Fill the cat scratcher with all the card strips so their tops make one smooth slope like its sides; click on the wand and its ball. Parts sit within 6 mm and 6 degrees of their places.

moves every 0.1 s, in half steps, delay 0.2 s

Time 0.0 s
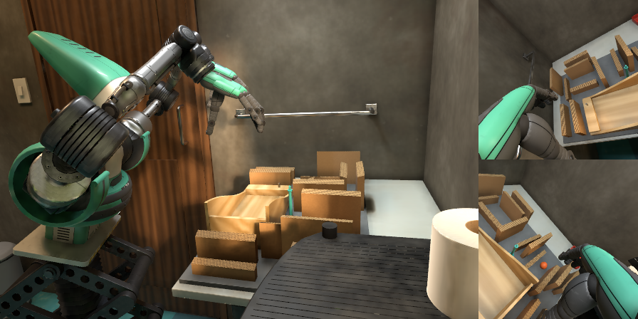C516 R497538452500600500600500500096t515488623i521606624m504606625r487607622l472604602e443523379 L491532538501600500400501500096t515512623i521394624m504394625r487393622l472396602e425527599

hold
B502498497
B508494488
B516489477
B523484466
L508502494 B529479457
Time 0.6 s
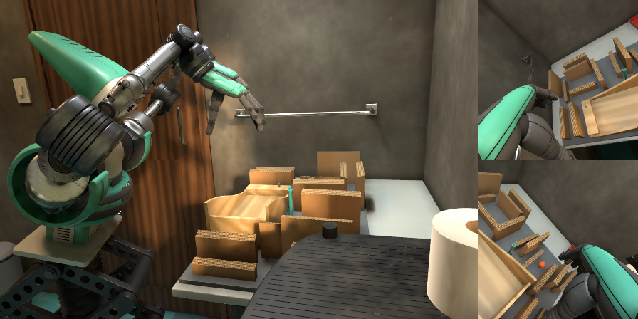C516 R497538449500600500600500498096t515488623i521606624m504606625r487607622l472604602e443523377 L493532535501600500400501502096t515512623i521394624m504394625r487393622l472396602e428527597

B533475451
B534473448
R498498498 B534474449
B532476452
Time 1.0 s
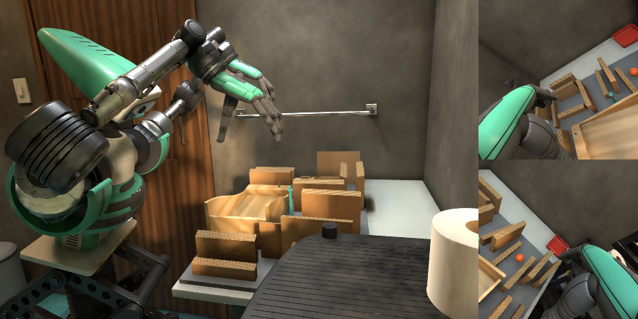C516 R505538424500600500599500485096t515488623i521606624m504606625r487607622l472604602e441523361 L512532510500600500401500514096t515512623i521394624m504394625r487393622l472396602e452528582

B528479458
B522483466
B516489477
B508495489
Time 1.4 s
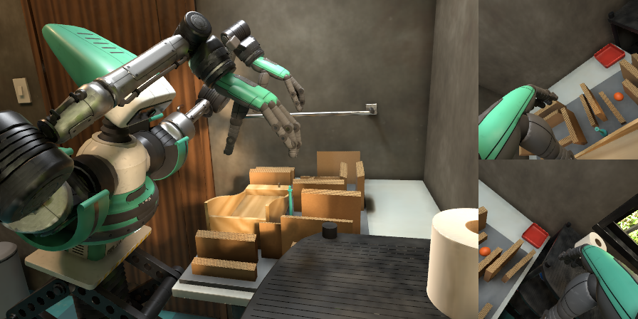C516 R509538397500600500596501472096t515488623i521606624m504606625r487607622l472604602e437523343 L527532481500600500404500527096t515512623i521394624m504394625r487393622l472396602e478527560

hold
hold
hold
hold
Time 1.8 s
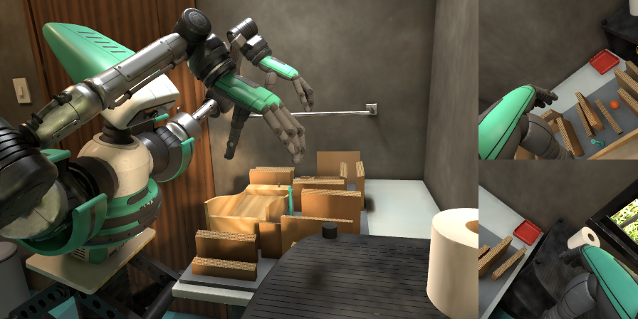C516 R509538392500600500595500470096t515488623i521606624m504606625r487607622l472604602e435523338 L530532475500600500405500530096t515512623i521394624m504394625r487393622l472396602e486527553

hold
hold
hold
hold
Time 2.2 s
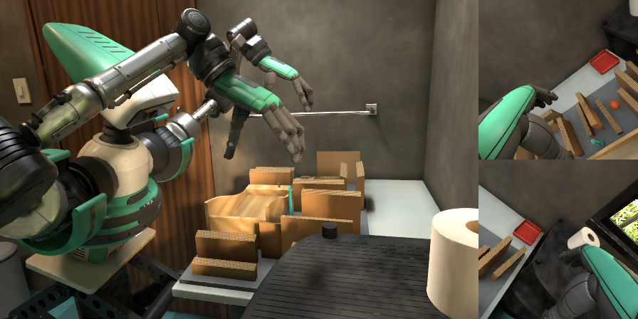C516 R509538391500600500595500470096t515488623i521606624m504606625r487607622l472604602e435523338 L530532475500600500405500530096t515512623i521394624m504394625r487393622l472396602e486527553

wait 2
R498496501 L498496501
R496484501e506498500 L496484501e509500495
R496468501499500498500e509490502 L494468502499500498500e514494492
R496456501e507478504 L496456501e514482492
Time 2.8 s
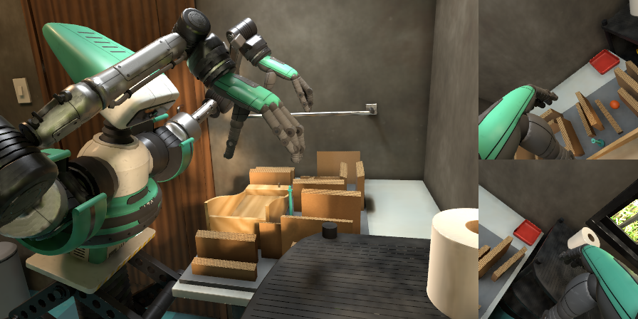C516 R509538392500600500595500470096t515488623i521606624m504606625r487607622l472604602e435523338 L529532475500600500405500530096t515512623i521394624m504394625r487393622l472396602e486527553

R494448502e504468507 L496448501e510470491
R496444501e502462508 L496444501e507464488
R500448500500500500500e498460509 L498448501e504466491
R502458501e496462507 L502458499500500500500e500468494
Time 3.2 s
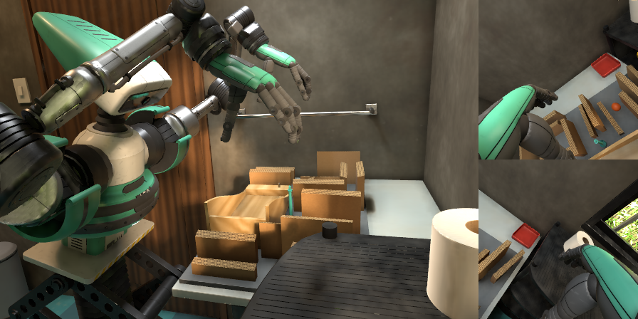C516 R508529392501600500595499470096t515488623i521606624m504606625r487607622l472604602e437519339 L529523476502600500405502530096t515512623i521394624m504394625r487393622l472396602e488524551

R500464500e495466505 L502466499e499470496
R500462500e495464504 L500462500e497468497
R500456500e493458506 L500456500e498464494
R500454500e494456508 L500454500e498462492
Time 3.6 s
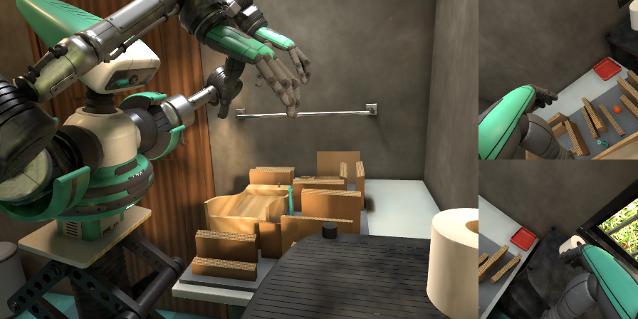C516 R508520392500600500595499470096t515488623i521606624m504606625r487607622l472604602e436511341 L528514476502600500405502530096t515512623i521394624m504394625r487393622l472396602e489517549

R500460500e495462505 L500460500e498468494
R502460499e496462507 L502460499e500468492
R502462499e495464505 L504464499e500470492
R502464499e497466505 L502466499501500502500e502474491
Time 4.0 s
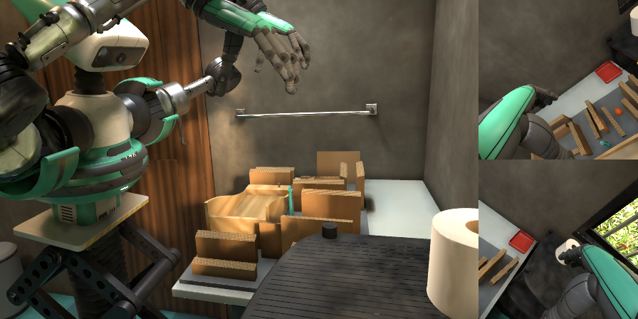C516 R508511392501600500595499470096t515488623i521606624m504606625r487607622l472604602e435503342 L528504476502600500405502530096t515512623i521394624m504394625r487393622l472396602e488509548

R502464499e497464505 L502464499e502472491
R502468499e495464504 L502466499e500474492
R502478499501500502500e499476502 L502478499e504488491
R501492498e500492500 L502494499e510504491
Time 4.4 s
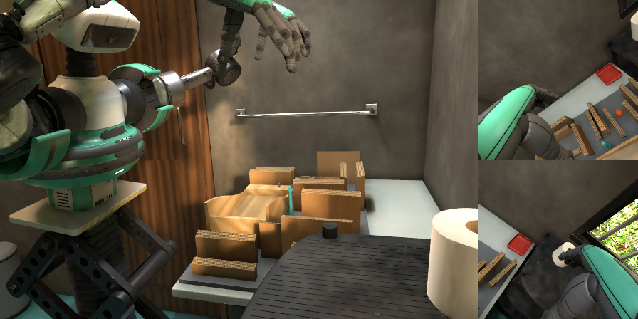C516 R509503392501600500595499470096t515488623i521606624m504606625r487607622l472604602e434495343 L529497475501600500405501530096t515512623i521394624m504394625r487393622l472396602e489503546

R504500499e505502503 Le504510491
L502502499501500502500
L502494499
hold
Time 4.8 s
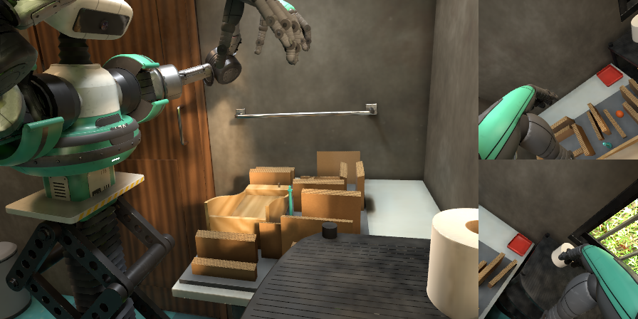C516 R509501392499600500595500470096t515488623i521606624m504606625r487607622l472604602e434492344 L529495475501600500405501530096t515512623i521394624m504394625r487393622l472396602e490503545

hold
Lr500501500
Li501500500m501500500r500518501l500505503
Li502500500r500547490l503533506
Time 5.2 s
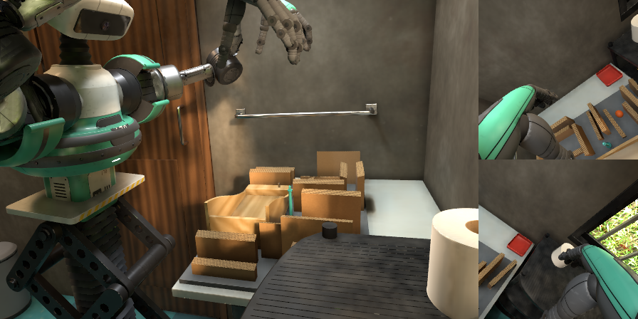C516 R509500392500600500595500470096t515488623i521606624m504606625r487607622l472604602e435492344 L529494475500600500405500530096t515512623i521394624m504394625r487393622l472396602e490503544

Li502500500m502500500r502562461l507560489
R498498501 Lr503544450l507557460
Lr502518458l502529455
Lr501502481l501505470
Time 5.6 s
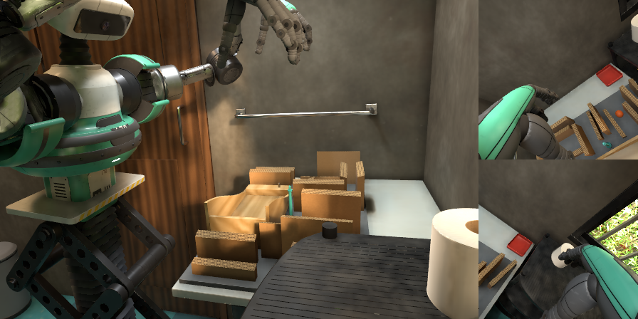C516 R509500392500600500595500470096t515488623i521606624m504606625r487607622l472604602e435492344 L530494475500600500405500530096t515512623i523395624m505394625r488443609l476432607e490503544

hold
Lr500500497l501500496
L501502502
L504508505498502501500r500500499
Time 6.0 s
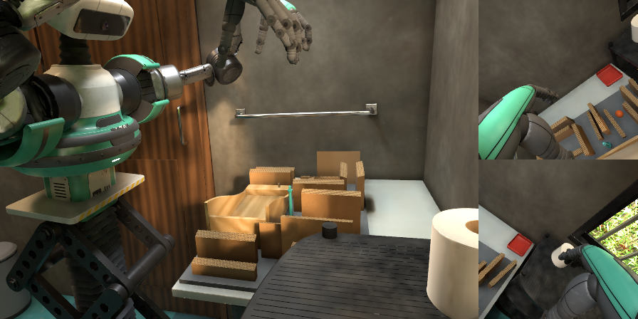C516 R509500392500600500595500470096t515488623i521606624m504606625r487607622l472604602e435492344 L529494475500600500405500530096t515512623i523394624m506394625r490460568l478461562e490502544

L507516510497506503500e497522511
L511526516495510505500e496528514
L515536523496512507500e493538519
L517542531494514508500e488546524
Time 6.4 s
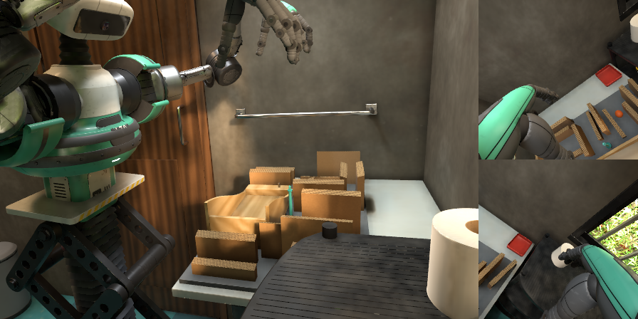C516 R509500392500600500595500470096t515488623i521606624m504606625r487607622l472604602e435492344 L530496476500600499405500532096t515512623i523394624m506394625r490460566l479461560e489504545

L519550536493516506500e483550528
L518556543493516506500e473550537
L517558547493516504500e467546538
L515558554494516502500e461546540
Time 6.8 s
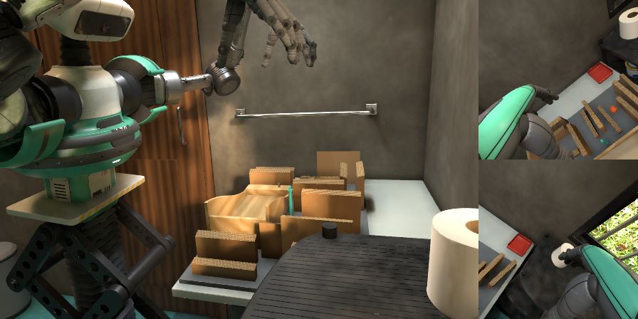C516 R509500392500600500595500470096t515488623i521606624m504606625r487607622l472604602e435493344 L533505482494600495409497541096t515512623i523394624m506394625r490460566l479461560e487514550

L514556556498514499500e459538539
L512552557499514496500e455530540
L507548554501512496500e455522538
L504542551505512495500e457514533
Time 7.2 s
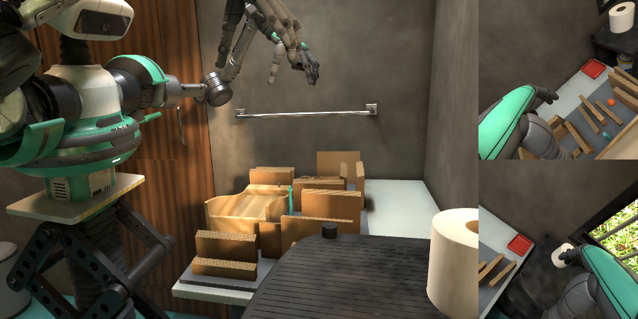C516 R509500392500600500595500470096t515488623i521606624m504606625r487607622l472604602e435492344 L537517492492599492414497552096t515512623i523394624m506394625r490460566l479461560e479523558

L503534547507512494500e459508530
L503528541507510494500e462500527
L501522533507508494500e471498521
L501516527507508494500e474500518
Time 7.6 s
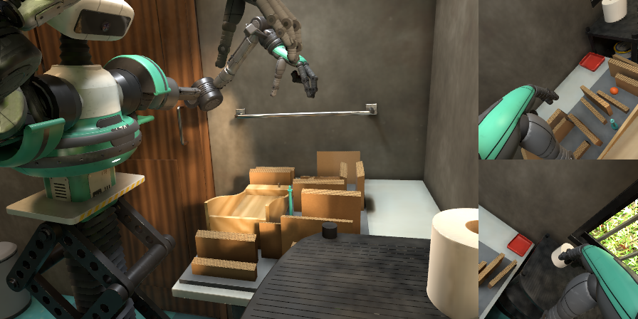C516 R509500392500600500595500470096t515488623i521606624m504606625r487607622l472604602e435492344 L538526503495600495419499559096t515512623i523394624m506394625r490460566l479461560e470526566

L501512518505506495500
L501506512503504497500
L500502506
hold
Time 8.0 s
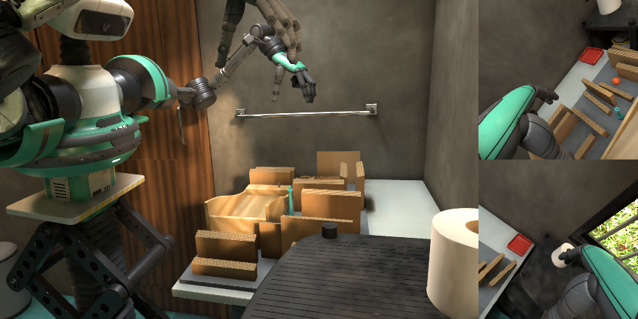C516 R509500392500600500595500470096t515488623i521606624m504606625r487607622l472604602e435492344 L539530509499600499423500564096t515512623i523394624m506394625r490460566l479461560e465525569

hold
hold
E509505
E532518
E560534
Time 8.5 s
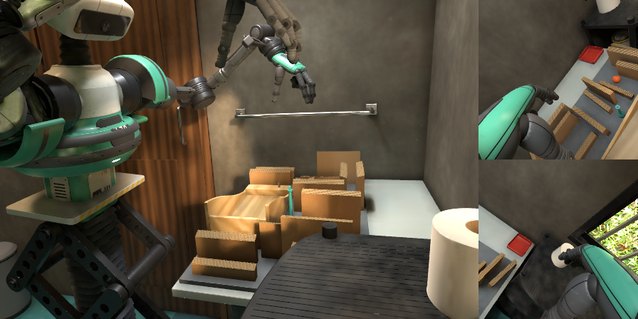C516 R509500392500600500595500470096t515488623i521606624m504606625r487607622l472604602e435492344 L539530510500600500423500564096t515512623i523394624m506394625r490460566l479461560e464525570

E580545
E577544
E554531
hold
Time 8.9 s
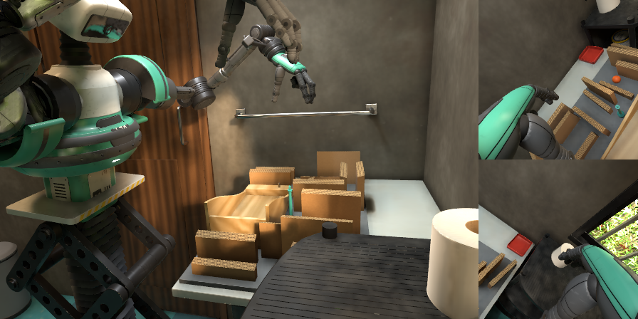C516 R509500392500600500595500470096t515488623i521606624m504606625r487607622l472604602e435492344 L539530510500600500423500564096t515512623i523394624m506394625r490460566l479461560e464525570

hold
hold
hold
hold
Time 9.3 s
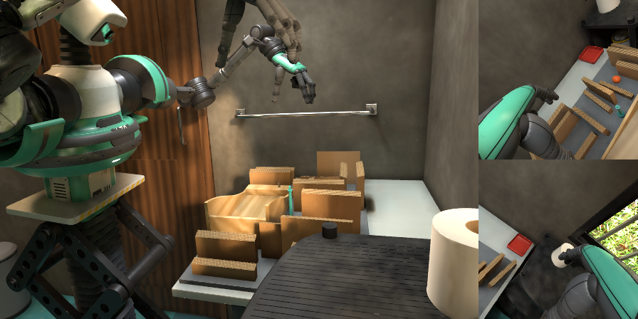C516 R509500392500600500595500470096t515488623i521606624m504606625r487607622l472604602e435492344 L539530510500600500423500564096t515512623i523394624m506394625r490460566l479461560e464525570

hold
L498512476498510498500t500497501i500506501m500503500
L499528448498522498500t500492501i500511501m500508500
L498544417496534496500t500488501i501514501m500512500
L500552400494540495500t500488500i501512500m500512500
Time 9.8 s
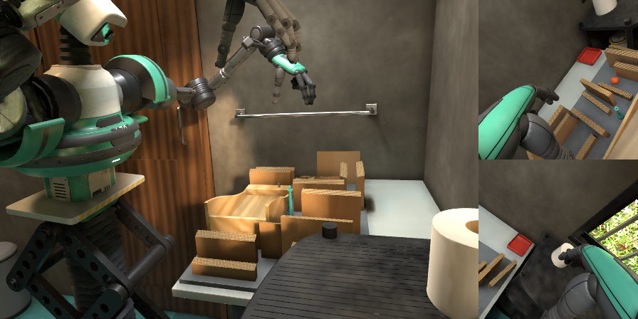C516 R509500392500600500595500470096t515488623i521606624m504606625r487607622l472604602e435492344 L539532507501600499426501568096t515511623i523399625m506396625r490460566l479461560e465526569

L497558389494544495500t500489500i500511500m500512500
L497556387492544495500t500488500i500511500m500512500
L497556387492544495500t500486500i500511500m500512500
L499558389492544497500t500489500i500505500m500510500
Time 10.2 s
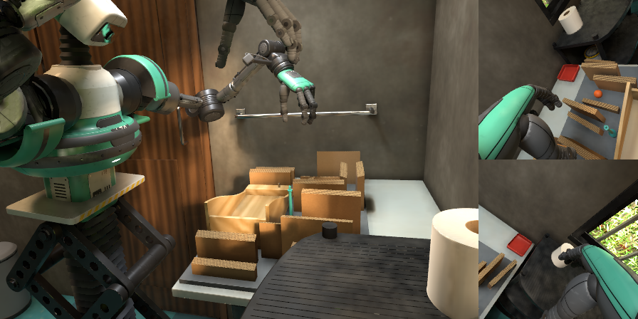C516 R509500392500600500595500470096t515488623i521606624m504606625r487607622l472604602e435492344 L538543486503600496449505586068t515496624i524415626m506411625r490460566l479461560e473536561

L499558389492546497500t500496500i500504500m500505500
L497558389490546497500t500497500m500503500
L497558389490544497500t500497500i500504500m500502500
L497558389490544499500t500499500i500501500
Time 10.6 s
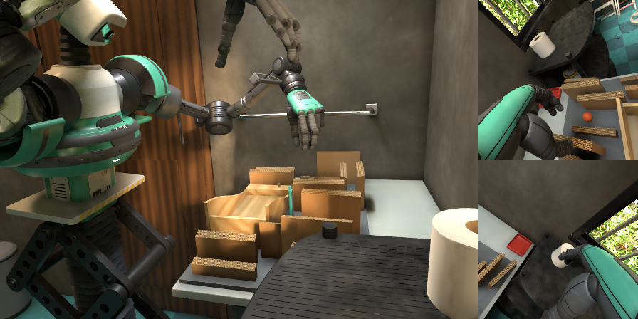C516 R509500392500600500595500470096t515488623i521606624m504606625r487607622l472604602e435492344 L538555462502600490479510597047t515484624i524423626m506422625r490460566l479461560e481545546

L497558387490544499500i500499500
L499556389490544499500
L498550401492538499500
L498542417494532501500
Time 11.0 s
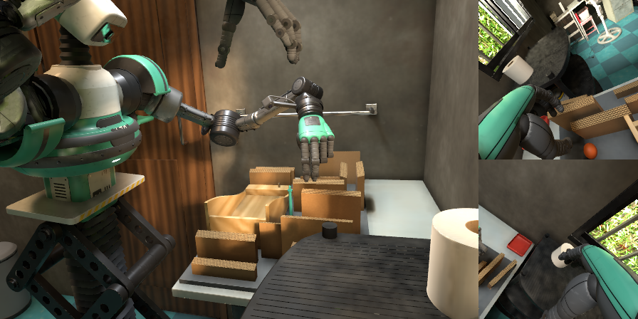C516 R509500392500600500595500470096t515488623i521606624m504606625r487607622l472604602e435492344 L537567439499599484511516598044t515483624i524424626m506424625r490460566l479461560e487551527

L498532440494524501500
L500520460496516500500
L500510482498508498500
hold
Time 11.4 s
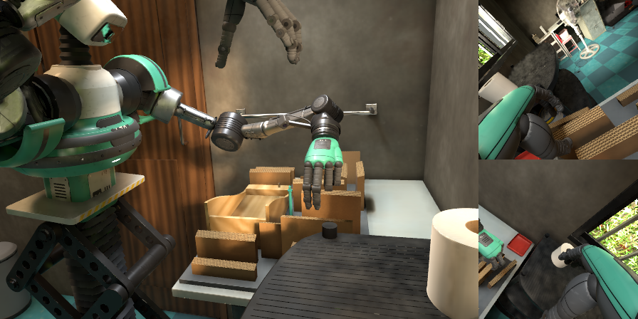C516 R509500391500600500595500470096t515488623i521606624m504606625r487607622l472604602e435492344 L537575423494598481532520593044t515483624i524424626m506424625r490460566l479461560e491551509

hold
hold
L502514500500498500500t500497500i500503500m500503500
L504530498500498498500t500495500i500506500m500505500
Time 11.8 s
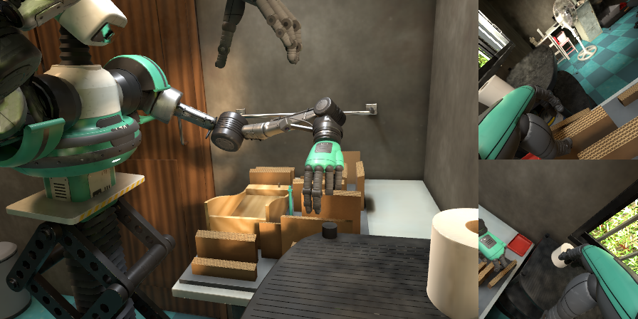C516 R509500392500600500595500470096t515488623i521606624m504606625r487607622l472604602e435492344 L537576421494598481534520592044t515483624i524424626m506424625r490460566l479461560e491550506

L502536498m500505500
L500532500t500496500i500506500m500505500
L500524500t500496500i500506500m500505500
L500516500t500496500i500506500m500505500
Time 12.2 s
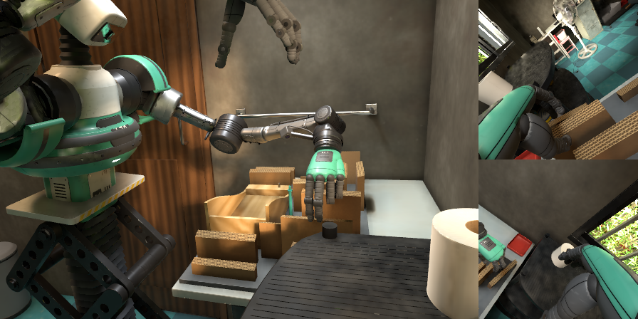C516 R509500392500600500595500470096t515488623i521606624m504606625r487607622l472604602e435492344 L538582421495598481534519592035t515479624i524429626m506429625r490460566l479461560e490552506

L500508500t500496500i500506500m500505500
Lt500495500i500506500m500505500
Lt500495500i500506500m500505500
Lt500495500i500506500m500505500
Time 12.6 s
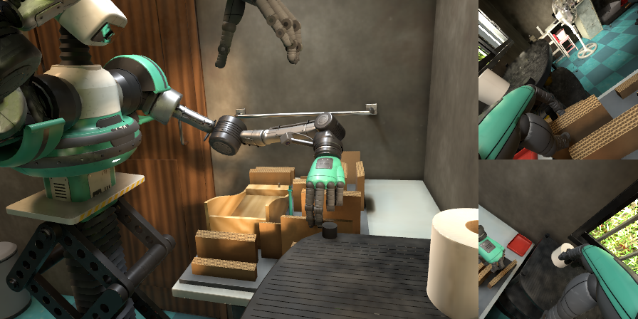C516 R509500392500600500595500470096t515488623i521606624m504606625r487607622l472604602e435492344 L538585421495598481534519592023t515474625i524437626m506435625r490460566l479461560e490553506

Lt499500500i500501500m500505500
Lt500498499i499503499m500501499
Lt500491498i499505498m500502499r500500499l500499499
Lt501485496i499507498m500504498r500500497l501500497
L500494500t501483495i499509497m500506497l501500497
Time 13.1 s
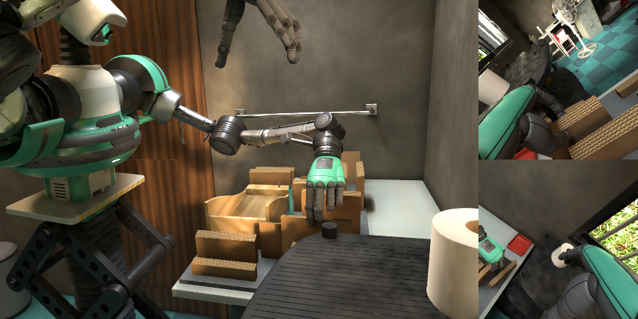C516 R509500392500600500595500470096t515488623i521606624m504606625r487607622l472604602e435492344 L538585421495598481534519592018t515473625i524440626m506440625r490460566l479461560e490553506

L500470500r500500497l501500497
L500438500m500507497r500500497l501500497
L498404502i498509497r500500497
L493382505r500500497l500500498
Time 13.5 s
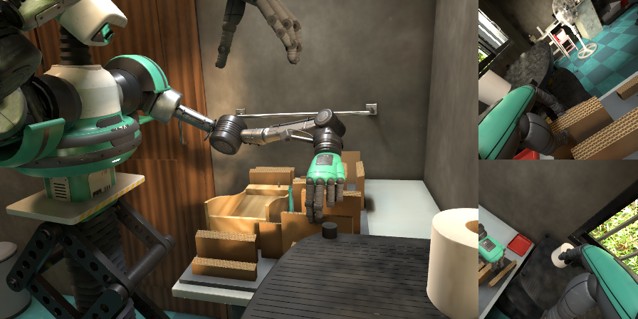C516 R509500392500600500595500470096t515488623i521606624m504606625r487607622l472604602e435492344 L538581421495598481533519592016t515471624i525441626m506440625r490460562l479461556e490552506

L478380522
L457394544500498498500t502484496r500499497l500500498e507484551
L435422568500498496500
L419448584498498496500
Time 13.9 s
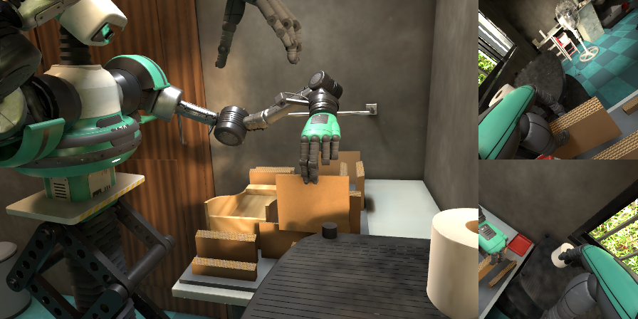C516 R509500391500600500595500470096t515488623i521606624m504606625r487607622l472604602e435492344 L535558424496598481533519592015t515471624i524441626m507440625r491460559l479461554e493546508

L410470592498498496500r499499499l500499499
L406482593498496496500
L404490593500498496500
L406496591500498496500t503484495r500499499l500499499
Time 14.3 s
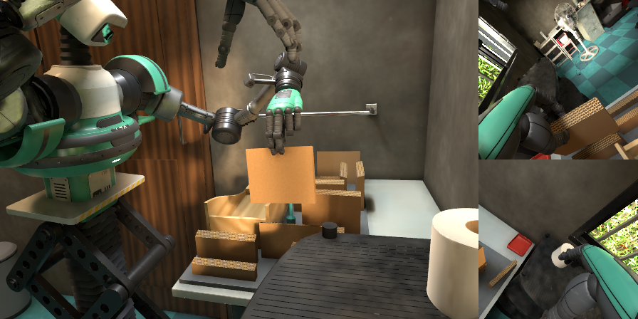C516 R509500392500600500595500470096t515488623i521606624m504606625r487607622l472604602e435492344 L518548441501598479532519593015t515471625i524441626m507440625r490459557l479460552e489549526

L416504580500498498500
L429510567500500498500
L455520544r500498499l500499499e448492559
L478526522
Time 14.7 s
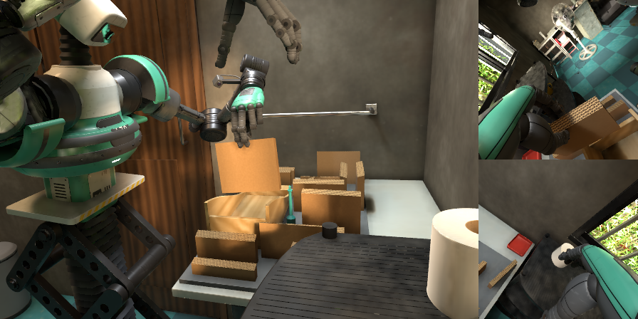C516 R509500392500600500595500470096t515488623i521606624m504606625r487607622l472604602e435492344 L500548458504598479531519593015t516471624i524441626m507440625r490458556l478459551e476551548

L493520507
hold
hold
hold
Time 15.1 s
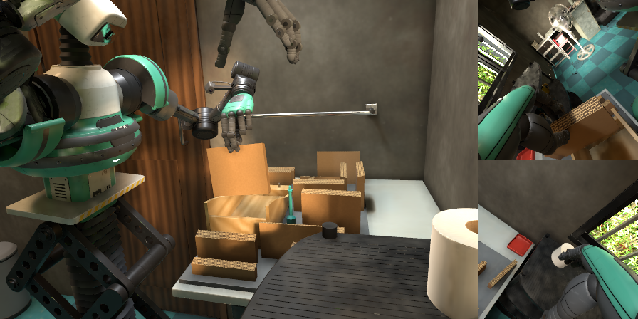C516 R509500392500600500595500470096t515488623i521606624m504606625r487607622l472604602e435492344 L496552463504598479531519593015t516471624i524441626m507440625r490457555l478458550e468551556

L498500500504498500500
L496500498506496501500
L496500496508494499500
L496502496508494499500
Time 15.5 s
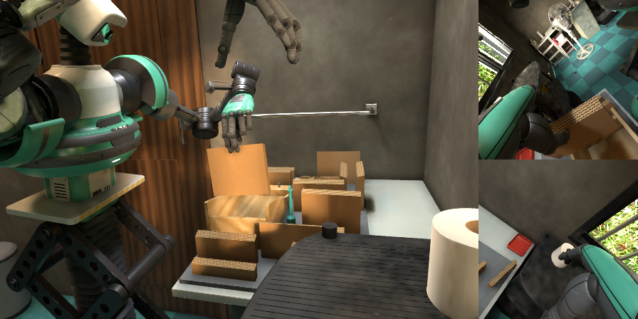C516 R509500392500600500595500470096t515488623i521606624m504606625r487607622l472604602e435492344 L496552463504598480530517594015t516471624i524441626m507440625r490457555l478458550e468551556

L498510498
L498518500
L498522502
L498520502
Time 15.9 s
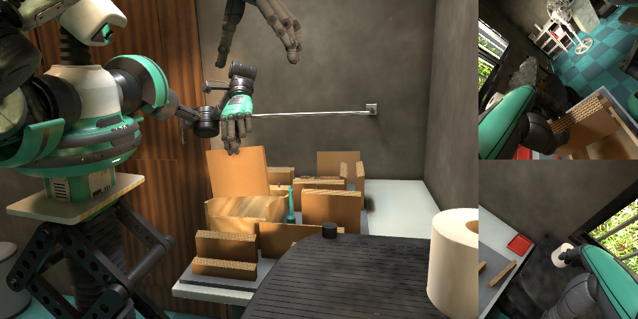C516 R509500392500600500595500470096t515488623i521606624m504606625r487607622l472604602e435492344 L495553462505599485528513595015t516471624i524441626m507440625r490457555l478458550e469550556

L494512501
L492506501
L498508500502500504500
L508514497503500510500
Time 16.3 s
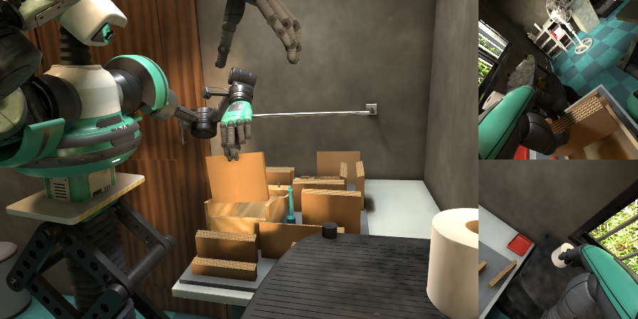C516 R509500392500600500595500470096t515488623i521606624m504606625r487607622l472604602e435492344 L494557462505599485528513595015t516471624i524441626m507440625r490457555l478458550e467550557

L515518495505500513500
L517524496503500510500
L510542497501500506500
L502562498
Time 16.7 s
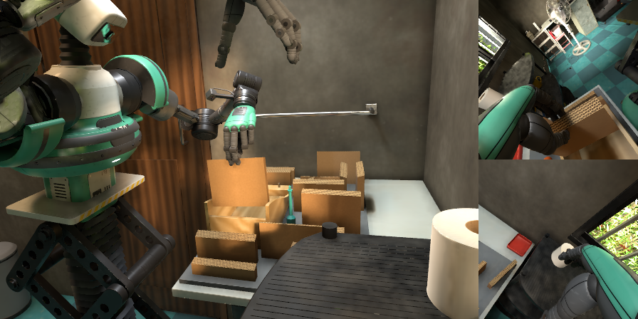C516 R509500392500600500595500470096t515488623i521606624m504606625r487607622l472604602e435492344 L496560462499599487527513595015t516471624i524441626m507440625r490457555l478458550e468551556

L500574500
L500574500
L500562500
L498548498
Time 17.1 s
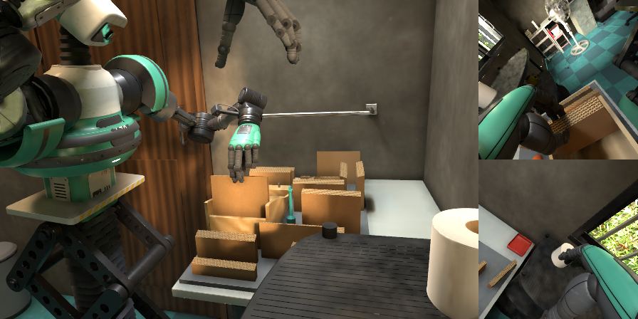C516 R509500392500600500595500470096t515488623i521606624m504606625r487607622l472604602e435492344 L497573462497599487527513595015t516471624i524441626m507440625r490457555l478458550e465554556

L495526487
L492510477
L493498471
L493500471
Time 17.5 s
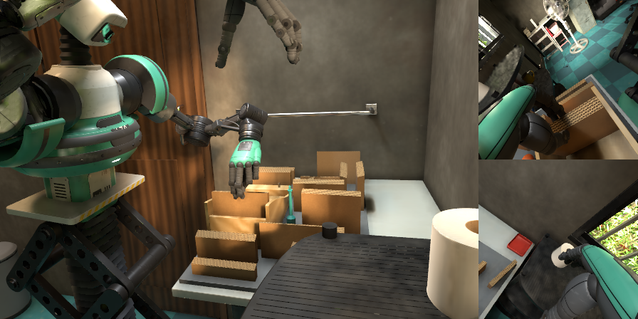C516 R509500392500600500595500470096t515488623i521606624m504606625r487607622l472604602e435492344 L496582460497599487527513595015t516471624i524441626m507440625r490457555l478458550e462557556

L494502481502500498500
L497506492504500498500
L498504498504500498500
hold
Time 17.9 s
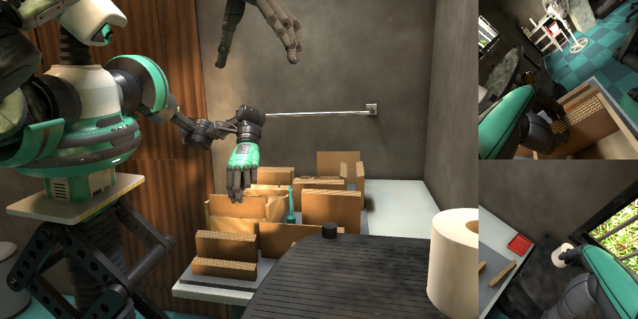C516 R509500392500600500595500470096t515488623i521606624m504606625r487607622l472604602e435492344 L495582455497599488527512596015t516471624i524441626m507440625r490457555l478458550e464559552

L500502502
hold
Lt503488497i499507498m499505498
Lt501496499i500502499m500502499
Lt500501500i500499500m500499500
Lt500501500i500499500m500499500
Lt500502500i500498500m500498500
L500500500t500502500i500498500m500498500
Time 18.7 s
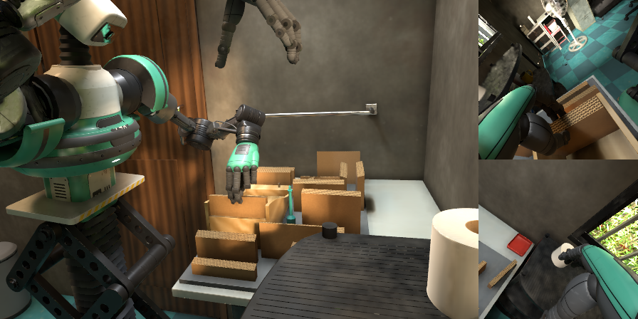C516 R509500392500600500595500470096t515488623i521606624m504606625r487607622l472604602e435492344 L495583455498599490527511596018t516472625i525440626m507439625r490457555l478458550e464559552

Lt500505500i499493500m500494500r500501501l500501501
Lt500510500i499487500m500489500r500501502l501503503
Lt500510500i499487500m500488500r500502506l500501504
Lt500505500r500501504l501501503
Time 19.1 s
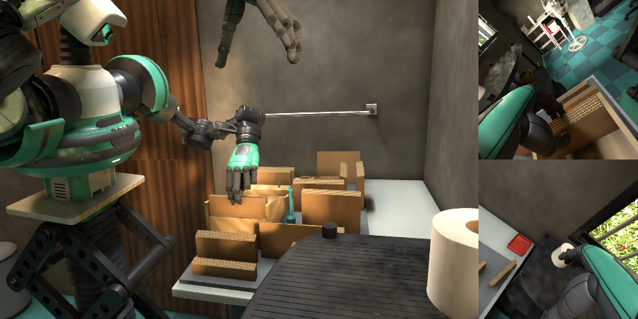C516 R509500392500600500595500470096t515488623i521606624m504606625r487607622l472604602e435492344 L495583455498599490527510596026t515476625i524435626m507434625r490457556l478459551e464559552

Lr500501506l501500506
Lr500501505
hold
hold
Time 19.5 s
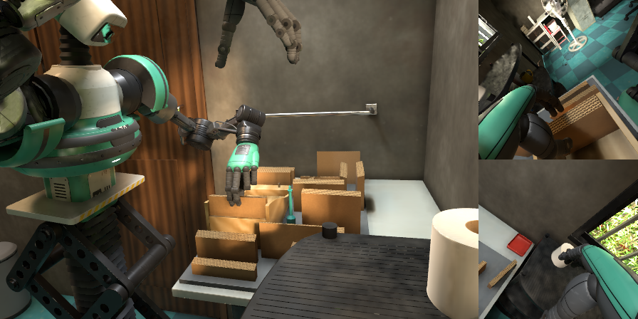C516 R509500392500600500595500470096t515488623i521606624m504606625r487607622l472604602e435492344 L495583455498599490527510596044t515483625i524424626m507424625r490459563l479461557e464559552

L500498500r500500501l500500501
L500488500
L500476502
L500460502
L500452500
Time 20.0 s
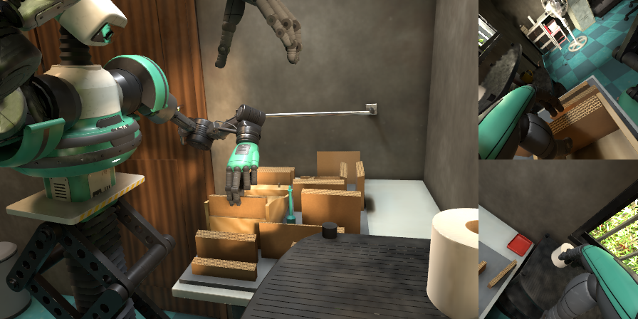C516 R509500392500600500595500470096t515488623i521606624m504606625r487607622l472604602e435492344 L495582455498599490527511596044t515483625i524424626m507424625r490460566l479461560e465559552

L500458500
L500472500
L500482500
L500488500
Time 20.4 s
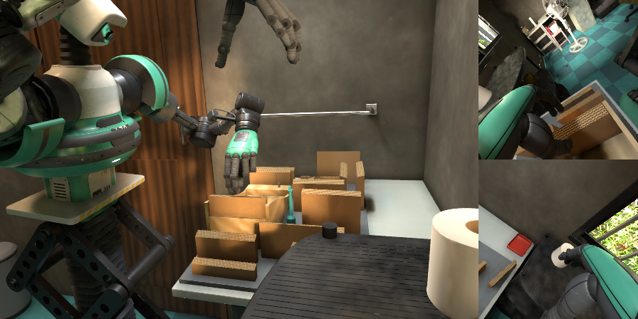C516 R509500392500600500595500470096t515488623i521606624m504606625r487607622l472604602e435492344 L495574455498599490527510596044t515483625i524424626m507424625r490460566l479461560e467557551

hold
L498498500
hold
hold
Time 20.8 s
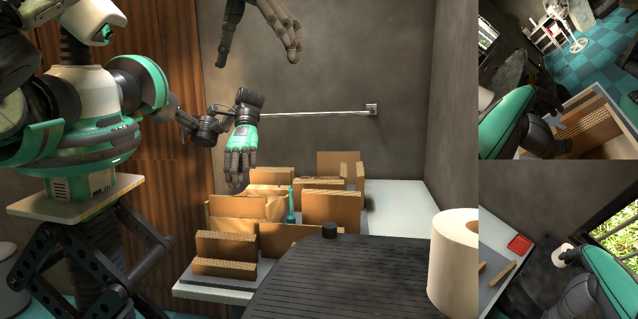C516 R509500392500600500595500470096t515488623i521606624m504606625r487607622l472604602e435492344 L495571455498599490527510596044t515483625i524424626m507424625r490460566l479461560e468557551

B500499499
B496495490
B489487474
B480478456
B474471443
B471468435
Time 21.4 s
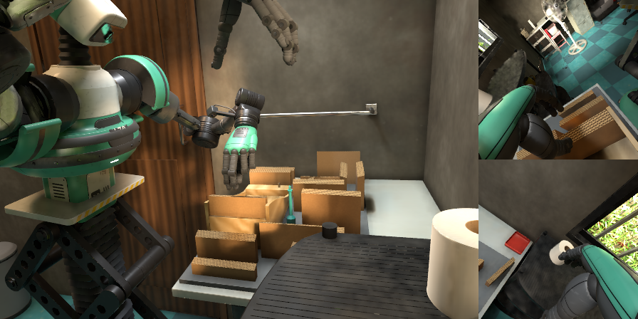C516 R506501388499600499594501467096t515488623i521606624m504606625r487607622l472604602e429492341 L493572452497599489530511595044t515483625i524424626m507424625r490460566l479461560e469557547

B471468435
B474471441
B479477454
B487485471
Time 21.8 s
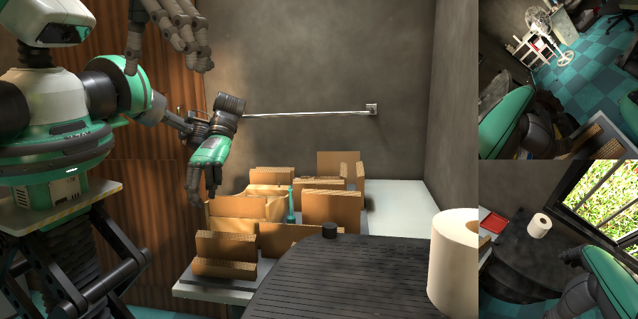C516 R475500361500600500587500451096t515488623i521606624m504606625r487607622l472604602e393492330 L474571426496599491546510588044t515483625i524424626m507424625r490460566l479461560e469557526

hold
hold
hold
hold
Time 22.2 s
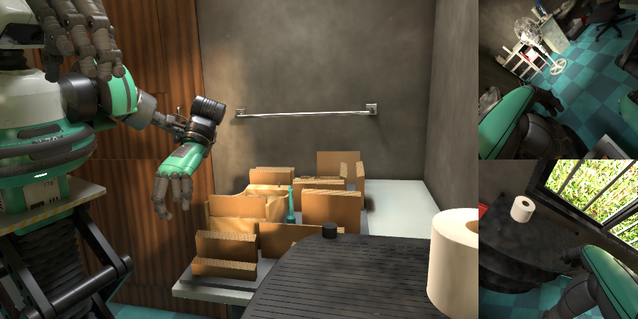C516 R457500351500600500582500443096t515488623i521606624m504606625r487607622l472604602e374492327 L463571416495599491554510583044t515483625i524424626m507424625r490460566l479461560e467557515

hold
hold
hold
hold
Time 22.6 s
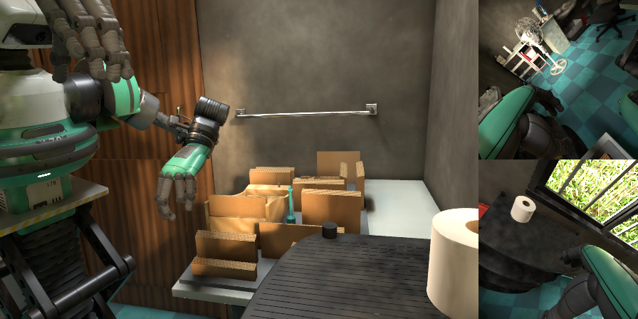C516 R459500351500600500582500443096t515488623i521606624m504606625r487607622l472604602e374492327 L464571416495599491554511584044t515483625i524424626m507424625r490460566l479461560e467557515

E501500
E513500
E534500
E554500
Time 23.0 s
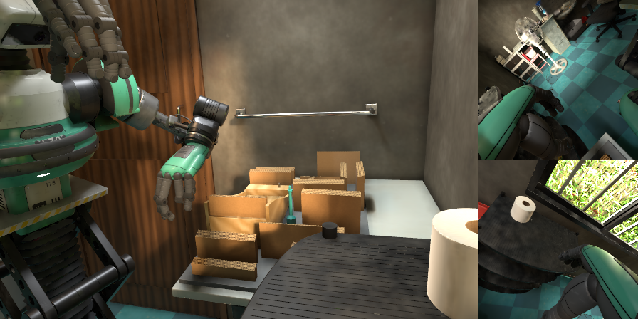C516 R459500351500600500582500443096t515488623i521606624m504606625r487607622l472604602e374492327 L464571416495599491554511584044t515483625i524424626m507424625r490460566l479461560e467557515

E558500
E542500
hold
hold
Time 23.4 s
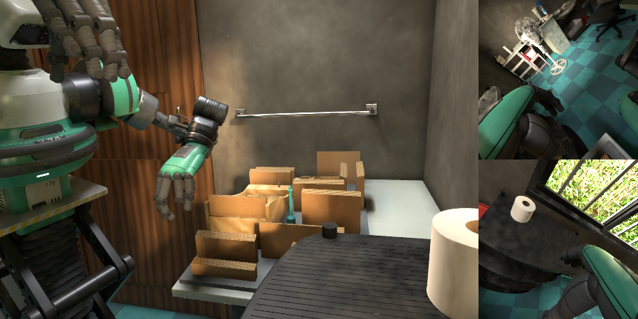C516 R459500351500600500582500443096t515488623i521606624m504606625r487607622l472604602e374492327 L464571416495599491554510584044t515483625i524424626m507424625r490460566l479461560e467557515

hold
hold
hold
hold
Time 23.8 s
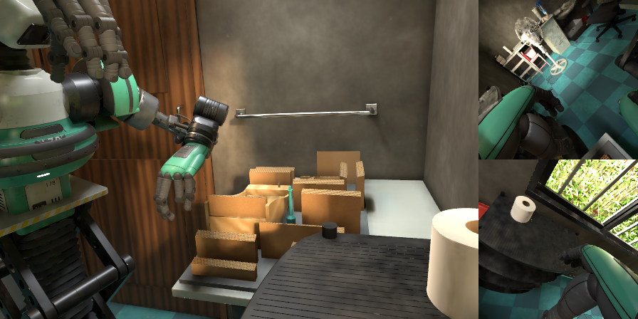C516 R459500351500600500582500443096t515488623i521606624m504606625r487607622l472604602e374492327 L464571416495599491554510584044t515483625i524424626m507424625r490460566l479461560e467557515

L519500523500484502500
L540500546498468504500
L555502567498456504500
L562502575498450506500
L566502579496448506500e436466585
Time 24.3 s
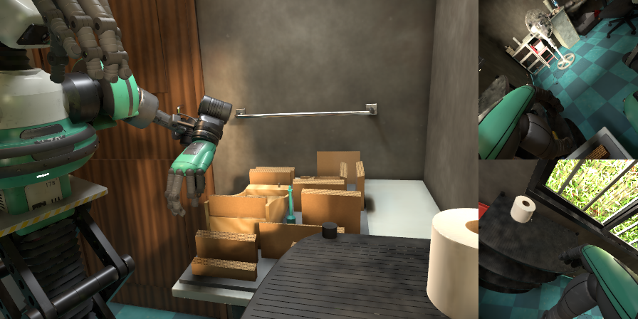C516 R459500351500600500582500443096t515488623i521606624m504606625r487607622l472604602e374492327 L470571422494599489541512590044t515483625i524424626m507424625r490460566l479461560e465554522

L566504579496446506500e419512556
L568506581496444504500e410538536
L576506590496438504500e409542521
L581504600496434504500
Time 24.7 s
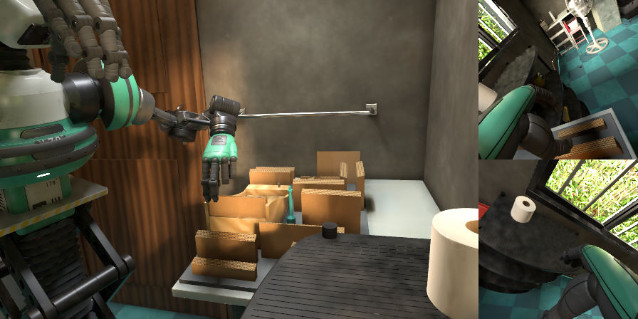C516 R459500351500600500582500443096t515488623i521606624m504606625r487607622l472604602e374492327 L483572438495598483504517598044t515483625i524424626m507424625r490460566l479461560e452549539

L585506606496430504500
L585506606494430504500
L583506602492430502500
L583506602492430500500
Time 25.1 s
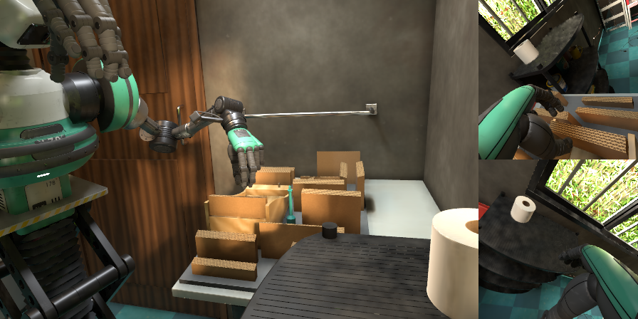C516 R459500351500600500582500443096t515488623i521606624m504606625r487607622l472604602e374492327 L501572458501597478458521588044t515483625i524424626m507424625r490460566l479461560e433557542

L583506602494428500500
L583506602494428498500
L583506600492430496500
L583508598492430496500
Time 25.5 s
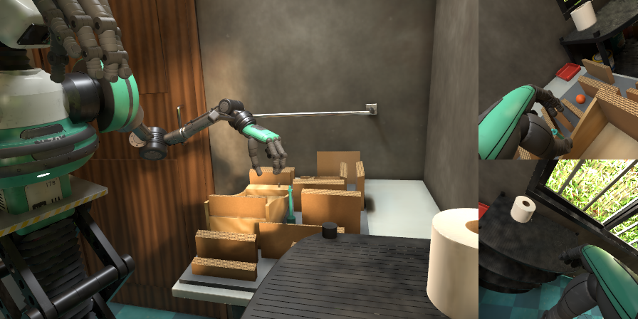C516 R459500351500600500582500443096t515488623i521606624m504606625r487607622l472604602e374492327 L519573478513596475421525556044t515483625i524424626m507424625r490460566l479461560e424562540

L585506598494428494500
L583506598494428494500
L583508596494428492500
L583508596496430492500
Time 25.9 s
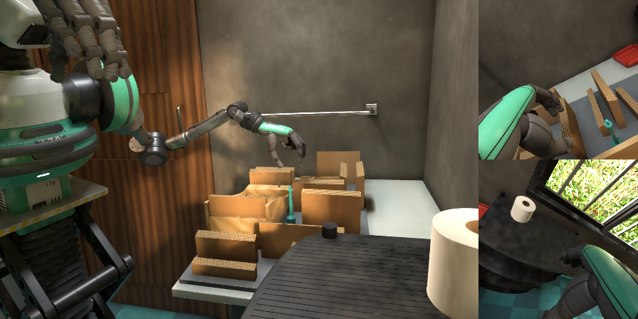C516 R459500351500600500582500443096t515488623i521606624m504606625r487607622l472604602e374492327 L537573499528594480405530511044t515483625i524424626m507424625r490460566l479461560e424566536

L583508594498430492500
L585508594498428492500
L586510590499428490500
L586508588500430490500
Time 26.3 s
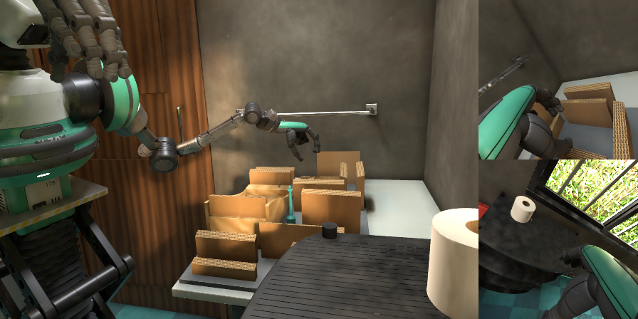C516 R459500351500600500582500443096t515488623i521606624m504606625r487607622l472604602e374492327 L555574520539592493413535465044t515483625i524424626m507424625r490460566l479461560e434570529

L586508588502430492500
L586508586504430492500
L578510574504438492500
L567512561504448492500
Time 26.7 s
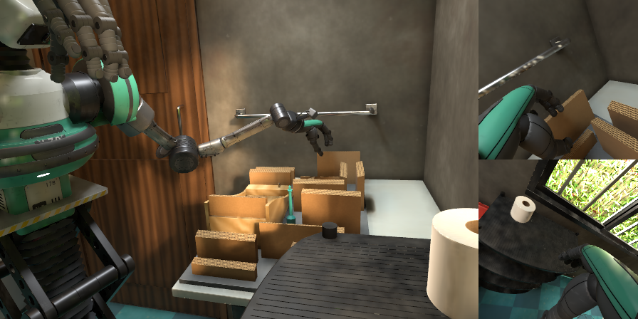C516 R459500351500600500582500443096t515488623i521606624m504606625r487607622l472604602e374492327 L573575541543589513443539428044t515483625i524424626m507424625r490460566l479461560e452568519

L546516540504464494500
L525520519504478498500
L510514504
L504506498
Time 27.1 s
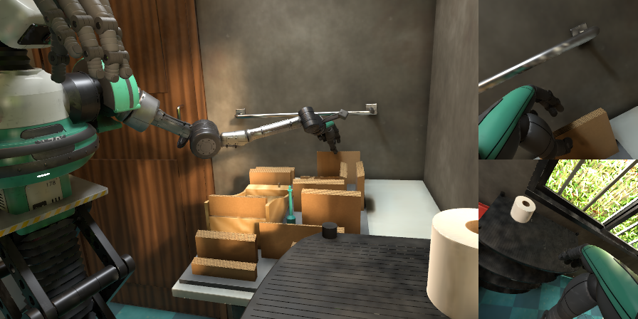C516 R459500351500600500582500443096t515488623i521606624m504606625r487607622l472604602e374492327 L585578554540587529470542414044t515483625i524424626m507424625r490460566l479461560e471555510

hold
hold
hold
hold
L500498498
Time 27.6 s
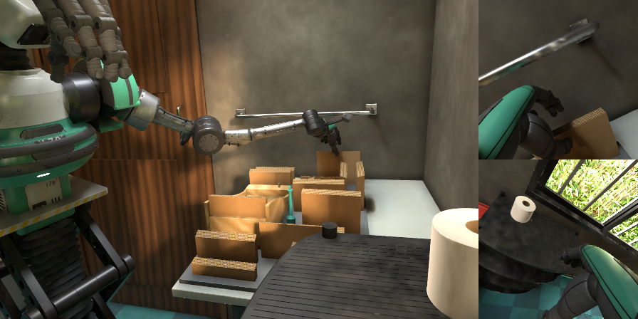C516 R459500351500600500582500443096t515488623i521606624m504606625r487607622l472604602e374492327 L586579554539587530472543414044t515483625i524424626m507424625r490460566l479461560e474552508

hold
L500500498
L500500498
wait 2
L502512504502500496500t500494500i500506500m500505500
L504526506502500494500
L504534504i500507500m500505500
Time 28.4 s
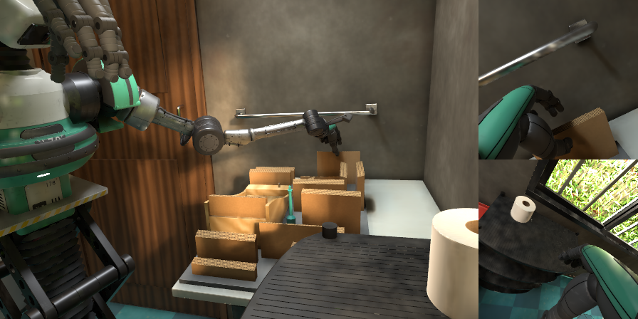C516 R459500351500600500582500443096t515488623i521606624m504606625r487607622l472604602e374492327 L586579554539587530472543414044t515483625i524424626m507424625r490460566l479461560e474552507

L502528502t500495500i500507500m500505500
L500522500t499496500i500507500m500505500
L498514500t499495500i500507499m500505500
Lt500495500i500507499m500505500
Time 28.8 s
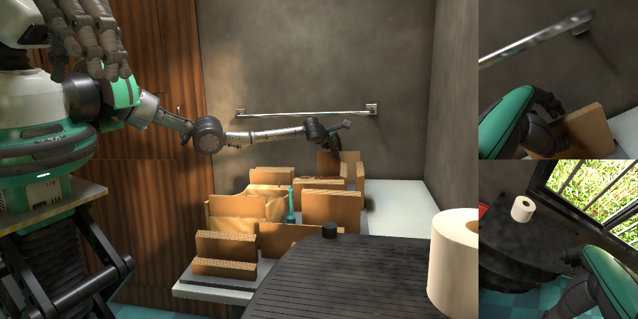C516 R459500351500600500582500443096t515488623i521606624m504606625r487607622l472604602e374492327 L587585555542585531473544414031t516477625i524432626m507430625r490460566l479461560e475551507

Lt500498500i500504500m500505500
L500500500t500500499i500501500m500505500
Lm500505500
Lm500505500
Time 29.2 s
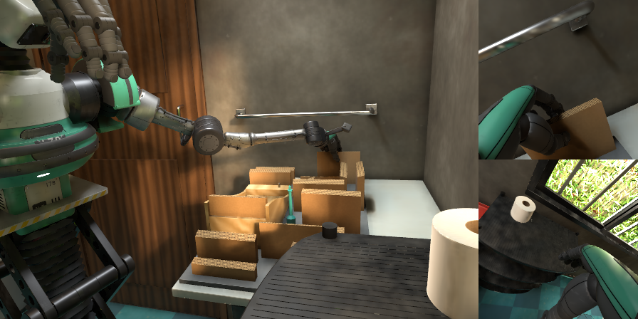C516 R459500351500600500582500443096t515488623i521606624m504606625r487607622l472604602e374492327 L587587555542585531473544414021t515473625i524437626m507437625r490460566l479461560e475552507

Lt500496499i500504499m500501499
Lt501490498i499506498m499502498r500500499l500500498
Lt501485497i499508498m499504497r500500497
Lt501484496m499506497l501500497
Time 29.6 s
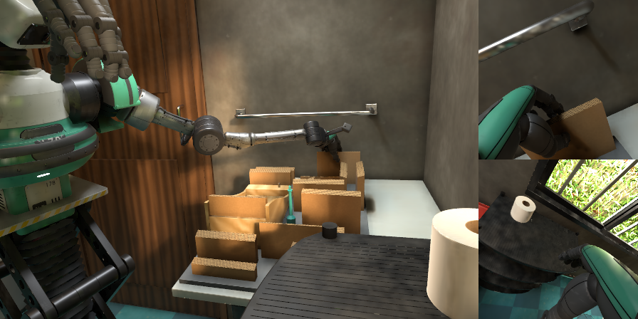C516 R459500351500600500582500443096t515488623i521606624m504606625r487607622l472604602e374492327 L587587555542585531473544414020t515474624i524439626m507440625r490460566l479461560e475551507

Lr500500497
Li498508497r500500497l501499498
L500498502l500500498
Lr500500497l500500498
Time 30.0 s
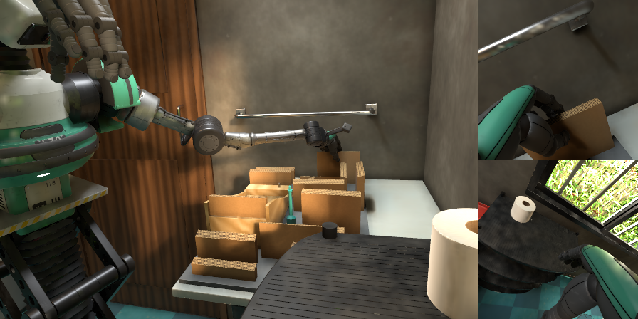C516 R459500351500600500582500443096t515488623i521606624m504606625r487607622l472604602e374492327 L587587555542585531473544414017t515472624i524439626m506440625r490460562l479461557e475551507

hold
Li499507498r500500497l500499498
hold
L496484498
L492458496r499499499l500499498
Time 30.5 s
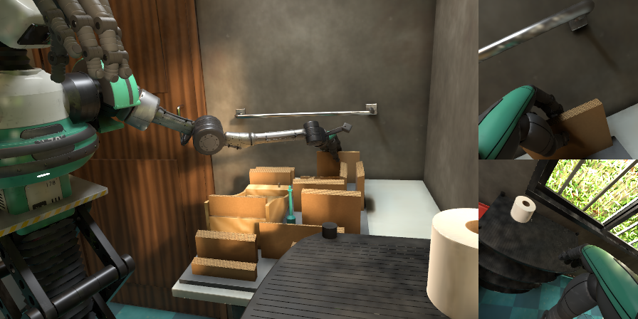C516 R459500351500600500582500443096t515488623i521606624m504606625r487607622l472604602e374492327 L587587555542585531473544414017t514472624i523440625m506440624r491460559l479460554e475551507

L483428485
L470402468
L456392456498500502500m500505498r500499499e473526517
L447394447496500504500
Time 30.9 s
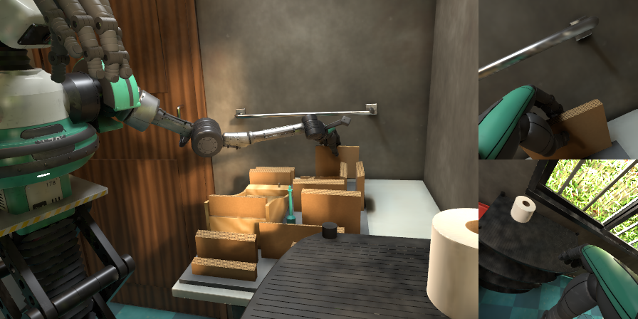C516 R459500351500600500582500443096t515488623i521606624m504606625r487607622l472604602e374492327 L585579554542585531473544414017t514472624i523440625m506440624r490459557l478459552e472554508

L439410439496500504500
L428436426496500504500r500498499
L418462416496500506500
L412480412496500506500
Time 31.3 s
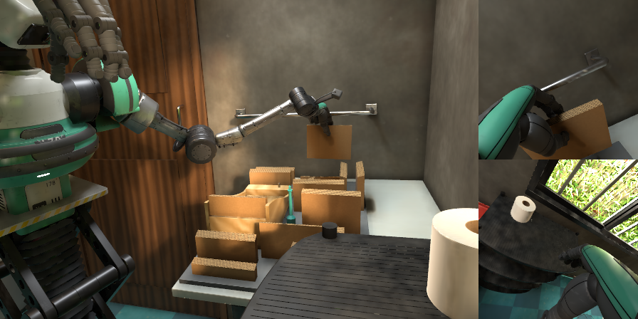C516 R459500351500600500582500443096t515488623i521606624m504606625r487607622l472604602e374492327 L574558543541586530473543414017t514472624i523440625m506440624r490458556l478459551e467560510

L410490409496498506500e467536482
L409494407496498506500e469532482
L409496407494500506500e472536461
L409498407494500508500e470544418
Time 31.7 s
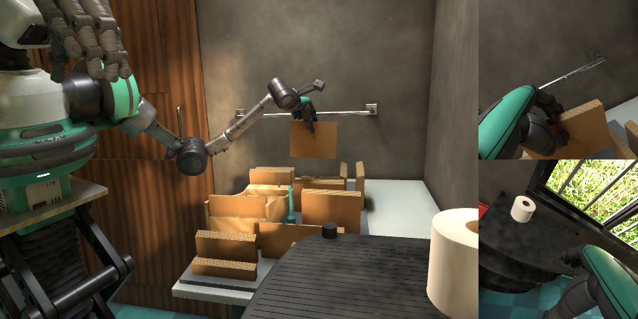C516 R459500351500600500582500443096t515488623i521606624m504606625r487607622l472604602e374492327 L556553525539588527472540413017t514472624i523440625m506440624r490457556l478459551e460568507

L411498405496500508500e466544386
L411494403496500508500e462534384
L409494405496498506500e466524416
L411492407496498506500e469514440
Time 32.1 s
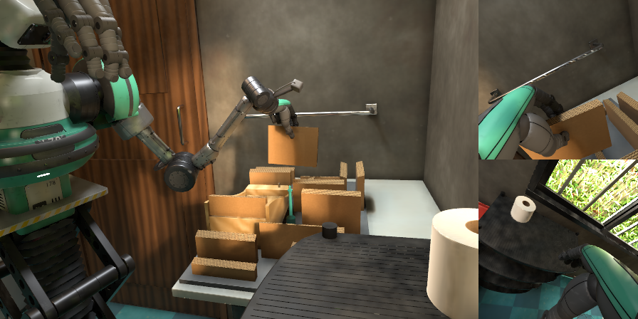C516 R459500351500600500582500443096t515488623i521606624m504606625r487607622l472604602e374492327 L537552506536590524470536411017t514472624i523440625m506440624r490457556l478459551e453576493

L411496407496500506500e460512426
L411494405496500506500e445508399
L414496410496500506500e437502397
L426496420496500506500e440496413
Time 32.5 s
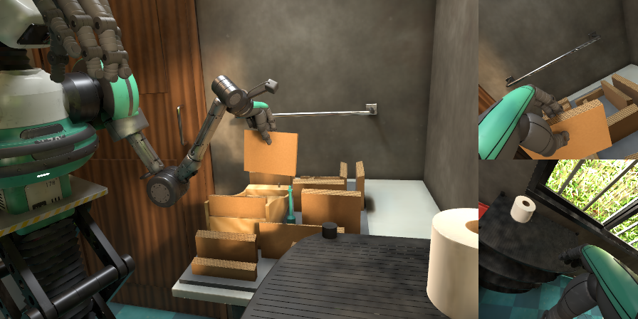C516 R459500351500600500582500443096t515488623i521606624m504606625r487607622l472604602e374492327 L518551487534592521470532410017t514472624i523440625m506440624r490457556l478459551e445581477

L443502439e449494439
L462510460e460498466
L481512479500500502500e475500485
Le490498494
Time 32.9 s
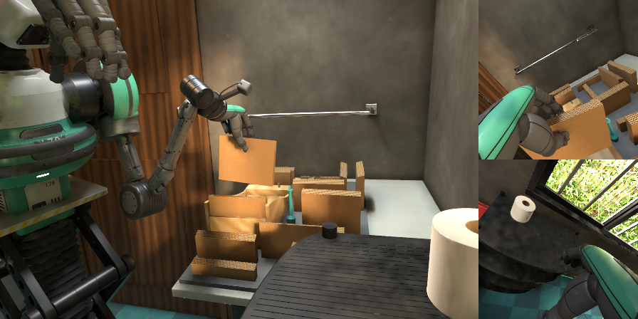C516 R459500351500600500582500443096t515488623i521606624m504606625r487607622l472604602e374492327 L503550471531593519469529409017t514472624i523440625m506440624r490457556l478459551e432581460

hold
hold
L498498498500500502500
hold
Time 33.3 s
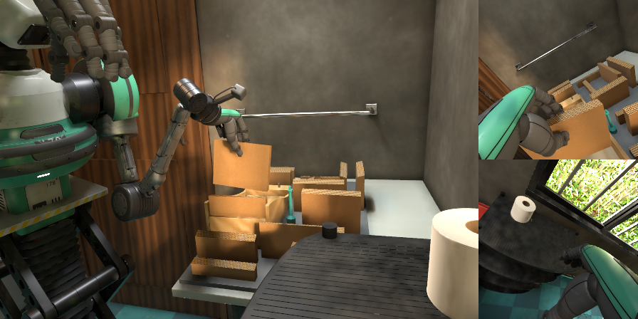C516 R459500351500600500582500443096t515488623i521606624m504606625r487607622l472604602e374492327 L500552469530593518469528409017t514472624i523440625m506440624r490457556l478459551e429581459

L500500500
Lt503485496m500505499
hold
L500498500498498498500
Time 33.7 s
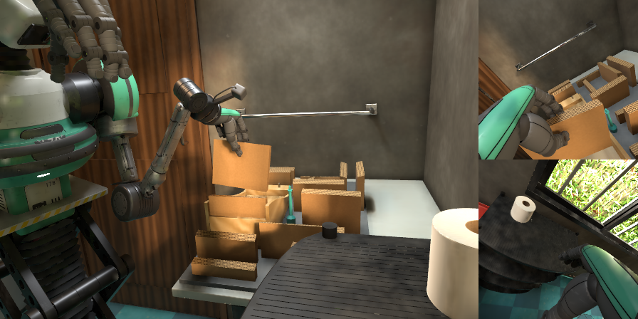C516 R459500351500600500582500443096t515488623i521606624m504606625r487607622l472604602e374492327 L500552469530594518468528409017t514472624i523440625m506440624r490457556l478459551e429581458

L498498498496498496500
L498500498494496496500
L500504500492496498500
L503524510486498501500e492504506
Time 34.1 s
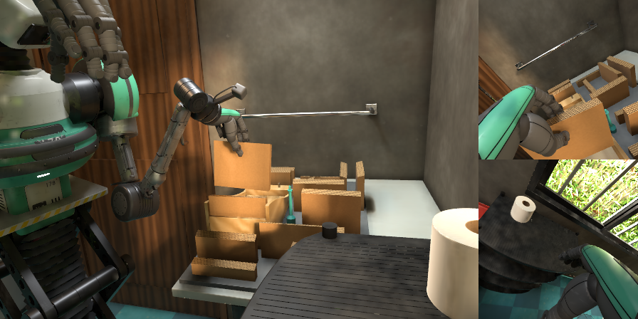C516 R459500351500600500582500443096t515488623i521606624m504606625r487607622l472604602e374492327 L500552468531594517470527409017t515472624i523440625m506440625r490457556l478459551e429581458

L505544522478498505500e485508513
L506546530472496509500e488504505
L508534530472496509500e498496492
L509518516482498505500e504496490
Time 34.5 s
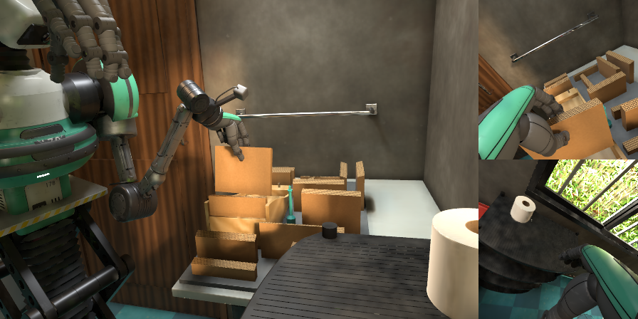C516 R459500351500600500582500443096t515488623i521606624m504606625r487607622l472604602e374492327 L501557470530595509471518406017t515472624i523440625m506440625r490457556l478459551e427582459

L508508504e504500498
L502508500498500496500e490506509
L494514504497500490500e471512521
L488518505497500488500e461516528
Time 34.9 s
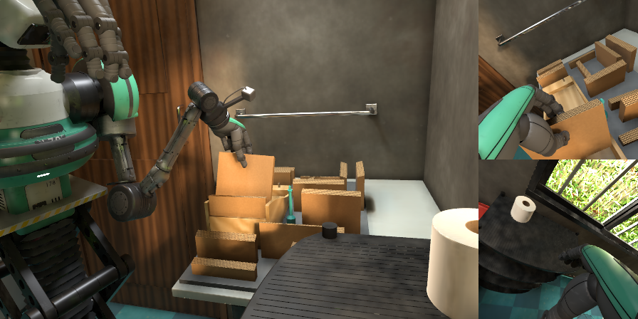C516 R459500351500600500582500443096t515488623i521606624m504606625r487607622l472604602e374492327 L503562473526597496472503404017t515472624i523440625m506440625r490457556l478459551e427581458

L486524507499500488500e458518536
L490548505e457522564
L494574502e458522588
L498576502500498500500e466514584
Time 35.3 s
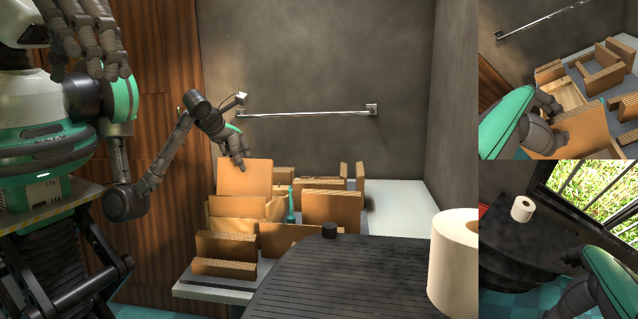C516 R459500351500600500582500443096t515488623i521606624m504606625r487607622l472604602e374492327 L501566474533594494472503404017t514472624i523440625m506440625r490457556l478459551e420584463

L498560502e475508563
L496532492e490504538
L493510482e503502520
L491500476e509502510
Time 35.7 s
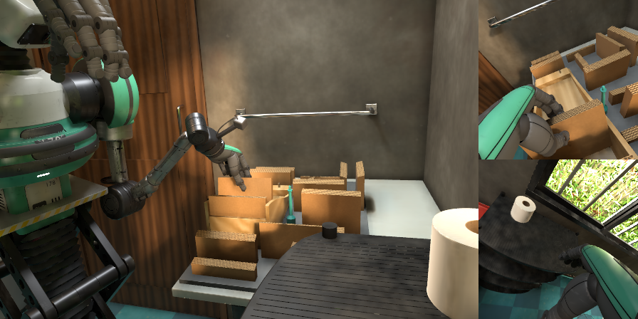C516 R459500351500600500582500443096t515488623i521606624m504606625r487607622l472604602e374492327 L501581474534594494473503404017t515472624i523440625m506440625r490457556l478459551e413587479

L491498476e510502506
L493498476e508500500
L493498478e506500496
L495500486
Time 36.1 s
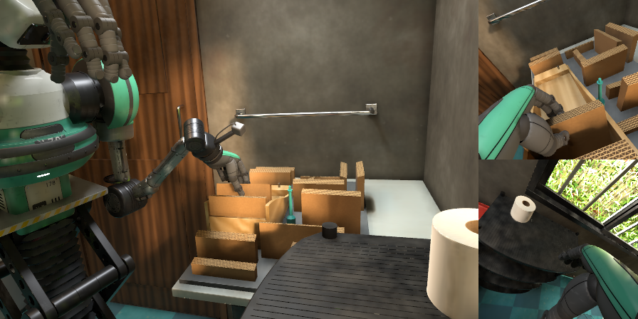C516 R459500351500600500582500443096t515488623i521606624m504606625r487607622l472604602e374492327 L499582469534594494472503404016t515471624i523440625m506440625r490457556l478459551e414587482

L498500498502500500500
L505504522512500497500
L512508543526500491500e486500531
L507512528533502490500e485500529
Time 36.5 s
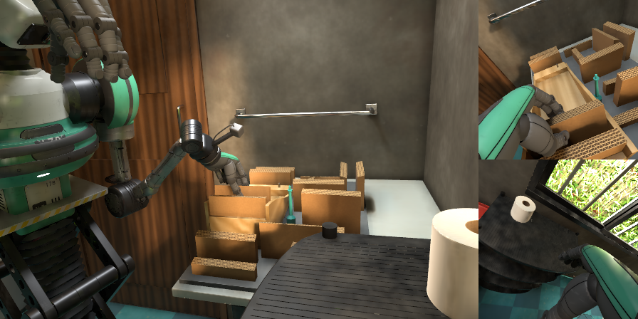C516 R459500351500600500582500443096t515488623i521606624m504606625r487607622l472604602e374492327 L498582466534594494472504404016t515471624i523440625m506440625r490457556l478459551e415587482

L498514500533502490500
L497510488522500493500
hold
hold
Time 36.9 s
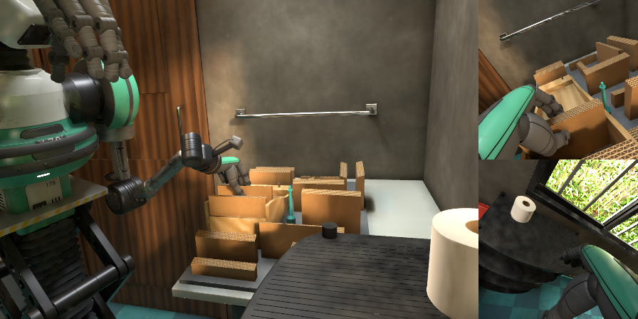C516 R459500351500600500582500443096t515488623i521606624m504606625r487607622l472604602e374492327 L500585472540591512473524407016t516471624i523440625m506441625r490457556l478459551e413587488

hold
hold
hold
Lt500493499i500504499m500503499
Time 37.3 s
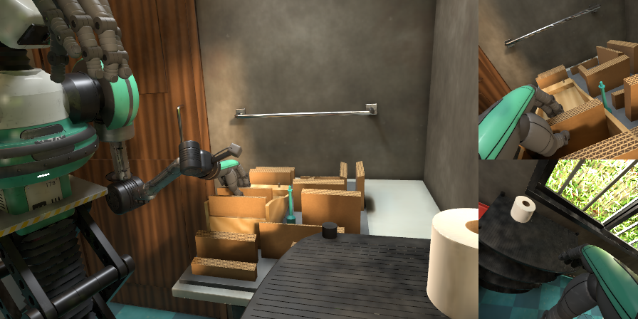C516 R459500351500600500582500443096t515488623i521606624m504606625r487607622l472604602e374492327 L500585471541590516473529408016t515471624i523440625m506441625r490457556l478459551e413587488

Lt499500500i500501500m500501500
Lt500501500i500499500m500499500
Lt500501500i500498500m500498500
Lt500501500i500497500m500497500
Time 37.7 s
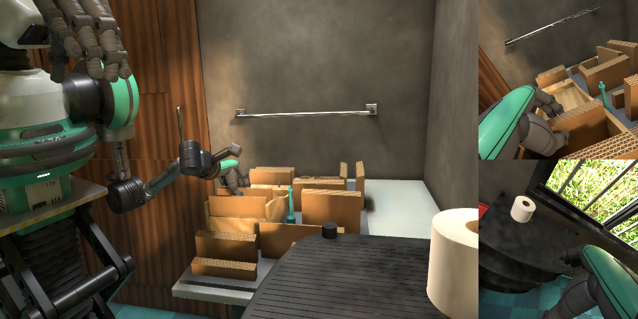C516 R459500351500600500582500443096t515488623i521606624m504606625r487607622l472604602e374492327 L500585471541590516473528408018t515473625i524439626m507440626r490457556l478459551e413587488

Lt500502500i500497500m500497500
Lt500507500i500490500m500489500r500502504l500500502
Lt500510500i500487500m500486500r500501503l500501503
Lt500507500r500502507l501502506
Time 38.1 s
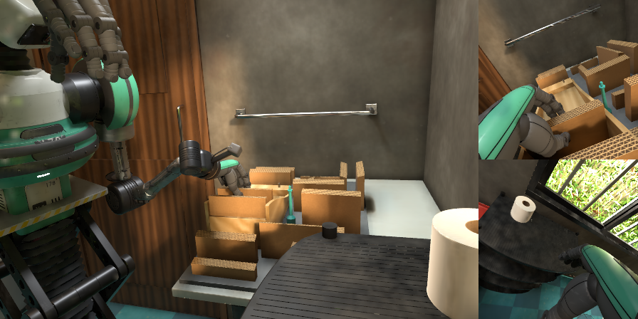C516 R459500351500600500582500443096t515488623i521606624m504606625r487607622l472604602e374492327 L500585471541590516474528408023t515474625i524436626m507437626r490457556l478459551e413587488

Lt500503500r500501504
Lr500500504l500500503
Lr500500502l500500502
L500492500r500500502l500500502
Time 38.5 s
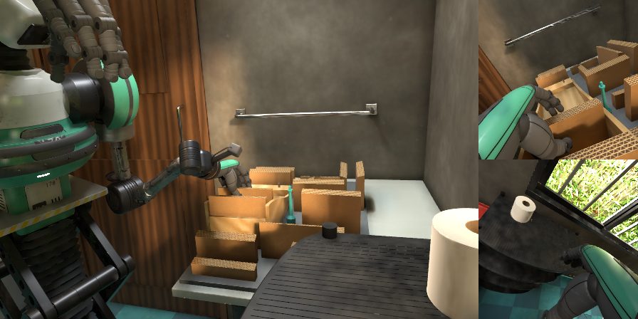C516 R459500351500600500582500443096t515488623i521606624m504606625r487607622l472604602e374492327 L500585471541590516473528408044t515483625i524424626m507424626r490459562l479461557e413587488

L500482500
L500468500r500501502
L500456500
L512454497500500504500
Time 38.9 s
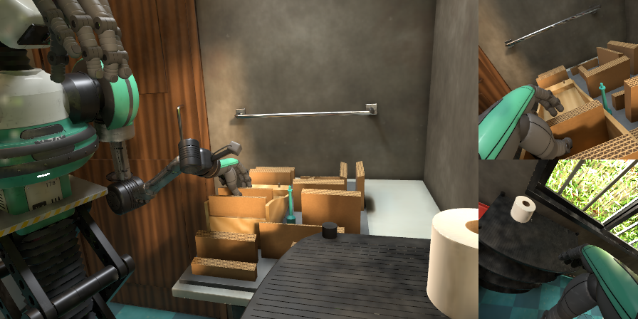C516 R459500351500600500582500443096t515488623i521606624m504606625r487607622l472604602e374492327 L500583471541590516474528408044t515483625i524424626m507424626r490459565l479460559e414588487

L532462494500498510500
L565478487501498520500
L599492479502496530500
L619502474504496536500
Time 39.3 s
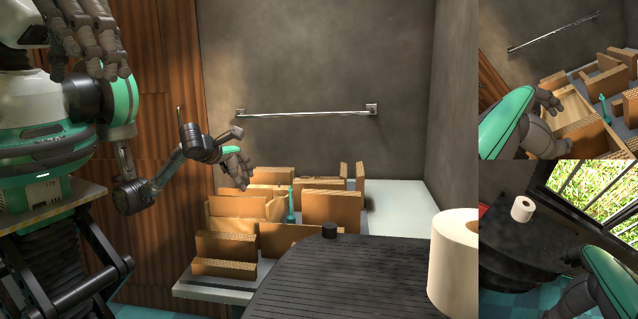C516 R459500351500600500582500443096t515488623i521606624m504606625r487607622l472604602e374492327 L502575471538591516473528408044t515483625i524424626m507424626r490460566l479460559e421587482

L627508474504498538500
L623512476504498536500
L617512476504498534500
L609512477504500532500
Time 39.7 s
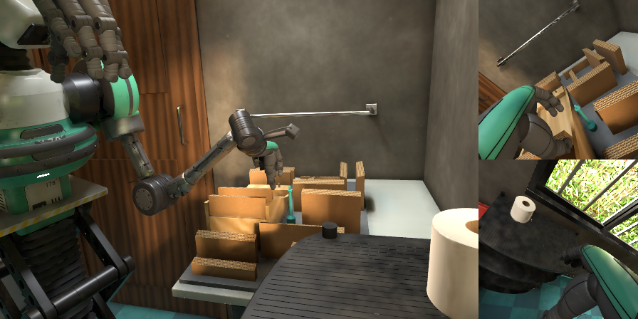C516 R459500351500600500582500443096t515488623i521606624m504606625r487607622l472604602e374492327 L524575466514597521470524408044t515483625i524424626m507424626r490460566l479460559e444579465

L595510479505500526500
L583510482503500522500
L563508485503500516500
L545504488501502512500
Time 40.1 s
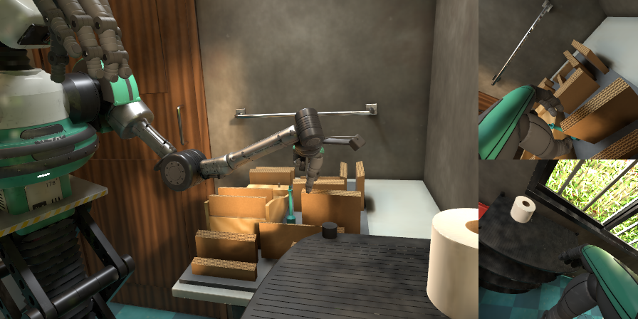C516 R459500351500600500582500443096t515488623i521606624m504606625r487607622l472604602e374492327 L546577462490596525466521408044t515483625i524423626m507424626r490460566l479460559e466560458

L524502493
L510500499
L502502502500500498500
hold
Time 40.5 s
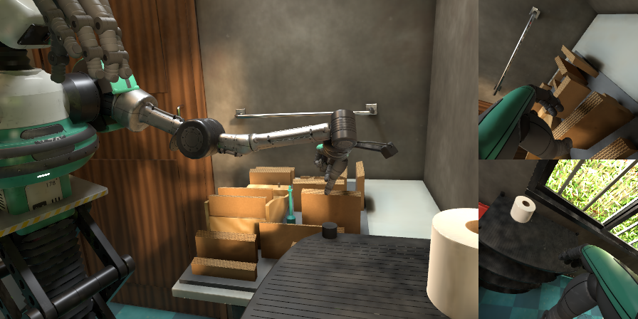C516 R459500351500600500582500443096t515488623i521606624m504606625r487607622l472604602e374492327 L556578460480594527464519408044t515483625i524423626m507424626r490460566l479460559e476542456

L500500500
L500500500t500497500i500503500m500503500
L502512508502500500500t500494500i500506500m500506500
L503526516504498498500
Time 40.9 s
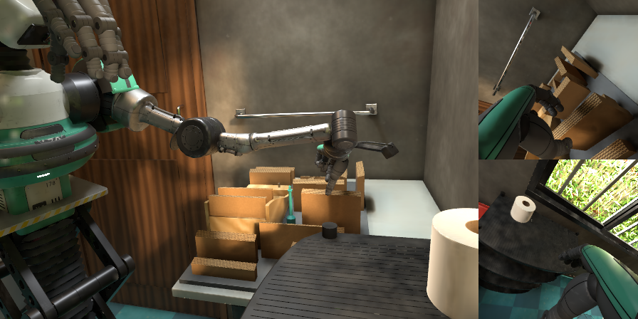C516 R459500351500600500582500443096t515488623i521606624m504606625r487607622l472604602e374492327 L556578461481594527465519408044t515483625i524423626m507424626r490460566l479460559e476542456

L503532514504498498500t500495500i500506500m500506500
L502530504t500495500i500506500m500506500
L500522500t500495500i500506500m500506500
L498516500t500495500i500506500m500506500
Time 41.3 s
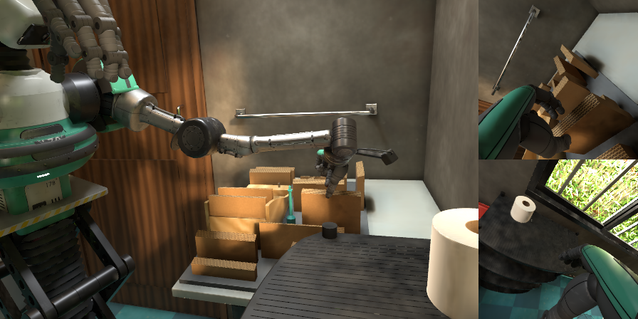C516 R459500351500600500582500443096t515488623i521606624m504606625r487607622l472604602e374492327 L557582463482594529466521409032t515477625i524430626m507430626r490460566l479460559e477542457

Lt500495500i500506500m500506500
Lt500495500i500506500m500506500
Lt500500499i500506500m500501500
Lt500496499i500502499m500502499
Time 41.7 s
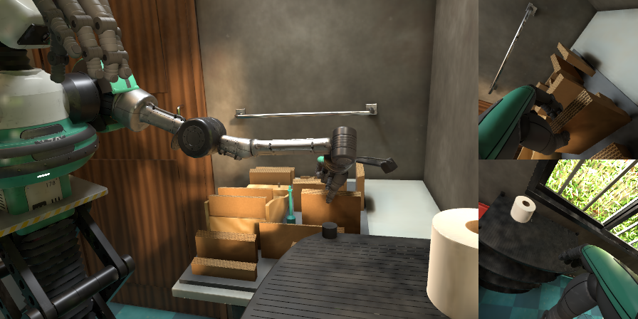C516 R459500351500600500582500443096t515488623i521606624m504606625r487607622l472604602e374492327 L557586463482594529465522409019t515471625i524438626m507437626r490460566l479460559e477542457

Lt501490497i499504498m499504497r500500499l500500499
Lt501484496i499505498m499507497r500500497l500500497
Lt502483495i499507498m499507497l501500497
Lr500500497
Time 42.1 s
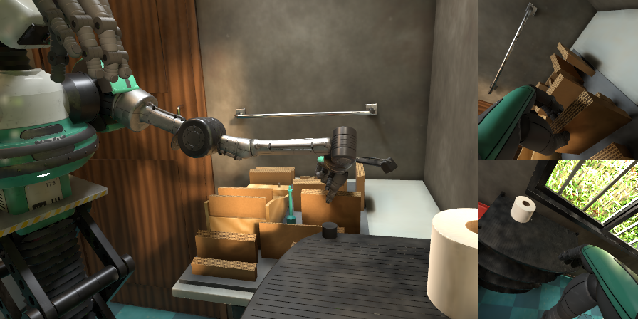C516 R459500351500600500582500443096t515488623i521606624m504606625r487607622l472604602e374492327 L557586463482594529465521409017t515471625i524440626m507439625r490460566l479460559e477542457

L500496500r500500497l501499498
L500474500500502500500t501485496l500500498
L498444502500506500500i498508497r500500497l500500498
L492420506500516500500r500500497l500500498
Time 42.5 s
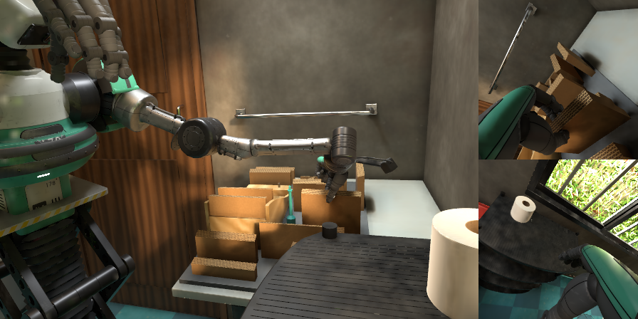C516 R459500351500600500582500443096t515488623i521606624m504606625r487607622l472604602e374492327 L557586463482594529465521409015t515470624i524440626m506439625r490460562l479460556e477542457

L484410509500528500500
L475404511500536502500i499507498r500499498l500499498
L469392512500546502500
L463390514500556500500
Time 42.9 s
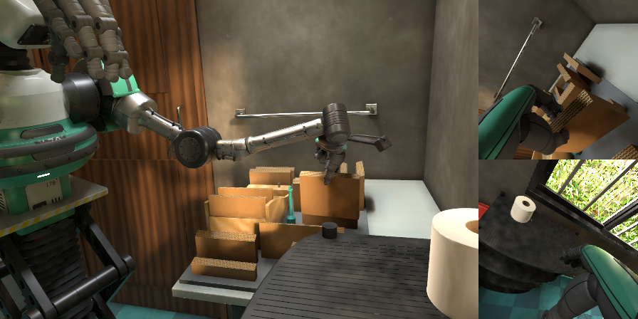C516 R459500351500600500582500443096t515488623i521606624m504606625r487607622l472604602e374492327 L555571463485594531455522413015t515470624i524440625m506439625r491460559l479460553e473550458

L457414516502564500500r499499499l500499499
L455448518502570500500
L455474520502570500500
L455484520502570500500r500499499
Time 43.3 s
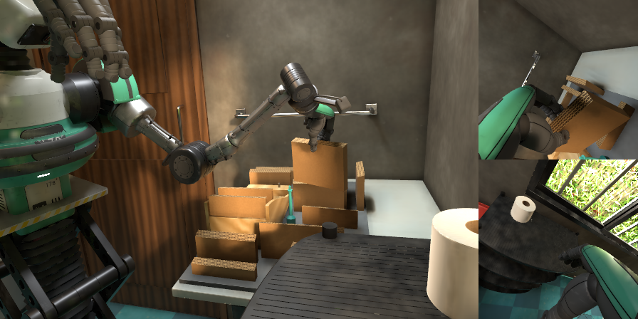C516 R459500351500600500582500443096t515488623i521606624m504606625r487607622l472604602e374492327 L548551466498594535426522436015t515470624i524440626m506439625r490459557l478459552e468560463

L453488520500570500500
L453488520500570500500
L453488520500570500500e469530563
L455488520500570498500e475524565
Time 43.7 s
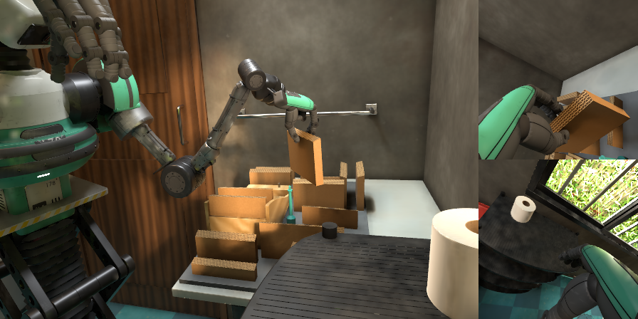C516 R459500351500600500582500443096t515488623i521606624m504606625r487607622l472604602e374492327 L539547469516593534404523481015t515470624i524440626m506439625r490458556l478458551e458572472

L453490520500570498500
L453492520500570500500
L455492520500570500500e489506527
L457492522498570500500e493502554
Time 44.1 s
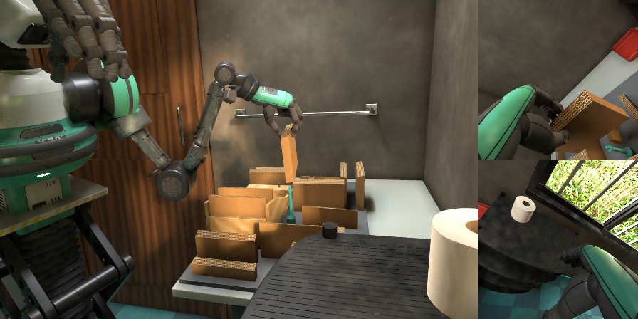C516 R459500351500600500582500443096t515488623i521606624m504606625r487607622l472604602e374492327 L530545473532592523408524530015t515470624i524440626m506439625r490458556l478458551e452578483

L457494522498570500500e494496582
L457494524498572498500e491492594
L457496524498572500500e489486594
L459496524498570500500e487480591
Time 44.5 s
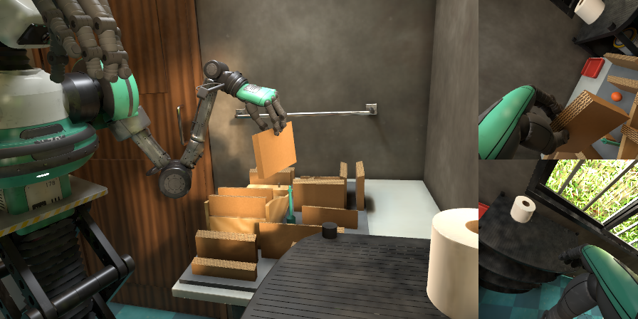C516 R459500351500600500582500443096t515488623i521606624m504606625r487607622l472604602e374492327 L521544476540591507434524571015t515470624i524440626m506439625r490458556l478458551e449578494

L461496522498570500500e485472591
L461498522498570500500e486466587
L461498524498570502500e486460585
L463504522496568502500e486458577
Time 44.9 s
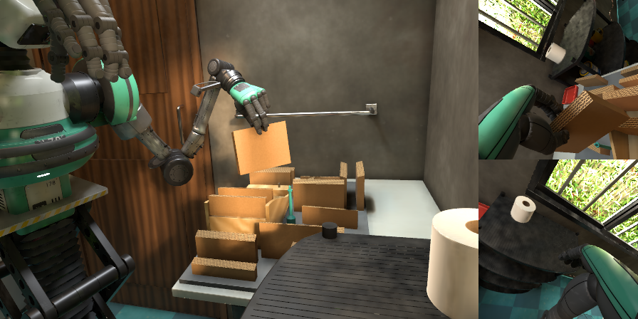C516 R459500351500600500582500443096t515488623i521606624m504606625r487607622l472604602e374492327 L512543479540591487478524595015t515470624i524440626m506439625r490458556l478458551e446575513

L469520518496558502500e479466563
L479534513498542502500i498508497m500506498r500499499e472476549
L490540507500522502500e468484536
L498536504e471490527
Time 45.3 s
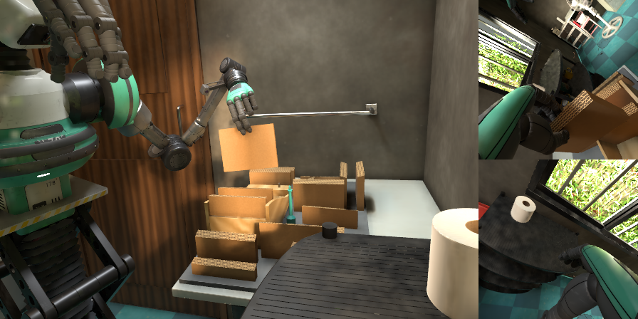C516 R459500351500600500582500443096t515488623i521606624m504606625r487607622l472604602e374492327 L503545482530590469523525594015t515470624i524440626m506439625r490458556l478458551e443567528

L500520502e481496513
Le494498504
hold
L500500500
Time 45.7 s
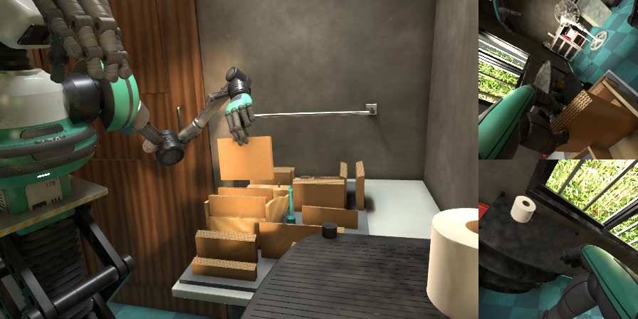C516 R459500351500600500582500443096t515488623i521606624m504606625r487607622l472604602e374492327 L502552483526590466532525591015t515470624i523440625m506439625r490457556l478458551e437565534

L500500498
L498502496502498496500e492498506
L496506492502498492500e483496511
L497508490502498492500e481496513
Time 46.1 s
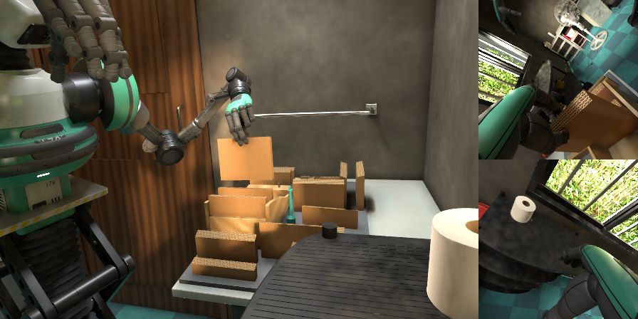C516 R459500351500600500582500443096t515488623i521606624m504606625r487607622l472604602e374492327 L502552483526590466532525592015t515470624i523440625m506439625r490457556l478458551e437565534

L496514492500498494500e480500509
L500530500496498498500
L501546510492500502500
L503546514488502503500
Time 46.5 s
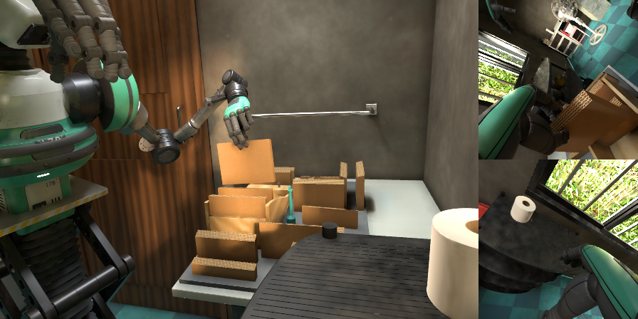C516 R459500351500600500582500443096t515488623i521606624m504606625r487607622l472604602e374492327 L502555481531589468532522592015t515470624i523440625m506439625r490457556l478458551e433564536

L503538516486502503500
L503528512488500503500
L500520508t500485496
L494512504
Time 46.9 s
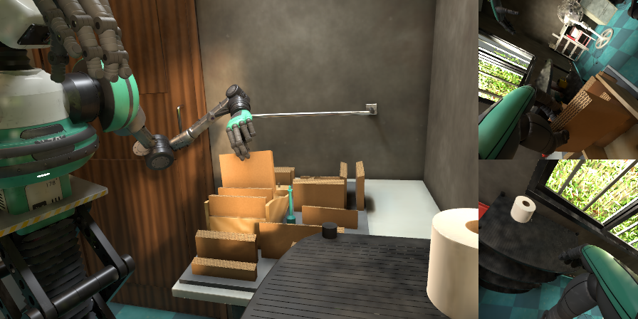C516 R459500351500600500582500443096t515488623i521606624m504606625r487607622l472604602e374492327 L502564484529587460532531590015t515470624i523440625m506439625r490457556l478458551e428568533

L494508504500500502500
L500508500502500506500
L508514496503500510500
L514518497503500512500
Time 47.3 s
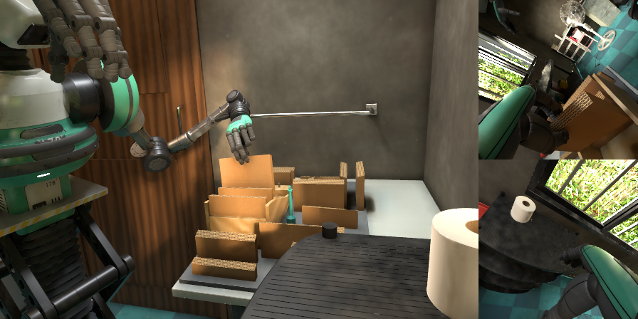C516 R459500351500600500582500443096t515488623i521606624m504606625r487607622l472604602e374492327 L502567485528587459531533589015t514470625i523440625m506439626r490457556l478458551e426570532

L512524497503500510500
L506540496
L502554498
L500552500
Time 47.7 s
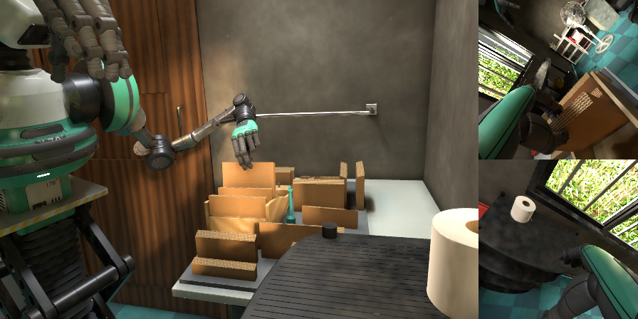C516 R459500351500600500582500443096t515488623i521606624m504606625r487607622l472604602e374492327 L504571484521590461528533590015t514470625i523440625m506439626r490457556l478458551e429568533

L498538496
L497520486
L493506476
L492500470
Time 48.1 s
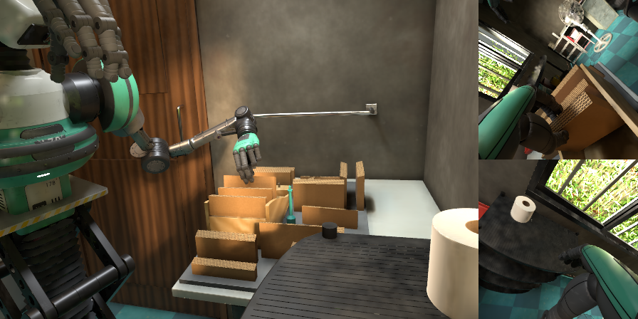C516 R459500351500600500582500443096t515488623i521606624m504606625r487607622l472604602e374492327 L504581483521590461528532590015t514470625i523440625m506439626r490457556l478458551e426570531

L490498469t502484495
L490498469
L490498467
L490500467498500500500
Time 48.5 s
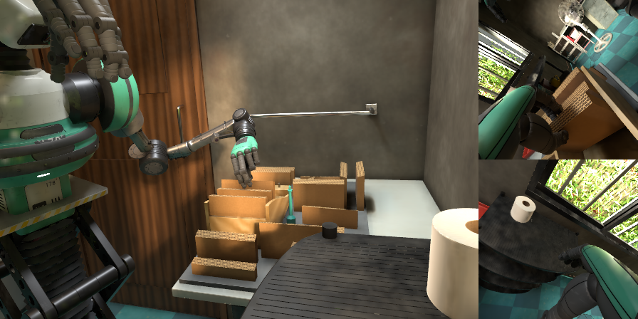C516 R459500351500600500582500443096t515488623i521606624m504606625r487607622l472604602e374492327 L502581477521590461528532590015t514470624i523440625m506439626r490457556l478458551e425571530

L490500469
L492500470
L491498472
L495500484
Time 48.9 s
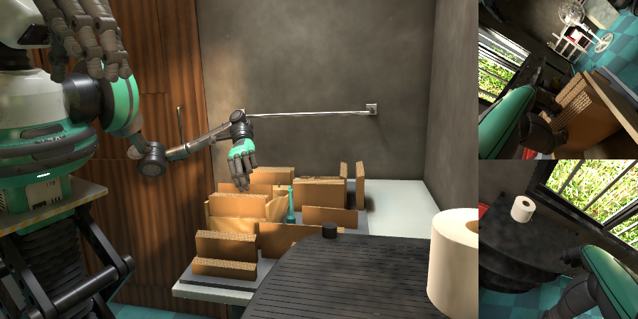C516 R459500351500600500582500443096t515488623i521606624m504606625r487607622l472604602e374492327 L500581470521589461528533590015t514470624i523440625m506439626r490457556l478458551e424573529

L500502502502500500500
L509508528510500499500
L512512545516500495500
L509516528520500493500
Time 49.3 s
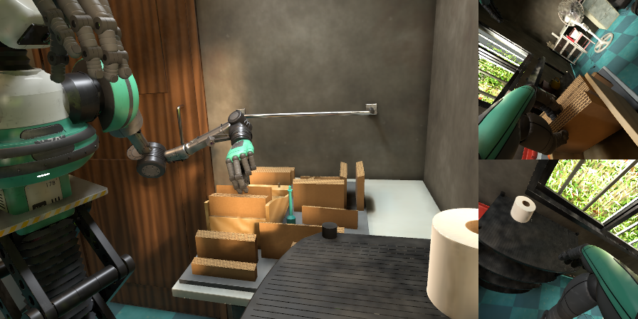C516 R459500351500600500582500443096t515488623i521606624m504606625r487607622l472604602e374492327 L499582469521590462529532590015t514470624i523440625m506439626r490457556l478458551e424573528

L502518504518500495500
L498512494512500497500
L498502498
hold
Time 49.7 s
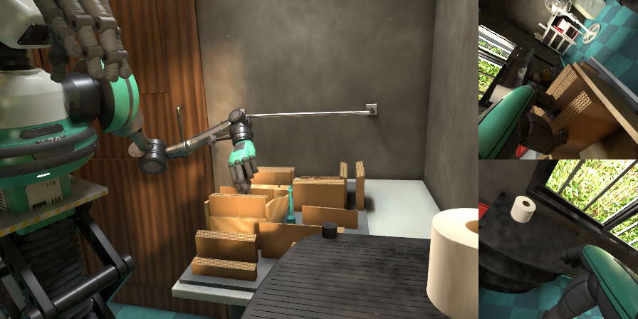C516 R459500351500600500582500443096t515488623i521606624m504606625r487607622l472604602e374492327 L501586473525593474530519594015t514470624i523440625m506439626r490457556l478458551e424571531

Lt503485496m500508497
Lt502490497i499505498m500505498
Lt500498500i500501500m500501500
Lt499501500i500499500m500499500
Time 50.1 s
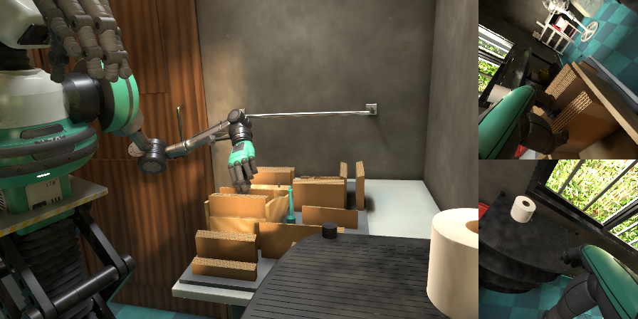C516 R459500351500600500582500443096t515488623i521606624m504606625r487607622l472604602e374492327 L501586473526593475530517594015t514470624i523440625m506439626r490457556l478458551e424571531

Lt499501500i500499500m500498500
Lt500501500i500498500m500497500
Lt500502500i500497500m500497500
Lt500506500i500492500m500493500r500501502l500501501
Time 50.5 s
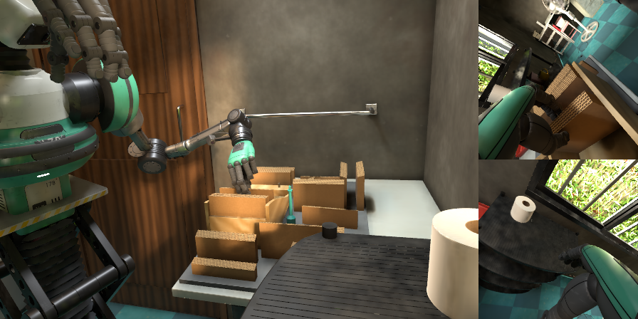C516 R459500351500600500582500443096t515488623i521606624m504606625r487607622l472604602e374492327 L501586473526593475530517594019t514472625i523439625m506437626r490457556l478458551e424571531

Lt501511500i500488500m500489500r500502506l501503503
Lt501509500i500489500m500490500r500501504l500501504
Lr500503504l500501503
Lr500501505l500499504
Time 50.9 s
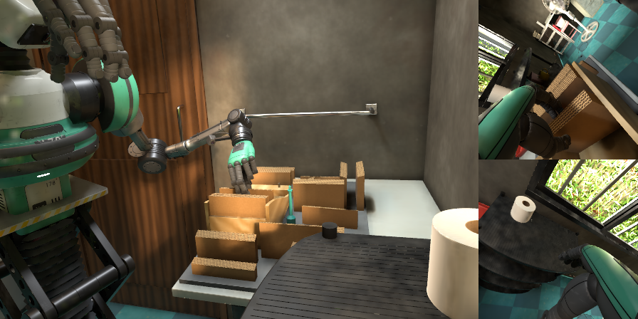C516 R459500351500600500582500443096t515488623i521606624m504606625r487607622l472604602e374492327 L501586473526593475530518594037t514480625i523428626m506428626r490459559l479460553e424571531

Lm500499499
Lr500499503
Lr500500502l500500501
L500496500r500500501
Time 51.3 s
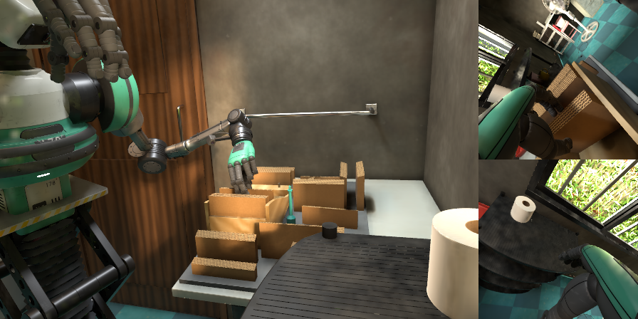C516 R459500351500600500582500443096t515488623i521606624m504606625r487607622l472604602e374492327 L501586473526593475530518594044t515483625i523424626m506424625r490460565l478459558e424571531

L500486500l500501501
L500472500l501501502
L500458500
L508454504500498500500
L529468511502486500500
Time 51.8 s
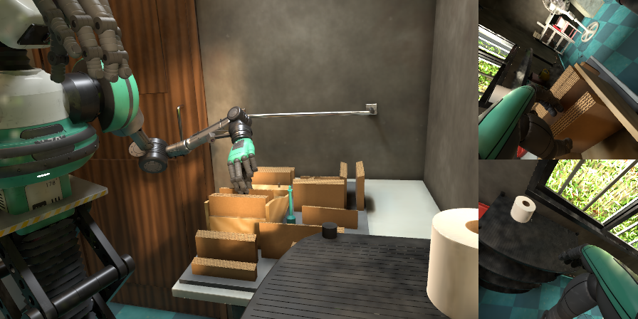C516 R459500351500600500582500443096t515488623i521606624m504606625r487607622l472604602e374492327 L501583473526593474530518594045t515483625i523424626m506424625r490460566l478460559e425570532

L557488521504472500500
L585500530504456500500
L604504539504446500500
L612504542506442500500
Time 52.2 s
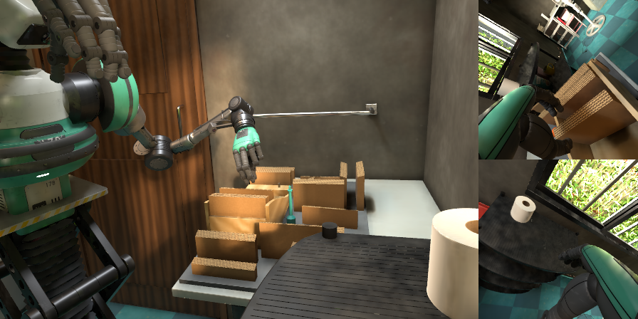C516 R459500351500600500582500443096t515488623i521606624m504606625r487607622l472604602e374492327 L507576476528594478520516597045t515483625i523424626m506424625r490460566l479461560e430568533

L614504542506442498500
L614504542506440498500
L616504542506440500500
L616504542506440500500
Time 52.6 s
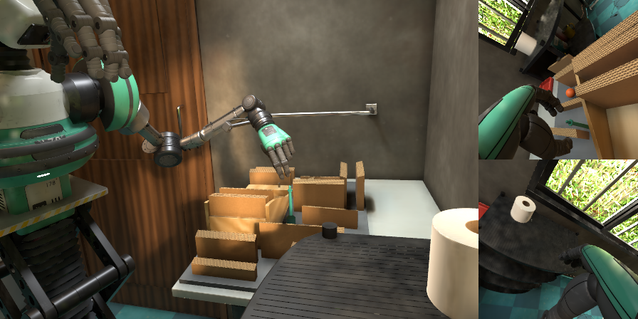C516 R459500351500600500582500443096t515488623i521606624m504606625r487607622l472604602e374492327 L529577485532594493482513597045t515483625i523424626m506424625r490460566l479461560e438566532

L616506542506440500500
L616506542506440502500
L618506540506442502500
L618504540506442502500
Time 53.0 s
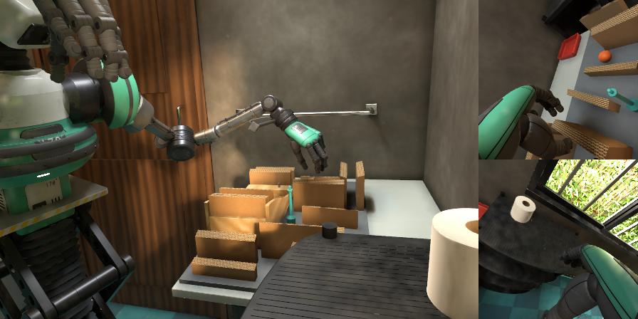C516 R459500351500600500582500443096t515488623i521606624m504606625r487607622l472604602e374492327 L553578494530595510443509582045t515483625i523424626m506424625r490460566l479461560e451560530

L614506538504442502500
L600506533504448502500
L583506526504458500500
L559504519502470500500
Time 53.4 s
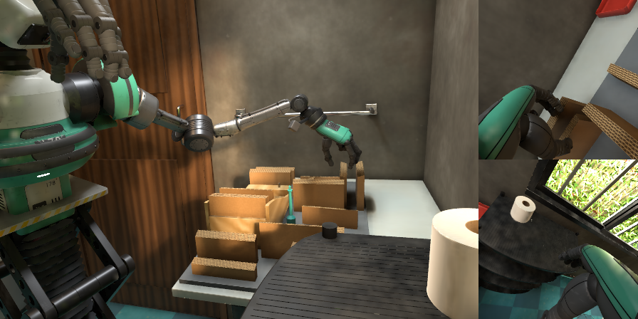C516 R459500351500600500582500443096t515488623i521606624m504606625r487607622l472604602e374492327 L577579504519595524415504552045t515483625i523424626m506424625r490460566l479461560e468551521

L540502510502482500500
L518500505502492498500
L506500500
hold
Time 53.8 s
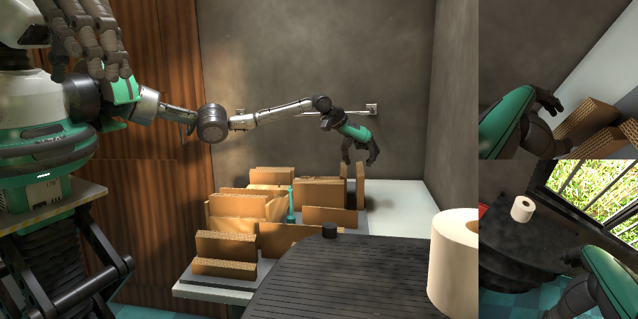C516 R459500351500600500582500443096t515488623i521606624m504606625r487607622l472604602e374492327 L590580509511595528405502531045t515483625i523424626m506424625r490460566l479461560e479542508

hold
L502514508502500498500t500495500i500504500m500504500
L501528516502498496500t500494500i500505500m500505500
L499534514t500494500i500505500
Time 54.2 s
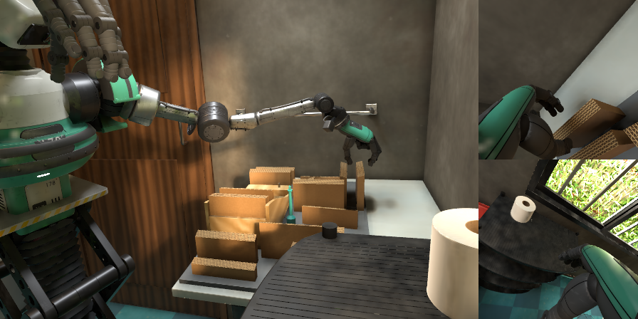C516 R459500351500600500582500443096t515488623i521606624m504606625r487607622l472604602e374492327 L591580509512595529405503530045t515483625i523424626m506424625r490460566l479461560e479542507

L500530506500500498500t500495500i500505500m500505500
L500524500t500495500i500505500m500505500
L500516500t500495500i500506500m500505500
Lt500495500i500506500m500505500
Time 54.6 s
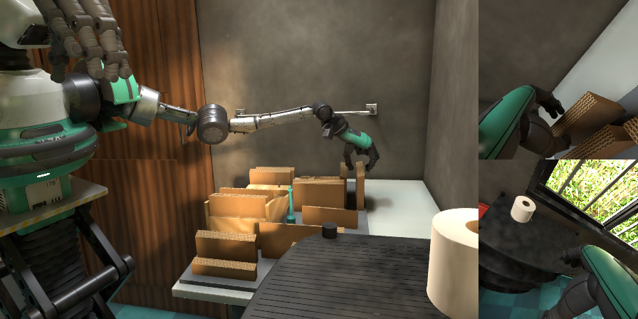C516 R459500351500600500582500443096t515488623i521606624m504606625r487607622l472604602e374492327 L592586511513595530405504529032t515477625i523430626m506429625r490460566l479461560e479544507

Lt500494500i500506500m500505500
Lt500495500i500506500m500505500
Li500504500m500505500
Lt500499499i500501499m500505500
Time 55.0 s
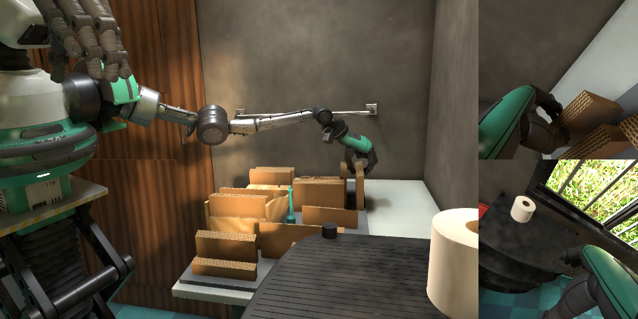C516 R459500351500600500582500443096t515488623i521606624m504606625r487607622l472604602e374492327 L592588511514595530405504530019t515471625i523437626m506436625r490460566l479461560e479544507

Lt500492498i500504499m500501499l500500499
Lt501486496i499506498m500502498r500500497l500500497
L500500500t502481494i499508497m499504497
L500496500t501483495i499509497m499506497r500500497l501500497
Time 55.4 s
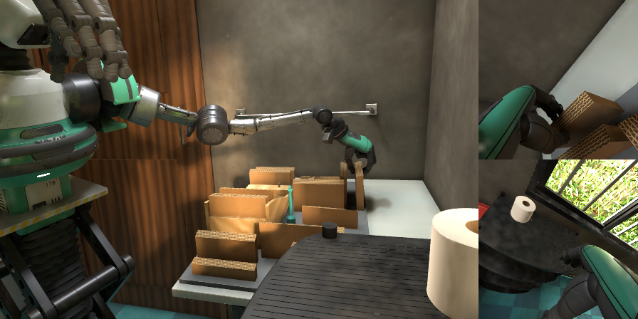C516 R459500351500600500582500443096t515488623i521606624m504606625r487607622l472604602e374492327 L592588511514595530405504530017t515471625i524439626m506439626r490460566l479461560e478544507

L498470500r500500497l501500498
L498436500t502485495r500500497l501500498
L490400498500504498500i498509497r500500497l500500498
L480376495500510498500
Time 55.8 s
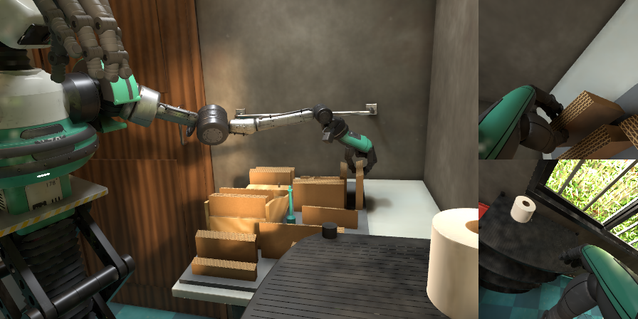C516 R459500351500600500582500443096t515488623i521606624m504606625r487607622l472604602e374492327 L592586511514595530405504530015t515468624i524439626m506438625r490460562l479461556e478544508

L470366493500516500500r500500497l500500498
L460372490500520500500
L431404483500536498500e472508549
L397440475500552498500t502485496r499499499l500499499
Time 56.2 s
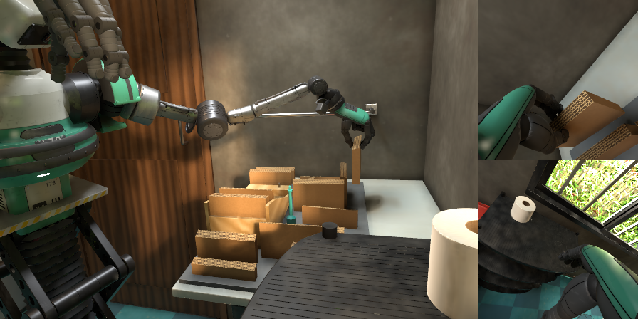C516 R459500351500600500582500443096t515488623i521606624m504606625r487607622l472604602e374492327 L588563510516594529407505535015t515468624i524439626m506438625r491460559l479460554e478541513

L375468470500562496500
L367480469500566496500
L365488469500566498500r500498499l500499499
L367488467500566498500
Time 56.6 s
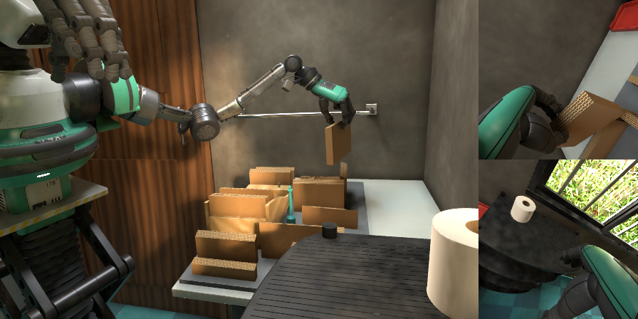C516 R459500351500600500582500443096t515488623i521606624m504606625r487607622l472604602e374492327 L570549504528593523423507563015t515469624i524439626m506438625r490460557l479460552e468546525

L367490467498568498500
L367490467498568500500
L369490469498568500500e458528508
L371490468498566500500e448504533
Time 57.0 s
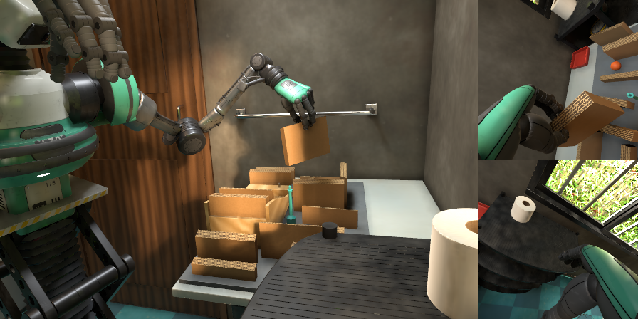C516 R459500351500600500582500443096t515488623i521606624m504606625r487607622l472604602e374492327 L543546497539592508460509591015t515469625i524439626m506438625r490458556l478459551e455557529

L371490468496568500500e439486553
L377494468496564500500e439478557
L407522475496550500500e440492539
L443552485498530502500e447512513
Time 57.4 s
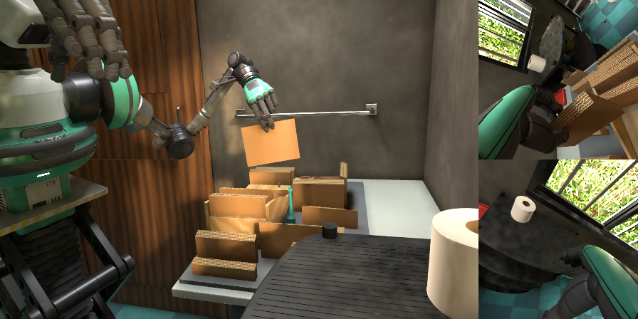C516 R459500351500600500582500443096t515488623i521606624m504606625r487607622l472604602e374492327 L516544489540591488506510599015t515469625i524439626m506438625r490458556l478459551e445559535

L474558495498514504500
L492546498
L500526500
hold
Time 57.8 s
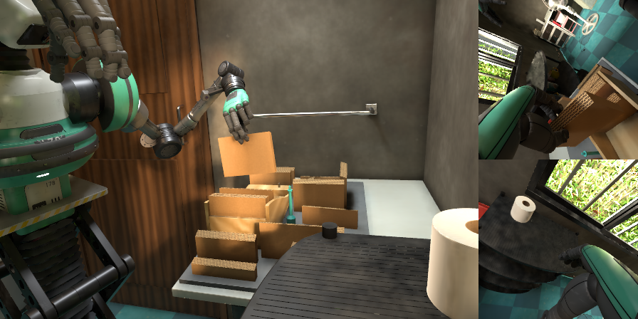C516 R459500351500600500582500443096t515488623i521606624m504606625r487607622l472604602e374492327 L502552485536591478530511595015t515469625i524439626m506438625r490458556l478459551e434561539

hold
hold
L498500496
L498502492502498500500t503484495i498510497r500499499
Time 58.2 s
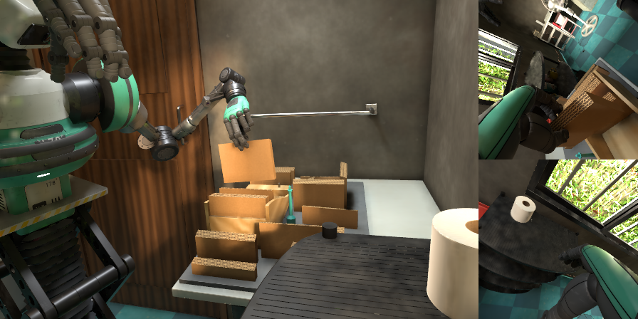C516 R459500351500600500582500443096t515488623i521606624m504606625r487607622l472604602e374492327 L502556485535591477531512594015t515469625i524439626m506438625r490458556l478459551e432562538

L499504488504496502500
L499508488
L500524496498498502500
L504540508492500502500
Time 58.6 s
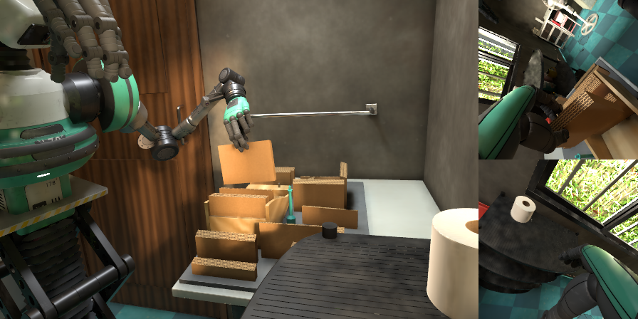C516 R459500351500600500582500443096t515488623i521606624m504606625r487607622l472604602e374492327 L502556483535592479529511595015t515469625i524439626m506438625r490457556l478459551e432562538

L503542514488500503500
L503536516484502505500
L505532522478502507500
L507528526474502507500
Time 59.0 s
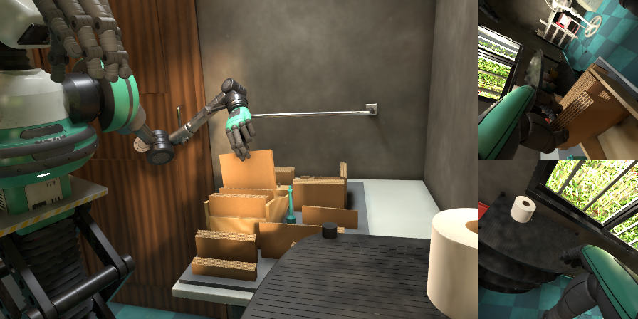C516 R459500351500600500582500443096t515488623i521606624m504606625r487607622l472604602e374492327 L502564485533591474528517594015t515469625i523439626m506438625r490457556l478459551e429565537

L501518520482502505500
L496508510
L498508502502500506500
L506514498503500510500
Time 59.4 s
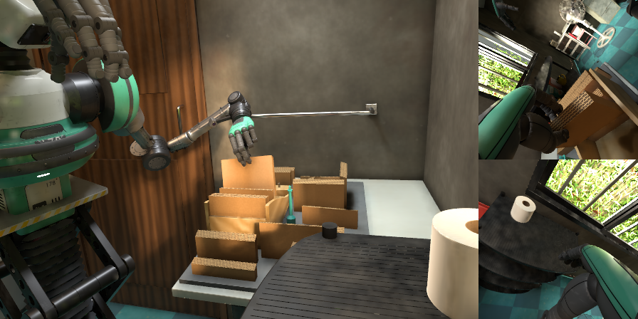C516 R459500351500600500582500443096t515488623i521606624m504606625r487607622l472604602e374492327 L503569488528587460529532590015t515469625i523439626m506438625r490457556l478459551e426569534

L512518497505500512500
L512522497503500510500
L508542496
L502564498
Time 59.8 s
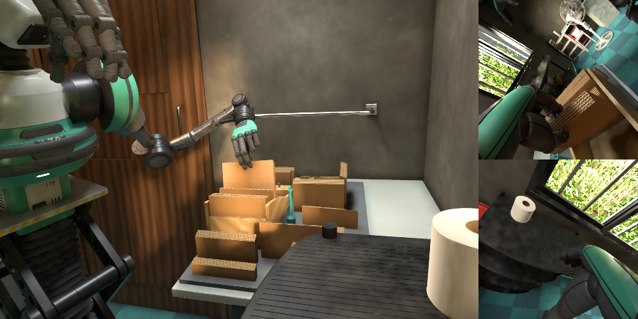C516 R459500351500600500582500443096t515488623i521606624m504606625r487607622l472604602e374492327 L504572488522590463527531591015t515469625i523439626m506438625r490457556l478459551e427568534

L500566498
L500552498
L497530488
L493510478
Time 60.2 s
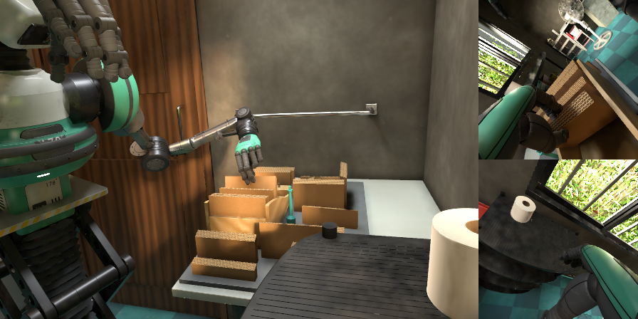C516 R459500351500600500582500443096t515488623i521606624m504606625r487607622l472604602e374492327 L505584488521590463526531591015t515469625i523439626m506438625r490457556l478459551e426569533

L490500469e492500500
L490498469
L490498469
L490498467
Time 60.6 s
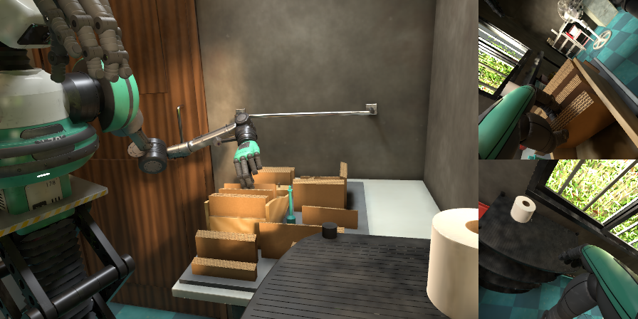C516 R459500351500600500582500443096t515488623i521606624m504606625r487607622l472604602e374492327 L504587483521590463526531591015t515469625i523439626m506438625r490457556l478459551e424570532

L490498467500500502500
L490500469
L493500480
L498500494502500498500
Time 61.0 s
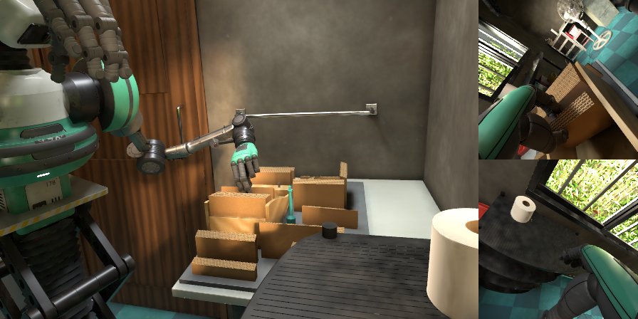C516 R459500351500600500582500443096t515488623i521606624m504606625r487607622l472604602e374492327 L502587476521591463526531591015t514469624i523439626m506438625r490457556l478459551e423571531

L503498514512500495500
L509496528524500491500
L503498514532500492500
L498502494532500492500
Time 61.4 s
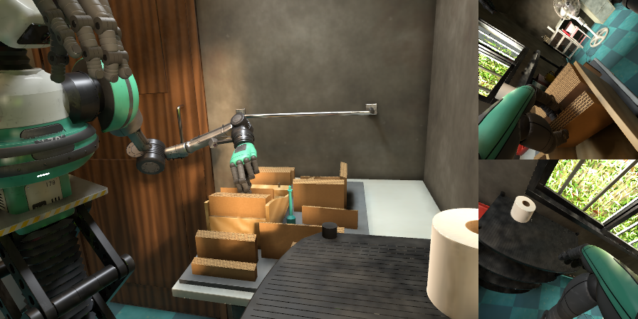C516 R459500351500600500582500443096t515488623i521606624m504606625r487607622l472604602e374492327 L502587477523592469527525593015t515469625i523439626m506438625r490457556l478459551e423571531

L497502486520500493500
L498500494508500496500
L498498500
hold
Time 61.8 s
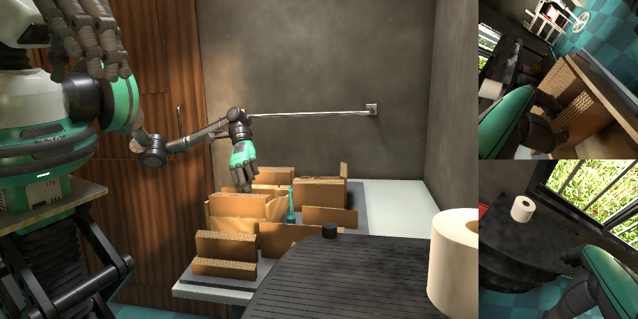C516 R459500351500600500582500443096t515488623i521606624m504606625r487607622l472604602e374492327 L502587477528595486528506596015t515469625i523439626m506438625r490457556l478459551e425567535

Lt503488497i499508498m500505499
Lt501496499i500503499m500502499
Lt500501500i500499500m500499500
Lt500501500
Lt500501500i500498500m500498500
Lt500502500i500498500m500497500
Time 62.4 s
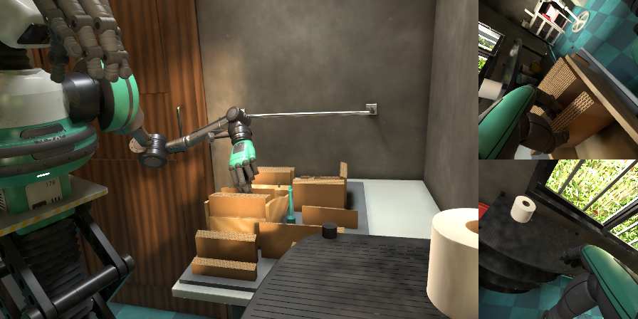C516 R459500351500600500582500443096t515488623i521606624m504606625r487607622l472604602e374492327 L502587477528595486528506596018t515470625i524438626m506437625r490457556l478459551e425567535

Lt500505500i500493500m500494500r500501501l500501501
Li500495499m500496500r500501502l501502503
Lt500502499m500498500r500502506l500502505
Lr500501504l500501503
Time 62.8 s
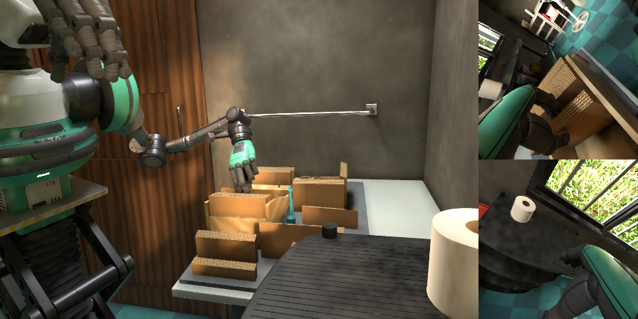C516 R459500351500600500582500443096t515488623i521606624m504606625r487607622l472604602e374492327 L502587477528595486528506596026t514474625i524433626m506432625r490458556l478459552e425567535

L500498500l500500502
L500488500r500500502l501500502
L500476500
L500460500r500500502
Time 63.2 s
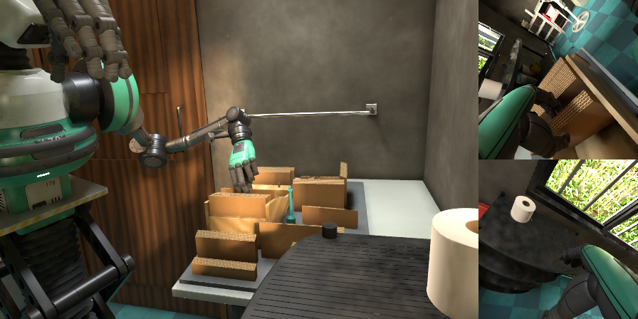C516 R459500351500600500582500443096t515488623i521606624m504606625r487607622l472604602e374492327 L502587477528595486528506596028t515475624i524432625m506432625r490459561l478461556e425567535

L500452500r500500502l500500502
L500466500
L500486500r500500502l500500502
Lr500500502
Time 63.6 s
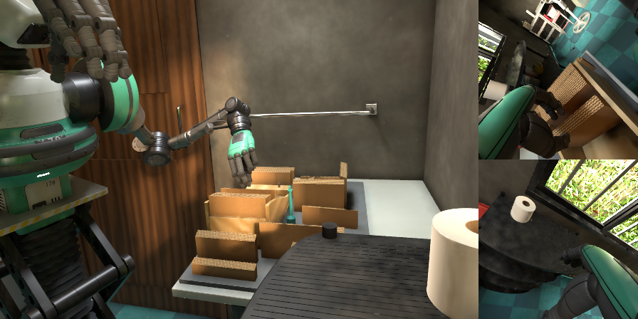C516 R459500351500600500582500443096t515488623i521606624m504606625r487607622l472604602e374492327 L502579477528595486528506596028t515475624i524432625m506432625r490459564l479461558e427566536

hold
L504500502502498500500t500504500i500496500m500496500
L524496509502486502500t500508500i500492500m500492500
L549494518502472506500
L579496530504454508500
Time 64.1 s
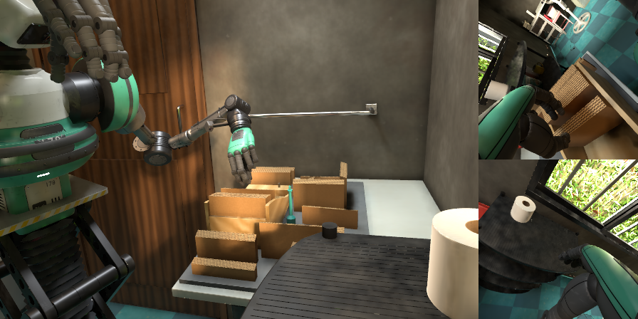C516 R459500351500600500582500443096t515488623i521606624m504606625r487607622l472604602e374492327 L502578477528595486527506596030t514475624i524431625m506431625r490459566l479461560e428565536

L602502537505442510500
L614504542503436512500
L616504544501434512500
L614504544501434512500
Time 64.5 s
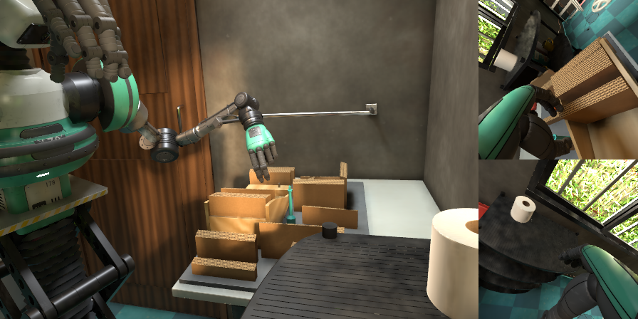C516 R459500351500600500582500443096t515488623i521606624m504606625r487607622l472604602e374492327 L517578483525597497498504600044t514482624i524424625m506424625r490459566l479461560e436563536

L614504544501434512500
L614504542498432510500
L616506542496432510500
L616506544496434510500
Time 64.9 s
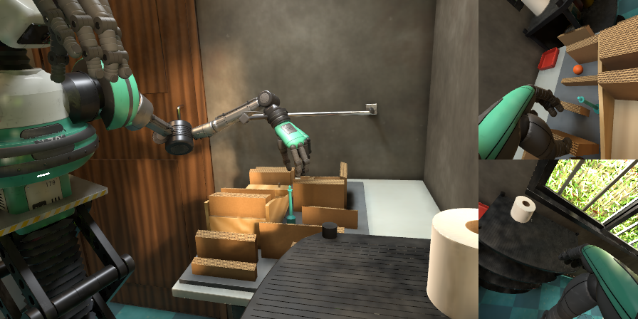C516 R459500351500600500582500443096t515488623i521606624m504606625r487607622l472604602e374492327 L540579493513599507453500588044t514483624i524424625m506424625r490459566l479461560e449556535

L614506544496436510500
L602506539494440506500
L584506532494450504500
L561504523496464502500
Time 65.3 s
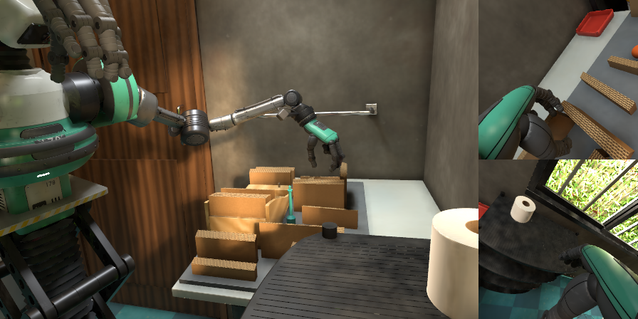C516 R459500351500600500582500443096t515488623i521606624m504606625r487607622l472604602e374492327 L564580502501600507418497557044t514483624i524424625m506424625r490459566l479461560e464548528

L541502514498476502500
L522502505500486500500
L508500500
hold
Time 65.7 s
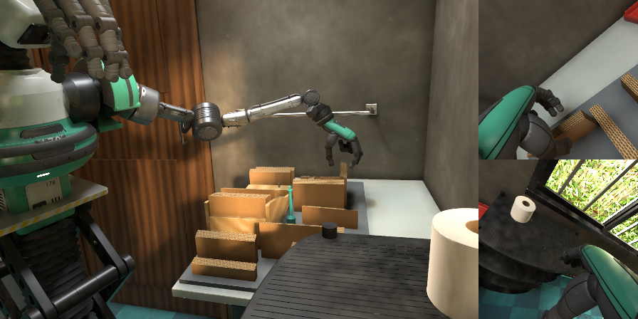C516 R459500351500600500582500443096t515488623i521606624m504606625r487607622l472604602e374492327 L577581508496600502405496532044t514483624i524424625m506424625r490459566l479461560e474543519

hold
L503500512500500498500
L507500524
L508500532500500498500
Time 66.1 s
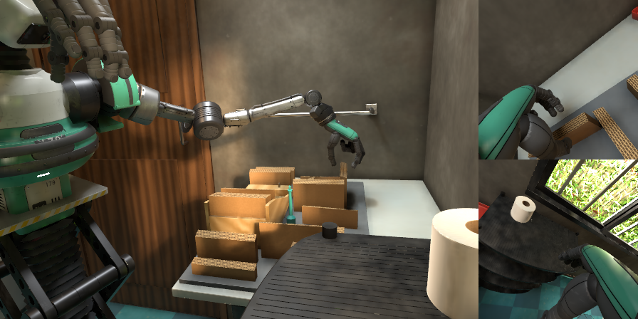C516 R459500351500600500582500443096t515488623i521606624m504606625r487607622l472604602e374492327 L578581508497600503405496530044t514483624i524424625m506424625r490459566l479461560e474543518

L508500532500500498500
L507498528
L505498518500500498500
L503498510
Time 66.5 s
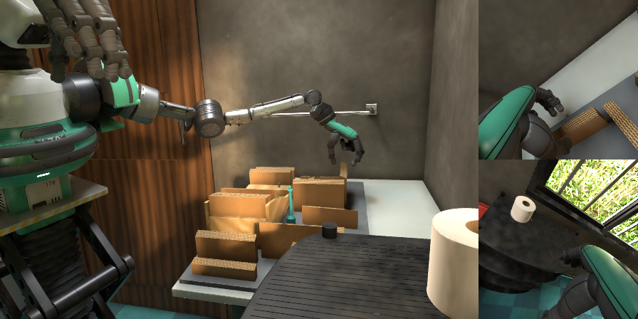C516 R459500351500600500582500443096t515488623i521606624m504606625r487607622l472604602e374492327 L580581514498600503405497530044t514483624i524424625m506424625r490459566l479461560e475541518

hold
hold
hold
L498516500t501495500i500504500m500504500
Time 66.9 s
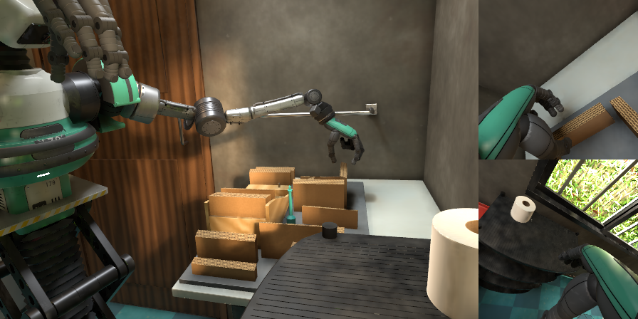C516 R459500351500600500582500443096t515488623i521606624m504606625r487607622l472604602e374492327 L581581517499600503405498530044t514483624i524424625m506424625r490459566l479461560e476539518

L498530500
L498538500i500504500m500504500
L500534500t500497500i500504500m500504500
L500526500t500497500i500504500m500504500
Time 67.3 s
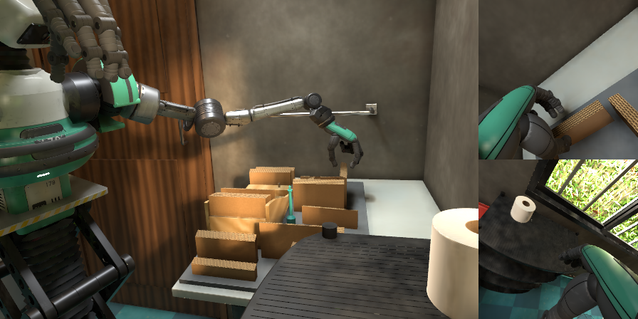C516 R459500351500600500582500443096t515488623i521606624m504606625r487607622l472604602e374492327 L581585517499600503405498530037t515479624i524427625m506427625r490459566l479461560e476540517

L500516500i500504500m500504500
Lt500497500i500504500m500504500
Lt500497500i500504500m500504500
Lt500497500i500504500m500504500
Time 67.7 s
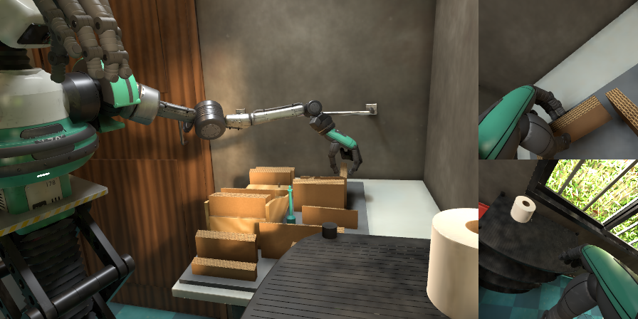C516 R459500351500600500582500443096t515488623i521606624m504606625r487607622l472604602e374492327 L581590517499600503405498530029t515476624i524432625m506432625r490459566l479461560e476542516

Lt500497500i500504500m500504500
Lt500497500i500504500m500504500
Lt500497500i500504500m500504500
Lt500497500i500504500m500504500
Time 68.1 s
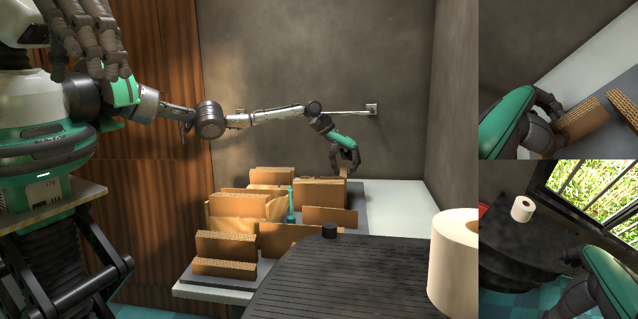C516 R459500351500600500582500443096t515488623i521606624m504606625r487607622l472604602e374492327 L581590517499600503405498530020t515472624i524437625m506437625r490459566l479461560e476542516

Lt499500500i500501500m501500500
Lt500495499i499501499m500501499l500500499
Lt501489497i499503499m500504498r500500497l500500497
Lt501485496i499506498m499506497l501500497
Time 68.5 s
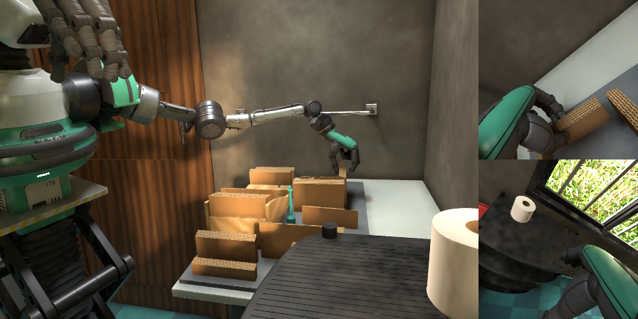C516 R459500351500600500582500443096t515488623i521606624m504606625r487607622l472604602e374492327 L581590517499600503405498530018t515472624i524439625m506439625r490459566l479461560e476542516

Lt501487496
Lt501487497i499508498m500507498r499500497l501499498
Ll501500498
Lr500500497l500500498
L500494500t501487496i499507498m500507497r500499497l500500498
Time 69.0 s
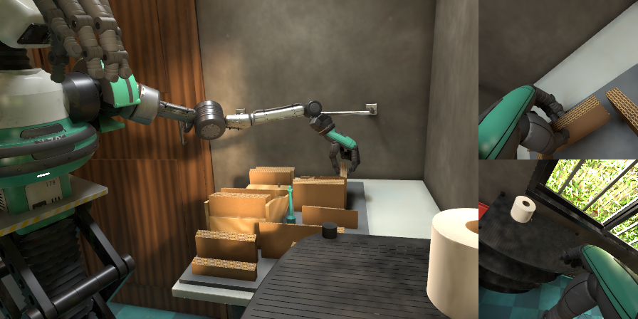C516 R459500351500600500582500443096t515488623i521606624m504606625r487607622l472604602e374492327 L581590517499600503405498530016t516470624i524439625m506439625r490459562l479461556e476542516

L500472500
L500440500r500499497l500499498
L500404502
L496382500500496500500
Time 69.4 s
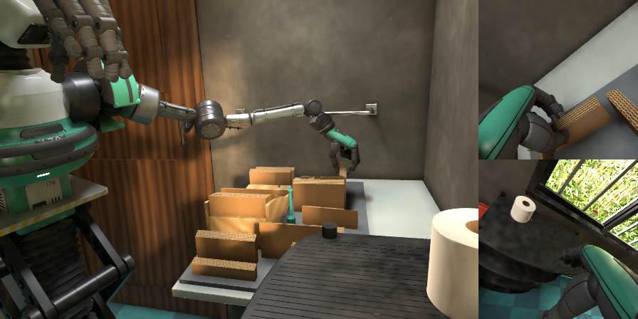C516 R459500351500600500582500443096t515488623i521606624m504606625r487607622l472604602e374492327 L581588517499600503405498530015t516470624i524440625m507440625r490459559l479460554e476542517

L474380493500484502500r500499499l500499499
L447396481502468502500
L421434472504452504500e453530550
L406468465506440504500e452542538
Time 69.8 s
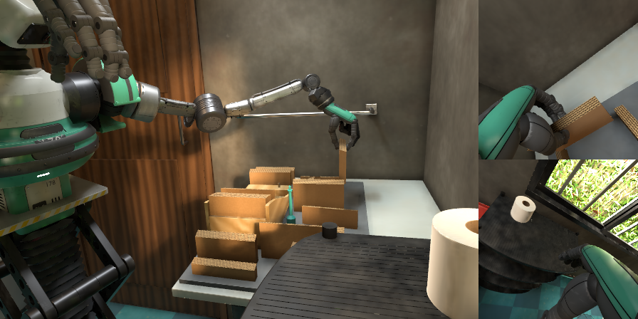C516 R459500351500600500582500443096t515488623i521606624m504606625r487607622l472604602e374492327 L579566516499600502403498525015t516470624i524440625m507440625r490458557l478459552e475537521

L396486461504434504500
L390488458504432506500
L386490456504430508500
L388490456504430508500e492514498
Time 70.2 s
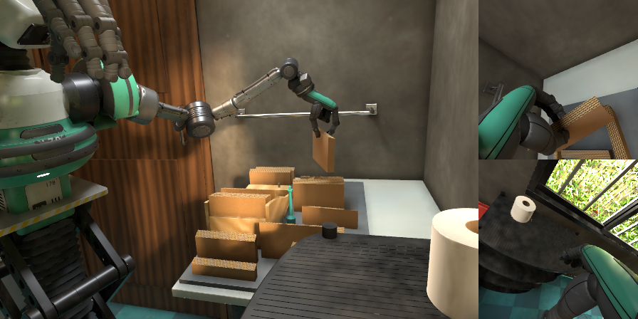C516 R459500351500600500582500443096t515488623i521606624m504606625r487607622l472604602e374492327 L560557509497600504401497487015t516470624i524440625m507440625r490458557l478459551e465544530

L400490459502438506500e499476518
L416490464502446506500
L423490468502452508500
L414488466500446508500
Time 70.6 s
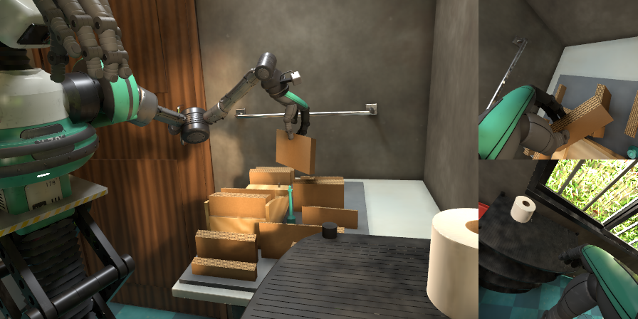C516 R459500351500600500582500443096t515488623i521606624m504606625r487607622l472604602e374492327 L538555500493600502418495443015t516470624i524440625m507440625r490458557l478459551e462546532

L400490459500440506500e505326520
L400498459500440506500e502346498
L414508466498446506500e503388484
L443522479498464506500e503434484
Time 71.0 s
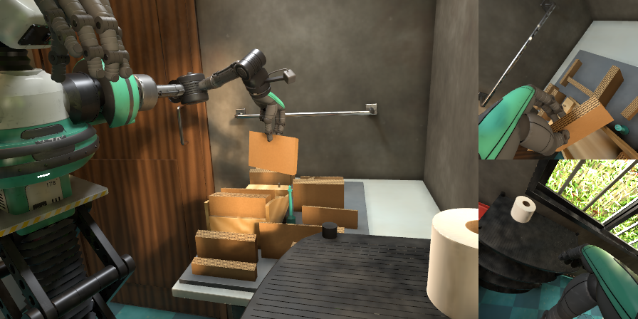C516 R459500351500600500582500443096t515488623i521606624m504606625r487607622l472604602e374492327 L520554493490599499445493417015t516470624i524440625m507440625r490458557l478459551e462515542

L474530491498482506500e503462488
L492524498e500480494
hold
hold
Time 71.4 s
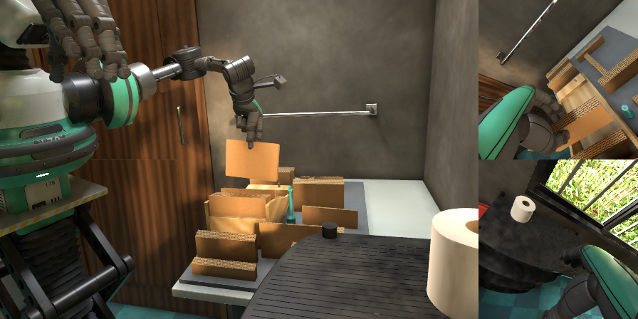C516 R459500351500600500582500443096t515488623i521606624m504606625r487607622l472604602e374492327 L507557488488599495470492405015t516470624i524440625m507440625r490458557l478459551e463498539

hold
L494526498496500498500e496490500
L490548498492500496500e492482500
L492550500e496478494
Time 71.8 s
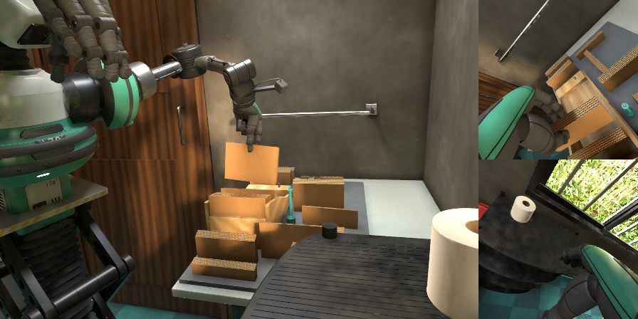C516 R459500351500600500582500443096t515488623i521606624m504606625r487607622l472604602e374492327 L507559488487599494471491405015t516470624i524440625m507440625r490458557l478459551e463497539

L496536500e502488494
L498526500
L500520500
L506514498
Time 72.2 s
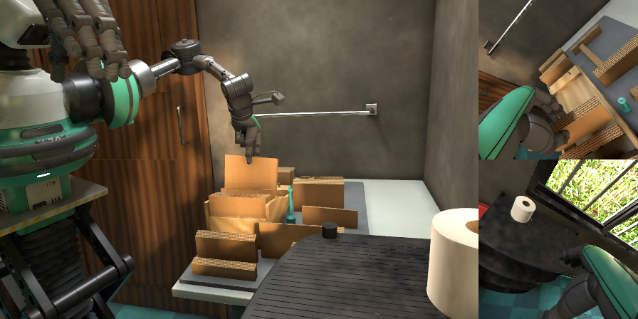C516 R459500351500600500582500443096t515488623i521606624m504606625r487607622l472604602e374492327 L505568488489599491471488405015t516470624i524440625m507440625r490458557l478459551e462494538

L508508498t502487496i499506498m499507497r499499499
L502508500498500496500
L494514502497500490500
L488518503497500488500
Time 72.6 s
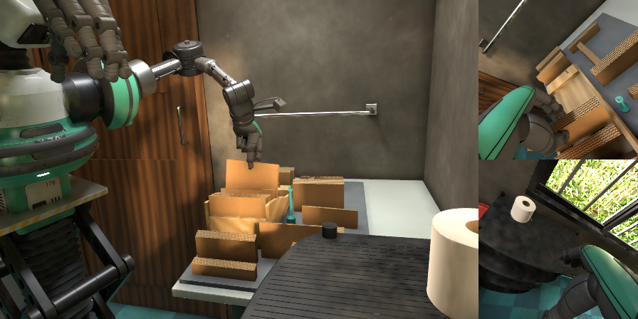C516 R459500351500600500582500443096t515488623i521606624m504606625r487607622l472604602e374492327 L506571487489599491471488405015t516470624i524440625m507440625r490457556l478459551e463495537

L486524503497500488500
L490544501
L494564498
L495550490
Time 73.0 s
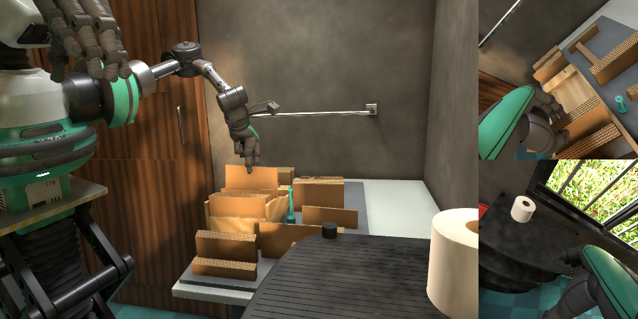C516 R459500351500600500582500443096t515488623i521606624m504606625r487607622l472604602e374492327 L504575488496599488470488405015t516470624i524440625m506440625r490457556l478459551e461495539

L495520482e512540497
L493500476
L491498474e517506485
L491498472e519486479
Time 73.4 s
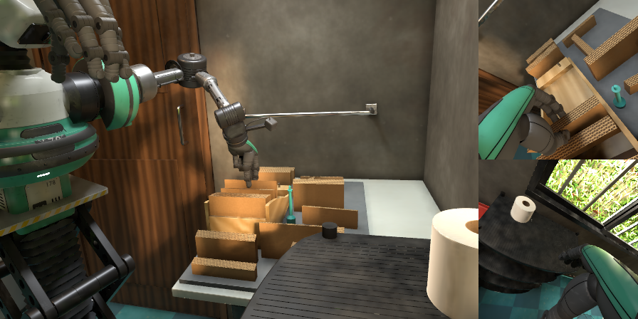C516 R459500351500600500582500443096t515488623i521606624m504606625r487607622l472604602e374492327 L503584486497599488470488405015t516470624i524439625m506440625r490457556l478459551e464505539

L491500472e521470473
L492498470e524466465
L491498472e520468469
L495500482e513486479
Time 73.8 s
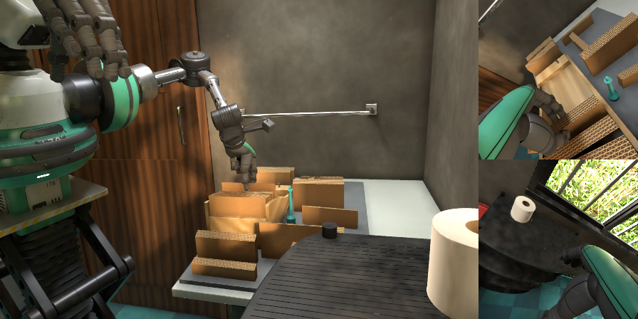C516 R459500351500600500582500443096t515488623i521606624m504606625r487607622l472604602e374493327 L501584480497599489470488405015t517470624i524439625m506440625r490457556l478459551e468502535

L498502494500500500500
L507510520502500500500
L514518543506500498500
L510528539508500498500
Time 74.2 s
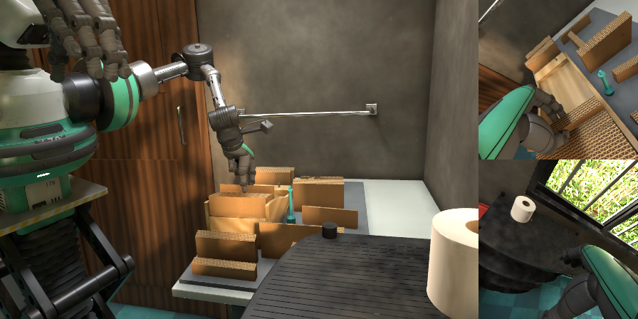C516 R459500351500600500582500443096t515488623i521606624m504606625r487607622l472604602e374492327 L500584477497599489470489405015t516470624i524439625m506440625r490457556l478459551e471498531

L505536520508500498500t501487497m500507497
L502534506
hold
Li499506498m499506497
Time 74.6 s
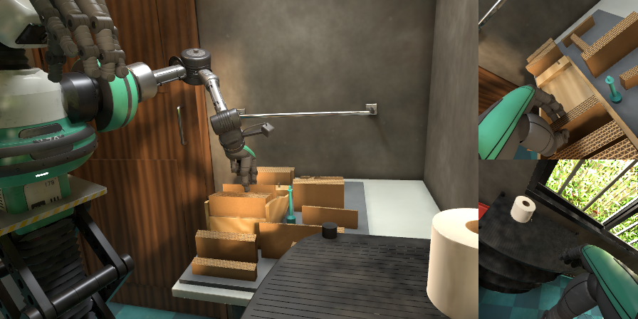C516 R458500351500600500582500443096t515488623i521606624m504606625r487607622l472604602e374492327 L502588483499600492469492405015t516469623i524439626m506439626r490457556l478459551e469501533

hold
Lt501489497i499505498m500505498
Lt500496499i500502499m500502499
L500498500t500501500i500499500m501500500
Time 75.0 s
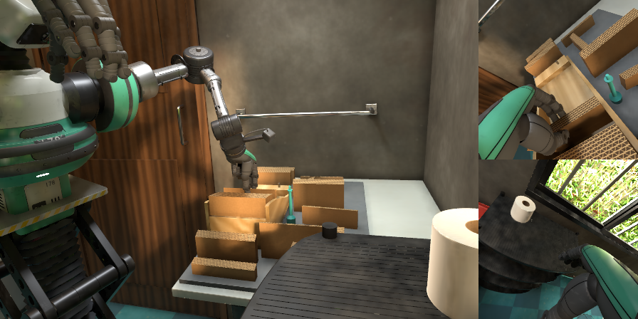C516 R459500351500600500582500443096t515488623i521606624m504606625r487607622l472604602e374492327 L502589483499600494469494405015t515469624i524439625m506439625r490457556l478459551e470500532

Lt500501500i500499500m500499500
Lt500502500i500498500m500498500
Lt500502500i500497500m500497500
Lt500506500i500493500m500493500r500501501l500501501
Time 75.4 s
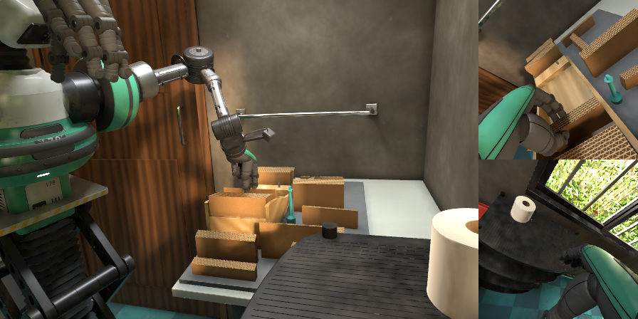C516 R459500351500600500582500443096t515488623i521606624m504606625r487607622l472604602e374492327 L502589483499600494469494405019t515471624i524437625m507438626r490457556l478459551e470500532

Lt500511500i500488500m500488500r500500503l500501504
Li500489500m500489500r500502506l500501503
Lt500505500r500501503l501501506
Lt500502500r501503504
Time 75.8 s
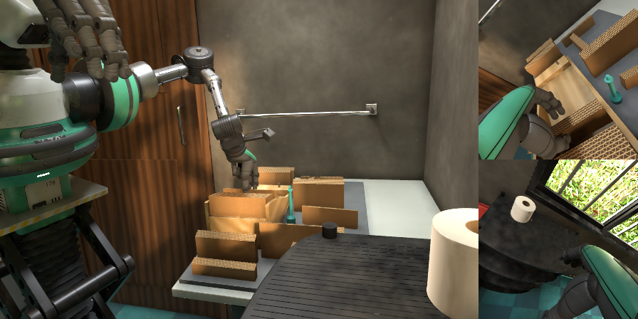C516 R459500351500600500582500443096t515488623i521606624m504606625r487607622l472604602e374492327 L502589483499600494469494405037t515479624i524428625m507428625r490458558l478460554e470500532

Lr501502504l501501504
L500498500
L500488502r500500502
L500476502m499500500
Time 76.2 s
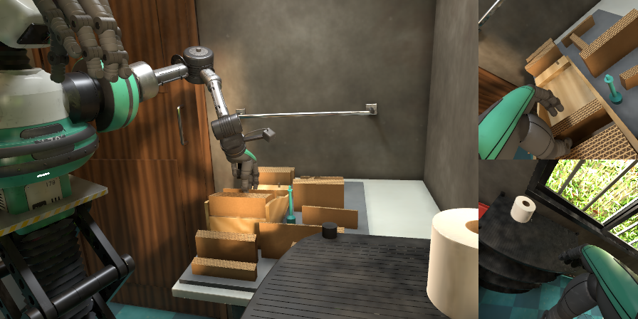C516 R459500351500600500582500443096t515488623i521606624m504606625r487607622l472604602e374492327 L502589483499600494469494405044t515483624i524423625m507423626r491461564l479461559e470500532

L500462502r499499501
L504452504
L523466511500498502500
L549488516498498502500
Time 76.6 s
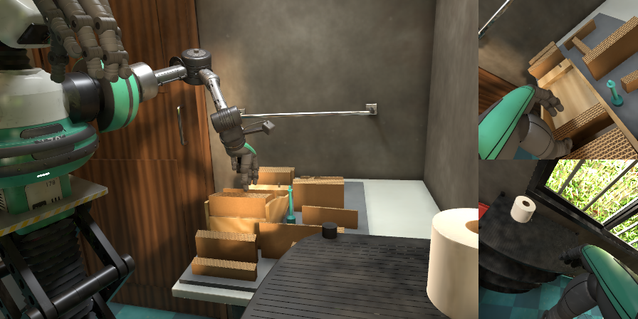C516 R459500351500600500582500443096t515488623i521606624m504606625r487607622l472604602e374492327 L502583483499600494469494405045t515483624i524423625m506423626r490460565l479461559e468502535

L581502524494498502500
L601506527492498502500
L609506529492498504500
L611506530492498504500
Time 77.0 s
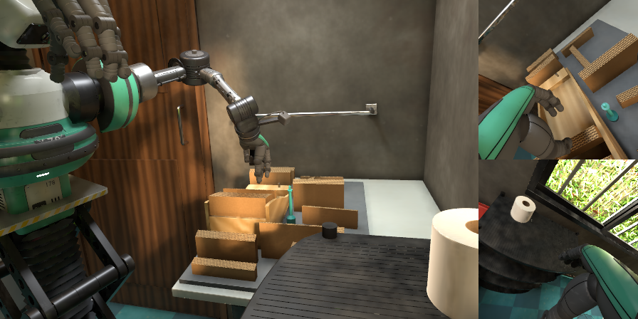C516 R459500351500600500582500443096t515488623i521606624m504606625r487607622l472604602e374492327 L515581487497600491471490405045t515483624i524423625m506423626r490460566l479461559e467502536

L611508530490498501500
L609508529490498501500
L599508527492498500500
L583510522494498500500
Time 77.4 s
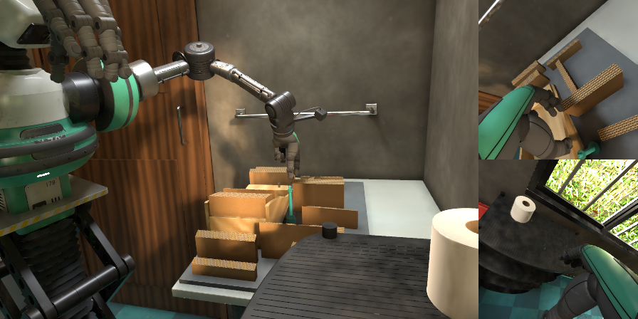C516 R459500351500600500582500443096t515488623i521606624m504606625r487607622l472604602e374492327 L537582493495599485472484405045t515483624i524423625m506423626r490460566l479461559e472497529

L557514515496498500500
L534514510496498500500
L516510505
hold
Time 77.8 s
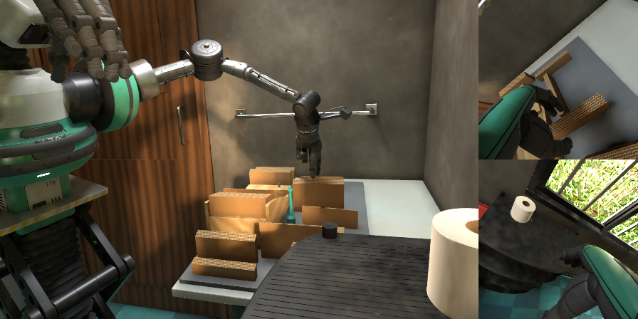C516 R459500351500600500582500443096t515488623i521606624m504606625r487607622l472604602e374492327 L553584497494598481474480406045t515483624i524423625m506423626r490460566l479461559e478498519

hold
hold
L502514500500500498500t500495500i500505500m500505500
L506528502500502498500
L504536502i500505500m500505500
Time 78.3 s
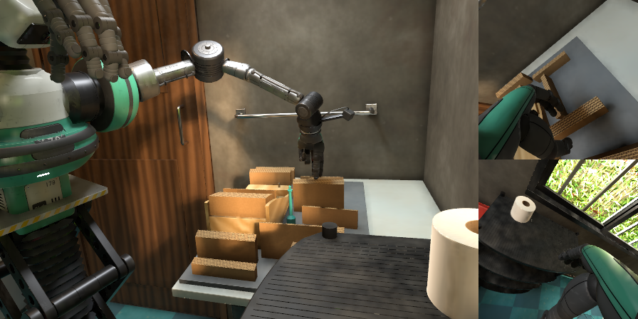C516 R459500351500600500582500443096t515488623i521606624m504606625r487607622l472604602e374492327 L554585498494598480474479406045t515483624i524423625m506423626r490460566l479461559e479498517

L502532502500500498500t500496500i500505500m500505500
L500524500i500505500m500505500
L498516500t500497500i500505500m500505500
Lt500496500i500505500m500506500
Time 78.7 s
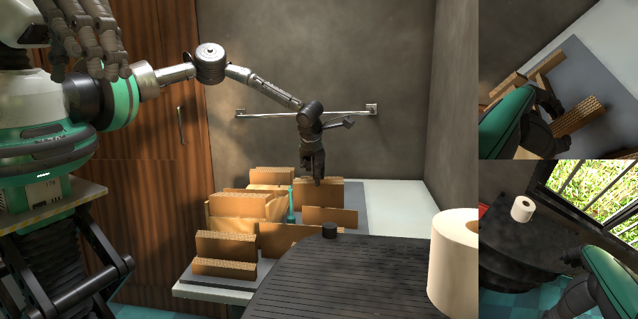C516 R459500351500600500582500443096t515488623i521606624m504606625r487607622l472604602e374492327 L555592498495598480473480406033t515478624i524430625m506430626r490460566l479461559e481501516

Lt500496500i500505500m500505500
Lt500496500i500505500m500506500
Lt500496500i500505500m500506500
Lt500501500i500506500m500501500
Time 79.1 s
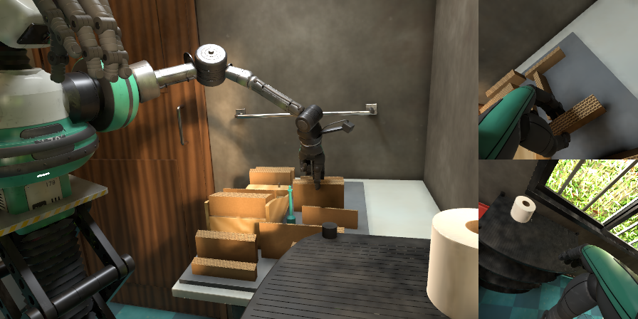C516 R459500351500600500582500443096t515488623i521606624m504606625r487607622l472604602e374492327 L555594498496598480473480406022t515474624i524436626m506437626r490460566l479461559e481501515

L500500500t500498500i500501500m500502499
Lt501492498i499502499m500504498r500500499l500500499
Lt501485496i499504498m500506497r500500497l501500497
L500494500t501484496i499506498m500507497
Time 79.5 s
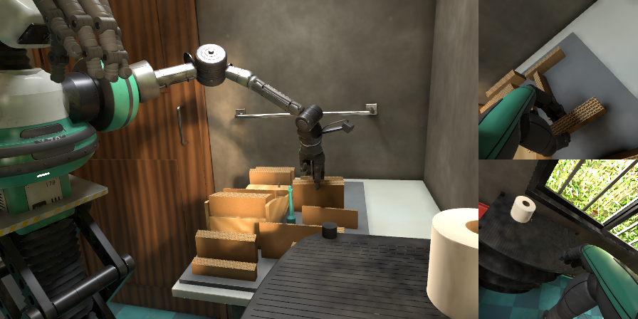C516 R459500351500600500582500443096t515488623i521606624m504606625r487607622l472604602e374492327 L555594498496598480473480406020t515474625i524440626m506439626r490460566l479461559e481501515

L498468500500506500500i499507497r500500497
L492436500502514500500i498508497m500508496r500500497l501500497
L482404497502534500500
L470392497502554500500m499508497r500500497
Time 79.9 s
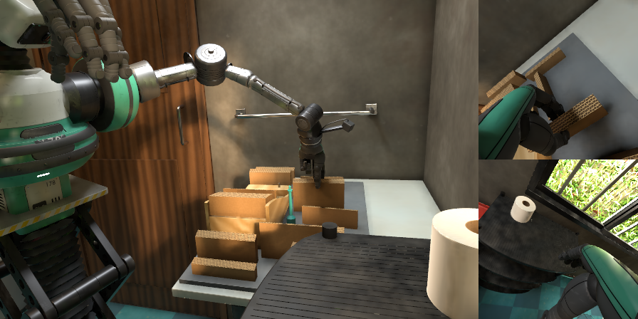C516 R459500351500600500582500443096t515488623i521606624m504606625r487607622l472604602e374492327 L555592498495598481472480406016t515471624i524440626m506440626r490460563l479461557e480501516

L464406496502566500500i499507498r500499497l500500498
L460432496504572500500
L460452496504574500500
L458460492504576500500r500499498l500499499
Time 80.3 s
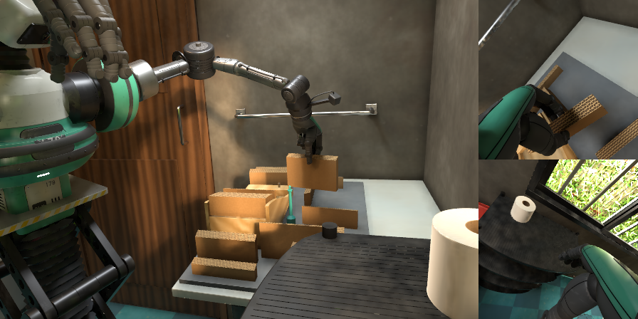C516 R459500351500600500582500443096t515488623i521606624m504606625r487607622l472604602e374492327 L549572497490598485442482420016t515471624i523440625m506440626r490460559l479461554e470498531

L458464490504576500500e456656532
L456466492502576500500
L456474500504574500500r500499499l500499499
L456482498502574498500
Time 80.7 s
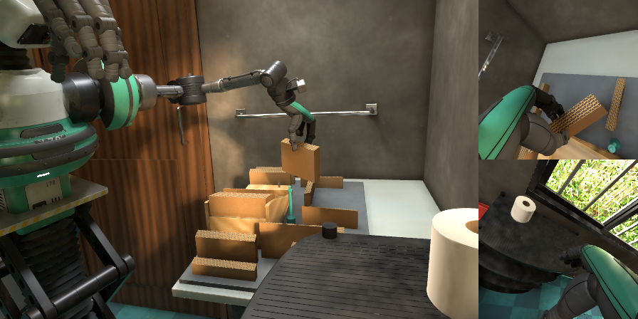C516 R459500351500600500582500443096t515488623i521606624m504606625r487607622l472604602e374492327 L541562495485599494409484461016t515471624i524440625m506440626r490459557l479460552e460524543

L456492496502574498500
L456496494502576498500r499498499l500499499
L456498494502576498500e468534502
L456500492500576498500e472526503
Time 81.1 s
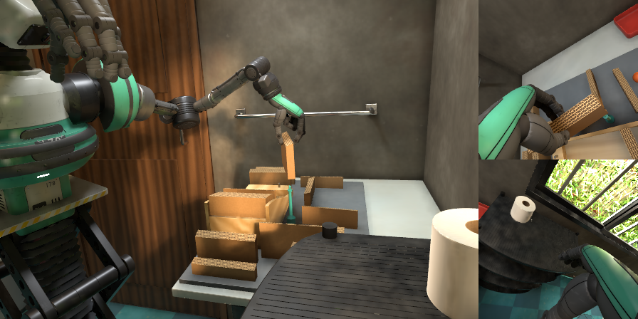C516 R459500351500600500582500443096t515488623i521606624m504606625r487607622l472604602e374492327 L532558494487599504402486512016t515471624i524440625m506440626r490458556l478459551e452540543

L456500492500574498500
L456500494498574498500
L456498494498576498500
L456498494498576498500
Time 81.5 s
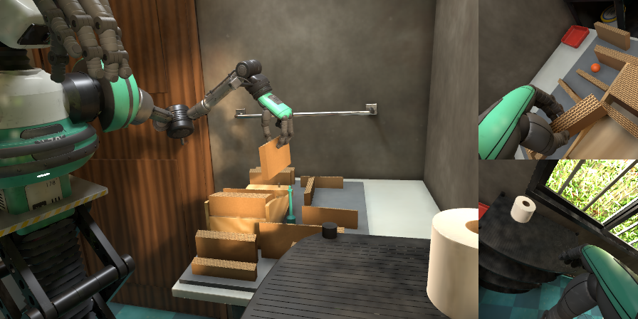C516 R459500351500600500582500443096t515488623i521606624m504606625r487607622l472604602e374492327 L523558493493599511422488561016t515471624i524440625m506440626r490457555l478458550e446546544

L456498494498576498500
L456498494498576500500
L456498494496576500500
L458500496496574500500e504482508
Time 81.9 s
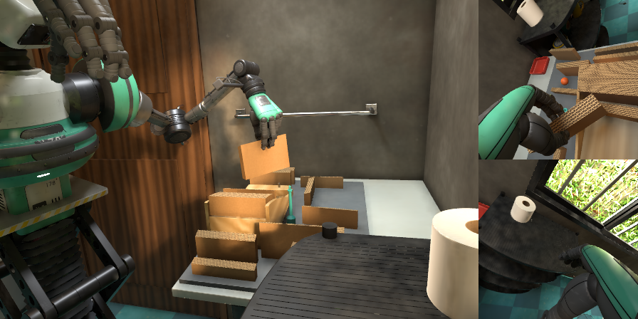C516 R459500351500600500582500443096t515488623i521606624m504606625r487607622l472604602e374492327 L515558491503599512464490593016t515471624i524440625m506440626r490457555l478458550e444549543

L464508496498566500500e499472516
L470518497498554500500e497480512
L480530497498534502500
L490534500500516502500
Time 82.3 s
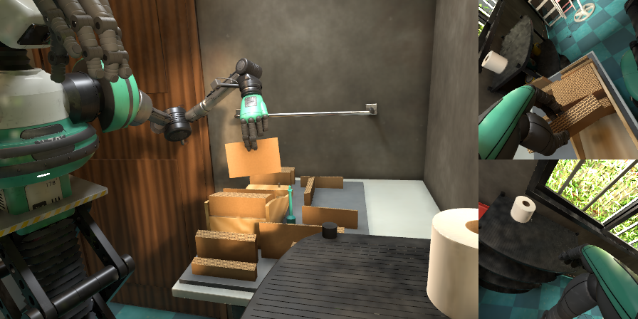C516 R459500351500600500582500443096t515488623i521606624m504606625r487607622l472604602e374492327 L506558490509599507514492599016t515471624i524440625m506440626r490457555l478458550e444547544

L498524500
hold
hold
hold
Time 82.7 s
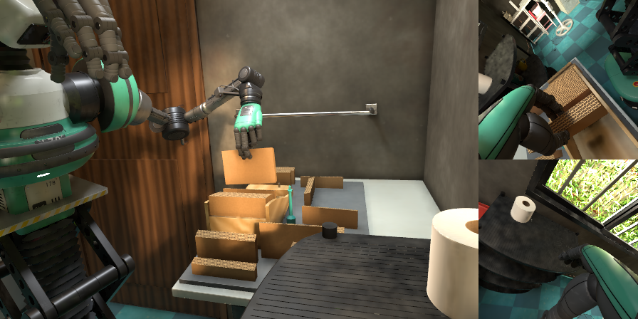C516 R459500351500600500582500443096t515488623i521606624m504606625r487607622l472604602e374492327 L504564490510599505530492595016t515471624i524440625m506440626r490457555l478458550e443547545

L502520500496502500500
L504540500492504498500t499486496
L504544504488504499500
L505534512484502501500
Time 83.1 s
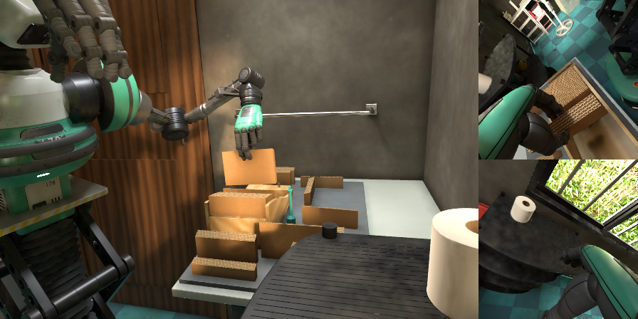C516 R459500351500600500582500443096t515488623i521606624m504606625r487607622l472604602e374492327 L504566490510599504530493595016t515471624i524440625m506440626r490457555l478458550e442548545

L505530520478502505500
L505526524474502507500
L499516518482502507500
L496508510
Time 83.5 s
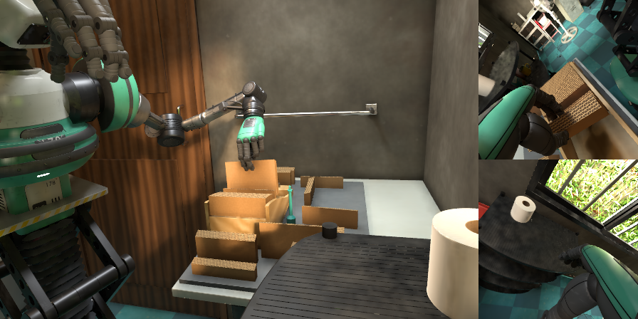C516 R459500351500600500582500443096t515488623i521606624m504606625r487607622l472604602e374492327 L505574491509599492532504595016t514471624i524440625m506440626r490457555l478458550e438553543

L498508500502500504500
L504512496504500508500
L510516495503500512500t501486496m500509496
L512522497503500510500
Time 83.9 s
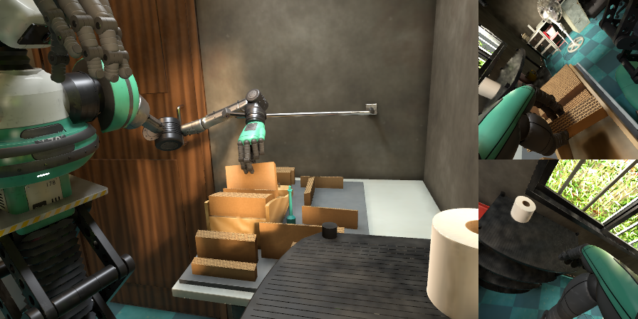C516 R459500351500600500582500443096t515488623i521606624m504606625r487607622l472604602e374492327 L505577494505599485533513594016t514471624i524440625m506440626r490457555l478458550e437555542

L508542498502500506500e508494500
L502556496
L497540488
L493514476
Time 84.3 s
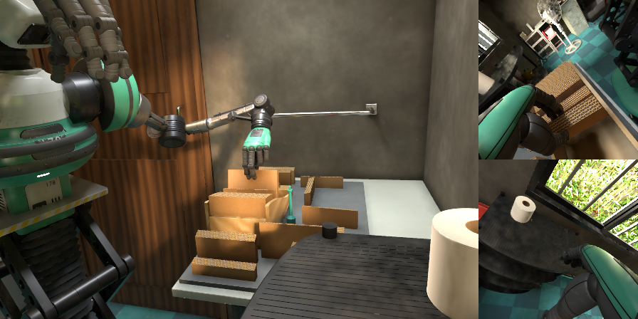C516 R459500351500600500582500443096t515488623i521606624m504606625r487607622l472604602e374492327 L507582493498599487532513594016t514471624i524440625m506440626r490457555l478458550e440553542

L492500470
L490500469
L490498469
L492498470
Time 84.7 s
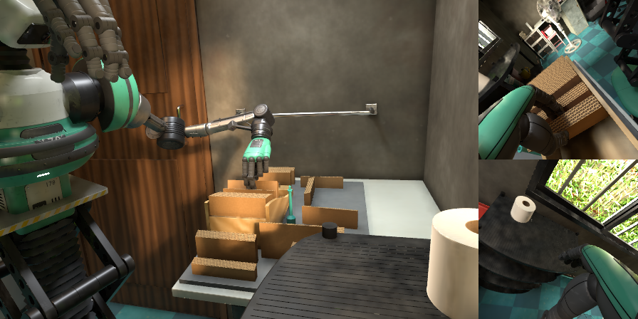C516 R459500351500600500582500443096t515488623i521606624m504606625r487607622l472604602e374492327 L505588489498599487532513594016t514471624i524440625m506440626r490457555l478458550e440554541

L495498480t502486496
L498500496502500500500
L507506524512500497500
L514512545526500491500
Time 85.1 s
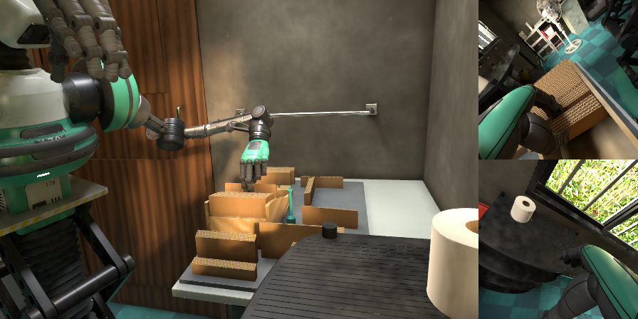C516 R459500351500600500582500443096t515488623i521606624m504606625r487607622l472604602e374492327 L504588483498599487532513594016t515471624i524440625m506440626r490457555l478458550e440555541

L508518530533500490500
L500520504533500490500
L496514492522500493500
hold
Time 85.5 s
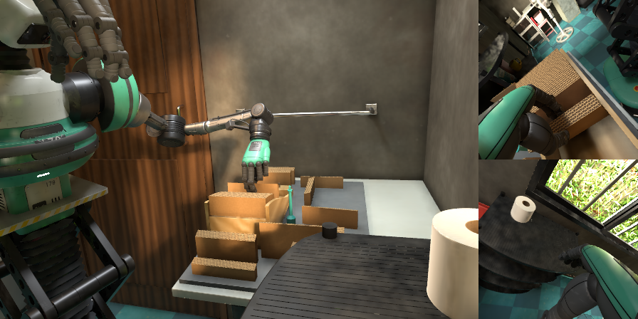C516 R459500351500600500582500443096t515488623i521606624m504606625r487607622l472604602e374492327 L506590489503600502532497595016t515471624i524440625m506440626r490457555l478458550e440552543

hold
hold
Lt501490497i499505498m500507497
Lt500497499i500502499m500502499
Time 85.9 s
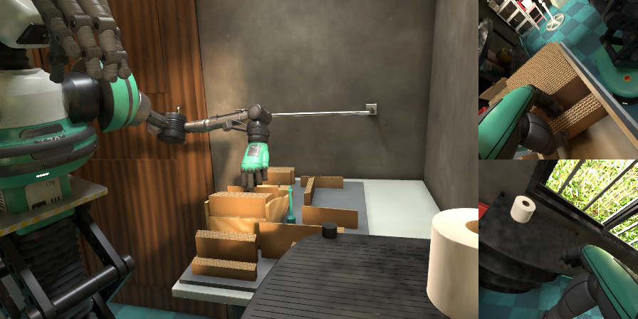C516 R459500351500600500582500443096t515488623i521606624m504606625r487607622l472604602e374492327 L505592489506599512532487594016t515471624i524440625m506440626r490457555l478458550e441551543

L500500500t500501500i500499500m500499500
Li500498500m500498500
Lt500501500i500498500m500498500
Lt500502500i500497500m500498500
Lt500505500i500494500m500494500r500501501l500501501
Lt500503500m500494500r501503503l501503503
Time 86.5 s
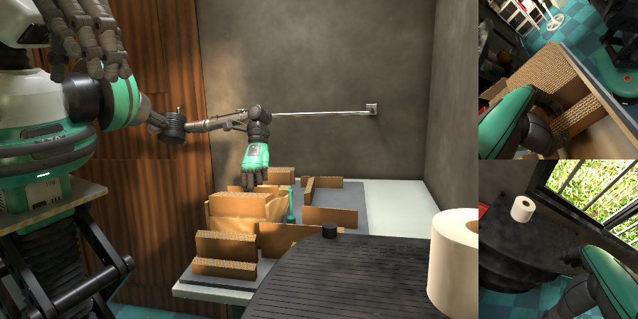C516 R459500351500600500582500443096t515488623i521606624m504606625r487607622l472604602e374492327 L505592489506599511532487594020t515473624i524438625m506438626r490457555l478458550e441551543

Lt500501500r500501505l500501504
Lt500499500r500501504l501502504
L500498500r500501507l501501505
L500488500t500499500r500501505
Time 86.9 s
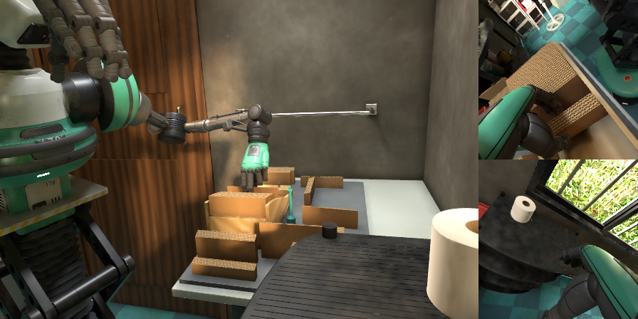C516 R459500351500600500582500443096t515488623i521606624m504606625r487607622l472604602e374492327 L505592489506599511532487594029t515476624i524432625m506433626r490459558l478460553e441551543

L500476500m500498499r500500504l500499503
L500460500m500499499r500500502l500500501
L500452500l500500501
L500466500m500501500
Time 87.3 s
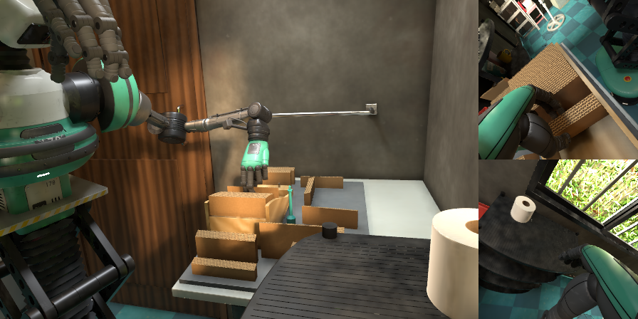C516 R459500351500600500582500443096t515488623i521606624m504606625r487607622l472604602e374492327 L506590489506599511532487594028t515475624i524432625m506432625r490460565l479461558e441550543

L500486500
hold
hold
L507486478498500502500t500503500i500496500m500496500
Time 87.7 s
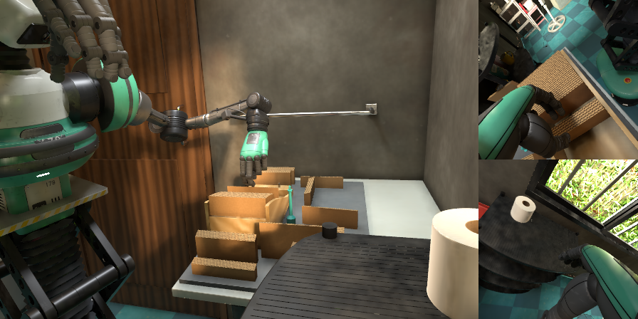C516 R459500351500600500582500443096t515488623i521606624m504606625r487607622l472604602e374492327 L505583489506599511532487594028t515475624i524432625m506432625r490460566l478461559e443549544

L518472453492500504500t500508500i500492500m500492500e538476496
L532468420486500503500
L541476394482500505500
L544480386482498507500e574470462
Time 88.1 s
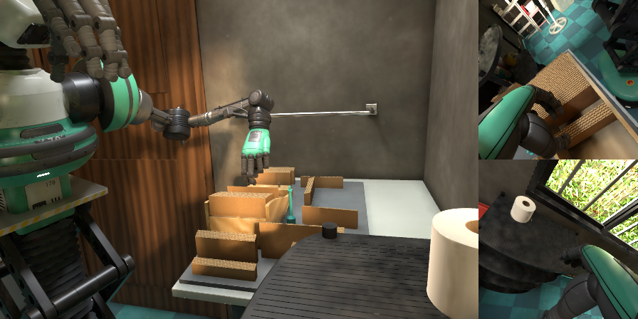C516 R459500351500600500582500443096t515488623i521606624m504606625r487607622l472604602e374492327 L507580484504599509532490594035t515478624i524428625m506428625r490460566l478461559e447547543

L544486390480496505500e565502445
L544502390478498505500e554538425
L544524386478498505500e547558408
L539536392482500505500
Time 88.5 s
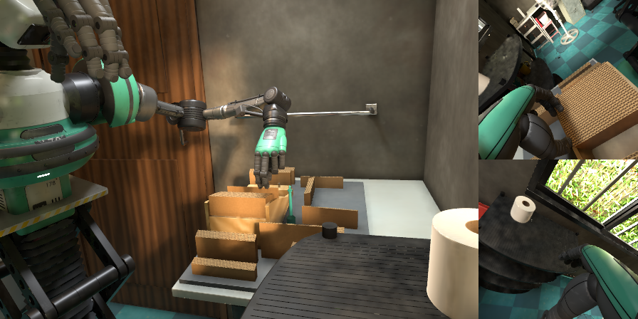C516 R459500351500600500582500443096t515488623i521606624m504606625r487607622l472604602e374492327 L515576463500600498531502595044t515483624i524424625m506424625r490460566l478461559e461541536

L533540406484500503500
L524532427486498501500
L517526449490498501500
L509514472
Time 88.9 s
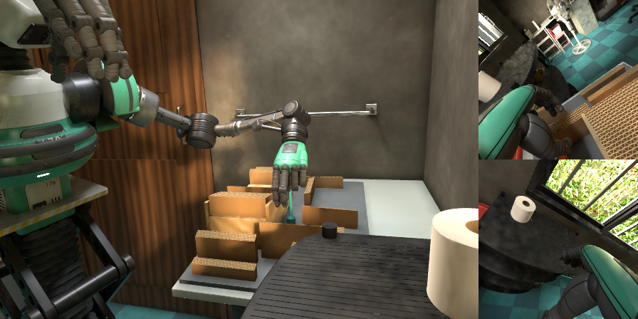C516 R459500351500600500582500443096t515488623i521606624m504606625r487607622l472604602e374492327 L524582441496599485530515594044t515483624i524424625m506424625r490460566l478461559e470551517

hold
L500500498
hold
Lt500499500i500501500
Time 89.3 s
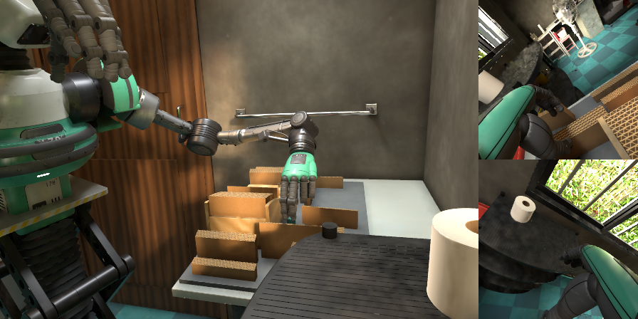C516 R459500351500600500582500443096t515488623i521606624m504606625r487607622l472604602e374492327 L526585434495598481529520594044t515483624i524424625m506424625r490460566l478461559e471554511

L500512500t500495500i500505500m500504500
L500526502
L500536504t500496500i500505500m500504500
L500536502498500498500t500496500i500505500m500504500
L500530500i500505500m500504500
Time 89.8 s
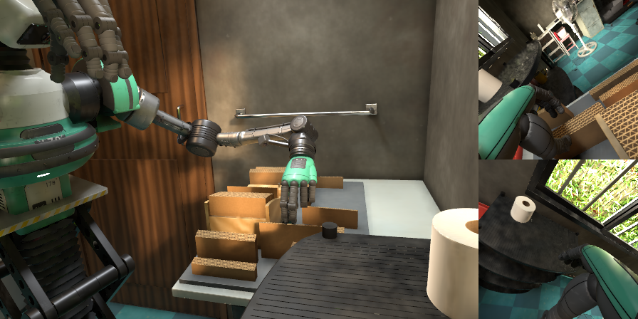C516 R459500351500600500582500443096t515488623i521606624m504606625r487607622l472604602e374492327 L526589434495598481529520594036t515479624i524428625m506427625r490460566l478461559e471555511

L500518500t500497500i500505500m500504500
L500508500t500497500i500505500m500504500
Lt500496500i500505500m500504500
Lt500496500i500505500m500504500
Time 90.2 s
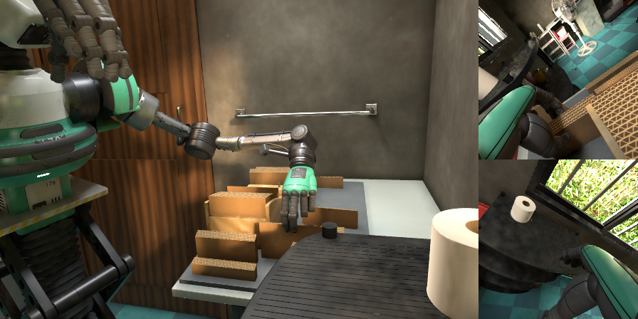C516 R459500351500600500582500443096t515488623i521606624m504606625r487607622l472604602e374492327 L526594434496598480530520593027t515475624i524434625m506432625r490460566l478461559e469556511

Lt500496500i500505500m500504500
Lt500496500i500505500m500504500
Lt500501500i500500499m500504500
Li500500499m500504500
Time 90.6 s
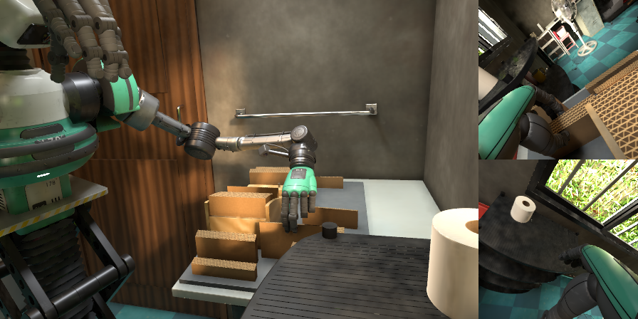C516 R459500351500600500582500443096t515488623i521606624m504606625r487607622l472604602e374492327 L526594434496598480530520593019t515472624i524439626m506437625r490460566l478461559e469557511

Lm500502500
Lt500492498i499504499m500500499
Lt501486497i499507499m500502499r500500497l501499498
Lt501483496i499509498m499505498
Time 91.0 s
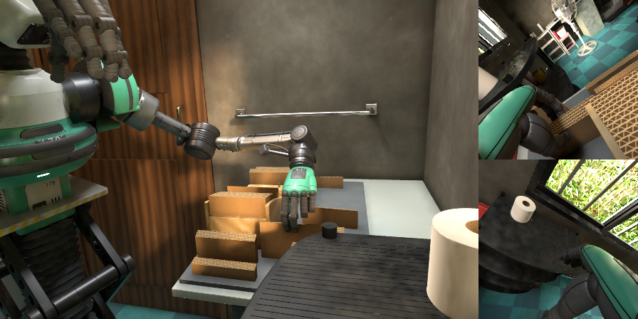C516 R459500351500600500582500443096t515488623i521606624m504606625r487607622l472604602e374492327 L526594434496598480530520593019t515474624i524439625m506440625r490460566l478461559e469557511

Lm499506497r500500497l501499497
Li498509497m499507497r500500497
Lr500500497l500500498
Lr500500497l500500498
hold
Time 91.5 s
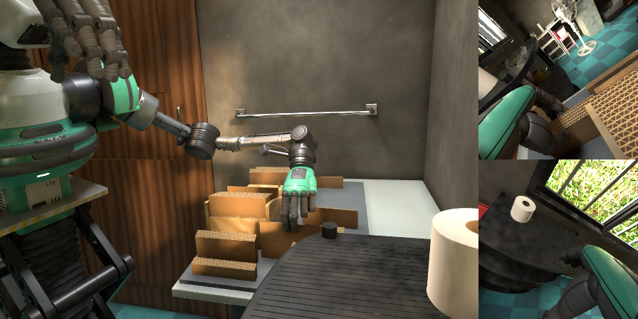C516 R459500351500600500582500443096t515488623i521606624m504606625r487607622l472604602e374492327 L526594434496598480530520593016t515470624i524440626m506440625r490460562l479460556e469557511

L500478500r500499497l500499498
L500448500
L500408500
L500380500m500506498r500499498l500499498
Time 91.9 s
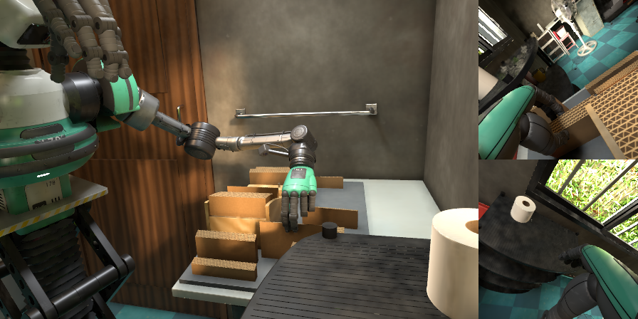C516 R459500351500600500582500443096t515488623i521606624m504606625r487607622l472604602e374492327 L526593434496598480530520593016t515471624i524440626m506440625r490460559l479460554e470556511

L500364504
L496362510
L486390543500500500500r499499499
L474430587498500498500e478468573
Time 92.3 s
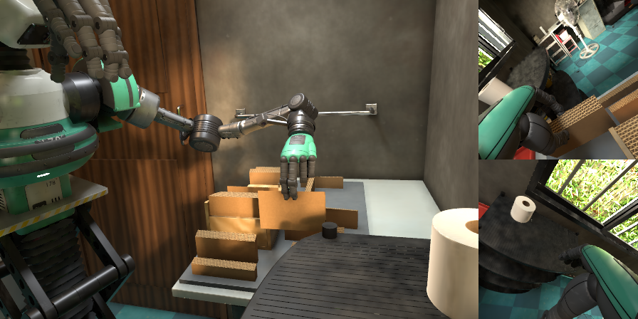C516 R459500351500600500582500443096t515488623i521606624m504606625r487607622l472604602e374492327 L526570434496598480530520593016t515471624i524441626m506440625r490458557l478458552e473550512

L466472616498500496500e453472602
L464494626496502496500
L464506622496502498500
L464512616498502498500
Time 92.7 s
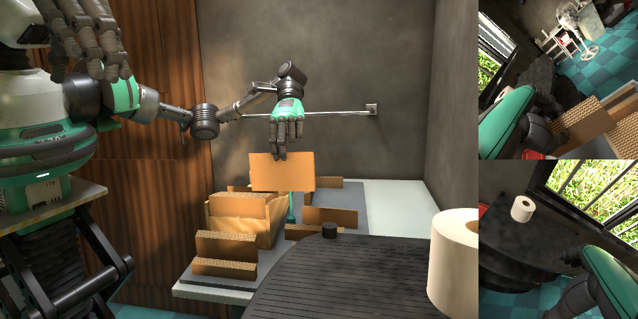C516 R459500351500600500582500443096t515488623i521606624m504606625r487607622l472604602e374492327 L522554449498598479529520593016t515471624i524441626m506440625r490458556l478458551e470543525

L464518618498500498500
L462522626498500498500
L462526628e428524532
L466530612500502498500e434494543
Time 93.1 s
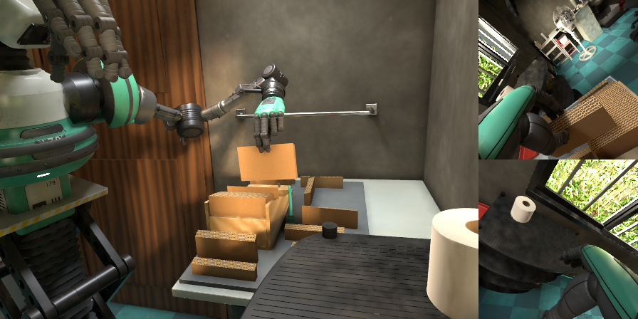C516 R459500351500600500582500443096t515488623i521606624m504606625r487607622l472604602e374492327 L515556473501597476531523593016t515471624i524441626m506440625r490458556l478458551e455546538

L474534587e444482539
L486538549e463490522
L495536520e480498509
L500524506
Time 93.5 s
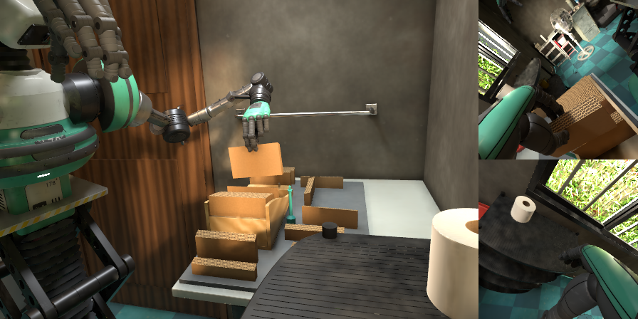C516 R459500351500600500582500443096t515488623i521606624m504606625r487607622l472604602e374493327 L508562496503597474531523592016t515471624i524441626m506440625r490458556l478458551e442548544

hold
hold
L498500500
L498508500500498500500
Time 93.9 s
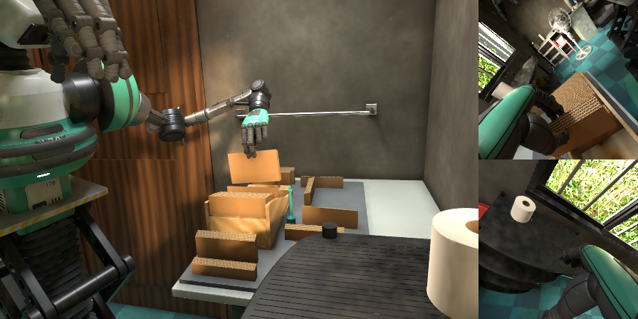C516 R459500351500600500582500443096t515488623i521606624m504606625r487607622l472604602e374492327 L508567498502597475531523592016t515471624i524441626m506440625r490458556l478458551e440548546

L500530500498496502500
L500550502496496504500
L500548502
L500536502
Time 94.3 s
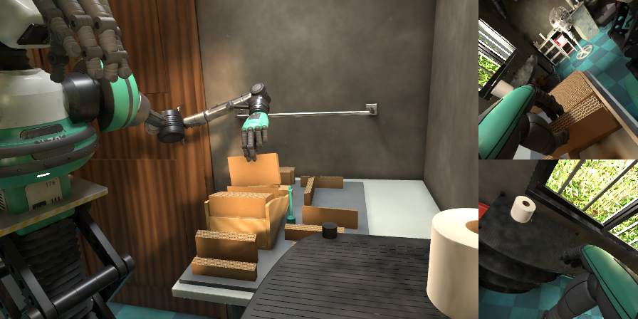C516 R459500351500600500582500443096t515488623i521606624m504606625r487607622l472604602e374492327 L507571498502597474530524592016t515471624i524441626m506440625r490458556l478458551e439549545

L500524500500498500500t502486496i498510496r500499500
L498520500
L494512502
L492506502
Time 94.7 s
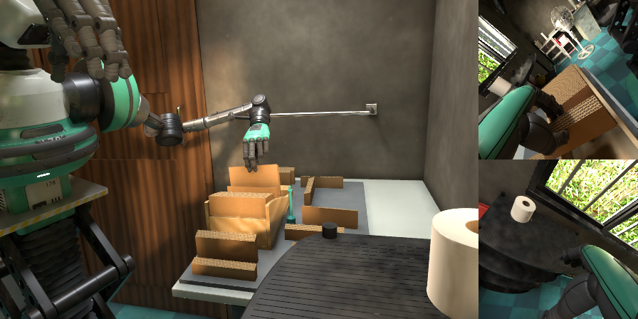C516 R459500351500600500582500443096t515488623i521606624m504606625r487607622l472604602e374492327 L507578499501596473528525592015t515471624i523441625m506440625r490457556l478458551e437552544

L498508500502500506500
L506514498503500510500
L512518497503500512500
L512522497503500510500
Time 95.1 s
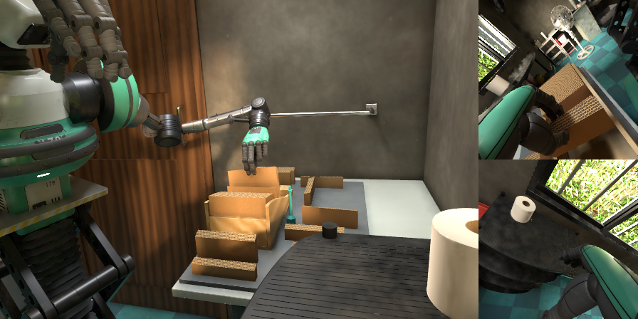C516 R459500351500600500582500443096t515488623i521606624m504606625r487607622l472604602e374492327 L507581499499597474528525593015t515471624i523441625m506441625r490457556l478458551e436552544

L508530496
L500530494e502500500
L495518484
L491506474
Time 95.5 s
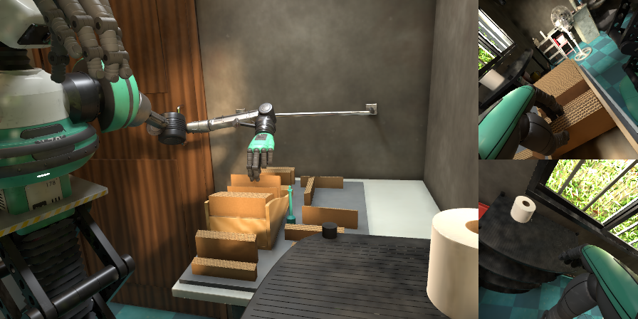C516 R459500351500600500582500443096t515488623i521606624m504606625r487607622l472604602e374492327 L509586498493597476526525593015t515471624i523441625m506440625r490457556l478458551e440551544

L490500467
L490498465
L490498465
L490498467
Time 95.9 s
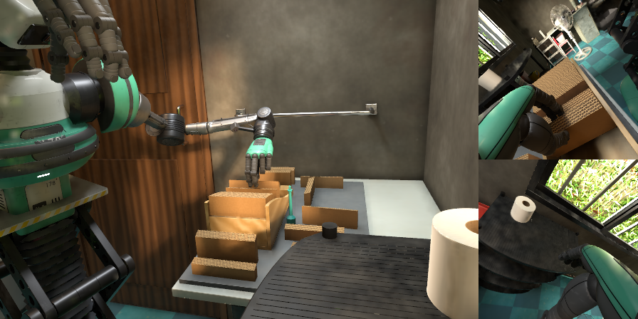C516 R459500351500600500582500443096t515488623i521606624m504606625r487607622l472604602e374492327 L507588493493597476526525593015t515471624i523441625m506440625r490457556l478458551e440552544

L490500467
L491500472
L493500482
L500502500
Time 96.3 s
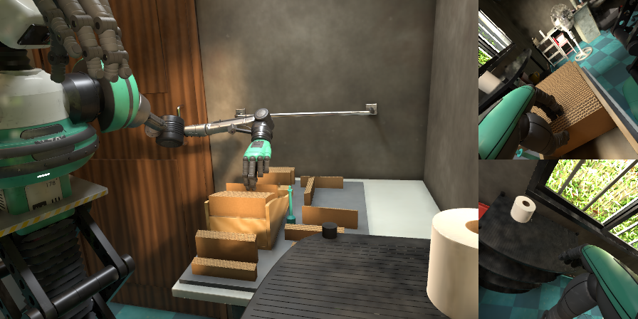C516 R459500351500600500582500443096t515488623i521606624m504606625r487607622l472604602e374492327 L505588486493597476526525593015t515471624i523441625m506440625r490457556l478458551e439553543

L508510530502500498500
L515516551506500498500
L510520539508500498500
L505518516508500498500e502490506
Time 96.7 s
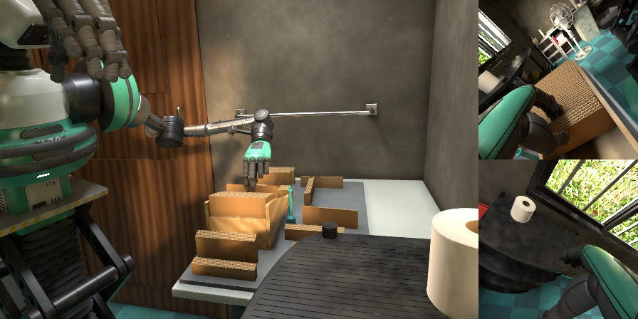C516 R459500351500600500582500443096t515488623i521606624m504606625r487607622l472604602e374492327 L506589488494597477526523594015t515471624i523441625m506440625r490457556l478458551e439553543

L502512504
hold
hold
hold
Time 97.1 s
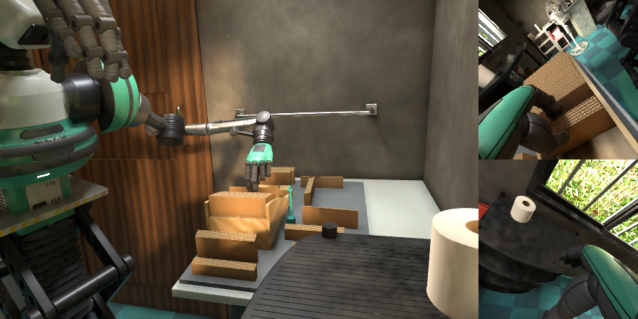C516 R459500351500600500582500443096t515488623i521606624m504606625r487607622l472604602e374493327 L507592492495598481527519594015t515471624i523441625m506440625r490457556l478458551e439552544

Lt502490498i499505499m500503499
Lt500498500i500501500m500501500
Lt500501500i500499500m500499500
Lt500501500i500499500m500499500
Lt500502500i500498500m500498500
Lt500502500i500498500m500497500
Lt500506500i500491500m500492500r500501502l500501501
Lt501510500i500486500m500487500r500500504l500500503
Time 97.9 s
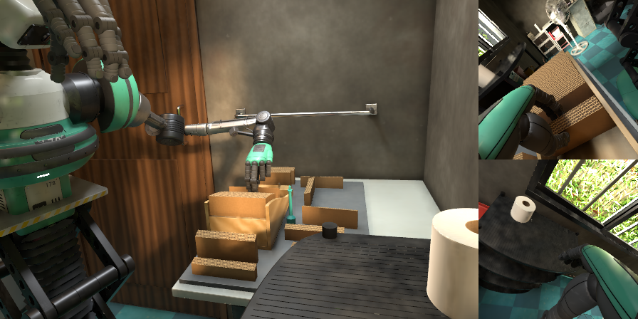C516 R459500351500600500582500443096t515488623i521606624m504606625r487607622l472604602e374492327 L507592492495598482527519594020t514474625i523439625m506438625r490457556l478458551e439552544

Lt501508500i500487500m500488500r500501504l501502505
Lt501504500l500501503
Lr500503504l501502504
Lr500502504
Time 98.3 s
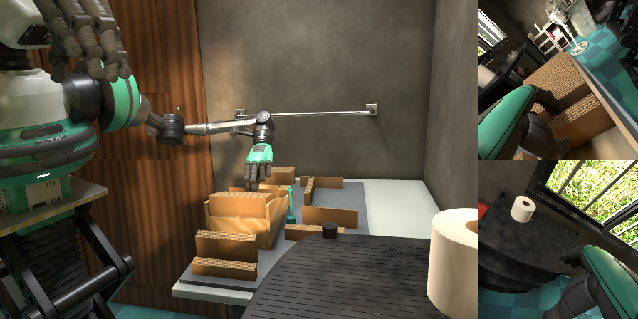C516 R459500351500600500582500443096t515488623i521606624m504606625r487607622l472604602e374492327 L507592492495598482527519594043t515483625i523425625m506425625r490458560l478460555e439552544

L500496500r500501505l501501503
L500486500r500500502
L500472500r500500502l500500501
L500458502
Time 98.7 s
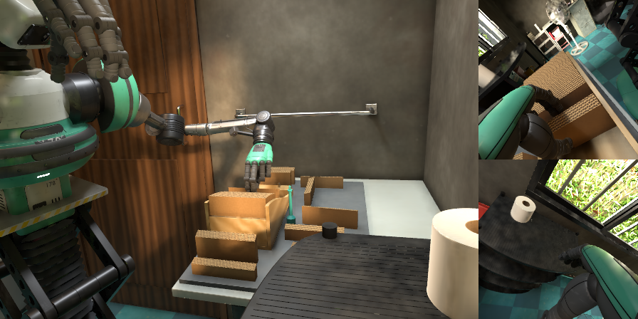C516 R459500351500600500582500443096t515488623i521606624m504606625r487607622l472604602e374492327 L507592492495598481527519594044t515483625i523424625m506424625r490460565l479461559e439552544

L502452494500502500500
L510462468
L519474437500504500500
L529478401498508500500
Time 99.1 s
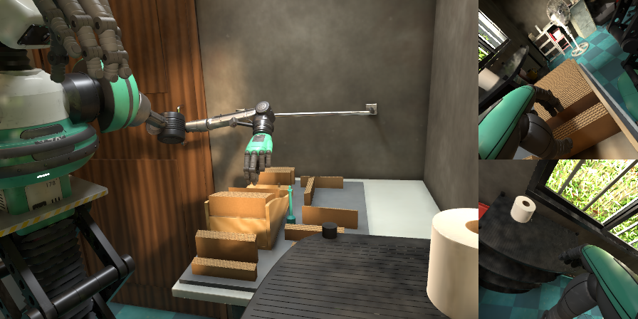C516 R459500351500600500582500443096t515488623i521606624m504606625r487607622l472604602e374492327 L507583491495598481527519594045t515483625i523424625m506424625r490460566l478461559e440550544

L534476382496508500500
L534478378496508500500
L532482383496506500500
L534492382496506500500
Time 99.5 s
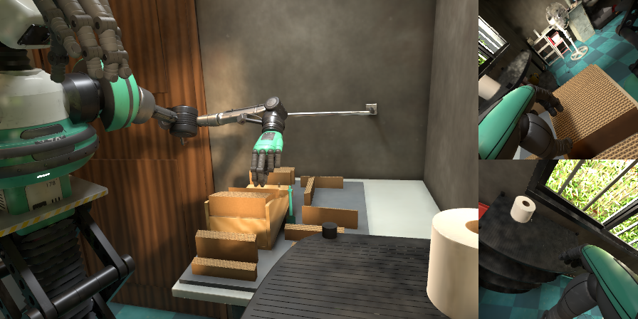C516 R459500351500600500582500443096t515488623i521606624m504606625r487607622l472604602e374492327 L513579471493598481532520593044t515483625i523424625m506424625r490460566l478461559e452546541

L536502376494506500500
L537508368494508498500
L535512366496508498500
L535516364496508500500
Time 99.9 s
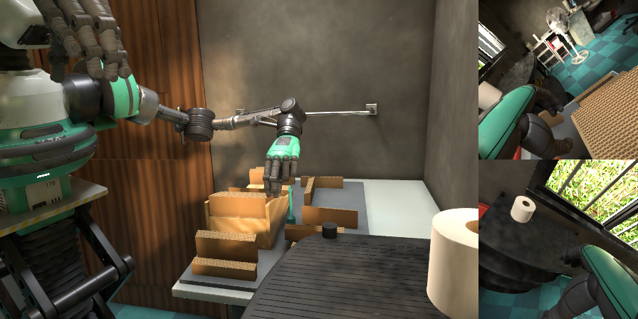C516 R459500351500600500582500443096t515488623i521606624m504606625r487607622l472604602e374492327 L520578447492598480536522591044t515483625i523424625m506424625r490460566l478461559e467547526

L533518367496508500500
L528524383496508498500
L523530405498506498500
L513536441
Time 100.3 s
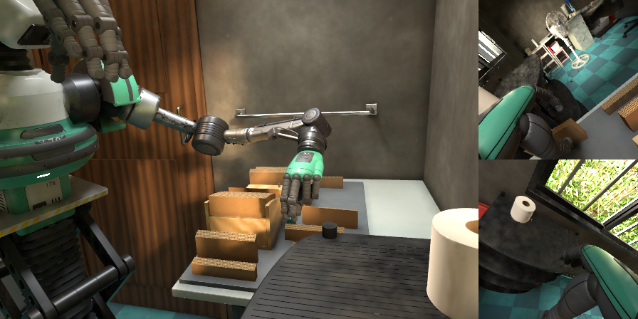C516 R459500351500600500582500443096t515488623i521606624m504606625r487607622l472604602e374492327 L527581420490597479542524588044t515483625i523424625m506424625r490460566l478461559e477551500

L505538472498502498500
L500526494
L500510498
hold
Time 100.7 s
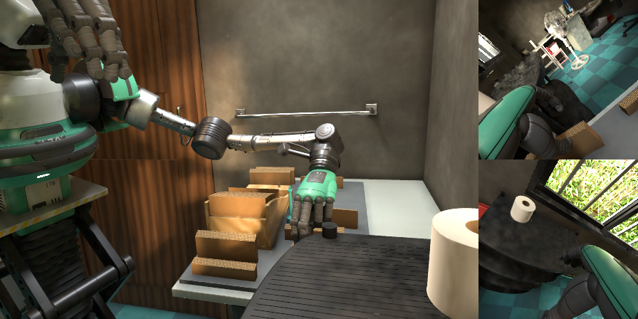C516 R459500351500600500582500443096t515488623i521606624m504606625r487607622l472604602e374492327 L530588409490597478544524586045t515483625i523424625m506424625r490460566l478461559e479550485

hold
L502514502t500497500i500502500m500502500
L504530506500498500500t500494500i500505500m500505500
L504536506
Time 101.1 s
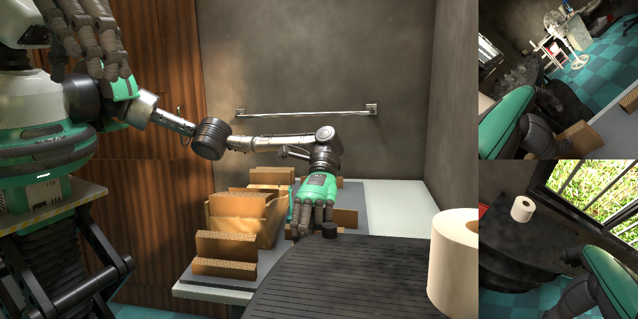C516 R459500351500600500582500443096t515488623i521606624m504606625r487607622l472604602e374492327 L530589409491597478544524586044t515483625i523424625m506424625r490460566l478461559e479550485

L502532504t500494500i500505500m500505500
L500524500t500495500i500505500m500505500
L498516500t500495500i500505500m500505500
Lt499495500i500505500m500505500
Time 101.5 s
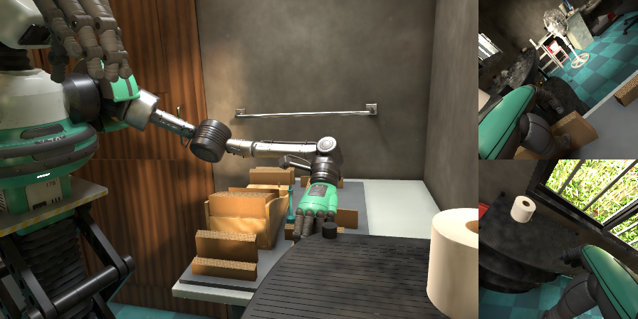C516 R459500351500600500582500443096t515488623i521606624m504606625r487607622l472604602e374492327 L531596410491597478544524587032t515476625i523430625m506430625r490460566l478461559e479551484

L500502500t499494500i500505500m500505500
Lt500495500i500505500m500505500
Lt500494500i500505500m500505500
Lt500497499i500501500m500501500
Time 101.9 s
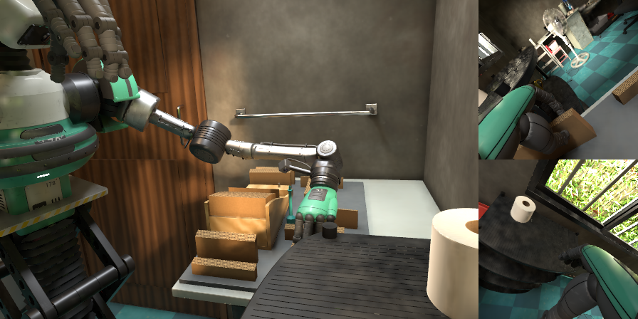C516 R459500351500600500582500443096t515488623i521606624m504606625r487607622l472604602e374492327 L531597410491597478544524587020t515470625i523436626m506436625r490460566l478461559e478552483

Lt501487496i499505498m500504498r500499498l500500499
Lt502477491i499510496m500509495r500500497l501500497
Lt503472489i498513495m500513494r500500497
L498494500r500500497l501499497
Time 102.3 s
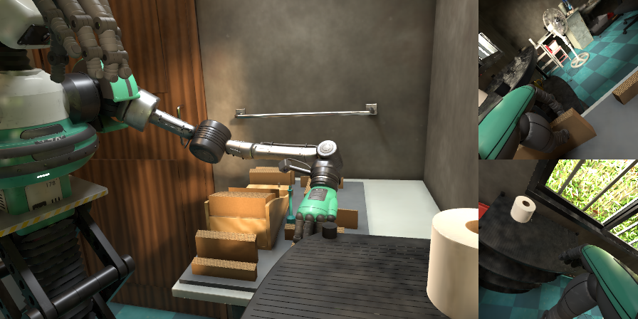C516 R459500351500600500582500443096t515488623i521606624m504606625r487607622l472604602e374492327 L531597410491597478544524587017t515469625i523437626m506437625r490460565l478461559e478552483

L498468500i498513496r500500497l501499497
L500438504500496500500r500500497
L501410520502480498500r500500497l500500498
L498402540504462498500
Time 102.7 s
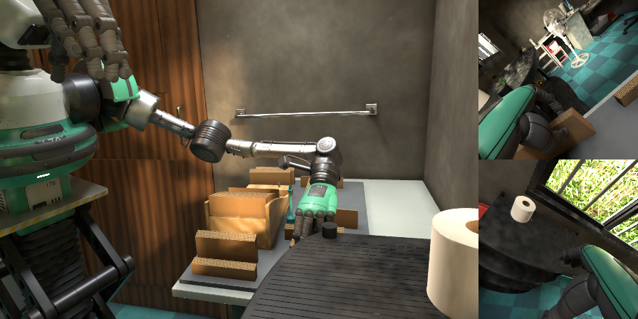C516 R459500351500600500582500443096t515488623i521606624m504606625r487607622l472604602e374493327 L530593410491597478543524587015t515468624i524438625m507438625r490460561l479460555e478552484

L495424558504442498500r500499497l500499498
L491454566502430498500e459502634
L491470570502426498500
L491472568504426498500
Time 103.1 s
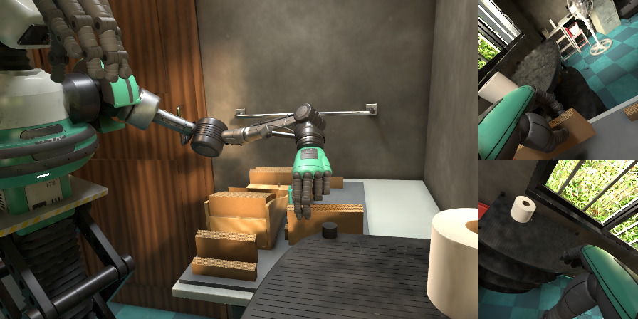C516 R459500351500600500582500443096t515488623i521606624m504606625r487607622l472604602e374492327 L530577419499598478515522597015t515468624i524438625m507438625r490459558l479460552e476552501

L491472564504426498500r500499499l500499499
L489472564504426498500
L489472564504426500500
L489474564504426500500r499499499e471442557
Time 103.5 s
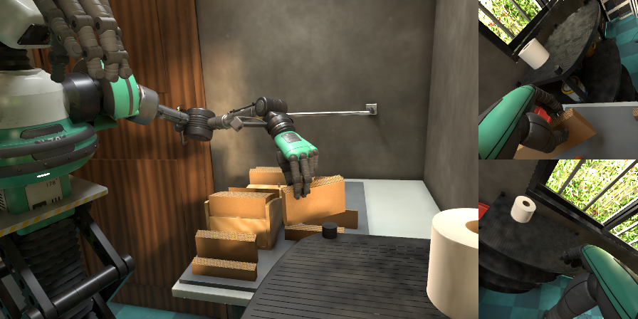C516 R459500351500600500582500443096t515488623i521606624m504606625r487607622l472604602e374492327 L528571433512598483464520591015t515468624i524438625m507438625r490459557l479459551e466547527

L491474564504424500500e476464537
L493474566504424500500e483488519
L495474568504424502500
L495476568504422504500
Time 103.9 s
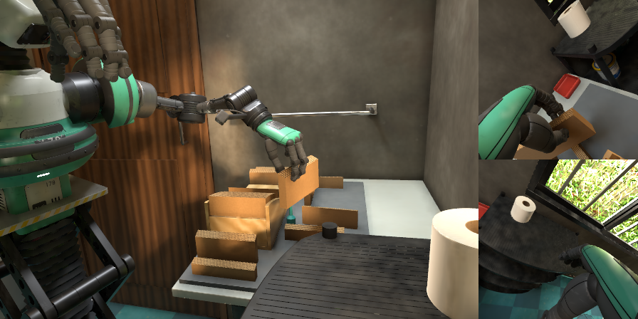C516 R459500351500600500582500443096t515488623i521606624m504606625r487607622l472604602e374492327 L526566446518598492423519561015t515468624i524438625m507438625r490458556l478458551e460535539

L493480568504422504500
L493486570504424504500
L493492570504424504500
L493498570504424506500
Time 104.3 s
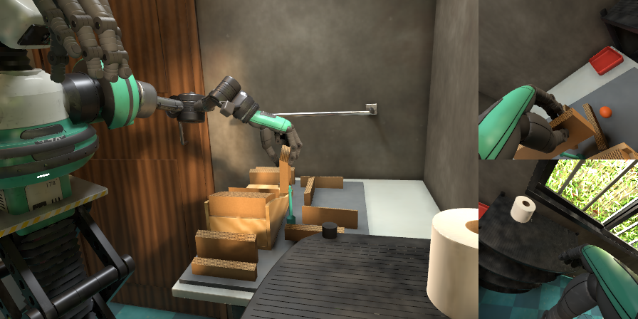C516 R459500351500600500582500443096t515488623i521606624m504606625r487607622l472604602e374493327 L525562460517598503402517514015t515468624i524438625m507438625r490458556l478458551e459535540

L493502570504424506500
L493504566504426506500e521506477
L493504552504440506500e519496483
L496504538504458504500e514474497
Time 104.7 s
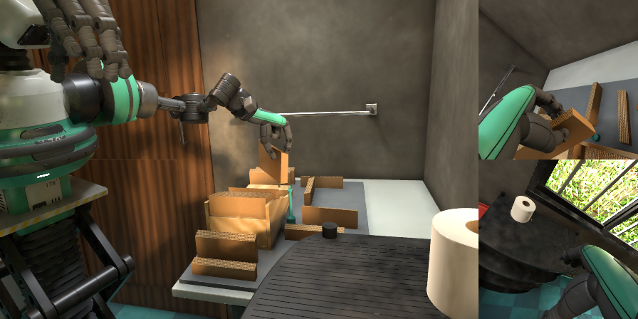C516 R459500351500600500582500443096t515488623i521606624m504606625r487607622l472604602e374492327 L523561474511599511408514463015t515468624i524438625m507438625r490458556l478458551e463535537

L497504528502468504500e514452503
L499500526502470504500e514436507
L497500526500470502500e512440501
L497502524500474502500e506456502
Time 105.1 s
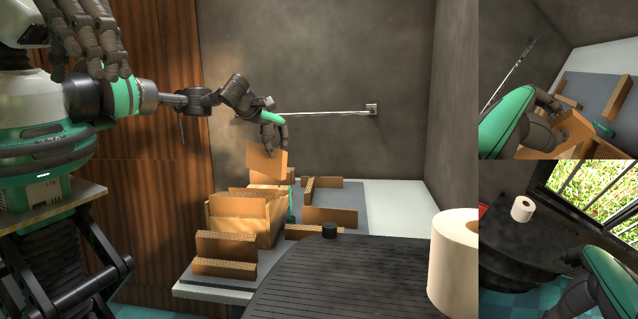C516 R459500351500600500582500443096t515488623i521606624m504606625r487607622l472604602e374492327 L523562482505599515423513437015t515468624i524438625m507438625r490458556l478458551e466530536

L497504520500478502500e504466502
L499504518500480502500e506472498
L499502516500482502500e506474498
L499502516500482502500e504478498
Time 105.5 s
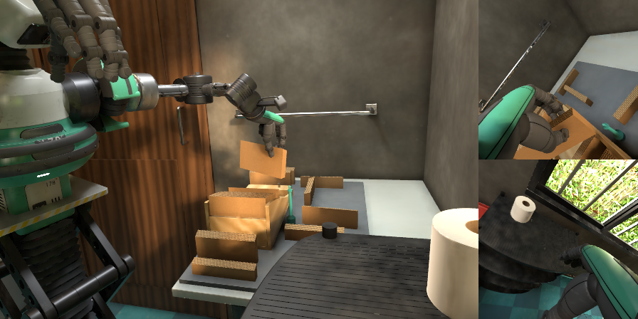C516 R459500351500600500582500443096t515488623i521606624m504606625r487607622l472604602e374492327 L522563487501599515436512424015t515468624i524438625m507438625r490458556l478458551e467519537

L499502518500482502500e504482498
Re500500502 L497504518500482502500e502478498
Re500502502 L497510524500476502500e504478496
Re500500502 L498522534500464500500e504480494
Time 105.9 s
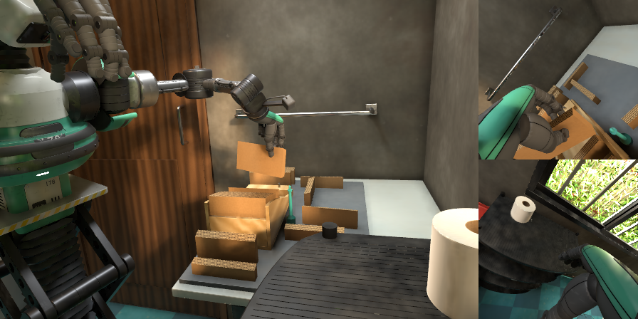C516 R459500351500600500582500443096t515488623i521606624m504606625r487607622l472604602e374492327 L522564490498599514447511416015t515468624i524438625m507438625r490458556l478458551e468515536

L498536536500462502500e506490494
L499538522500476502500e508498494
L498532508500490500500e506502494
L498518502e502502500
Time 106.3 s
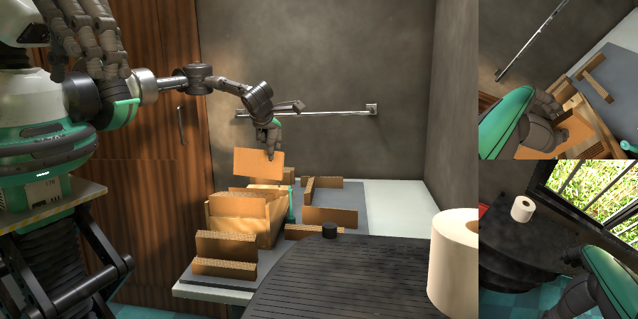C516 R459500351500600500582500443096t515488623i521606624m504606625r487607622l472604602e374492327 L521569497494599513467510406015t515468624i524438625m507438625r490458556l478458551e468511536

hold
hold
L500498500
L498500500
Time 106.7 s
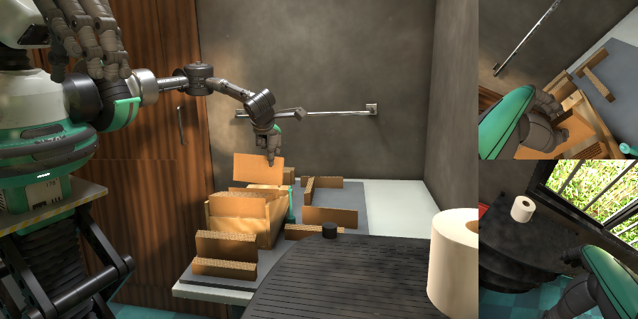C516 R459500351500600500582500443096t515488623i521606624m504606625r487607622l472604602e374493327 L521573497494599513470510405015t515468624i524438625m507438625r490458556l478458551e469511535

L494502502
L490502501502500500500
L488502501
L492512504500500500500t504473489r500499500
L498532508494500502500
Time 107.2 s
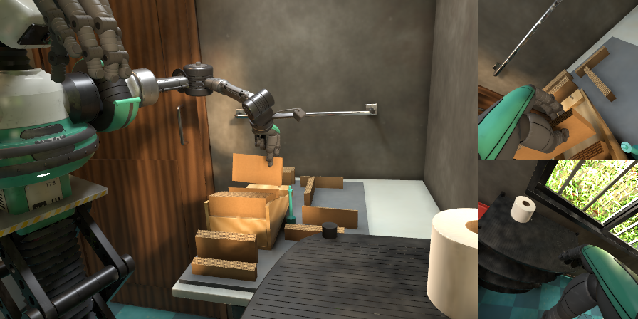C516 R459500351500600500582500443096t515488623i521606624m504606625r487607622l472604602e374493327 L520573497494599513469511405015t515468624i524438625m507438625r490458556l478458551e468512536

L501544510490500503500
L503542512486498503500
L503534514482498505500
L505528518476498507500
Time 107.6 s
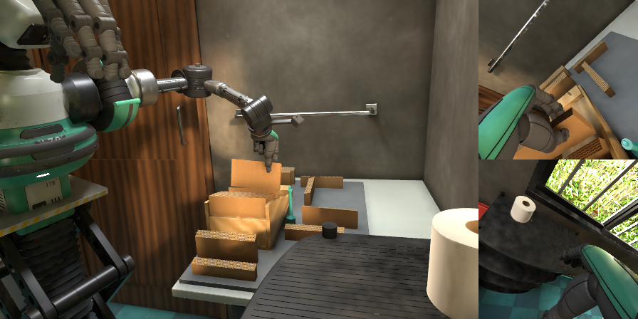C516 R459500351500600500582500443096t515488623i521606624m504606625r487607622l472604602e374493327 L519579498493599510469507405015t516468624i524438625m507438625r490457556l478458551e467513537

L507520518476498507500
L509510510
L508506500494500500500
L500508498498500494500
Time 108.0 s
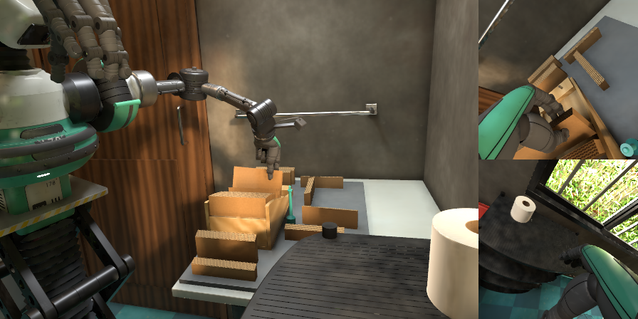C516 R459500351500600500582500443096t515488623i521606624m504606625r487607622l472604602e374493327 L520585501488599495471491405015t516467624i524438625m507438625r490457556l478458551e463515541

L494512502497500490500
L490516505497500488500
L490518503497500490500
L492520502
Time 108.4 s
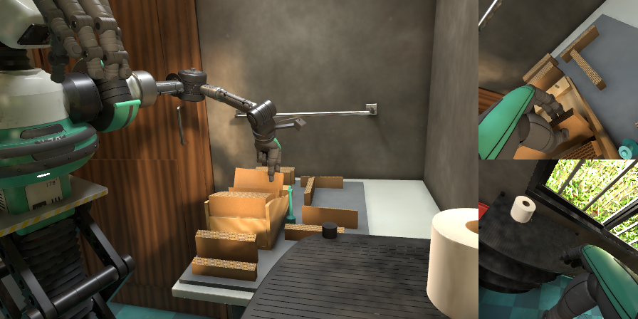C516 R459500351500600500582500443096t515488623i521606624m504606625r487607622l472604602e374493327 L520587501491599491471489405015t516467624i524438625m507438625r490457556l478458551e461516542

L494518492
L493510480
L492502470
L490498465
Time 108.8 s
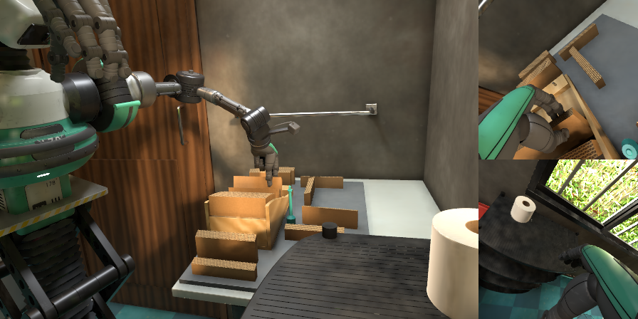C516 R459500351500600500582500443096t515488623i521606624m504606625r487607622l472604602e374493327 L519591501496599490470489405015t516467624i524438625m507438625r490457556l478458551e460517544

L488498463
L488498463
L492500470
L495500484
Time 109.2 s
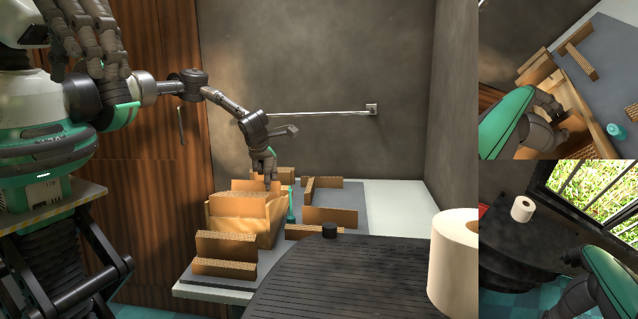C516 R459500351500600500582500443096t515488623i521606624m504606625r487607622l472604602e374492327 L517591494496599490470489405015t516467624i524438625m507438625r490457556l478458551e463516541

L502504504506500498500
L509510528518500495500
L510516533530500492500
L505522514535500488500
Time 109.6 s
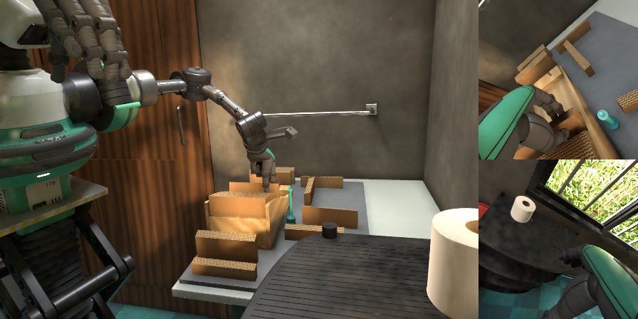C516 R459500351500600500582500443096t515488623i521606624m504606625r487607622l472604602e374492327 L516592491496600491470491405015t516467624i524438625m507438625r490457556l478458551e466515538

L498520494529500489500
L498512492
L498502496504500498500
L500500500
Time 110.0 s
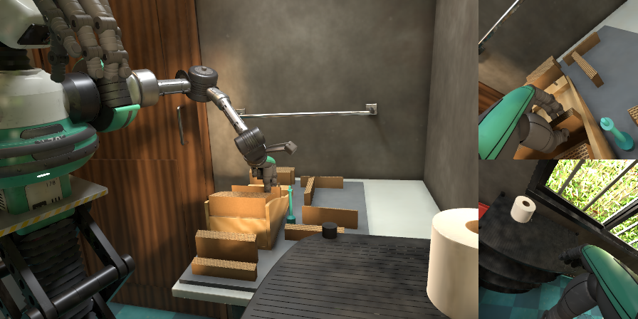C516 R459500351500600500582500443096t515488623i521606624m504606625r487607622l472604602e374493327 L517596496503599513470513405015t516467624i524438625m507438625r490457556l478458551e472515532

hold
hold
Lt503479492i499511496m498510496
Lt501492498i499504499m499504499
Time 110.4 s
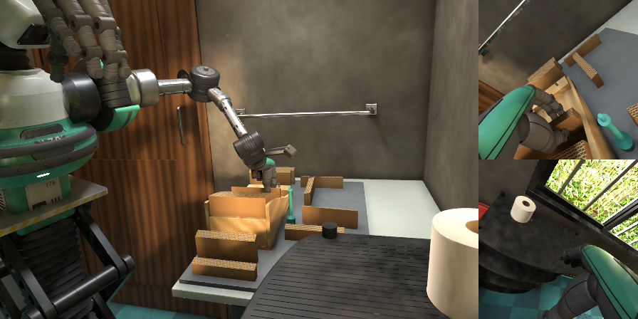C516 R459500351500600500582500443096t515488623i521606624m504606625r487607622l472604602e374492327 L517596495504599514470515406015t516468624i524438625m507438625r490457556l478458551e473515531

Lt500501500i500499500m501500500
Lt500501500m501499500
Lt500501500i500498500m501498500
Lt500501500i500497500m500497500
Lt500505500i500495500m500495500r500500501l500500501
Lt500508500i500493500m499493500r500502503l500502504
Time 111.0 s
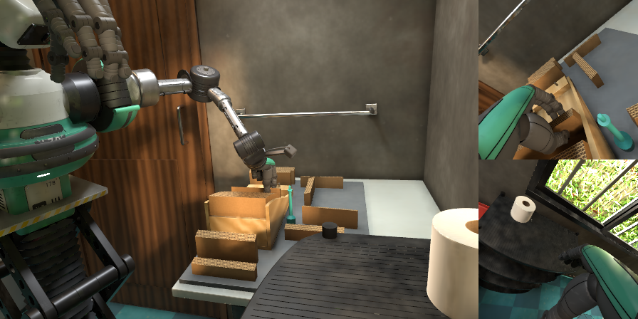C516 R459500351500600500582500443096t515488623i521606624m504606625r487607622l472604602e374493327 L517596495504599514470515406020t515470625i524436625m507436625r490457556l478458551e473515531

Lt500506500i500495500m499496500r500501503l500501503
Li500498500r500502506l501502505
Lr500500504l500500503
Lr500500504l500500503
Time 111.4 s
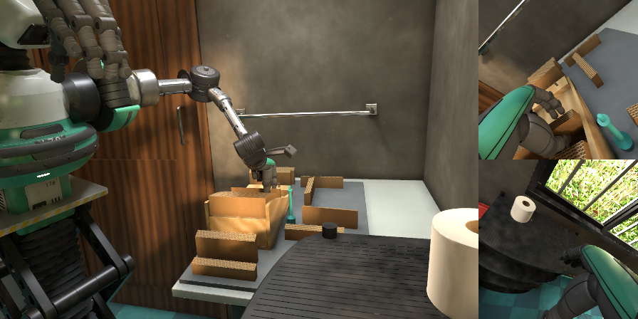C516 R459500351500600500582500443096t515488623i521606624m504606625r487607622l472604602e374493327 L517596495504599514470515406033t515477625i524429625m507429625r490458559l478460554e473515531

L500498500r500500502l500500502
L500488500r500500502
L500476502l501500501
L500462502r500501501l501500501
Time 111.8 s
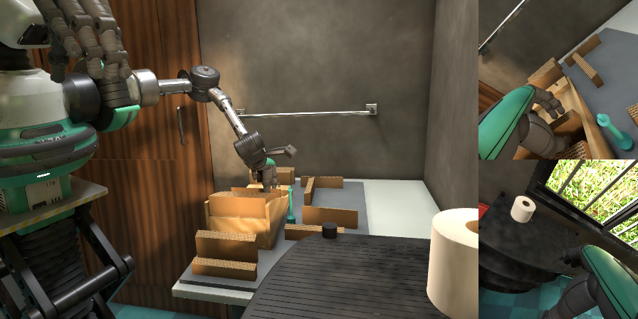C516 R459500351500600500582500443096t515488623i521606624m504606625r487607622l472604602e374493327 L517596495504599514470515406033t515477625i524429625m506429625r490459564l478460558e473515531

L500452504r500501501
L500462502
hold
hold
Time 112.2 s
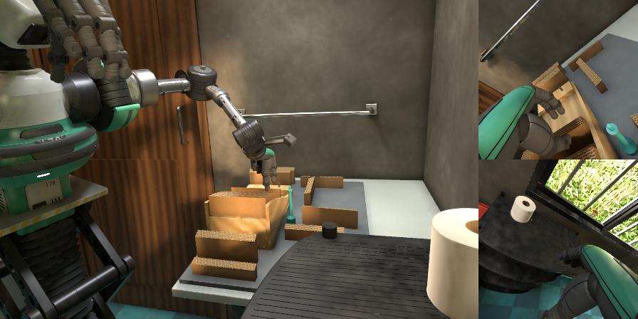C516 R459500351500600500582500443096t515488623i521606624m504606625r487607622l472604602e374493327 L517588496504599514470515406033t515477625i524429625m506429625r490460566l479460559e471514534

hold
hold
L501492522t500501500i500498500m500498500
L503486550498498502500t500505500i500494500m500494500
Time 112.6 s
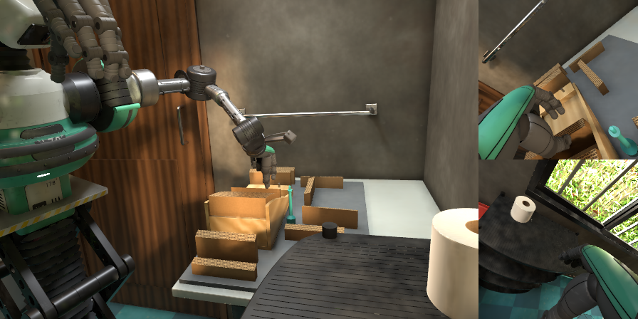C516 R459500351500600500582500443096t515488623i521606624m504606625r487607622l472604602e374493327 L517587496504599514470515406033t515477625i524429625m506429625r490460566l479460559e470514534

L506492584494496502500
L509504609494496502500
L510510623494498502500
L510512625492498502500
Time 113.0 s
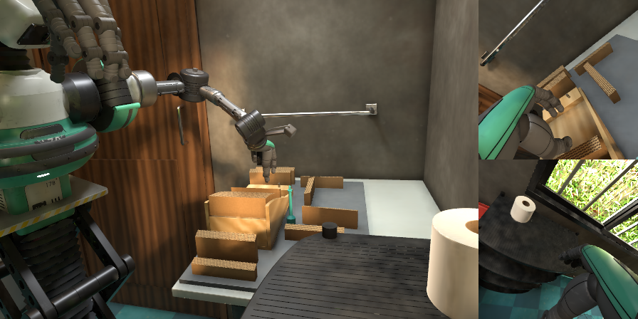C516 R459500351500600500582500443096t515488623i521606624m504606625r487607622l472604602e374493327 L518586507502599512472512405043t515482625i524424626m506424625r490460566l479460559e463516541

L510512623492496502500
L510512619494496502500
L509510609494498502500e451510520
L508508590494498500500e459514514
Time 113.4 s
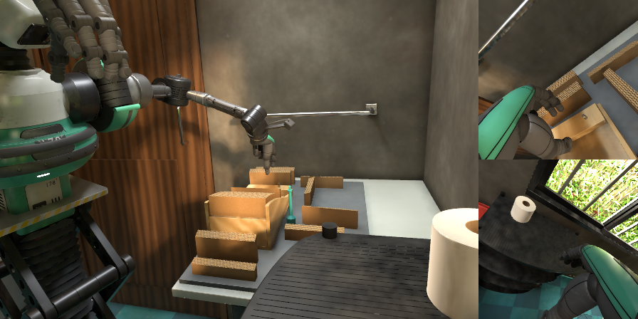C516 R459500351500600500582500443096t515488623i521606624m504606625r487607622l472604602e374493327 L521589532500600506473506404044t515482625i524423626m506424625r490460566l479460559e447520551

L507504566
L504502544
L501502522500500500500
L502500506
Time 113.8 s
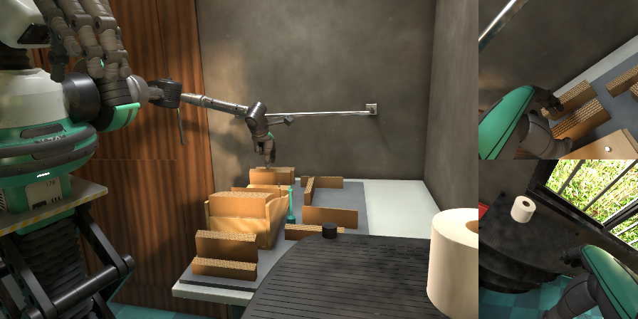C516 R459500351500600500582500443096t515488623i521606624m504606625r487607622l472604602e374492327 L522590549500600502474502403044t515482625i524423626m506424625r490460566l479460559e439522554

hold
hold
L500516496t500495500i500503500m500503500
L500532494t500492500i500505500m500505500
L500538496i500505500m500505500
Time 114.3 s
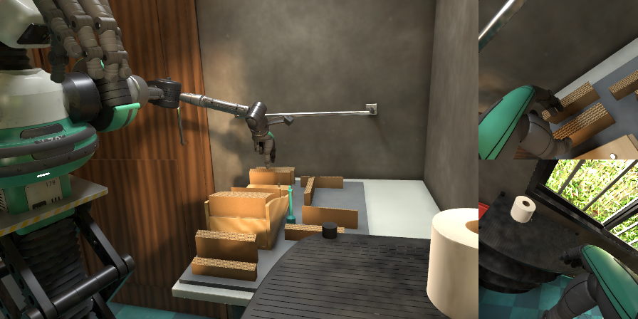C516 R459500351500600500582500443096t515488623i521606624m504606625r487607622l472604602e374492327 L522591551500600502474502403044t515482625i524423626m506424625r490460566l479460559e438522555

L500534498t500494500i500505500m500505500
L498526500t500495500i500506500m500505500
L500516500t500495500i500506500m500505500
L500508500t500495500i500506500m500505500
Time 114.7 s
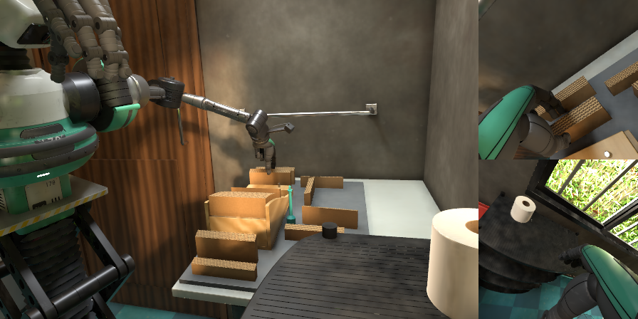C516 R459500351500600500582500443096t515488623i521606624m504606625r487607622l472604602e374492327 L522598550500600502474502403030t515474625i524429626m506429625r490460566l479460559e440521554

Lt500495500i500506500m500505500
Lt500495500i500506500m500505500
Lt500500499i500501500m500505500
Lt500495498i499503499m500501499
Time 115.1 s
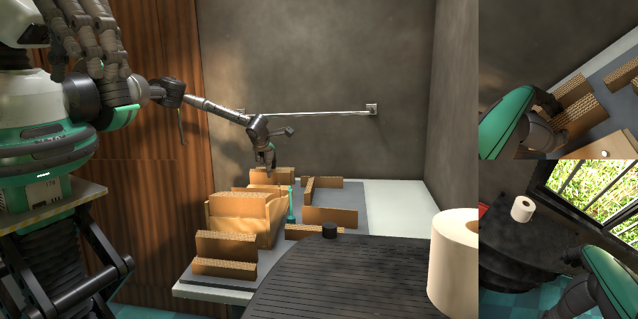C516 R459500351500600500582500443096t515488623i521606624m504606625r487607622l472604602e374492327 L522600550500600502474502403018t515469625i524436626m506435625r490460566l479460559e441521554

Lt501489496i499505498m500503498r500500499l500500499
Lt501483495i499507497m499505497r500500497l500500497
Lt502483495i499508497
L500494500i499508498m499506498r500500497
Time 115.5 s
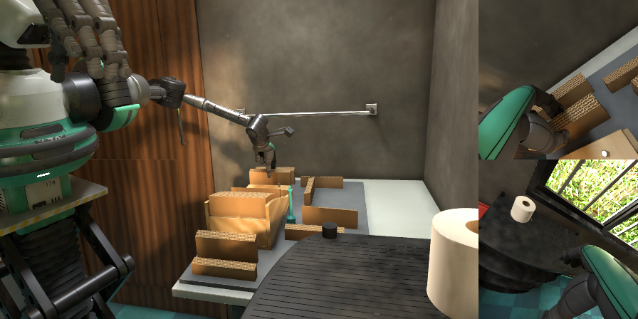C516 R459500351500600500582500443096t515488623i521606624m504606625r487607622l472604602e374492327 L522600550500600502474502403017t515469624i524438626m507437625r490460566l479460559e441521554

L498468496500506500500t502485496r500500497l501499498
L496442492500518500500l501499498
L493430482502540500500m500507497r500500497l501499498e443506517
L489432471502562500500l500500498e429508518
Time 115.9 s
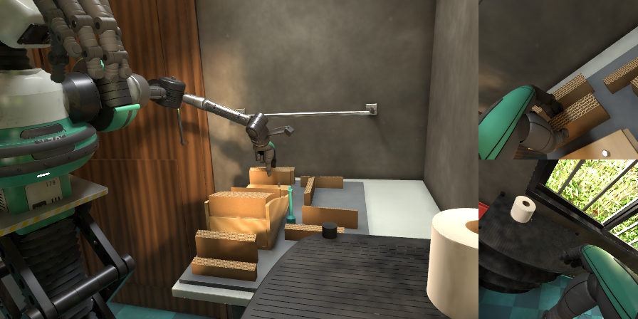C516 R459500351500600500582500443096t515488623i521606624m504606625r487607622l472604602e374492327 L522598550500600502473502404015t515467624i524437626m506437625r490460562l479460556e440521554

L488448465502572502500r500499497l500500498
L488466465502574502500
L488476465502574500500r500499498l500499498
L488478463502574500500e440494505
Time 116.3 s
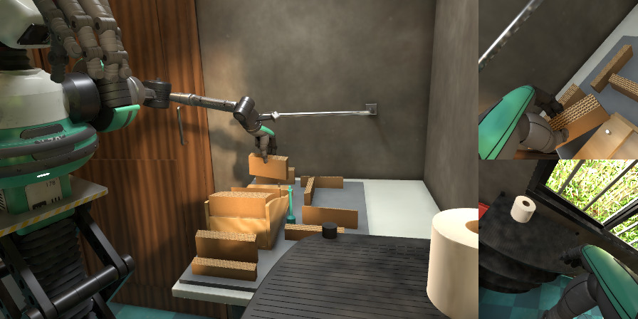C516 R459500351500600500582500443096t515488623i521606624m504606625r487607622l472604602e374493327 L520584545501600503439503421015t515467625i524438626m506437625r490460559l479459553e427522557

L488478463502576500500e450492502
L488478463502576500500r499499499e458488500
L488478463500574500500e464480500
L488478463500574500500e470480500
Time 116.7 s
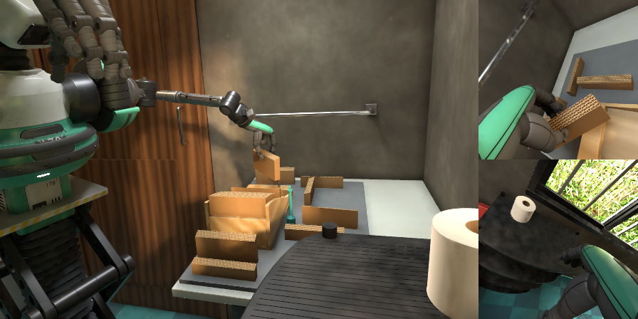C516 R459500351500600500582500443096t515488623i521606624m504606625r487607622l472604602e374492327 L518580537503600505407504463015t515468625i524438626m506437625r490459557l478459551e416520558

L490478463500576500500e484482499
L490478463498576500500e494490500
L488478463498576498500e498504500
L488476463498576498500e508518500
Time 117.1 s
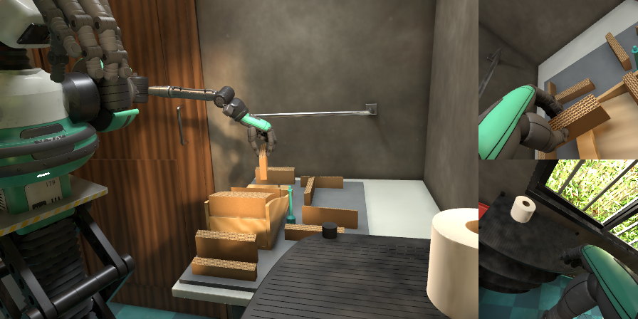C516 R459500351500600500582500443096t515488623i521606624m504606625r487607622l472604602e374492327 L516575530506600505401505516015t515468625i524438626m506437625r490458556l478458551e410516559

L486484465498576500500e522534499
L488488463498574500500
L490492463496574500500
L490496463496576500500
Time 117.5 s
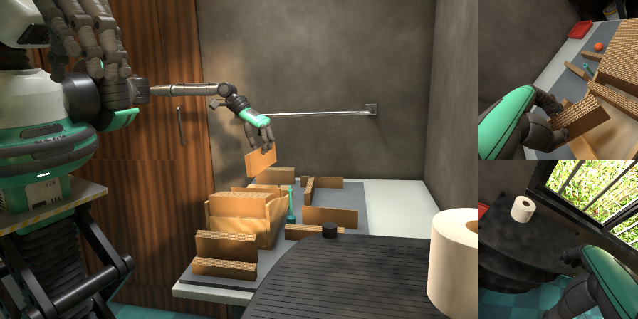C516 R459500351500600500582500443096t515488623i521606624m504606625r487607622l472604602e374492327 L513570522509600501423506564015t515468625i524438626m506437625r490458556l478458551e411519558

L488498463498576500500
L488500463498576500500
L490498465498574500500
L490500465496572500500
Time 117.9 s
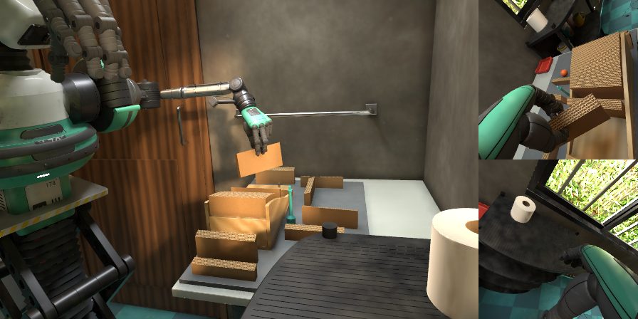C516 R459500351500600500582500443096t515488623i521606624m504606625r487607622l472604602e374493327 L511569515510599495467508594015t515468625i524438626m506437625r490458556l478458551e420523558

L492508468498566500500e563500485
L493520474498554500500
L497530486498532500500
L498536496500512500500
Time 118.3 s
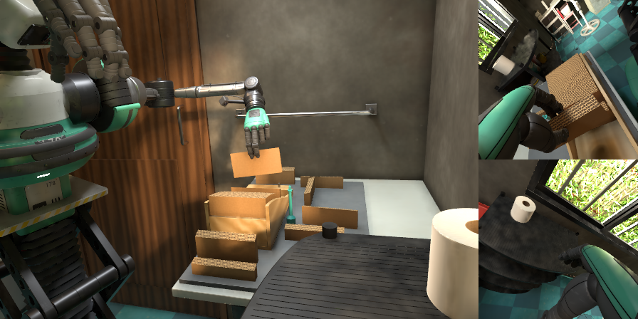C516 R459500351500600500582500443096t515488623i521606624m504606625r487607622l472604602e374493327 L509570508507599490517509598015t515468625i524438626m506437625r490458556l478458551e433522556

L498522500
L498508500
hold
hold
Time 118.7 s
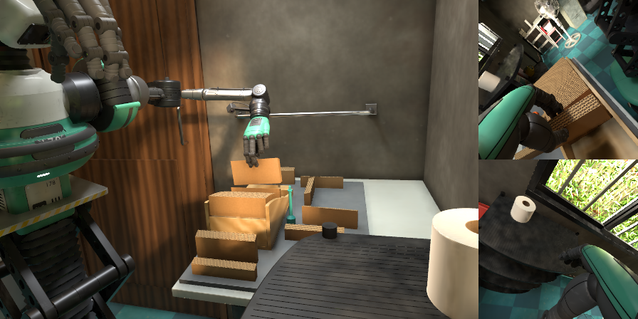C516 R459500351500600500582500443096t515488623i521606624m504606625r487607622l472604602e374492327 L509576506506599488531509595015t515468625i524438626m506437625r490458556l478458551e438522555

L506522506494496504500
L509544514486494507500
L509548516484496507500
L507536514482500505500i498509497r500499500
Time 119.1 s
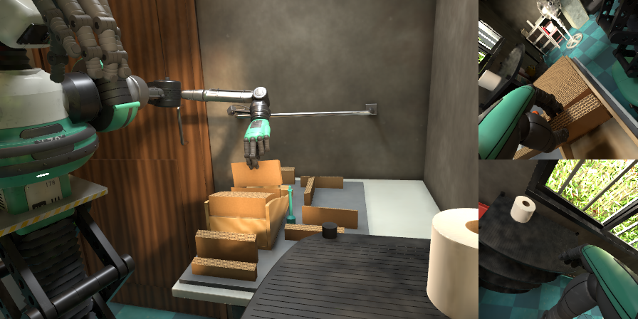C516 R459500351500600500582500443096t515488623i521606624m504606625r487607622l472604602e374492327 L509579506504599486529512595015t515468625i524438626m506437625r490458556l478458551e438522555

L505530514478502507500
L505526516474502507500
L501516514482502505500
L496508508
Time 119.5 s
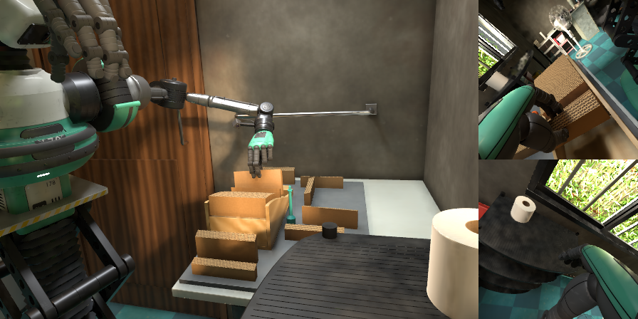C516 R459500351500600500582500443096t515488623i521606624m504606625r487607622l472604602e374492327 L510587509499596471528528592015t515468625i524438626m506437625r490457556l478458551e442522553

L496508500502500504500
L502514498504500508500
L508518496503500512500
L510520497503500510500
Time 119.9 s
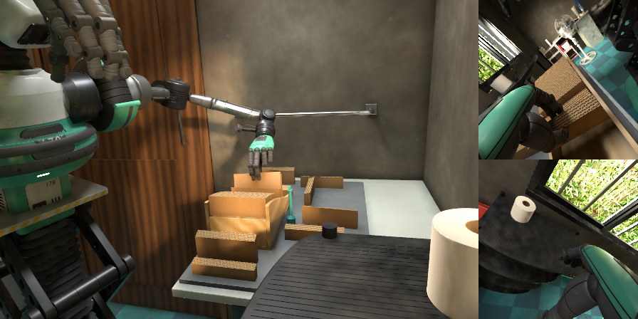C516 R459500351500600500582500443096t515488623i521606624m504606625r487607622l472604602e374492327 L510589510496594467527533590015t515468625i524438626m506437625r490457556l478458551e445523552

L508518496
L502514496
L497508488
L493502478
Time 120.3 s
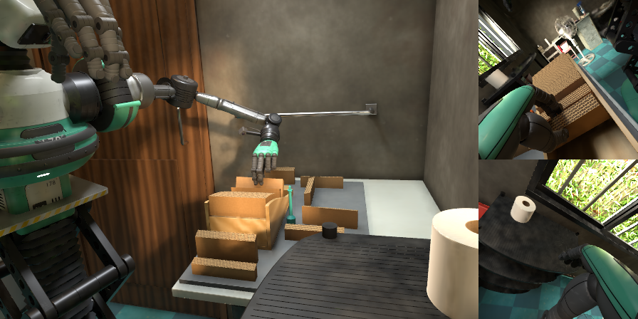C516 R459500351500600500582500443096t515488623i521606624m504606625r487607622l472604602e374492327 L511593510490594469526533591015t515468625i524438625m506437625r490457556l478458551e452521549

L491498472
L491498472
L491498472
L491500472e492508504
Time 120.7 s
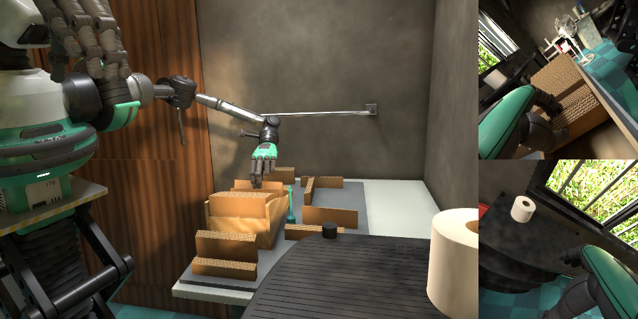C516 R459500351500600500582500443096t515488623i521606624m504606625r487607622l472604602e374492327 L510594505491594469525533591015t515468625i524438625m506437625r490457556l478458551e451521549

L491498472
L493498474
L495498482
L498502496502500500500
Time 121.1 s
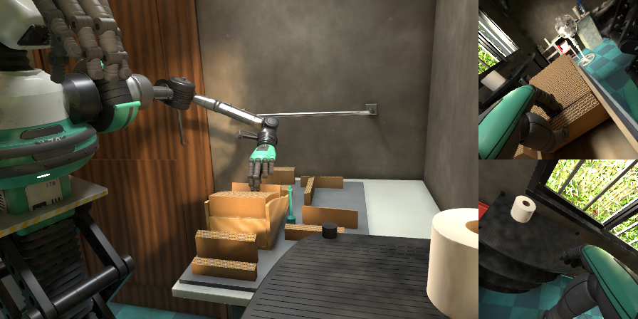C516 R459500351500600500582500443096t515488623i521606624m504606625r487607622l472604602e374493327 L508594500491595469526533591015t516468625i524438626m506438625r490457556l478458551e449522550

L507506520512500497500
L512510539526500493500
L509514528533500490500
L502516506533500490500
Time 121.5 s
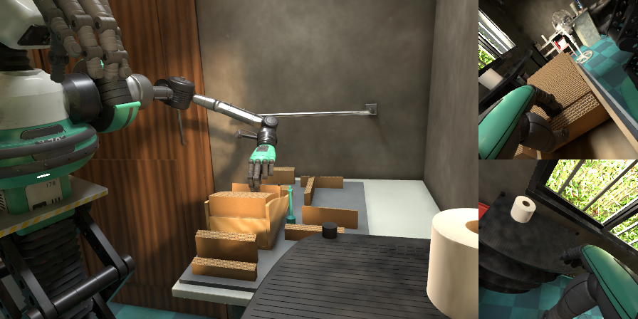C516 R459500351500600500582500443096t515488623i521606624m504606625r487607622l472604602e374493327 L509595501492596474526527593015t515468625i524438625m506437625r490457556l478458551e449522550

L498512496522498493500
L500504498
hold
hold
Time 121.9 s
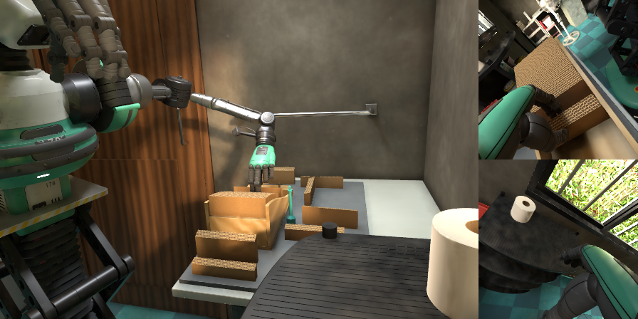C516 R459500351500600500582500443096t515488623i521606624m504606625r487607622l472604602e374493327 L509598504498600493526508596015t515468625i524438625m506438625r490457556l478458551e447521551

Lt501488496i499506498m500504498
Lt500496499i500502499m500501499
Lt500501500i500499500m500499500
Lt500501500i500499500m500499500
Lt500502500i500498500m500498500
Lt500502500i500498500m500498500
Lt500506500i500495500m500495500r500501501l500501501
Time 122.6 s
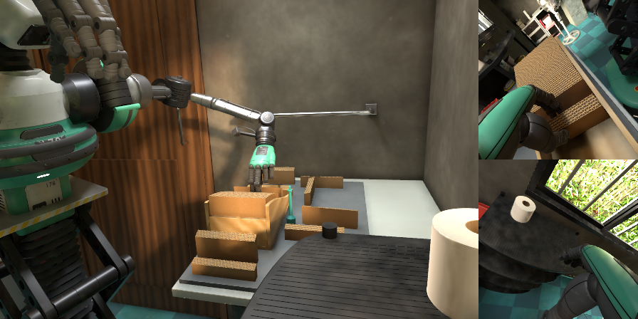C516 R459500351500600500582500443096t515488623i521606624m504606625r487607622l472604602e374493327 L509598504498600493526508596019t515470625i524436625m506436625r490457556l478458551e447521551

L500498500t500510500i500491500m500491501r500501504l500501504
Lm500493501l500501503
Lr500501507l501501505
Lt500501500l501501504
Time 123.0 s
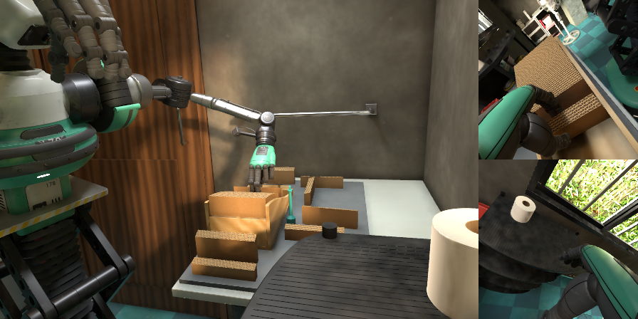C516 R459500351500600500582500443096t515488623i521606624m504606625r487607622l472604602e374493327 L509598504498600493526508596034t515477625i524429625m506428625r490459559l478460554e447521551

Lr500501505l501501504
L500498500r500500502
L500488500
L500476502l500500501
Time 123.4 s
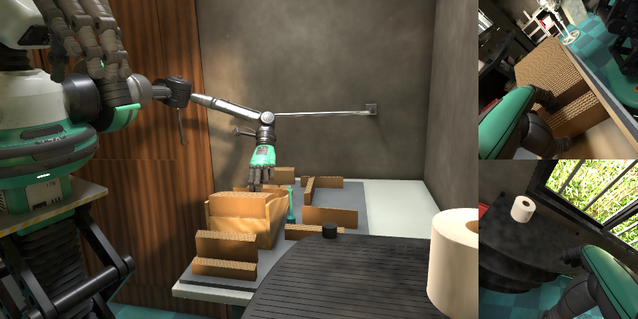C516 R459500351500600500582500443096t515488623i521606624m504606625r487607622l472604602e374493327 L509598504498600493526508596038t515480625i524426625m506427626r490460565l479461559e447521551

L498462504
L498450500
L491454476504502500500
L481464445508502498500
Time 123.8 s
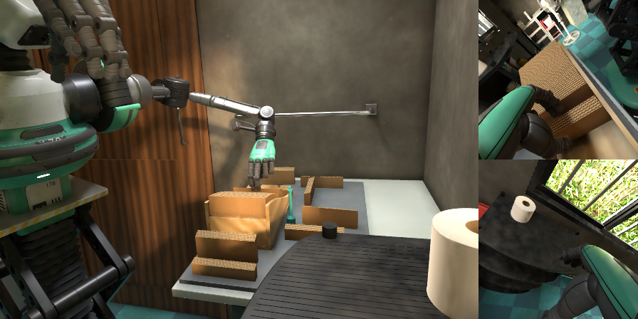C516 R459500351500600500582500443096t515488623i521606624m504606625r487607622l472604602e374493327 L509592504498600493526508596038t515480625i524426625m506427626r490459566l478461560e446521552

L468466410510502497500e498502500
L460458386512500495500e508498496
L456456374514502495500e525494489
L452462371514502497500
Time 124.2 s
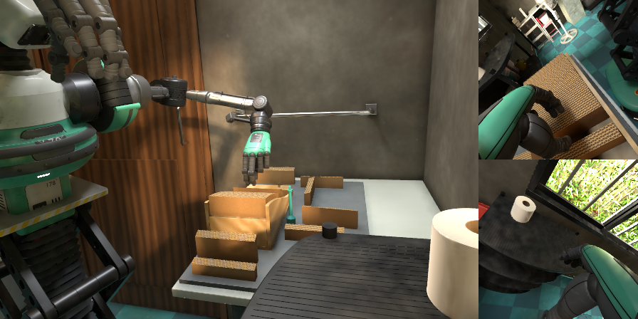C516 R459500351500600500582500443096t515488623i521606624m504606625r487607622l472604602e374493327 L505584491499600498528502596038t515480625i524426625m506427626r490459566l478461560e444521553

L454472370514502495500
L455484368514500495500
L454506370512500495500
L456528376512502495500
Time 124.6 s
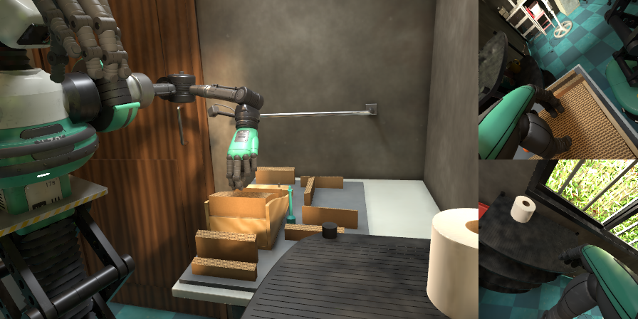C516 R459500351500600500582500443096t515488623i521606624m504606625r487607622l472604602e374492327 L496576464503600509529490595038t515480625i524426625m506427626r490459566l478461560e452518549

L465554402510502497500
L475570433506500498500
L486566461e534498460
L493548478500500498500
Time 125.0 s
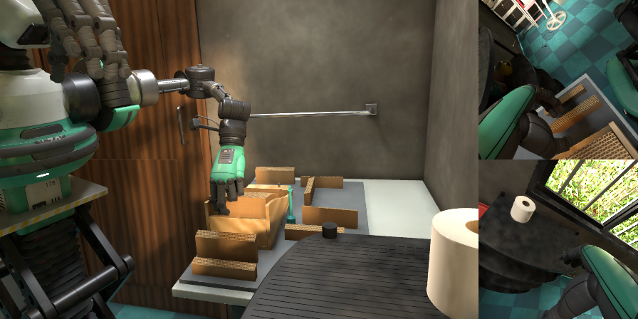C516 R459500351500600500582500443096t515488623i521606624m504606625r487607622l472604602e374492327 L488583442506598518530481594038t515480625i524426625m506427626r490459566l478461560e470514534

L499524490
hold
hold
hold
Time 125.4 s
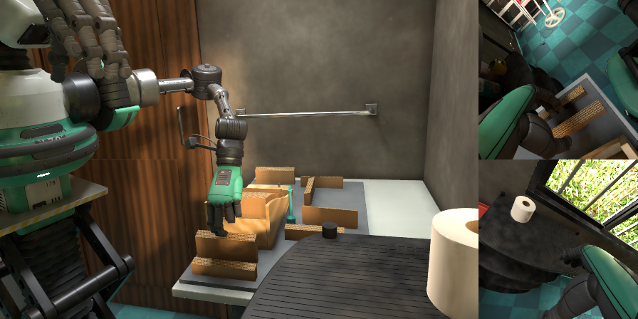C516 R459500351500600500582500443096t515488623i521606624m504606625r487607622l472604602e374492327 L486592438507598519529480593038t515480625i524426625m506427626r490459566l478461560e475514527

L500520502t500493500i500505500m500506500
L500538502498500500500
L500540502i500505500m500506500
L502530500t500494500i500505500m500506500
L500518500t500495500i500505500m500506500
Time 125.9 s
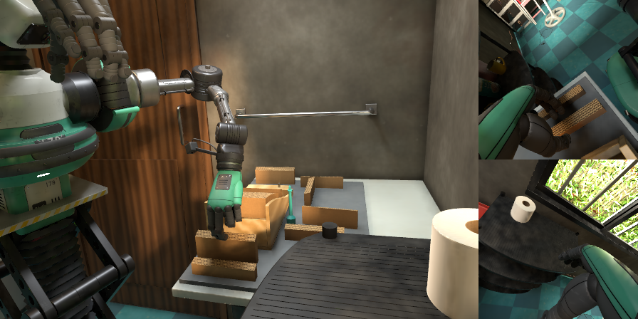C516 R459500351500600500582500443096t515488623i521606624m504606625r487607622l472604602e374492327 L486596438507598519529480594030t515475625i524430625m506431626r490459566l478461560e476515527

L498510500t500495500i500505500m500506500
Lt500499500i500505500m500501500
Lt500499499i500505500m500500499
Lt500496499i499501500m500502499
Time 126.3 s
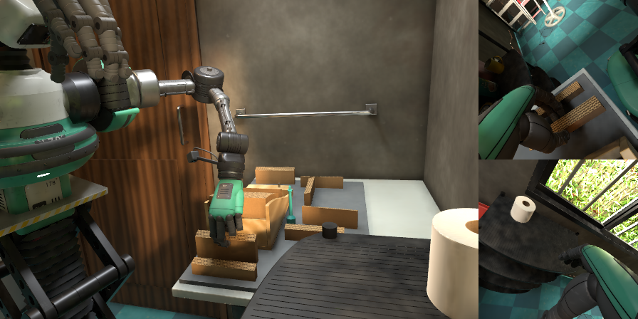C516 R459500351500600500582500443096t515488623i521606624m504606625r487607622l472604602e374492327 L486600438507598518529481594019t515470625i524436625m506437626r490459566l478461560e476516526

Lt501490498i499502499m500505499l501500499
Lt501485496i499505498m500507498r500500497l501500497
Lt502483495i499508498m499509497
L500496500i499507498r500500497l501500497
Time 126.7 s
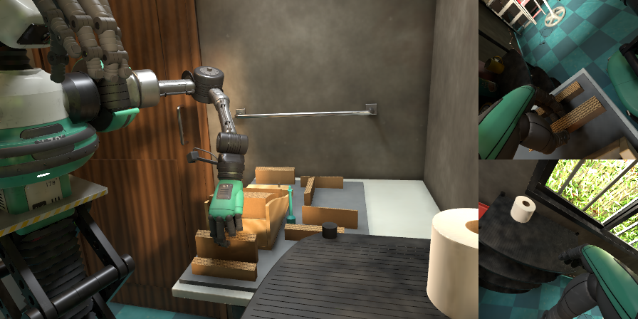C516 R459500351500600500582500443096t515488623i521606624m504606625r487607622l472604602e374492327 L486600438507598518529481594018t515470625i524437626m506437626r490459566l479461560e476516526

L500470502500498500500r500500497l501500497
L502438502500496500500
L505404510500488500500i499508497r500500497l500500498
L507382520502476500500m500509496r500499497l500500498
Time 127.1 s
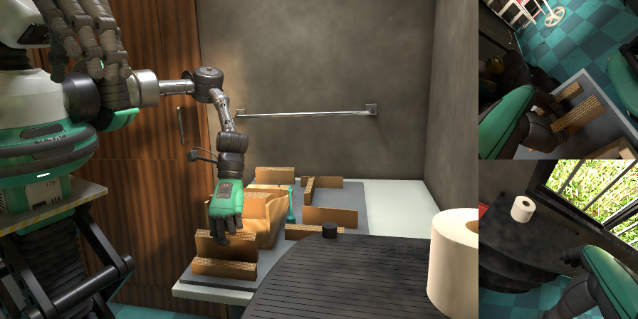C516 R459500351500600500582500443096t515488623i521606624m504606625r487607622l472604602e374492327 L486598438507598518529481594016t515468625i524438626m506438626r490460562l479461556e476515527

L510370531502464500500
L512372537502456498500
L518382543502446498500t501485495r500499498l500499499
L520398549502438498500
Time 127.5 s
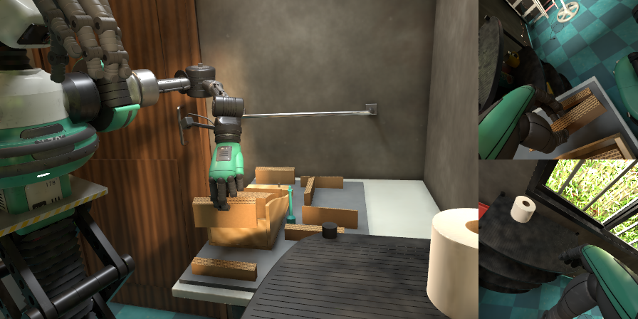C516 R459500351500600500582500443096t515488623i521606624m504606625r487607622l472604602e374492327 L487576441504598519514481597016t515469625i524438625m506438626r490459558l479461553e469513535

L521434555502432500500
L523472557502430500500i499507498r499499499l500499499
L523492559502428498500e459522528
L523496559504428498500e463524522
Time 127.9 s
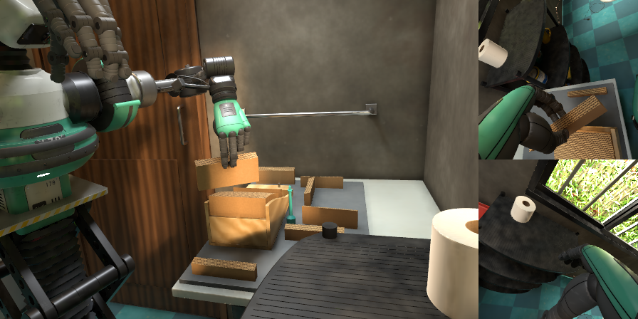C516 R459500351500600500582500443096t515488623i521606624m504606625r487607622l472604602e374492327 L491556451497598520473480594016t515469624i524438625m506438626r490458557l479460552e460514543

L523496559504428498500e467522518
L523496557502428498500
L521498557502430498500
L521500559504430500500
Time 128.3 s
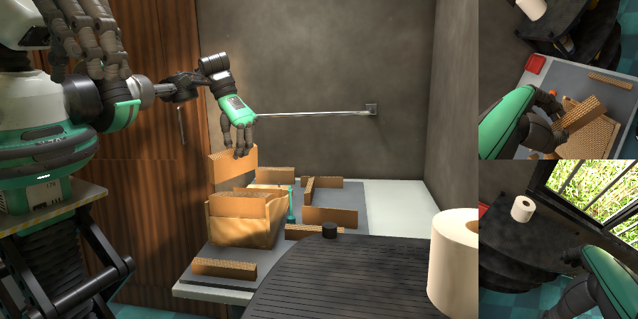C516 R459500351500600500582500443096t515488623i521606624m504606625r487607622l472604602e374493327 L496554463488598517430479569016t515469624i524438625m506438626r490458556l478459551e452518549

L523498559504428500500
L523500559504428500500
L521506559504428500500e494506502
L521510559504430500500e498506500
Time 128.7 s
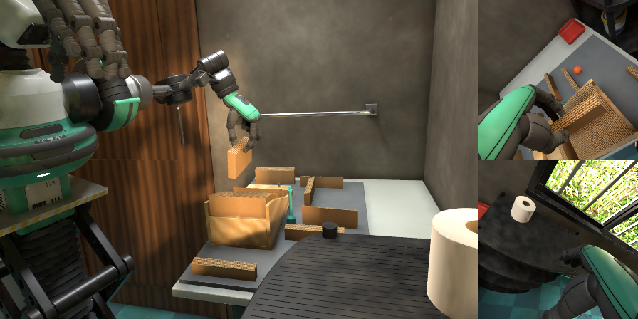C516 R459500351500600500582500443096t515488623i521606624m504606625r487607622l472604602e374492327 L500554475481598509406479526016t515469624i524438625m506438626r490458556l478459551e447520551

L521514559504430500500e498502502
L521518559504428500500e502498498
L521518559504428500500
L521520559502430502500
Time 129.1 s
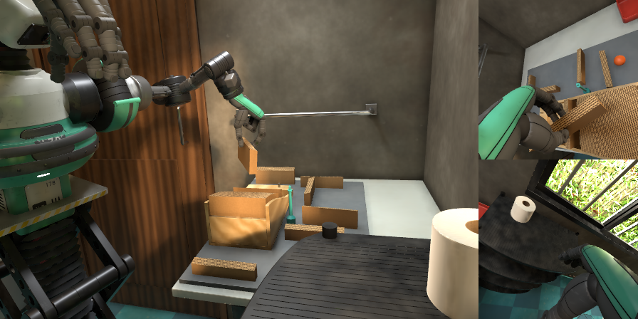C516 R459500351500600500582500443096t515488623i521606624m504606625r487607622l472604602e374493327 L504556487477597500405478476016t515469624i524438625m506438626r490458556l478459551e446520552

L519524559502430502500
L519524559502430502500
L519526559502430502500
L519530555502432502500e508500496
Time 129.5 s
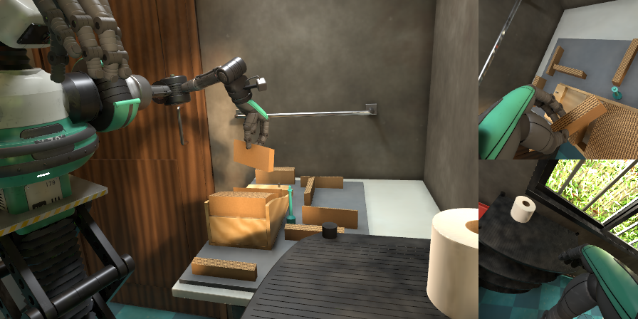C516 R459500351500600500582500443096t515488623i521606624m504606625r487607622l472604602e374492327 L508561499478597490430477433016t515469624i524438625m506438626r490458556l478459551e446520552

L514550543502448500500e504508496
L509568526502468500500
L503564512500486500500
L500546504
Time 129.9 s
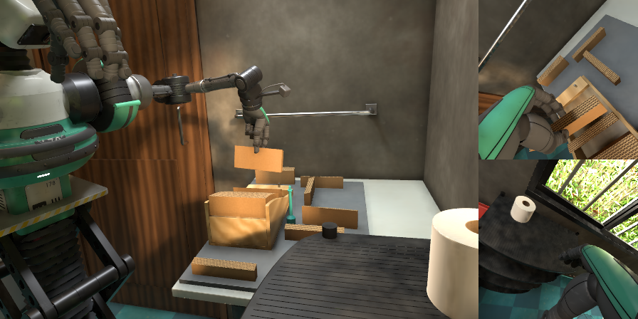C516 R459500351500600500582500443096t515488623i521606624m504606625r487607622l472604602e374493327 L512568510484597481468477408016t515469624i524438625m506438626r490458556l478459551e447520551

L500524500
hold
hold
Lt500486496m499510495r500499499l500499500
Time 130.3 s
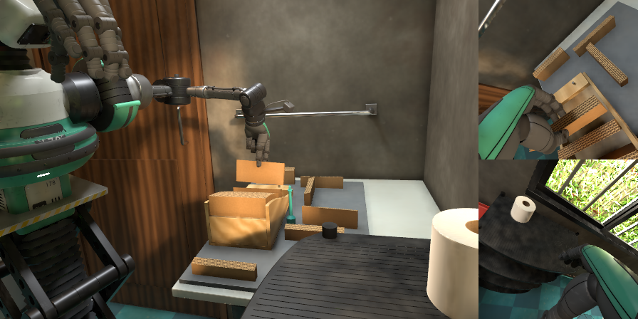C516 R459500351500600500582500443096t515488623i521606624m504606625r487607622l472604602e374492327 L513579511485597480473477406016t515469624i524438625m506438626r490458556l478459551e447520551

L498502500
L494520500498504500500
L492538500496506502500
L494542500
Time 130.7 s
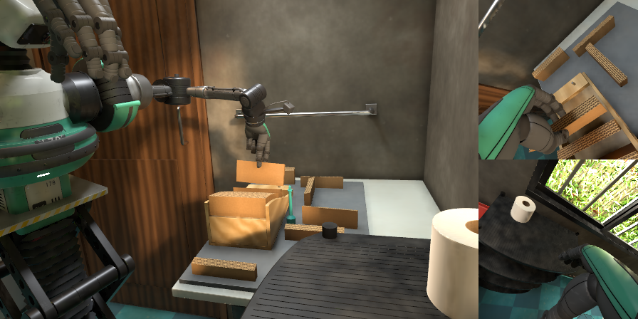C516 R459500351500600500582500443096t515488623i521606624m504606625r487607622l472604602e374492327 L513579511485597480473477406016t515469624i524438625m506439625r490457556l478458551e447520551

L498534500498502500500
L500528500
L502522500
L504512498
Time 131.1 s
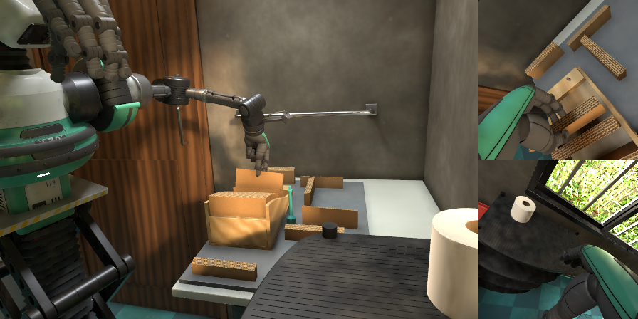C516 R459500351500600500582500443096t515488623i521606624m504606625r487607622l472604602e374492327 L511587511483596479471475408016t515469624i524438625m506439625r490457556l478458551e447520551

L508506496
L504508498498500494500
L496514502497500490500
L490518505497500488500
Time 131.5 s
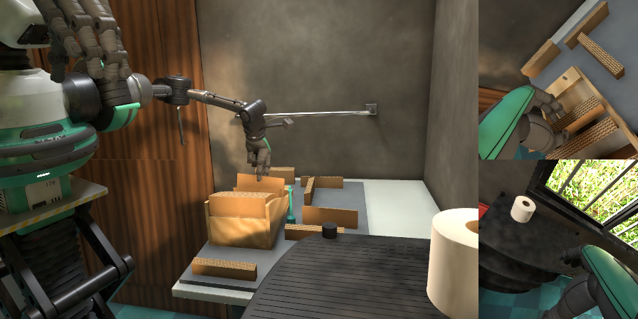C516 R459500351500600500582500443096t515488623i521606624m504606625r487607622l472604602e374492327 L512590511484596479471475408016t515469624i524438625m506439625r490457556l478458551e448519551

L490518503497500490500
L488512491498500494500
L489504479
L489500473
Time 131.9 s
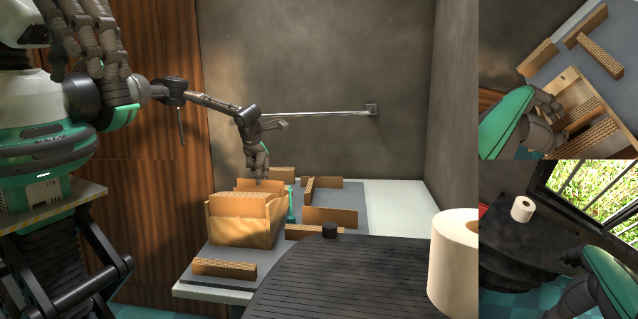C516 R459500351500600500582500443096t515488623i521606624m504606625r487607622l472604602e374492327 L511593511490597477469475408016t514469624i524438625m506439625r490457556l478458551e444520552

L491498472
L491500472
L491500472e510506495
L491500474e512502495
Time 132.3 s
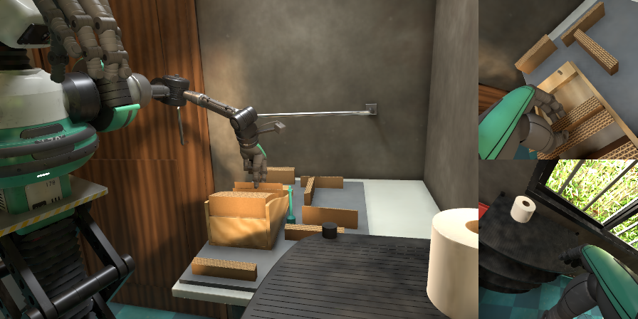C516 R459500351500600500582500443096t515488623i521606624m504606625r487607622l472604602e374492327 L509594506491597477469475408016t514469625i524438625m506439625r490457556l478458551e446520552

L491498474e514498493
L493500482
L498502494
L505508514502500498500
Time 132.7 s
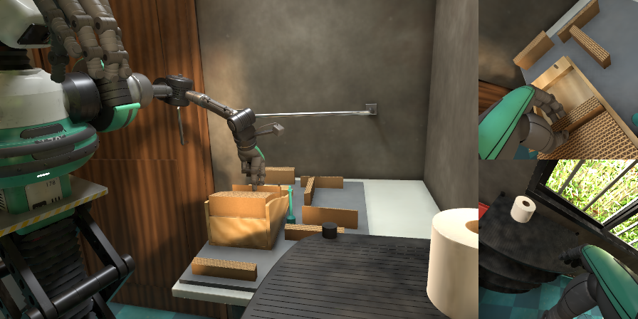C516 R459500351500600500582500443096t515488623i521606624m504606625r487607622l472604602e374492327 L508594501491597477469475408016t514469625i524438625m506439625r490457556l478458551e449520550

L510516533506500498500
L509524528510500499500
L503526514510500499500
L502514504
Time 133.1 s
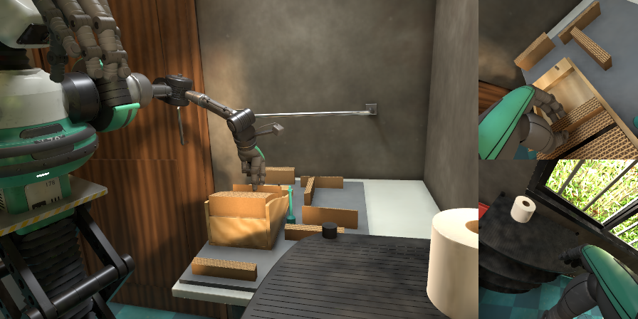C516 R459500351500600500582500443096t515488623i521606624m504606625r487607622l472604602e374492327 L508594503493597478468477408016t514470625i524439625m506439625r490457556l478458551e448520551

L500504502504500498500
hold
hold
Lt501488497i499505498m500507497
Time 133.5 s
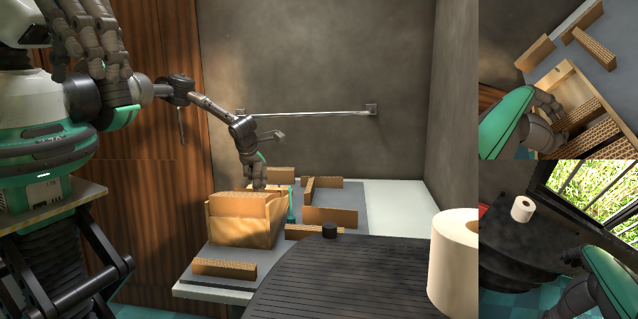C516 R459500351500600500582500443096t515488623i521606624m504606625r487607622l472604602e374492327 L509598505493598483468482407016t514470625i524439625m506439625r490457556l478458551e450519550

Lt500496499i500502499m500502499
L500498500t500501500i500499500m500499500
Lt500501500i500499500m500499500
Lt500502500i500498500m500498500
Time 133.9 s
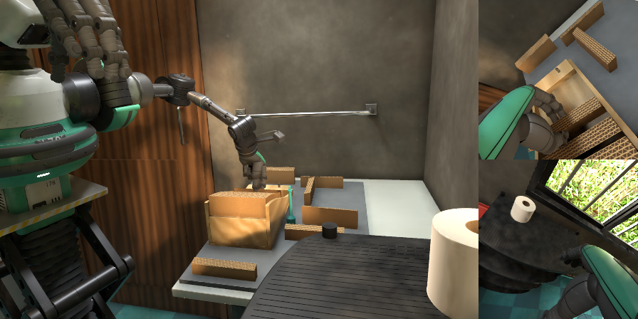C516 R459500351500600500582500443096t515488623i521606624m504606625r487607622l472604602e374492327 L509598505494598484468482407017t514470625i524438625m506438625r490457556l478458551e450519550

Lt500502500i500497500m500498500
Lt500505500i500494500m500495500r500501501l500501501
Lt501508499i500491500m500491500r500501502l500500503
Lr500502506l500501504
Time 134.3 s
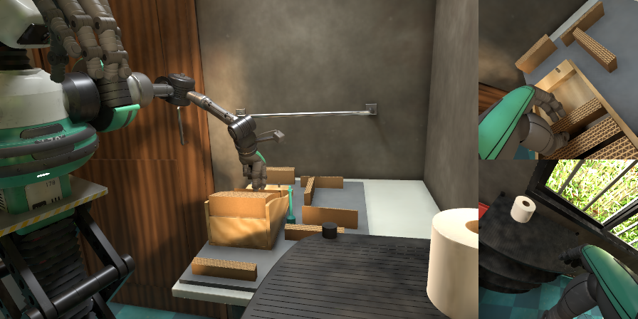C516 R459500351500600500582500443096t515488623i521606624m504606625r487607622l472604602e374492327 L509598505494598483468482407022t514473625i524435625m506436625r490457556l478458551e450519550

Lt501504500r500501504l501502506
Lr501503504
Lr500502504l501500502
L500498500l501500502
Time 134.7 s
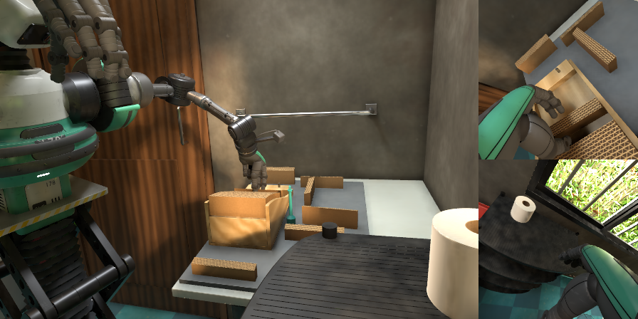C516 R459500351500600500582500443096t515488623i521606624m504606625r487607622l472604602e374492327 L509598505494598483468482407038t515480624i524427625m506427625r490459561l478460557e450519550

L500488500r500500502
L500476500r500499501
L500460500r500499501
L502452506r500499501
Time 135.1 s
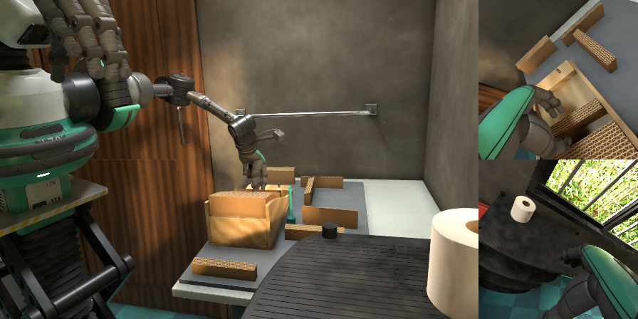C516 R459500351500600500582500443096t515488623i521606624m504606625r487607622l472604602e374492327 L509597505494598483468482407038t515480625i524427625m506427625r490461565l479460559e450519550

L509468528502500500500
L517492559506500498500e471508513
L527506591508498496500e465510514
L534508616510498497500e461512514
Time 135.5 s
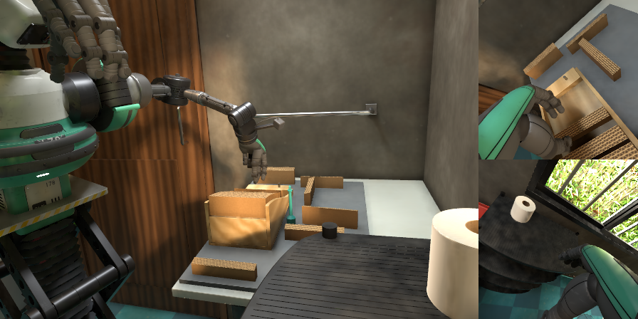C516 R459500351500600500582500443096t515488623i521606624m504606625r487607622l472604602e374492327 L510589509494599484468483407038t515480625i524427625m506427625r490460566l479460559e447520551

L538508628512498497500
L538508630512498495500
L538508630512498495500
L538510628512498495500e492500502
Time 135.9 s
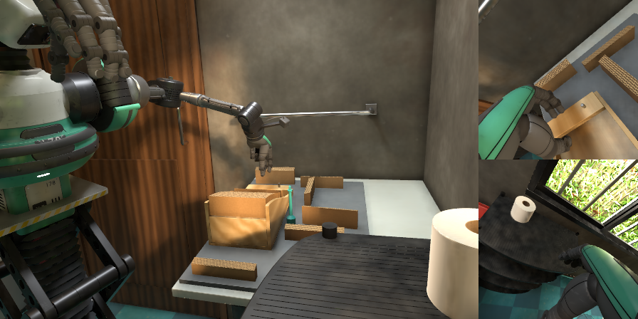C516 R459500351500600500582500443096t515488623i521606624m504606625r487607622l472604602e374492327 L518591533496600491469491405038t515480625i524427625m506427625r490460566l479460559e440521554

L536508614512498495500e500500500
L529506596510498495500e504502498
L521504569508500496500
L514504547506500496500
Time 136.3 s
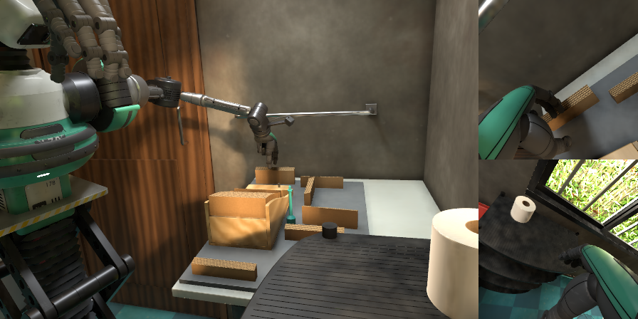C516 R459500351500600500582500443096t515488623i521606624m504606625r487607622l472604602e374493327 L525593558499600499470499405038t515480625i524427625m506427625r490460566l479460559e438521555

L509502522
L504500508
hold
hold
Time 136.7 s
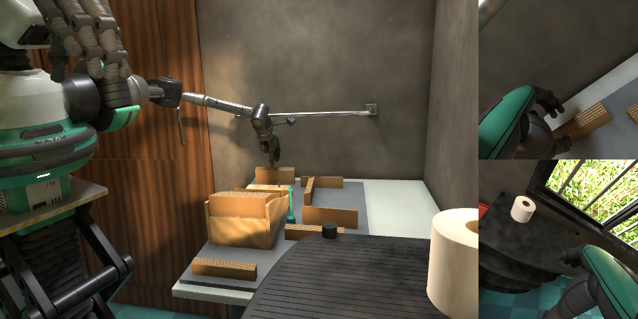C516 R459500351500600500582500443096t515488623i521606624m504606625r487607622l472604602e374493327 L528594567501600502470502405038t515480625i524427625m506427625r490460566l479460559e439521555

L500520500t500496500i500502500m500503500
L498542500t500494500i500504500m500505500
L500546500t500494500
L500534500t500495500i500504500m500505500
L500520500t500495500i500504500m500505500
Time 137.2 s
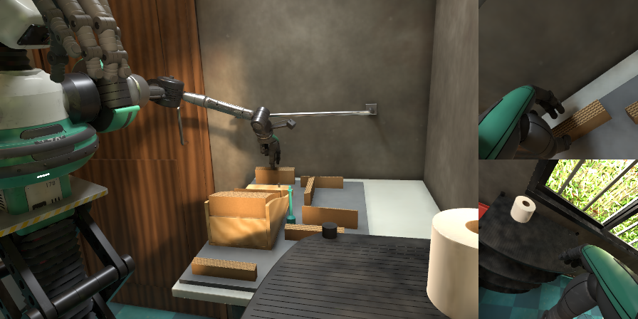C516 R459500351500600500582500443096t515488623i521606624m504606625r487607622l472604602e374493327 L528598567501600503470503405033t515477625i524429625m506430625r490460566l479460559e440521554

L498510500t500495500i500504500m500505500
Lt500495500i500504500m500505500
Lt500495500i500504500m500505500
Lt500500499i500504501m501500500
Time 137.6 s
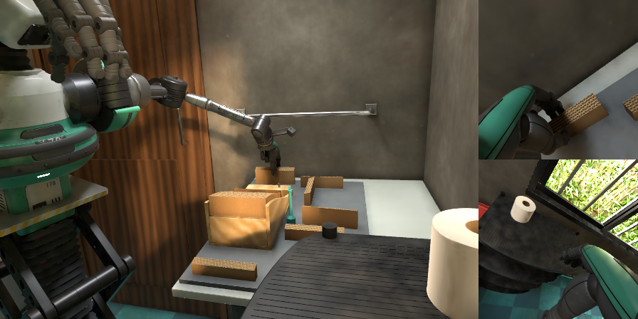C516 R459500351500600500582500443096t515488623i521606624m504606625r487607622l472604602e374493327 L528603567501600503470503405021t515471625i524434625m506436625r490460566l479460559e442520553

Lt500500499i499504500
Lt500494499i499501500m500503499
Lt501488497i499502498m499506498r500500498l500500499
L500494498500502500500t502483495i499504498m499508497r500500497l500500497
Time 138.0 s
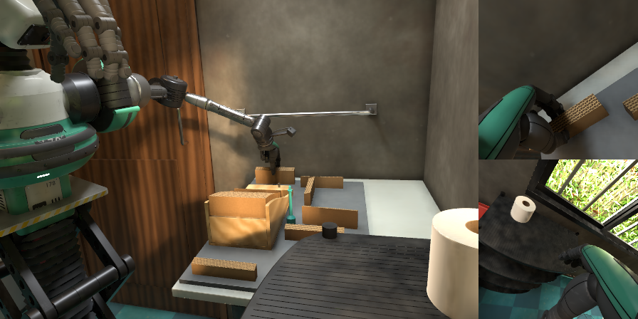C516 R459500351500600500582500443096t515488623i521606624m504606625r487607622l472604602e374493327 L528603567501600503470503405018t515471624i524438626m507437626r490460566l479460559e442520553

L498474494500510500500t502484495i499506498m500508497
L497454488502522500500t501485496i499507498m500509497r500500497
L491450478502542500500r500500497l501499498e443506517
L486458465502562502500l501499498
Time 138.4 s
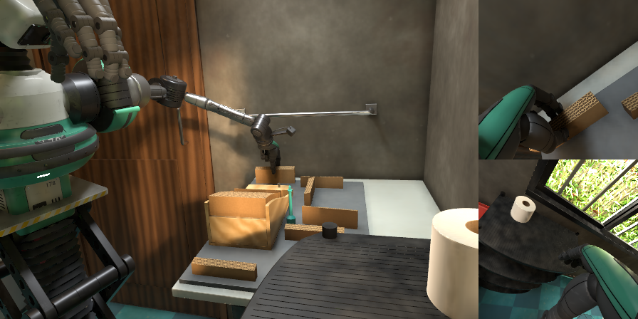C516 R459500351500600500582500443096t515488623i521606624m504606625r487607622l472604602e374493327 L528602566501600502467503405015t516467624i523437625m506437626r490460563l479460557e441520554

L484464457502572502500r500500497l501499498
L484468457502572500500l500500498
L488472457502572500500r500499497l500500498
L488478457502574500500e448488505
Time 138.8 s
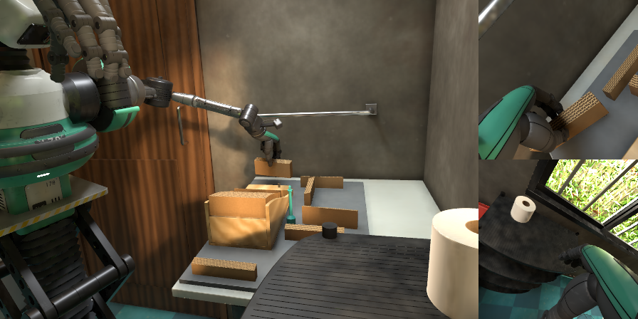C516 R459500351500600500582500443096t515488623i521606624m504606625r487607622l472604602e374492327 L525593560501600504434504425015t516468625i523437625m507438626r490460560l479459555e428520557

L486482455502574500500t500486495l500499498
L484482455500574500500
L484484455500574500500m499509496r499499499
L484484455500574500500e486472499
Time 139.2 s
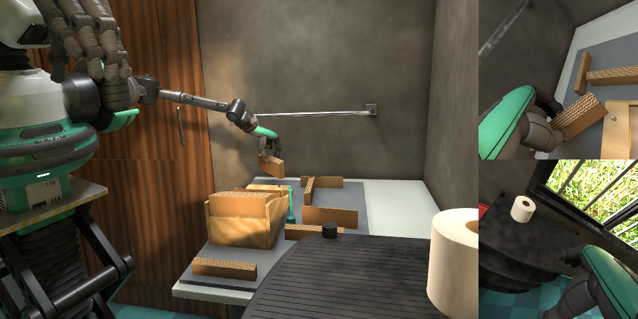C516 R459500351500600500582500443096t515488623i521606624m504606625r487607622l472604602e374492327 L523588550504600505405505468015t515468625i523437625m507438626r490459557l479459552e417517559

L486484455500574500500e490492500
L486482457498574500500r500499499e494516500
L486482457498574498500e498538500
L486482455496574498500
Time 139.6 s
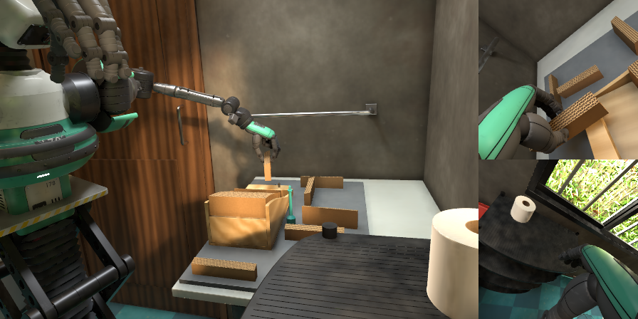C516 R459500351500600500582500443096t515488623i521606624m504606625r487607622l472604602e374493327 L520584541506600504402506520015t515468624i523437625m506438626r490458557l478458551e414512559

L486482455496574498500
L486484455498574498500
L486484455498574500500
L486484455498574500500
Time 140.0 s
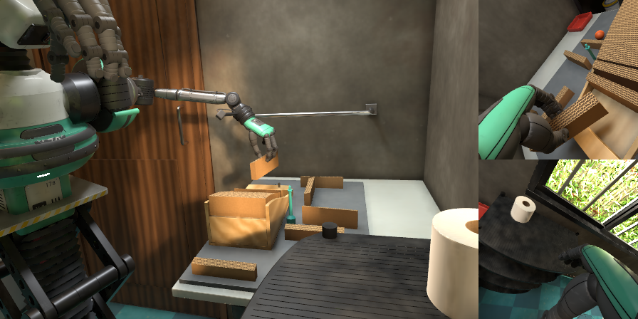C516 R459500351500600500582500443096t515488623i521606624m504606625r487607622l472604602e374493327 L517580533510600500425507566015t515468624i523437625m506438626r490458556l478458551e414519559

L486488457496574500500
L486492457496574500500
L486496455498574500500t499486496r500499500
L488500457498572500500
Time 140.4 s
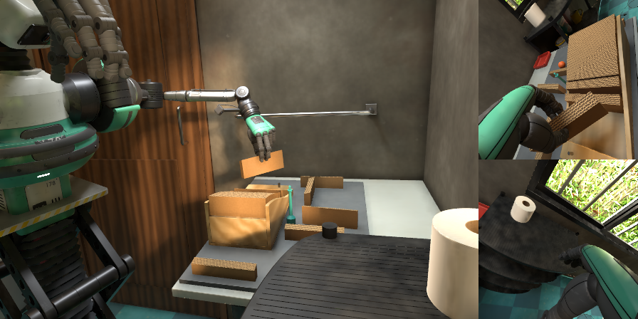C516 R459500351500600500582500443096t515488623i521606624m504606625r487607622l472604602e374493327 L514577524510599494468508594015t515468624i523437625m506438626r490458556l478458551e423523558

L490508461498562500500
L492520470498550502500
L495530482498532502500e535500488
L496534492e518506493
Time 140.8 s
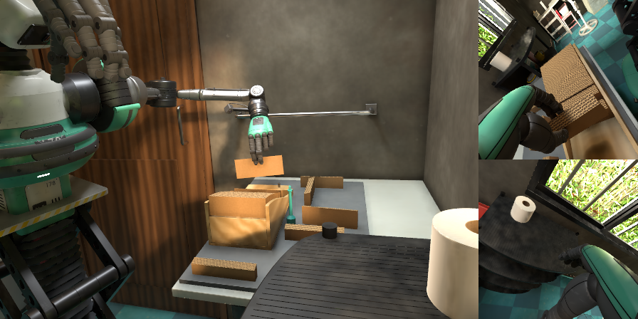C516 R459500351500600500582500443096t515488623i521606624m504606625r487607622l472604602e374493327 L512578515507599489517510598015t514468624i523438625m506438626r490457556l478458551e435522555

L498522498500502500500
hold
L500500500
hold
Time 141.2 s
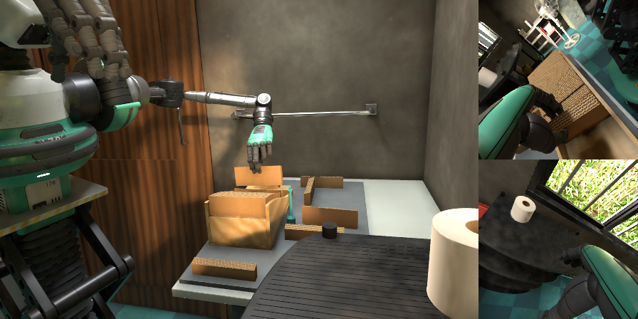C516 R459500351500600500582500443096t515488623i521606624m504606625r487607622l472604602e374492327 L511584512505599487531511594015t514468624i523438625m506438626r490457556l478458551e440522554

hold
L502500502500500498500
L504500504498498496500
L504498504496496494500
L504502504496496494500
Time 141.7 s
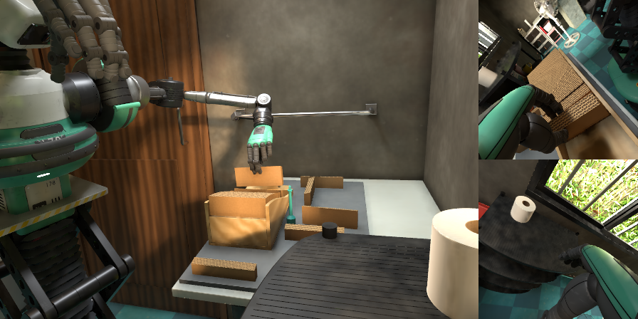C516 R459500351500600500582500443096t515488623i521606624m504606625r487607622l472604602e374492327 L511584513506599488531510594015t514468624i523438625m506438626r490457556l478458551e440522554

L504516504494498498500
L502530506492500502500
L502534506490502501500
L502532504492502502500
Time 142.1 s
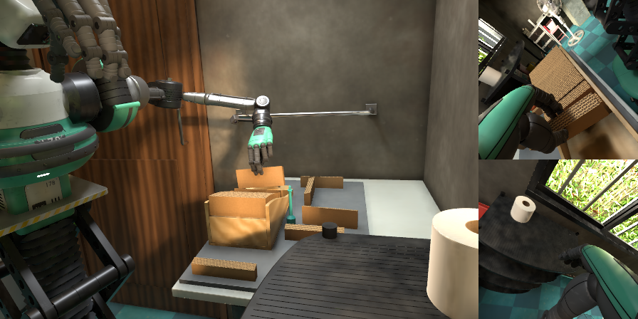C516 R459500351500600500582500443096t515488623i521606624m504606625r487607622l472604602e374492327 L512586513508598484529513595015t514468624i523438625m506438626r490457556l478458551e439523554

L502528502
L500522500
L496512502
L492506502
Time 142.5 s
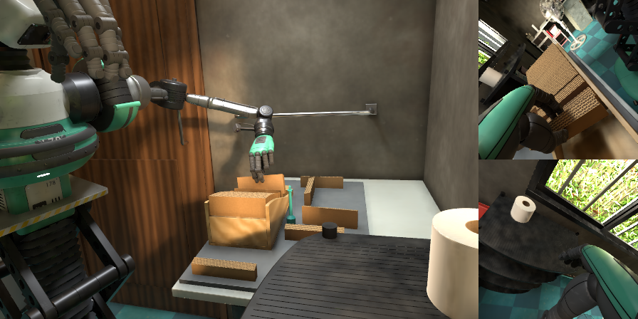C516 R459500351500600500582500443096t515488623i521606624m504606625r487607622l472604602e374492327 L512593514507598480530517594015t514468624i523438625m506438626r490457556l478458551e442523553

L498506500502500508500
L506510496505500516500
L507508484503500514500
L501504474
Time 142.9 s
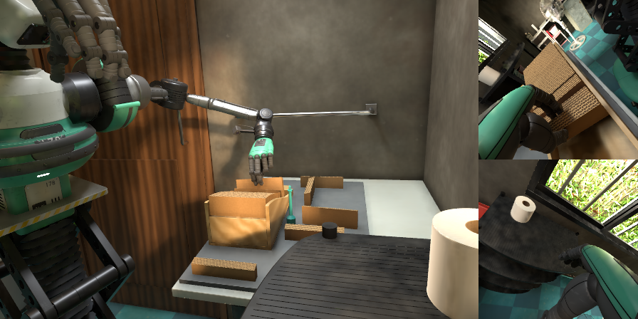C516 R459500351500600500582500443096t515488623i521606624m504606625r487607622l472604602e374492327 L511595514503598481529517594015t514468624i523438625m506438626r490457556l478458551e443523553

L493500472
L489498471
L489498471
L493498474
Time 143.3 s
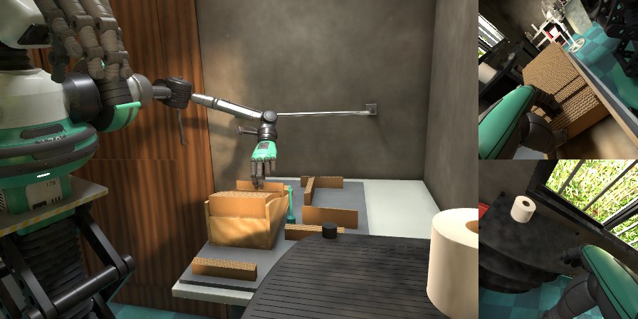C516 R459500351500600500582500443096t515488623i521606624m504606625r487607622l472604602e374492327 L511596510499598482529518594015t514468624i523438625m506438626r490457556l478458551e447521551

L495500484
L500502496
L507510520
L512518539
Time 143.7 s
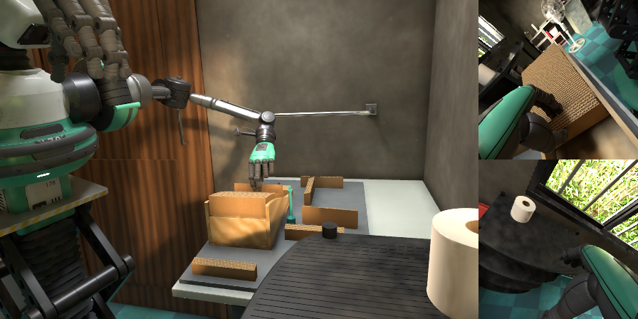C516 R459500351500600500582500443096t515488623i521606624m504606625r487607622l472604602e374492327 L510596505499598482528518594015t514468624i523438625m506438626r490457556l478458551e446521551

L512526537
L507528520
L504518506
hold
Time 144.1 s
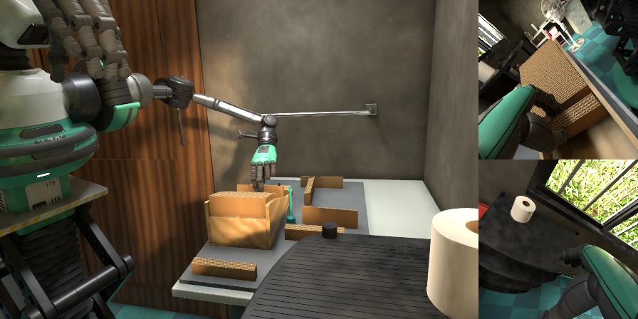C516 R459500351500600500582500443096t515488623i521606624m504606625r487607622l472604602e374492327 L512600511499598482529518594015t514468624i523438625m506438626r490457556l478458551e449521550

L502500500
hold
Lt500489497i500504499m500507497
Lt500496499i500501500m500502499
Lt500501500i500499500m500499500
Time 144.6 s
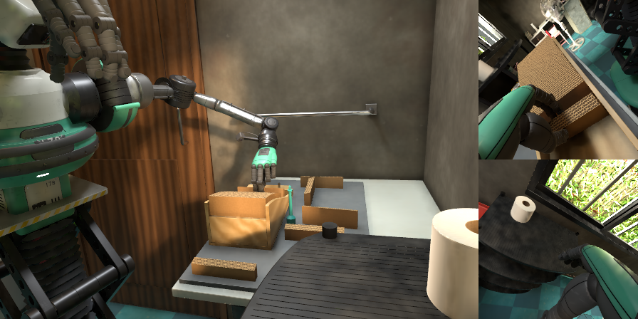C516 R459500351500600500582500443096t515488623i521606624m504606625r487607622l472604602e374492327 L512601512499598482529518594017t514469625i524437625m506437626r490457556l478458551e450521550

Lt500501500i500499500m500499500
Lt500502500i500498500m500498500
Lt500502500i500498500m500498500
Lt500506500i500494500m500494500r500501501l500501501
Lt500509500i500491500m500491500r500500503l500501504
Li500493500r500502506l500501503
Lr500501503l501501506
Lr500503504
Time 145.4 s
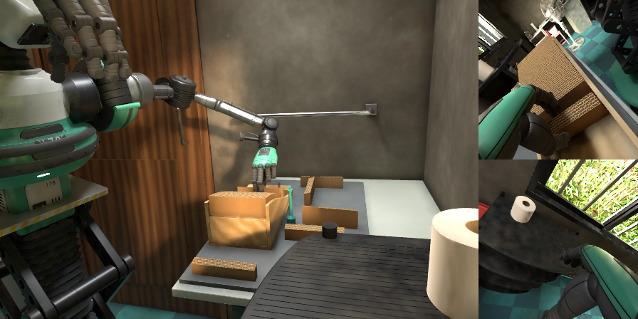C516 R459500351500600500582500443096t515488623i521606624m504606625r487607622l472604602e374492327 L512601512499598482529518594030t514475625i524430625m506430626r490458557l478459553e450521550

Lt501501500m500498500r500502503
L498498498m500497500r500501503l500500502
L498494500502500500500r500500502
L500490500504500498500
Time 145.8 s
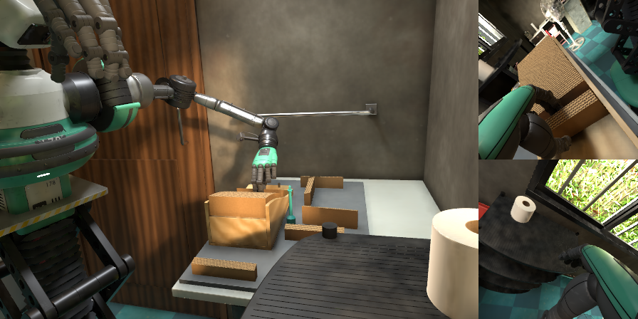C516 R459500351500600500582500443096t515488623i521606624m504606625r487607622l472604602e374492327 L512601512499598482528518594037t514480625i524427625m506428625r490460563l479460558e450521550

L500482502510500497500r500499502
L500472502514500495500m501500500
L500462504516500495500m500501500l500501500e471504513
L502458506514496497500e473508511
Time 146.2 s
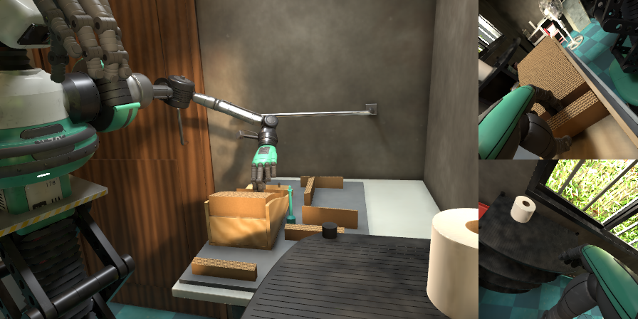C516 R459500351500600500582500443096t515488623i521606624m504606625r487607622l472604602e374492327 L512599512500599485529514595039t515480625i524427625m506425625r490460565l479460559e448521550

L508468496510484499500e478504509
L517484485506468500500
L527494475506448500500
L534492470506434500500
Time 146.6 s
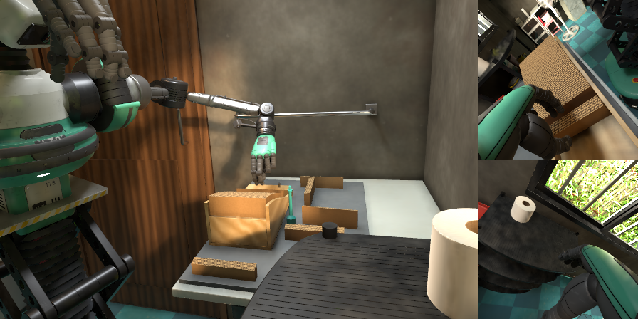C516 R459500351500600500582500443096t515488623i521606624m504606625r487607622l472604602e374492327 L513592513504600494525504597038t515480625i524427625m506426625r490459566l478461559e443522553

L536490468506428500500
L538490466506426500500
L538492466506426500500
L538494466506426502500e506486500
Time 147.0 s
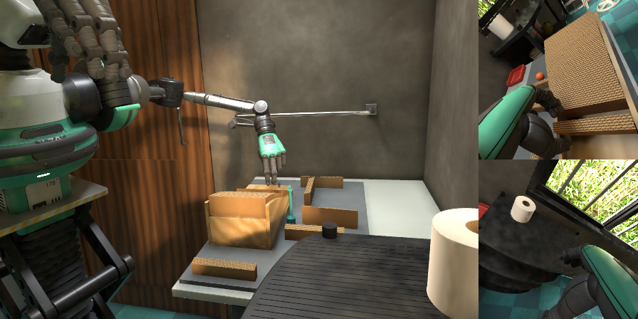C516 R459500351500600500582500443096t515488623i521606624m504606625r487607622l472604602e374493327 L519590507504600501482500598038t515480625i524427625m506426625r490459566l478461559e440521554

L540494466504426502500e516488495
L542492464504424502500e529488489
L540492466504424502500e537490486
L540492466504424504500
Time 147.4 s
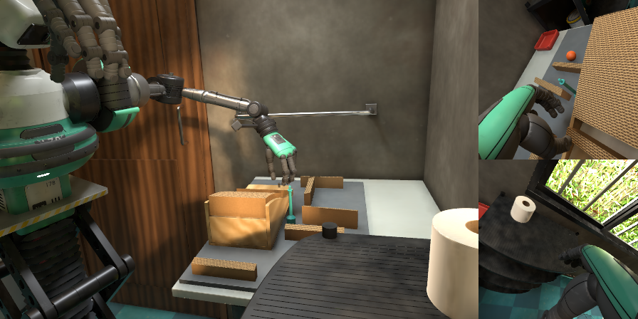C516 R459500351500600500582500443096t515488623i521606624m504606625r487607622l472604602e374492327 L527589501500600505435496576038t515480625i524427625m506426625r490459566l478461559e441518554

L540490466504426504500
L540492466502426504500
L540494468502424504500
L540496468502424506500
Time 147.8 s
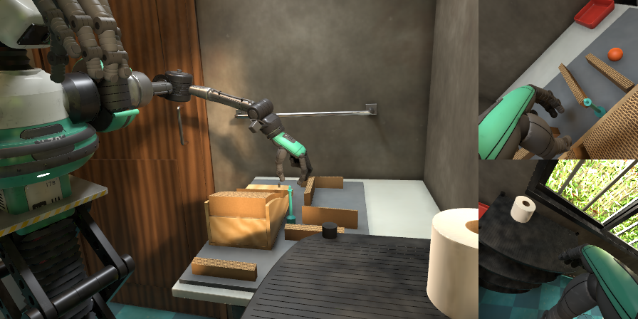C516 R459500351500600500582500443096t515488623i521606624m504606625r487607622l472604602e374492327 L535587493493600505406491533038t515480625i524427625m506426625r490459566l478461559e450516550

L540498468500426506500
L538500468500426506500
L536508468500426506500
L536516466498426504500e564498423
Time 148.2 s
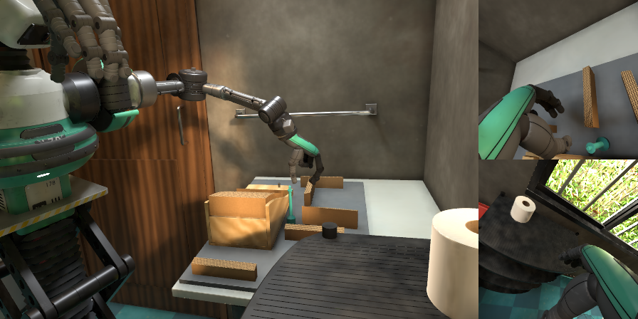C516 R459500351500600500582500443096t515488623i521606624m504606625r487607622l472604602e374492327 L543586487487599499403487481038t515480625i524427625m506426625r490459566l478461559e464516540

L536526468496426504500e558500419
L536532470496428504500e555506411
L529534471498436504500
L523528475498446502500
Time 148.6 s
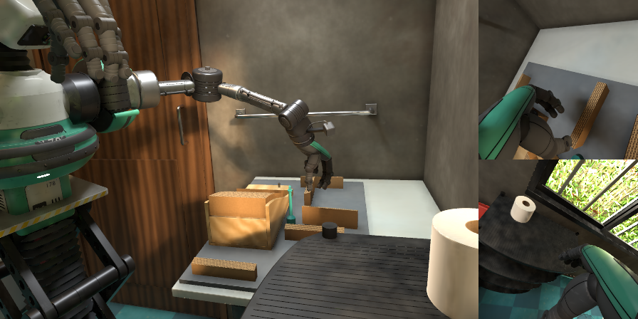C516 R459500351500600500582500443096t515488623i521606624m504606625r487607622l472604602e374493327 L551589480486598489426483435038t515480625i524427625m506426625r490459566l478461559e477516525

L517522483498460502500
L513514489498474500500
L506506494498486500500
hold
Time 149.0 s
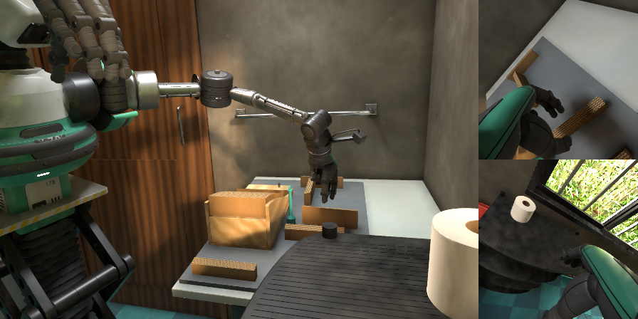C516 R459500351500600500582500443096t515488623i521606624m504606625r487607622l472604602e374492327 L557595475490598482458480412038t515480625i524427625m506426625r490459566l478461559e484519509

hold
hold
L498518502502502496500t500494500i500505500m500505500
L496534504502504494500
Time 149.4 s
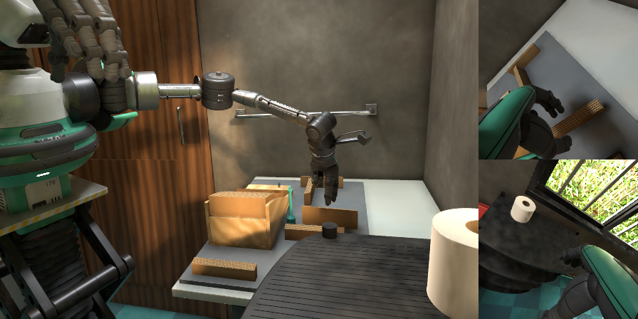C516 R459500351500600500582500443096t515488623i521606624m504606625r487607622l472604602e374492327 L557596474491598481464479409038t515480625i524427625m506426625r490459566l478461559e485519507

L498538504i500505500m500505500
L500528502500500498500t500495500i500505500m500505500
L500518500t500496500i500505500m500505500
L498508500t500495500i500505500m500505500
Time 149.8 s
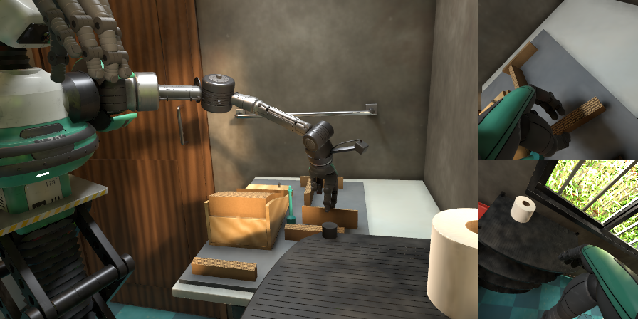C516 R459500351500600500582500443096t515488623i521606624m504606625r487607622l472604602e374492327 L557602475493598482462481410027t515474625i524432625m506432625r490459566l478461559e485521507

Lt500495500i500505500m500505500
L500500500t500498500i500505500m500505500
L500500500t500496499i499501500m500502499
Lt500490497i499503499m500503498r500500497l501499498
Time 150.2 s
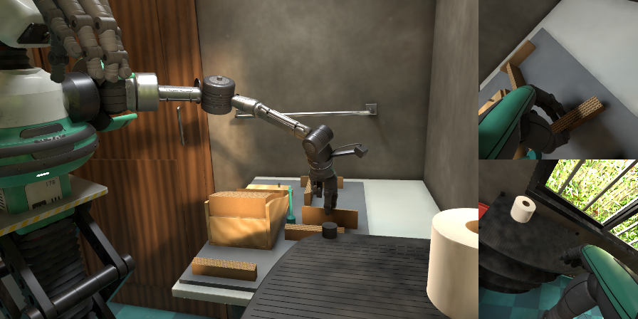C516 R459500351500600500582500443096t515488623i521606624m504606625r487607622l472604602e374492327 L557604475493598482462481410018t515471625i524437626m506437626r490459566l478461559e485522507

Lt501484495i499505498m500505497
Lm500506497r500500497l501499497
L500494500t501485495i499508497m500508497r500500497
L500472500t501486496l500500498
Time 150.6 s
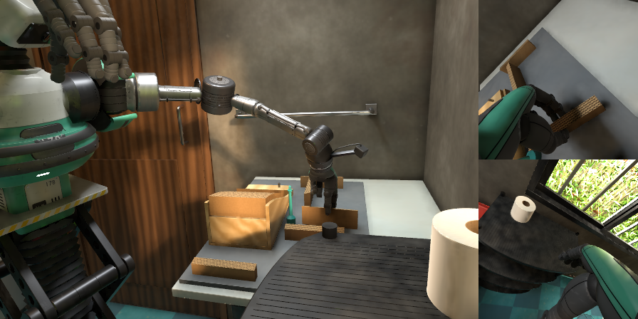C516 R459500351500600500582500443096t515488623i521606624m504606625r487607622l472604602e374492327 L557604475493598482462481410016t515468624i524437626m506437625r490459564l479460558e485522507

L500442502m499508497r500500497l500500498
L496410506e495462528
L492388510r500500497l500499498
L483380517
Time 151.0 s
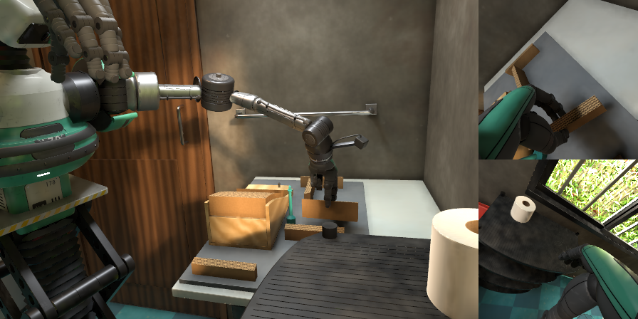C516 R459500351500600500582500443096t515488623i521606624m504606625r487607622l472604602e374492327 L557596475494598482462481410016t515468624i524438625m506437625r490460561l479460555e484520509

L475386525500500502500r500499497l500499498
L456420548500498504500
L436460569500496506500
L424496584502494506500r499499499l500499499
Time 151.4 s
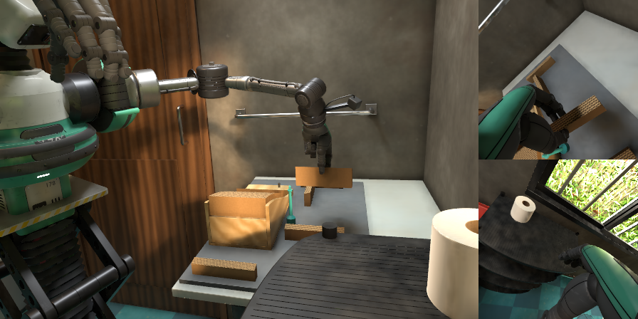C516 R459500351500600500582500443096t515488623i521606624m504606625r487607622l472604602e374493327 L553573479494598482462481410016t515468624i524438625m506438625r490459558l478459553e481513517

L417512588502494506500
L415522590500494506500
L415524590500494506500
L416524588502494508500
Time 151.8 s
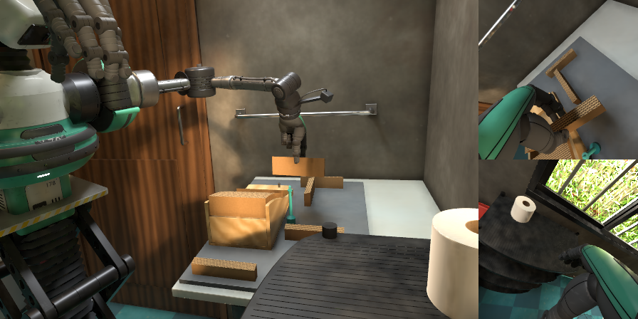C516 R459500351500600500582500443096t515488623i521606624m504606625r487607622l472604602e374493327 L537572495491598482466480408016t515468624i524438625m506438625r490458556l478458551e470514534

Re500498500 L418526586502496508500e415514558
L430532575500496506500e422516546
L445538557500496504500
L468540534
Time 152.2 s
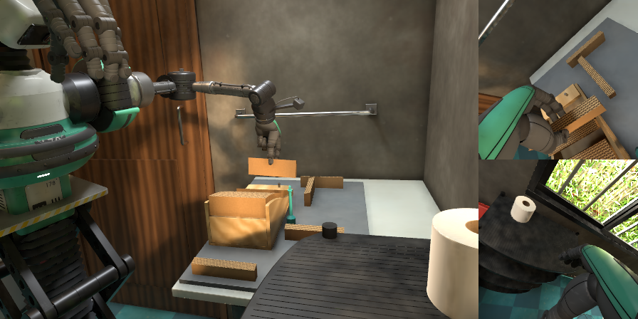C516 R459500351500600500582500443096t515488623i521606624m504606625r487607622l472604602e374493327 L520578513488597481471478407016t515468624i524438625m506438625r490458556l478458551e453516548

L487534513
L498522502500500502500
hold
L500500500
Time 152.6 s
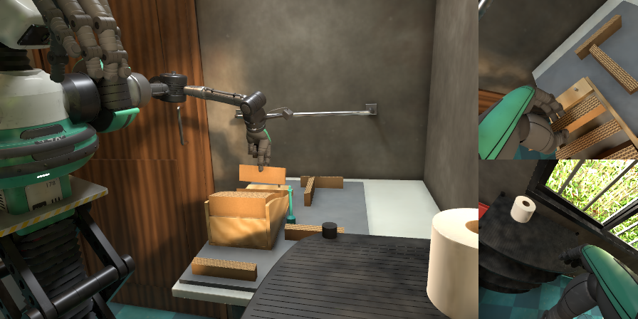C516 R459500351500600500582500443096t515488623i521606624m504606625r487607622l472604602e374493327 L514585519487597481472478407016t515468624i524438625m506438625r490458556l478458551e444517553

hold
L500502500
L498516498496500502500
L496532498492500504500
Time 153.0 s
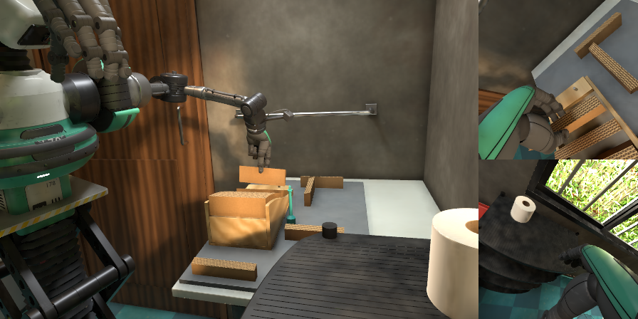C516 R459500351500600500582500443096t515488623i521606624m504606625r487607622l472604602e374493327 L514586519486597481472477407016t515468624i524438625m506438625r490458556l478458551e445517552

L496538502488500505500
L500534506486500505500
L502528508488498503500
L502522506490498501500
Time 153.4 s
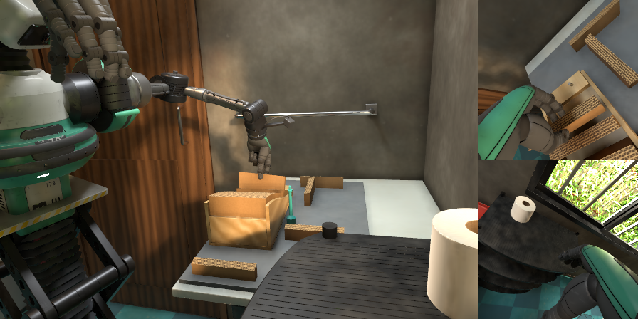C516 R459500351500600500582500443096t515488623i521606624m504606625r487607622l472604602e374493327 L513592519483595475473471408016t515468624i524438625m506438625r490458556l478458551e445517552

L504514500
L508506498
L504508498498500494500
L498514502497500490500
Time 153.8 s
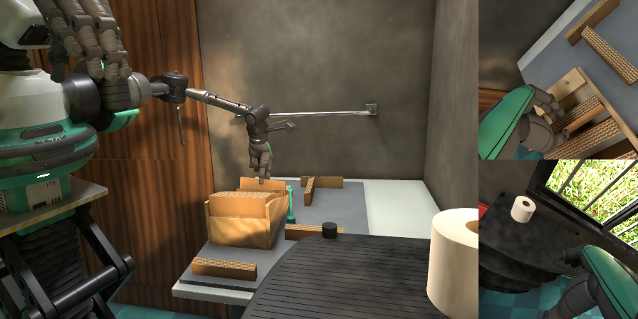C516 R459500351500600500582500443096t515488623i521606624m504606625r487607622l472604602e374493327 L514596519482593469474465410016t515468624i524438625m506438625r490458556l478458551e445517552

L494512504497500488500
L492506502499500490500
L491502490498500494500e488508507
L489500477
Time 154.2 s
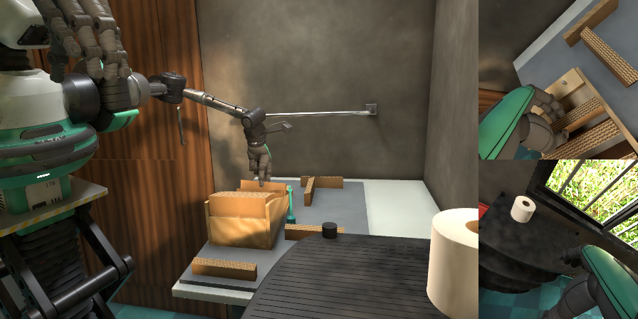C516 R459500351500600500582500443096t515488623i521606624m504606625r487607622l472604602e374493327 L514598519488594467472465411016t515468624i524438625m506438625r490458556l478458551e443517553

L491498472
L489500473
L489500471
L491500474
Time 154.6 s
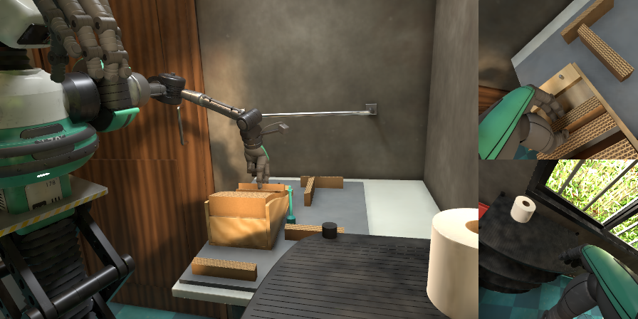C516 R459500351500600500582500443096t515488623i521606624m504606625r487607622l472604602e374492327 L512599515490594466471465411016t515468624i524438625m506438625r490458556l478458551e441518554

L495500480
L498500492
L504506508
L507510520
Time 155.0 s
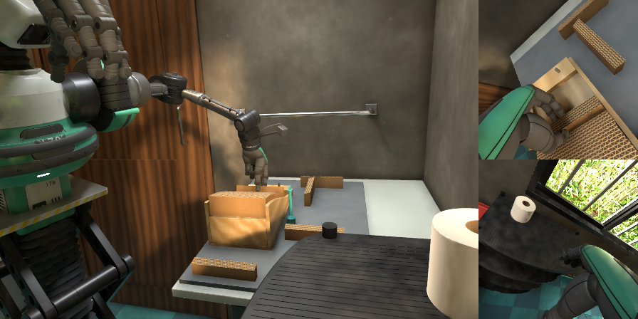C516 R459500351500600500582500443096t515488623i521606624m504606625r487607622l472604602e374492327 L510599510490594467472465411016t515468624i524438625m506438625r490458556l478458551e443518553

L505516520
L503518512
L502512504
hold
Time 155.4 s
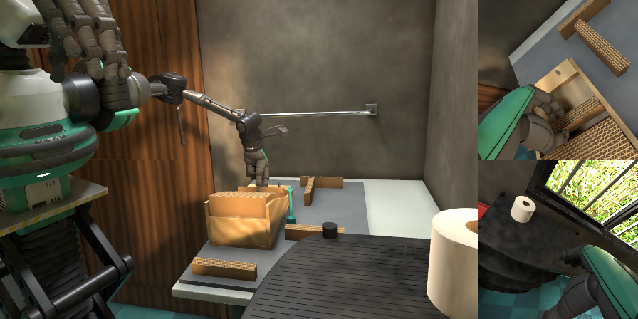C516 R459500351500600500582500443096t515488623i521606624m504606625r487607622l472604602e374492327 L511601513489594466472465411016t515468624i524438625m506438625r490458556l478458551e443518553

hold
Lt502489497i499506498m500506498r500499499
Lt501496499i500502499m500502499r500499500
Lt500501500i500499500m500499500r500501500
Li500499500m500499500r500501500
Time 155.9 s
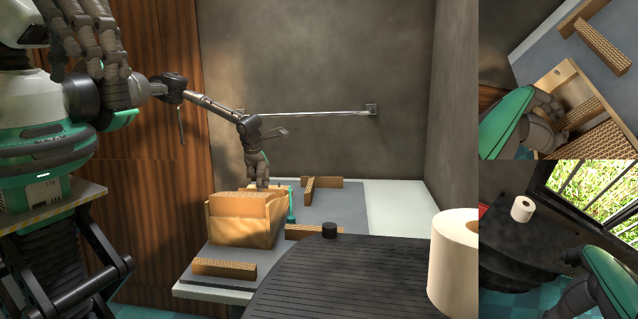C516 R459500351500600500582500443096t515488623i521606624m504606625r487607622l472604602e374492327 L511602514489594466472465411016t515468624i524438625m506438625r490458556l478458551e443518553

Lt500502500i500498500m500498500
Lt500502500i500498500m500498500
Lt500506500i500495500m500494500r500500502l500501501
Lt500509500i500492500m500492500r500501504l500500503
Lt500507500m500493500l500501504
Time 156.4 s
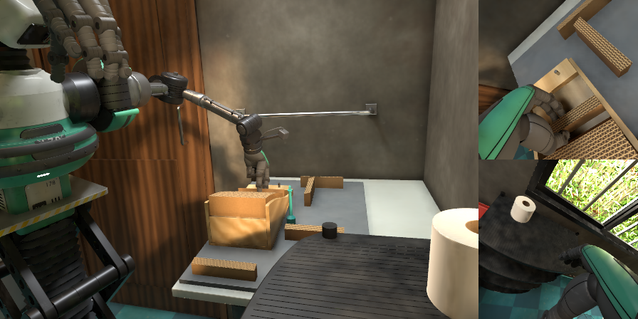C516 R459500351500600500582500443096t515488623i521606624m504606625r487607622l472604602e374492327 L511602514489594466472465411021t515471624i524435625m506435625r490458556l478458551e443518553

Lr500501506l501503504
Lt500504500l501502504
Lr500500504
L498496500t500504500r500500502
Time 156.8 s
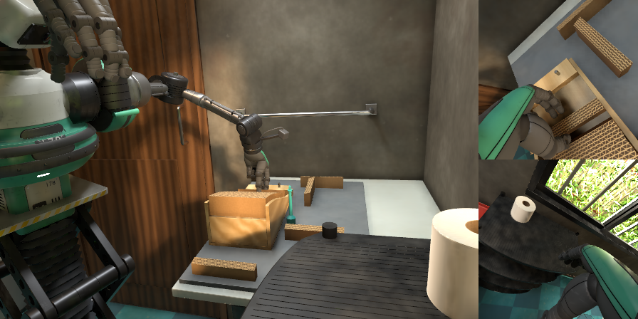C516 R459500351500600500582500443096t515488623i521606624m504606625r487607622l472604602e374492327 L512602514489594466472465411035t515477624i524427625m506427626r490460561l478460555e443518553

L498494500502500498500t500505500r500500502l500500502
L500488500506500498500
L500480500512500497500t499505501
L502472502518500495500
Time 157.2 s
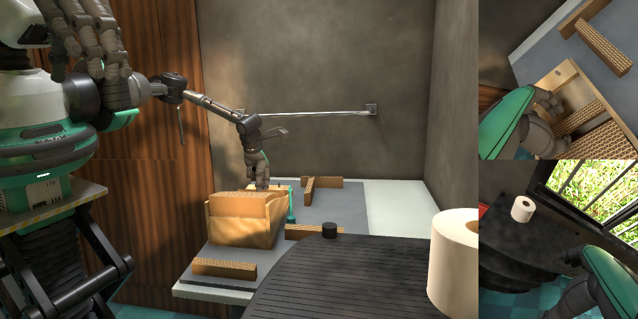C516 R459500351500600500582500443096t515488623i521606624m504606625r487607622l472604602e374492327 L511602514490594467471465411036t515478624i524427625m506427626r490460565l479461558e443518553

L502462504520500493500
L504458506516498495500t500498500
L514472507508486496500t500497500
L526492509500470500500
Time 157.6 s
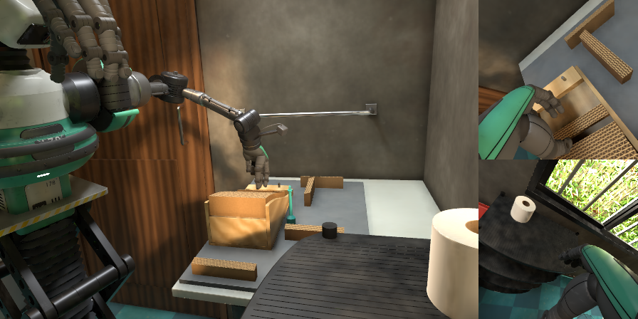C516 R459500351500600500582500443096t515488623i521606624m504606625r487607622l472604602e374492327 L512596515493597478470476407041t515483625i524427625m506427626r490460566l478461560e444517553

L542502510494452502500
L551504513490440501500
L557504513490434500500
L555504513490434498500
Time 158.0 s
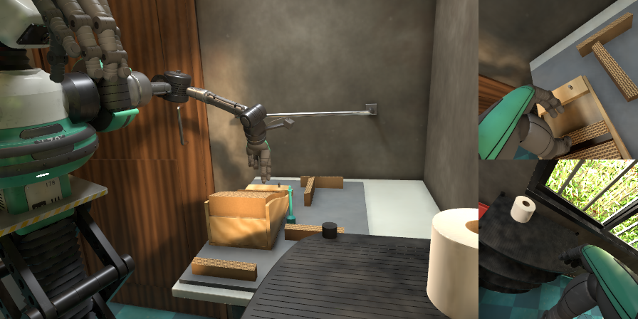C516 R459500351500600500582500443096t515488623i521606624m504606625r487607622l472604602e374492327 L517593517498598478489478403038t515480625i524427625m506427626r490460566l478461560e449517550

L553504513492434498500
L553506513492434496500
L555506513492434496500
L555504513492434494500
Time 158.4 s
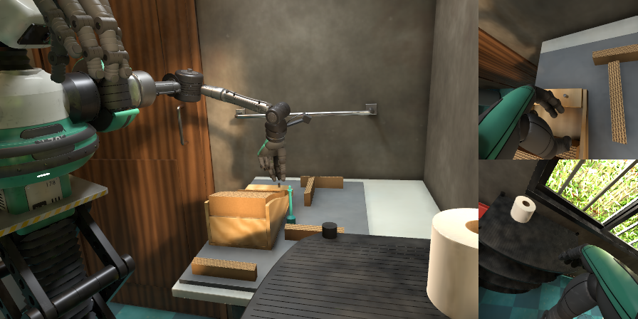C516 R459500351500600500582500443096t515488623i521606624m504606625r487607622l472604602e374492327 L529594520511596474535472411038t515480625i524427625m506427626r490460566l478461560e460516544

L556504511494434494500
L554506511494434494500e542496452
L548506508494442494500
L542506508496450492500
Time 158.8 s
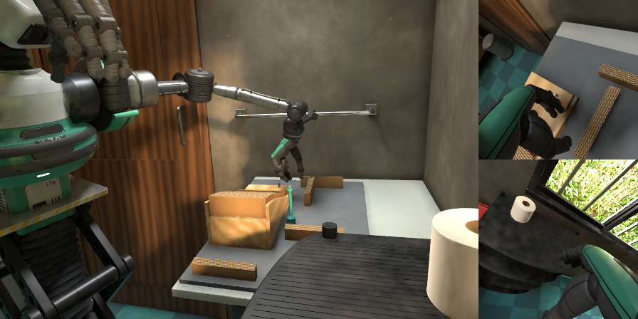C516 R459500351500600500582500443096t515488623i521606624m504606625r487607622l472604602e374492327 L542595523526594478571466438038t515480625i524427625m506427626r490460566l478461560e469516535

L528514505498466494500
L518514503500478496500
L508510500
hold
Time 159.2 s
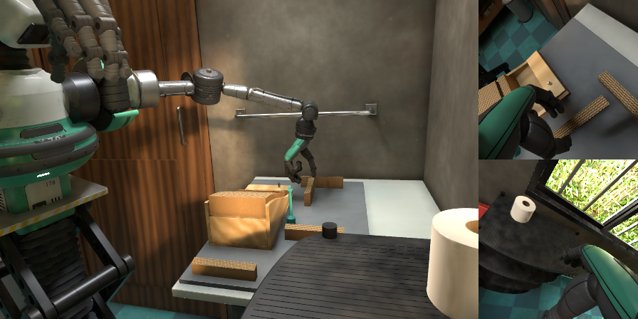C516 R459500351500600500582500443096t515488623i521606624m504606625r487607622l472604602e374492327 L551597525537592487586461468038t515480625i524427625m506427626r490460566l478461560e476517526

hold
hold
L504518506498500500500t500496500i500502500m500503500
L509538510498498500500t500494500i500504500m500506500
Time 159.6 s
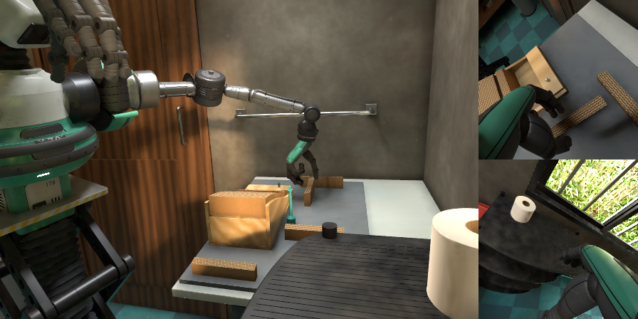C516 R459500351500600500582500443096t515488623i521606624m504606625r487607622l472604602e374492327 L552598525538592489587460471038t515480625i524427625m506427626r490460566l478461560e477518525

L508542508t500494500i500504500
L504530504t500494500i500504501m500506500
L500516502t500495500i500504501m500506500
L498508500t500495500i500505500m500506500
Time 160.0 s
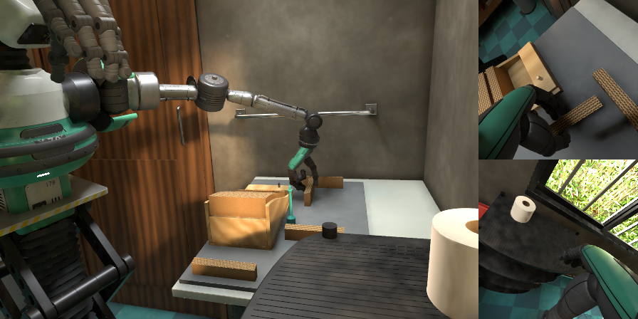C516 R459500351500600500582500443096t515488623i521606624m504606625r487607622l472604602e374492327 L554605526538592488587460472028t515474625i524431625m506432626r490460566l478461560e479521521

Lt500497499i500508499m500501499
Lt500500499i500507499m500500499
Lt500497499i500501499m500502499
Lt501491498i499502499m500505499r500500499l501500499
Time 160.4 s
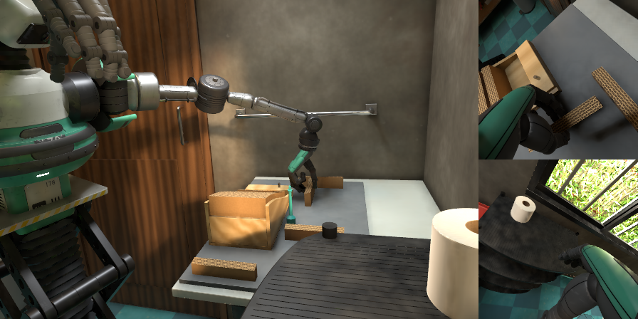C516 R459500351500600500582500443096t515488623i521606624m504606625r487607622l472604602e374492327 L553606527538592488587460472020t515471625i524437626m506436625r490460566l478461560e479522520

Lt502485496i499504498m500507498r500500497l501500497
Lt502483495i499506498m500507497
L500494502t501485496i499507498m499508497r500500497l501500497
L500472502t501487496r500500497l501500498
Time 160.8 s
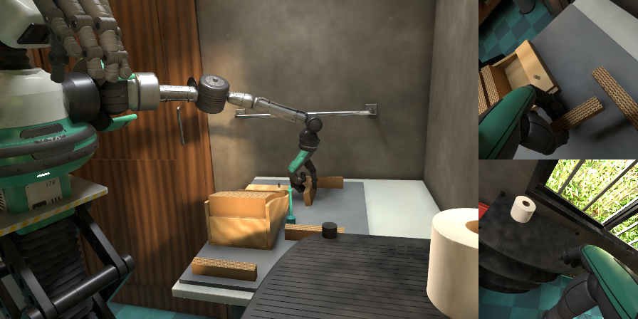C516 R459500351500600500582500443096t515488623i521606624m504606625r487607622l472604602e374492327 L553606526538592488587460472017t515469624i524437625m506437625r490460564l479461558e479523520

L498444500500504500500l500500498
L488414501500516500500r500500497l500500498
L474402501498532500500
L460422502498548500500t501487497r500499497l500499498
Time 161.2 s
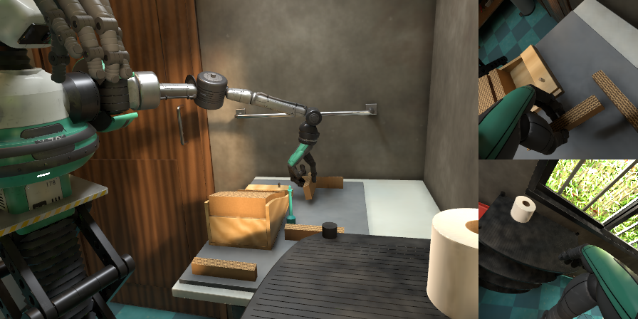C516 R459500351500600500582500443096t515488623i521606624m504606625r487607622l472604602e374492327 L553599526538592487587460470016t515468624i524437625m506437625r490460561l479461555e478520523

L450454501498560502500
L446480501498566504500
L448492499498568504500t501487496m500508497r500499498l500499498
L448498499498568504500
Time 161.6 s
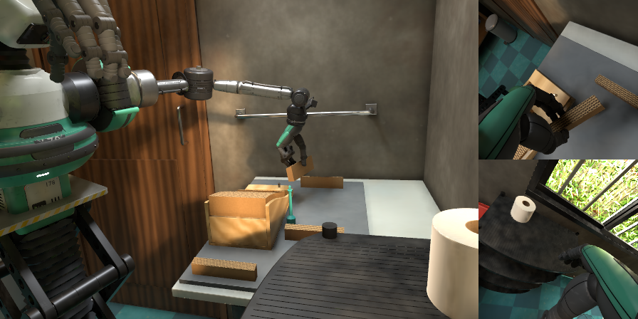C516 R459500351500600500582500443096t515488623i521606624m504606625r487607622l472604602e374492327 L544585526530592474571460442016t515469624i524437625m506437625r490459558l479460553e468515536

L446500499498568504500e450510536
L446500497498566504500r499498499l500499500e450514532
L448502495500566504500e450516530
L448502495500568504500
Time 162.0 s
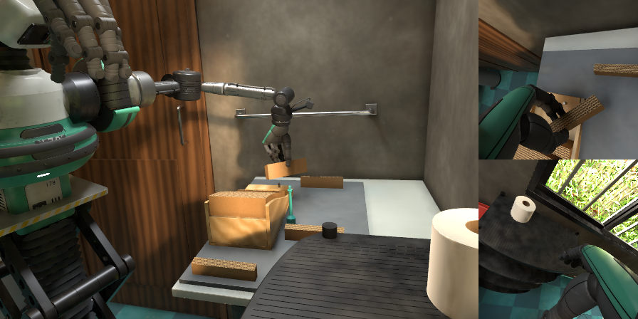C516 R459500351500600500582500443096t515488623i521606624m504606625r487607622l472604602e374492327 L532585525511592462536460416016t515469624i524437625m506437625r490459556l478459551e457516545

L448502495500566504500
L454504496500558504500
L462510496500548504500
L474518499500534504500
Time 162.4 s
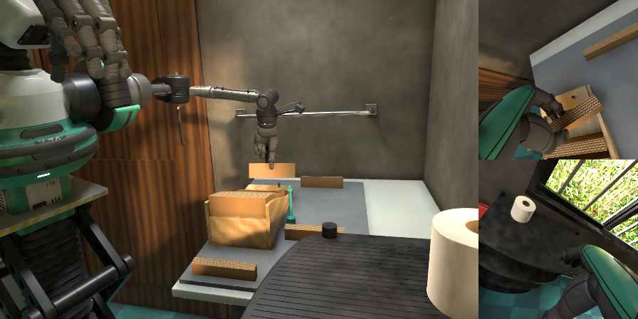C516 R459500351500600500582500443096t515488623i521606624m504606625r487607622l472604602e374492327 L521586524491592461495461408016t515469624i524437625m506437625r490457556l478458551e447518551

L486522499500518502500
L494518500500508500500m500509496
hold
L500500500
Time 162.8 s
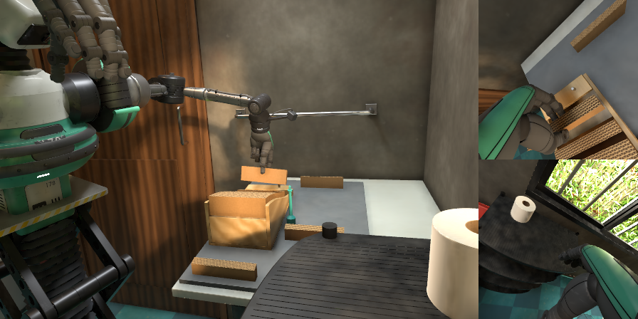C516 R459500351500600500582500443096t515488623i521606624m504606625r487607622l472604602e374492327 L515590523481592464476461411016t515469624i524437625m506437625r490457556l478458551e442519553

hold
hold
L498500496506500498500
L496500492512500497500
L495500490516500497500
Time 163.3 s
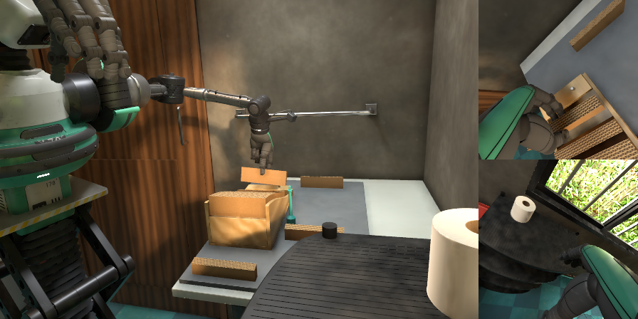C516 R459500351500600500582500443096t515488623i521606624m504606625r487607622l472604602e374492327 L515590523481592465476461411016t515469624i524438625m507437625r490457556l478458551e442519554

L494502492514500497500
L496514496506500498500
L498528502496500502500
L500534506488500503500e498508500
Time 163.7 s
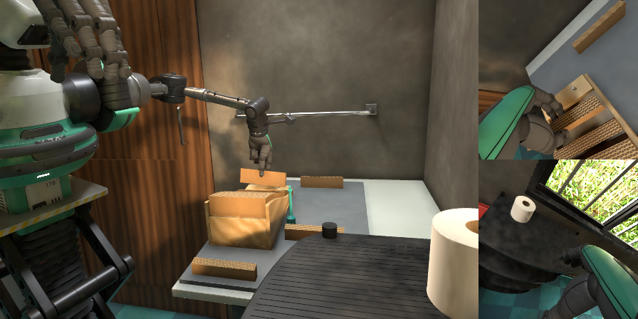C516 R459500351500600500582500443096t515488623i521606624m504606625r487607622l472604602e374492327 L514591522483595474474470408016t515469624i524438625m507437625r490457556l478458551e443518553

L501532510482498505500
L503532516465496510500
L507528518453496514500
L509520514465498510500
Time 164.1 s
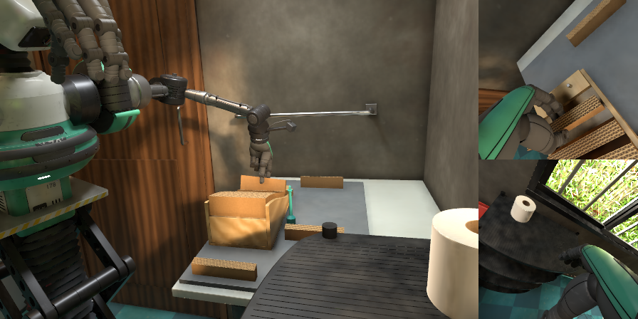C516 R459500351500600500582500443096t515488623i521606624m504606625r487607622l472604602e374493327 L514597523480591464476460411016t515469624i524438625m507437625r490457556l478458551e444519553

L510508504486500501500
L502506500496500492500
L494508500497498484500
Re500498500 L493506490497498486500e471510511
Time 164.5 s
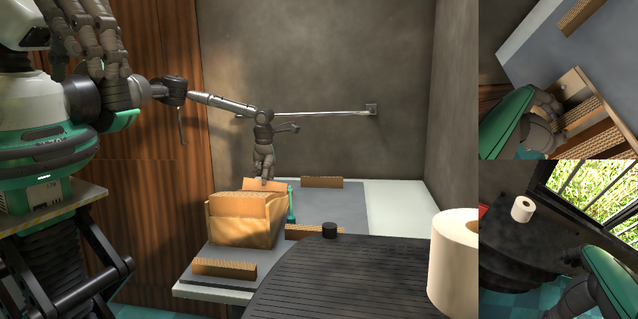C516 R459500351500600500582500443096t515488623i521606624m504606625r487607622l472604602e374493327 L516601525476581447480442421016t515469624i524438625m506438625r490457556l478458551e444519553

L491502482
L493500474
L493502474
L493500472
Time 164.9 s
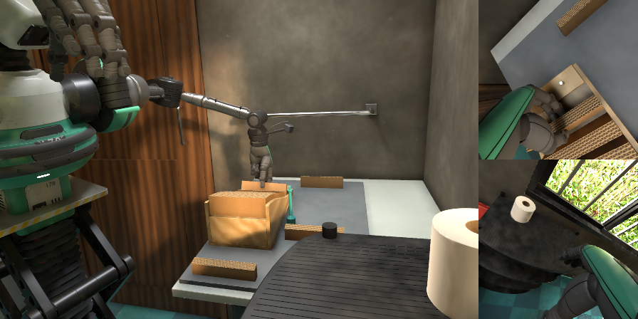C516 R459500351500600500582500443096t515488623i521606624m504606625r487607622l472604602e374493327 L514602522483582445476443422016t515469624i524438625m506438625r490457556l478458551e439521554

L493498474
L497498482
L500500492
L504502504508502496500t500487497m499509496
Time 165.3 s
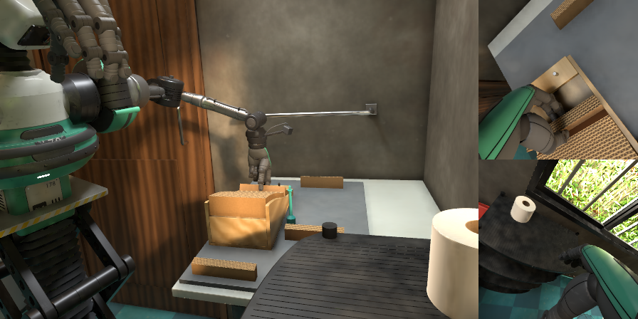C516 R459500351500600500582500443096t515488623i521606624m504606625r487607622l472604602e374493327 L513602517483582445476443422016t515469624i524438625m506438625r490457556l478458551e440520554

L506506508516502495500
L504508506522500493500
L500510500522498493500t503486496i499504499
L500508498514500495500
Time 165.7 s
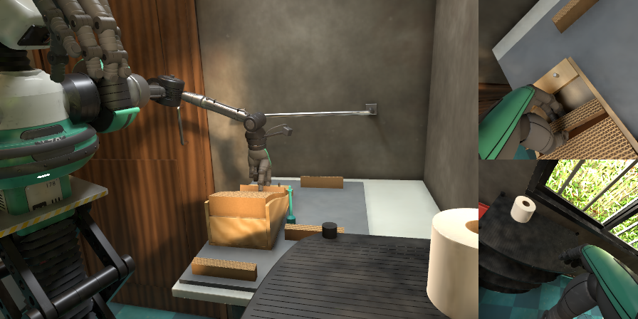C516 R459500351500600500582500443096t515488623i521606624m504606625r487607622l472604602e374493327 L513603518484586451475449418016t513470625i524439625m506438625r490457556l478458551e440520554

hold
hold
hold
Lt501493498i500502499m500505498
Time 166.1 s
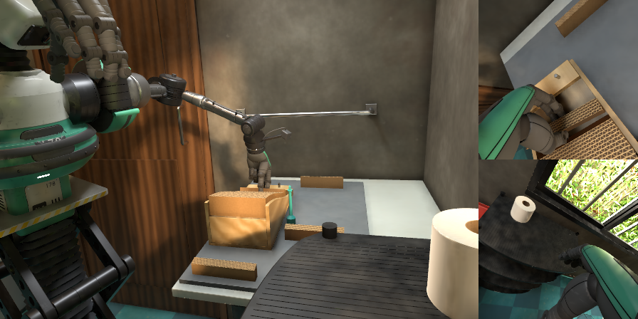C516 R459500351500600500582500443096t515488623i521606624m504606625r487607622l472604602e374493327 L513604518487590459473457414016t513469624i523439625m506438625r490457556l478458551e442519554

Lt499500500i500501500m500501500
Lt500501500i500499500m500499500
Lt500501500i500498500m500498500
Lt501501500i500497500m500497500
Lt501502500i500497500m500497500
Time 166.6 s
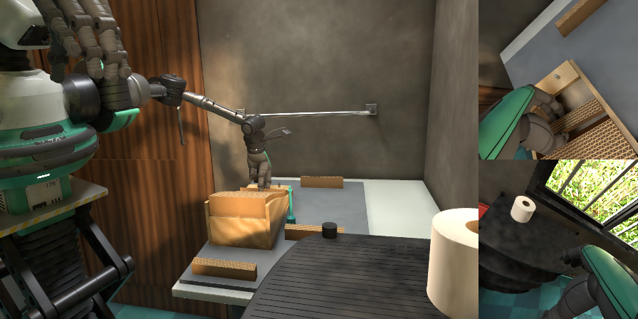C516 R459500351500600500582500443096t515488623i521606624m504606625r487607622l472604602e374493327 L513604518487590459473457414020t513472625i523438625m506437625r490457556l478458551e442519554

Lt501508500i500492500m500492500r500501504l501502502
Li500492500l500501503
Lt501506500m500494500r500502507l501502505
Lt501506500i500497500l500501503
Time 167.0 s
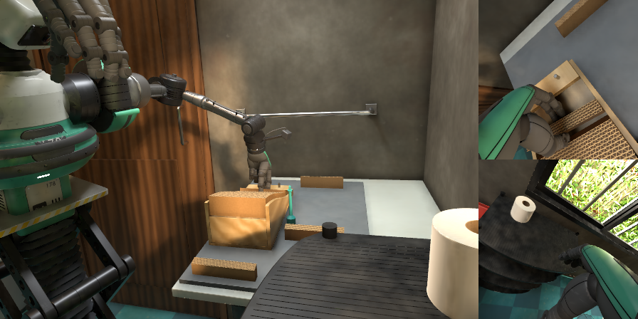C516 R459500351500600500582500443096t515488623i521606624m504606625r487607622l472604602e374493327 L513605518487590459473457414029t514475624i523431625m506431625r490458558l478459552e442519553

L498498498t501506500r500499503
Lt501507500r500500502l500500502
L500496498502500500500r500500502
L500492498504500498500t501508501
L500484498508500496500t501508501l501500502
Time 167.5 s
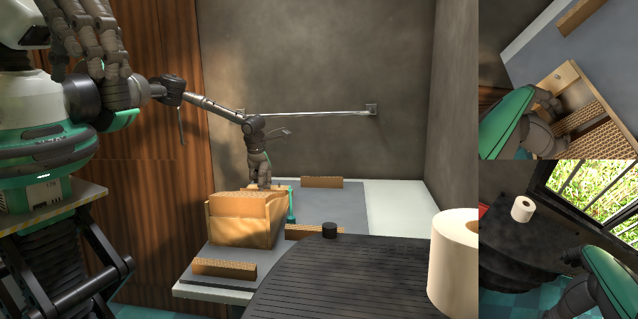C516 R459500351500600500582500443096t515488623i521606624m504606625r487607622l472604602e374493327 L513605518487590459473457414034t515476624i523427625m506427625r490459564l478460556e442519554

L500474500516500493500t501508501r500501501
L500464502520500493500t500509501
L500456504520500493500t499504500l500501501
L515464511516500495500t499497500
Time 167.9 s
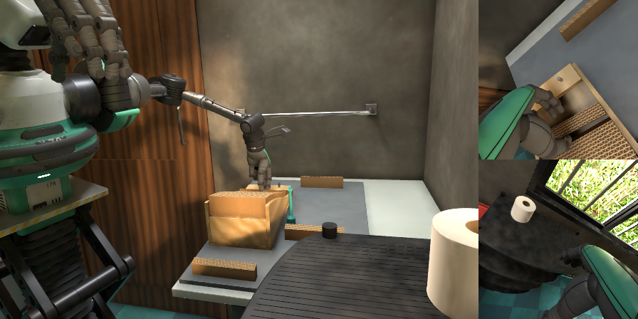C516 R459500351500600500582500443096t515488623i521606624m504606625r487607622l472604602e374493327 L514602519490593464472463411039t516480624i523427625m506427625r490459565l479460559e442519554

L539484522510500496500t499495500
L568500533508500496500t500496500
L594506545510500497500
L610506552514500497500t500499500
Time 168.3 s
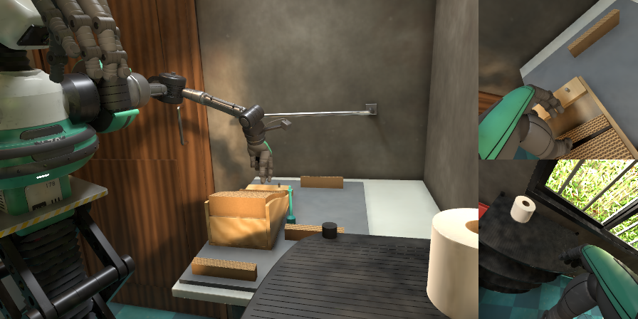C516 R459500351500600500582500443096t515488623i521606624m504606625r487607622l472604602e374493327 L517595521493597475471475408040t515482624i523427625m506427625r490460566l478461560e443518553

L613506554514500497500
L613506554514500495500
L611506556514500495500e581496432
L606506551512500495500e578498422
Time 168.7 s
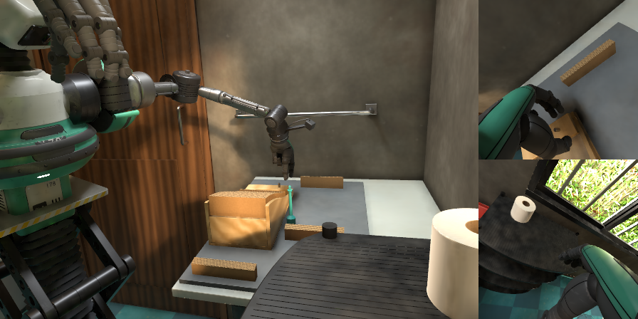C516 R459500351500600500582500443096t515488623i521606624m504606625r487607622l472604602e374493327 L539597532495599484471483406038t515480624i523427625m506427625r490460566l478461560e458517545

L596504545510500495500
L572506536510500495500
L553504525
L531502516504500496500
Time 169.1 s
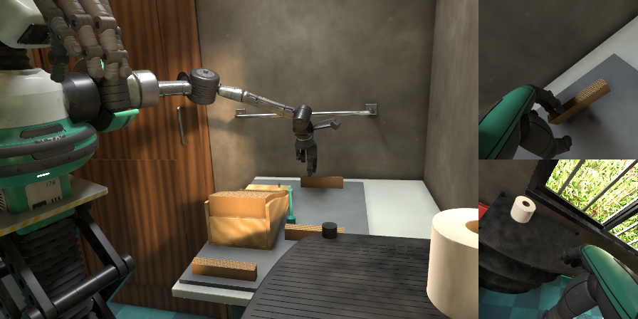C516 R459500351500600500582500443096t515488623i521606624m504606625r487607622l472604602e374493327 L560598543497600492470491405038t515480624i523427625m506427625r490460566l478461560e474517529

L514502509
hold
L500500500502500500500
hold
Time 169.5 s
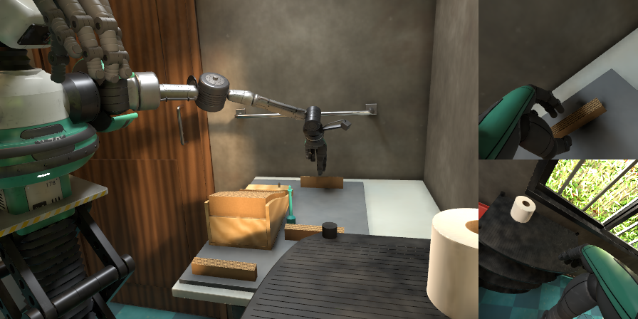C516 R459500351500600500582500443096t515488623i521606624m504606625r487607622l472604602e374493327 L568598547499600495470495405038t515480624i523427625m506427625r490460566l478461560e480521520

L500500500
hold
L500508506t500495500i500504500m500505500
L501528512500502498500
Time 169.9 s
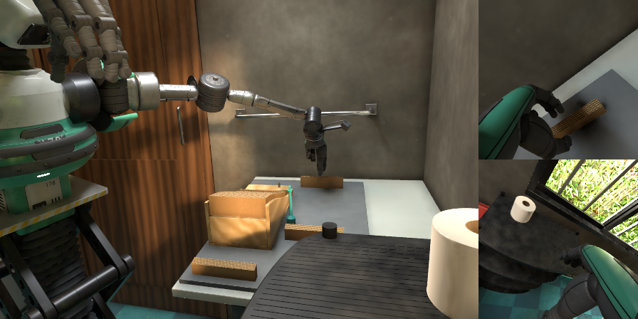C516 R459500351500600500582500443096t515488623i521606624m504606625r487607622l472604602e374493327 L568598547499600496470496405038t515480624i523427625m506427625r490460566l478461560e480521519

L501538512t500495500i500504500m500505500
L500536506t500495500i500504500m500505500
L500524502t500496500i500504500m500505500
L500512500t500495500i500504500m500505500
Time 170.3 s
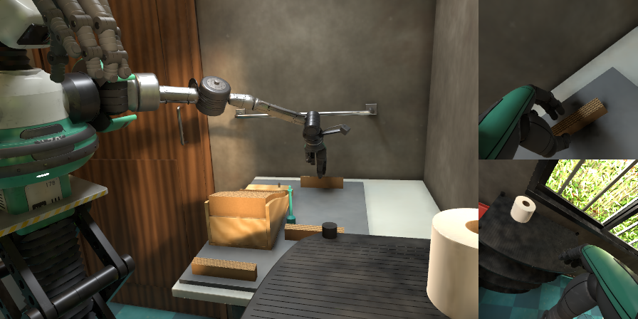C516 R459500351500600500582500443096t515488623i521606624m504606625r487607622l472604602e374493327 L568603549500600496469496405029t515475624i523431625m506431625r490460566l478461560e480525517

L500504500t500495500i500504500m501505500
Lt500496500i500504500m501505500
Lt500500499i500504500m500500499
Lt500500499i500505500m500499499
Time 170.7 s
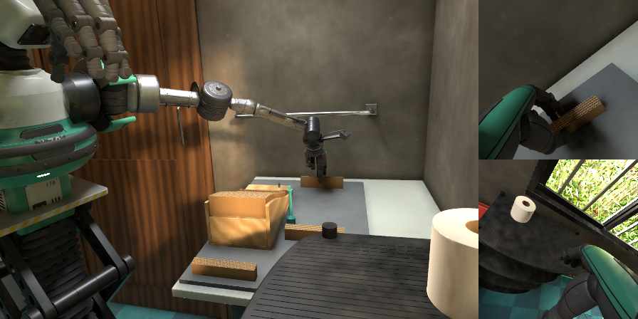C516 R459500351500600500582500443096t515488623i521606624m504606625r487607622l472604602e374493327 L569606549500600496469496405019t515470625i523436625m506437626r490460566l478461560e481527515

Lt500494499i500501500m500503499
Lt501487498i499502499m500506499r500499498l501499498
Lt501482496i499505498m499508498r500500497
L494484498m499508497r500500497l501500497
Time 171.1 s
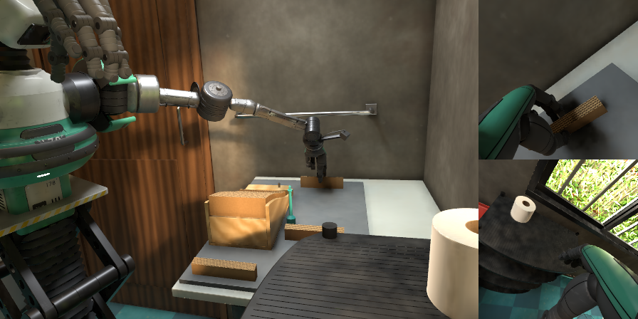C516 R459500351500600500582500443096t515488623i521606624m504606625r487607622l472604602e374493327 L569606549500600496469496405018t515471624i524439626m507437625r490460566l478461560e481528515

L482460493i499507497m499510496r500500497l501500497
L459444486500500502500r500500497
L431446477498500504500i499507498r500500497l500500498
L412452468498500504500r500500497l500500498
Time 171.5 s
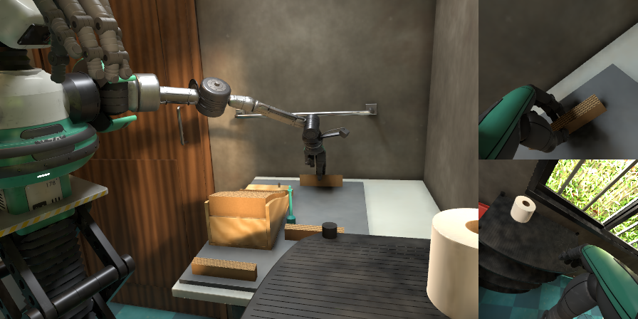C516 R459500351500600500582500443096t515488623i521606624m504606625r487607622l472604602e374493327 L567603548500600496469496405015t515468625i524438625m506438626r490460563l479461557e479523520

L396458461498500506500
L384464454498500508500t501485495r500499497l500499498
L378470452496500510500
L378476454496500510500e420514548
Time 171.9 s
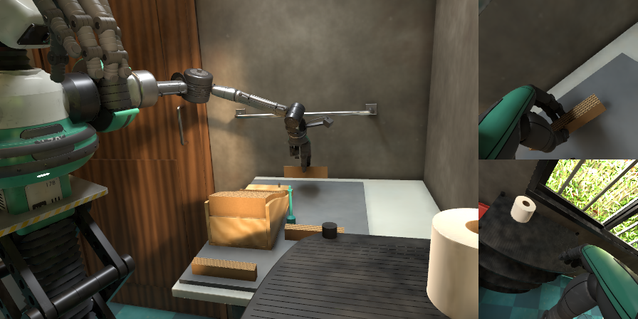C516 R459500351500600500582500443096t515488623i521606624m504606625r487607622l472604602e374493327 L550594542497600495469495405015t515468625i523438625m506438626r490460559l479460554e464516540

L390484458r500499499l500499498e430518539
L408494465498500508500
L437508477
L465518486r499499499
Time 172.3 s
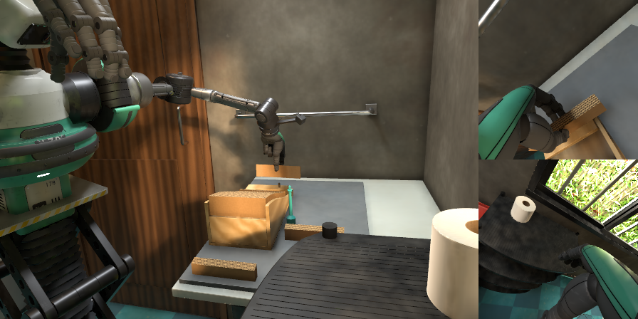C516 R459500351500600500582500443096t515488623i521606624m504606625r487607622l472604602e374493327 L525589532493600493469491405015t515468625i523438625m506438626r490459557l478459552e448519551

L484518495
hold
hold
L500498500
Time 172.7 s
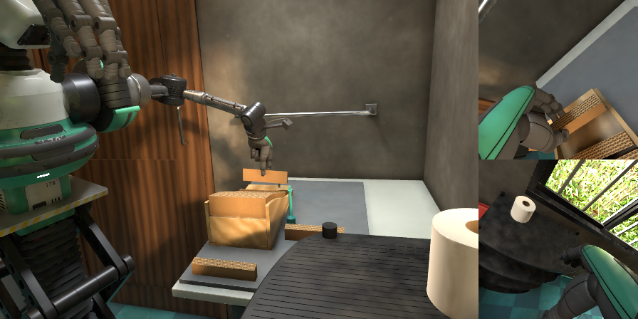C516 R459500351500600500582500443096t515488623i521606624m504606625r487607622l472604602e374493327 L516591528491599492470490405015t515468625i523438625m506438626r490458556l478459551e443519553

hold
L498500496500500502500
L496504492500502502500
L497506490500504502500
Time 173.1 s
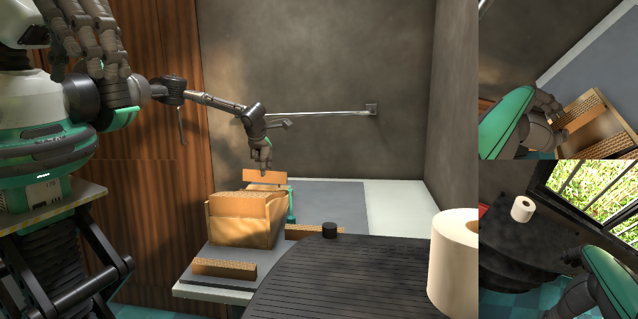C516 R459500351500600500582500443096t515488623i521606624m504606625r487607622l472604602e374493327 L516591528490599492470489405015t515468625i523438625m506438626r490458556l478459551e443519553

L497506490498504502500
L498514496496502504500
L500524502492500504500
L502530506488498503500
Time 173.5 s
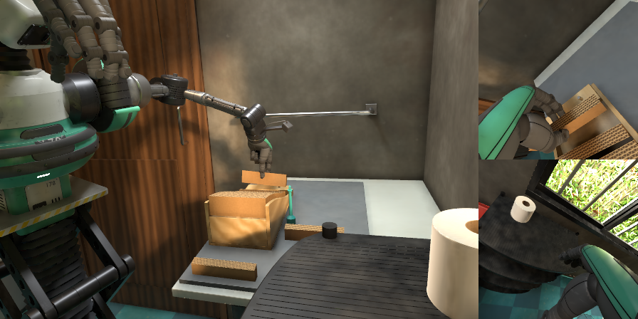C516 R459500351500600500582500443096t515488623i521606624m504606625r487607622l472604602e374493327 L515593526488599491468488406015t515468625i523438625m506438626r490458556l478459551e444519553

L502530508482498505500
L503530514467498510500
L505528518455496512500e482514505
L509518514466496508500
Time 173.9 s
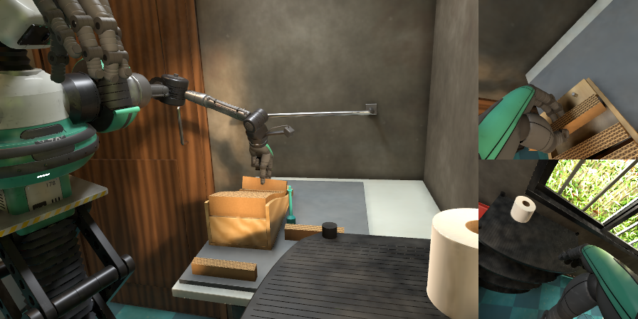C516 R459500351500600500582500443096t515488623i521606624m504606625r487607622l472604602e374493327 L515599527484597481470477408015t515468625i523438625m506438626r490458556l478459551e444519553

L510508504
L504502500496500494500
L496500498497500486500
L493498490497500486500
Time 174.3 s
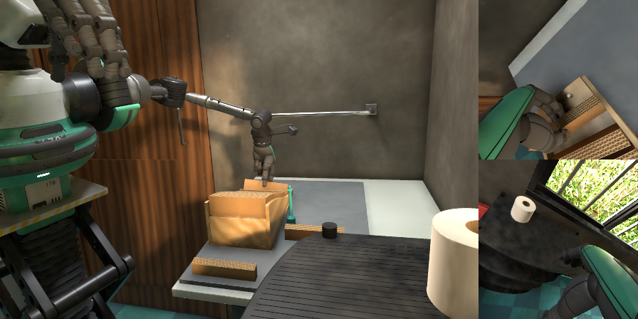C516 R459500351500600500582500443096t515488623i521606624m504606625r487607622l472604602e374493327 L517602529480590462473458413015t515468625i523438625m506438626r490458556l478459551e443521553

L489500481498500492500
L491500476
L491500474
L493498474
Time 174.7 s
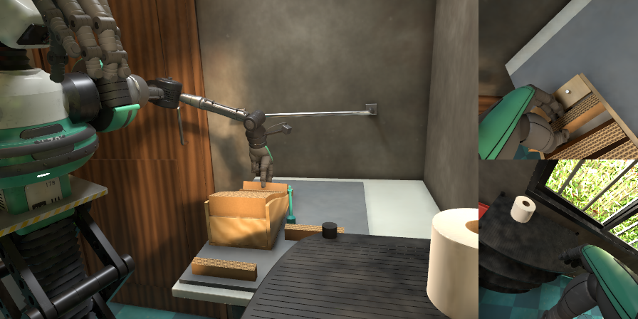C516 R459500351500600500582500443096t515488623i521606624m504606625r487607622l472604602e374493327 L515602526487591461470459414015t515468625i523438625m506439625r490458556l478459551e438522555

L493498476
L495500484
hold
L502504504506500498500
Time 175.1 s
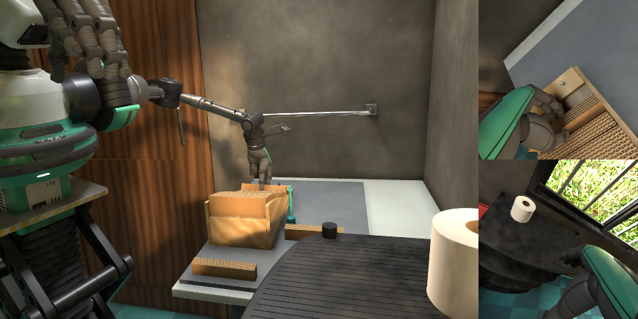C516 R459500351500600500582500443096t515488623i521606624m504606625r487607622l472604602e374493327 L514602521487591461470459414015t515468625i523438625m506439625r490458556l478459551e439521554

L505508512514500495500
L503512510518500495500
L500514502516500495500
L500510498510500497500
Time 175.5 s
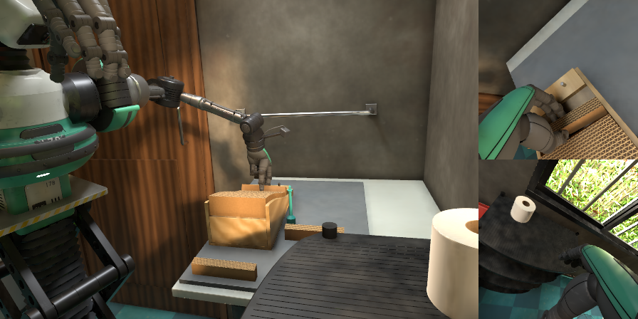C516 R459500351500600500582500443096t515488623i521606624m504606625r487607622l472604602e374493327 L514603522489594466469465412015t514469625i523439625m506438626r490458556l478459551e440521554

hold
hold
hold
Lt501492498i500503499m500505498
L500498500t499500500i500501500m500501500
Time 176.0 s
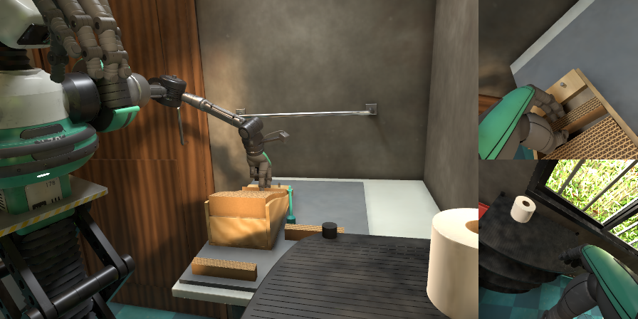C516 R459500351500600500582500443096t515488623i521606624m504606625r487607622l472604602e374493327 L514605523491596472468471410015t514469625i523439625m506439625r490458556l478459551e442520554

Lt500501500i500499500m500499500
Lt500501500i500498500m500498500
Lt500501500i500497500m500497500
Lt500502500i500497500m500497500
Lt501507500i500492500m500493500r500500503l500500502
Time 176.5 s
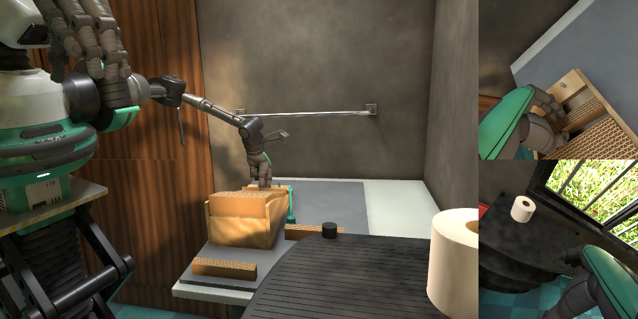C516 R459500351500600500582500443096t515488623i521606624m504606625r487607622l472604602e374493327 L514605523491596472468471410019t514471625i523438625m506437626r490458556l478459551e442520554

Li500494500r500501504l500501503
Lr501503504l501502506
Lt501504500m500497500r500501505l501501503
Lt501504500m500497500r500500504
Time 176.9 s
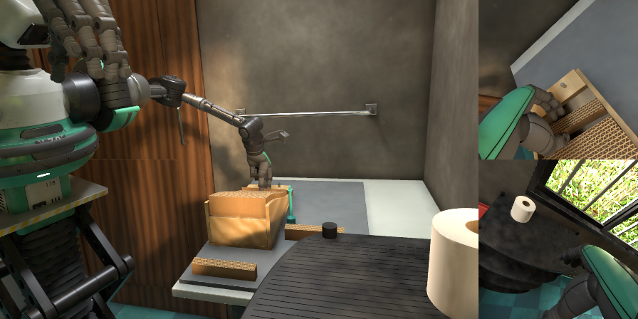C516 R459500351500600500582500443096t515488623i521606624m504606625r487607622l472604602e374493327 L514605523491596472468471410028t514474625i523431625m506432625r490458559l478459553e442520554

Lt501505500r500499503l500500502
L500498500502500500500m500496500r500500502
L500494500504500498500t501506500r500500502
L502484500510500495500t501506501l500500502
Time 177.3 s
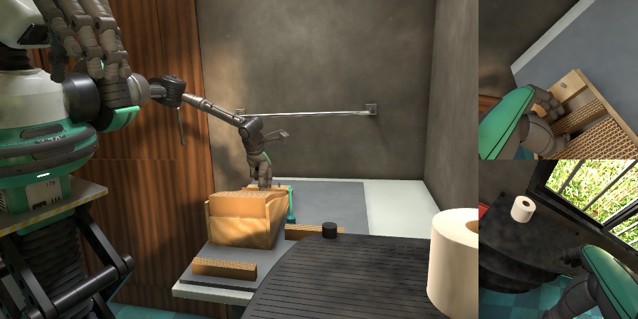C516 R459500351500600500582500443096t515488623i521606624m504606625r487607622l472604602e374493327 L514605523491596472468471410029t515474624i524430625m506431625r490459564l478460556e442520554

L502474500520500491500m500499501r500500501
L502466502524500491500t501505501m500501501l501500501e506502496
L502460506524500491500t499500500m500502500e500504500
L502464508518500493500t499497500
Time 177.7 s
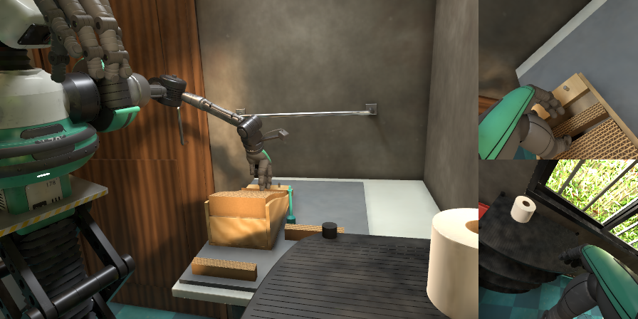C516 R459500351500600500582500443096t515488623i521606624m504606625r487607622l472604602e374493327 L515602523494598480467479408036t516479625i524430625m506427625r490459566l478461559e442520554

hold
L500496502
hold
hold
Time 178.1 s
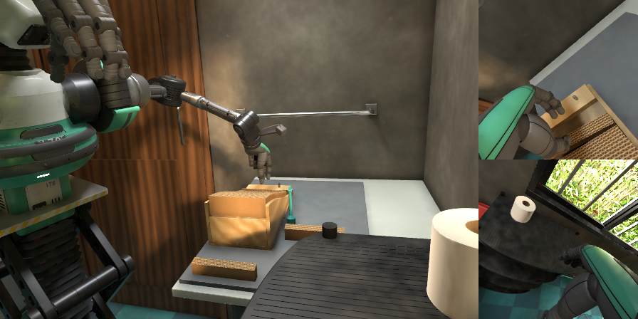C516 R459500351500600500582500443096t515488623i521606624m504606625r487607622l472604602e374493327 L515596525499600492466492406034t515478625i524430625m506429625r490460566l479460559e442520554

L503494486500516500500t500505500i500494500m500495500
L507490472500534500500
L512484459500554500500
L517480449500568500500
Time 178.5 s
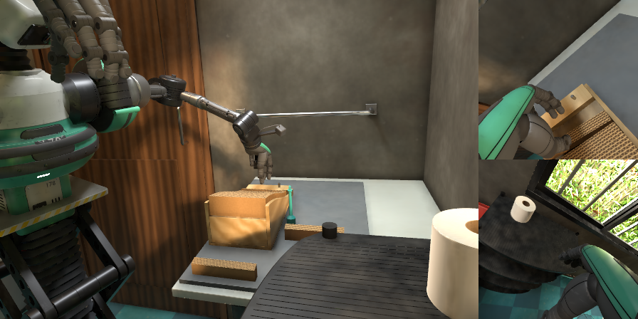C516 R459500351500600500582500443096t515488623i521606624m504606625r487607622l472604602e374493327 L516595523498600492460492409038t515480625i524427625m506426625r490460566l479460559e442520554

L515478443502574500500
L515476441500574500500e486500507
L517476443500574500500e488504503
L517478443500574500500
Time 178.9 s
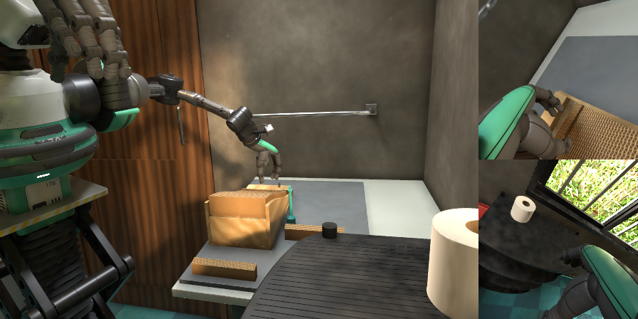C516 R459500351500600500582500443096t515488623i521606624m504606625r487607622l472604602e374493327 L518591512495600495422493438044t515482625i524424625m506424625r490460566l479460559e440519554

L515480441498574500500
L515478441498576500500
L517476441498576500500
L517478441498574500500
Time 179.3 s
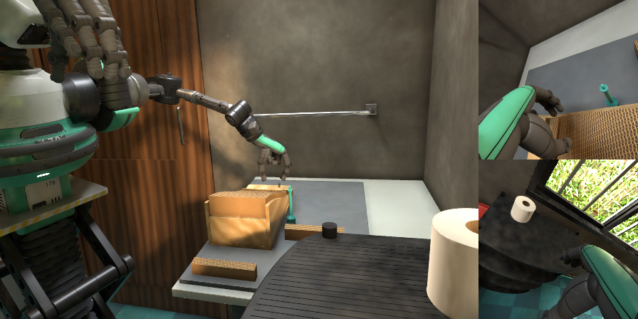C516 R459500351500600500582500443096t515488623i521606624m504606625r487607622l472604602e374493327 L522587500493600498401493486044t515482625i524424625m506424625r490460566l479460559e439518555

L515480441498574500500e524502491
L515480441498576500500
L515486441498576500500
L515492441498576500500
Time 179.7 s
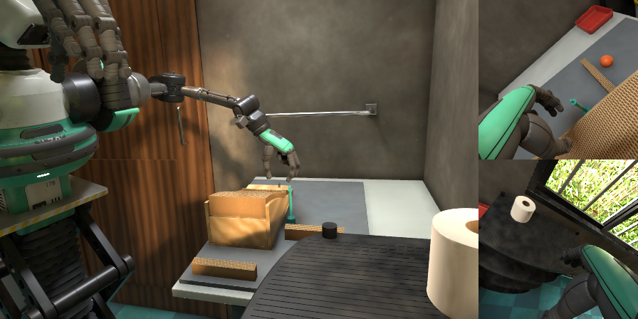C516 R459500351500600500582500443096t515488623i521606624m504606625r487607622l472604602e374493327 L525582488494600502408494539044t515482625i524424625m506424625r490460566l479460559e443517553

L513500441496576500500
L513502439496576500500
L513510441498576500500
L515520441498576500500
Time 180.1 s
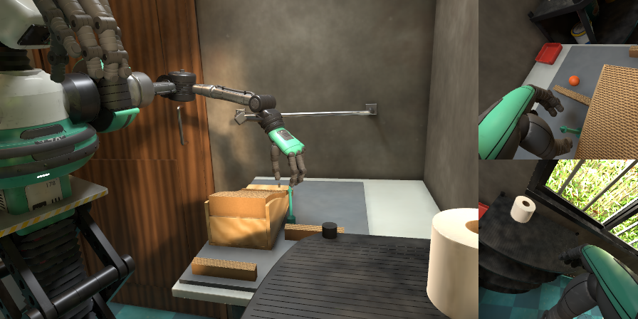C516 R459500351500600500582500443096t515488623i521606624m504606625r487607622l472604602e374493327 L528581476496600504441495581044t515482625i524424625m506424625r490460566l479460559e453517548

L515540441498576500500
L513556441496574500500e576498420
L511564446496566500500
L512556455498556498500
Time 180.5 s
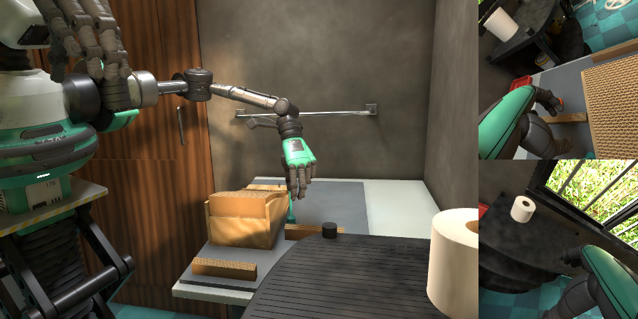C516 R459500351500600500582500443096t515488623i521606624m504606625r487607622l472604602e374493327 L532587464498600505491495599044t515482625i524424625m506424625r490460566l479460559e467516537

L506546468498540500500
L503530478498528500500
L500516490
L500504496500504498500
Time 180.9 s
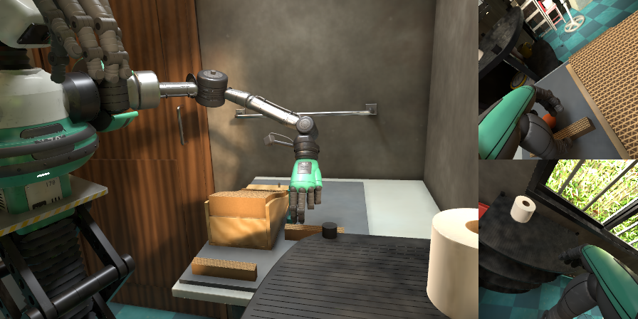C516 R459500351500600500582500443096t515488623i521606624m504606625r487607622l472604602e374492327 L534598456500600504526496596044t515482625i524424625m506424625r490460566l479460559e479518521

hold
L500498502
hold
hold
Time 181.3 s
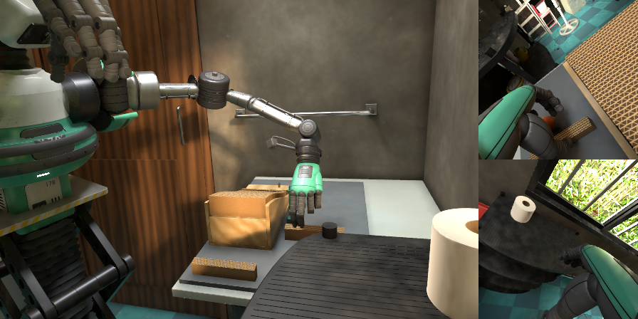C516 R459500351500600500582500443096t515488623i521606624m504606625r487607622l472604602e374492327 L534599455501600504530496595044t515482625i524424625m506424625r490460566l479460559e481519518

L510514508498498500500t500493500i500505500m500505500
L517530515496498498500
L513536513496498498500t500493500i500505500m500505500
L506532504t500494500i500505500m500505500
L500524500t500495500i500505500m500505500
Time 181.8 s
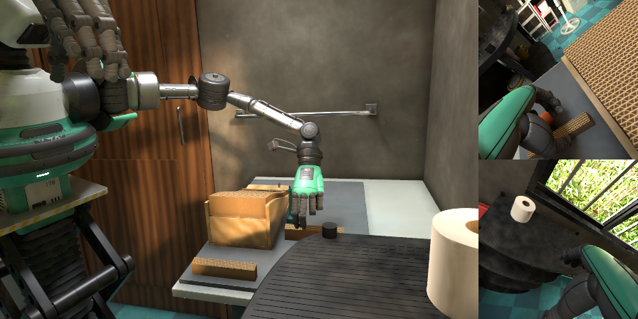C516 R459500351500600500582500443096t515488623i521606624m504606625r487607622l472604602e374492327 L536602457501600503529497596035t515478625i524427625m506427625r490460566l479460559e481521517

L498516498t500495500i500505500m500505500
Lt500495500i500505500m500505500
L500502500t500495500i500505500m500505500
Lt500495500i500505500m500505500
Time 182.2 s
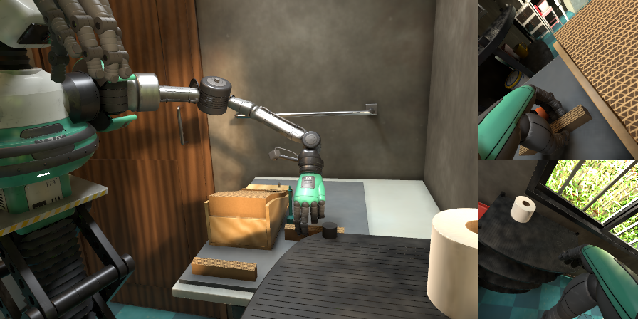C516 R459500351500600500582500443096t515488623i521606624m504606625r487607622l472604602e374492327 L536608457502600502529497596023t515471625i524433625m506433625r490460566l479460559e481523516

Lt500498499i500501500m500501500
Lt501490497i499504499m500504498r500500499l500500499
Lt502481493i499508497m500508496r500500497l500500497
Lt502477491i498511496m500510495
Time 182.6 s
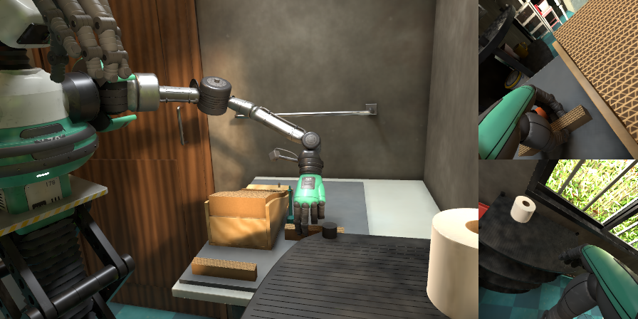C516 R459500351500600500582500443096t515488623i521606624m504606625r487607622l472604602e374492327 L536608457502600502529497596017t515469625i524437626m506437626r490460566l479460559e481524515

Lr500500497
L500494500t502478492i498512496m499511495r500500497l501499498
L500468502500498500500l501499498
L500436506500494500500r500500497l501499498e491468528
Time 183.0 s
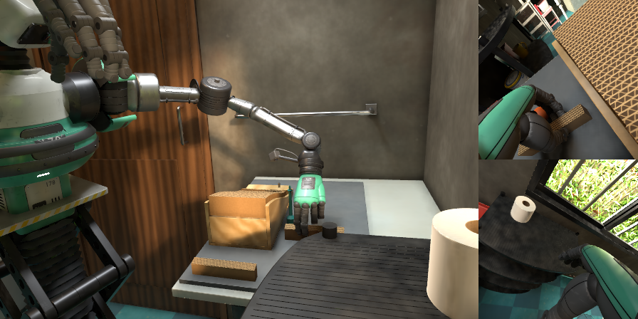C516 R459500351500600500582500443096t515488623i521606624m504606625r487607622l472604602e374492327 L536608457502600502529497596015t515466624i523437625m507437625r490460563l479460556e481524516

L497400512500486500500m499511496l500500498e480454547
L495376520502476500500r500499497l500500498
L495368530502464498500
L494378538502454498500r500499498l500499498
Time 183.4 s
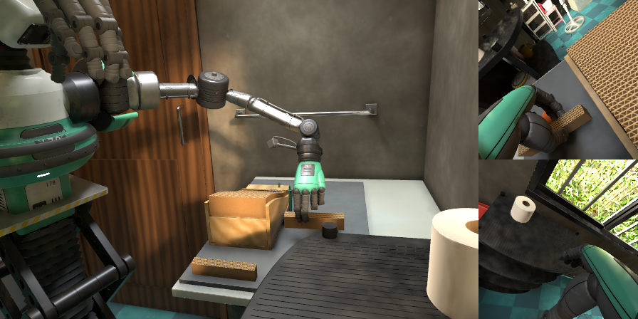C516 R459500351500600500582500443096t515488623i521606624m504606625r487607622l472604602e374493327 L536596458502600502524497597015t515467624i523437625m506437625r490460560l479459554e479518521

L492420548502442500500
L491464554504432500500
L491492558504426500500r499499499
L493498556502426498500
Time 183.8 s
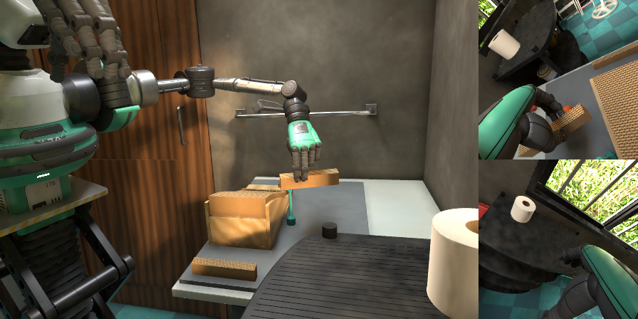C516 R459500351500600500582500443096t515488623i521606624m504606625r487607622l472604602e374493327 L535573466502600503492497600015t515467624i523437625m506437625r490459557l478459551e468514536

L491500556502426498500
L489500556504426500500
L491500558504426500500e455510524
L491502558504426500500e461510518
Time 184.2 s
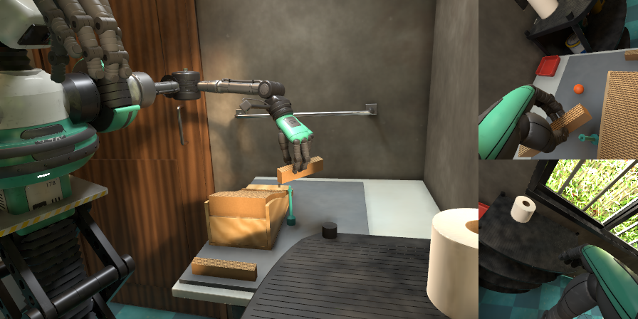C516 R459500351500600500582500443096t515488623i521606624m504606625r487607622l472604602e374493327 L533572477501600505444496582015t515467624i523437625m506437625r490458556l478458551e455516547

L491502556504424500500e467508514
L491500556504424500500e476502509
L491504556504426500500e484502509
L491510558504426500500e492500506
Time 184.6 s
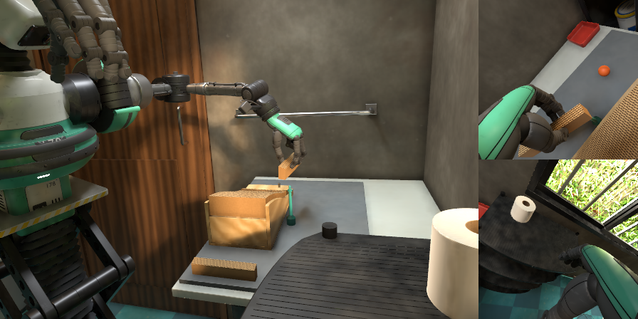C516 R459500351500600500582500443096t515488623i521606624m504606625r487607622l472604602e374493327 L531572489497600507410494543015t515467624i523437625m506437625r490458556l478458551e446518552

L491520558502426502500e500500502
L491526558502426502500e506498500
L491530558504426504500t501479492r500499499e514498495
L489532556504426504500e518498493
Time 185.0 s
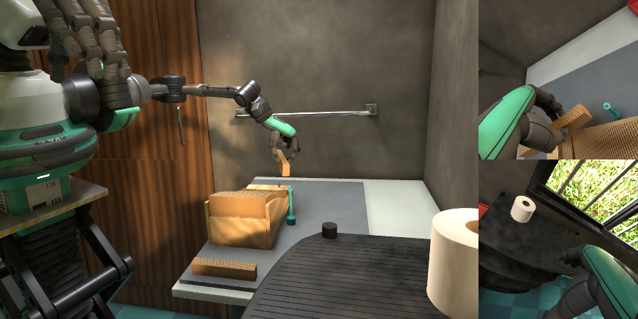C516 R459500351500600500582500443096t515488623i521606624m504606625r487607622l472604602e374493327 L529574500493600505401493491015t515467624i523437625m506437625r490458556l478458551e444518553

L489532556502426504500e520500491
L489532556502426504500
L489532558502426504500
L489532556502428504500
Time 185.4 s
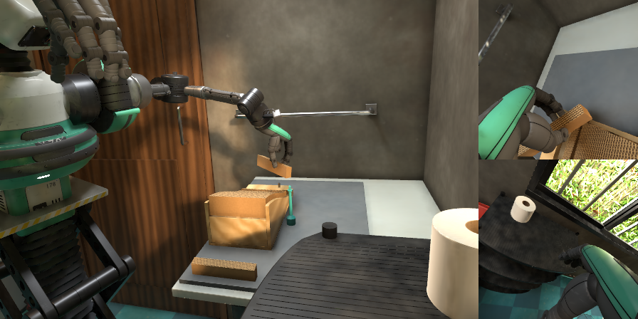C516 R459500351500600500582500443096t515488623i521606624m504606625r487607622l472604602e375493327 L527581512489599501419492442015t515467624i523437625m506437625r490457556l478458551e446518552

L492536550500436502500
L492538540500448502500
L495540526500466502500
L497538512500484502500
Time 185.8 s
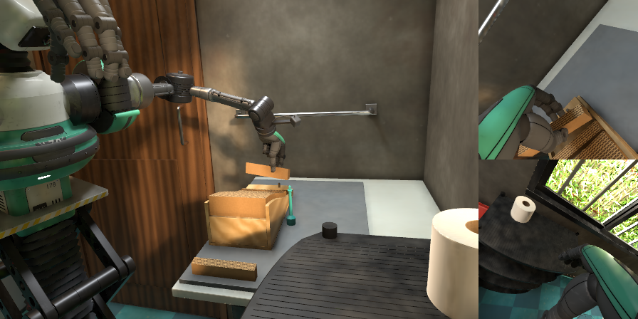C516 R459500351500600500582500443096t515488623i521606624m504606625r487607622l472604602e375493327 L525588523488599495457490410015t515467624i523437625m506437625r490457556l478458551e450518550

L500524504
L500508500
hold
hold
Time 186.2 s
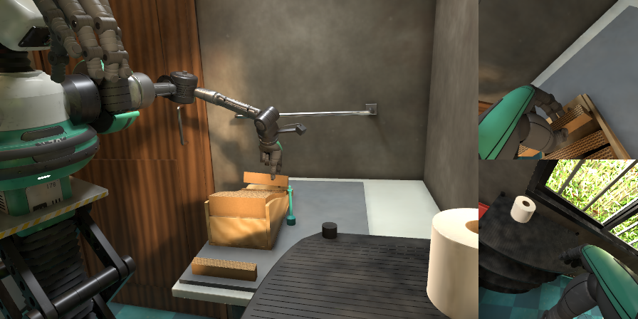C516 R459500351500600500582500443096t515488623i521606624m504606625r487607622l472604602e375493327 L524595527488599493472490405015t515467624i523437625m506437625r490457556l478458551e453518548

hold
L496500496502502498500
L494500494504504498500
L492500492506504496500
L492502494502504498500
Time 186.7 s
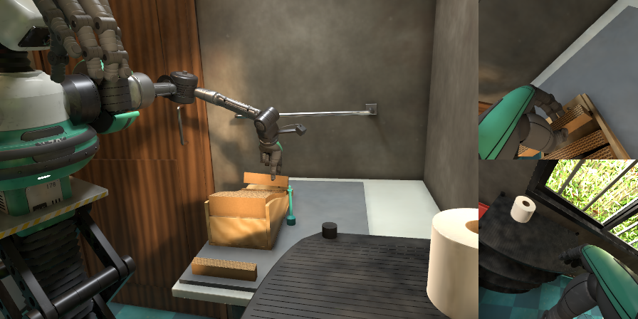C516 R459500351500600500582500443096t515488623i521606624m504606625r487607622l472604602e375493327 L524595526488599493471490405015t515467624i523437625m506437625r490457556l478458551e453518548

L496520500492502502500
L500538508480498505500
L501540512474498509500
L503530512471498511500
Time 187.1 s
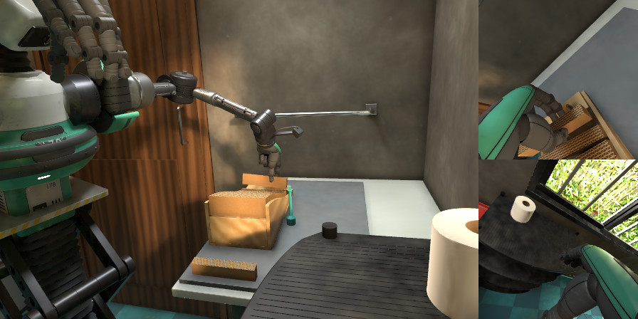C516 R459500351500600500582500443096t515488623i521606624m504606625r487607622l472604602e375493327 L523597525489599494469491405015t515467624i523437625m506437625r490457556l478458551e453518548

L508516506480498505500
L510504500
L504500500496500494500
Re500500498 L498498502497500488500e475508513
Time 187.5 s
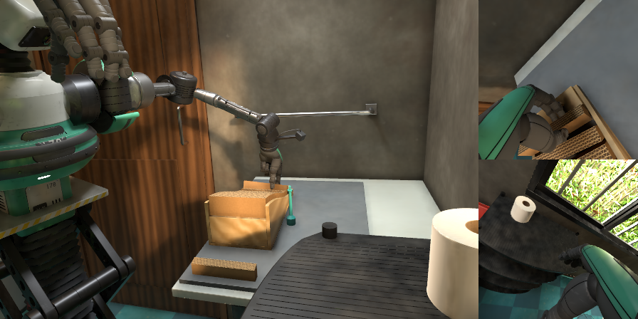C516 R459500351500600500582500443096t515488623i521606624m504606625r487607622l472604602e375493327 L523603527484596476472473408014t514467624i523438625m506437625r490457556l478458551e452518549

L494498496497500488500
L493498484497500490500
L491500480
L493498478
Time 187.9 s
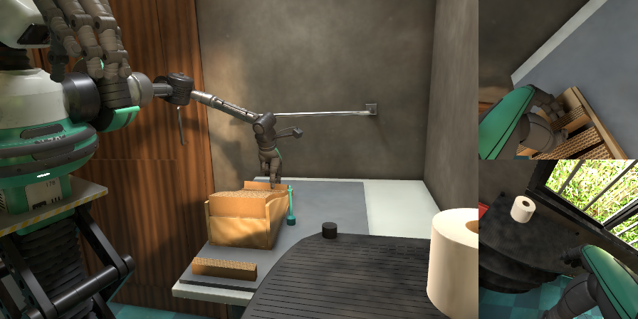C516 R459500351500600500582500443096t515488623i521606624m504606625r487607622l472604602e375493327 L523603526490596474470472409015t514467624i523438625m506438625r490457556l478458551e449519551

L497500484
hold
L500502496t502481494m500513494
L500504498
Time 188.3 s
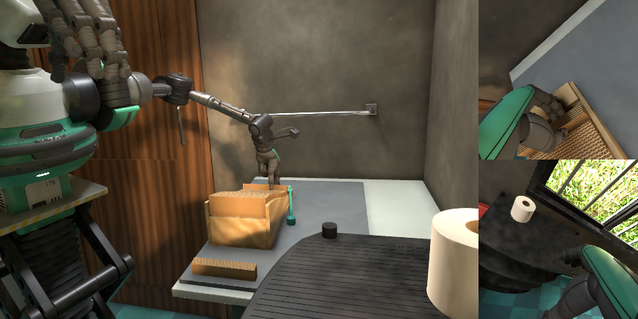C516 R459500351500600500582500443096t515488623i521606624m504606625r487607622l472604602e375493327 L522603523492596474470472409014t514466624i523436625m506437626r490457556l478458551e448519551

L500504498502500500500
hold
hold
hold
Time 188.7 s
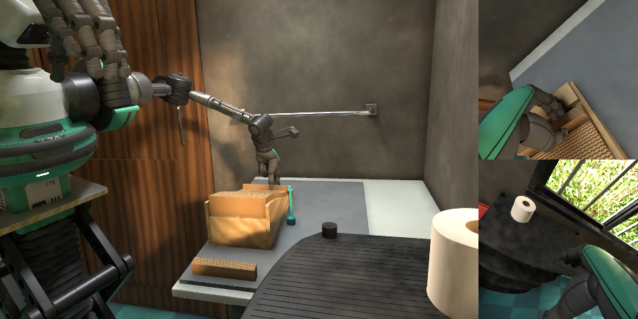C516 R459500351500600500582500443096t515488623i521606624m504606625r487607622l472604602e375493327 L522603523492596474470472409014t515466624i523437625m506437625r490457556l478458551e448519551

hold
L500500500
hold
hold
hold
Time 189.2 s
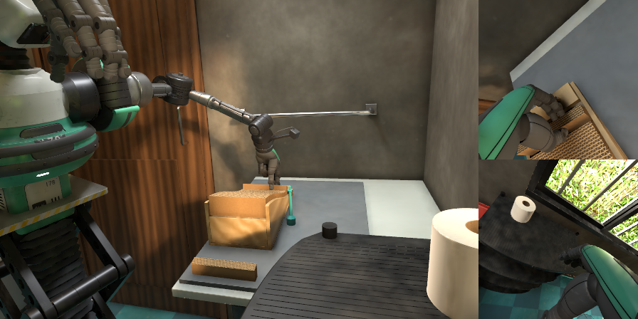C516 R459500351500600500582500443096t515488623i521606624m504606625r487607622l472604602e375493327 L522603523492596474470473409015t515466624i523437625m506437625r490457556l478458551e448519551

L500500500
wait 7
Lt503481493i499511496m499511495
L500500498t501492498i500505499m500505498
L498502496t500501500i500499500m500499500
L498502494
Lt500502500i499499500m500499500
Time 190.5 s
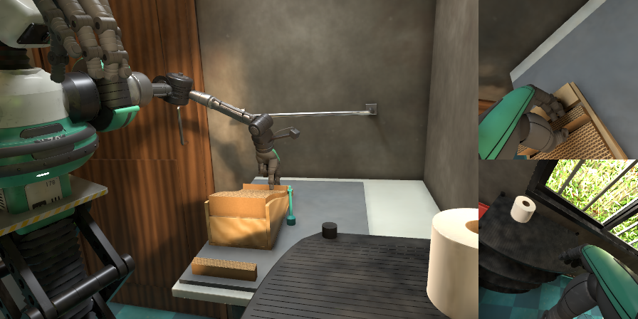C516 R459500351500600500582500443096t515488623i521606624m504606625r487607622l472604602e375493327 L522603523492596474470473409015t515467624i524437625m506437625r490457556l478458551e448519551

L500502496t500504500i499499499m500499499
Lt500506500i500497499m500497499
Lt500516501i500491500m500491500r500502504l500500503
Lt500522501i500487500m500487500r500501504l500501503
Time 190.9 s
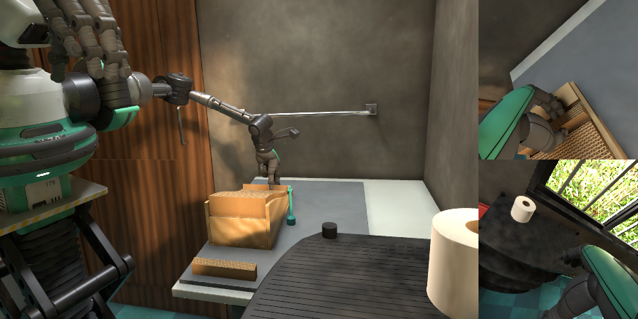C516 R459500351500600500582500443096t515488623i521606624m504606625r487607622l472604602e375493327 L522603523492596474470473409018t515466624i523434626m507433626r490457556l478458551e448519551

Lt501524501i500492500m500492500r500502507l501502506
Lt501519500i501498500m500498500
Lt501512499m500502500r500500504l500500503
Lt500503500r500500502l500500502
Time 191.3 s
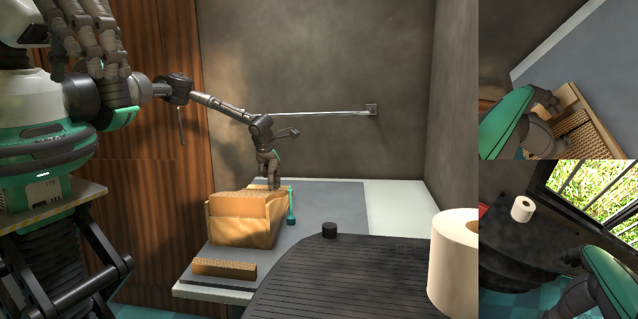C516 R459500351500600500582500443096t515488623i521606624m504606625r487607622l472604602e375493327 L522603523492596474470473409045t515483624i523423625m507422625r490459560l478460555e448518551

L500498500502502500500t500498500i500501500r500500502
L500494500504502498500t499492501
L500486502514500497500t499491501r500500501l501500501
L500476504522500493500r500500501
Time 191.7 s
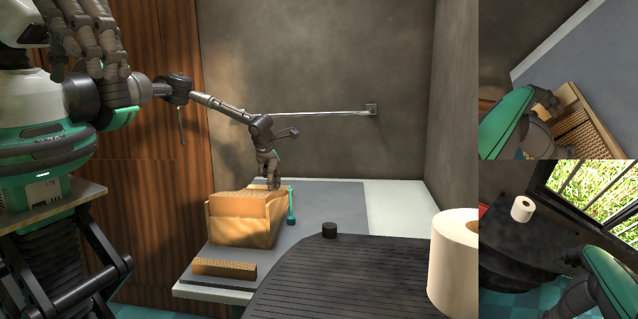C516 R459500351500600500582500443096t515488623i521606624m504606625r487607622l472604602e375493327 L522603523492596475469473409054t516492624i524424625m507424625r490460565l478460558e448518551

L502464504526500491500
L502458506524500491500
L496462494516510495500
L489476475508526498500
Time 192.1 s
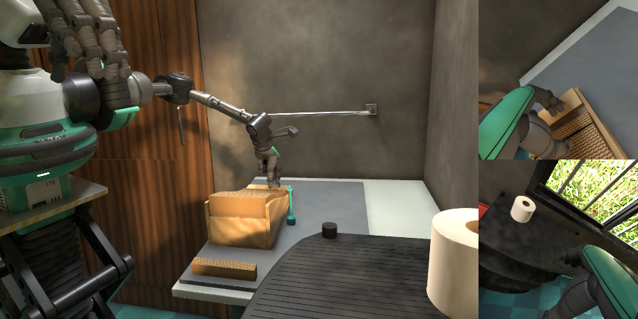C516 R459500351500600500582500443096t515488623i521606624m504606625r487607622l472604602e375493327 L522599524496599488468487406045t515483625i524424625m507424625r490460566l479460559e449518550

L482482451500544500500
L475480433498558502500
L472476424498566504500e471502515
L470476422498570504500l500501500e471506513
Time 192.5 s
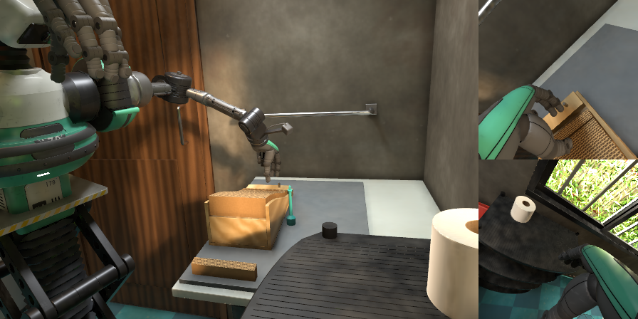C516 R459500351500600500582500443096t515488623i521606624m504606625r487607622l472604602e375493327 L521593519497600495452495412044t515483625i524424625m507424625r490460566l479460559e447518552

L472476421496570504500
L472478421496570504500
L470478420498570504500
L470478420498568504500
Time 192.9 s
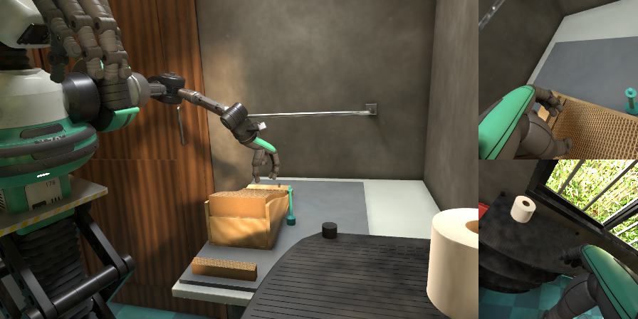C516 R459500351500600500582500443096t515488623i521606624m504606625r487607622l472604602e375493327 L514588503493600496417492445044t515483625i524424625m507424625r490460566l479461559e441518554

L472476419498568506500
L472476419500570506500e512504497
L470478418500570506500
L470478418500570504500
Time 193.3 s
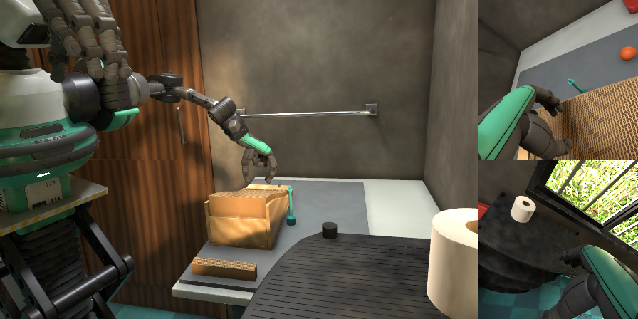C516 R459500351500600500582500443096t515488623i521606624m504606625r487607622l472604602e375493327 L508583487489599500401489492044t515483625i524424625m507424625r490460566l479461559e440517554

L470480418500570504500
L470480418500570504500
L470484418500568506500
L470490418500568506500
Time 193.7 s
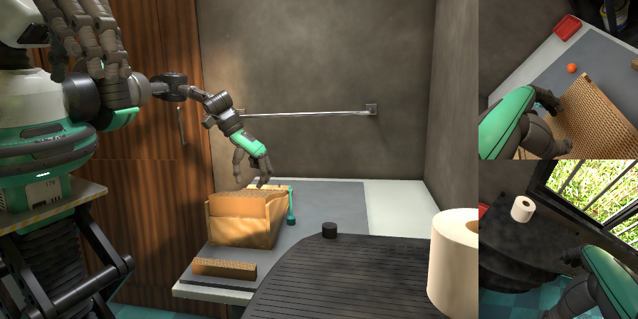C516 R459500351500600500582500443096t515488623i521606624m504606625r487607622l472604602e375493327 L502578470488599507410487541044t515483625i524424625m507424625r490460566l479461559e446517552

L468498418502570504500
L468508418502570504500
L468528418502570502500
L470548416502568502500
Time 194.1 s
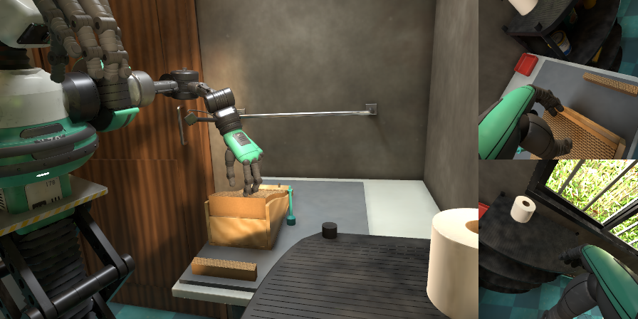C516 R459500351500600500582500443096t515488623i521606624m504606625r487607622l472604602e375493327 L496576453490599513440484579044t515483625i524424625m507424625r490460566l479461559e457515546

L468568418502568502500e574498418
L466578418502570502500e571504409
L472574426502564500500
L473568437502554500500
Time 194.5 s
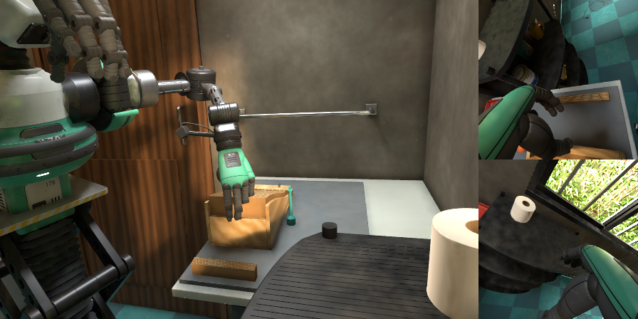C516 R459500351500600500582500443096t515488623i521606624m504606625r487607622l472604602e375493327 L489585437497598519485481597044t515483625i524424625m507424625r490460566l479461559e472515531

L480552451500542500500
L484536467500530500500
L491520484500516500500
L496508494
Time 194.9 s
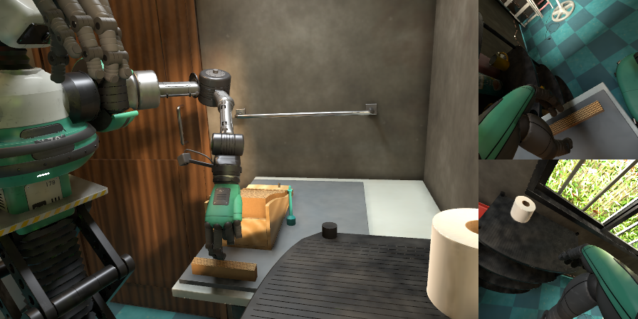C516 R459500351500600500582500443096t515488623i521606624m504606625r487607622l472604602e375493327 L485599423505598521525479595044t515483625i524424625m507424625r490460566l479461559e483518514

hold
hold
L506512506496498500500t500498500i500501500m500501500
L511524513492498500500t500494500i500505500m500505500
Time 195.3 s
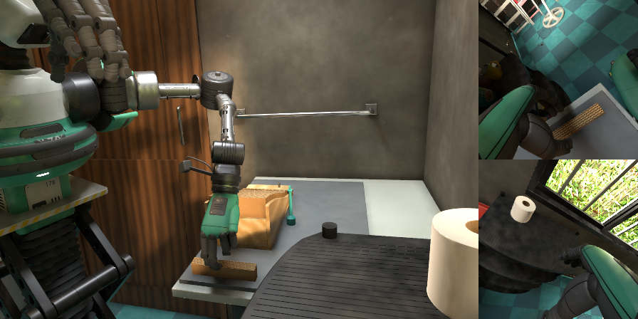C516 R459500351500600500582500443096t515488623i521606624m504606625r487607622l472604602e375493327 L484601421506598521531478593044t515483625i524424625m507424625r490460566l479461559e484519510

L509530512
L504528504t500494500i500505500m500505500
L500522500t500495500i500505500m500505500
L500514500t500495500i500505500m500505500
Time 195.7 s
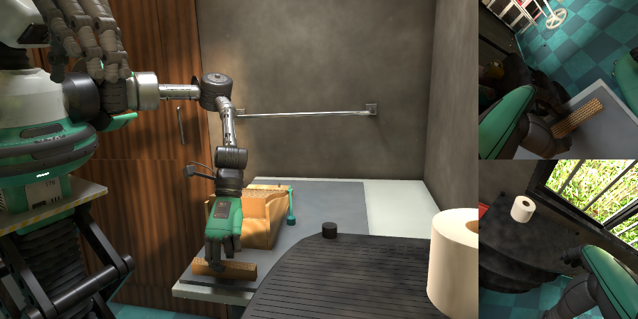C516 R459500351500600500582500443096t515488623i521606624m504606625r487607622l472604602e375493327 L485605423506598517530482593036t515479625i524428625m507428625r490460566l479461559e483521513

L500506500t500495500i500505500m500505500
Lt500494500i500505500m500505500
Lt500494500i500505500m500505500
Lt500494500i500505500m500505500
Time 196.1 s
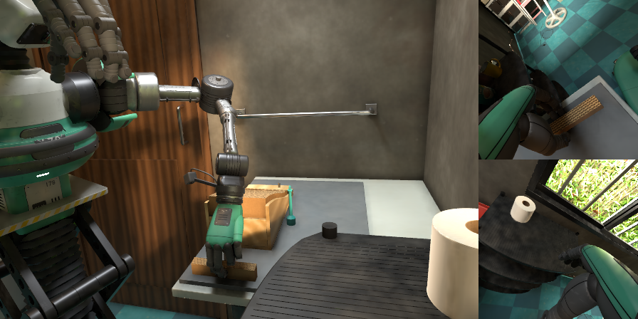C516 R459500351500600500582500443096t515488623i521606624m504606625r487607622l472604602e375493327 L485609423506598517530482593024t515473625i524434625m507433625r490460566l479461559e483522512

Lt500498499i500501500m500501500
Lt501492498i499503499m500502499r500500499
Lt501487496i499505498m499505498r500500497l501500498
Lt501484495i499508498m499507497
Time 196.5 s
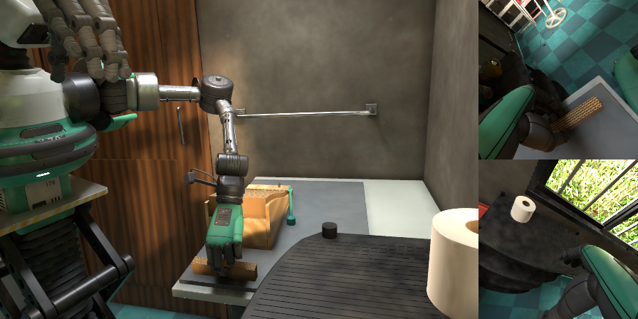C516 R459500351500600500582500443096t515488623i521606624m504606625r487607622l472604602e375493327 L485609423507598517530482593018t515470625i524437626m507437626r490460566l479461559e483522512

L500494500r500500497l501500497
L502470504500496500500i499509497m500508496r500500497
L503440510500490500500l501500497e493472524
L510412533500474500500m500508497r500500497
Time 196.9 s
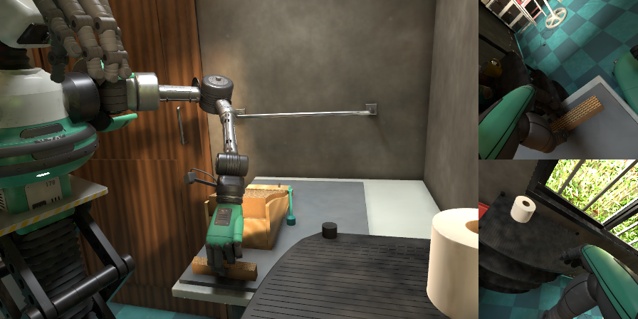C516 R459500351500600500582500443096t515488623i521606624m504606625r487607622l472604602e375493327 L485608423506598517530482593016t515467624i524437626m506437626r490460563l479461557e483522512

L517396553500458500500
L523388569500444500500r500499497l500500498
L522390573500438500500
L524394577500436500500
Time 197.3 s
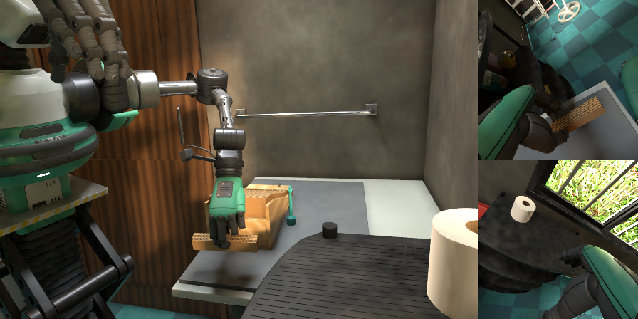C516 R459500351500600500582500443096t515488623i521606624m504606625r487607622l472604602e375493327 L487592428504598517514482597015t515468624i524438625m507438625r490460560l480461554e478516522

L524404579502434500500i498506498r500499498l500499499
L526434581502432500500
L528466585502430500500
L528490587502428500500t502485495i499507498r499499499l500499499
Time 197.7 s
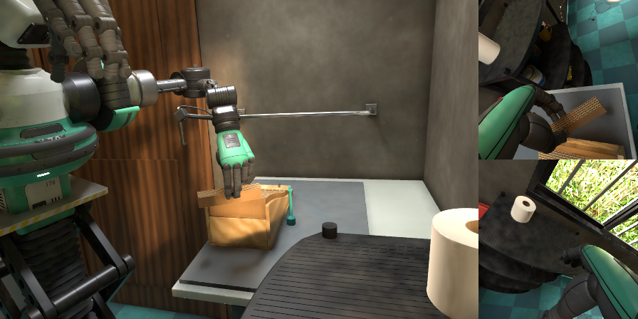C516 R459500351500600500582500443096t515488623i521606624m504606625r487607622l472604602e375493327 L492571444496599516470484594015t514468624i524438625m507438625r490459558l479461553e464514540

L528498587500428500500
L526500587500428498500e442516533
L526500587502428498500e449514525
L526502585502428498500t502485496r500499499l500499500e455512520
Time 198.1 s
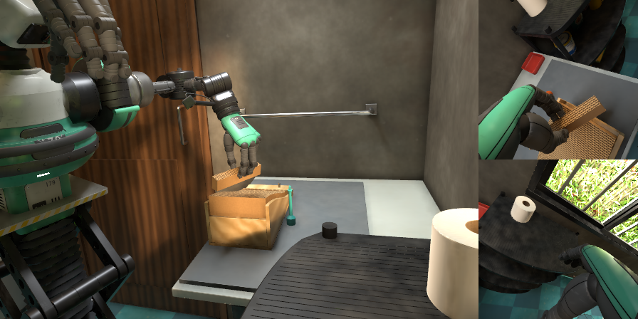C516 R459500351500600500582500443096t515488623i521606624m504606625r487607622l472604602e375493327 L497566461488599511428484568015t515468624i523438625m507438625r490458556l478459551e450516550

L526504585502428500500e461508518
L526512587502428500500
L526518587502428498500
L524526587502430498500
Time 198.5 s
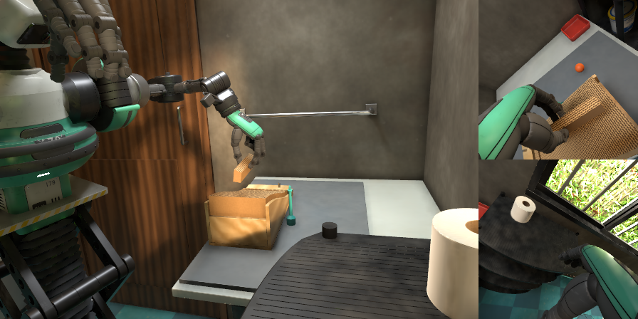C516 R459500351500600500582500443096t515488623i521606624m504606625r487607622l472604602e375493327 L502567478485599504404484523015t515468624i523438625m507438625r490457556l478459551e440518554

L524532587502430498500e484504505
L524536585502428498500e494506502
L526538585502428498500
L526540585502428498500
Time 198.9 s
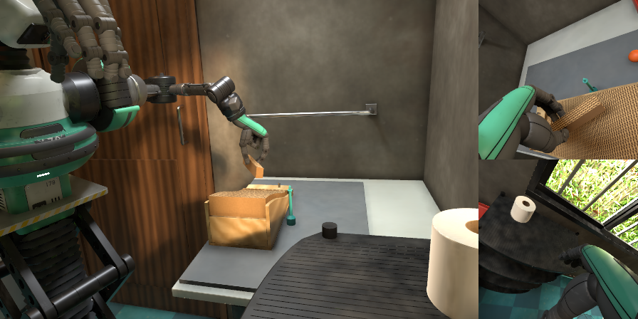C516 R459500351500600500582500443096t515488623i521606624m504606625r487607622l472604602e375493327 L507572496485599496405484474015t515468625i523438625m507438625r490457556l478458551e434519556

L524540585502430498500
L522542583502430498500
L522544581502430498500e524504495
L520548571502440500500e526504493
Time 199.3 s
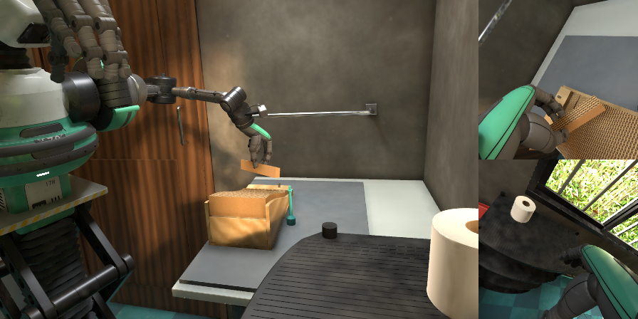C516 R459500351500600500582500443096t515488623i521606624m504606625r487607622l472604602e375493327 L512580513489599490430485430015t515468625i523438625m507438625r490457556l478458551e435519556

L517550555502454500500e528502491
L508548530502472500500e522498493
Re504502500 L503540512e514502495
L500522502
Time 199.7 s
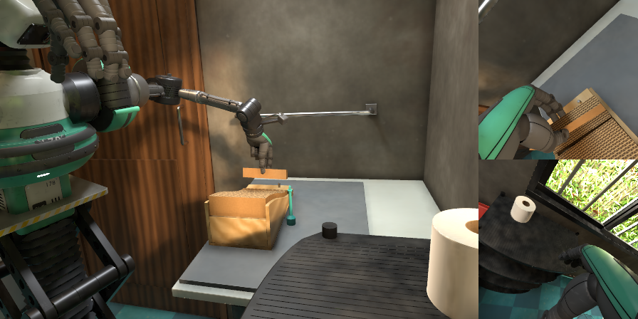C516 R459500351500600500582500443096t515488623i521606624m504606625r487607622l472604602e375493327 L517590528494599487466486407015t515468625i523438625m507438625r490457556l478458551e440519554

hold
hold
hold
L496500496506500496500
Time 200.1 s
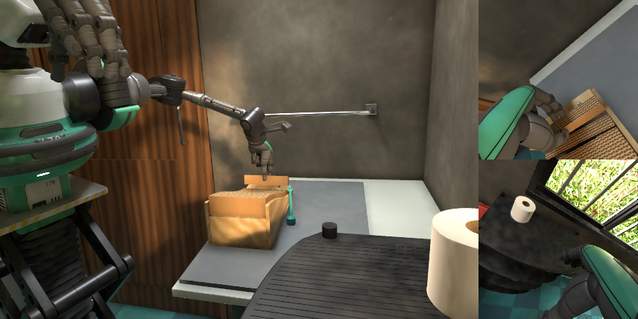C516 R459500351500600500582500443096t515488623i521606624m504606625r487607622l472604602e375494327 L517596530495599487470486405015t515468625i523438625m507438625r490457556l478458551e442519554

L494502494514502493500
L491502490518504493500
L491502490518504493500
L494512494
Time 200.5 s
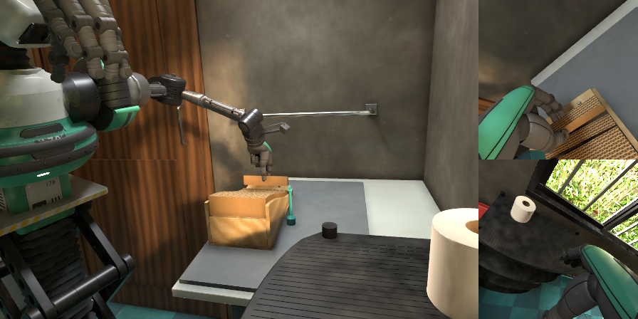C516 R459500351500600500582500443096t515488623i521606624m504606625r487607622l472604602e375494327 L516596529497600492470491405015t515468625i523438625m507438625r490457556l478458551e442519553

L498522498504500498500
L498520496t500485495
L499510490
L500504492502500506500
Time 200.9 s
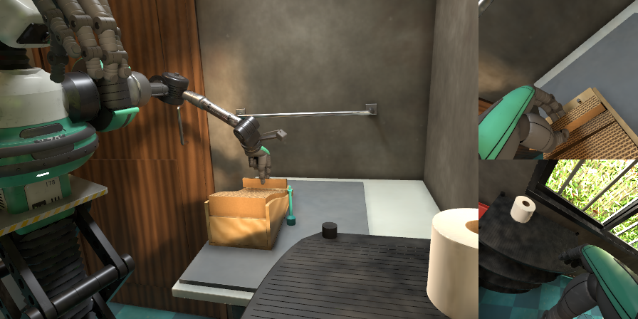C516 R459500351500600500582500443096t515488623i521606624m504606625r487607622l472604602e375494327 L515599528500600500468500405015t515468625i523438625m507438625r490457556l478458551e444518553

L502504496503500510500
L504510498503500512500
L504516498501500510500
L508514496
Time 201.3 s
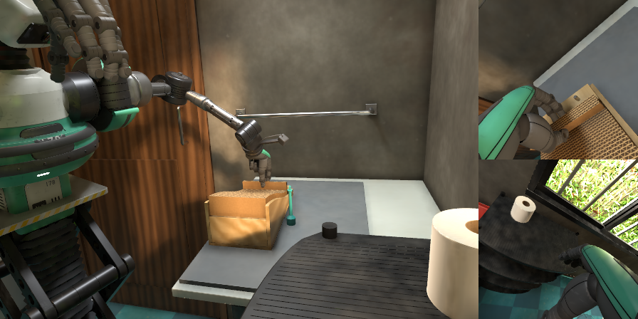C516 R459500351500600500582500443096t515488623i521606624m504606625r487607622l472604602e375494327 L515600527497600502468501405015t515468624i523438625m507438625r490457556l478458551e448518551

L508506496
L504504498500500498500t502487496m499508496
L502504500500502496500
hold
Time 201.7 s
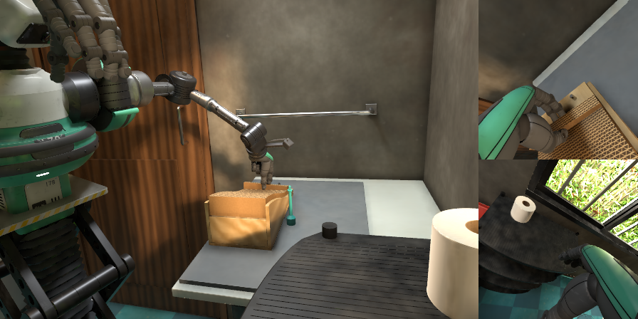C516 R459500351500600500582500443096t515488623i521606624m504606625r487607622l472604602e375494327 L516602527492600503469500405015t514467624i523437625m507437625r490457556l478458551e451518549

L502504500498500498500
hold
hold
L502500500
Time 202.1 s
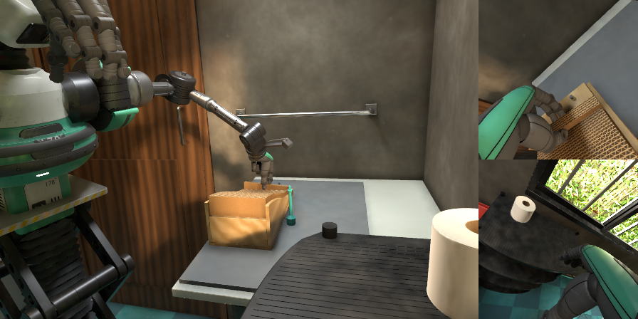C516 R459500351500600500582500443096t515488623i521606624m504606625r487607622l472604602e375494327 L516602527494600502468500405015t514467624i523437625m506437625r490457556l478458551e451518550

hold
hold
hold
L500500500
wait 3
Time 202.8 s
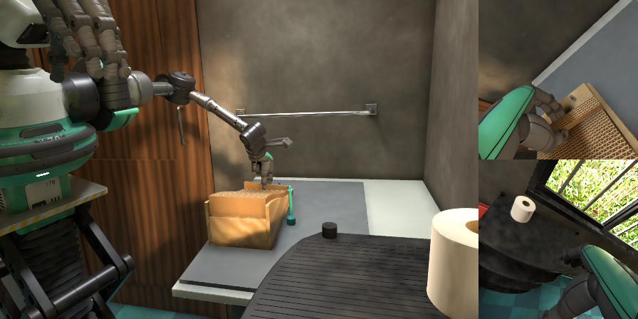C516 R459500351500600500582500443096t515488623i521606624m504606625r487607622l472604602e375494327 L516602527494600502468500405015t514468624i523437625m506438625r490457556l478458551e450518550

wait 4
Lt502489497i500506498m500506498
L500502498t501496499i500502499m500502499
Lt500501500i500499500m500499500
L500504498m500499500
Lt500503500i500499500m500499500
Lt500504500i500498500m500498500
Lt500508501i500495500m500496500r500500501l500500501
Lt501514501i500490500m500490500r500502504l501502503
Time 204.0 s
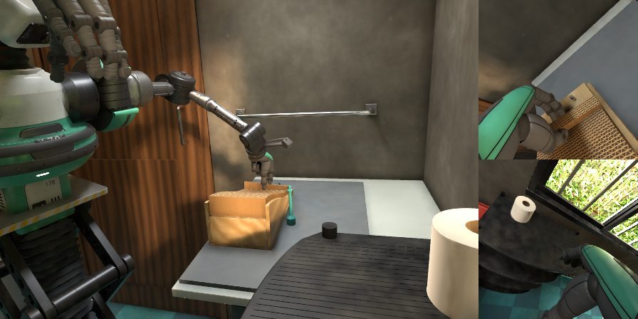C516 R459500351500600500582500443096t515488623i521606624m504606625r487607622l472604602e375494327 L516602527494600502468500405018t514468624i524435626m506435625r490457556l478458551e450518550

L500502498t501517501i500493500m500492500r500501503l501502505
Lt502518501i500497500m500496500r500502506l500501504
Lt502516501l500500502
Lt502515501r500500504l500500502
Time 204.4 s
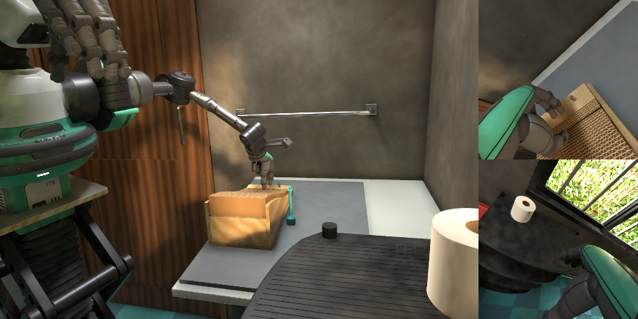C516 R459500351500600500582500443096t515488623i521606624m504606625r487607622l472604602e375494327 L517602527494600502468500405031t514472623i524426626m506426625r490459559l478460554e450518550

Lt502515501r500500502
L498502498r500500502l501500502
L498496498t502514502r500500502
L500486496500500496500r500500502l501500502
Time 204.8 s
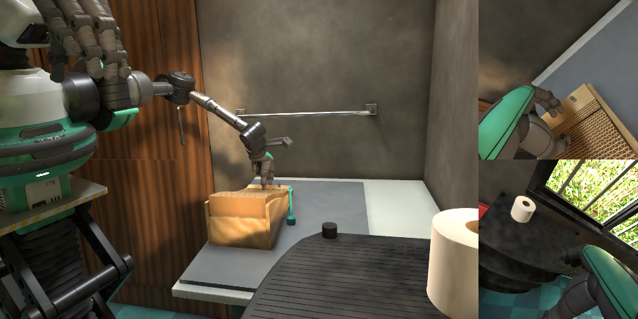C516 R459500351500600500582500443096t515488623i521606624m504606625r487607622l472604602e375494327 L517602527495600502468500405037t515478623i524427626m506426625r490459564l478460557e450518550

L500474496498500494500t500510501
L500464500498500492500t499500500l500501501
L500458500498502494500t499491500
L502466492498514494500t499489500
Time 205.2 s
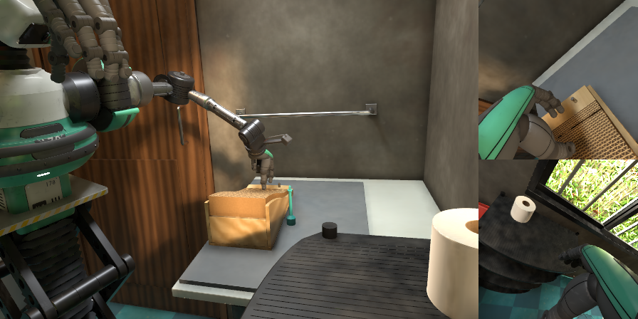C516 R459500351500600500582500443096t515488623i521606624m504606625r487607622l472604602e375494327 L517599527497600501468500405050t517491625i524427626m506426625r490459566l479460559e448518551

L507480482498530494500
L509488472496548494500
L510488464494560494500e455502518
L510488460492566492500e449504517
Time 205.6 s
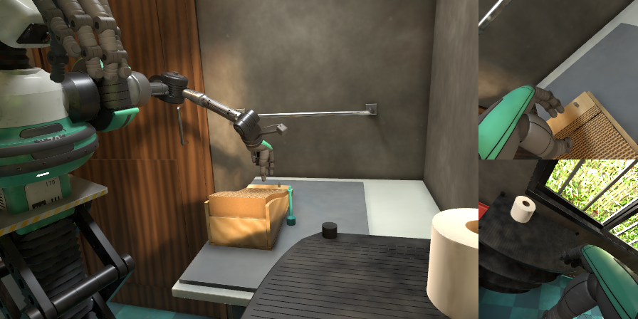C516 R459500351500600500582500443096t515488623i521606624m504606625r487607622l472604602e375494327 L518593525501600500459500409040t515481625i524427626m506426625r490460566l478461560e443517553

L510486458490570492500
L512486459490570494500
L512486461490570494500
L514488459488570495500
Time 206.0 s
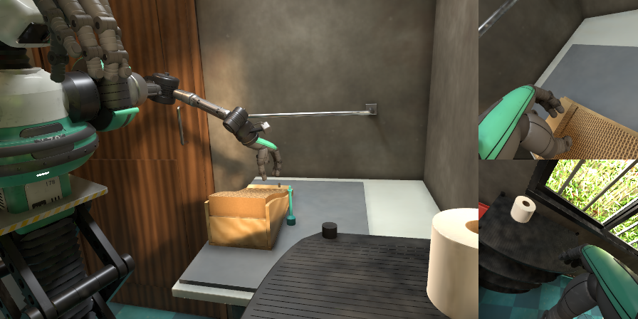C516 R459500351500600500582500443096t515488623i521606624m504606625r487607622l472604602e375494327 L520590517505600493423499436039t515480625i524427626m506426625r490460566l478461560e434518556

L514488459488570499500e486494503
L514488459486570501500
L512486459486570501500
L514484457486570501500
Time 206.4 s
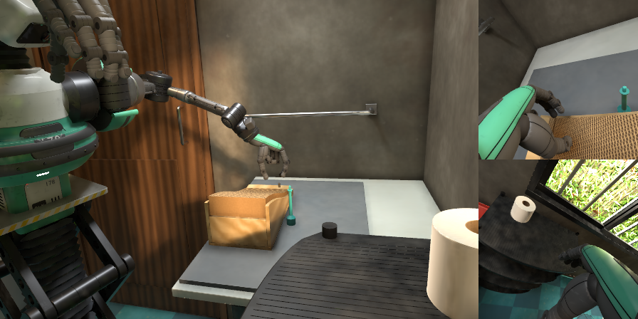C516 R459500351500600500582500443096t515488623i521606624m504606625r487607622l472604602e375494327 L523588508502599484402499481039t515480625i524427626m506426625r490460566l478461560e430516557

L516486455486570501500
L516486455486570503500e553520485
L516484455486570505500e561526479
L516482453488570507500
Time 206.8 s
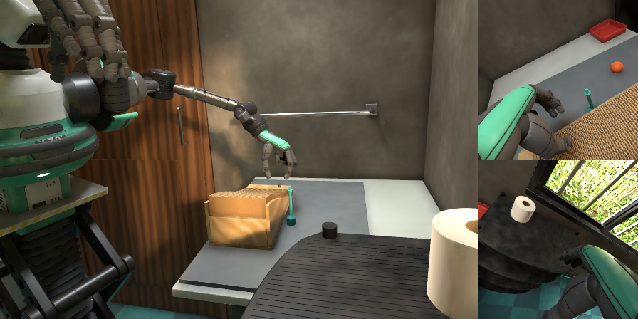C516 R459500351500600500582500443096t515488623i521606624m504606625r487607622l472604602e375494327 L525585499491597478405498530039t515480625i524427626m506426625r490460566l478461560e435514556

L514486453490570507500
L516486453490570507500
L514490453492570510500
L512494457494562510500
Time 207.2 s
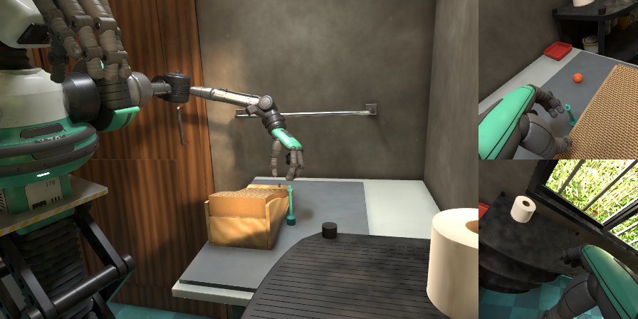C516 R459500351500600500582500443096t515488623i521606624m504606625r487607622l472604602e375494327 L528582490475595479430498572039t515480625i524427626m506426625r490460566l478461560e450517550

L510498462496552508500
L507508474496538506500
L505514482498524504500
L500512492
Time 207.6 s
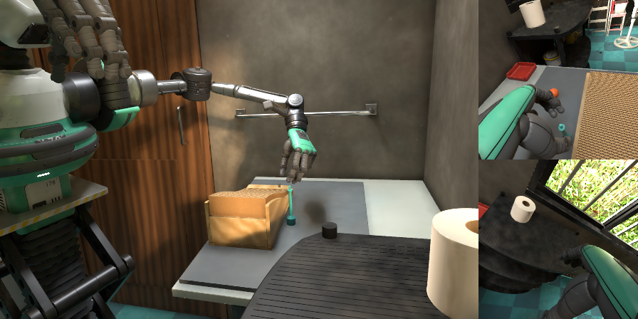C516 R459500351500600500582500443096t515488623i521606624m504606625r487607622l472604602e375494327 L530581482462592488468499595039t515480625i524427626m506426625r490460566l478461560e468515536

L500506498500504500500
hold
hold
hold
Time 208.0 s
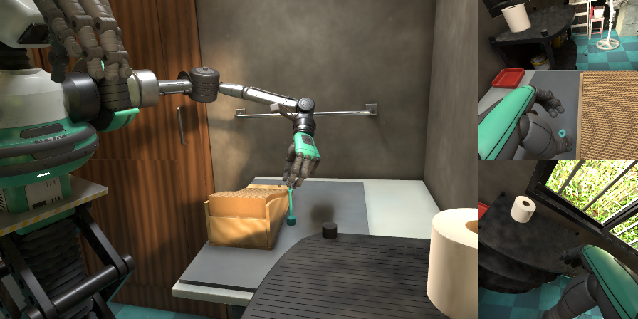C516 R459500351500600500582500443096t515488623i521606624m504606625r487607622l472604602e375494327 L531583480459591492479499598039t515480625i524427626m506426625r490460566l478461560e473516531

hold
hold
L500500502
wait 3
L502526504502498498500t500504500i500496500m500496500
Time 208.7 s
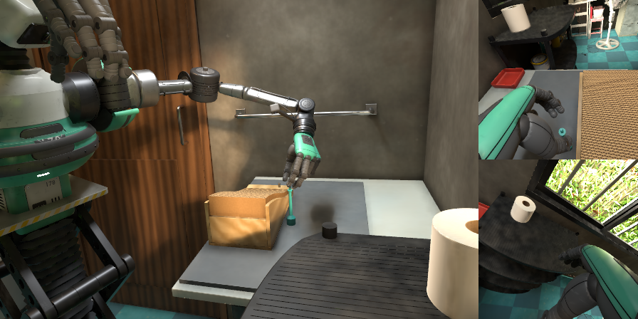C516 R459500351500600500582500443096t515488623i521606624m504606625r487607622l472604602e375494327 L531583480459591492479499598039t515480625i524427626m506426625r490460566l478461560e473516531

L506556506502496496500
L504588504502496496500
L502606502
L500600500
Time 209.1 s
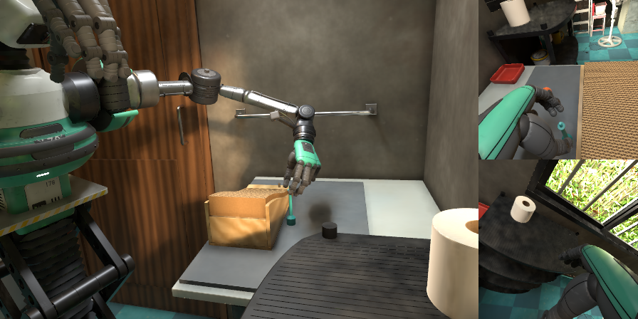C516 R459500351500600500582500443096t515488623i521606624m504606625r487607622l472604602e375494327 L532590481461592492478499597045t515483625i524423626m506423625r490460566l478461560e474517530

L500578500e509544474
L500550500
L498532502
L500514500
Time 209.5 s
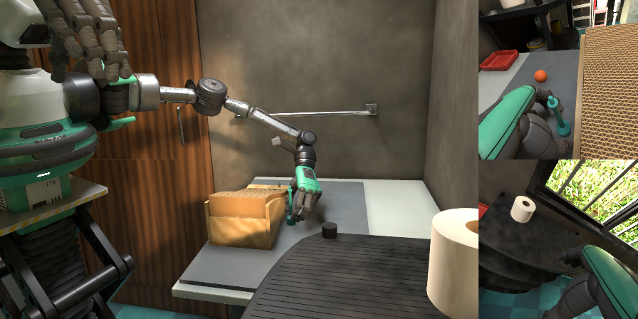C516 R459500351500600500582500443096t515488623i521606624m504606625r487607622l472604602e375494327 L532609481461592493477498597047t515484625i524423626m506422625r490460566l478461560e477525523

hold
L500500500500498500500
hold
Lt500495500i500503500m500502501
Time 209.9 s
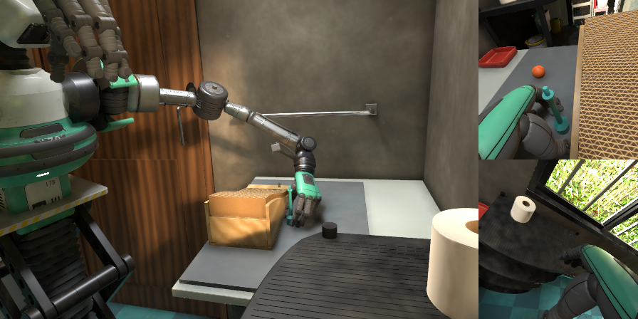C516 R459500351500600500582500443096t515488623i521606624m504606625r487607622l472604602e375494327 L532612481462592493477498597046t515484625i524423626m506423625r490460566l478461560e477528522

L500502502t500493499i500505500m500505500
L500506502498500500500i500506500
L500506502t500495500i500506500m500506500
Li500506500
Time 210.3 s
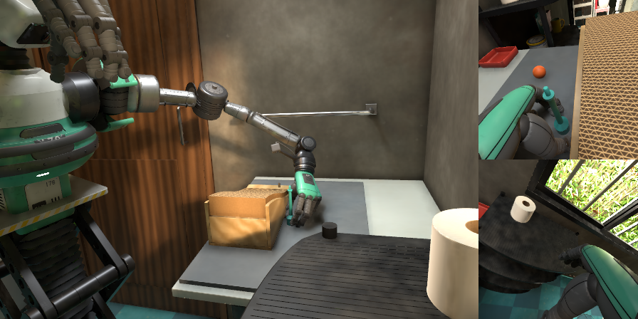C516 R459500351500600500582500443096t515488623i521606624m504606625r487607622l472604602e375494327 L532612481462592492477499597039t515479624i524427626m506424626r490460566l478461560e477528522

Lt500497500i500506500m500505500
Lt500496500i500506500m500506500
Lt500495500i500506500
Li500506500m499507499
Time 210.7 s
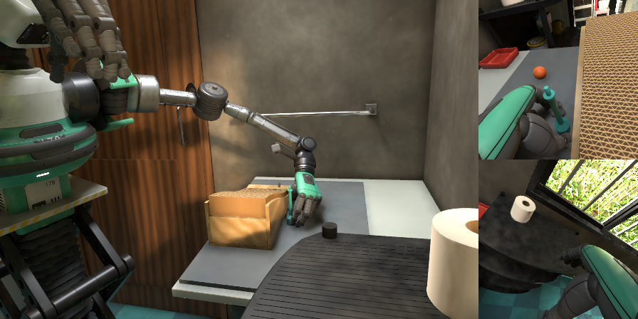C516 R459500351500600500582500443096t515488623i521606624m504606625r487607622l472604602e375494327 L532612481462592491477500597030t515475624i524434626m507425626r490460566l478461560e477528522

Lt499500500i500501500m499507499
Lm499507499
Lm500506499
hold
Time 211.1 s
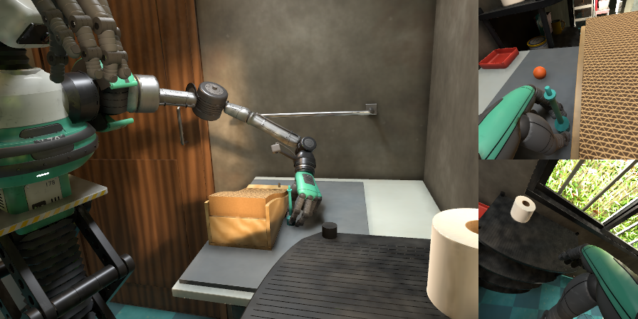C516 R459500351500600500582500443096t515488623i521606624m504606625r487607622l472604602e375494327 L532612481462592491477500597025t515473625i524437626m507429626r490460566l478461560e477528522

Lm500506500
Lm499505500
Lm499506500
Lm499507499
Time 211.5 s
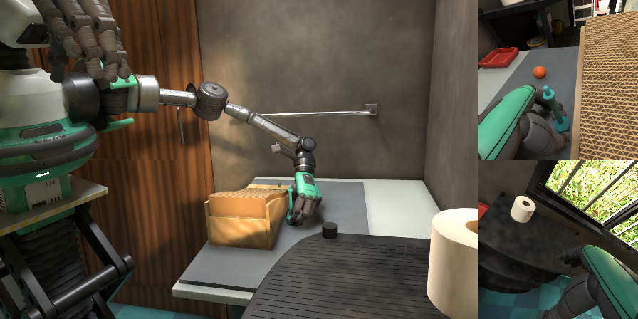C516 R459500351500600500582500443096t515488623i521606624m504606625r487607622l472604602e375494327 L532612481462592491477500597024t515474625i524437626m507432626r490460566l478461560e477528522

hold
Lm500507499
Lm500506499
Lm500506499
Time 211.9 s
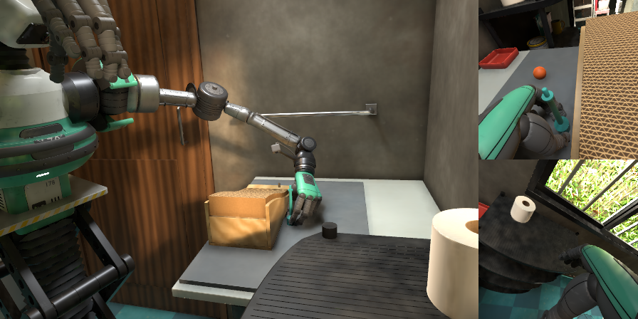C516 R459500351500600500582500443096t515488623i521606624m504606625r487607622l472604602e375494327 L532612480462592491477500597023t515474625i524437626m507435626r490460566l478461560e477528522

Lm499506500
Lm499506500
L498502506504500502500t501490498i499506498m499504498r500500499e498508502
L498502508504502502500t502482495i499509497m499507496r500500497l501499498
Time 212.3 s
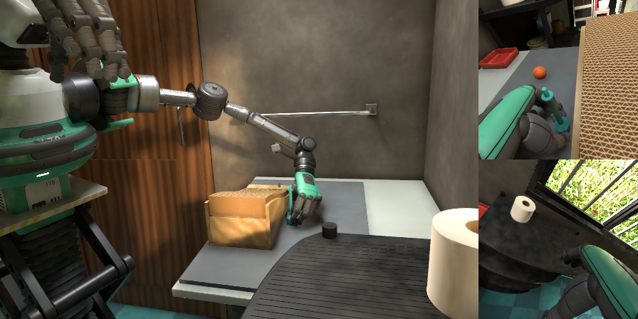C516 R459500351500600500582500443096t515488623i521606624m504606625r487607622l472604602e375494327 L532612480462592491477500597022t514474625i524437626m507438626r490460566l478461560e477528522

L498502508t502476492i498512496m499510494
L498500502502500500500t502478493r500500497l501499497
Lm500511495r500500497
Lt502483495i499510497m500509496r500500497l500500498
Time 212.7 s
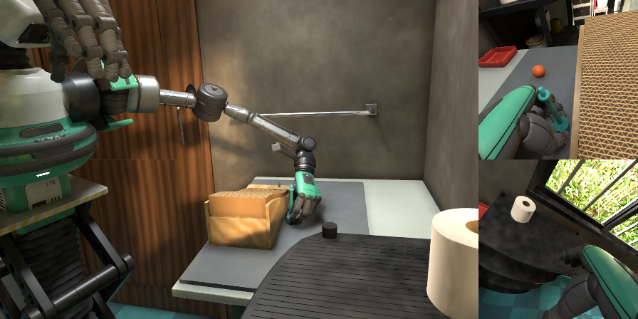C516 R459500351500600500582500443096t515488623i521606624m504606625r487607622l472604602e375494327 L532612482461592493477498597017t514471624i524438625m506438625r490460564l479460558e477529522

Lt502485496i499508498m500508497r500500497l500500498
Lr500500497l500500498
Ll500499498
Lr500499497l500499498
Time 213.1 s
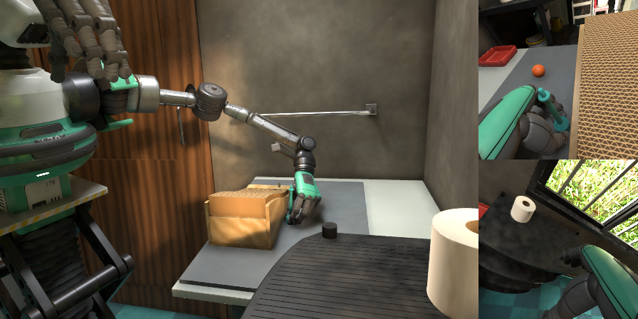C516 R459500351500600500582500443096t515488623i521606624m504606625r487607622l472604602e375494327 L532612482461592493477497597018t514471624i524438626m506439625r490460560l479460555e477529522

hold
Ll500499498
hold
Lm500507497r500499499
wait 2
L500470498
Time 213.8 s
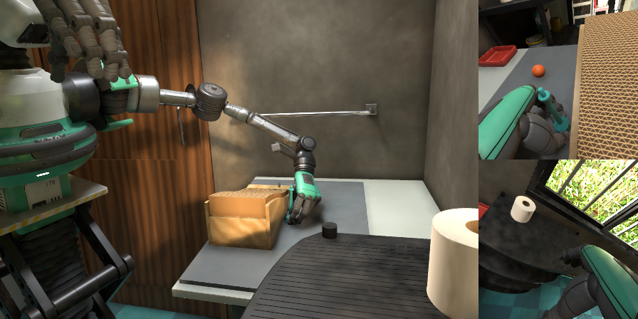C516 R459500351500600500582500443096t515488623i521606624m504606625r487607622l472604602e375494327 L532612482461592493477497597018t514471624i524439626m506439625r490459557l478458551e477529522

L500438500
L500402502t502484495i498509497m499508497r499499499
L498386506t502485496m499507497
L499386522500490500500t502484496m499508497
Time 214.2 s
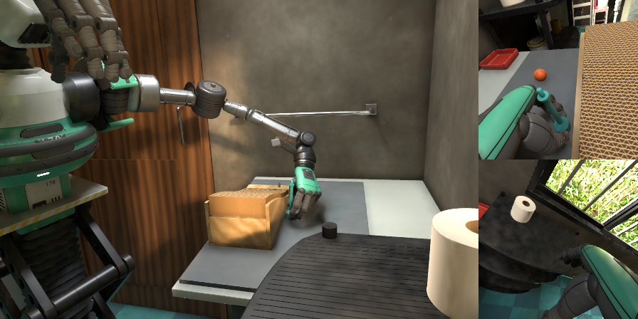C516 R459500351500600500582500443096t515488623i521606624m504606625r487607622l472604602e375494327 L532606481461592493477498597018t514471624i524438626m507439625r490458556l478458551e476526525

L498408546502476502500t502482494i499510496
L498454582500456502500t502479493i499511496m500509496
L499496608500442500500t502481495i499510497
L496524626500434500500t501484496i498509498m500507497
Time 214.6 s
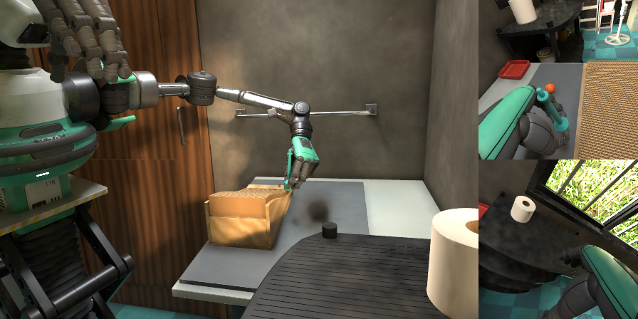C516 R459500351500600500582500443096t515488623i521606624m504606625r487607622l472604602e375494327 L532585486462592490469497595018t514471624i523439625m506439625r490457556l478458551e469518535

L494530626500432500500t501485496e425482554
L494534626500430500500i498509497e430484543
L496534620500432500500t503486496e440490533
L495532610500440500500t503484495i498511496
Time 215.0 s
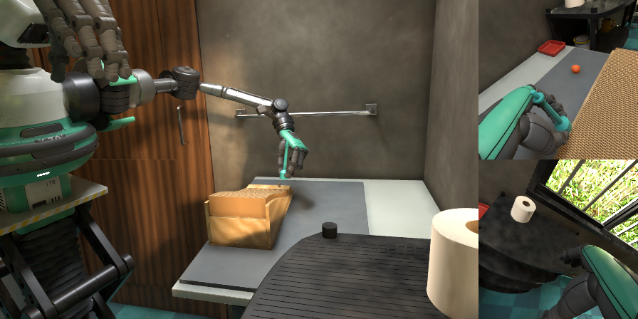C516 R459500351500600500582500443096t515488623i521606624m504606625r487607622l472604602e375494327 L531587509470592475431497572017t513470624i524438626m507440625r490457556l478458551e453513548

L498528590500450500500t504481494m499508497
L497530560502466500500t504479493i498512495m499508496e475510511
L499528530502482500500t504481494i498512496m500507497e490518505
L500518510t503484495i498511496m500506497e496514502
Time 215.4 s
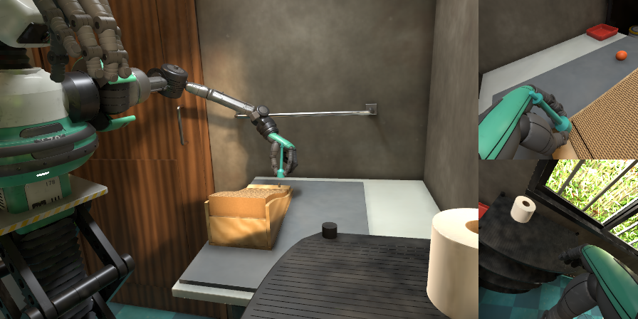C516 R459500351500600500582500443096t515488623i521606624m504606625r487607622l472604602e375494327 L530594531483592464407497536016t514470624i524438626m506440625r490457556l478458551e443512553

Lt503486496i498509497m500505498
Li498510497
hold
L498500500502500498500
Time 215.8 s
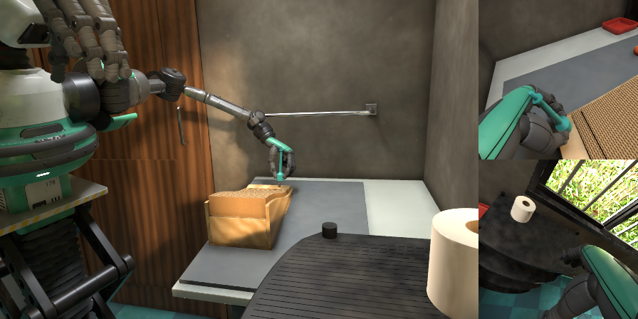C516 R459500351500600500582500443096t515488623i521606624m504606625r487607622l472604602e375494327 L530598535486592463404497529016t514471624i524438625m506440625r490457556l478458551e441514554

L496500498508500494500
L494500498516500491500
L492500498521500487500
L492500498521500487500
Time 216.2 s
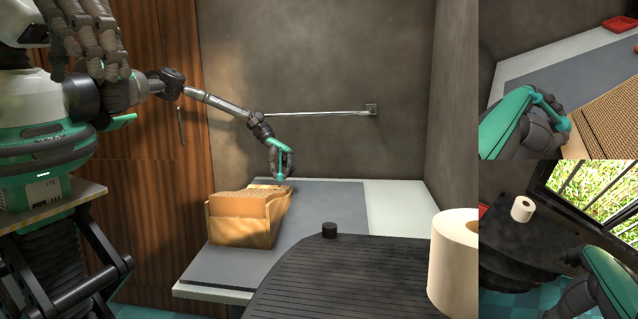C516 R459500351500600500582500443096t515488623i521606624m504606625r487607622l472604602e375494327 L530598535488593465404498529017t514471624i524438626m506440625r490457556l478458551e440514554

L494500500514500493500
hold
hold
hold
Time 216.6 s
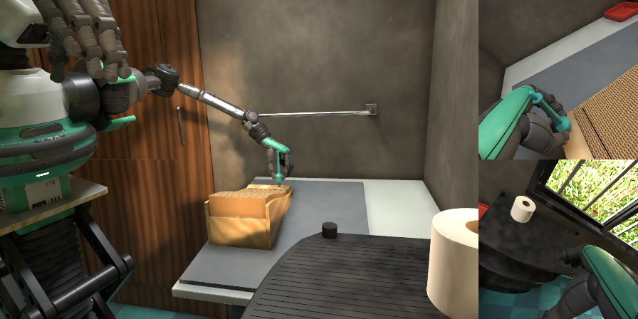C516 R459500351500600500582500443096t515488623i521606624m504606625r487607622l472604602e375494327 L529598535495597478404502529017t514471624i524438626m506440625r490457556l478458551e437510556

L500502500
L500506500
L500510500
L500512500
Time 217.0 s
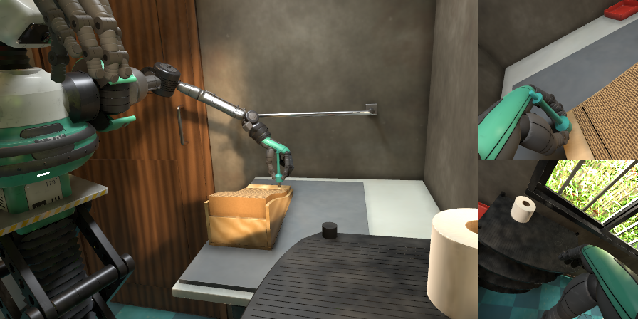C516 R459500351500600500582500443096t515488623i521606624m504606625r487607622l472604602e375494327 L529599535495597478404502529017t514471624i524438626m506440625r490457556l478458551e437510555

L500512500
L500510500
L500510500
L500512500
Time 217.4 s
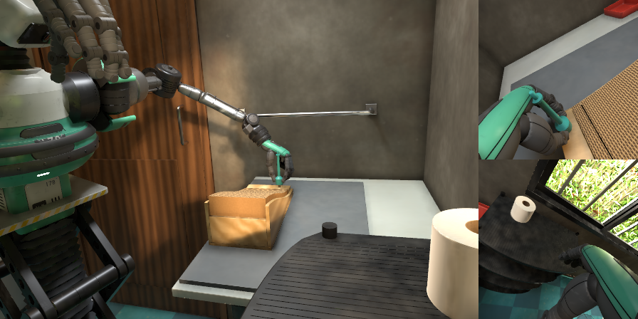C516 R459500351500600500582500443096t515488623i521606624m504606625r487607622l472604602e375494327 L529601535495597478404502529017t514471624i524438626m506440625r490457556l478458551e438511555

L500512498
L500508500
L500504500
hold
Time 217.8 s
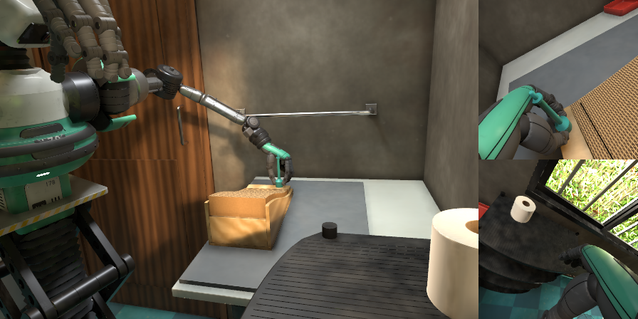C516 R459500351500600500582500443096t515488623i521606624m504606625r487607622l472604602e375494327 L529604535495597478404501529017t514471624i524438626m506440625r490457556l478458551e438512555

Lm500504499
hold
L500502500
L500506500
L500508500t503484495i498511496
L500510500t503482495i497512496m500505498
L500512500t503480493i497513495m500506497
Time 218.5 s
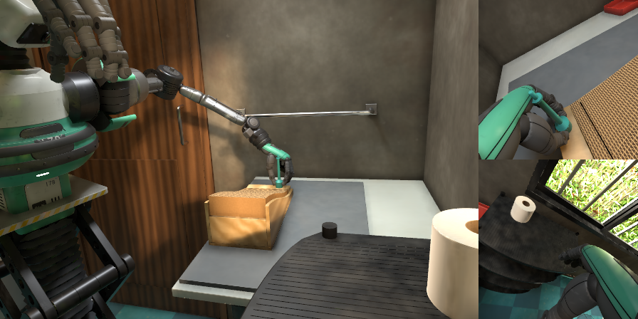C516 R459500351500600500582500443096t515488623i521606624m504606625r487607622l472604602e375494327 L529604535495597478404502529017t514471624i524438626m507440625r490457556l478458551e439513555

Lt503479493
hold
hold
L500504500
L500500500
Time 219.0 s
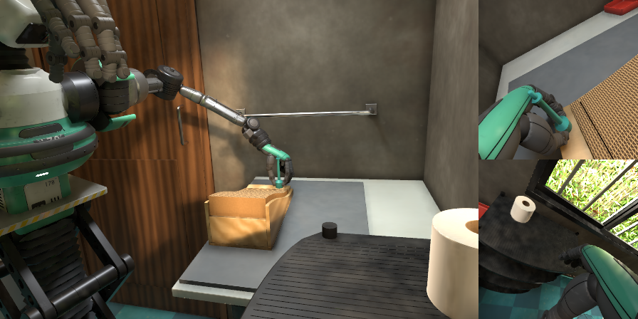C516 R459500351500600500582500443096t515488623i521606624m504606625r487607622l472604602e375494327 L529604535495597478404502529016t514471624i523439625m507440625r490457556l478458551e439513555

L500498500
L500496500
Lt503482495i498512496m499505498
Lt503485496i499510497m499504499
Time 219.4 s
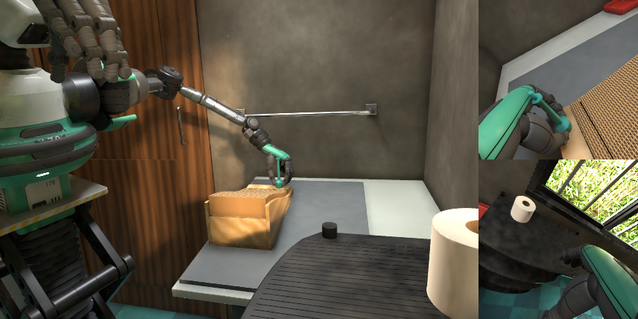C516 R459500351500600500582500443096t515488623i521606624m504606625r487607622l472604602e375494327 L529604535495597478404501529016t514471624i523439625m507440625r490457556l478458551e439513555

Lt503483495i499511496
L500498500t503485496
Lt502488497i498508497m500503499
Lt501496499i499503499m500501499
L500500500t500501500i500499500m500499500
Lt500501500i500499500m500498500
Lt500501500i500498500m500498500
Lt500502500i500497500m500497500
Lt500505500i500494500m500493500r500501501l500501501
Lt501510500i500489500m500487500r500501502l500500503
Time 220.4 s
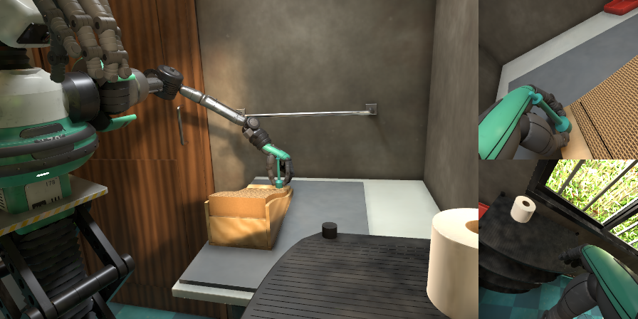C516 R459500351500600500582500443096t515488623i521606624m504606625r487607622l472604602e375494327 L529604535495597478404501529021t514473624i524437625m506438625r490457556l478458551e439513555

Lt501514500i500485500m500484500r500502506l500501504
Li500487500m500486500r500501504
Ll501502505
Lr500500502l501502503
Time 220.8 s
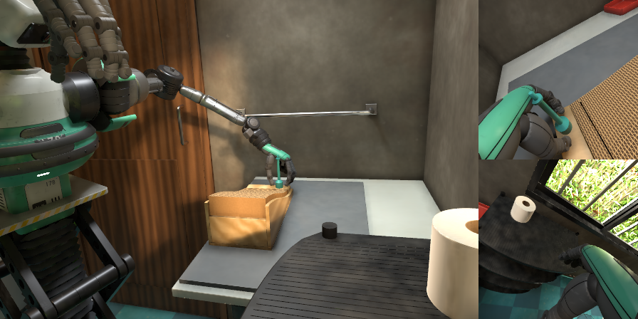C516 R459500351500600500582500443096t515488623i521606624m504606625r487607622l472604602e375494327 L529604535495597478404501529042t514483624i524425626m506426625r490459558l478459554e439513555

Ll501501503
Lr500500502
L500498500r500500502l501500502
L500490500r500500502
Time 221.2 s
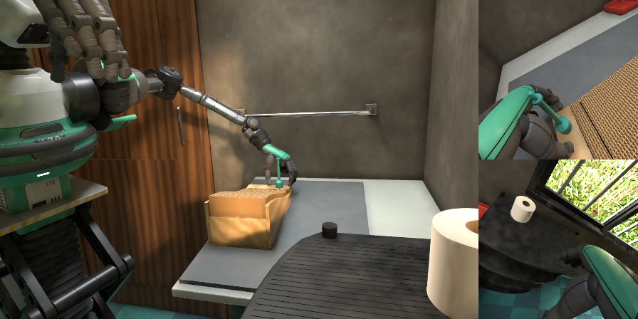C516 R459500351500600500582500443096t515488623i521606624m504606625r487607622l472604602e375494327 L529604535495597478404501529056t515489624i524418625m506418625r490459562l478461558e439513555

L500480502r500500502
L502468508r500500502
L501460510
L502446502500502500500
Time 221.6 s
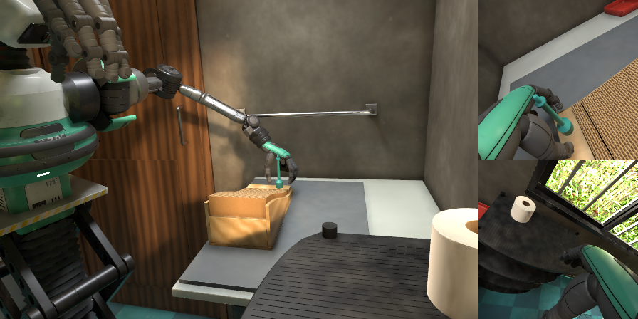C516 R459500351500600500582500443096t515488623i521606624m504606625r487607622l472604602e375494327 L529602536495597478404501529057t515489624i524418625m506418625r490459565l479461560e438512555

L502432492500506500500
L503410474502514500500
L506400452504522500500
L510426420506536498500
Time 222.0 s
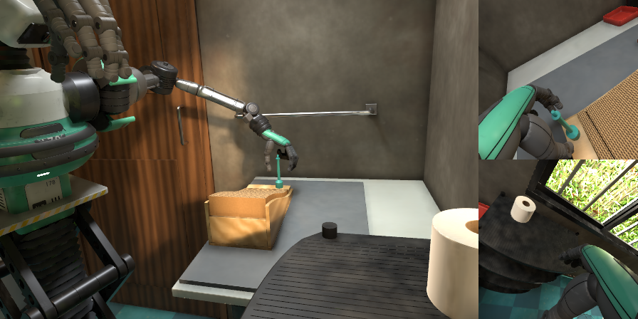C516 R459500351500600500582500443096t515488623i521606624m504606625r487607622l472604602e375494327 L530589535495598479405502531057t515489624i524418625m506418625r490460566l479461560e435508556

L513466395506550498500
L518506377506556496500
L520528375506558494500
L518538375504558494500
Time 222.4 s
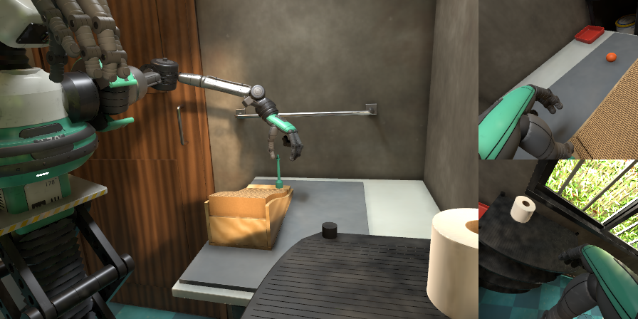C516 R459500351500600500582500443096t515488623i521606624m504606625r487607622l472604602e375494327 L532577518491598485418501557057t515489624i524418625m506417625r490460566l479461560e438506555

L516538375504558494500
L514538375504558492500
L514538375504558492500
L514538377502558492500
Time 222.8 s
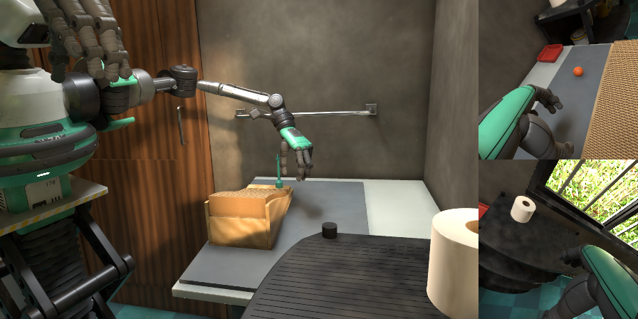C516 R459500351500600500582500443096t515488623i521606624m504606625r487607622l472604602e375494327 L536585492490599493448501586057t515489624i524418625m506417625r490460566l479461560e454512548

L514538377500556492500
L514538377500556490500
L512538378500556490500
L511534390498550492500
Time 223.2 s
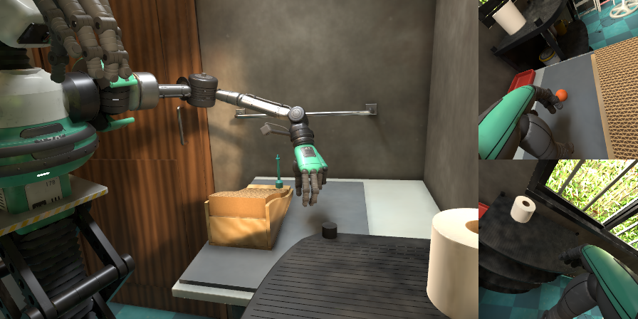C516 R459500351500600500582500443096t515488623i521606624m504606625r487607622l472604602e375494327 L539593467494600499487500599057t515489624i524418625m506417625r490460566l479461560e471520533

L509528408498542494500
L507520434498532494500
L504514456498522496500
L501506480500510498500
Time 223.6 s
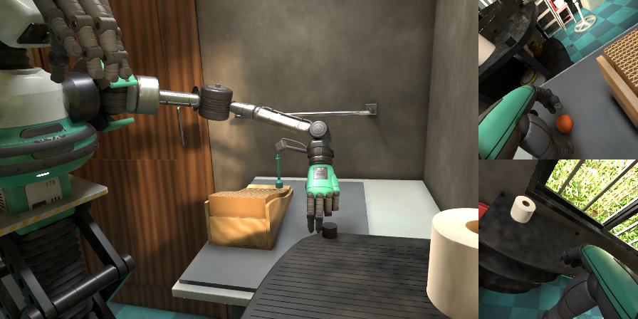C516 R459500351500600500582500443096t515488623i521606624m504606625r487607622l472604602e375494327 L542599445499600500522500598057t515489624i524418625m506417625r490460566l479461560e482528512

L500502494
L500500500500500498500
L500500500
L502502500t500497500i500503500m500503500
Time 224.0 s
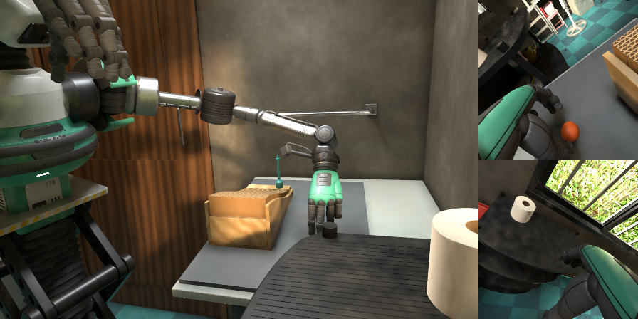C516 R459500351500600500582500443096t515488623i521606624m504606625r487607622l472604602e375494327 L543601441501600500529500596057t515489624i524418625m506417625r490460566l479461560e484530504

L508516500t500495500i500505500m500505500
L512534501i500505500
L510544500t500496500i500505500m500505500e504514468
L506540500t500496500i500505500m500505500
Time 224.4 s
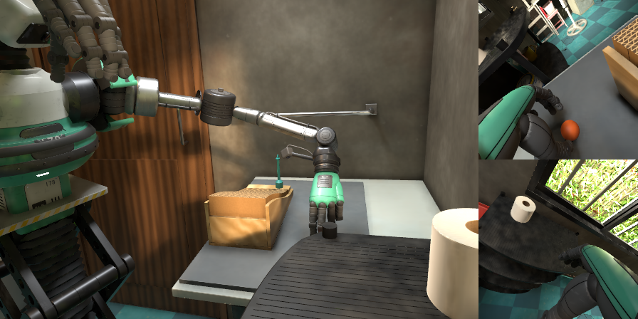C516 R459500351500600500582500443096t515488623i521606624m504606625r487607622l472604602e375494327 L544603441501600500529500596050t515486624i524421626m506421625r490460566l479461560e484531503

L502528500t500496500i500505500m500505500
L498516500t500496500i500505500m500505500
L500508502t500496500i500505500m500505500
L500502502t500496500i500505500m500505500
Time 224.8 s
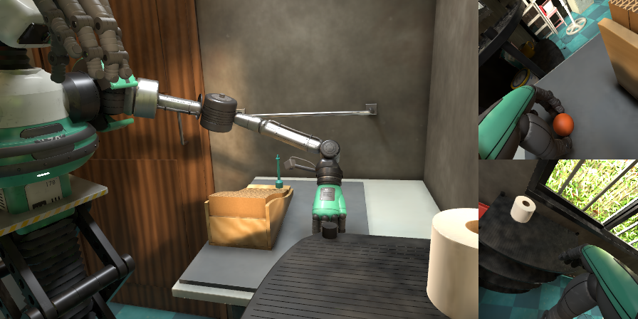C516 R459500351500600500582500443096t515488623i521606624m504606625r487607622l472604602e375494327 L545610441501600500529500596039t515481624i524427626m506427625r490460566l479461560e485534498

Lt500496500i500506500m500505500
Lt500499500i500501500m501500500
Lt501491498i499504499m500503499r500500499l500500499
L500500500t502483496i499507498m500506498r500500497l500500497
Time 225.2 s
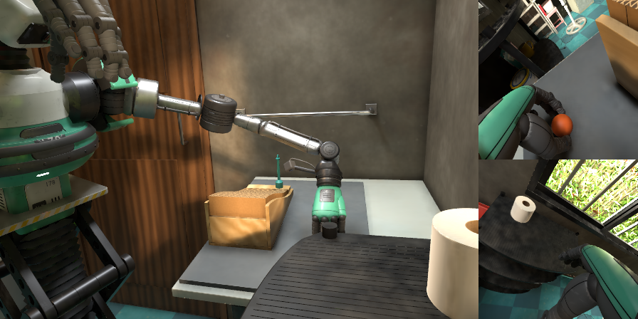C516 R459500351500600500582500443096t515488623i521606624m504606625r487607622l472604602e375494327 L545611442501600500529500596032t515479625i524432626m506432625r490460566l479461560e484535497

Lt502478494i499511497m499510496l501500497
Lr500500497
L500494502t502479494i498513496m499511496r500500497l501499497
L497472512
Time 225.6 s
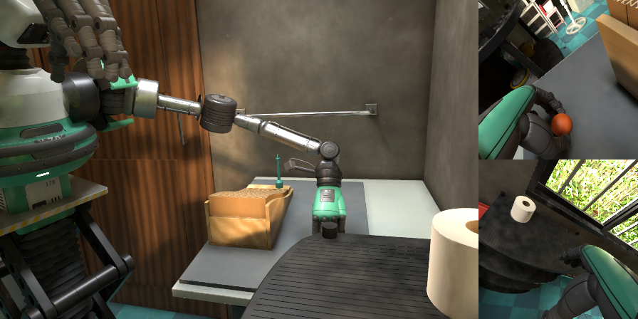C516 R459500351500600500582500443096t515488623i521606624m504606625r487607622l472604602e375494327 L545611442502600500529500596030t515476624i524432626m506432625r490460563l479461557e484535497

L497448530r500500497l500500498
L491436570500502498500i498512497r500499497l500500498
L485434605
L482436625t502478494r500499497l500499498
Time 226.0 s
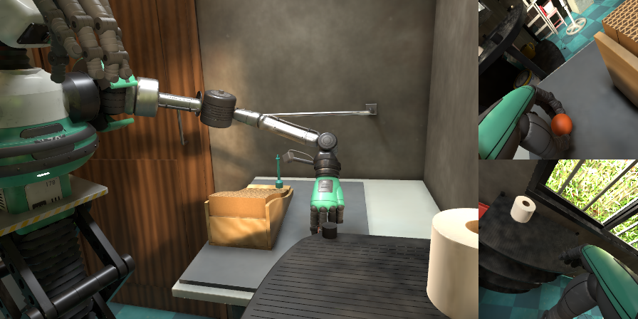C516 R459500351500600500582500443096t515488623i521606624m504606625r487607622l472604602e375494327 L544604446502600500529500596029t515477624i524432625m505433625r490460560l479461555e484532502

L482440627
L480444627
L480444627r500499499l500499499
L480444627
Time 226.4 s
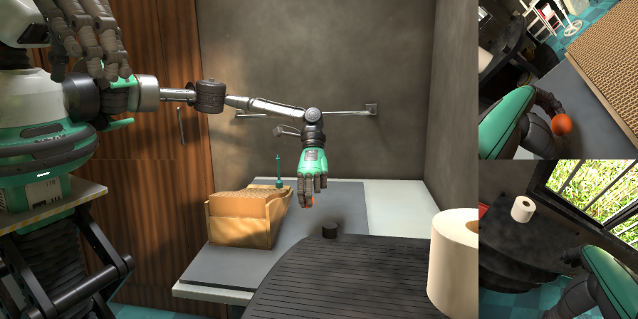C516 R459500351500600500582500443096t515488623i521606624m504606625r487607622l472604602e375494327 L541592471503600500529500596029t515477624i524432626m505433625r490459557l478460552e477525523

L482444629
L482444629
L480444629
L480444627
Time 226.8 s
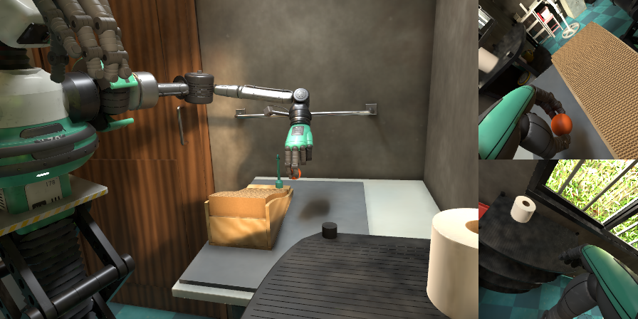C516 R459500351500600500582500443096t515488623i521606624m504606625r487607622l472604602e375494327 L536580497502600500529500596029t514477624i524432626m505433625r490458556l478459551e468518536

L480446625
L482460615
L485478597
L491504562
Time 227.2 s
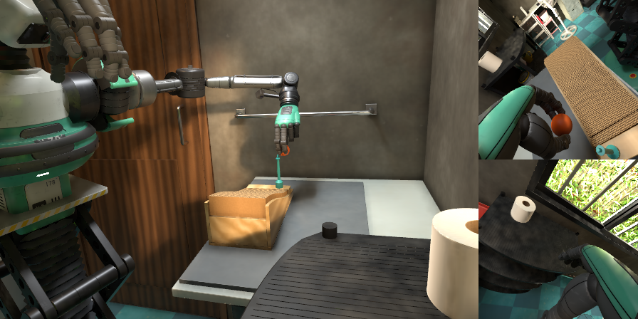C516 R459500351500600500582500443096t515488623i521606624m504606625r487607622l472604602e375494327 L532569523502600499529500596029t514477624i524432626m505433625r490458556l478459551e461514543

L497524530
L500522510502500500500
hold
hold
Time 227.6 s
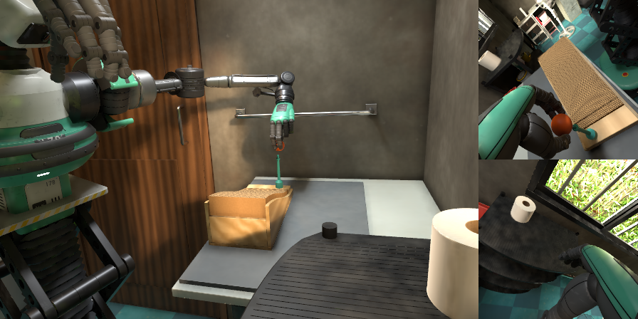C516 R459500351500600500582500443096t515488623i521606624m504606625r487607622l472604602e375494327 L530571534501600500529500596029t514477624i524432626m505433625r490458556l478459551e460514543

hold
L498500500
L494504500
L490506500
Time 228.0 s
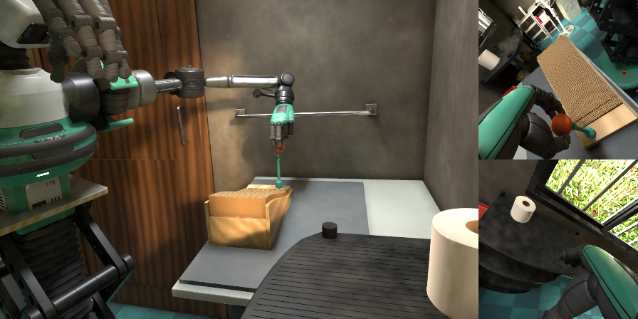C516 R459500351500600500582500443096t515488623i521606624m504606625r487607622l472604602e375494327 L530571535502600500529499596029t514477624i524432626m505433625r490458556l478459551e460514543

L492506500502500500500
L496508500
L500510500
L500510500
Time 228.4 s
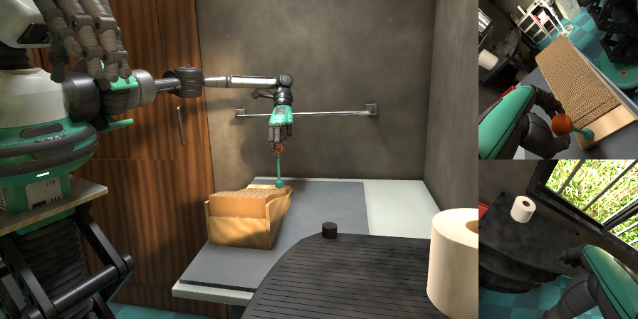C516 R459500351500600500582500443096t515488623i521606624m504606625r487607622l472604602e375494327 L529572534502600501529499596029t514477624i524432626m505433625r490458556l478459551e459513544

L500510500
L500510500
L500510500
L500510500
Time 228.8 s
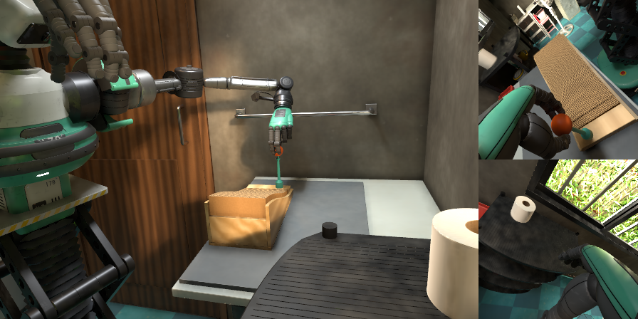C516 R459500351500600500582500443096t515488623i521606624m504606625r487607622l472604602e375494327 L529575534501600501529499596029t514477624i524432626m505433625r490458556l478459551e459513544

hold
hold
hold
L500504500
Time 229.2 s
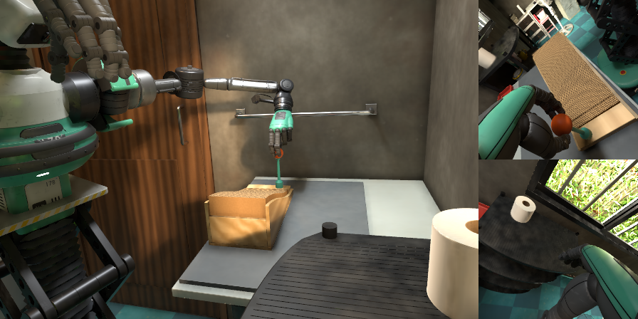C516 R459500351500600500582500443096t515488623i521606624m504606625r487607622l472604602e375494327 L529576534502600501529499596029t514477624i524432626m505433625r490458556l478459551e460514544

L500510500
L500512502
L500512502
hold
hold
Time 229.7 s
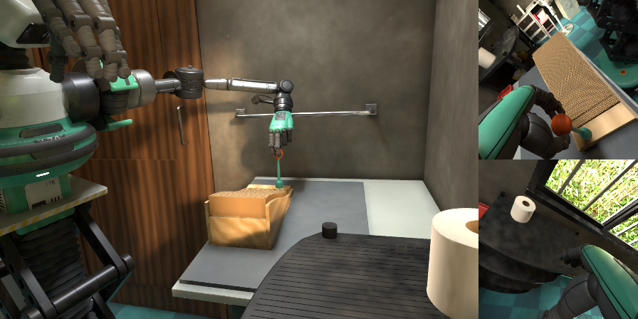C516 R459500351500600500582500443096t515488623i521606624m504606625r487607622l472604602e375494327 L529577534502600501529499596029t514477624i524432626m505433625r490458556l478459551e460514544

L502506502i499513496m501509497r499499499l500499499
L500502502
L500500502
L500498502
hold
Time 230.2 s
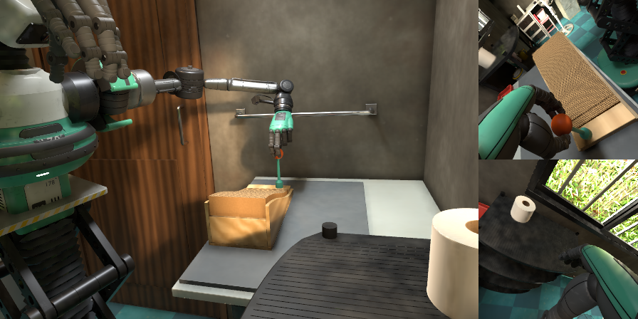C516 R459500351500600500582500443096t515488623i521606624m504606625r487607622l472604602e375494327 L529577534502600501529499596029t515477624i524433625m506433625r490457556l478458551e460514544

hold
L500496502
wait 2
L500498500
hold
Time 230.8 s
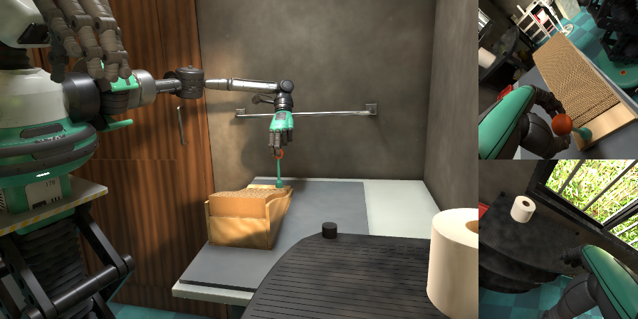C516 R459500351500600500582500443096t515488623i521606624m504606625r487607622l472604602e375494327 L529577534501600501529499596029t515477624i525433625m507433625r490457555l478458551e460514544

hold
hold
L500500500
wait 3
Lt502479495i497512497
L500498500500500500500t501490498i499506499m500504499
L498498502t500501500i501500500m500500501
Li501499500m500499500
Lt500501500i500498500m500498500
Lt500501500i499498500m500498499
Lt500503500i500497500m500497500
L500498500t500508500i500491500m500490500r500501502l500501501
Lt500511500i500488500m500486500r500502506l501503503
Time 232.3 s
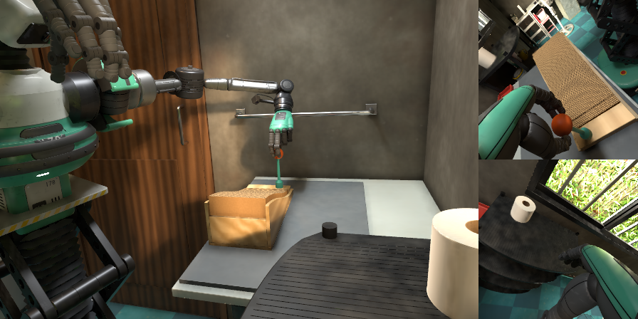C516 R459500351500600500582500443096t515488623i521606624m504606625r487607622l472604602e375494327 L529577534501600501529499596034t515479624i525430626m507430625r490457555l478458551e460514544

Lt500508500i499490500m500490500r500501504l501502506
Lr500501507l501501503
Ll500500502
Lr500501505l500500502
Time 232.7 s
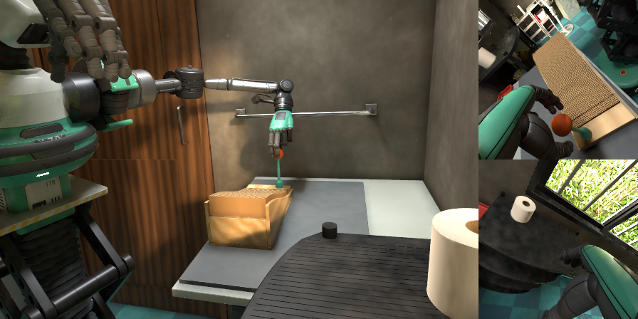C516 R459500351500600500582500443096t515488623i521606624m504606625r487607622l472604602e375494327 L529577534501600501529499596056t514489624i524419626m507417625r490459560l478460554e460514544

L500494500r500500502
L500484500
L498472500r500500501l501500502
L498464500
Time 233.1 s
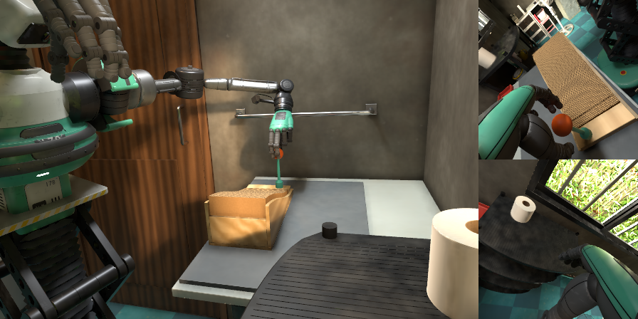C516 R459500351500600500582500443096t515488623i521606624m504606625r487607622l472604602e375494327 L529576534501600501529499596058t514490624i524417626m507417625r490460565l478460557e460514544

L498452500
L494440498
L479422489l500501501
L457404476
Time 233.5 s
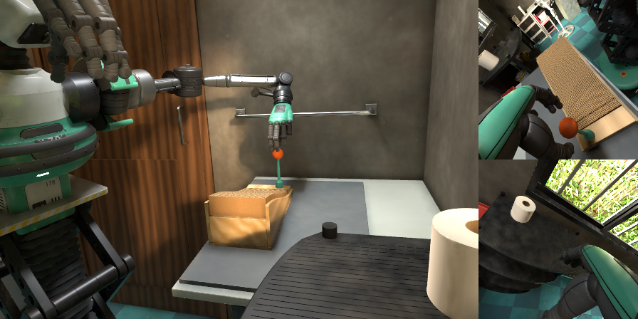C516 R459500351500600500582500443096t515488623i521606624m504606625r487607622l472604602e375494327 L529569534502600501529499596058t514490624i524417626m507417625r490460566l479460559e459513545

L443402469
L442416467500500500500
L451438474
L467456480
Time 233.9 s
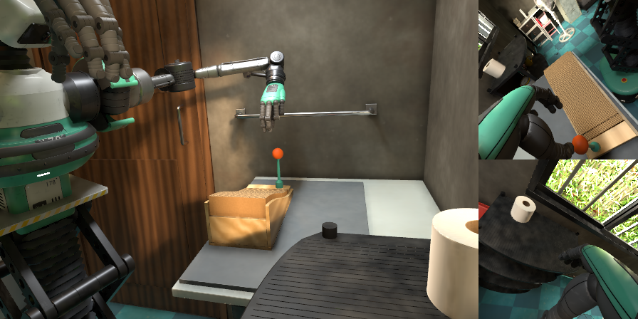C516 R459500351500600500582500443096t515488623i521606624m504606625r487607622l472604602e375494327 L522551530502600501529499596058t514490624i524417626m507417625r490460566l478461560e450508550

L483476489500502502500
L494490496
hold
hold
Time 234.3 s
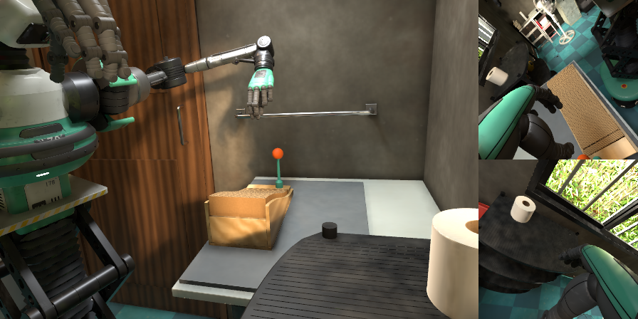C516 R459500351500600500582500443096t515488623i521606624m504606625r487607622l472604602e375494327 L514541526502600501529498596058t514490624i524417626m507417625r490460566l478461560e444505553

L498500500
hold
hold
hold
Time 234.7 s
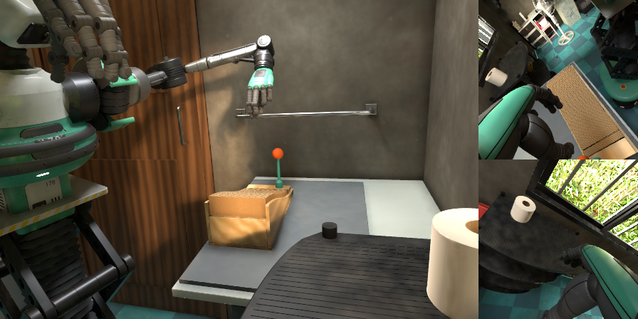C516 R459500351500600500582500443096t515488623i521606624m504606625r487607622l472604602e375494327 L514541526501600501530499595058t514490624i524417626m507417625r490460566l478461560e444505552

hold
hold
hold
hold
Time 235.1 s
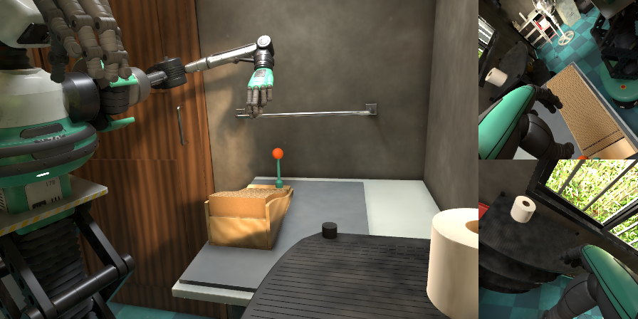C516 R459500351500600500582500443096t515488623i521606624m504606625r487607622l472604602e375494327 L514541526501600501530499595058t514490624i524417626m507417625r490460566l478461560e444505552

hold
hold
hold
hold
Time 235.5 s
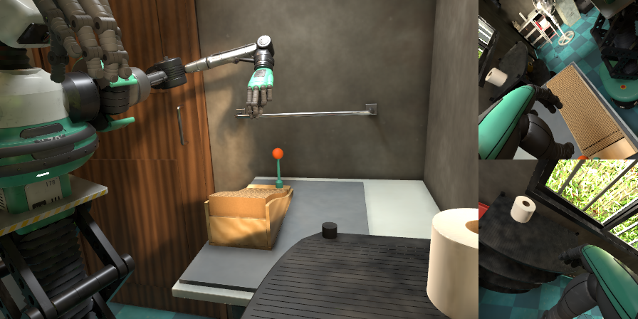C516 R459500351500600500582500443096t515488623i521606624m504606625r487607622l472604602e375494327 L514541526501600501530499595058t514490624i524417626m507417625r490460566l478461560e444505552

done
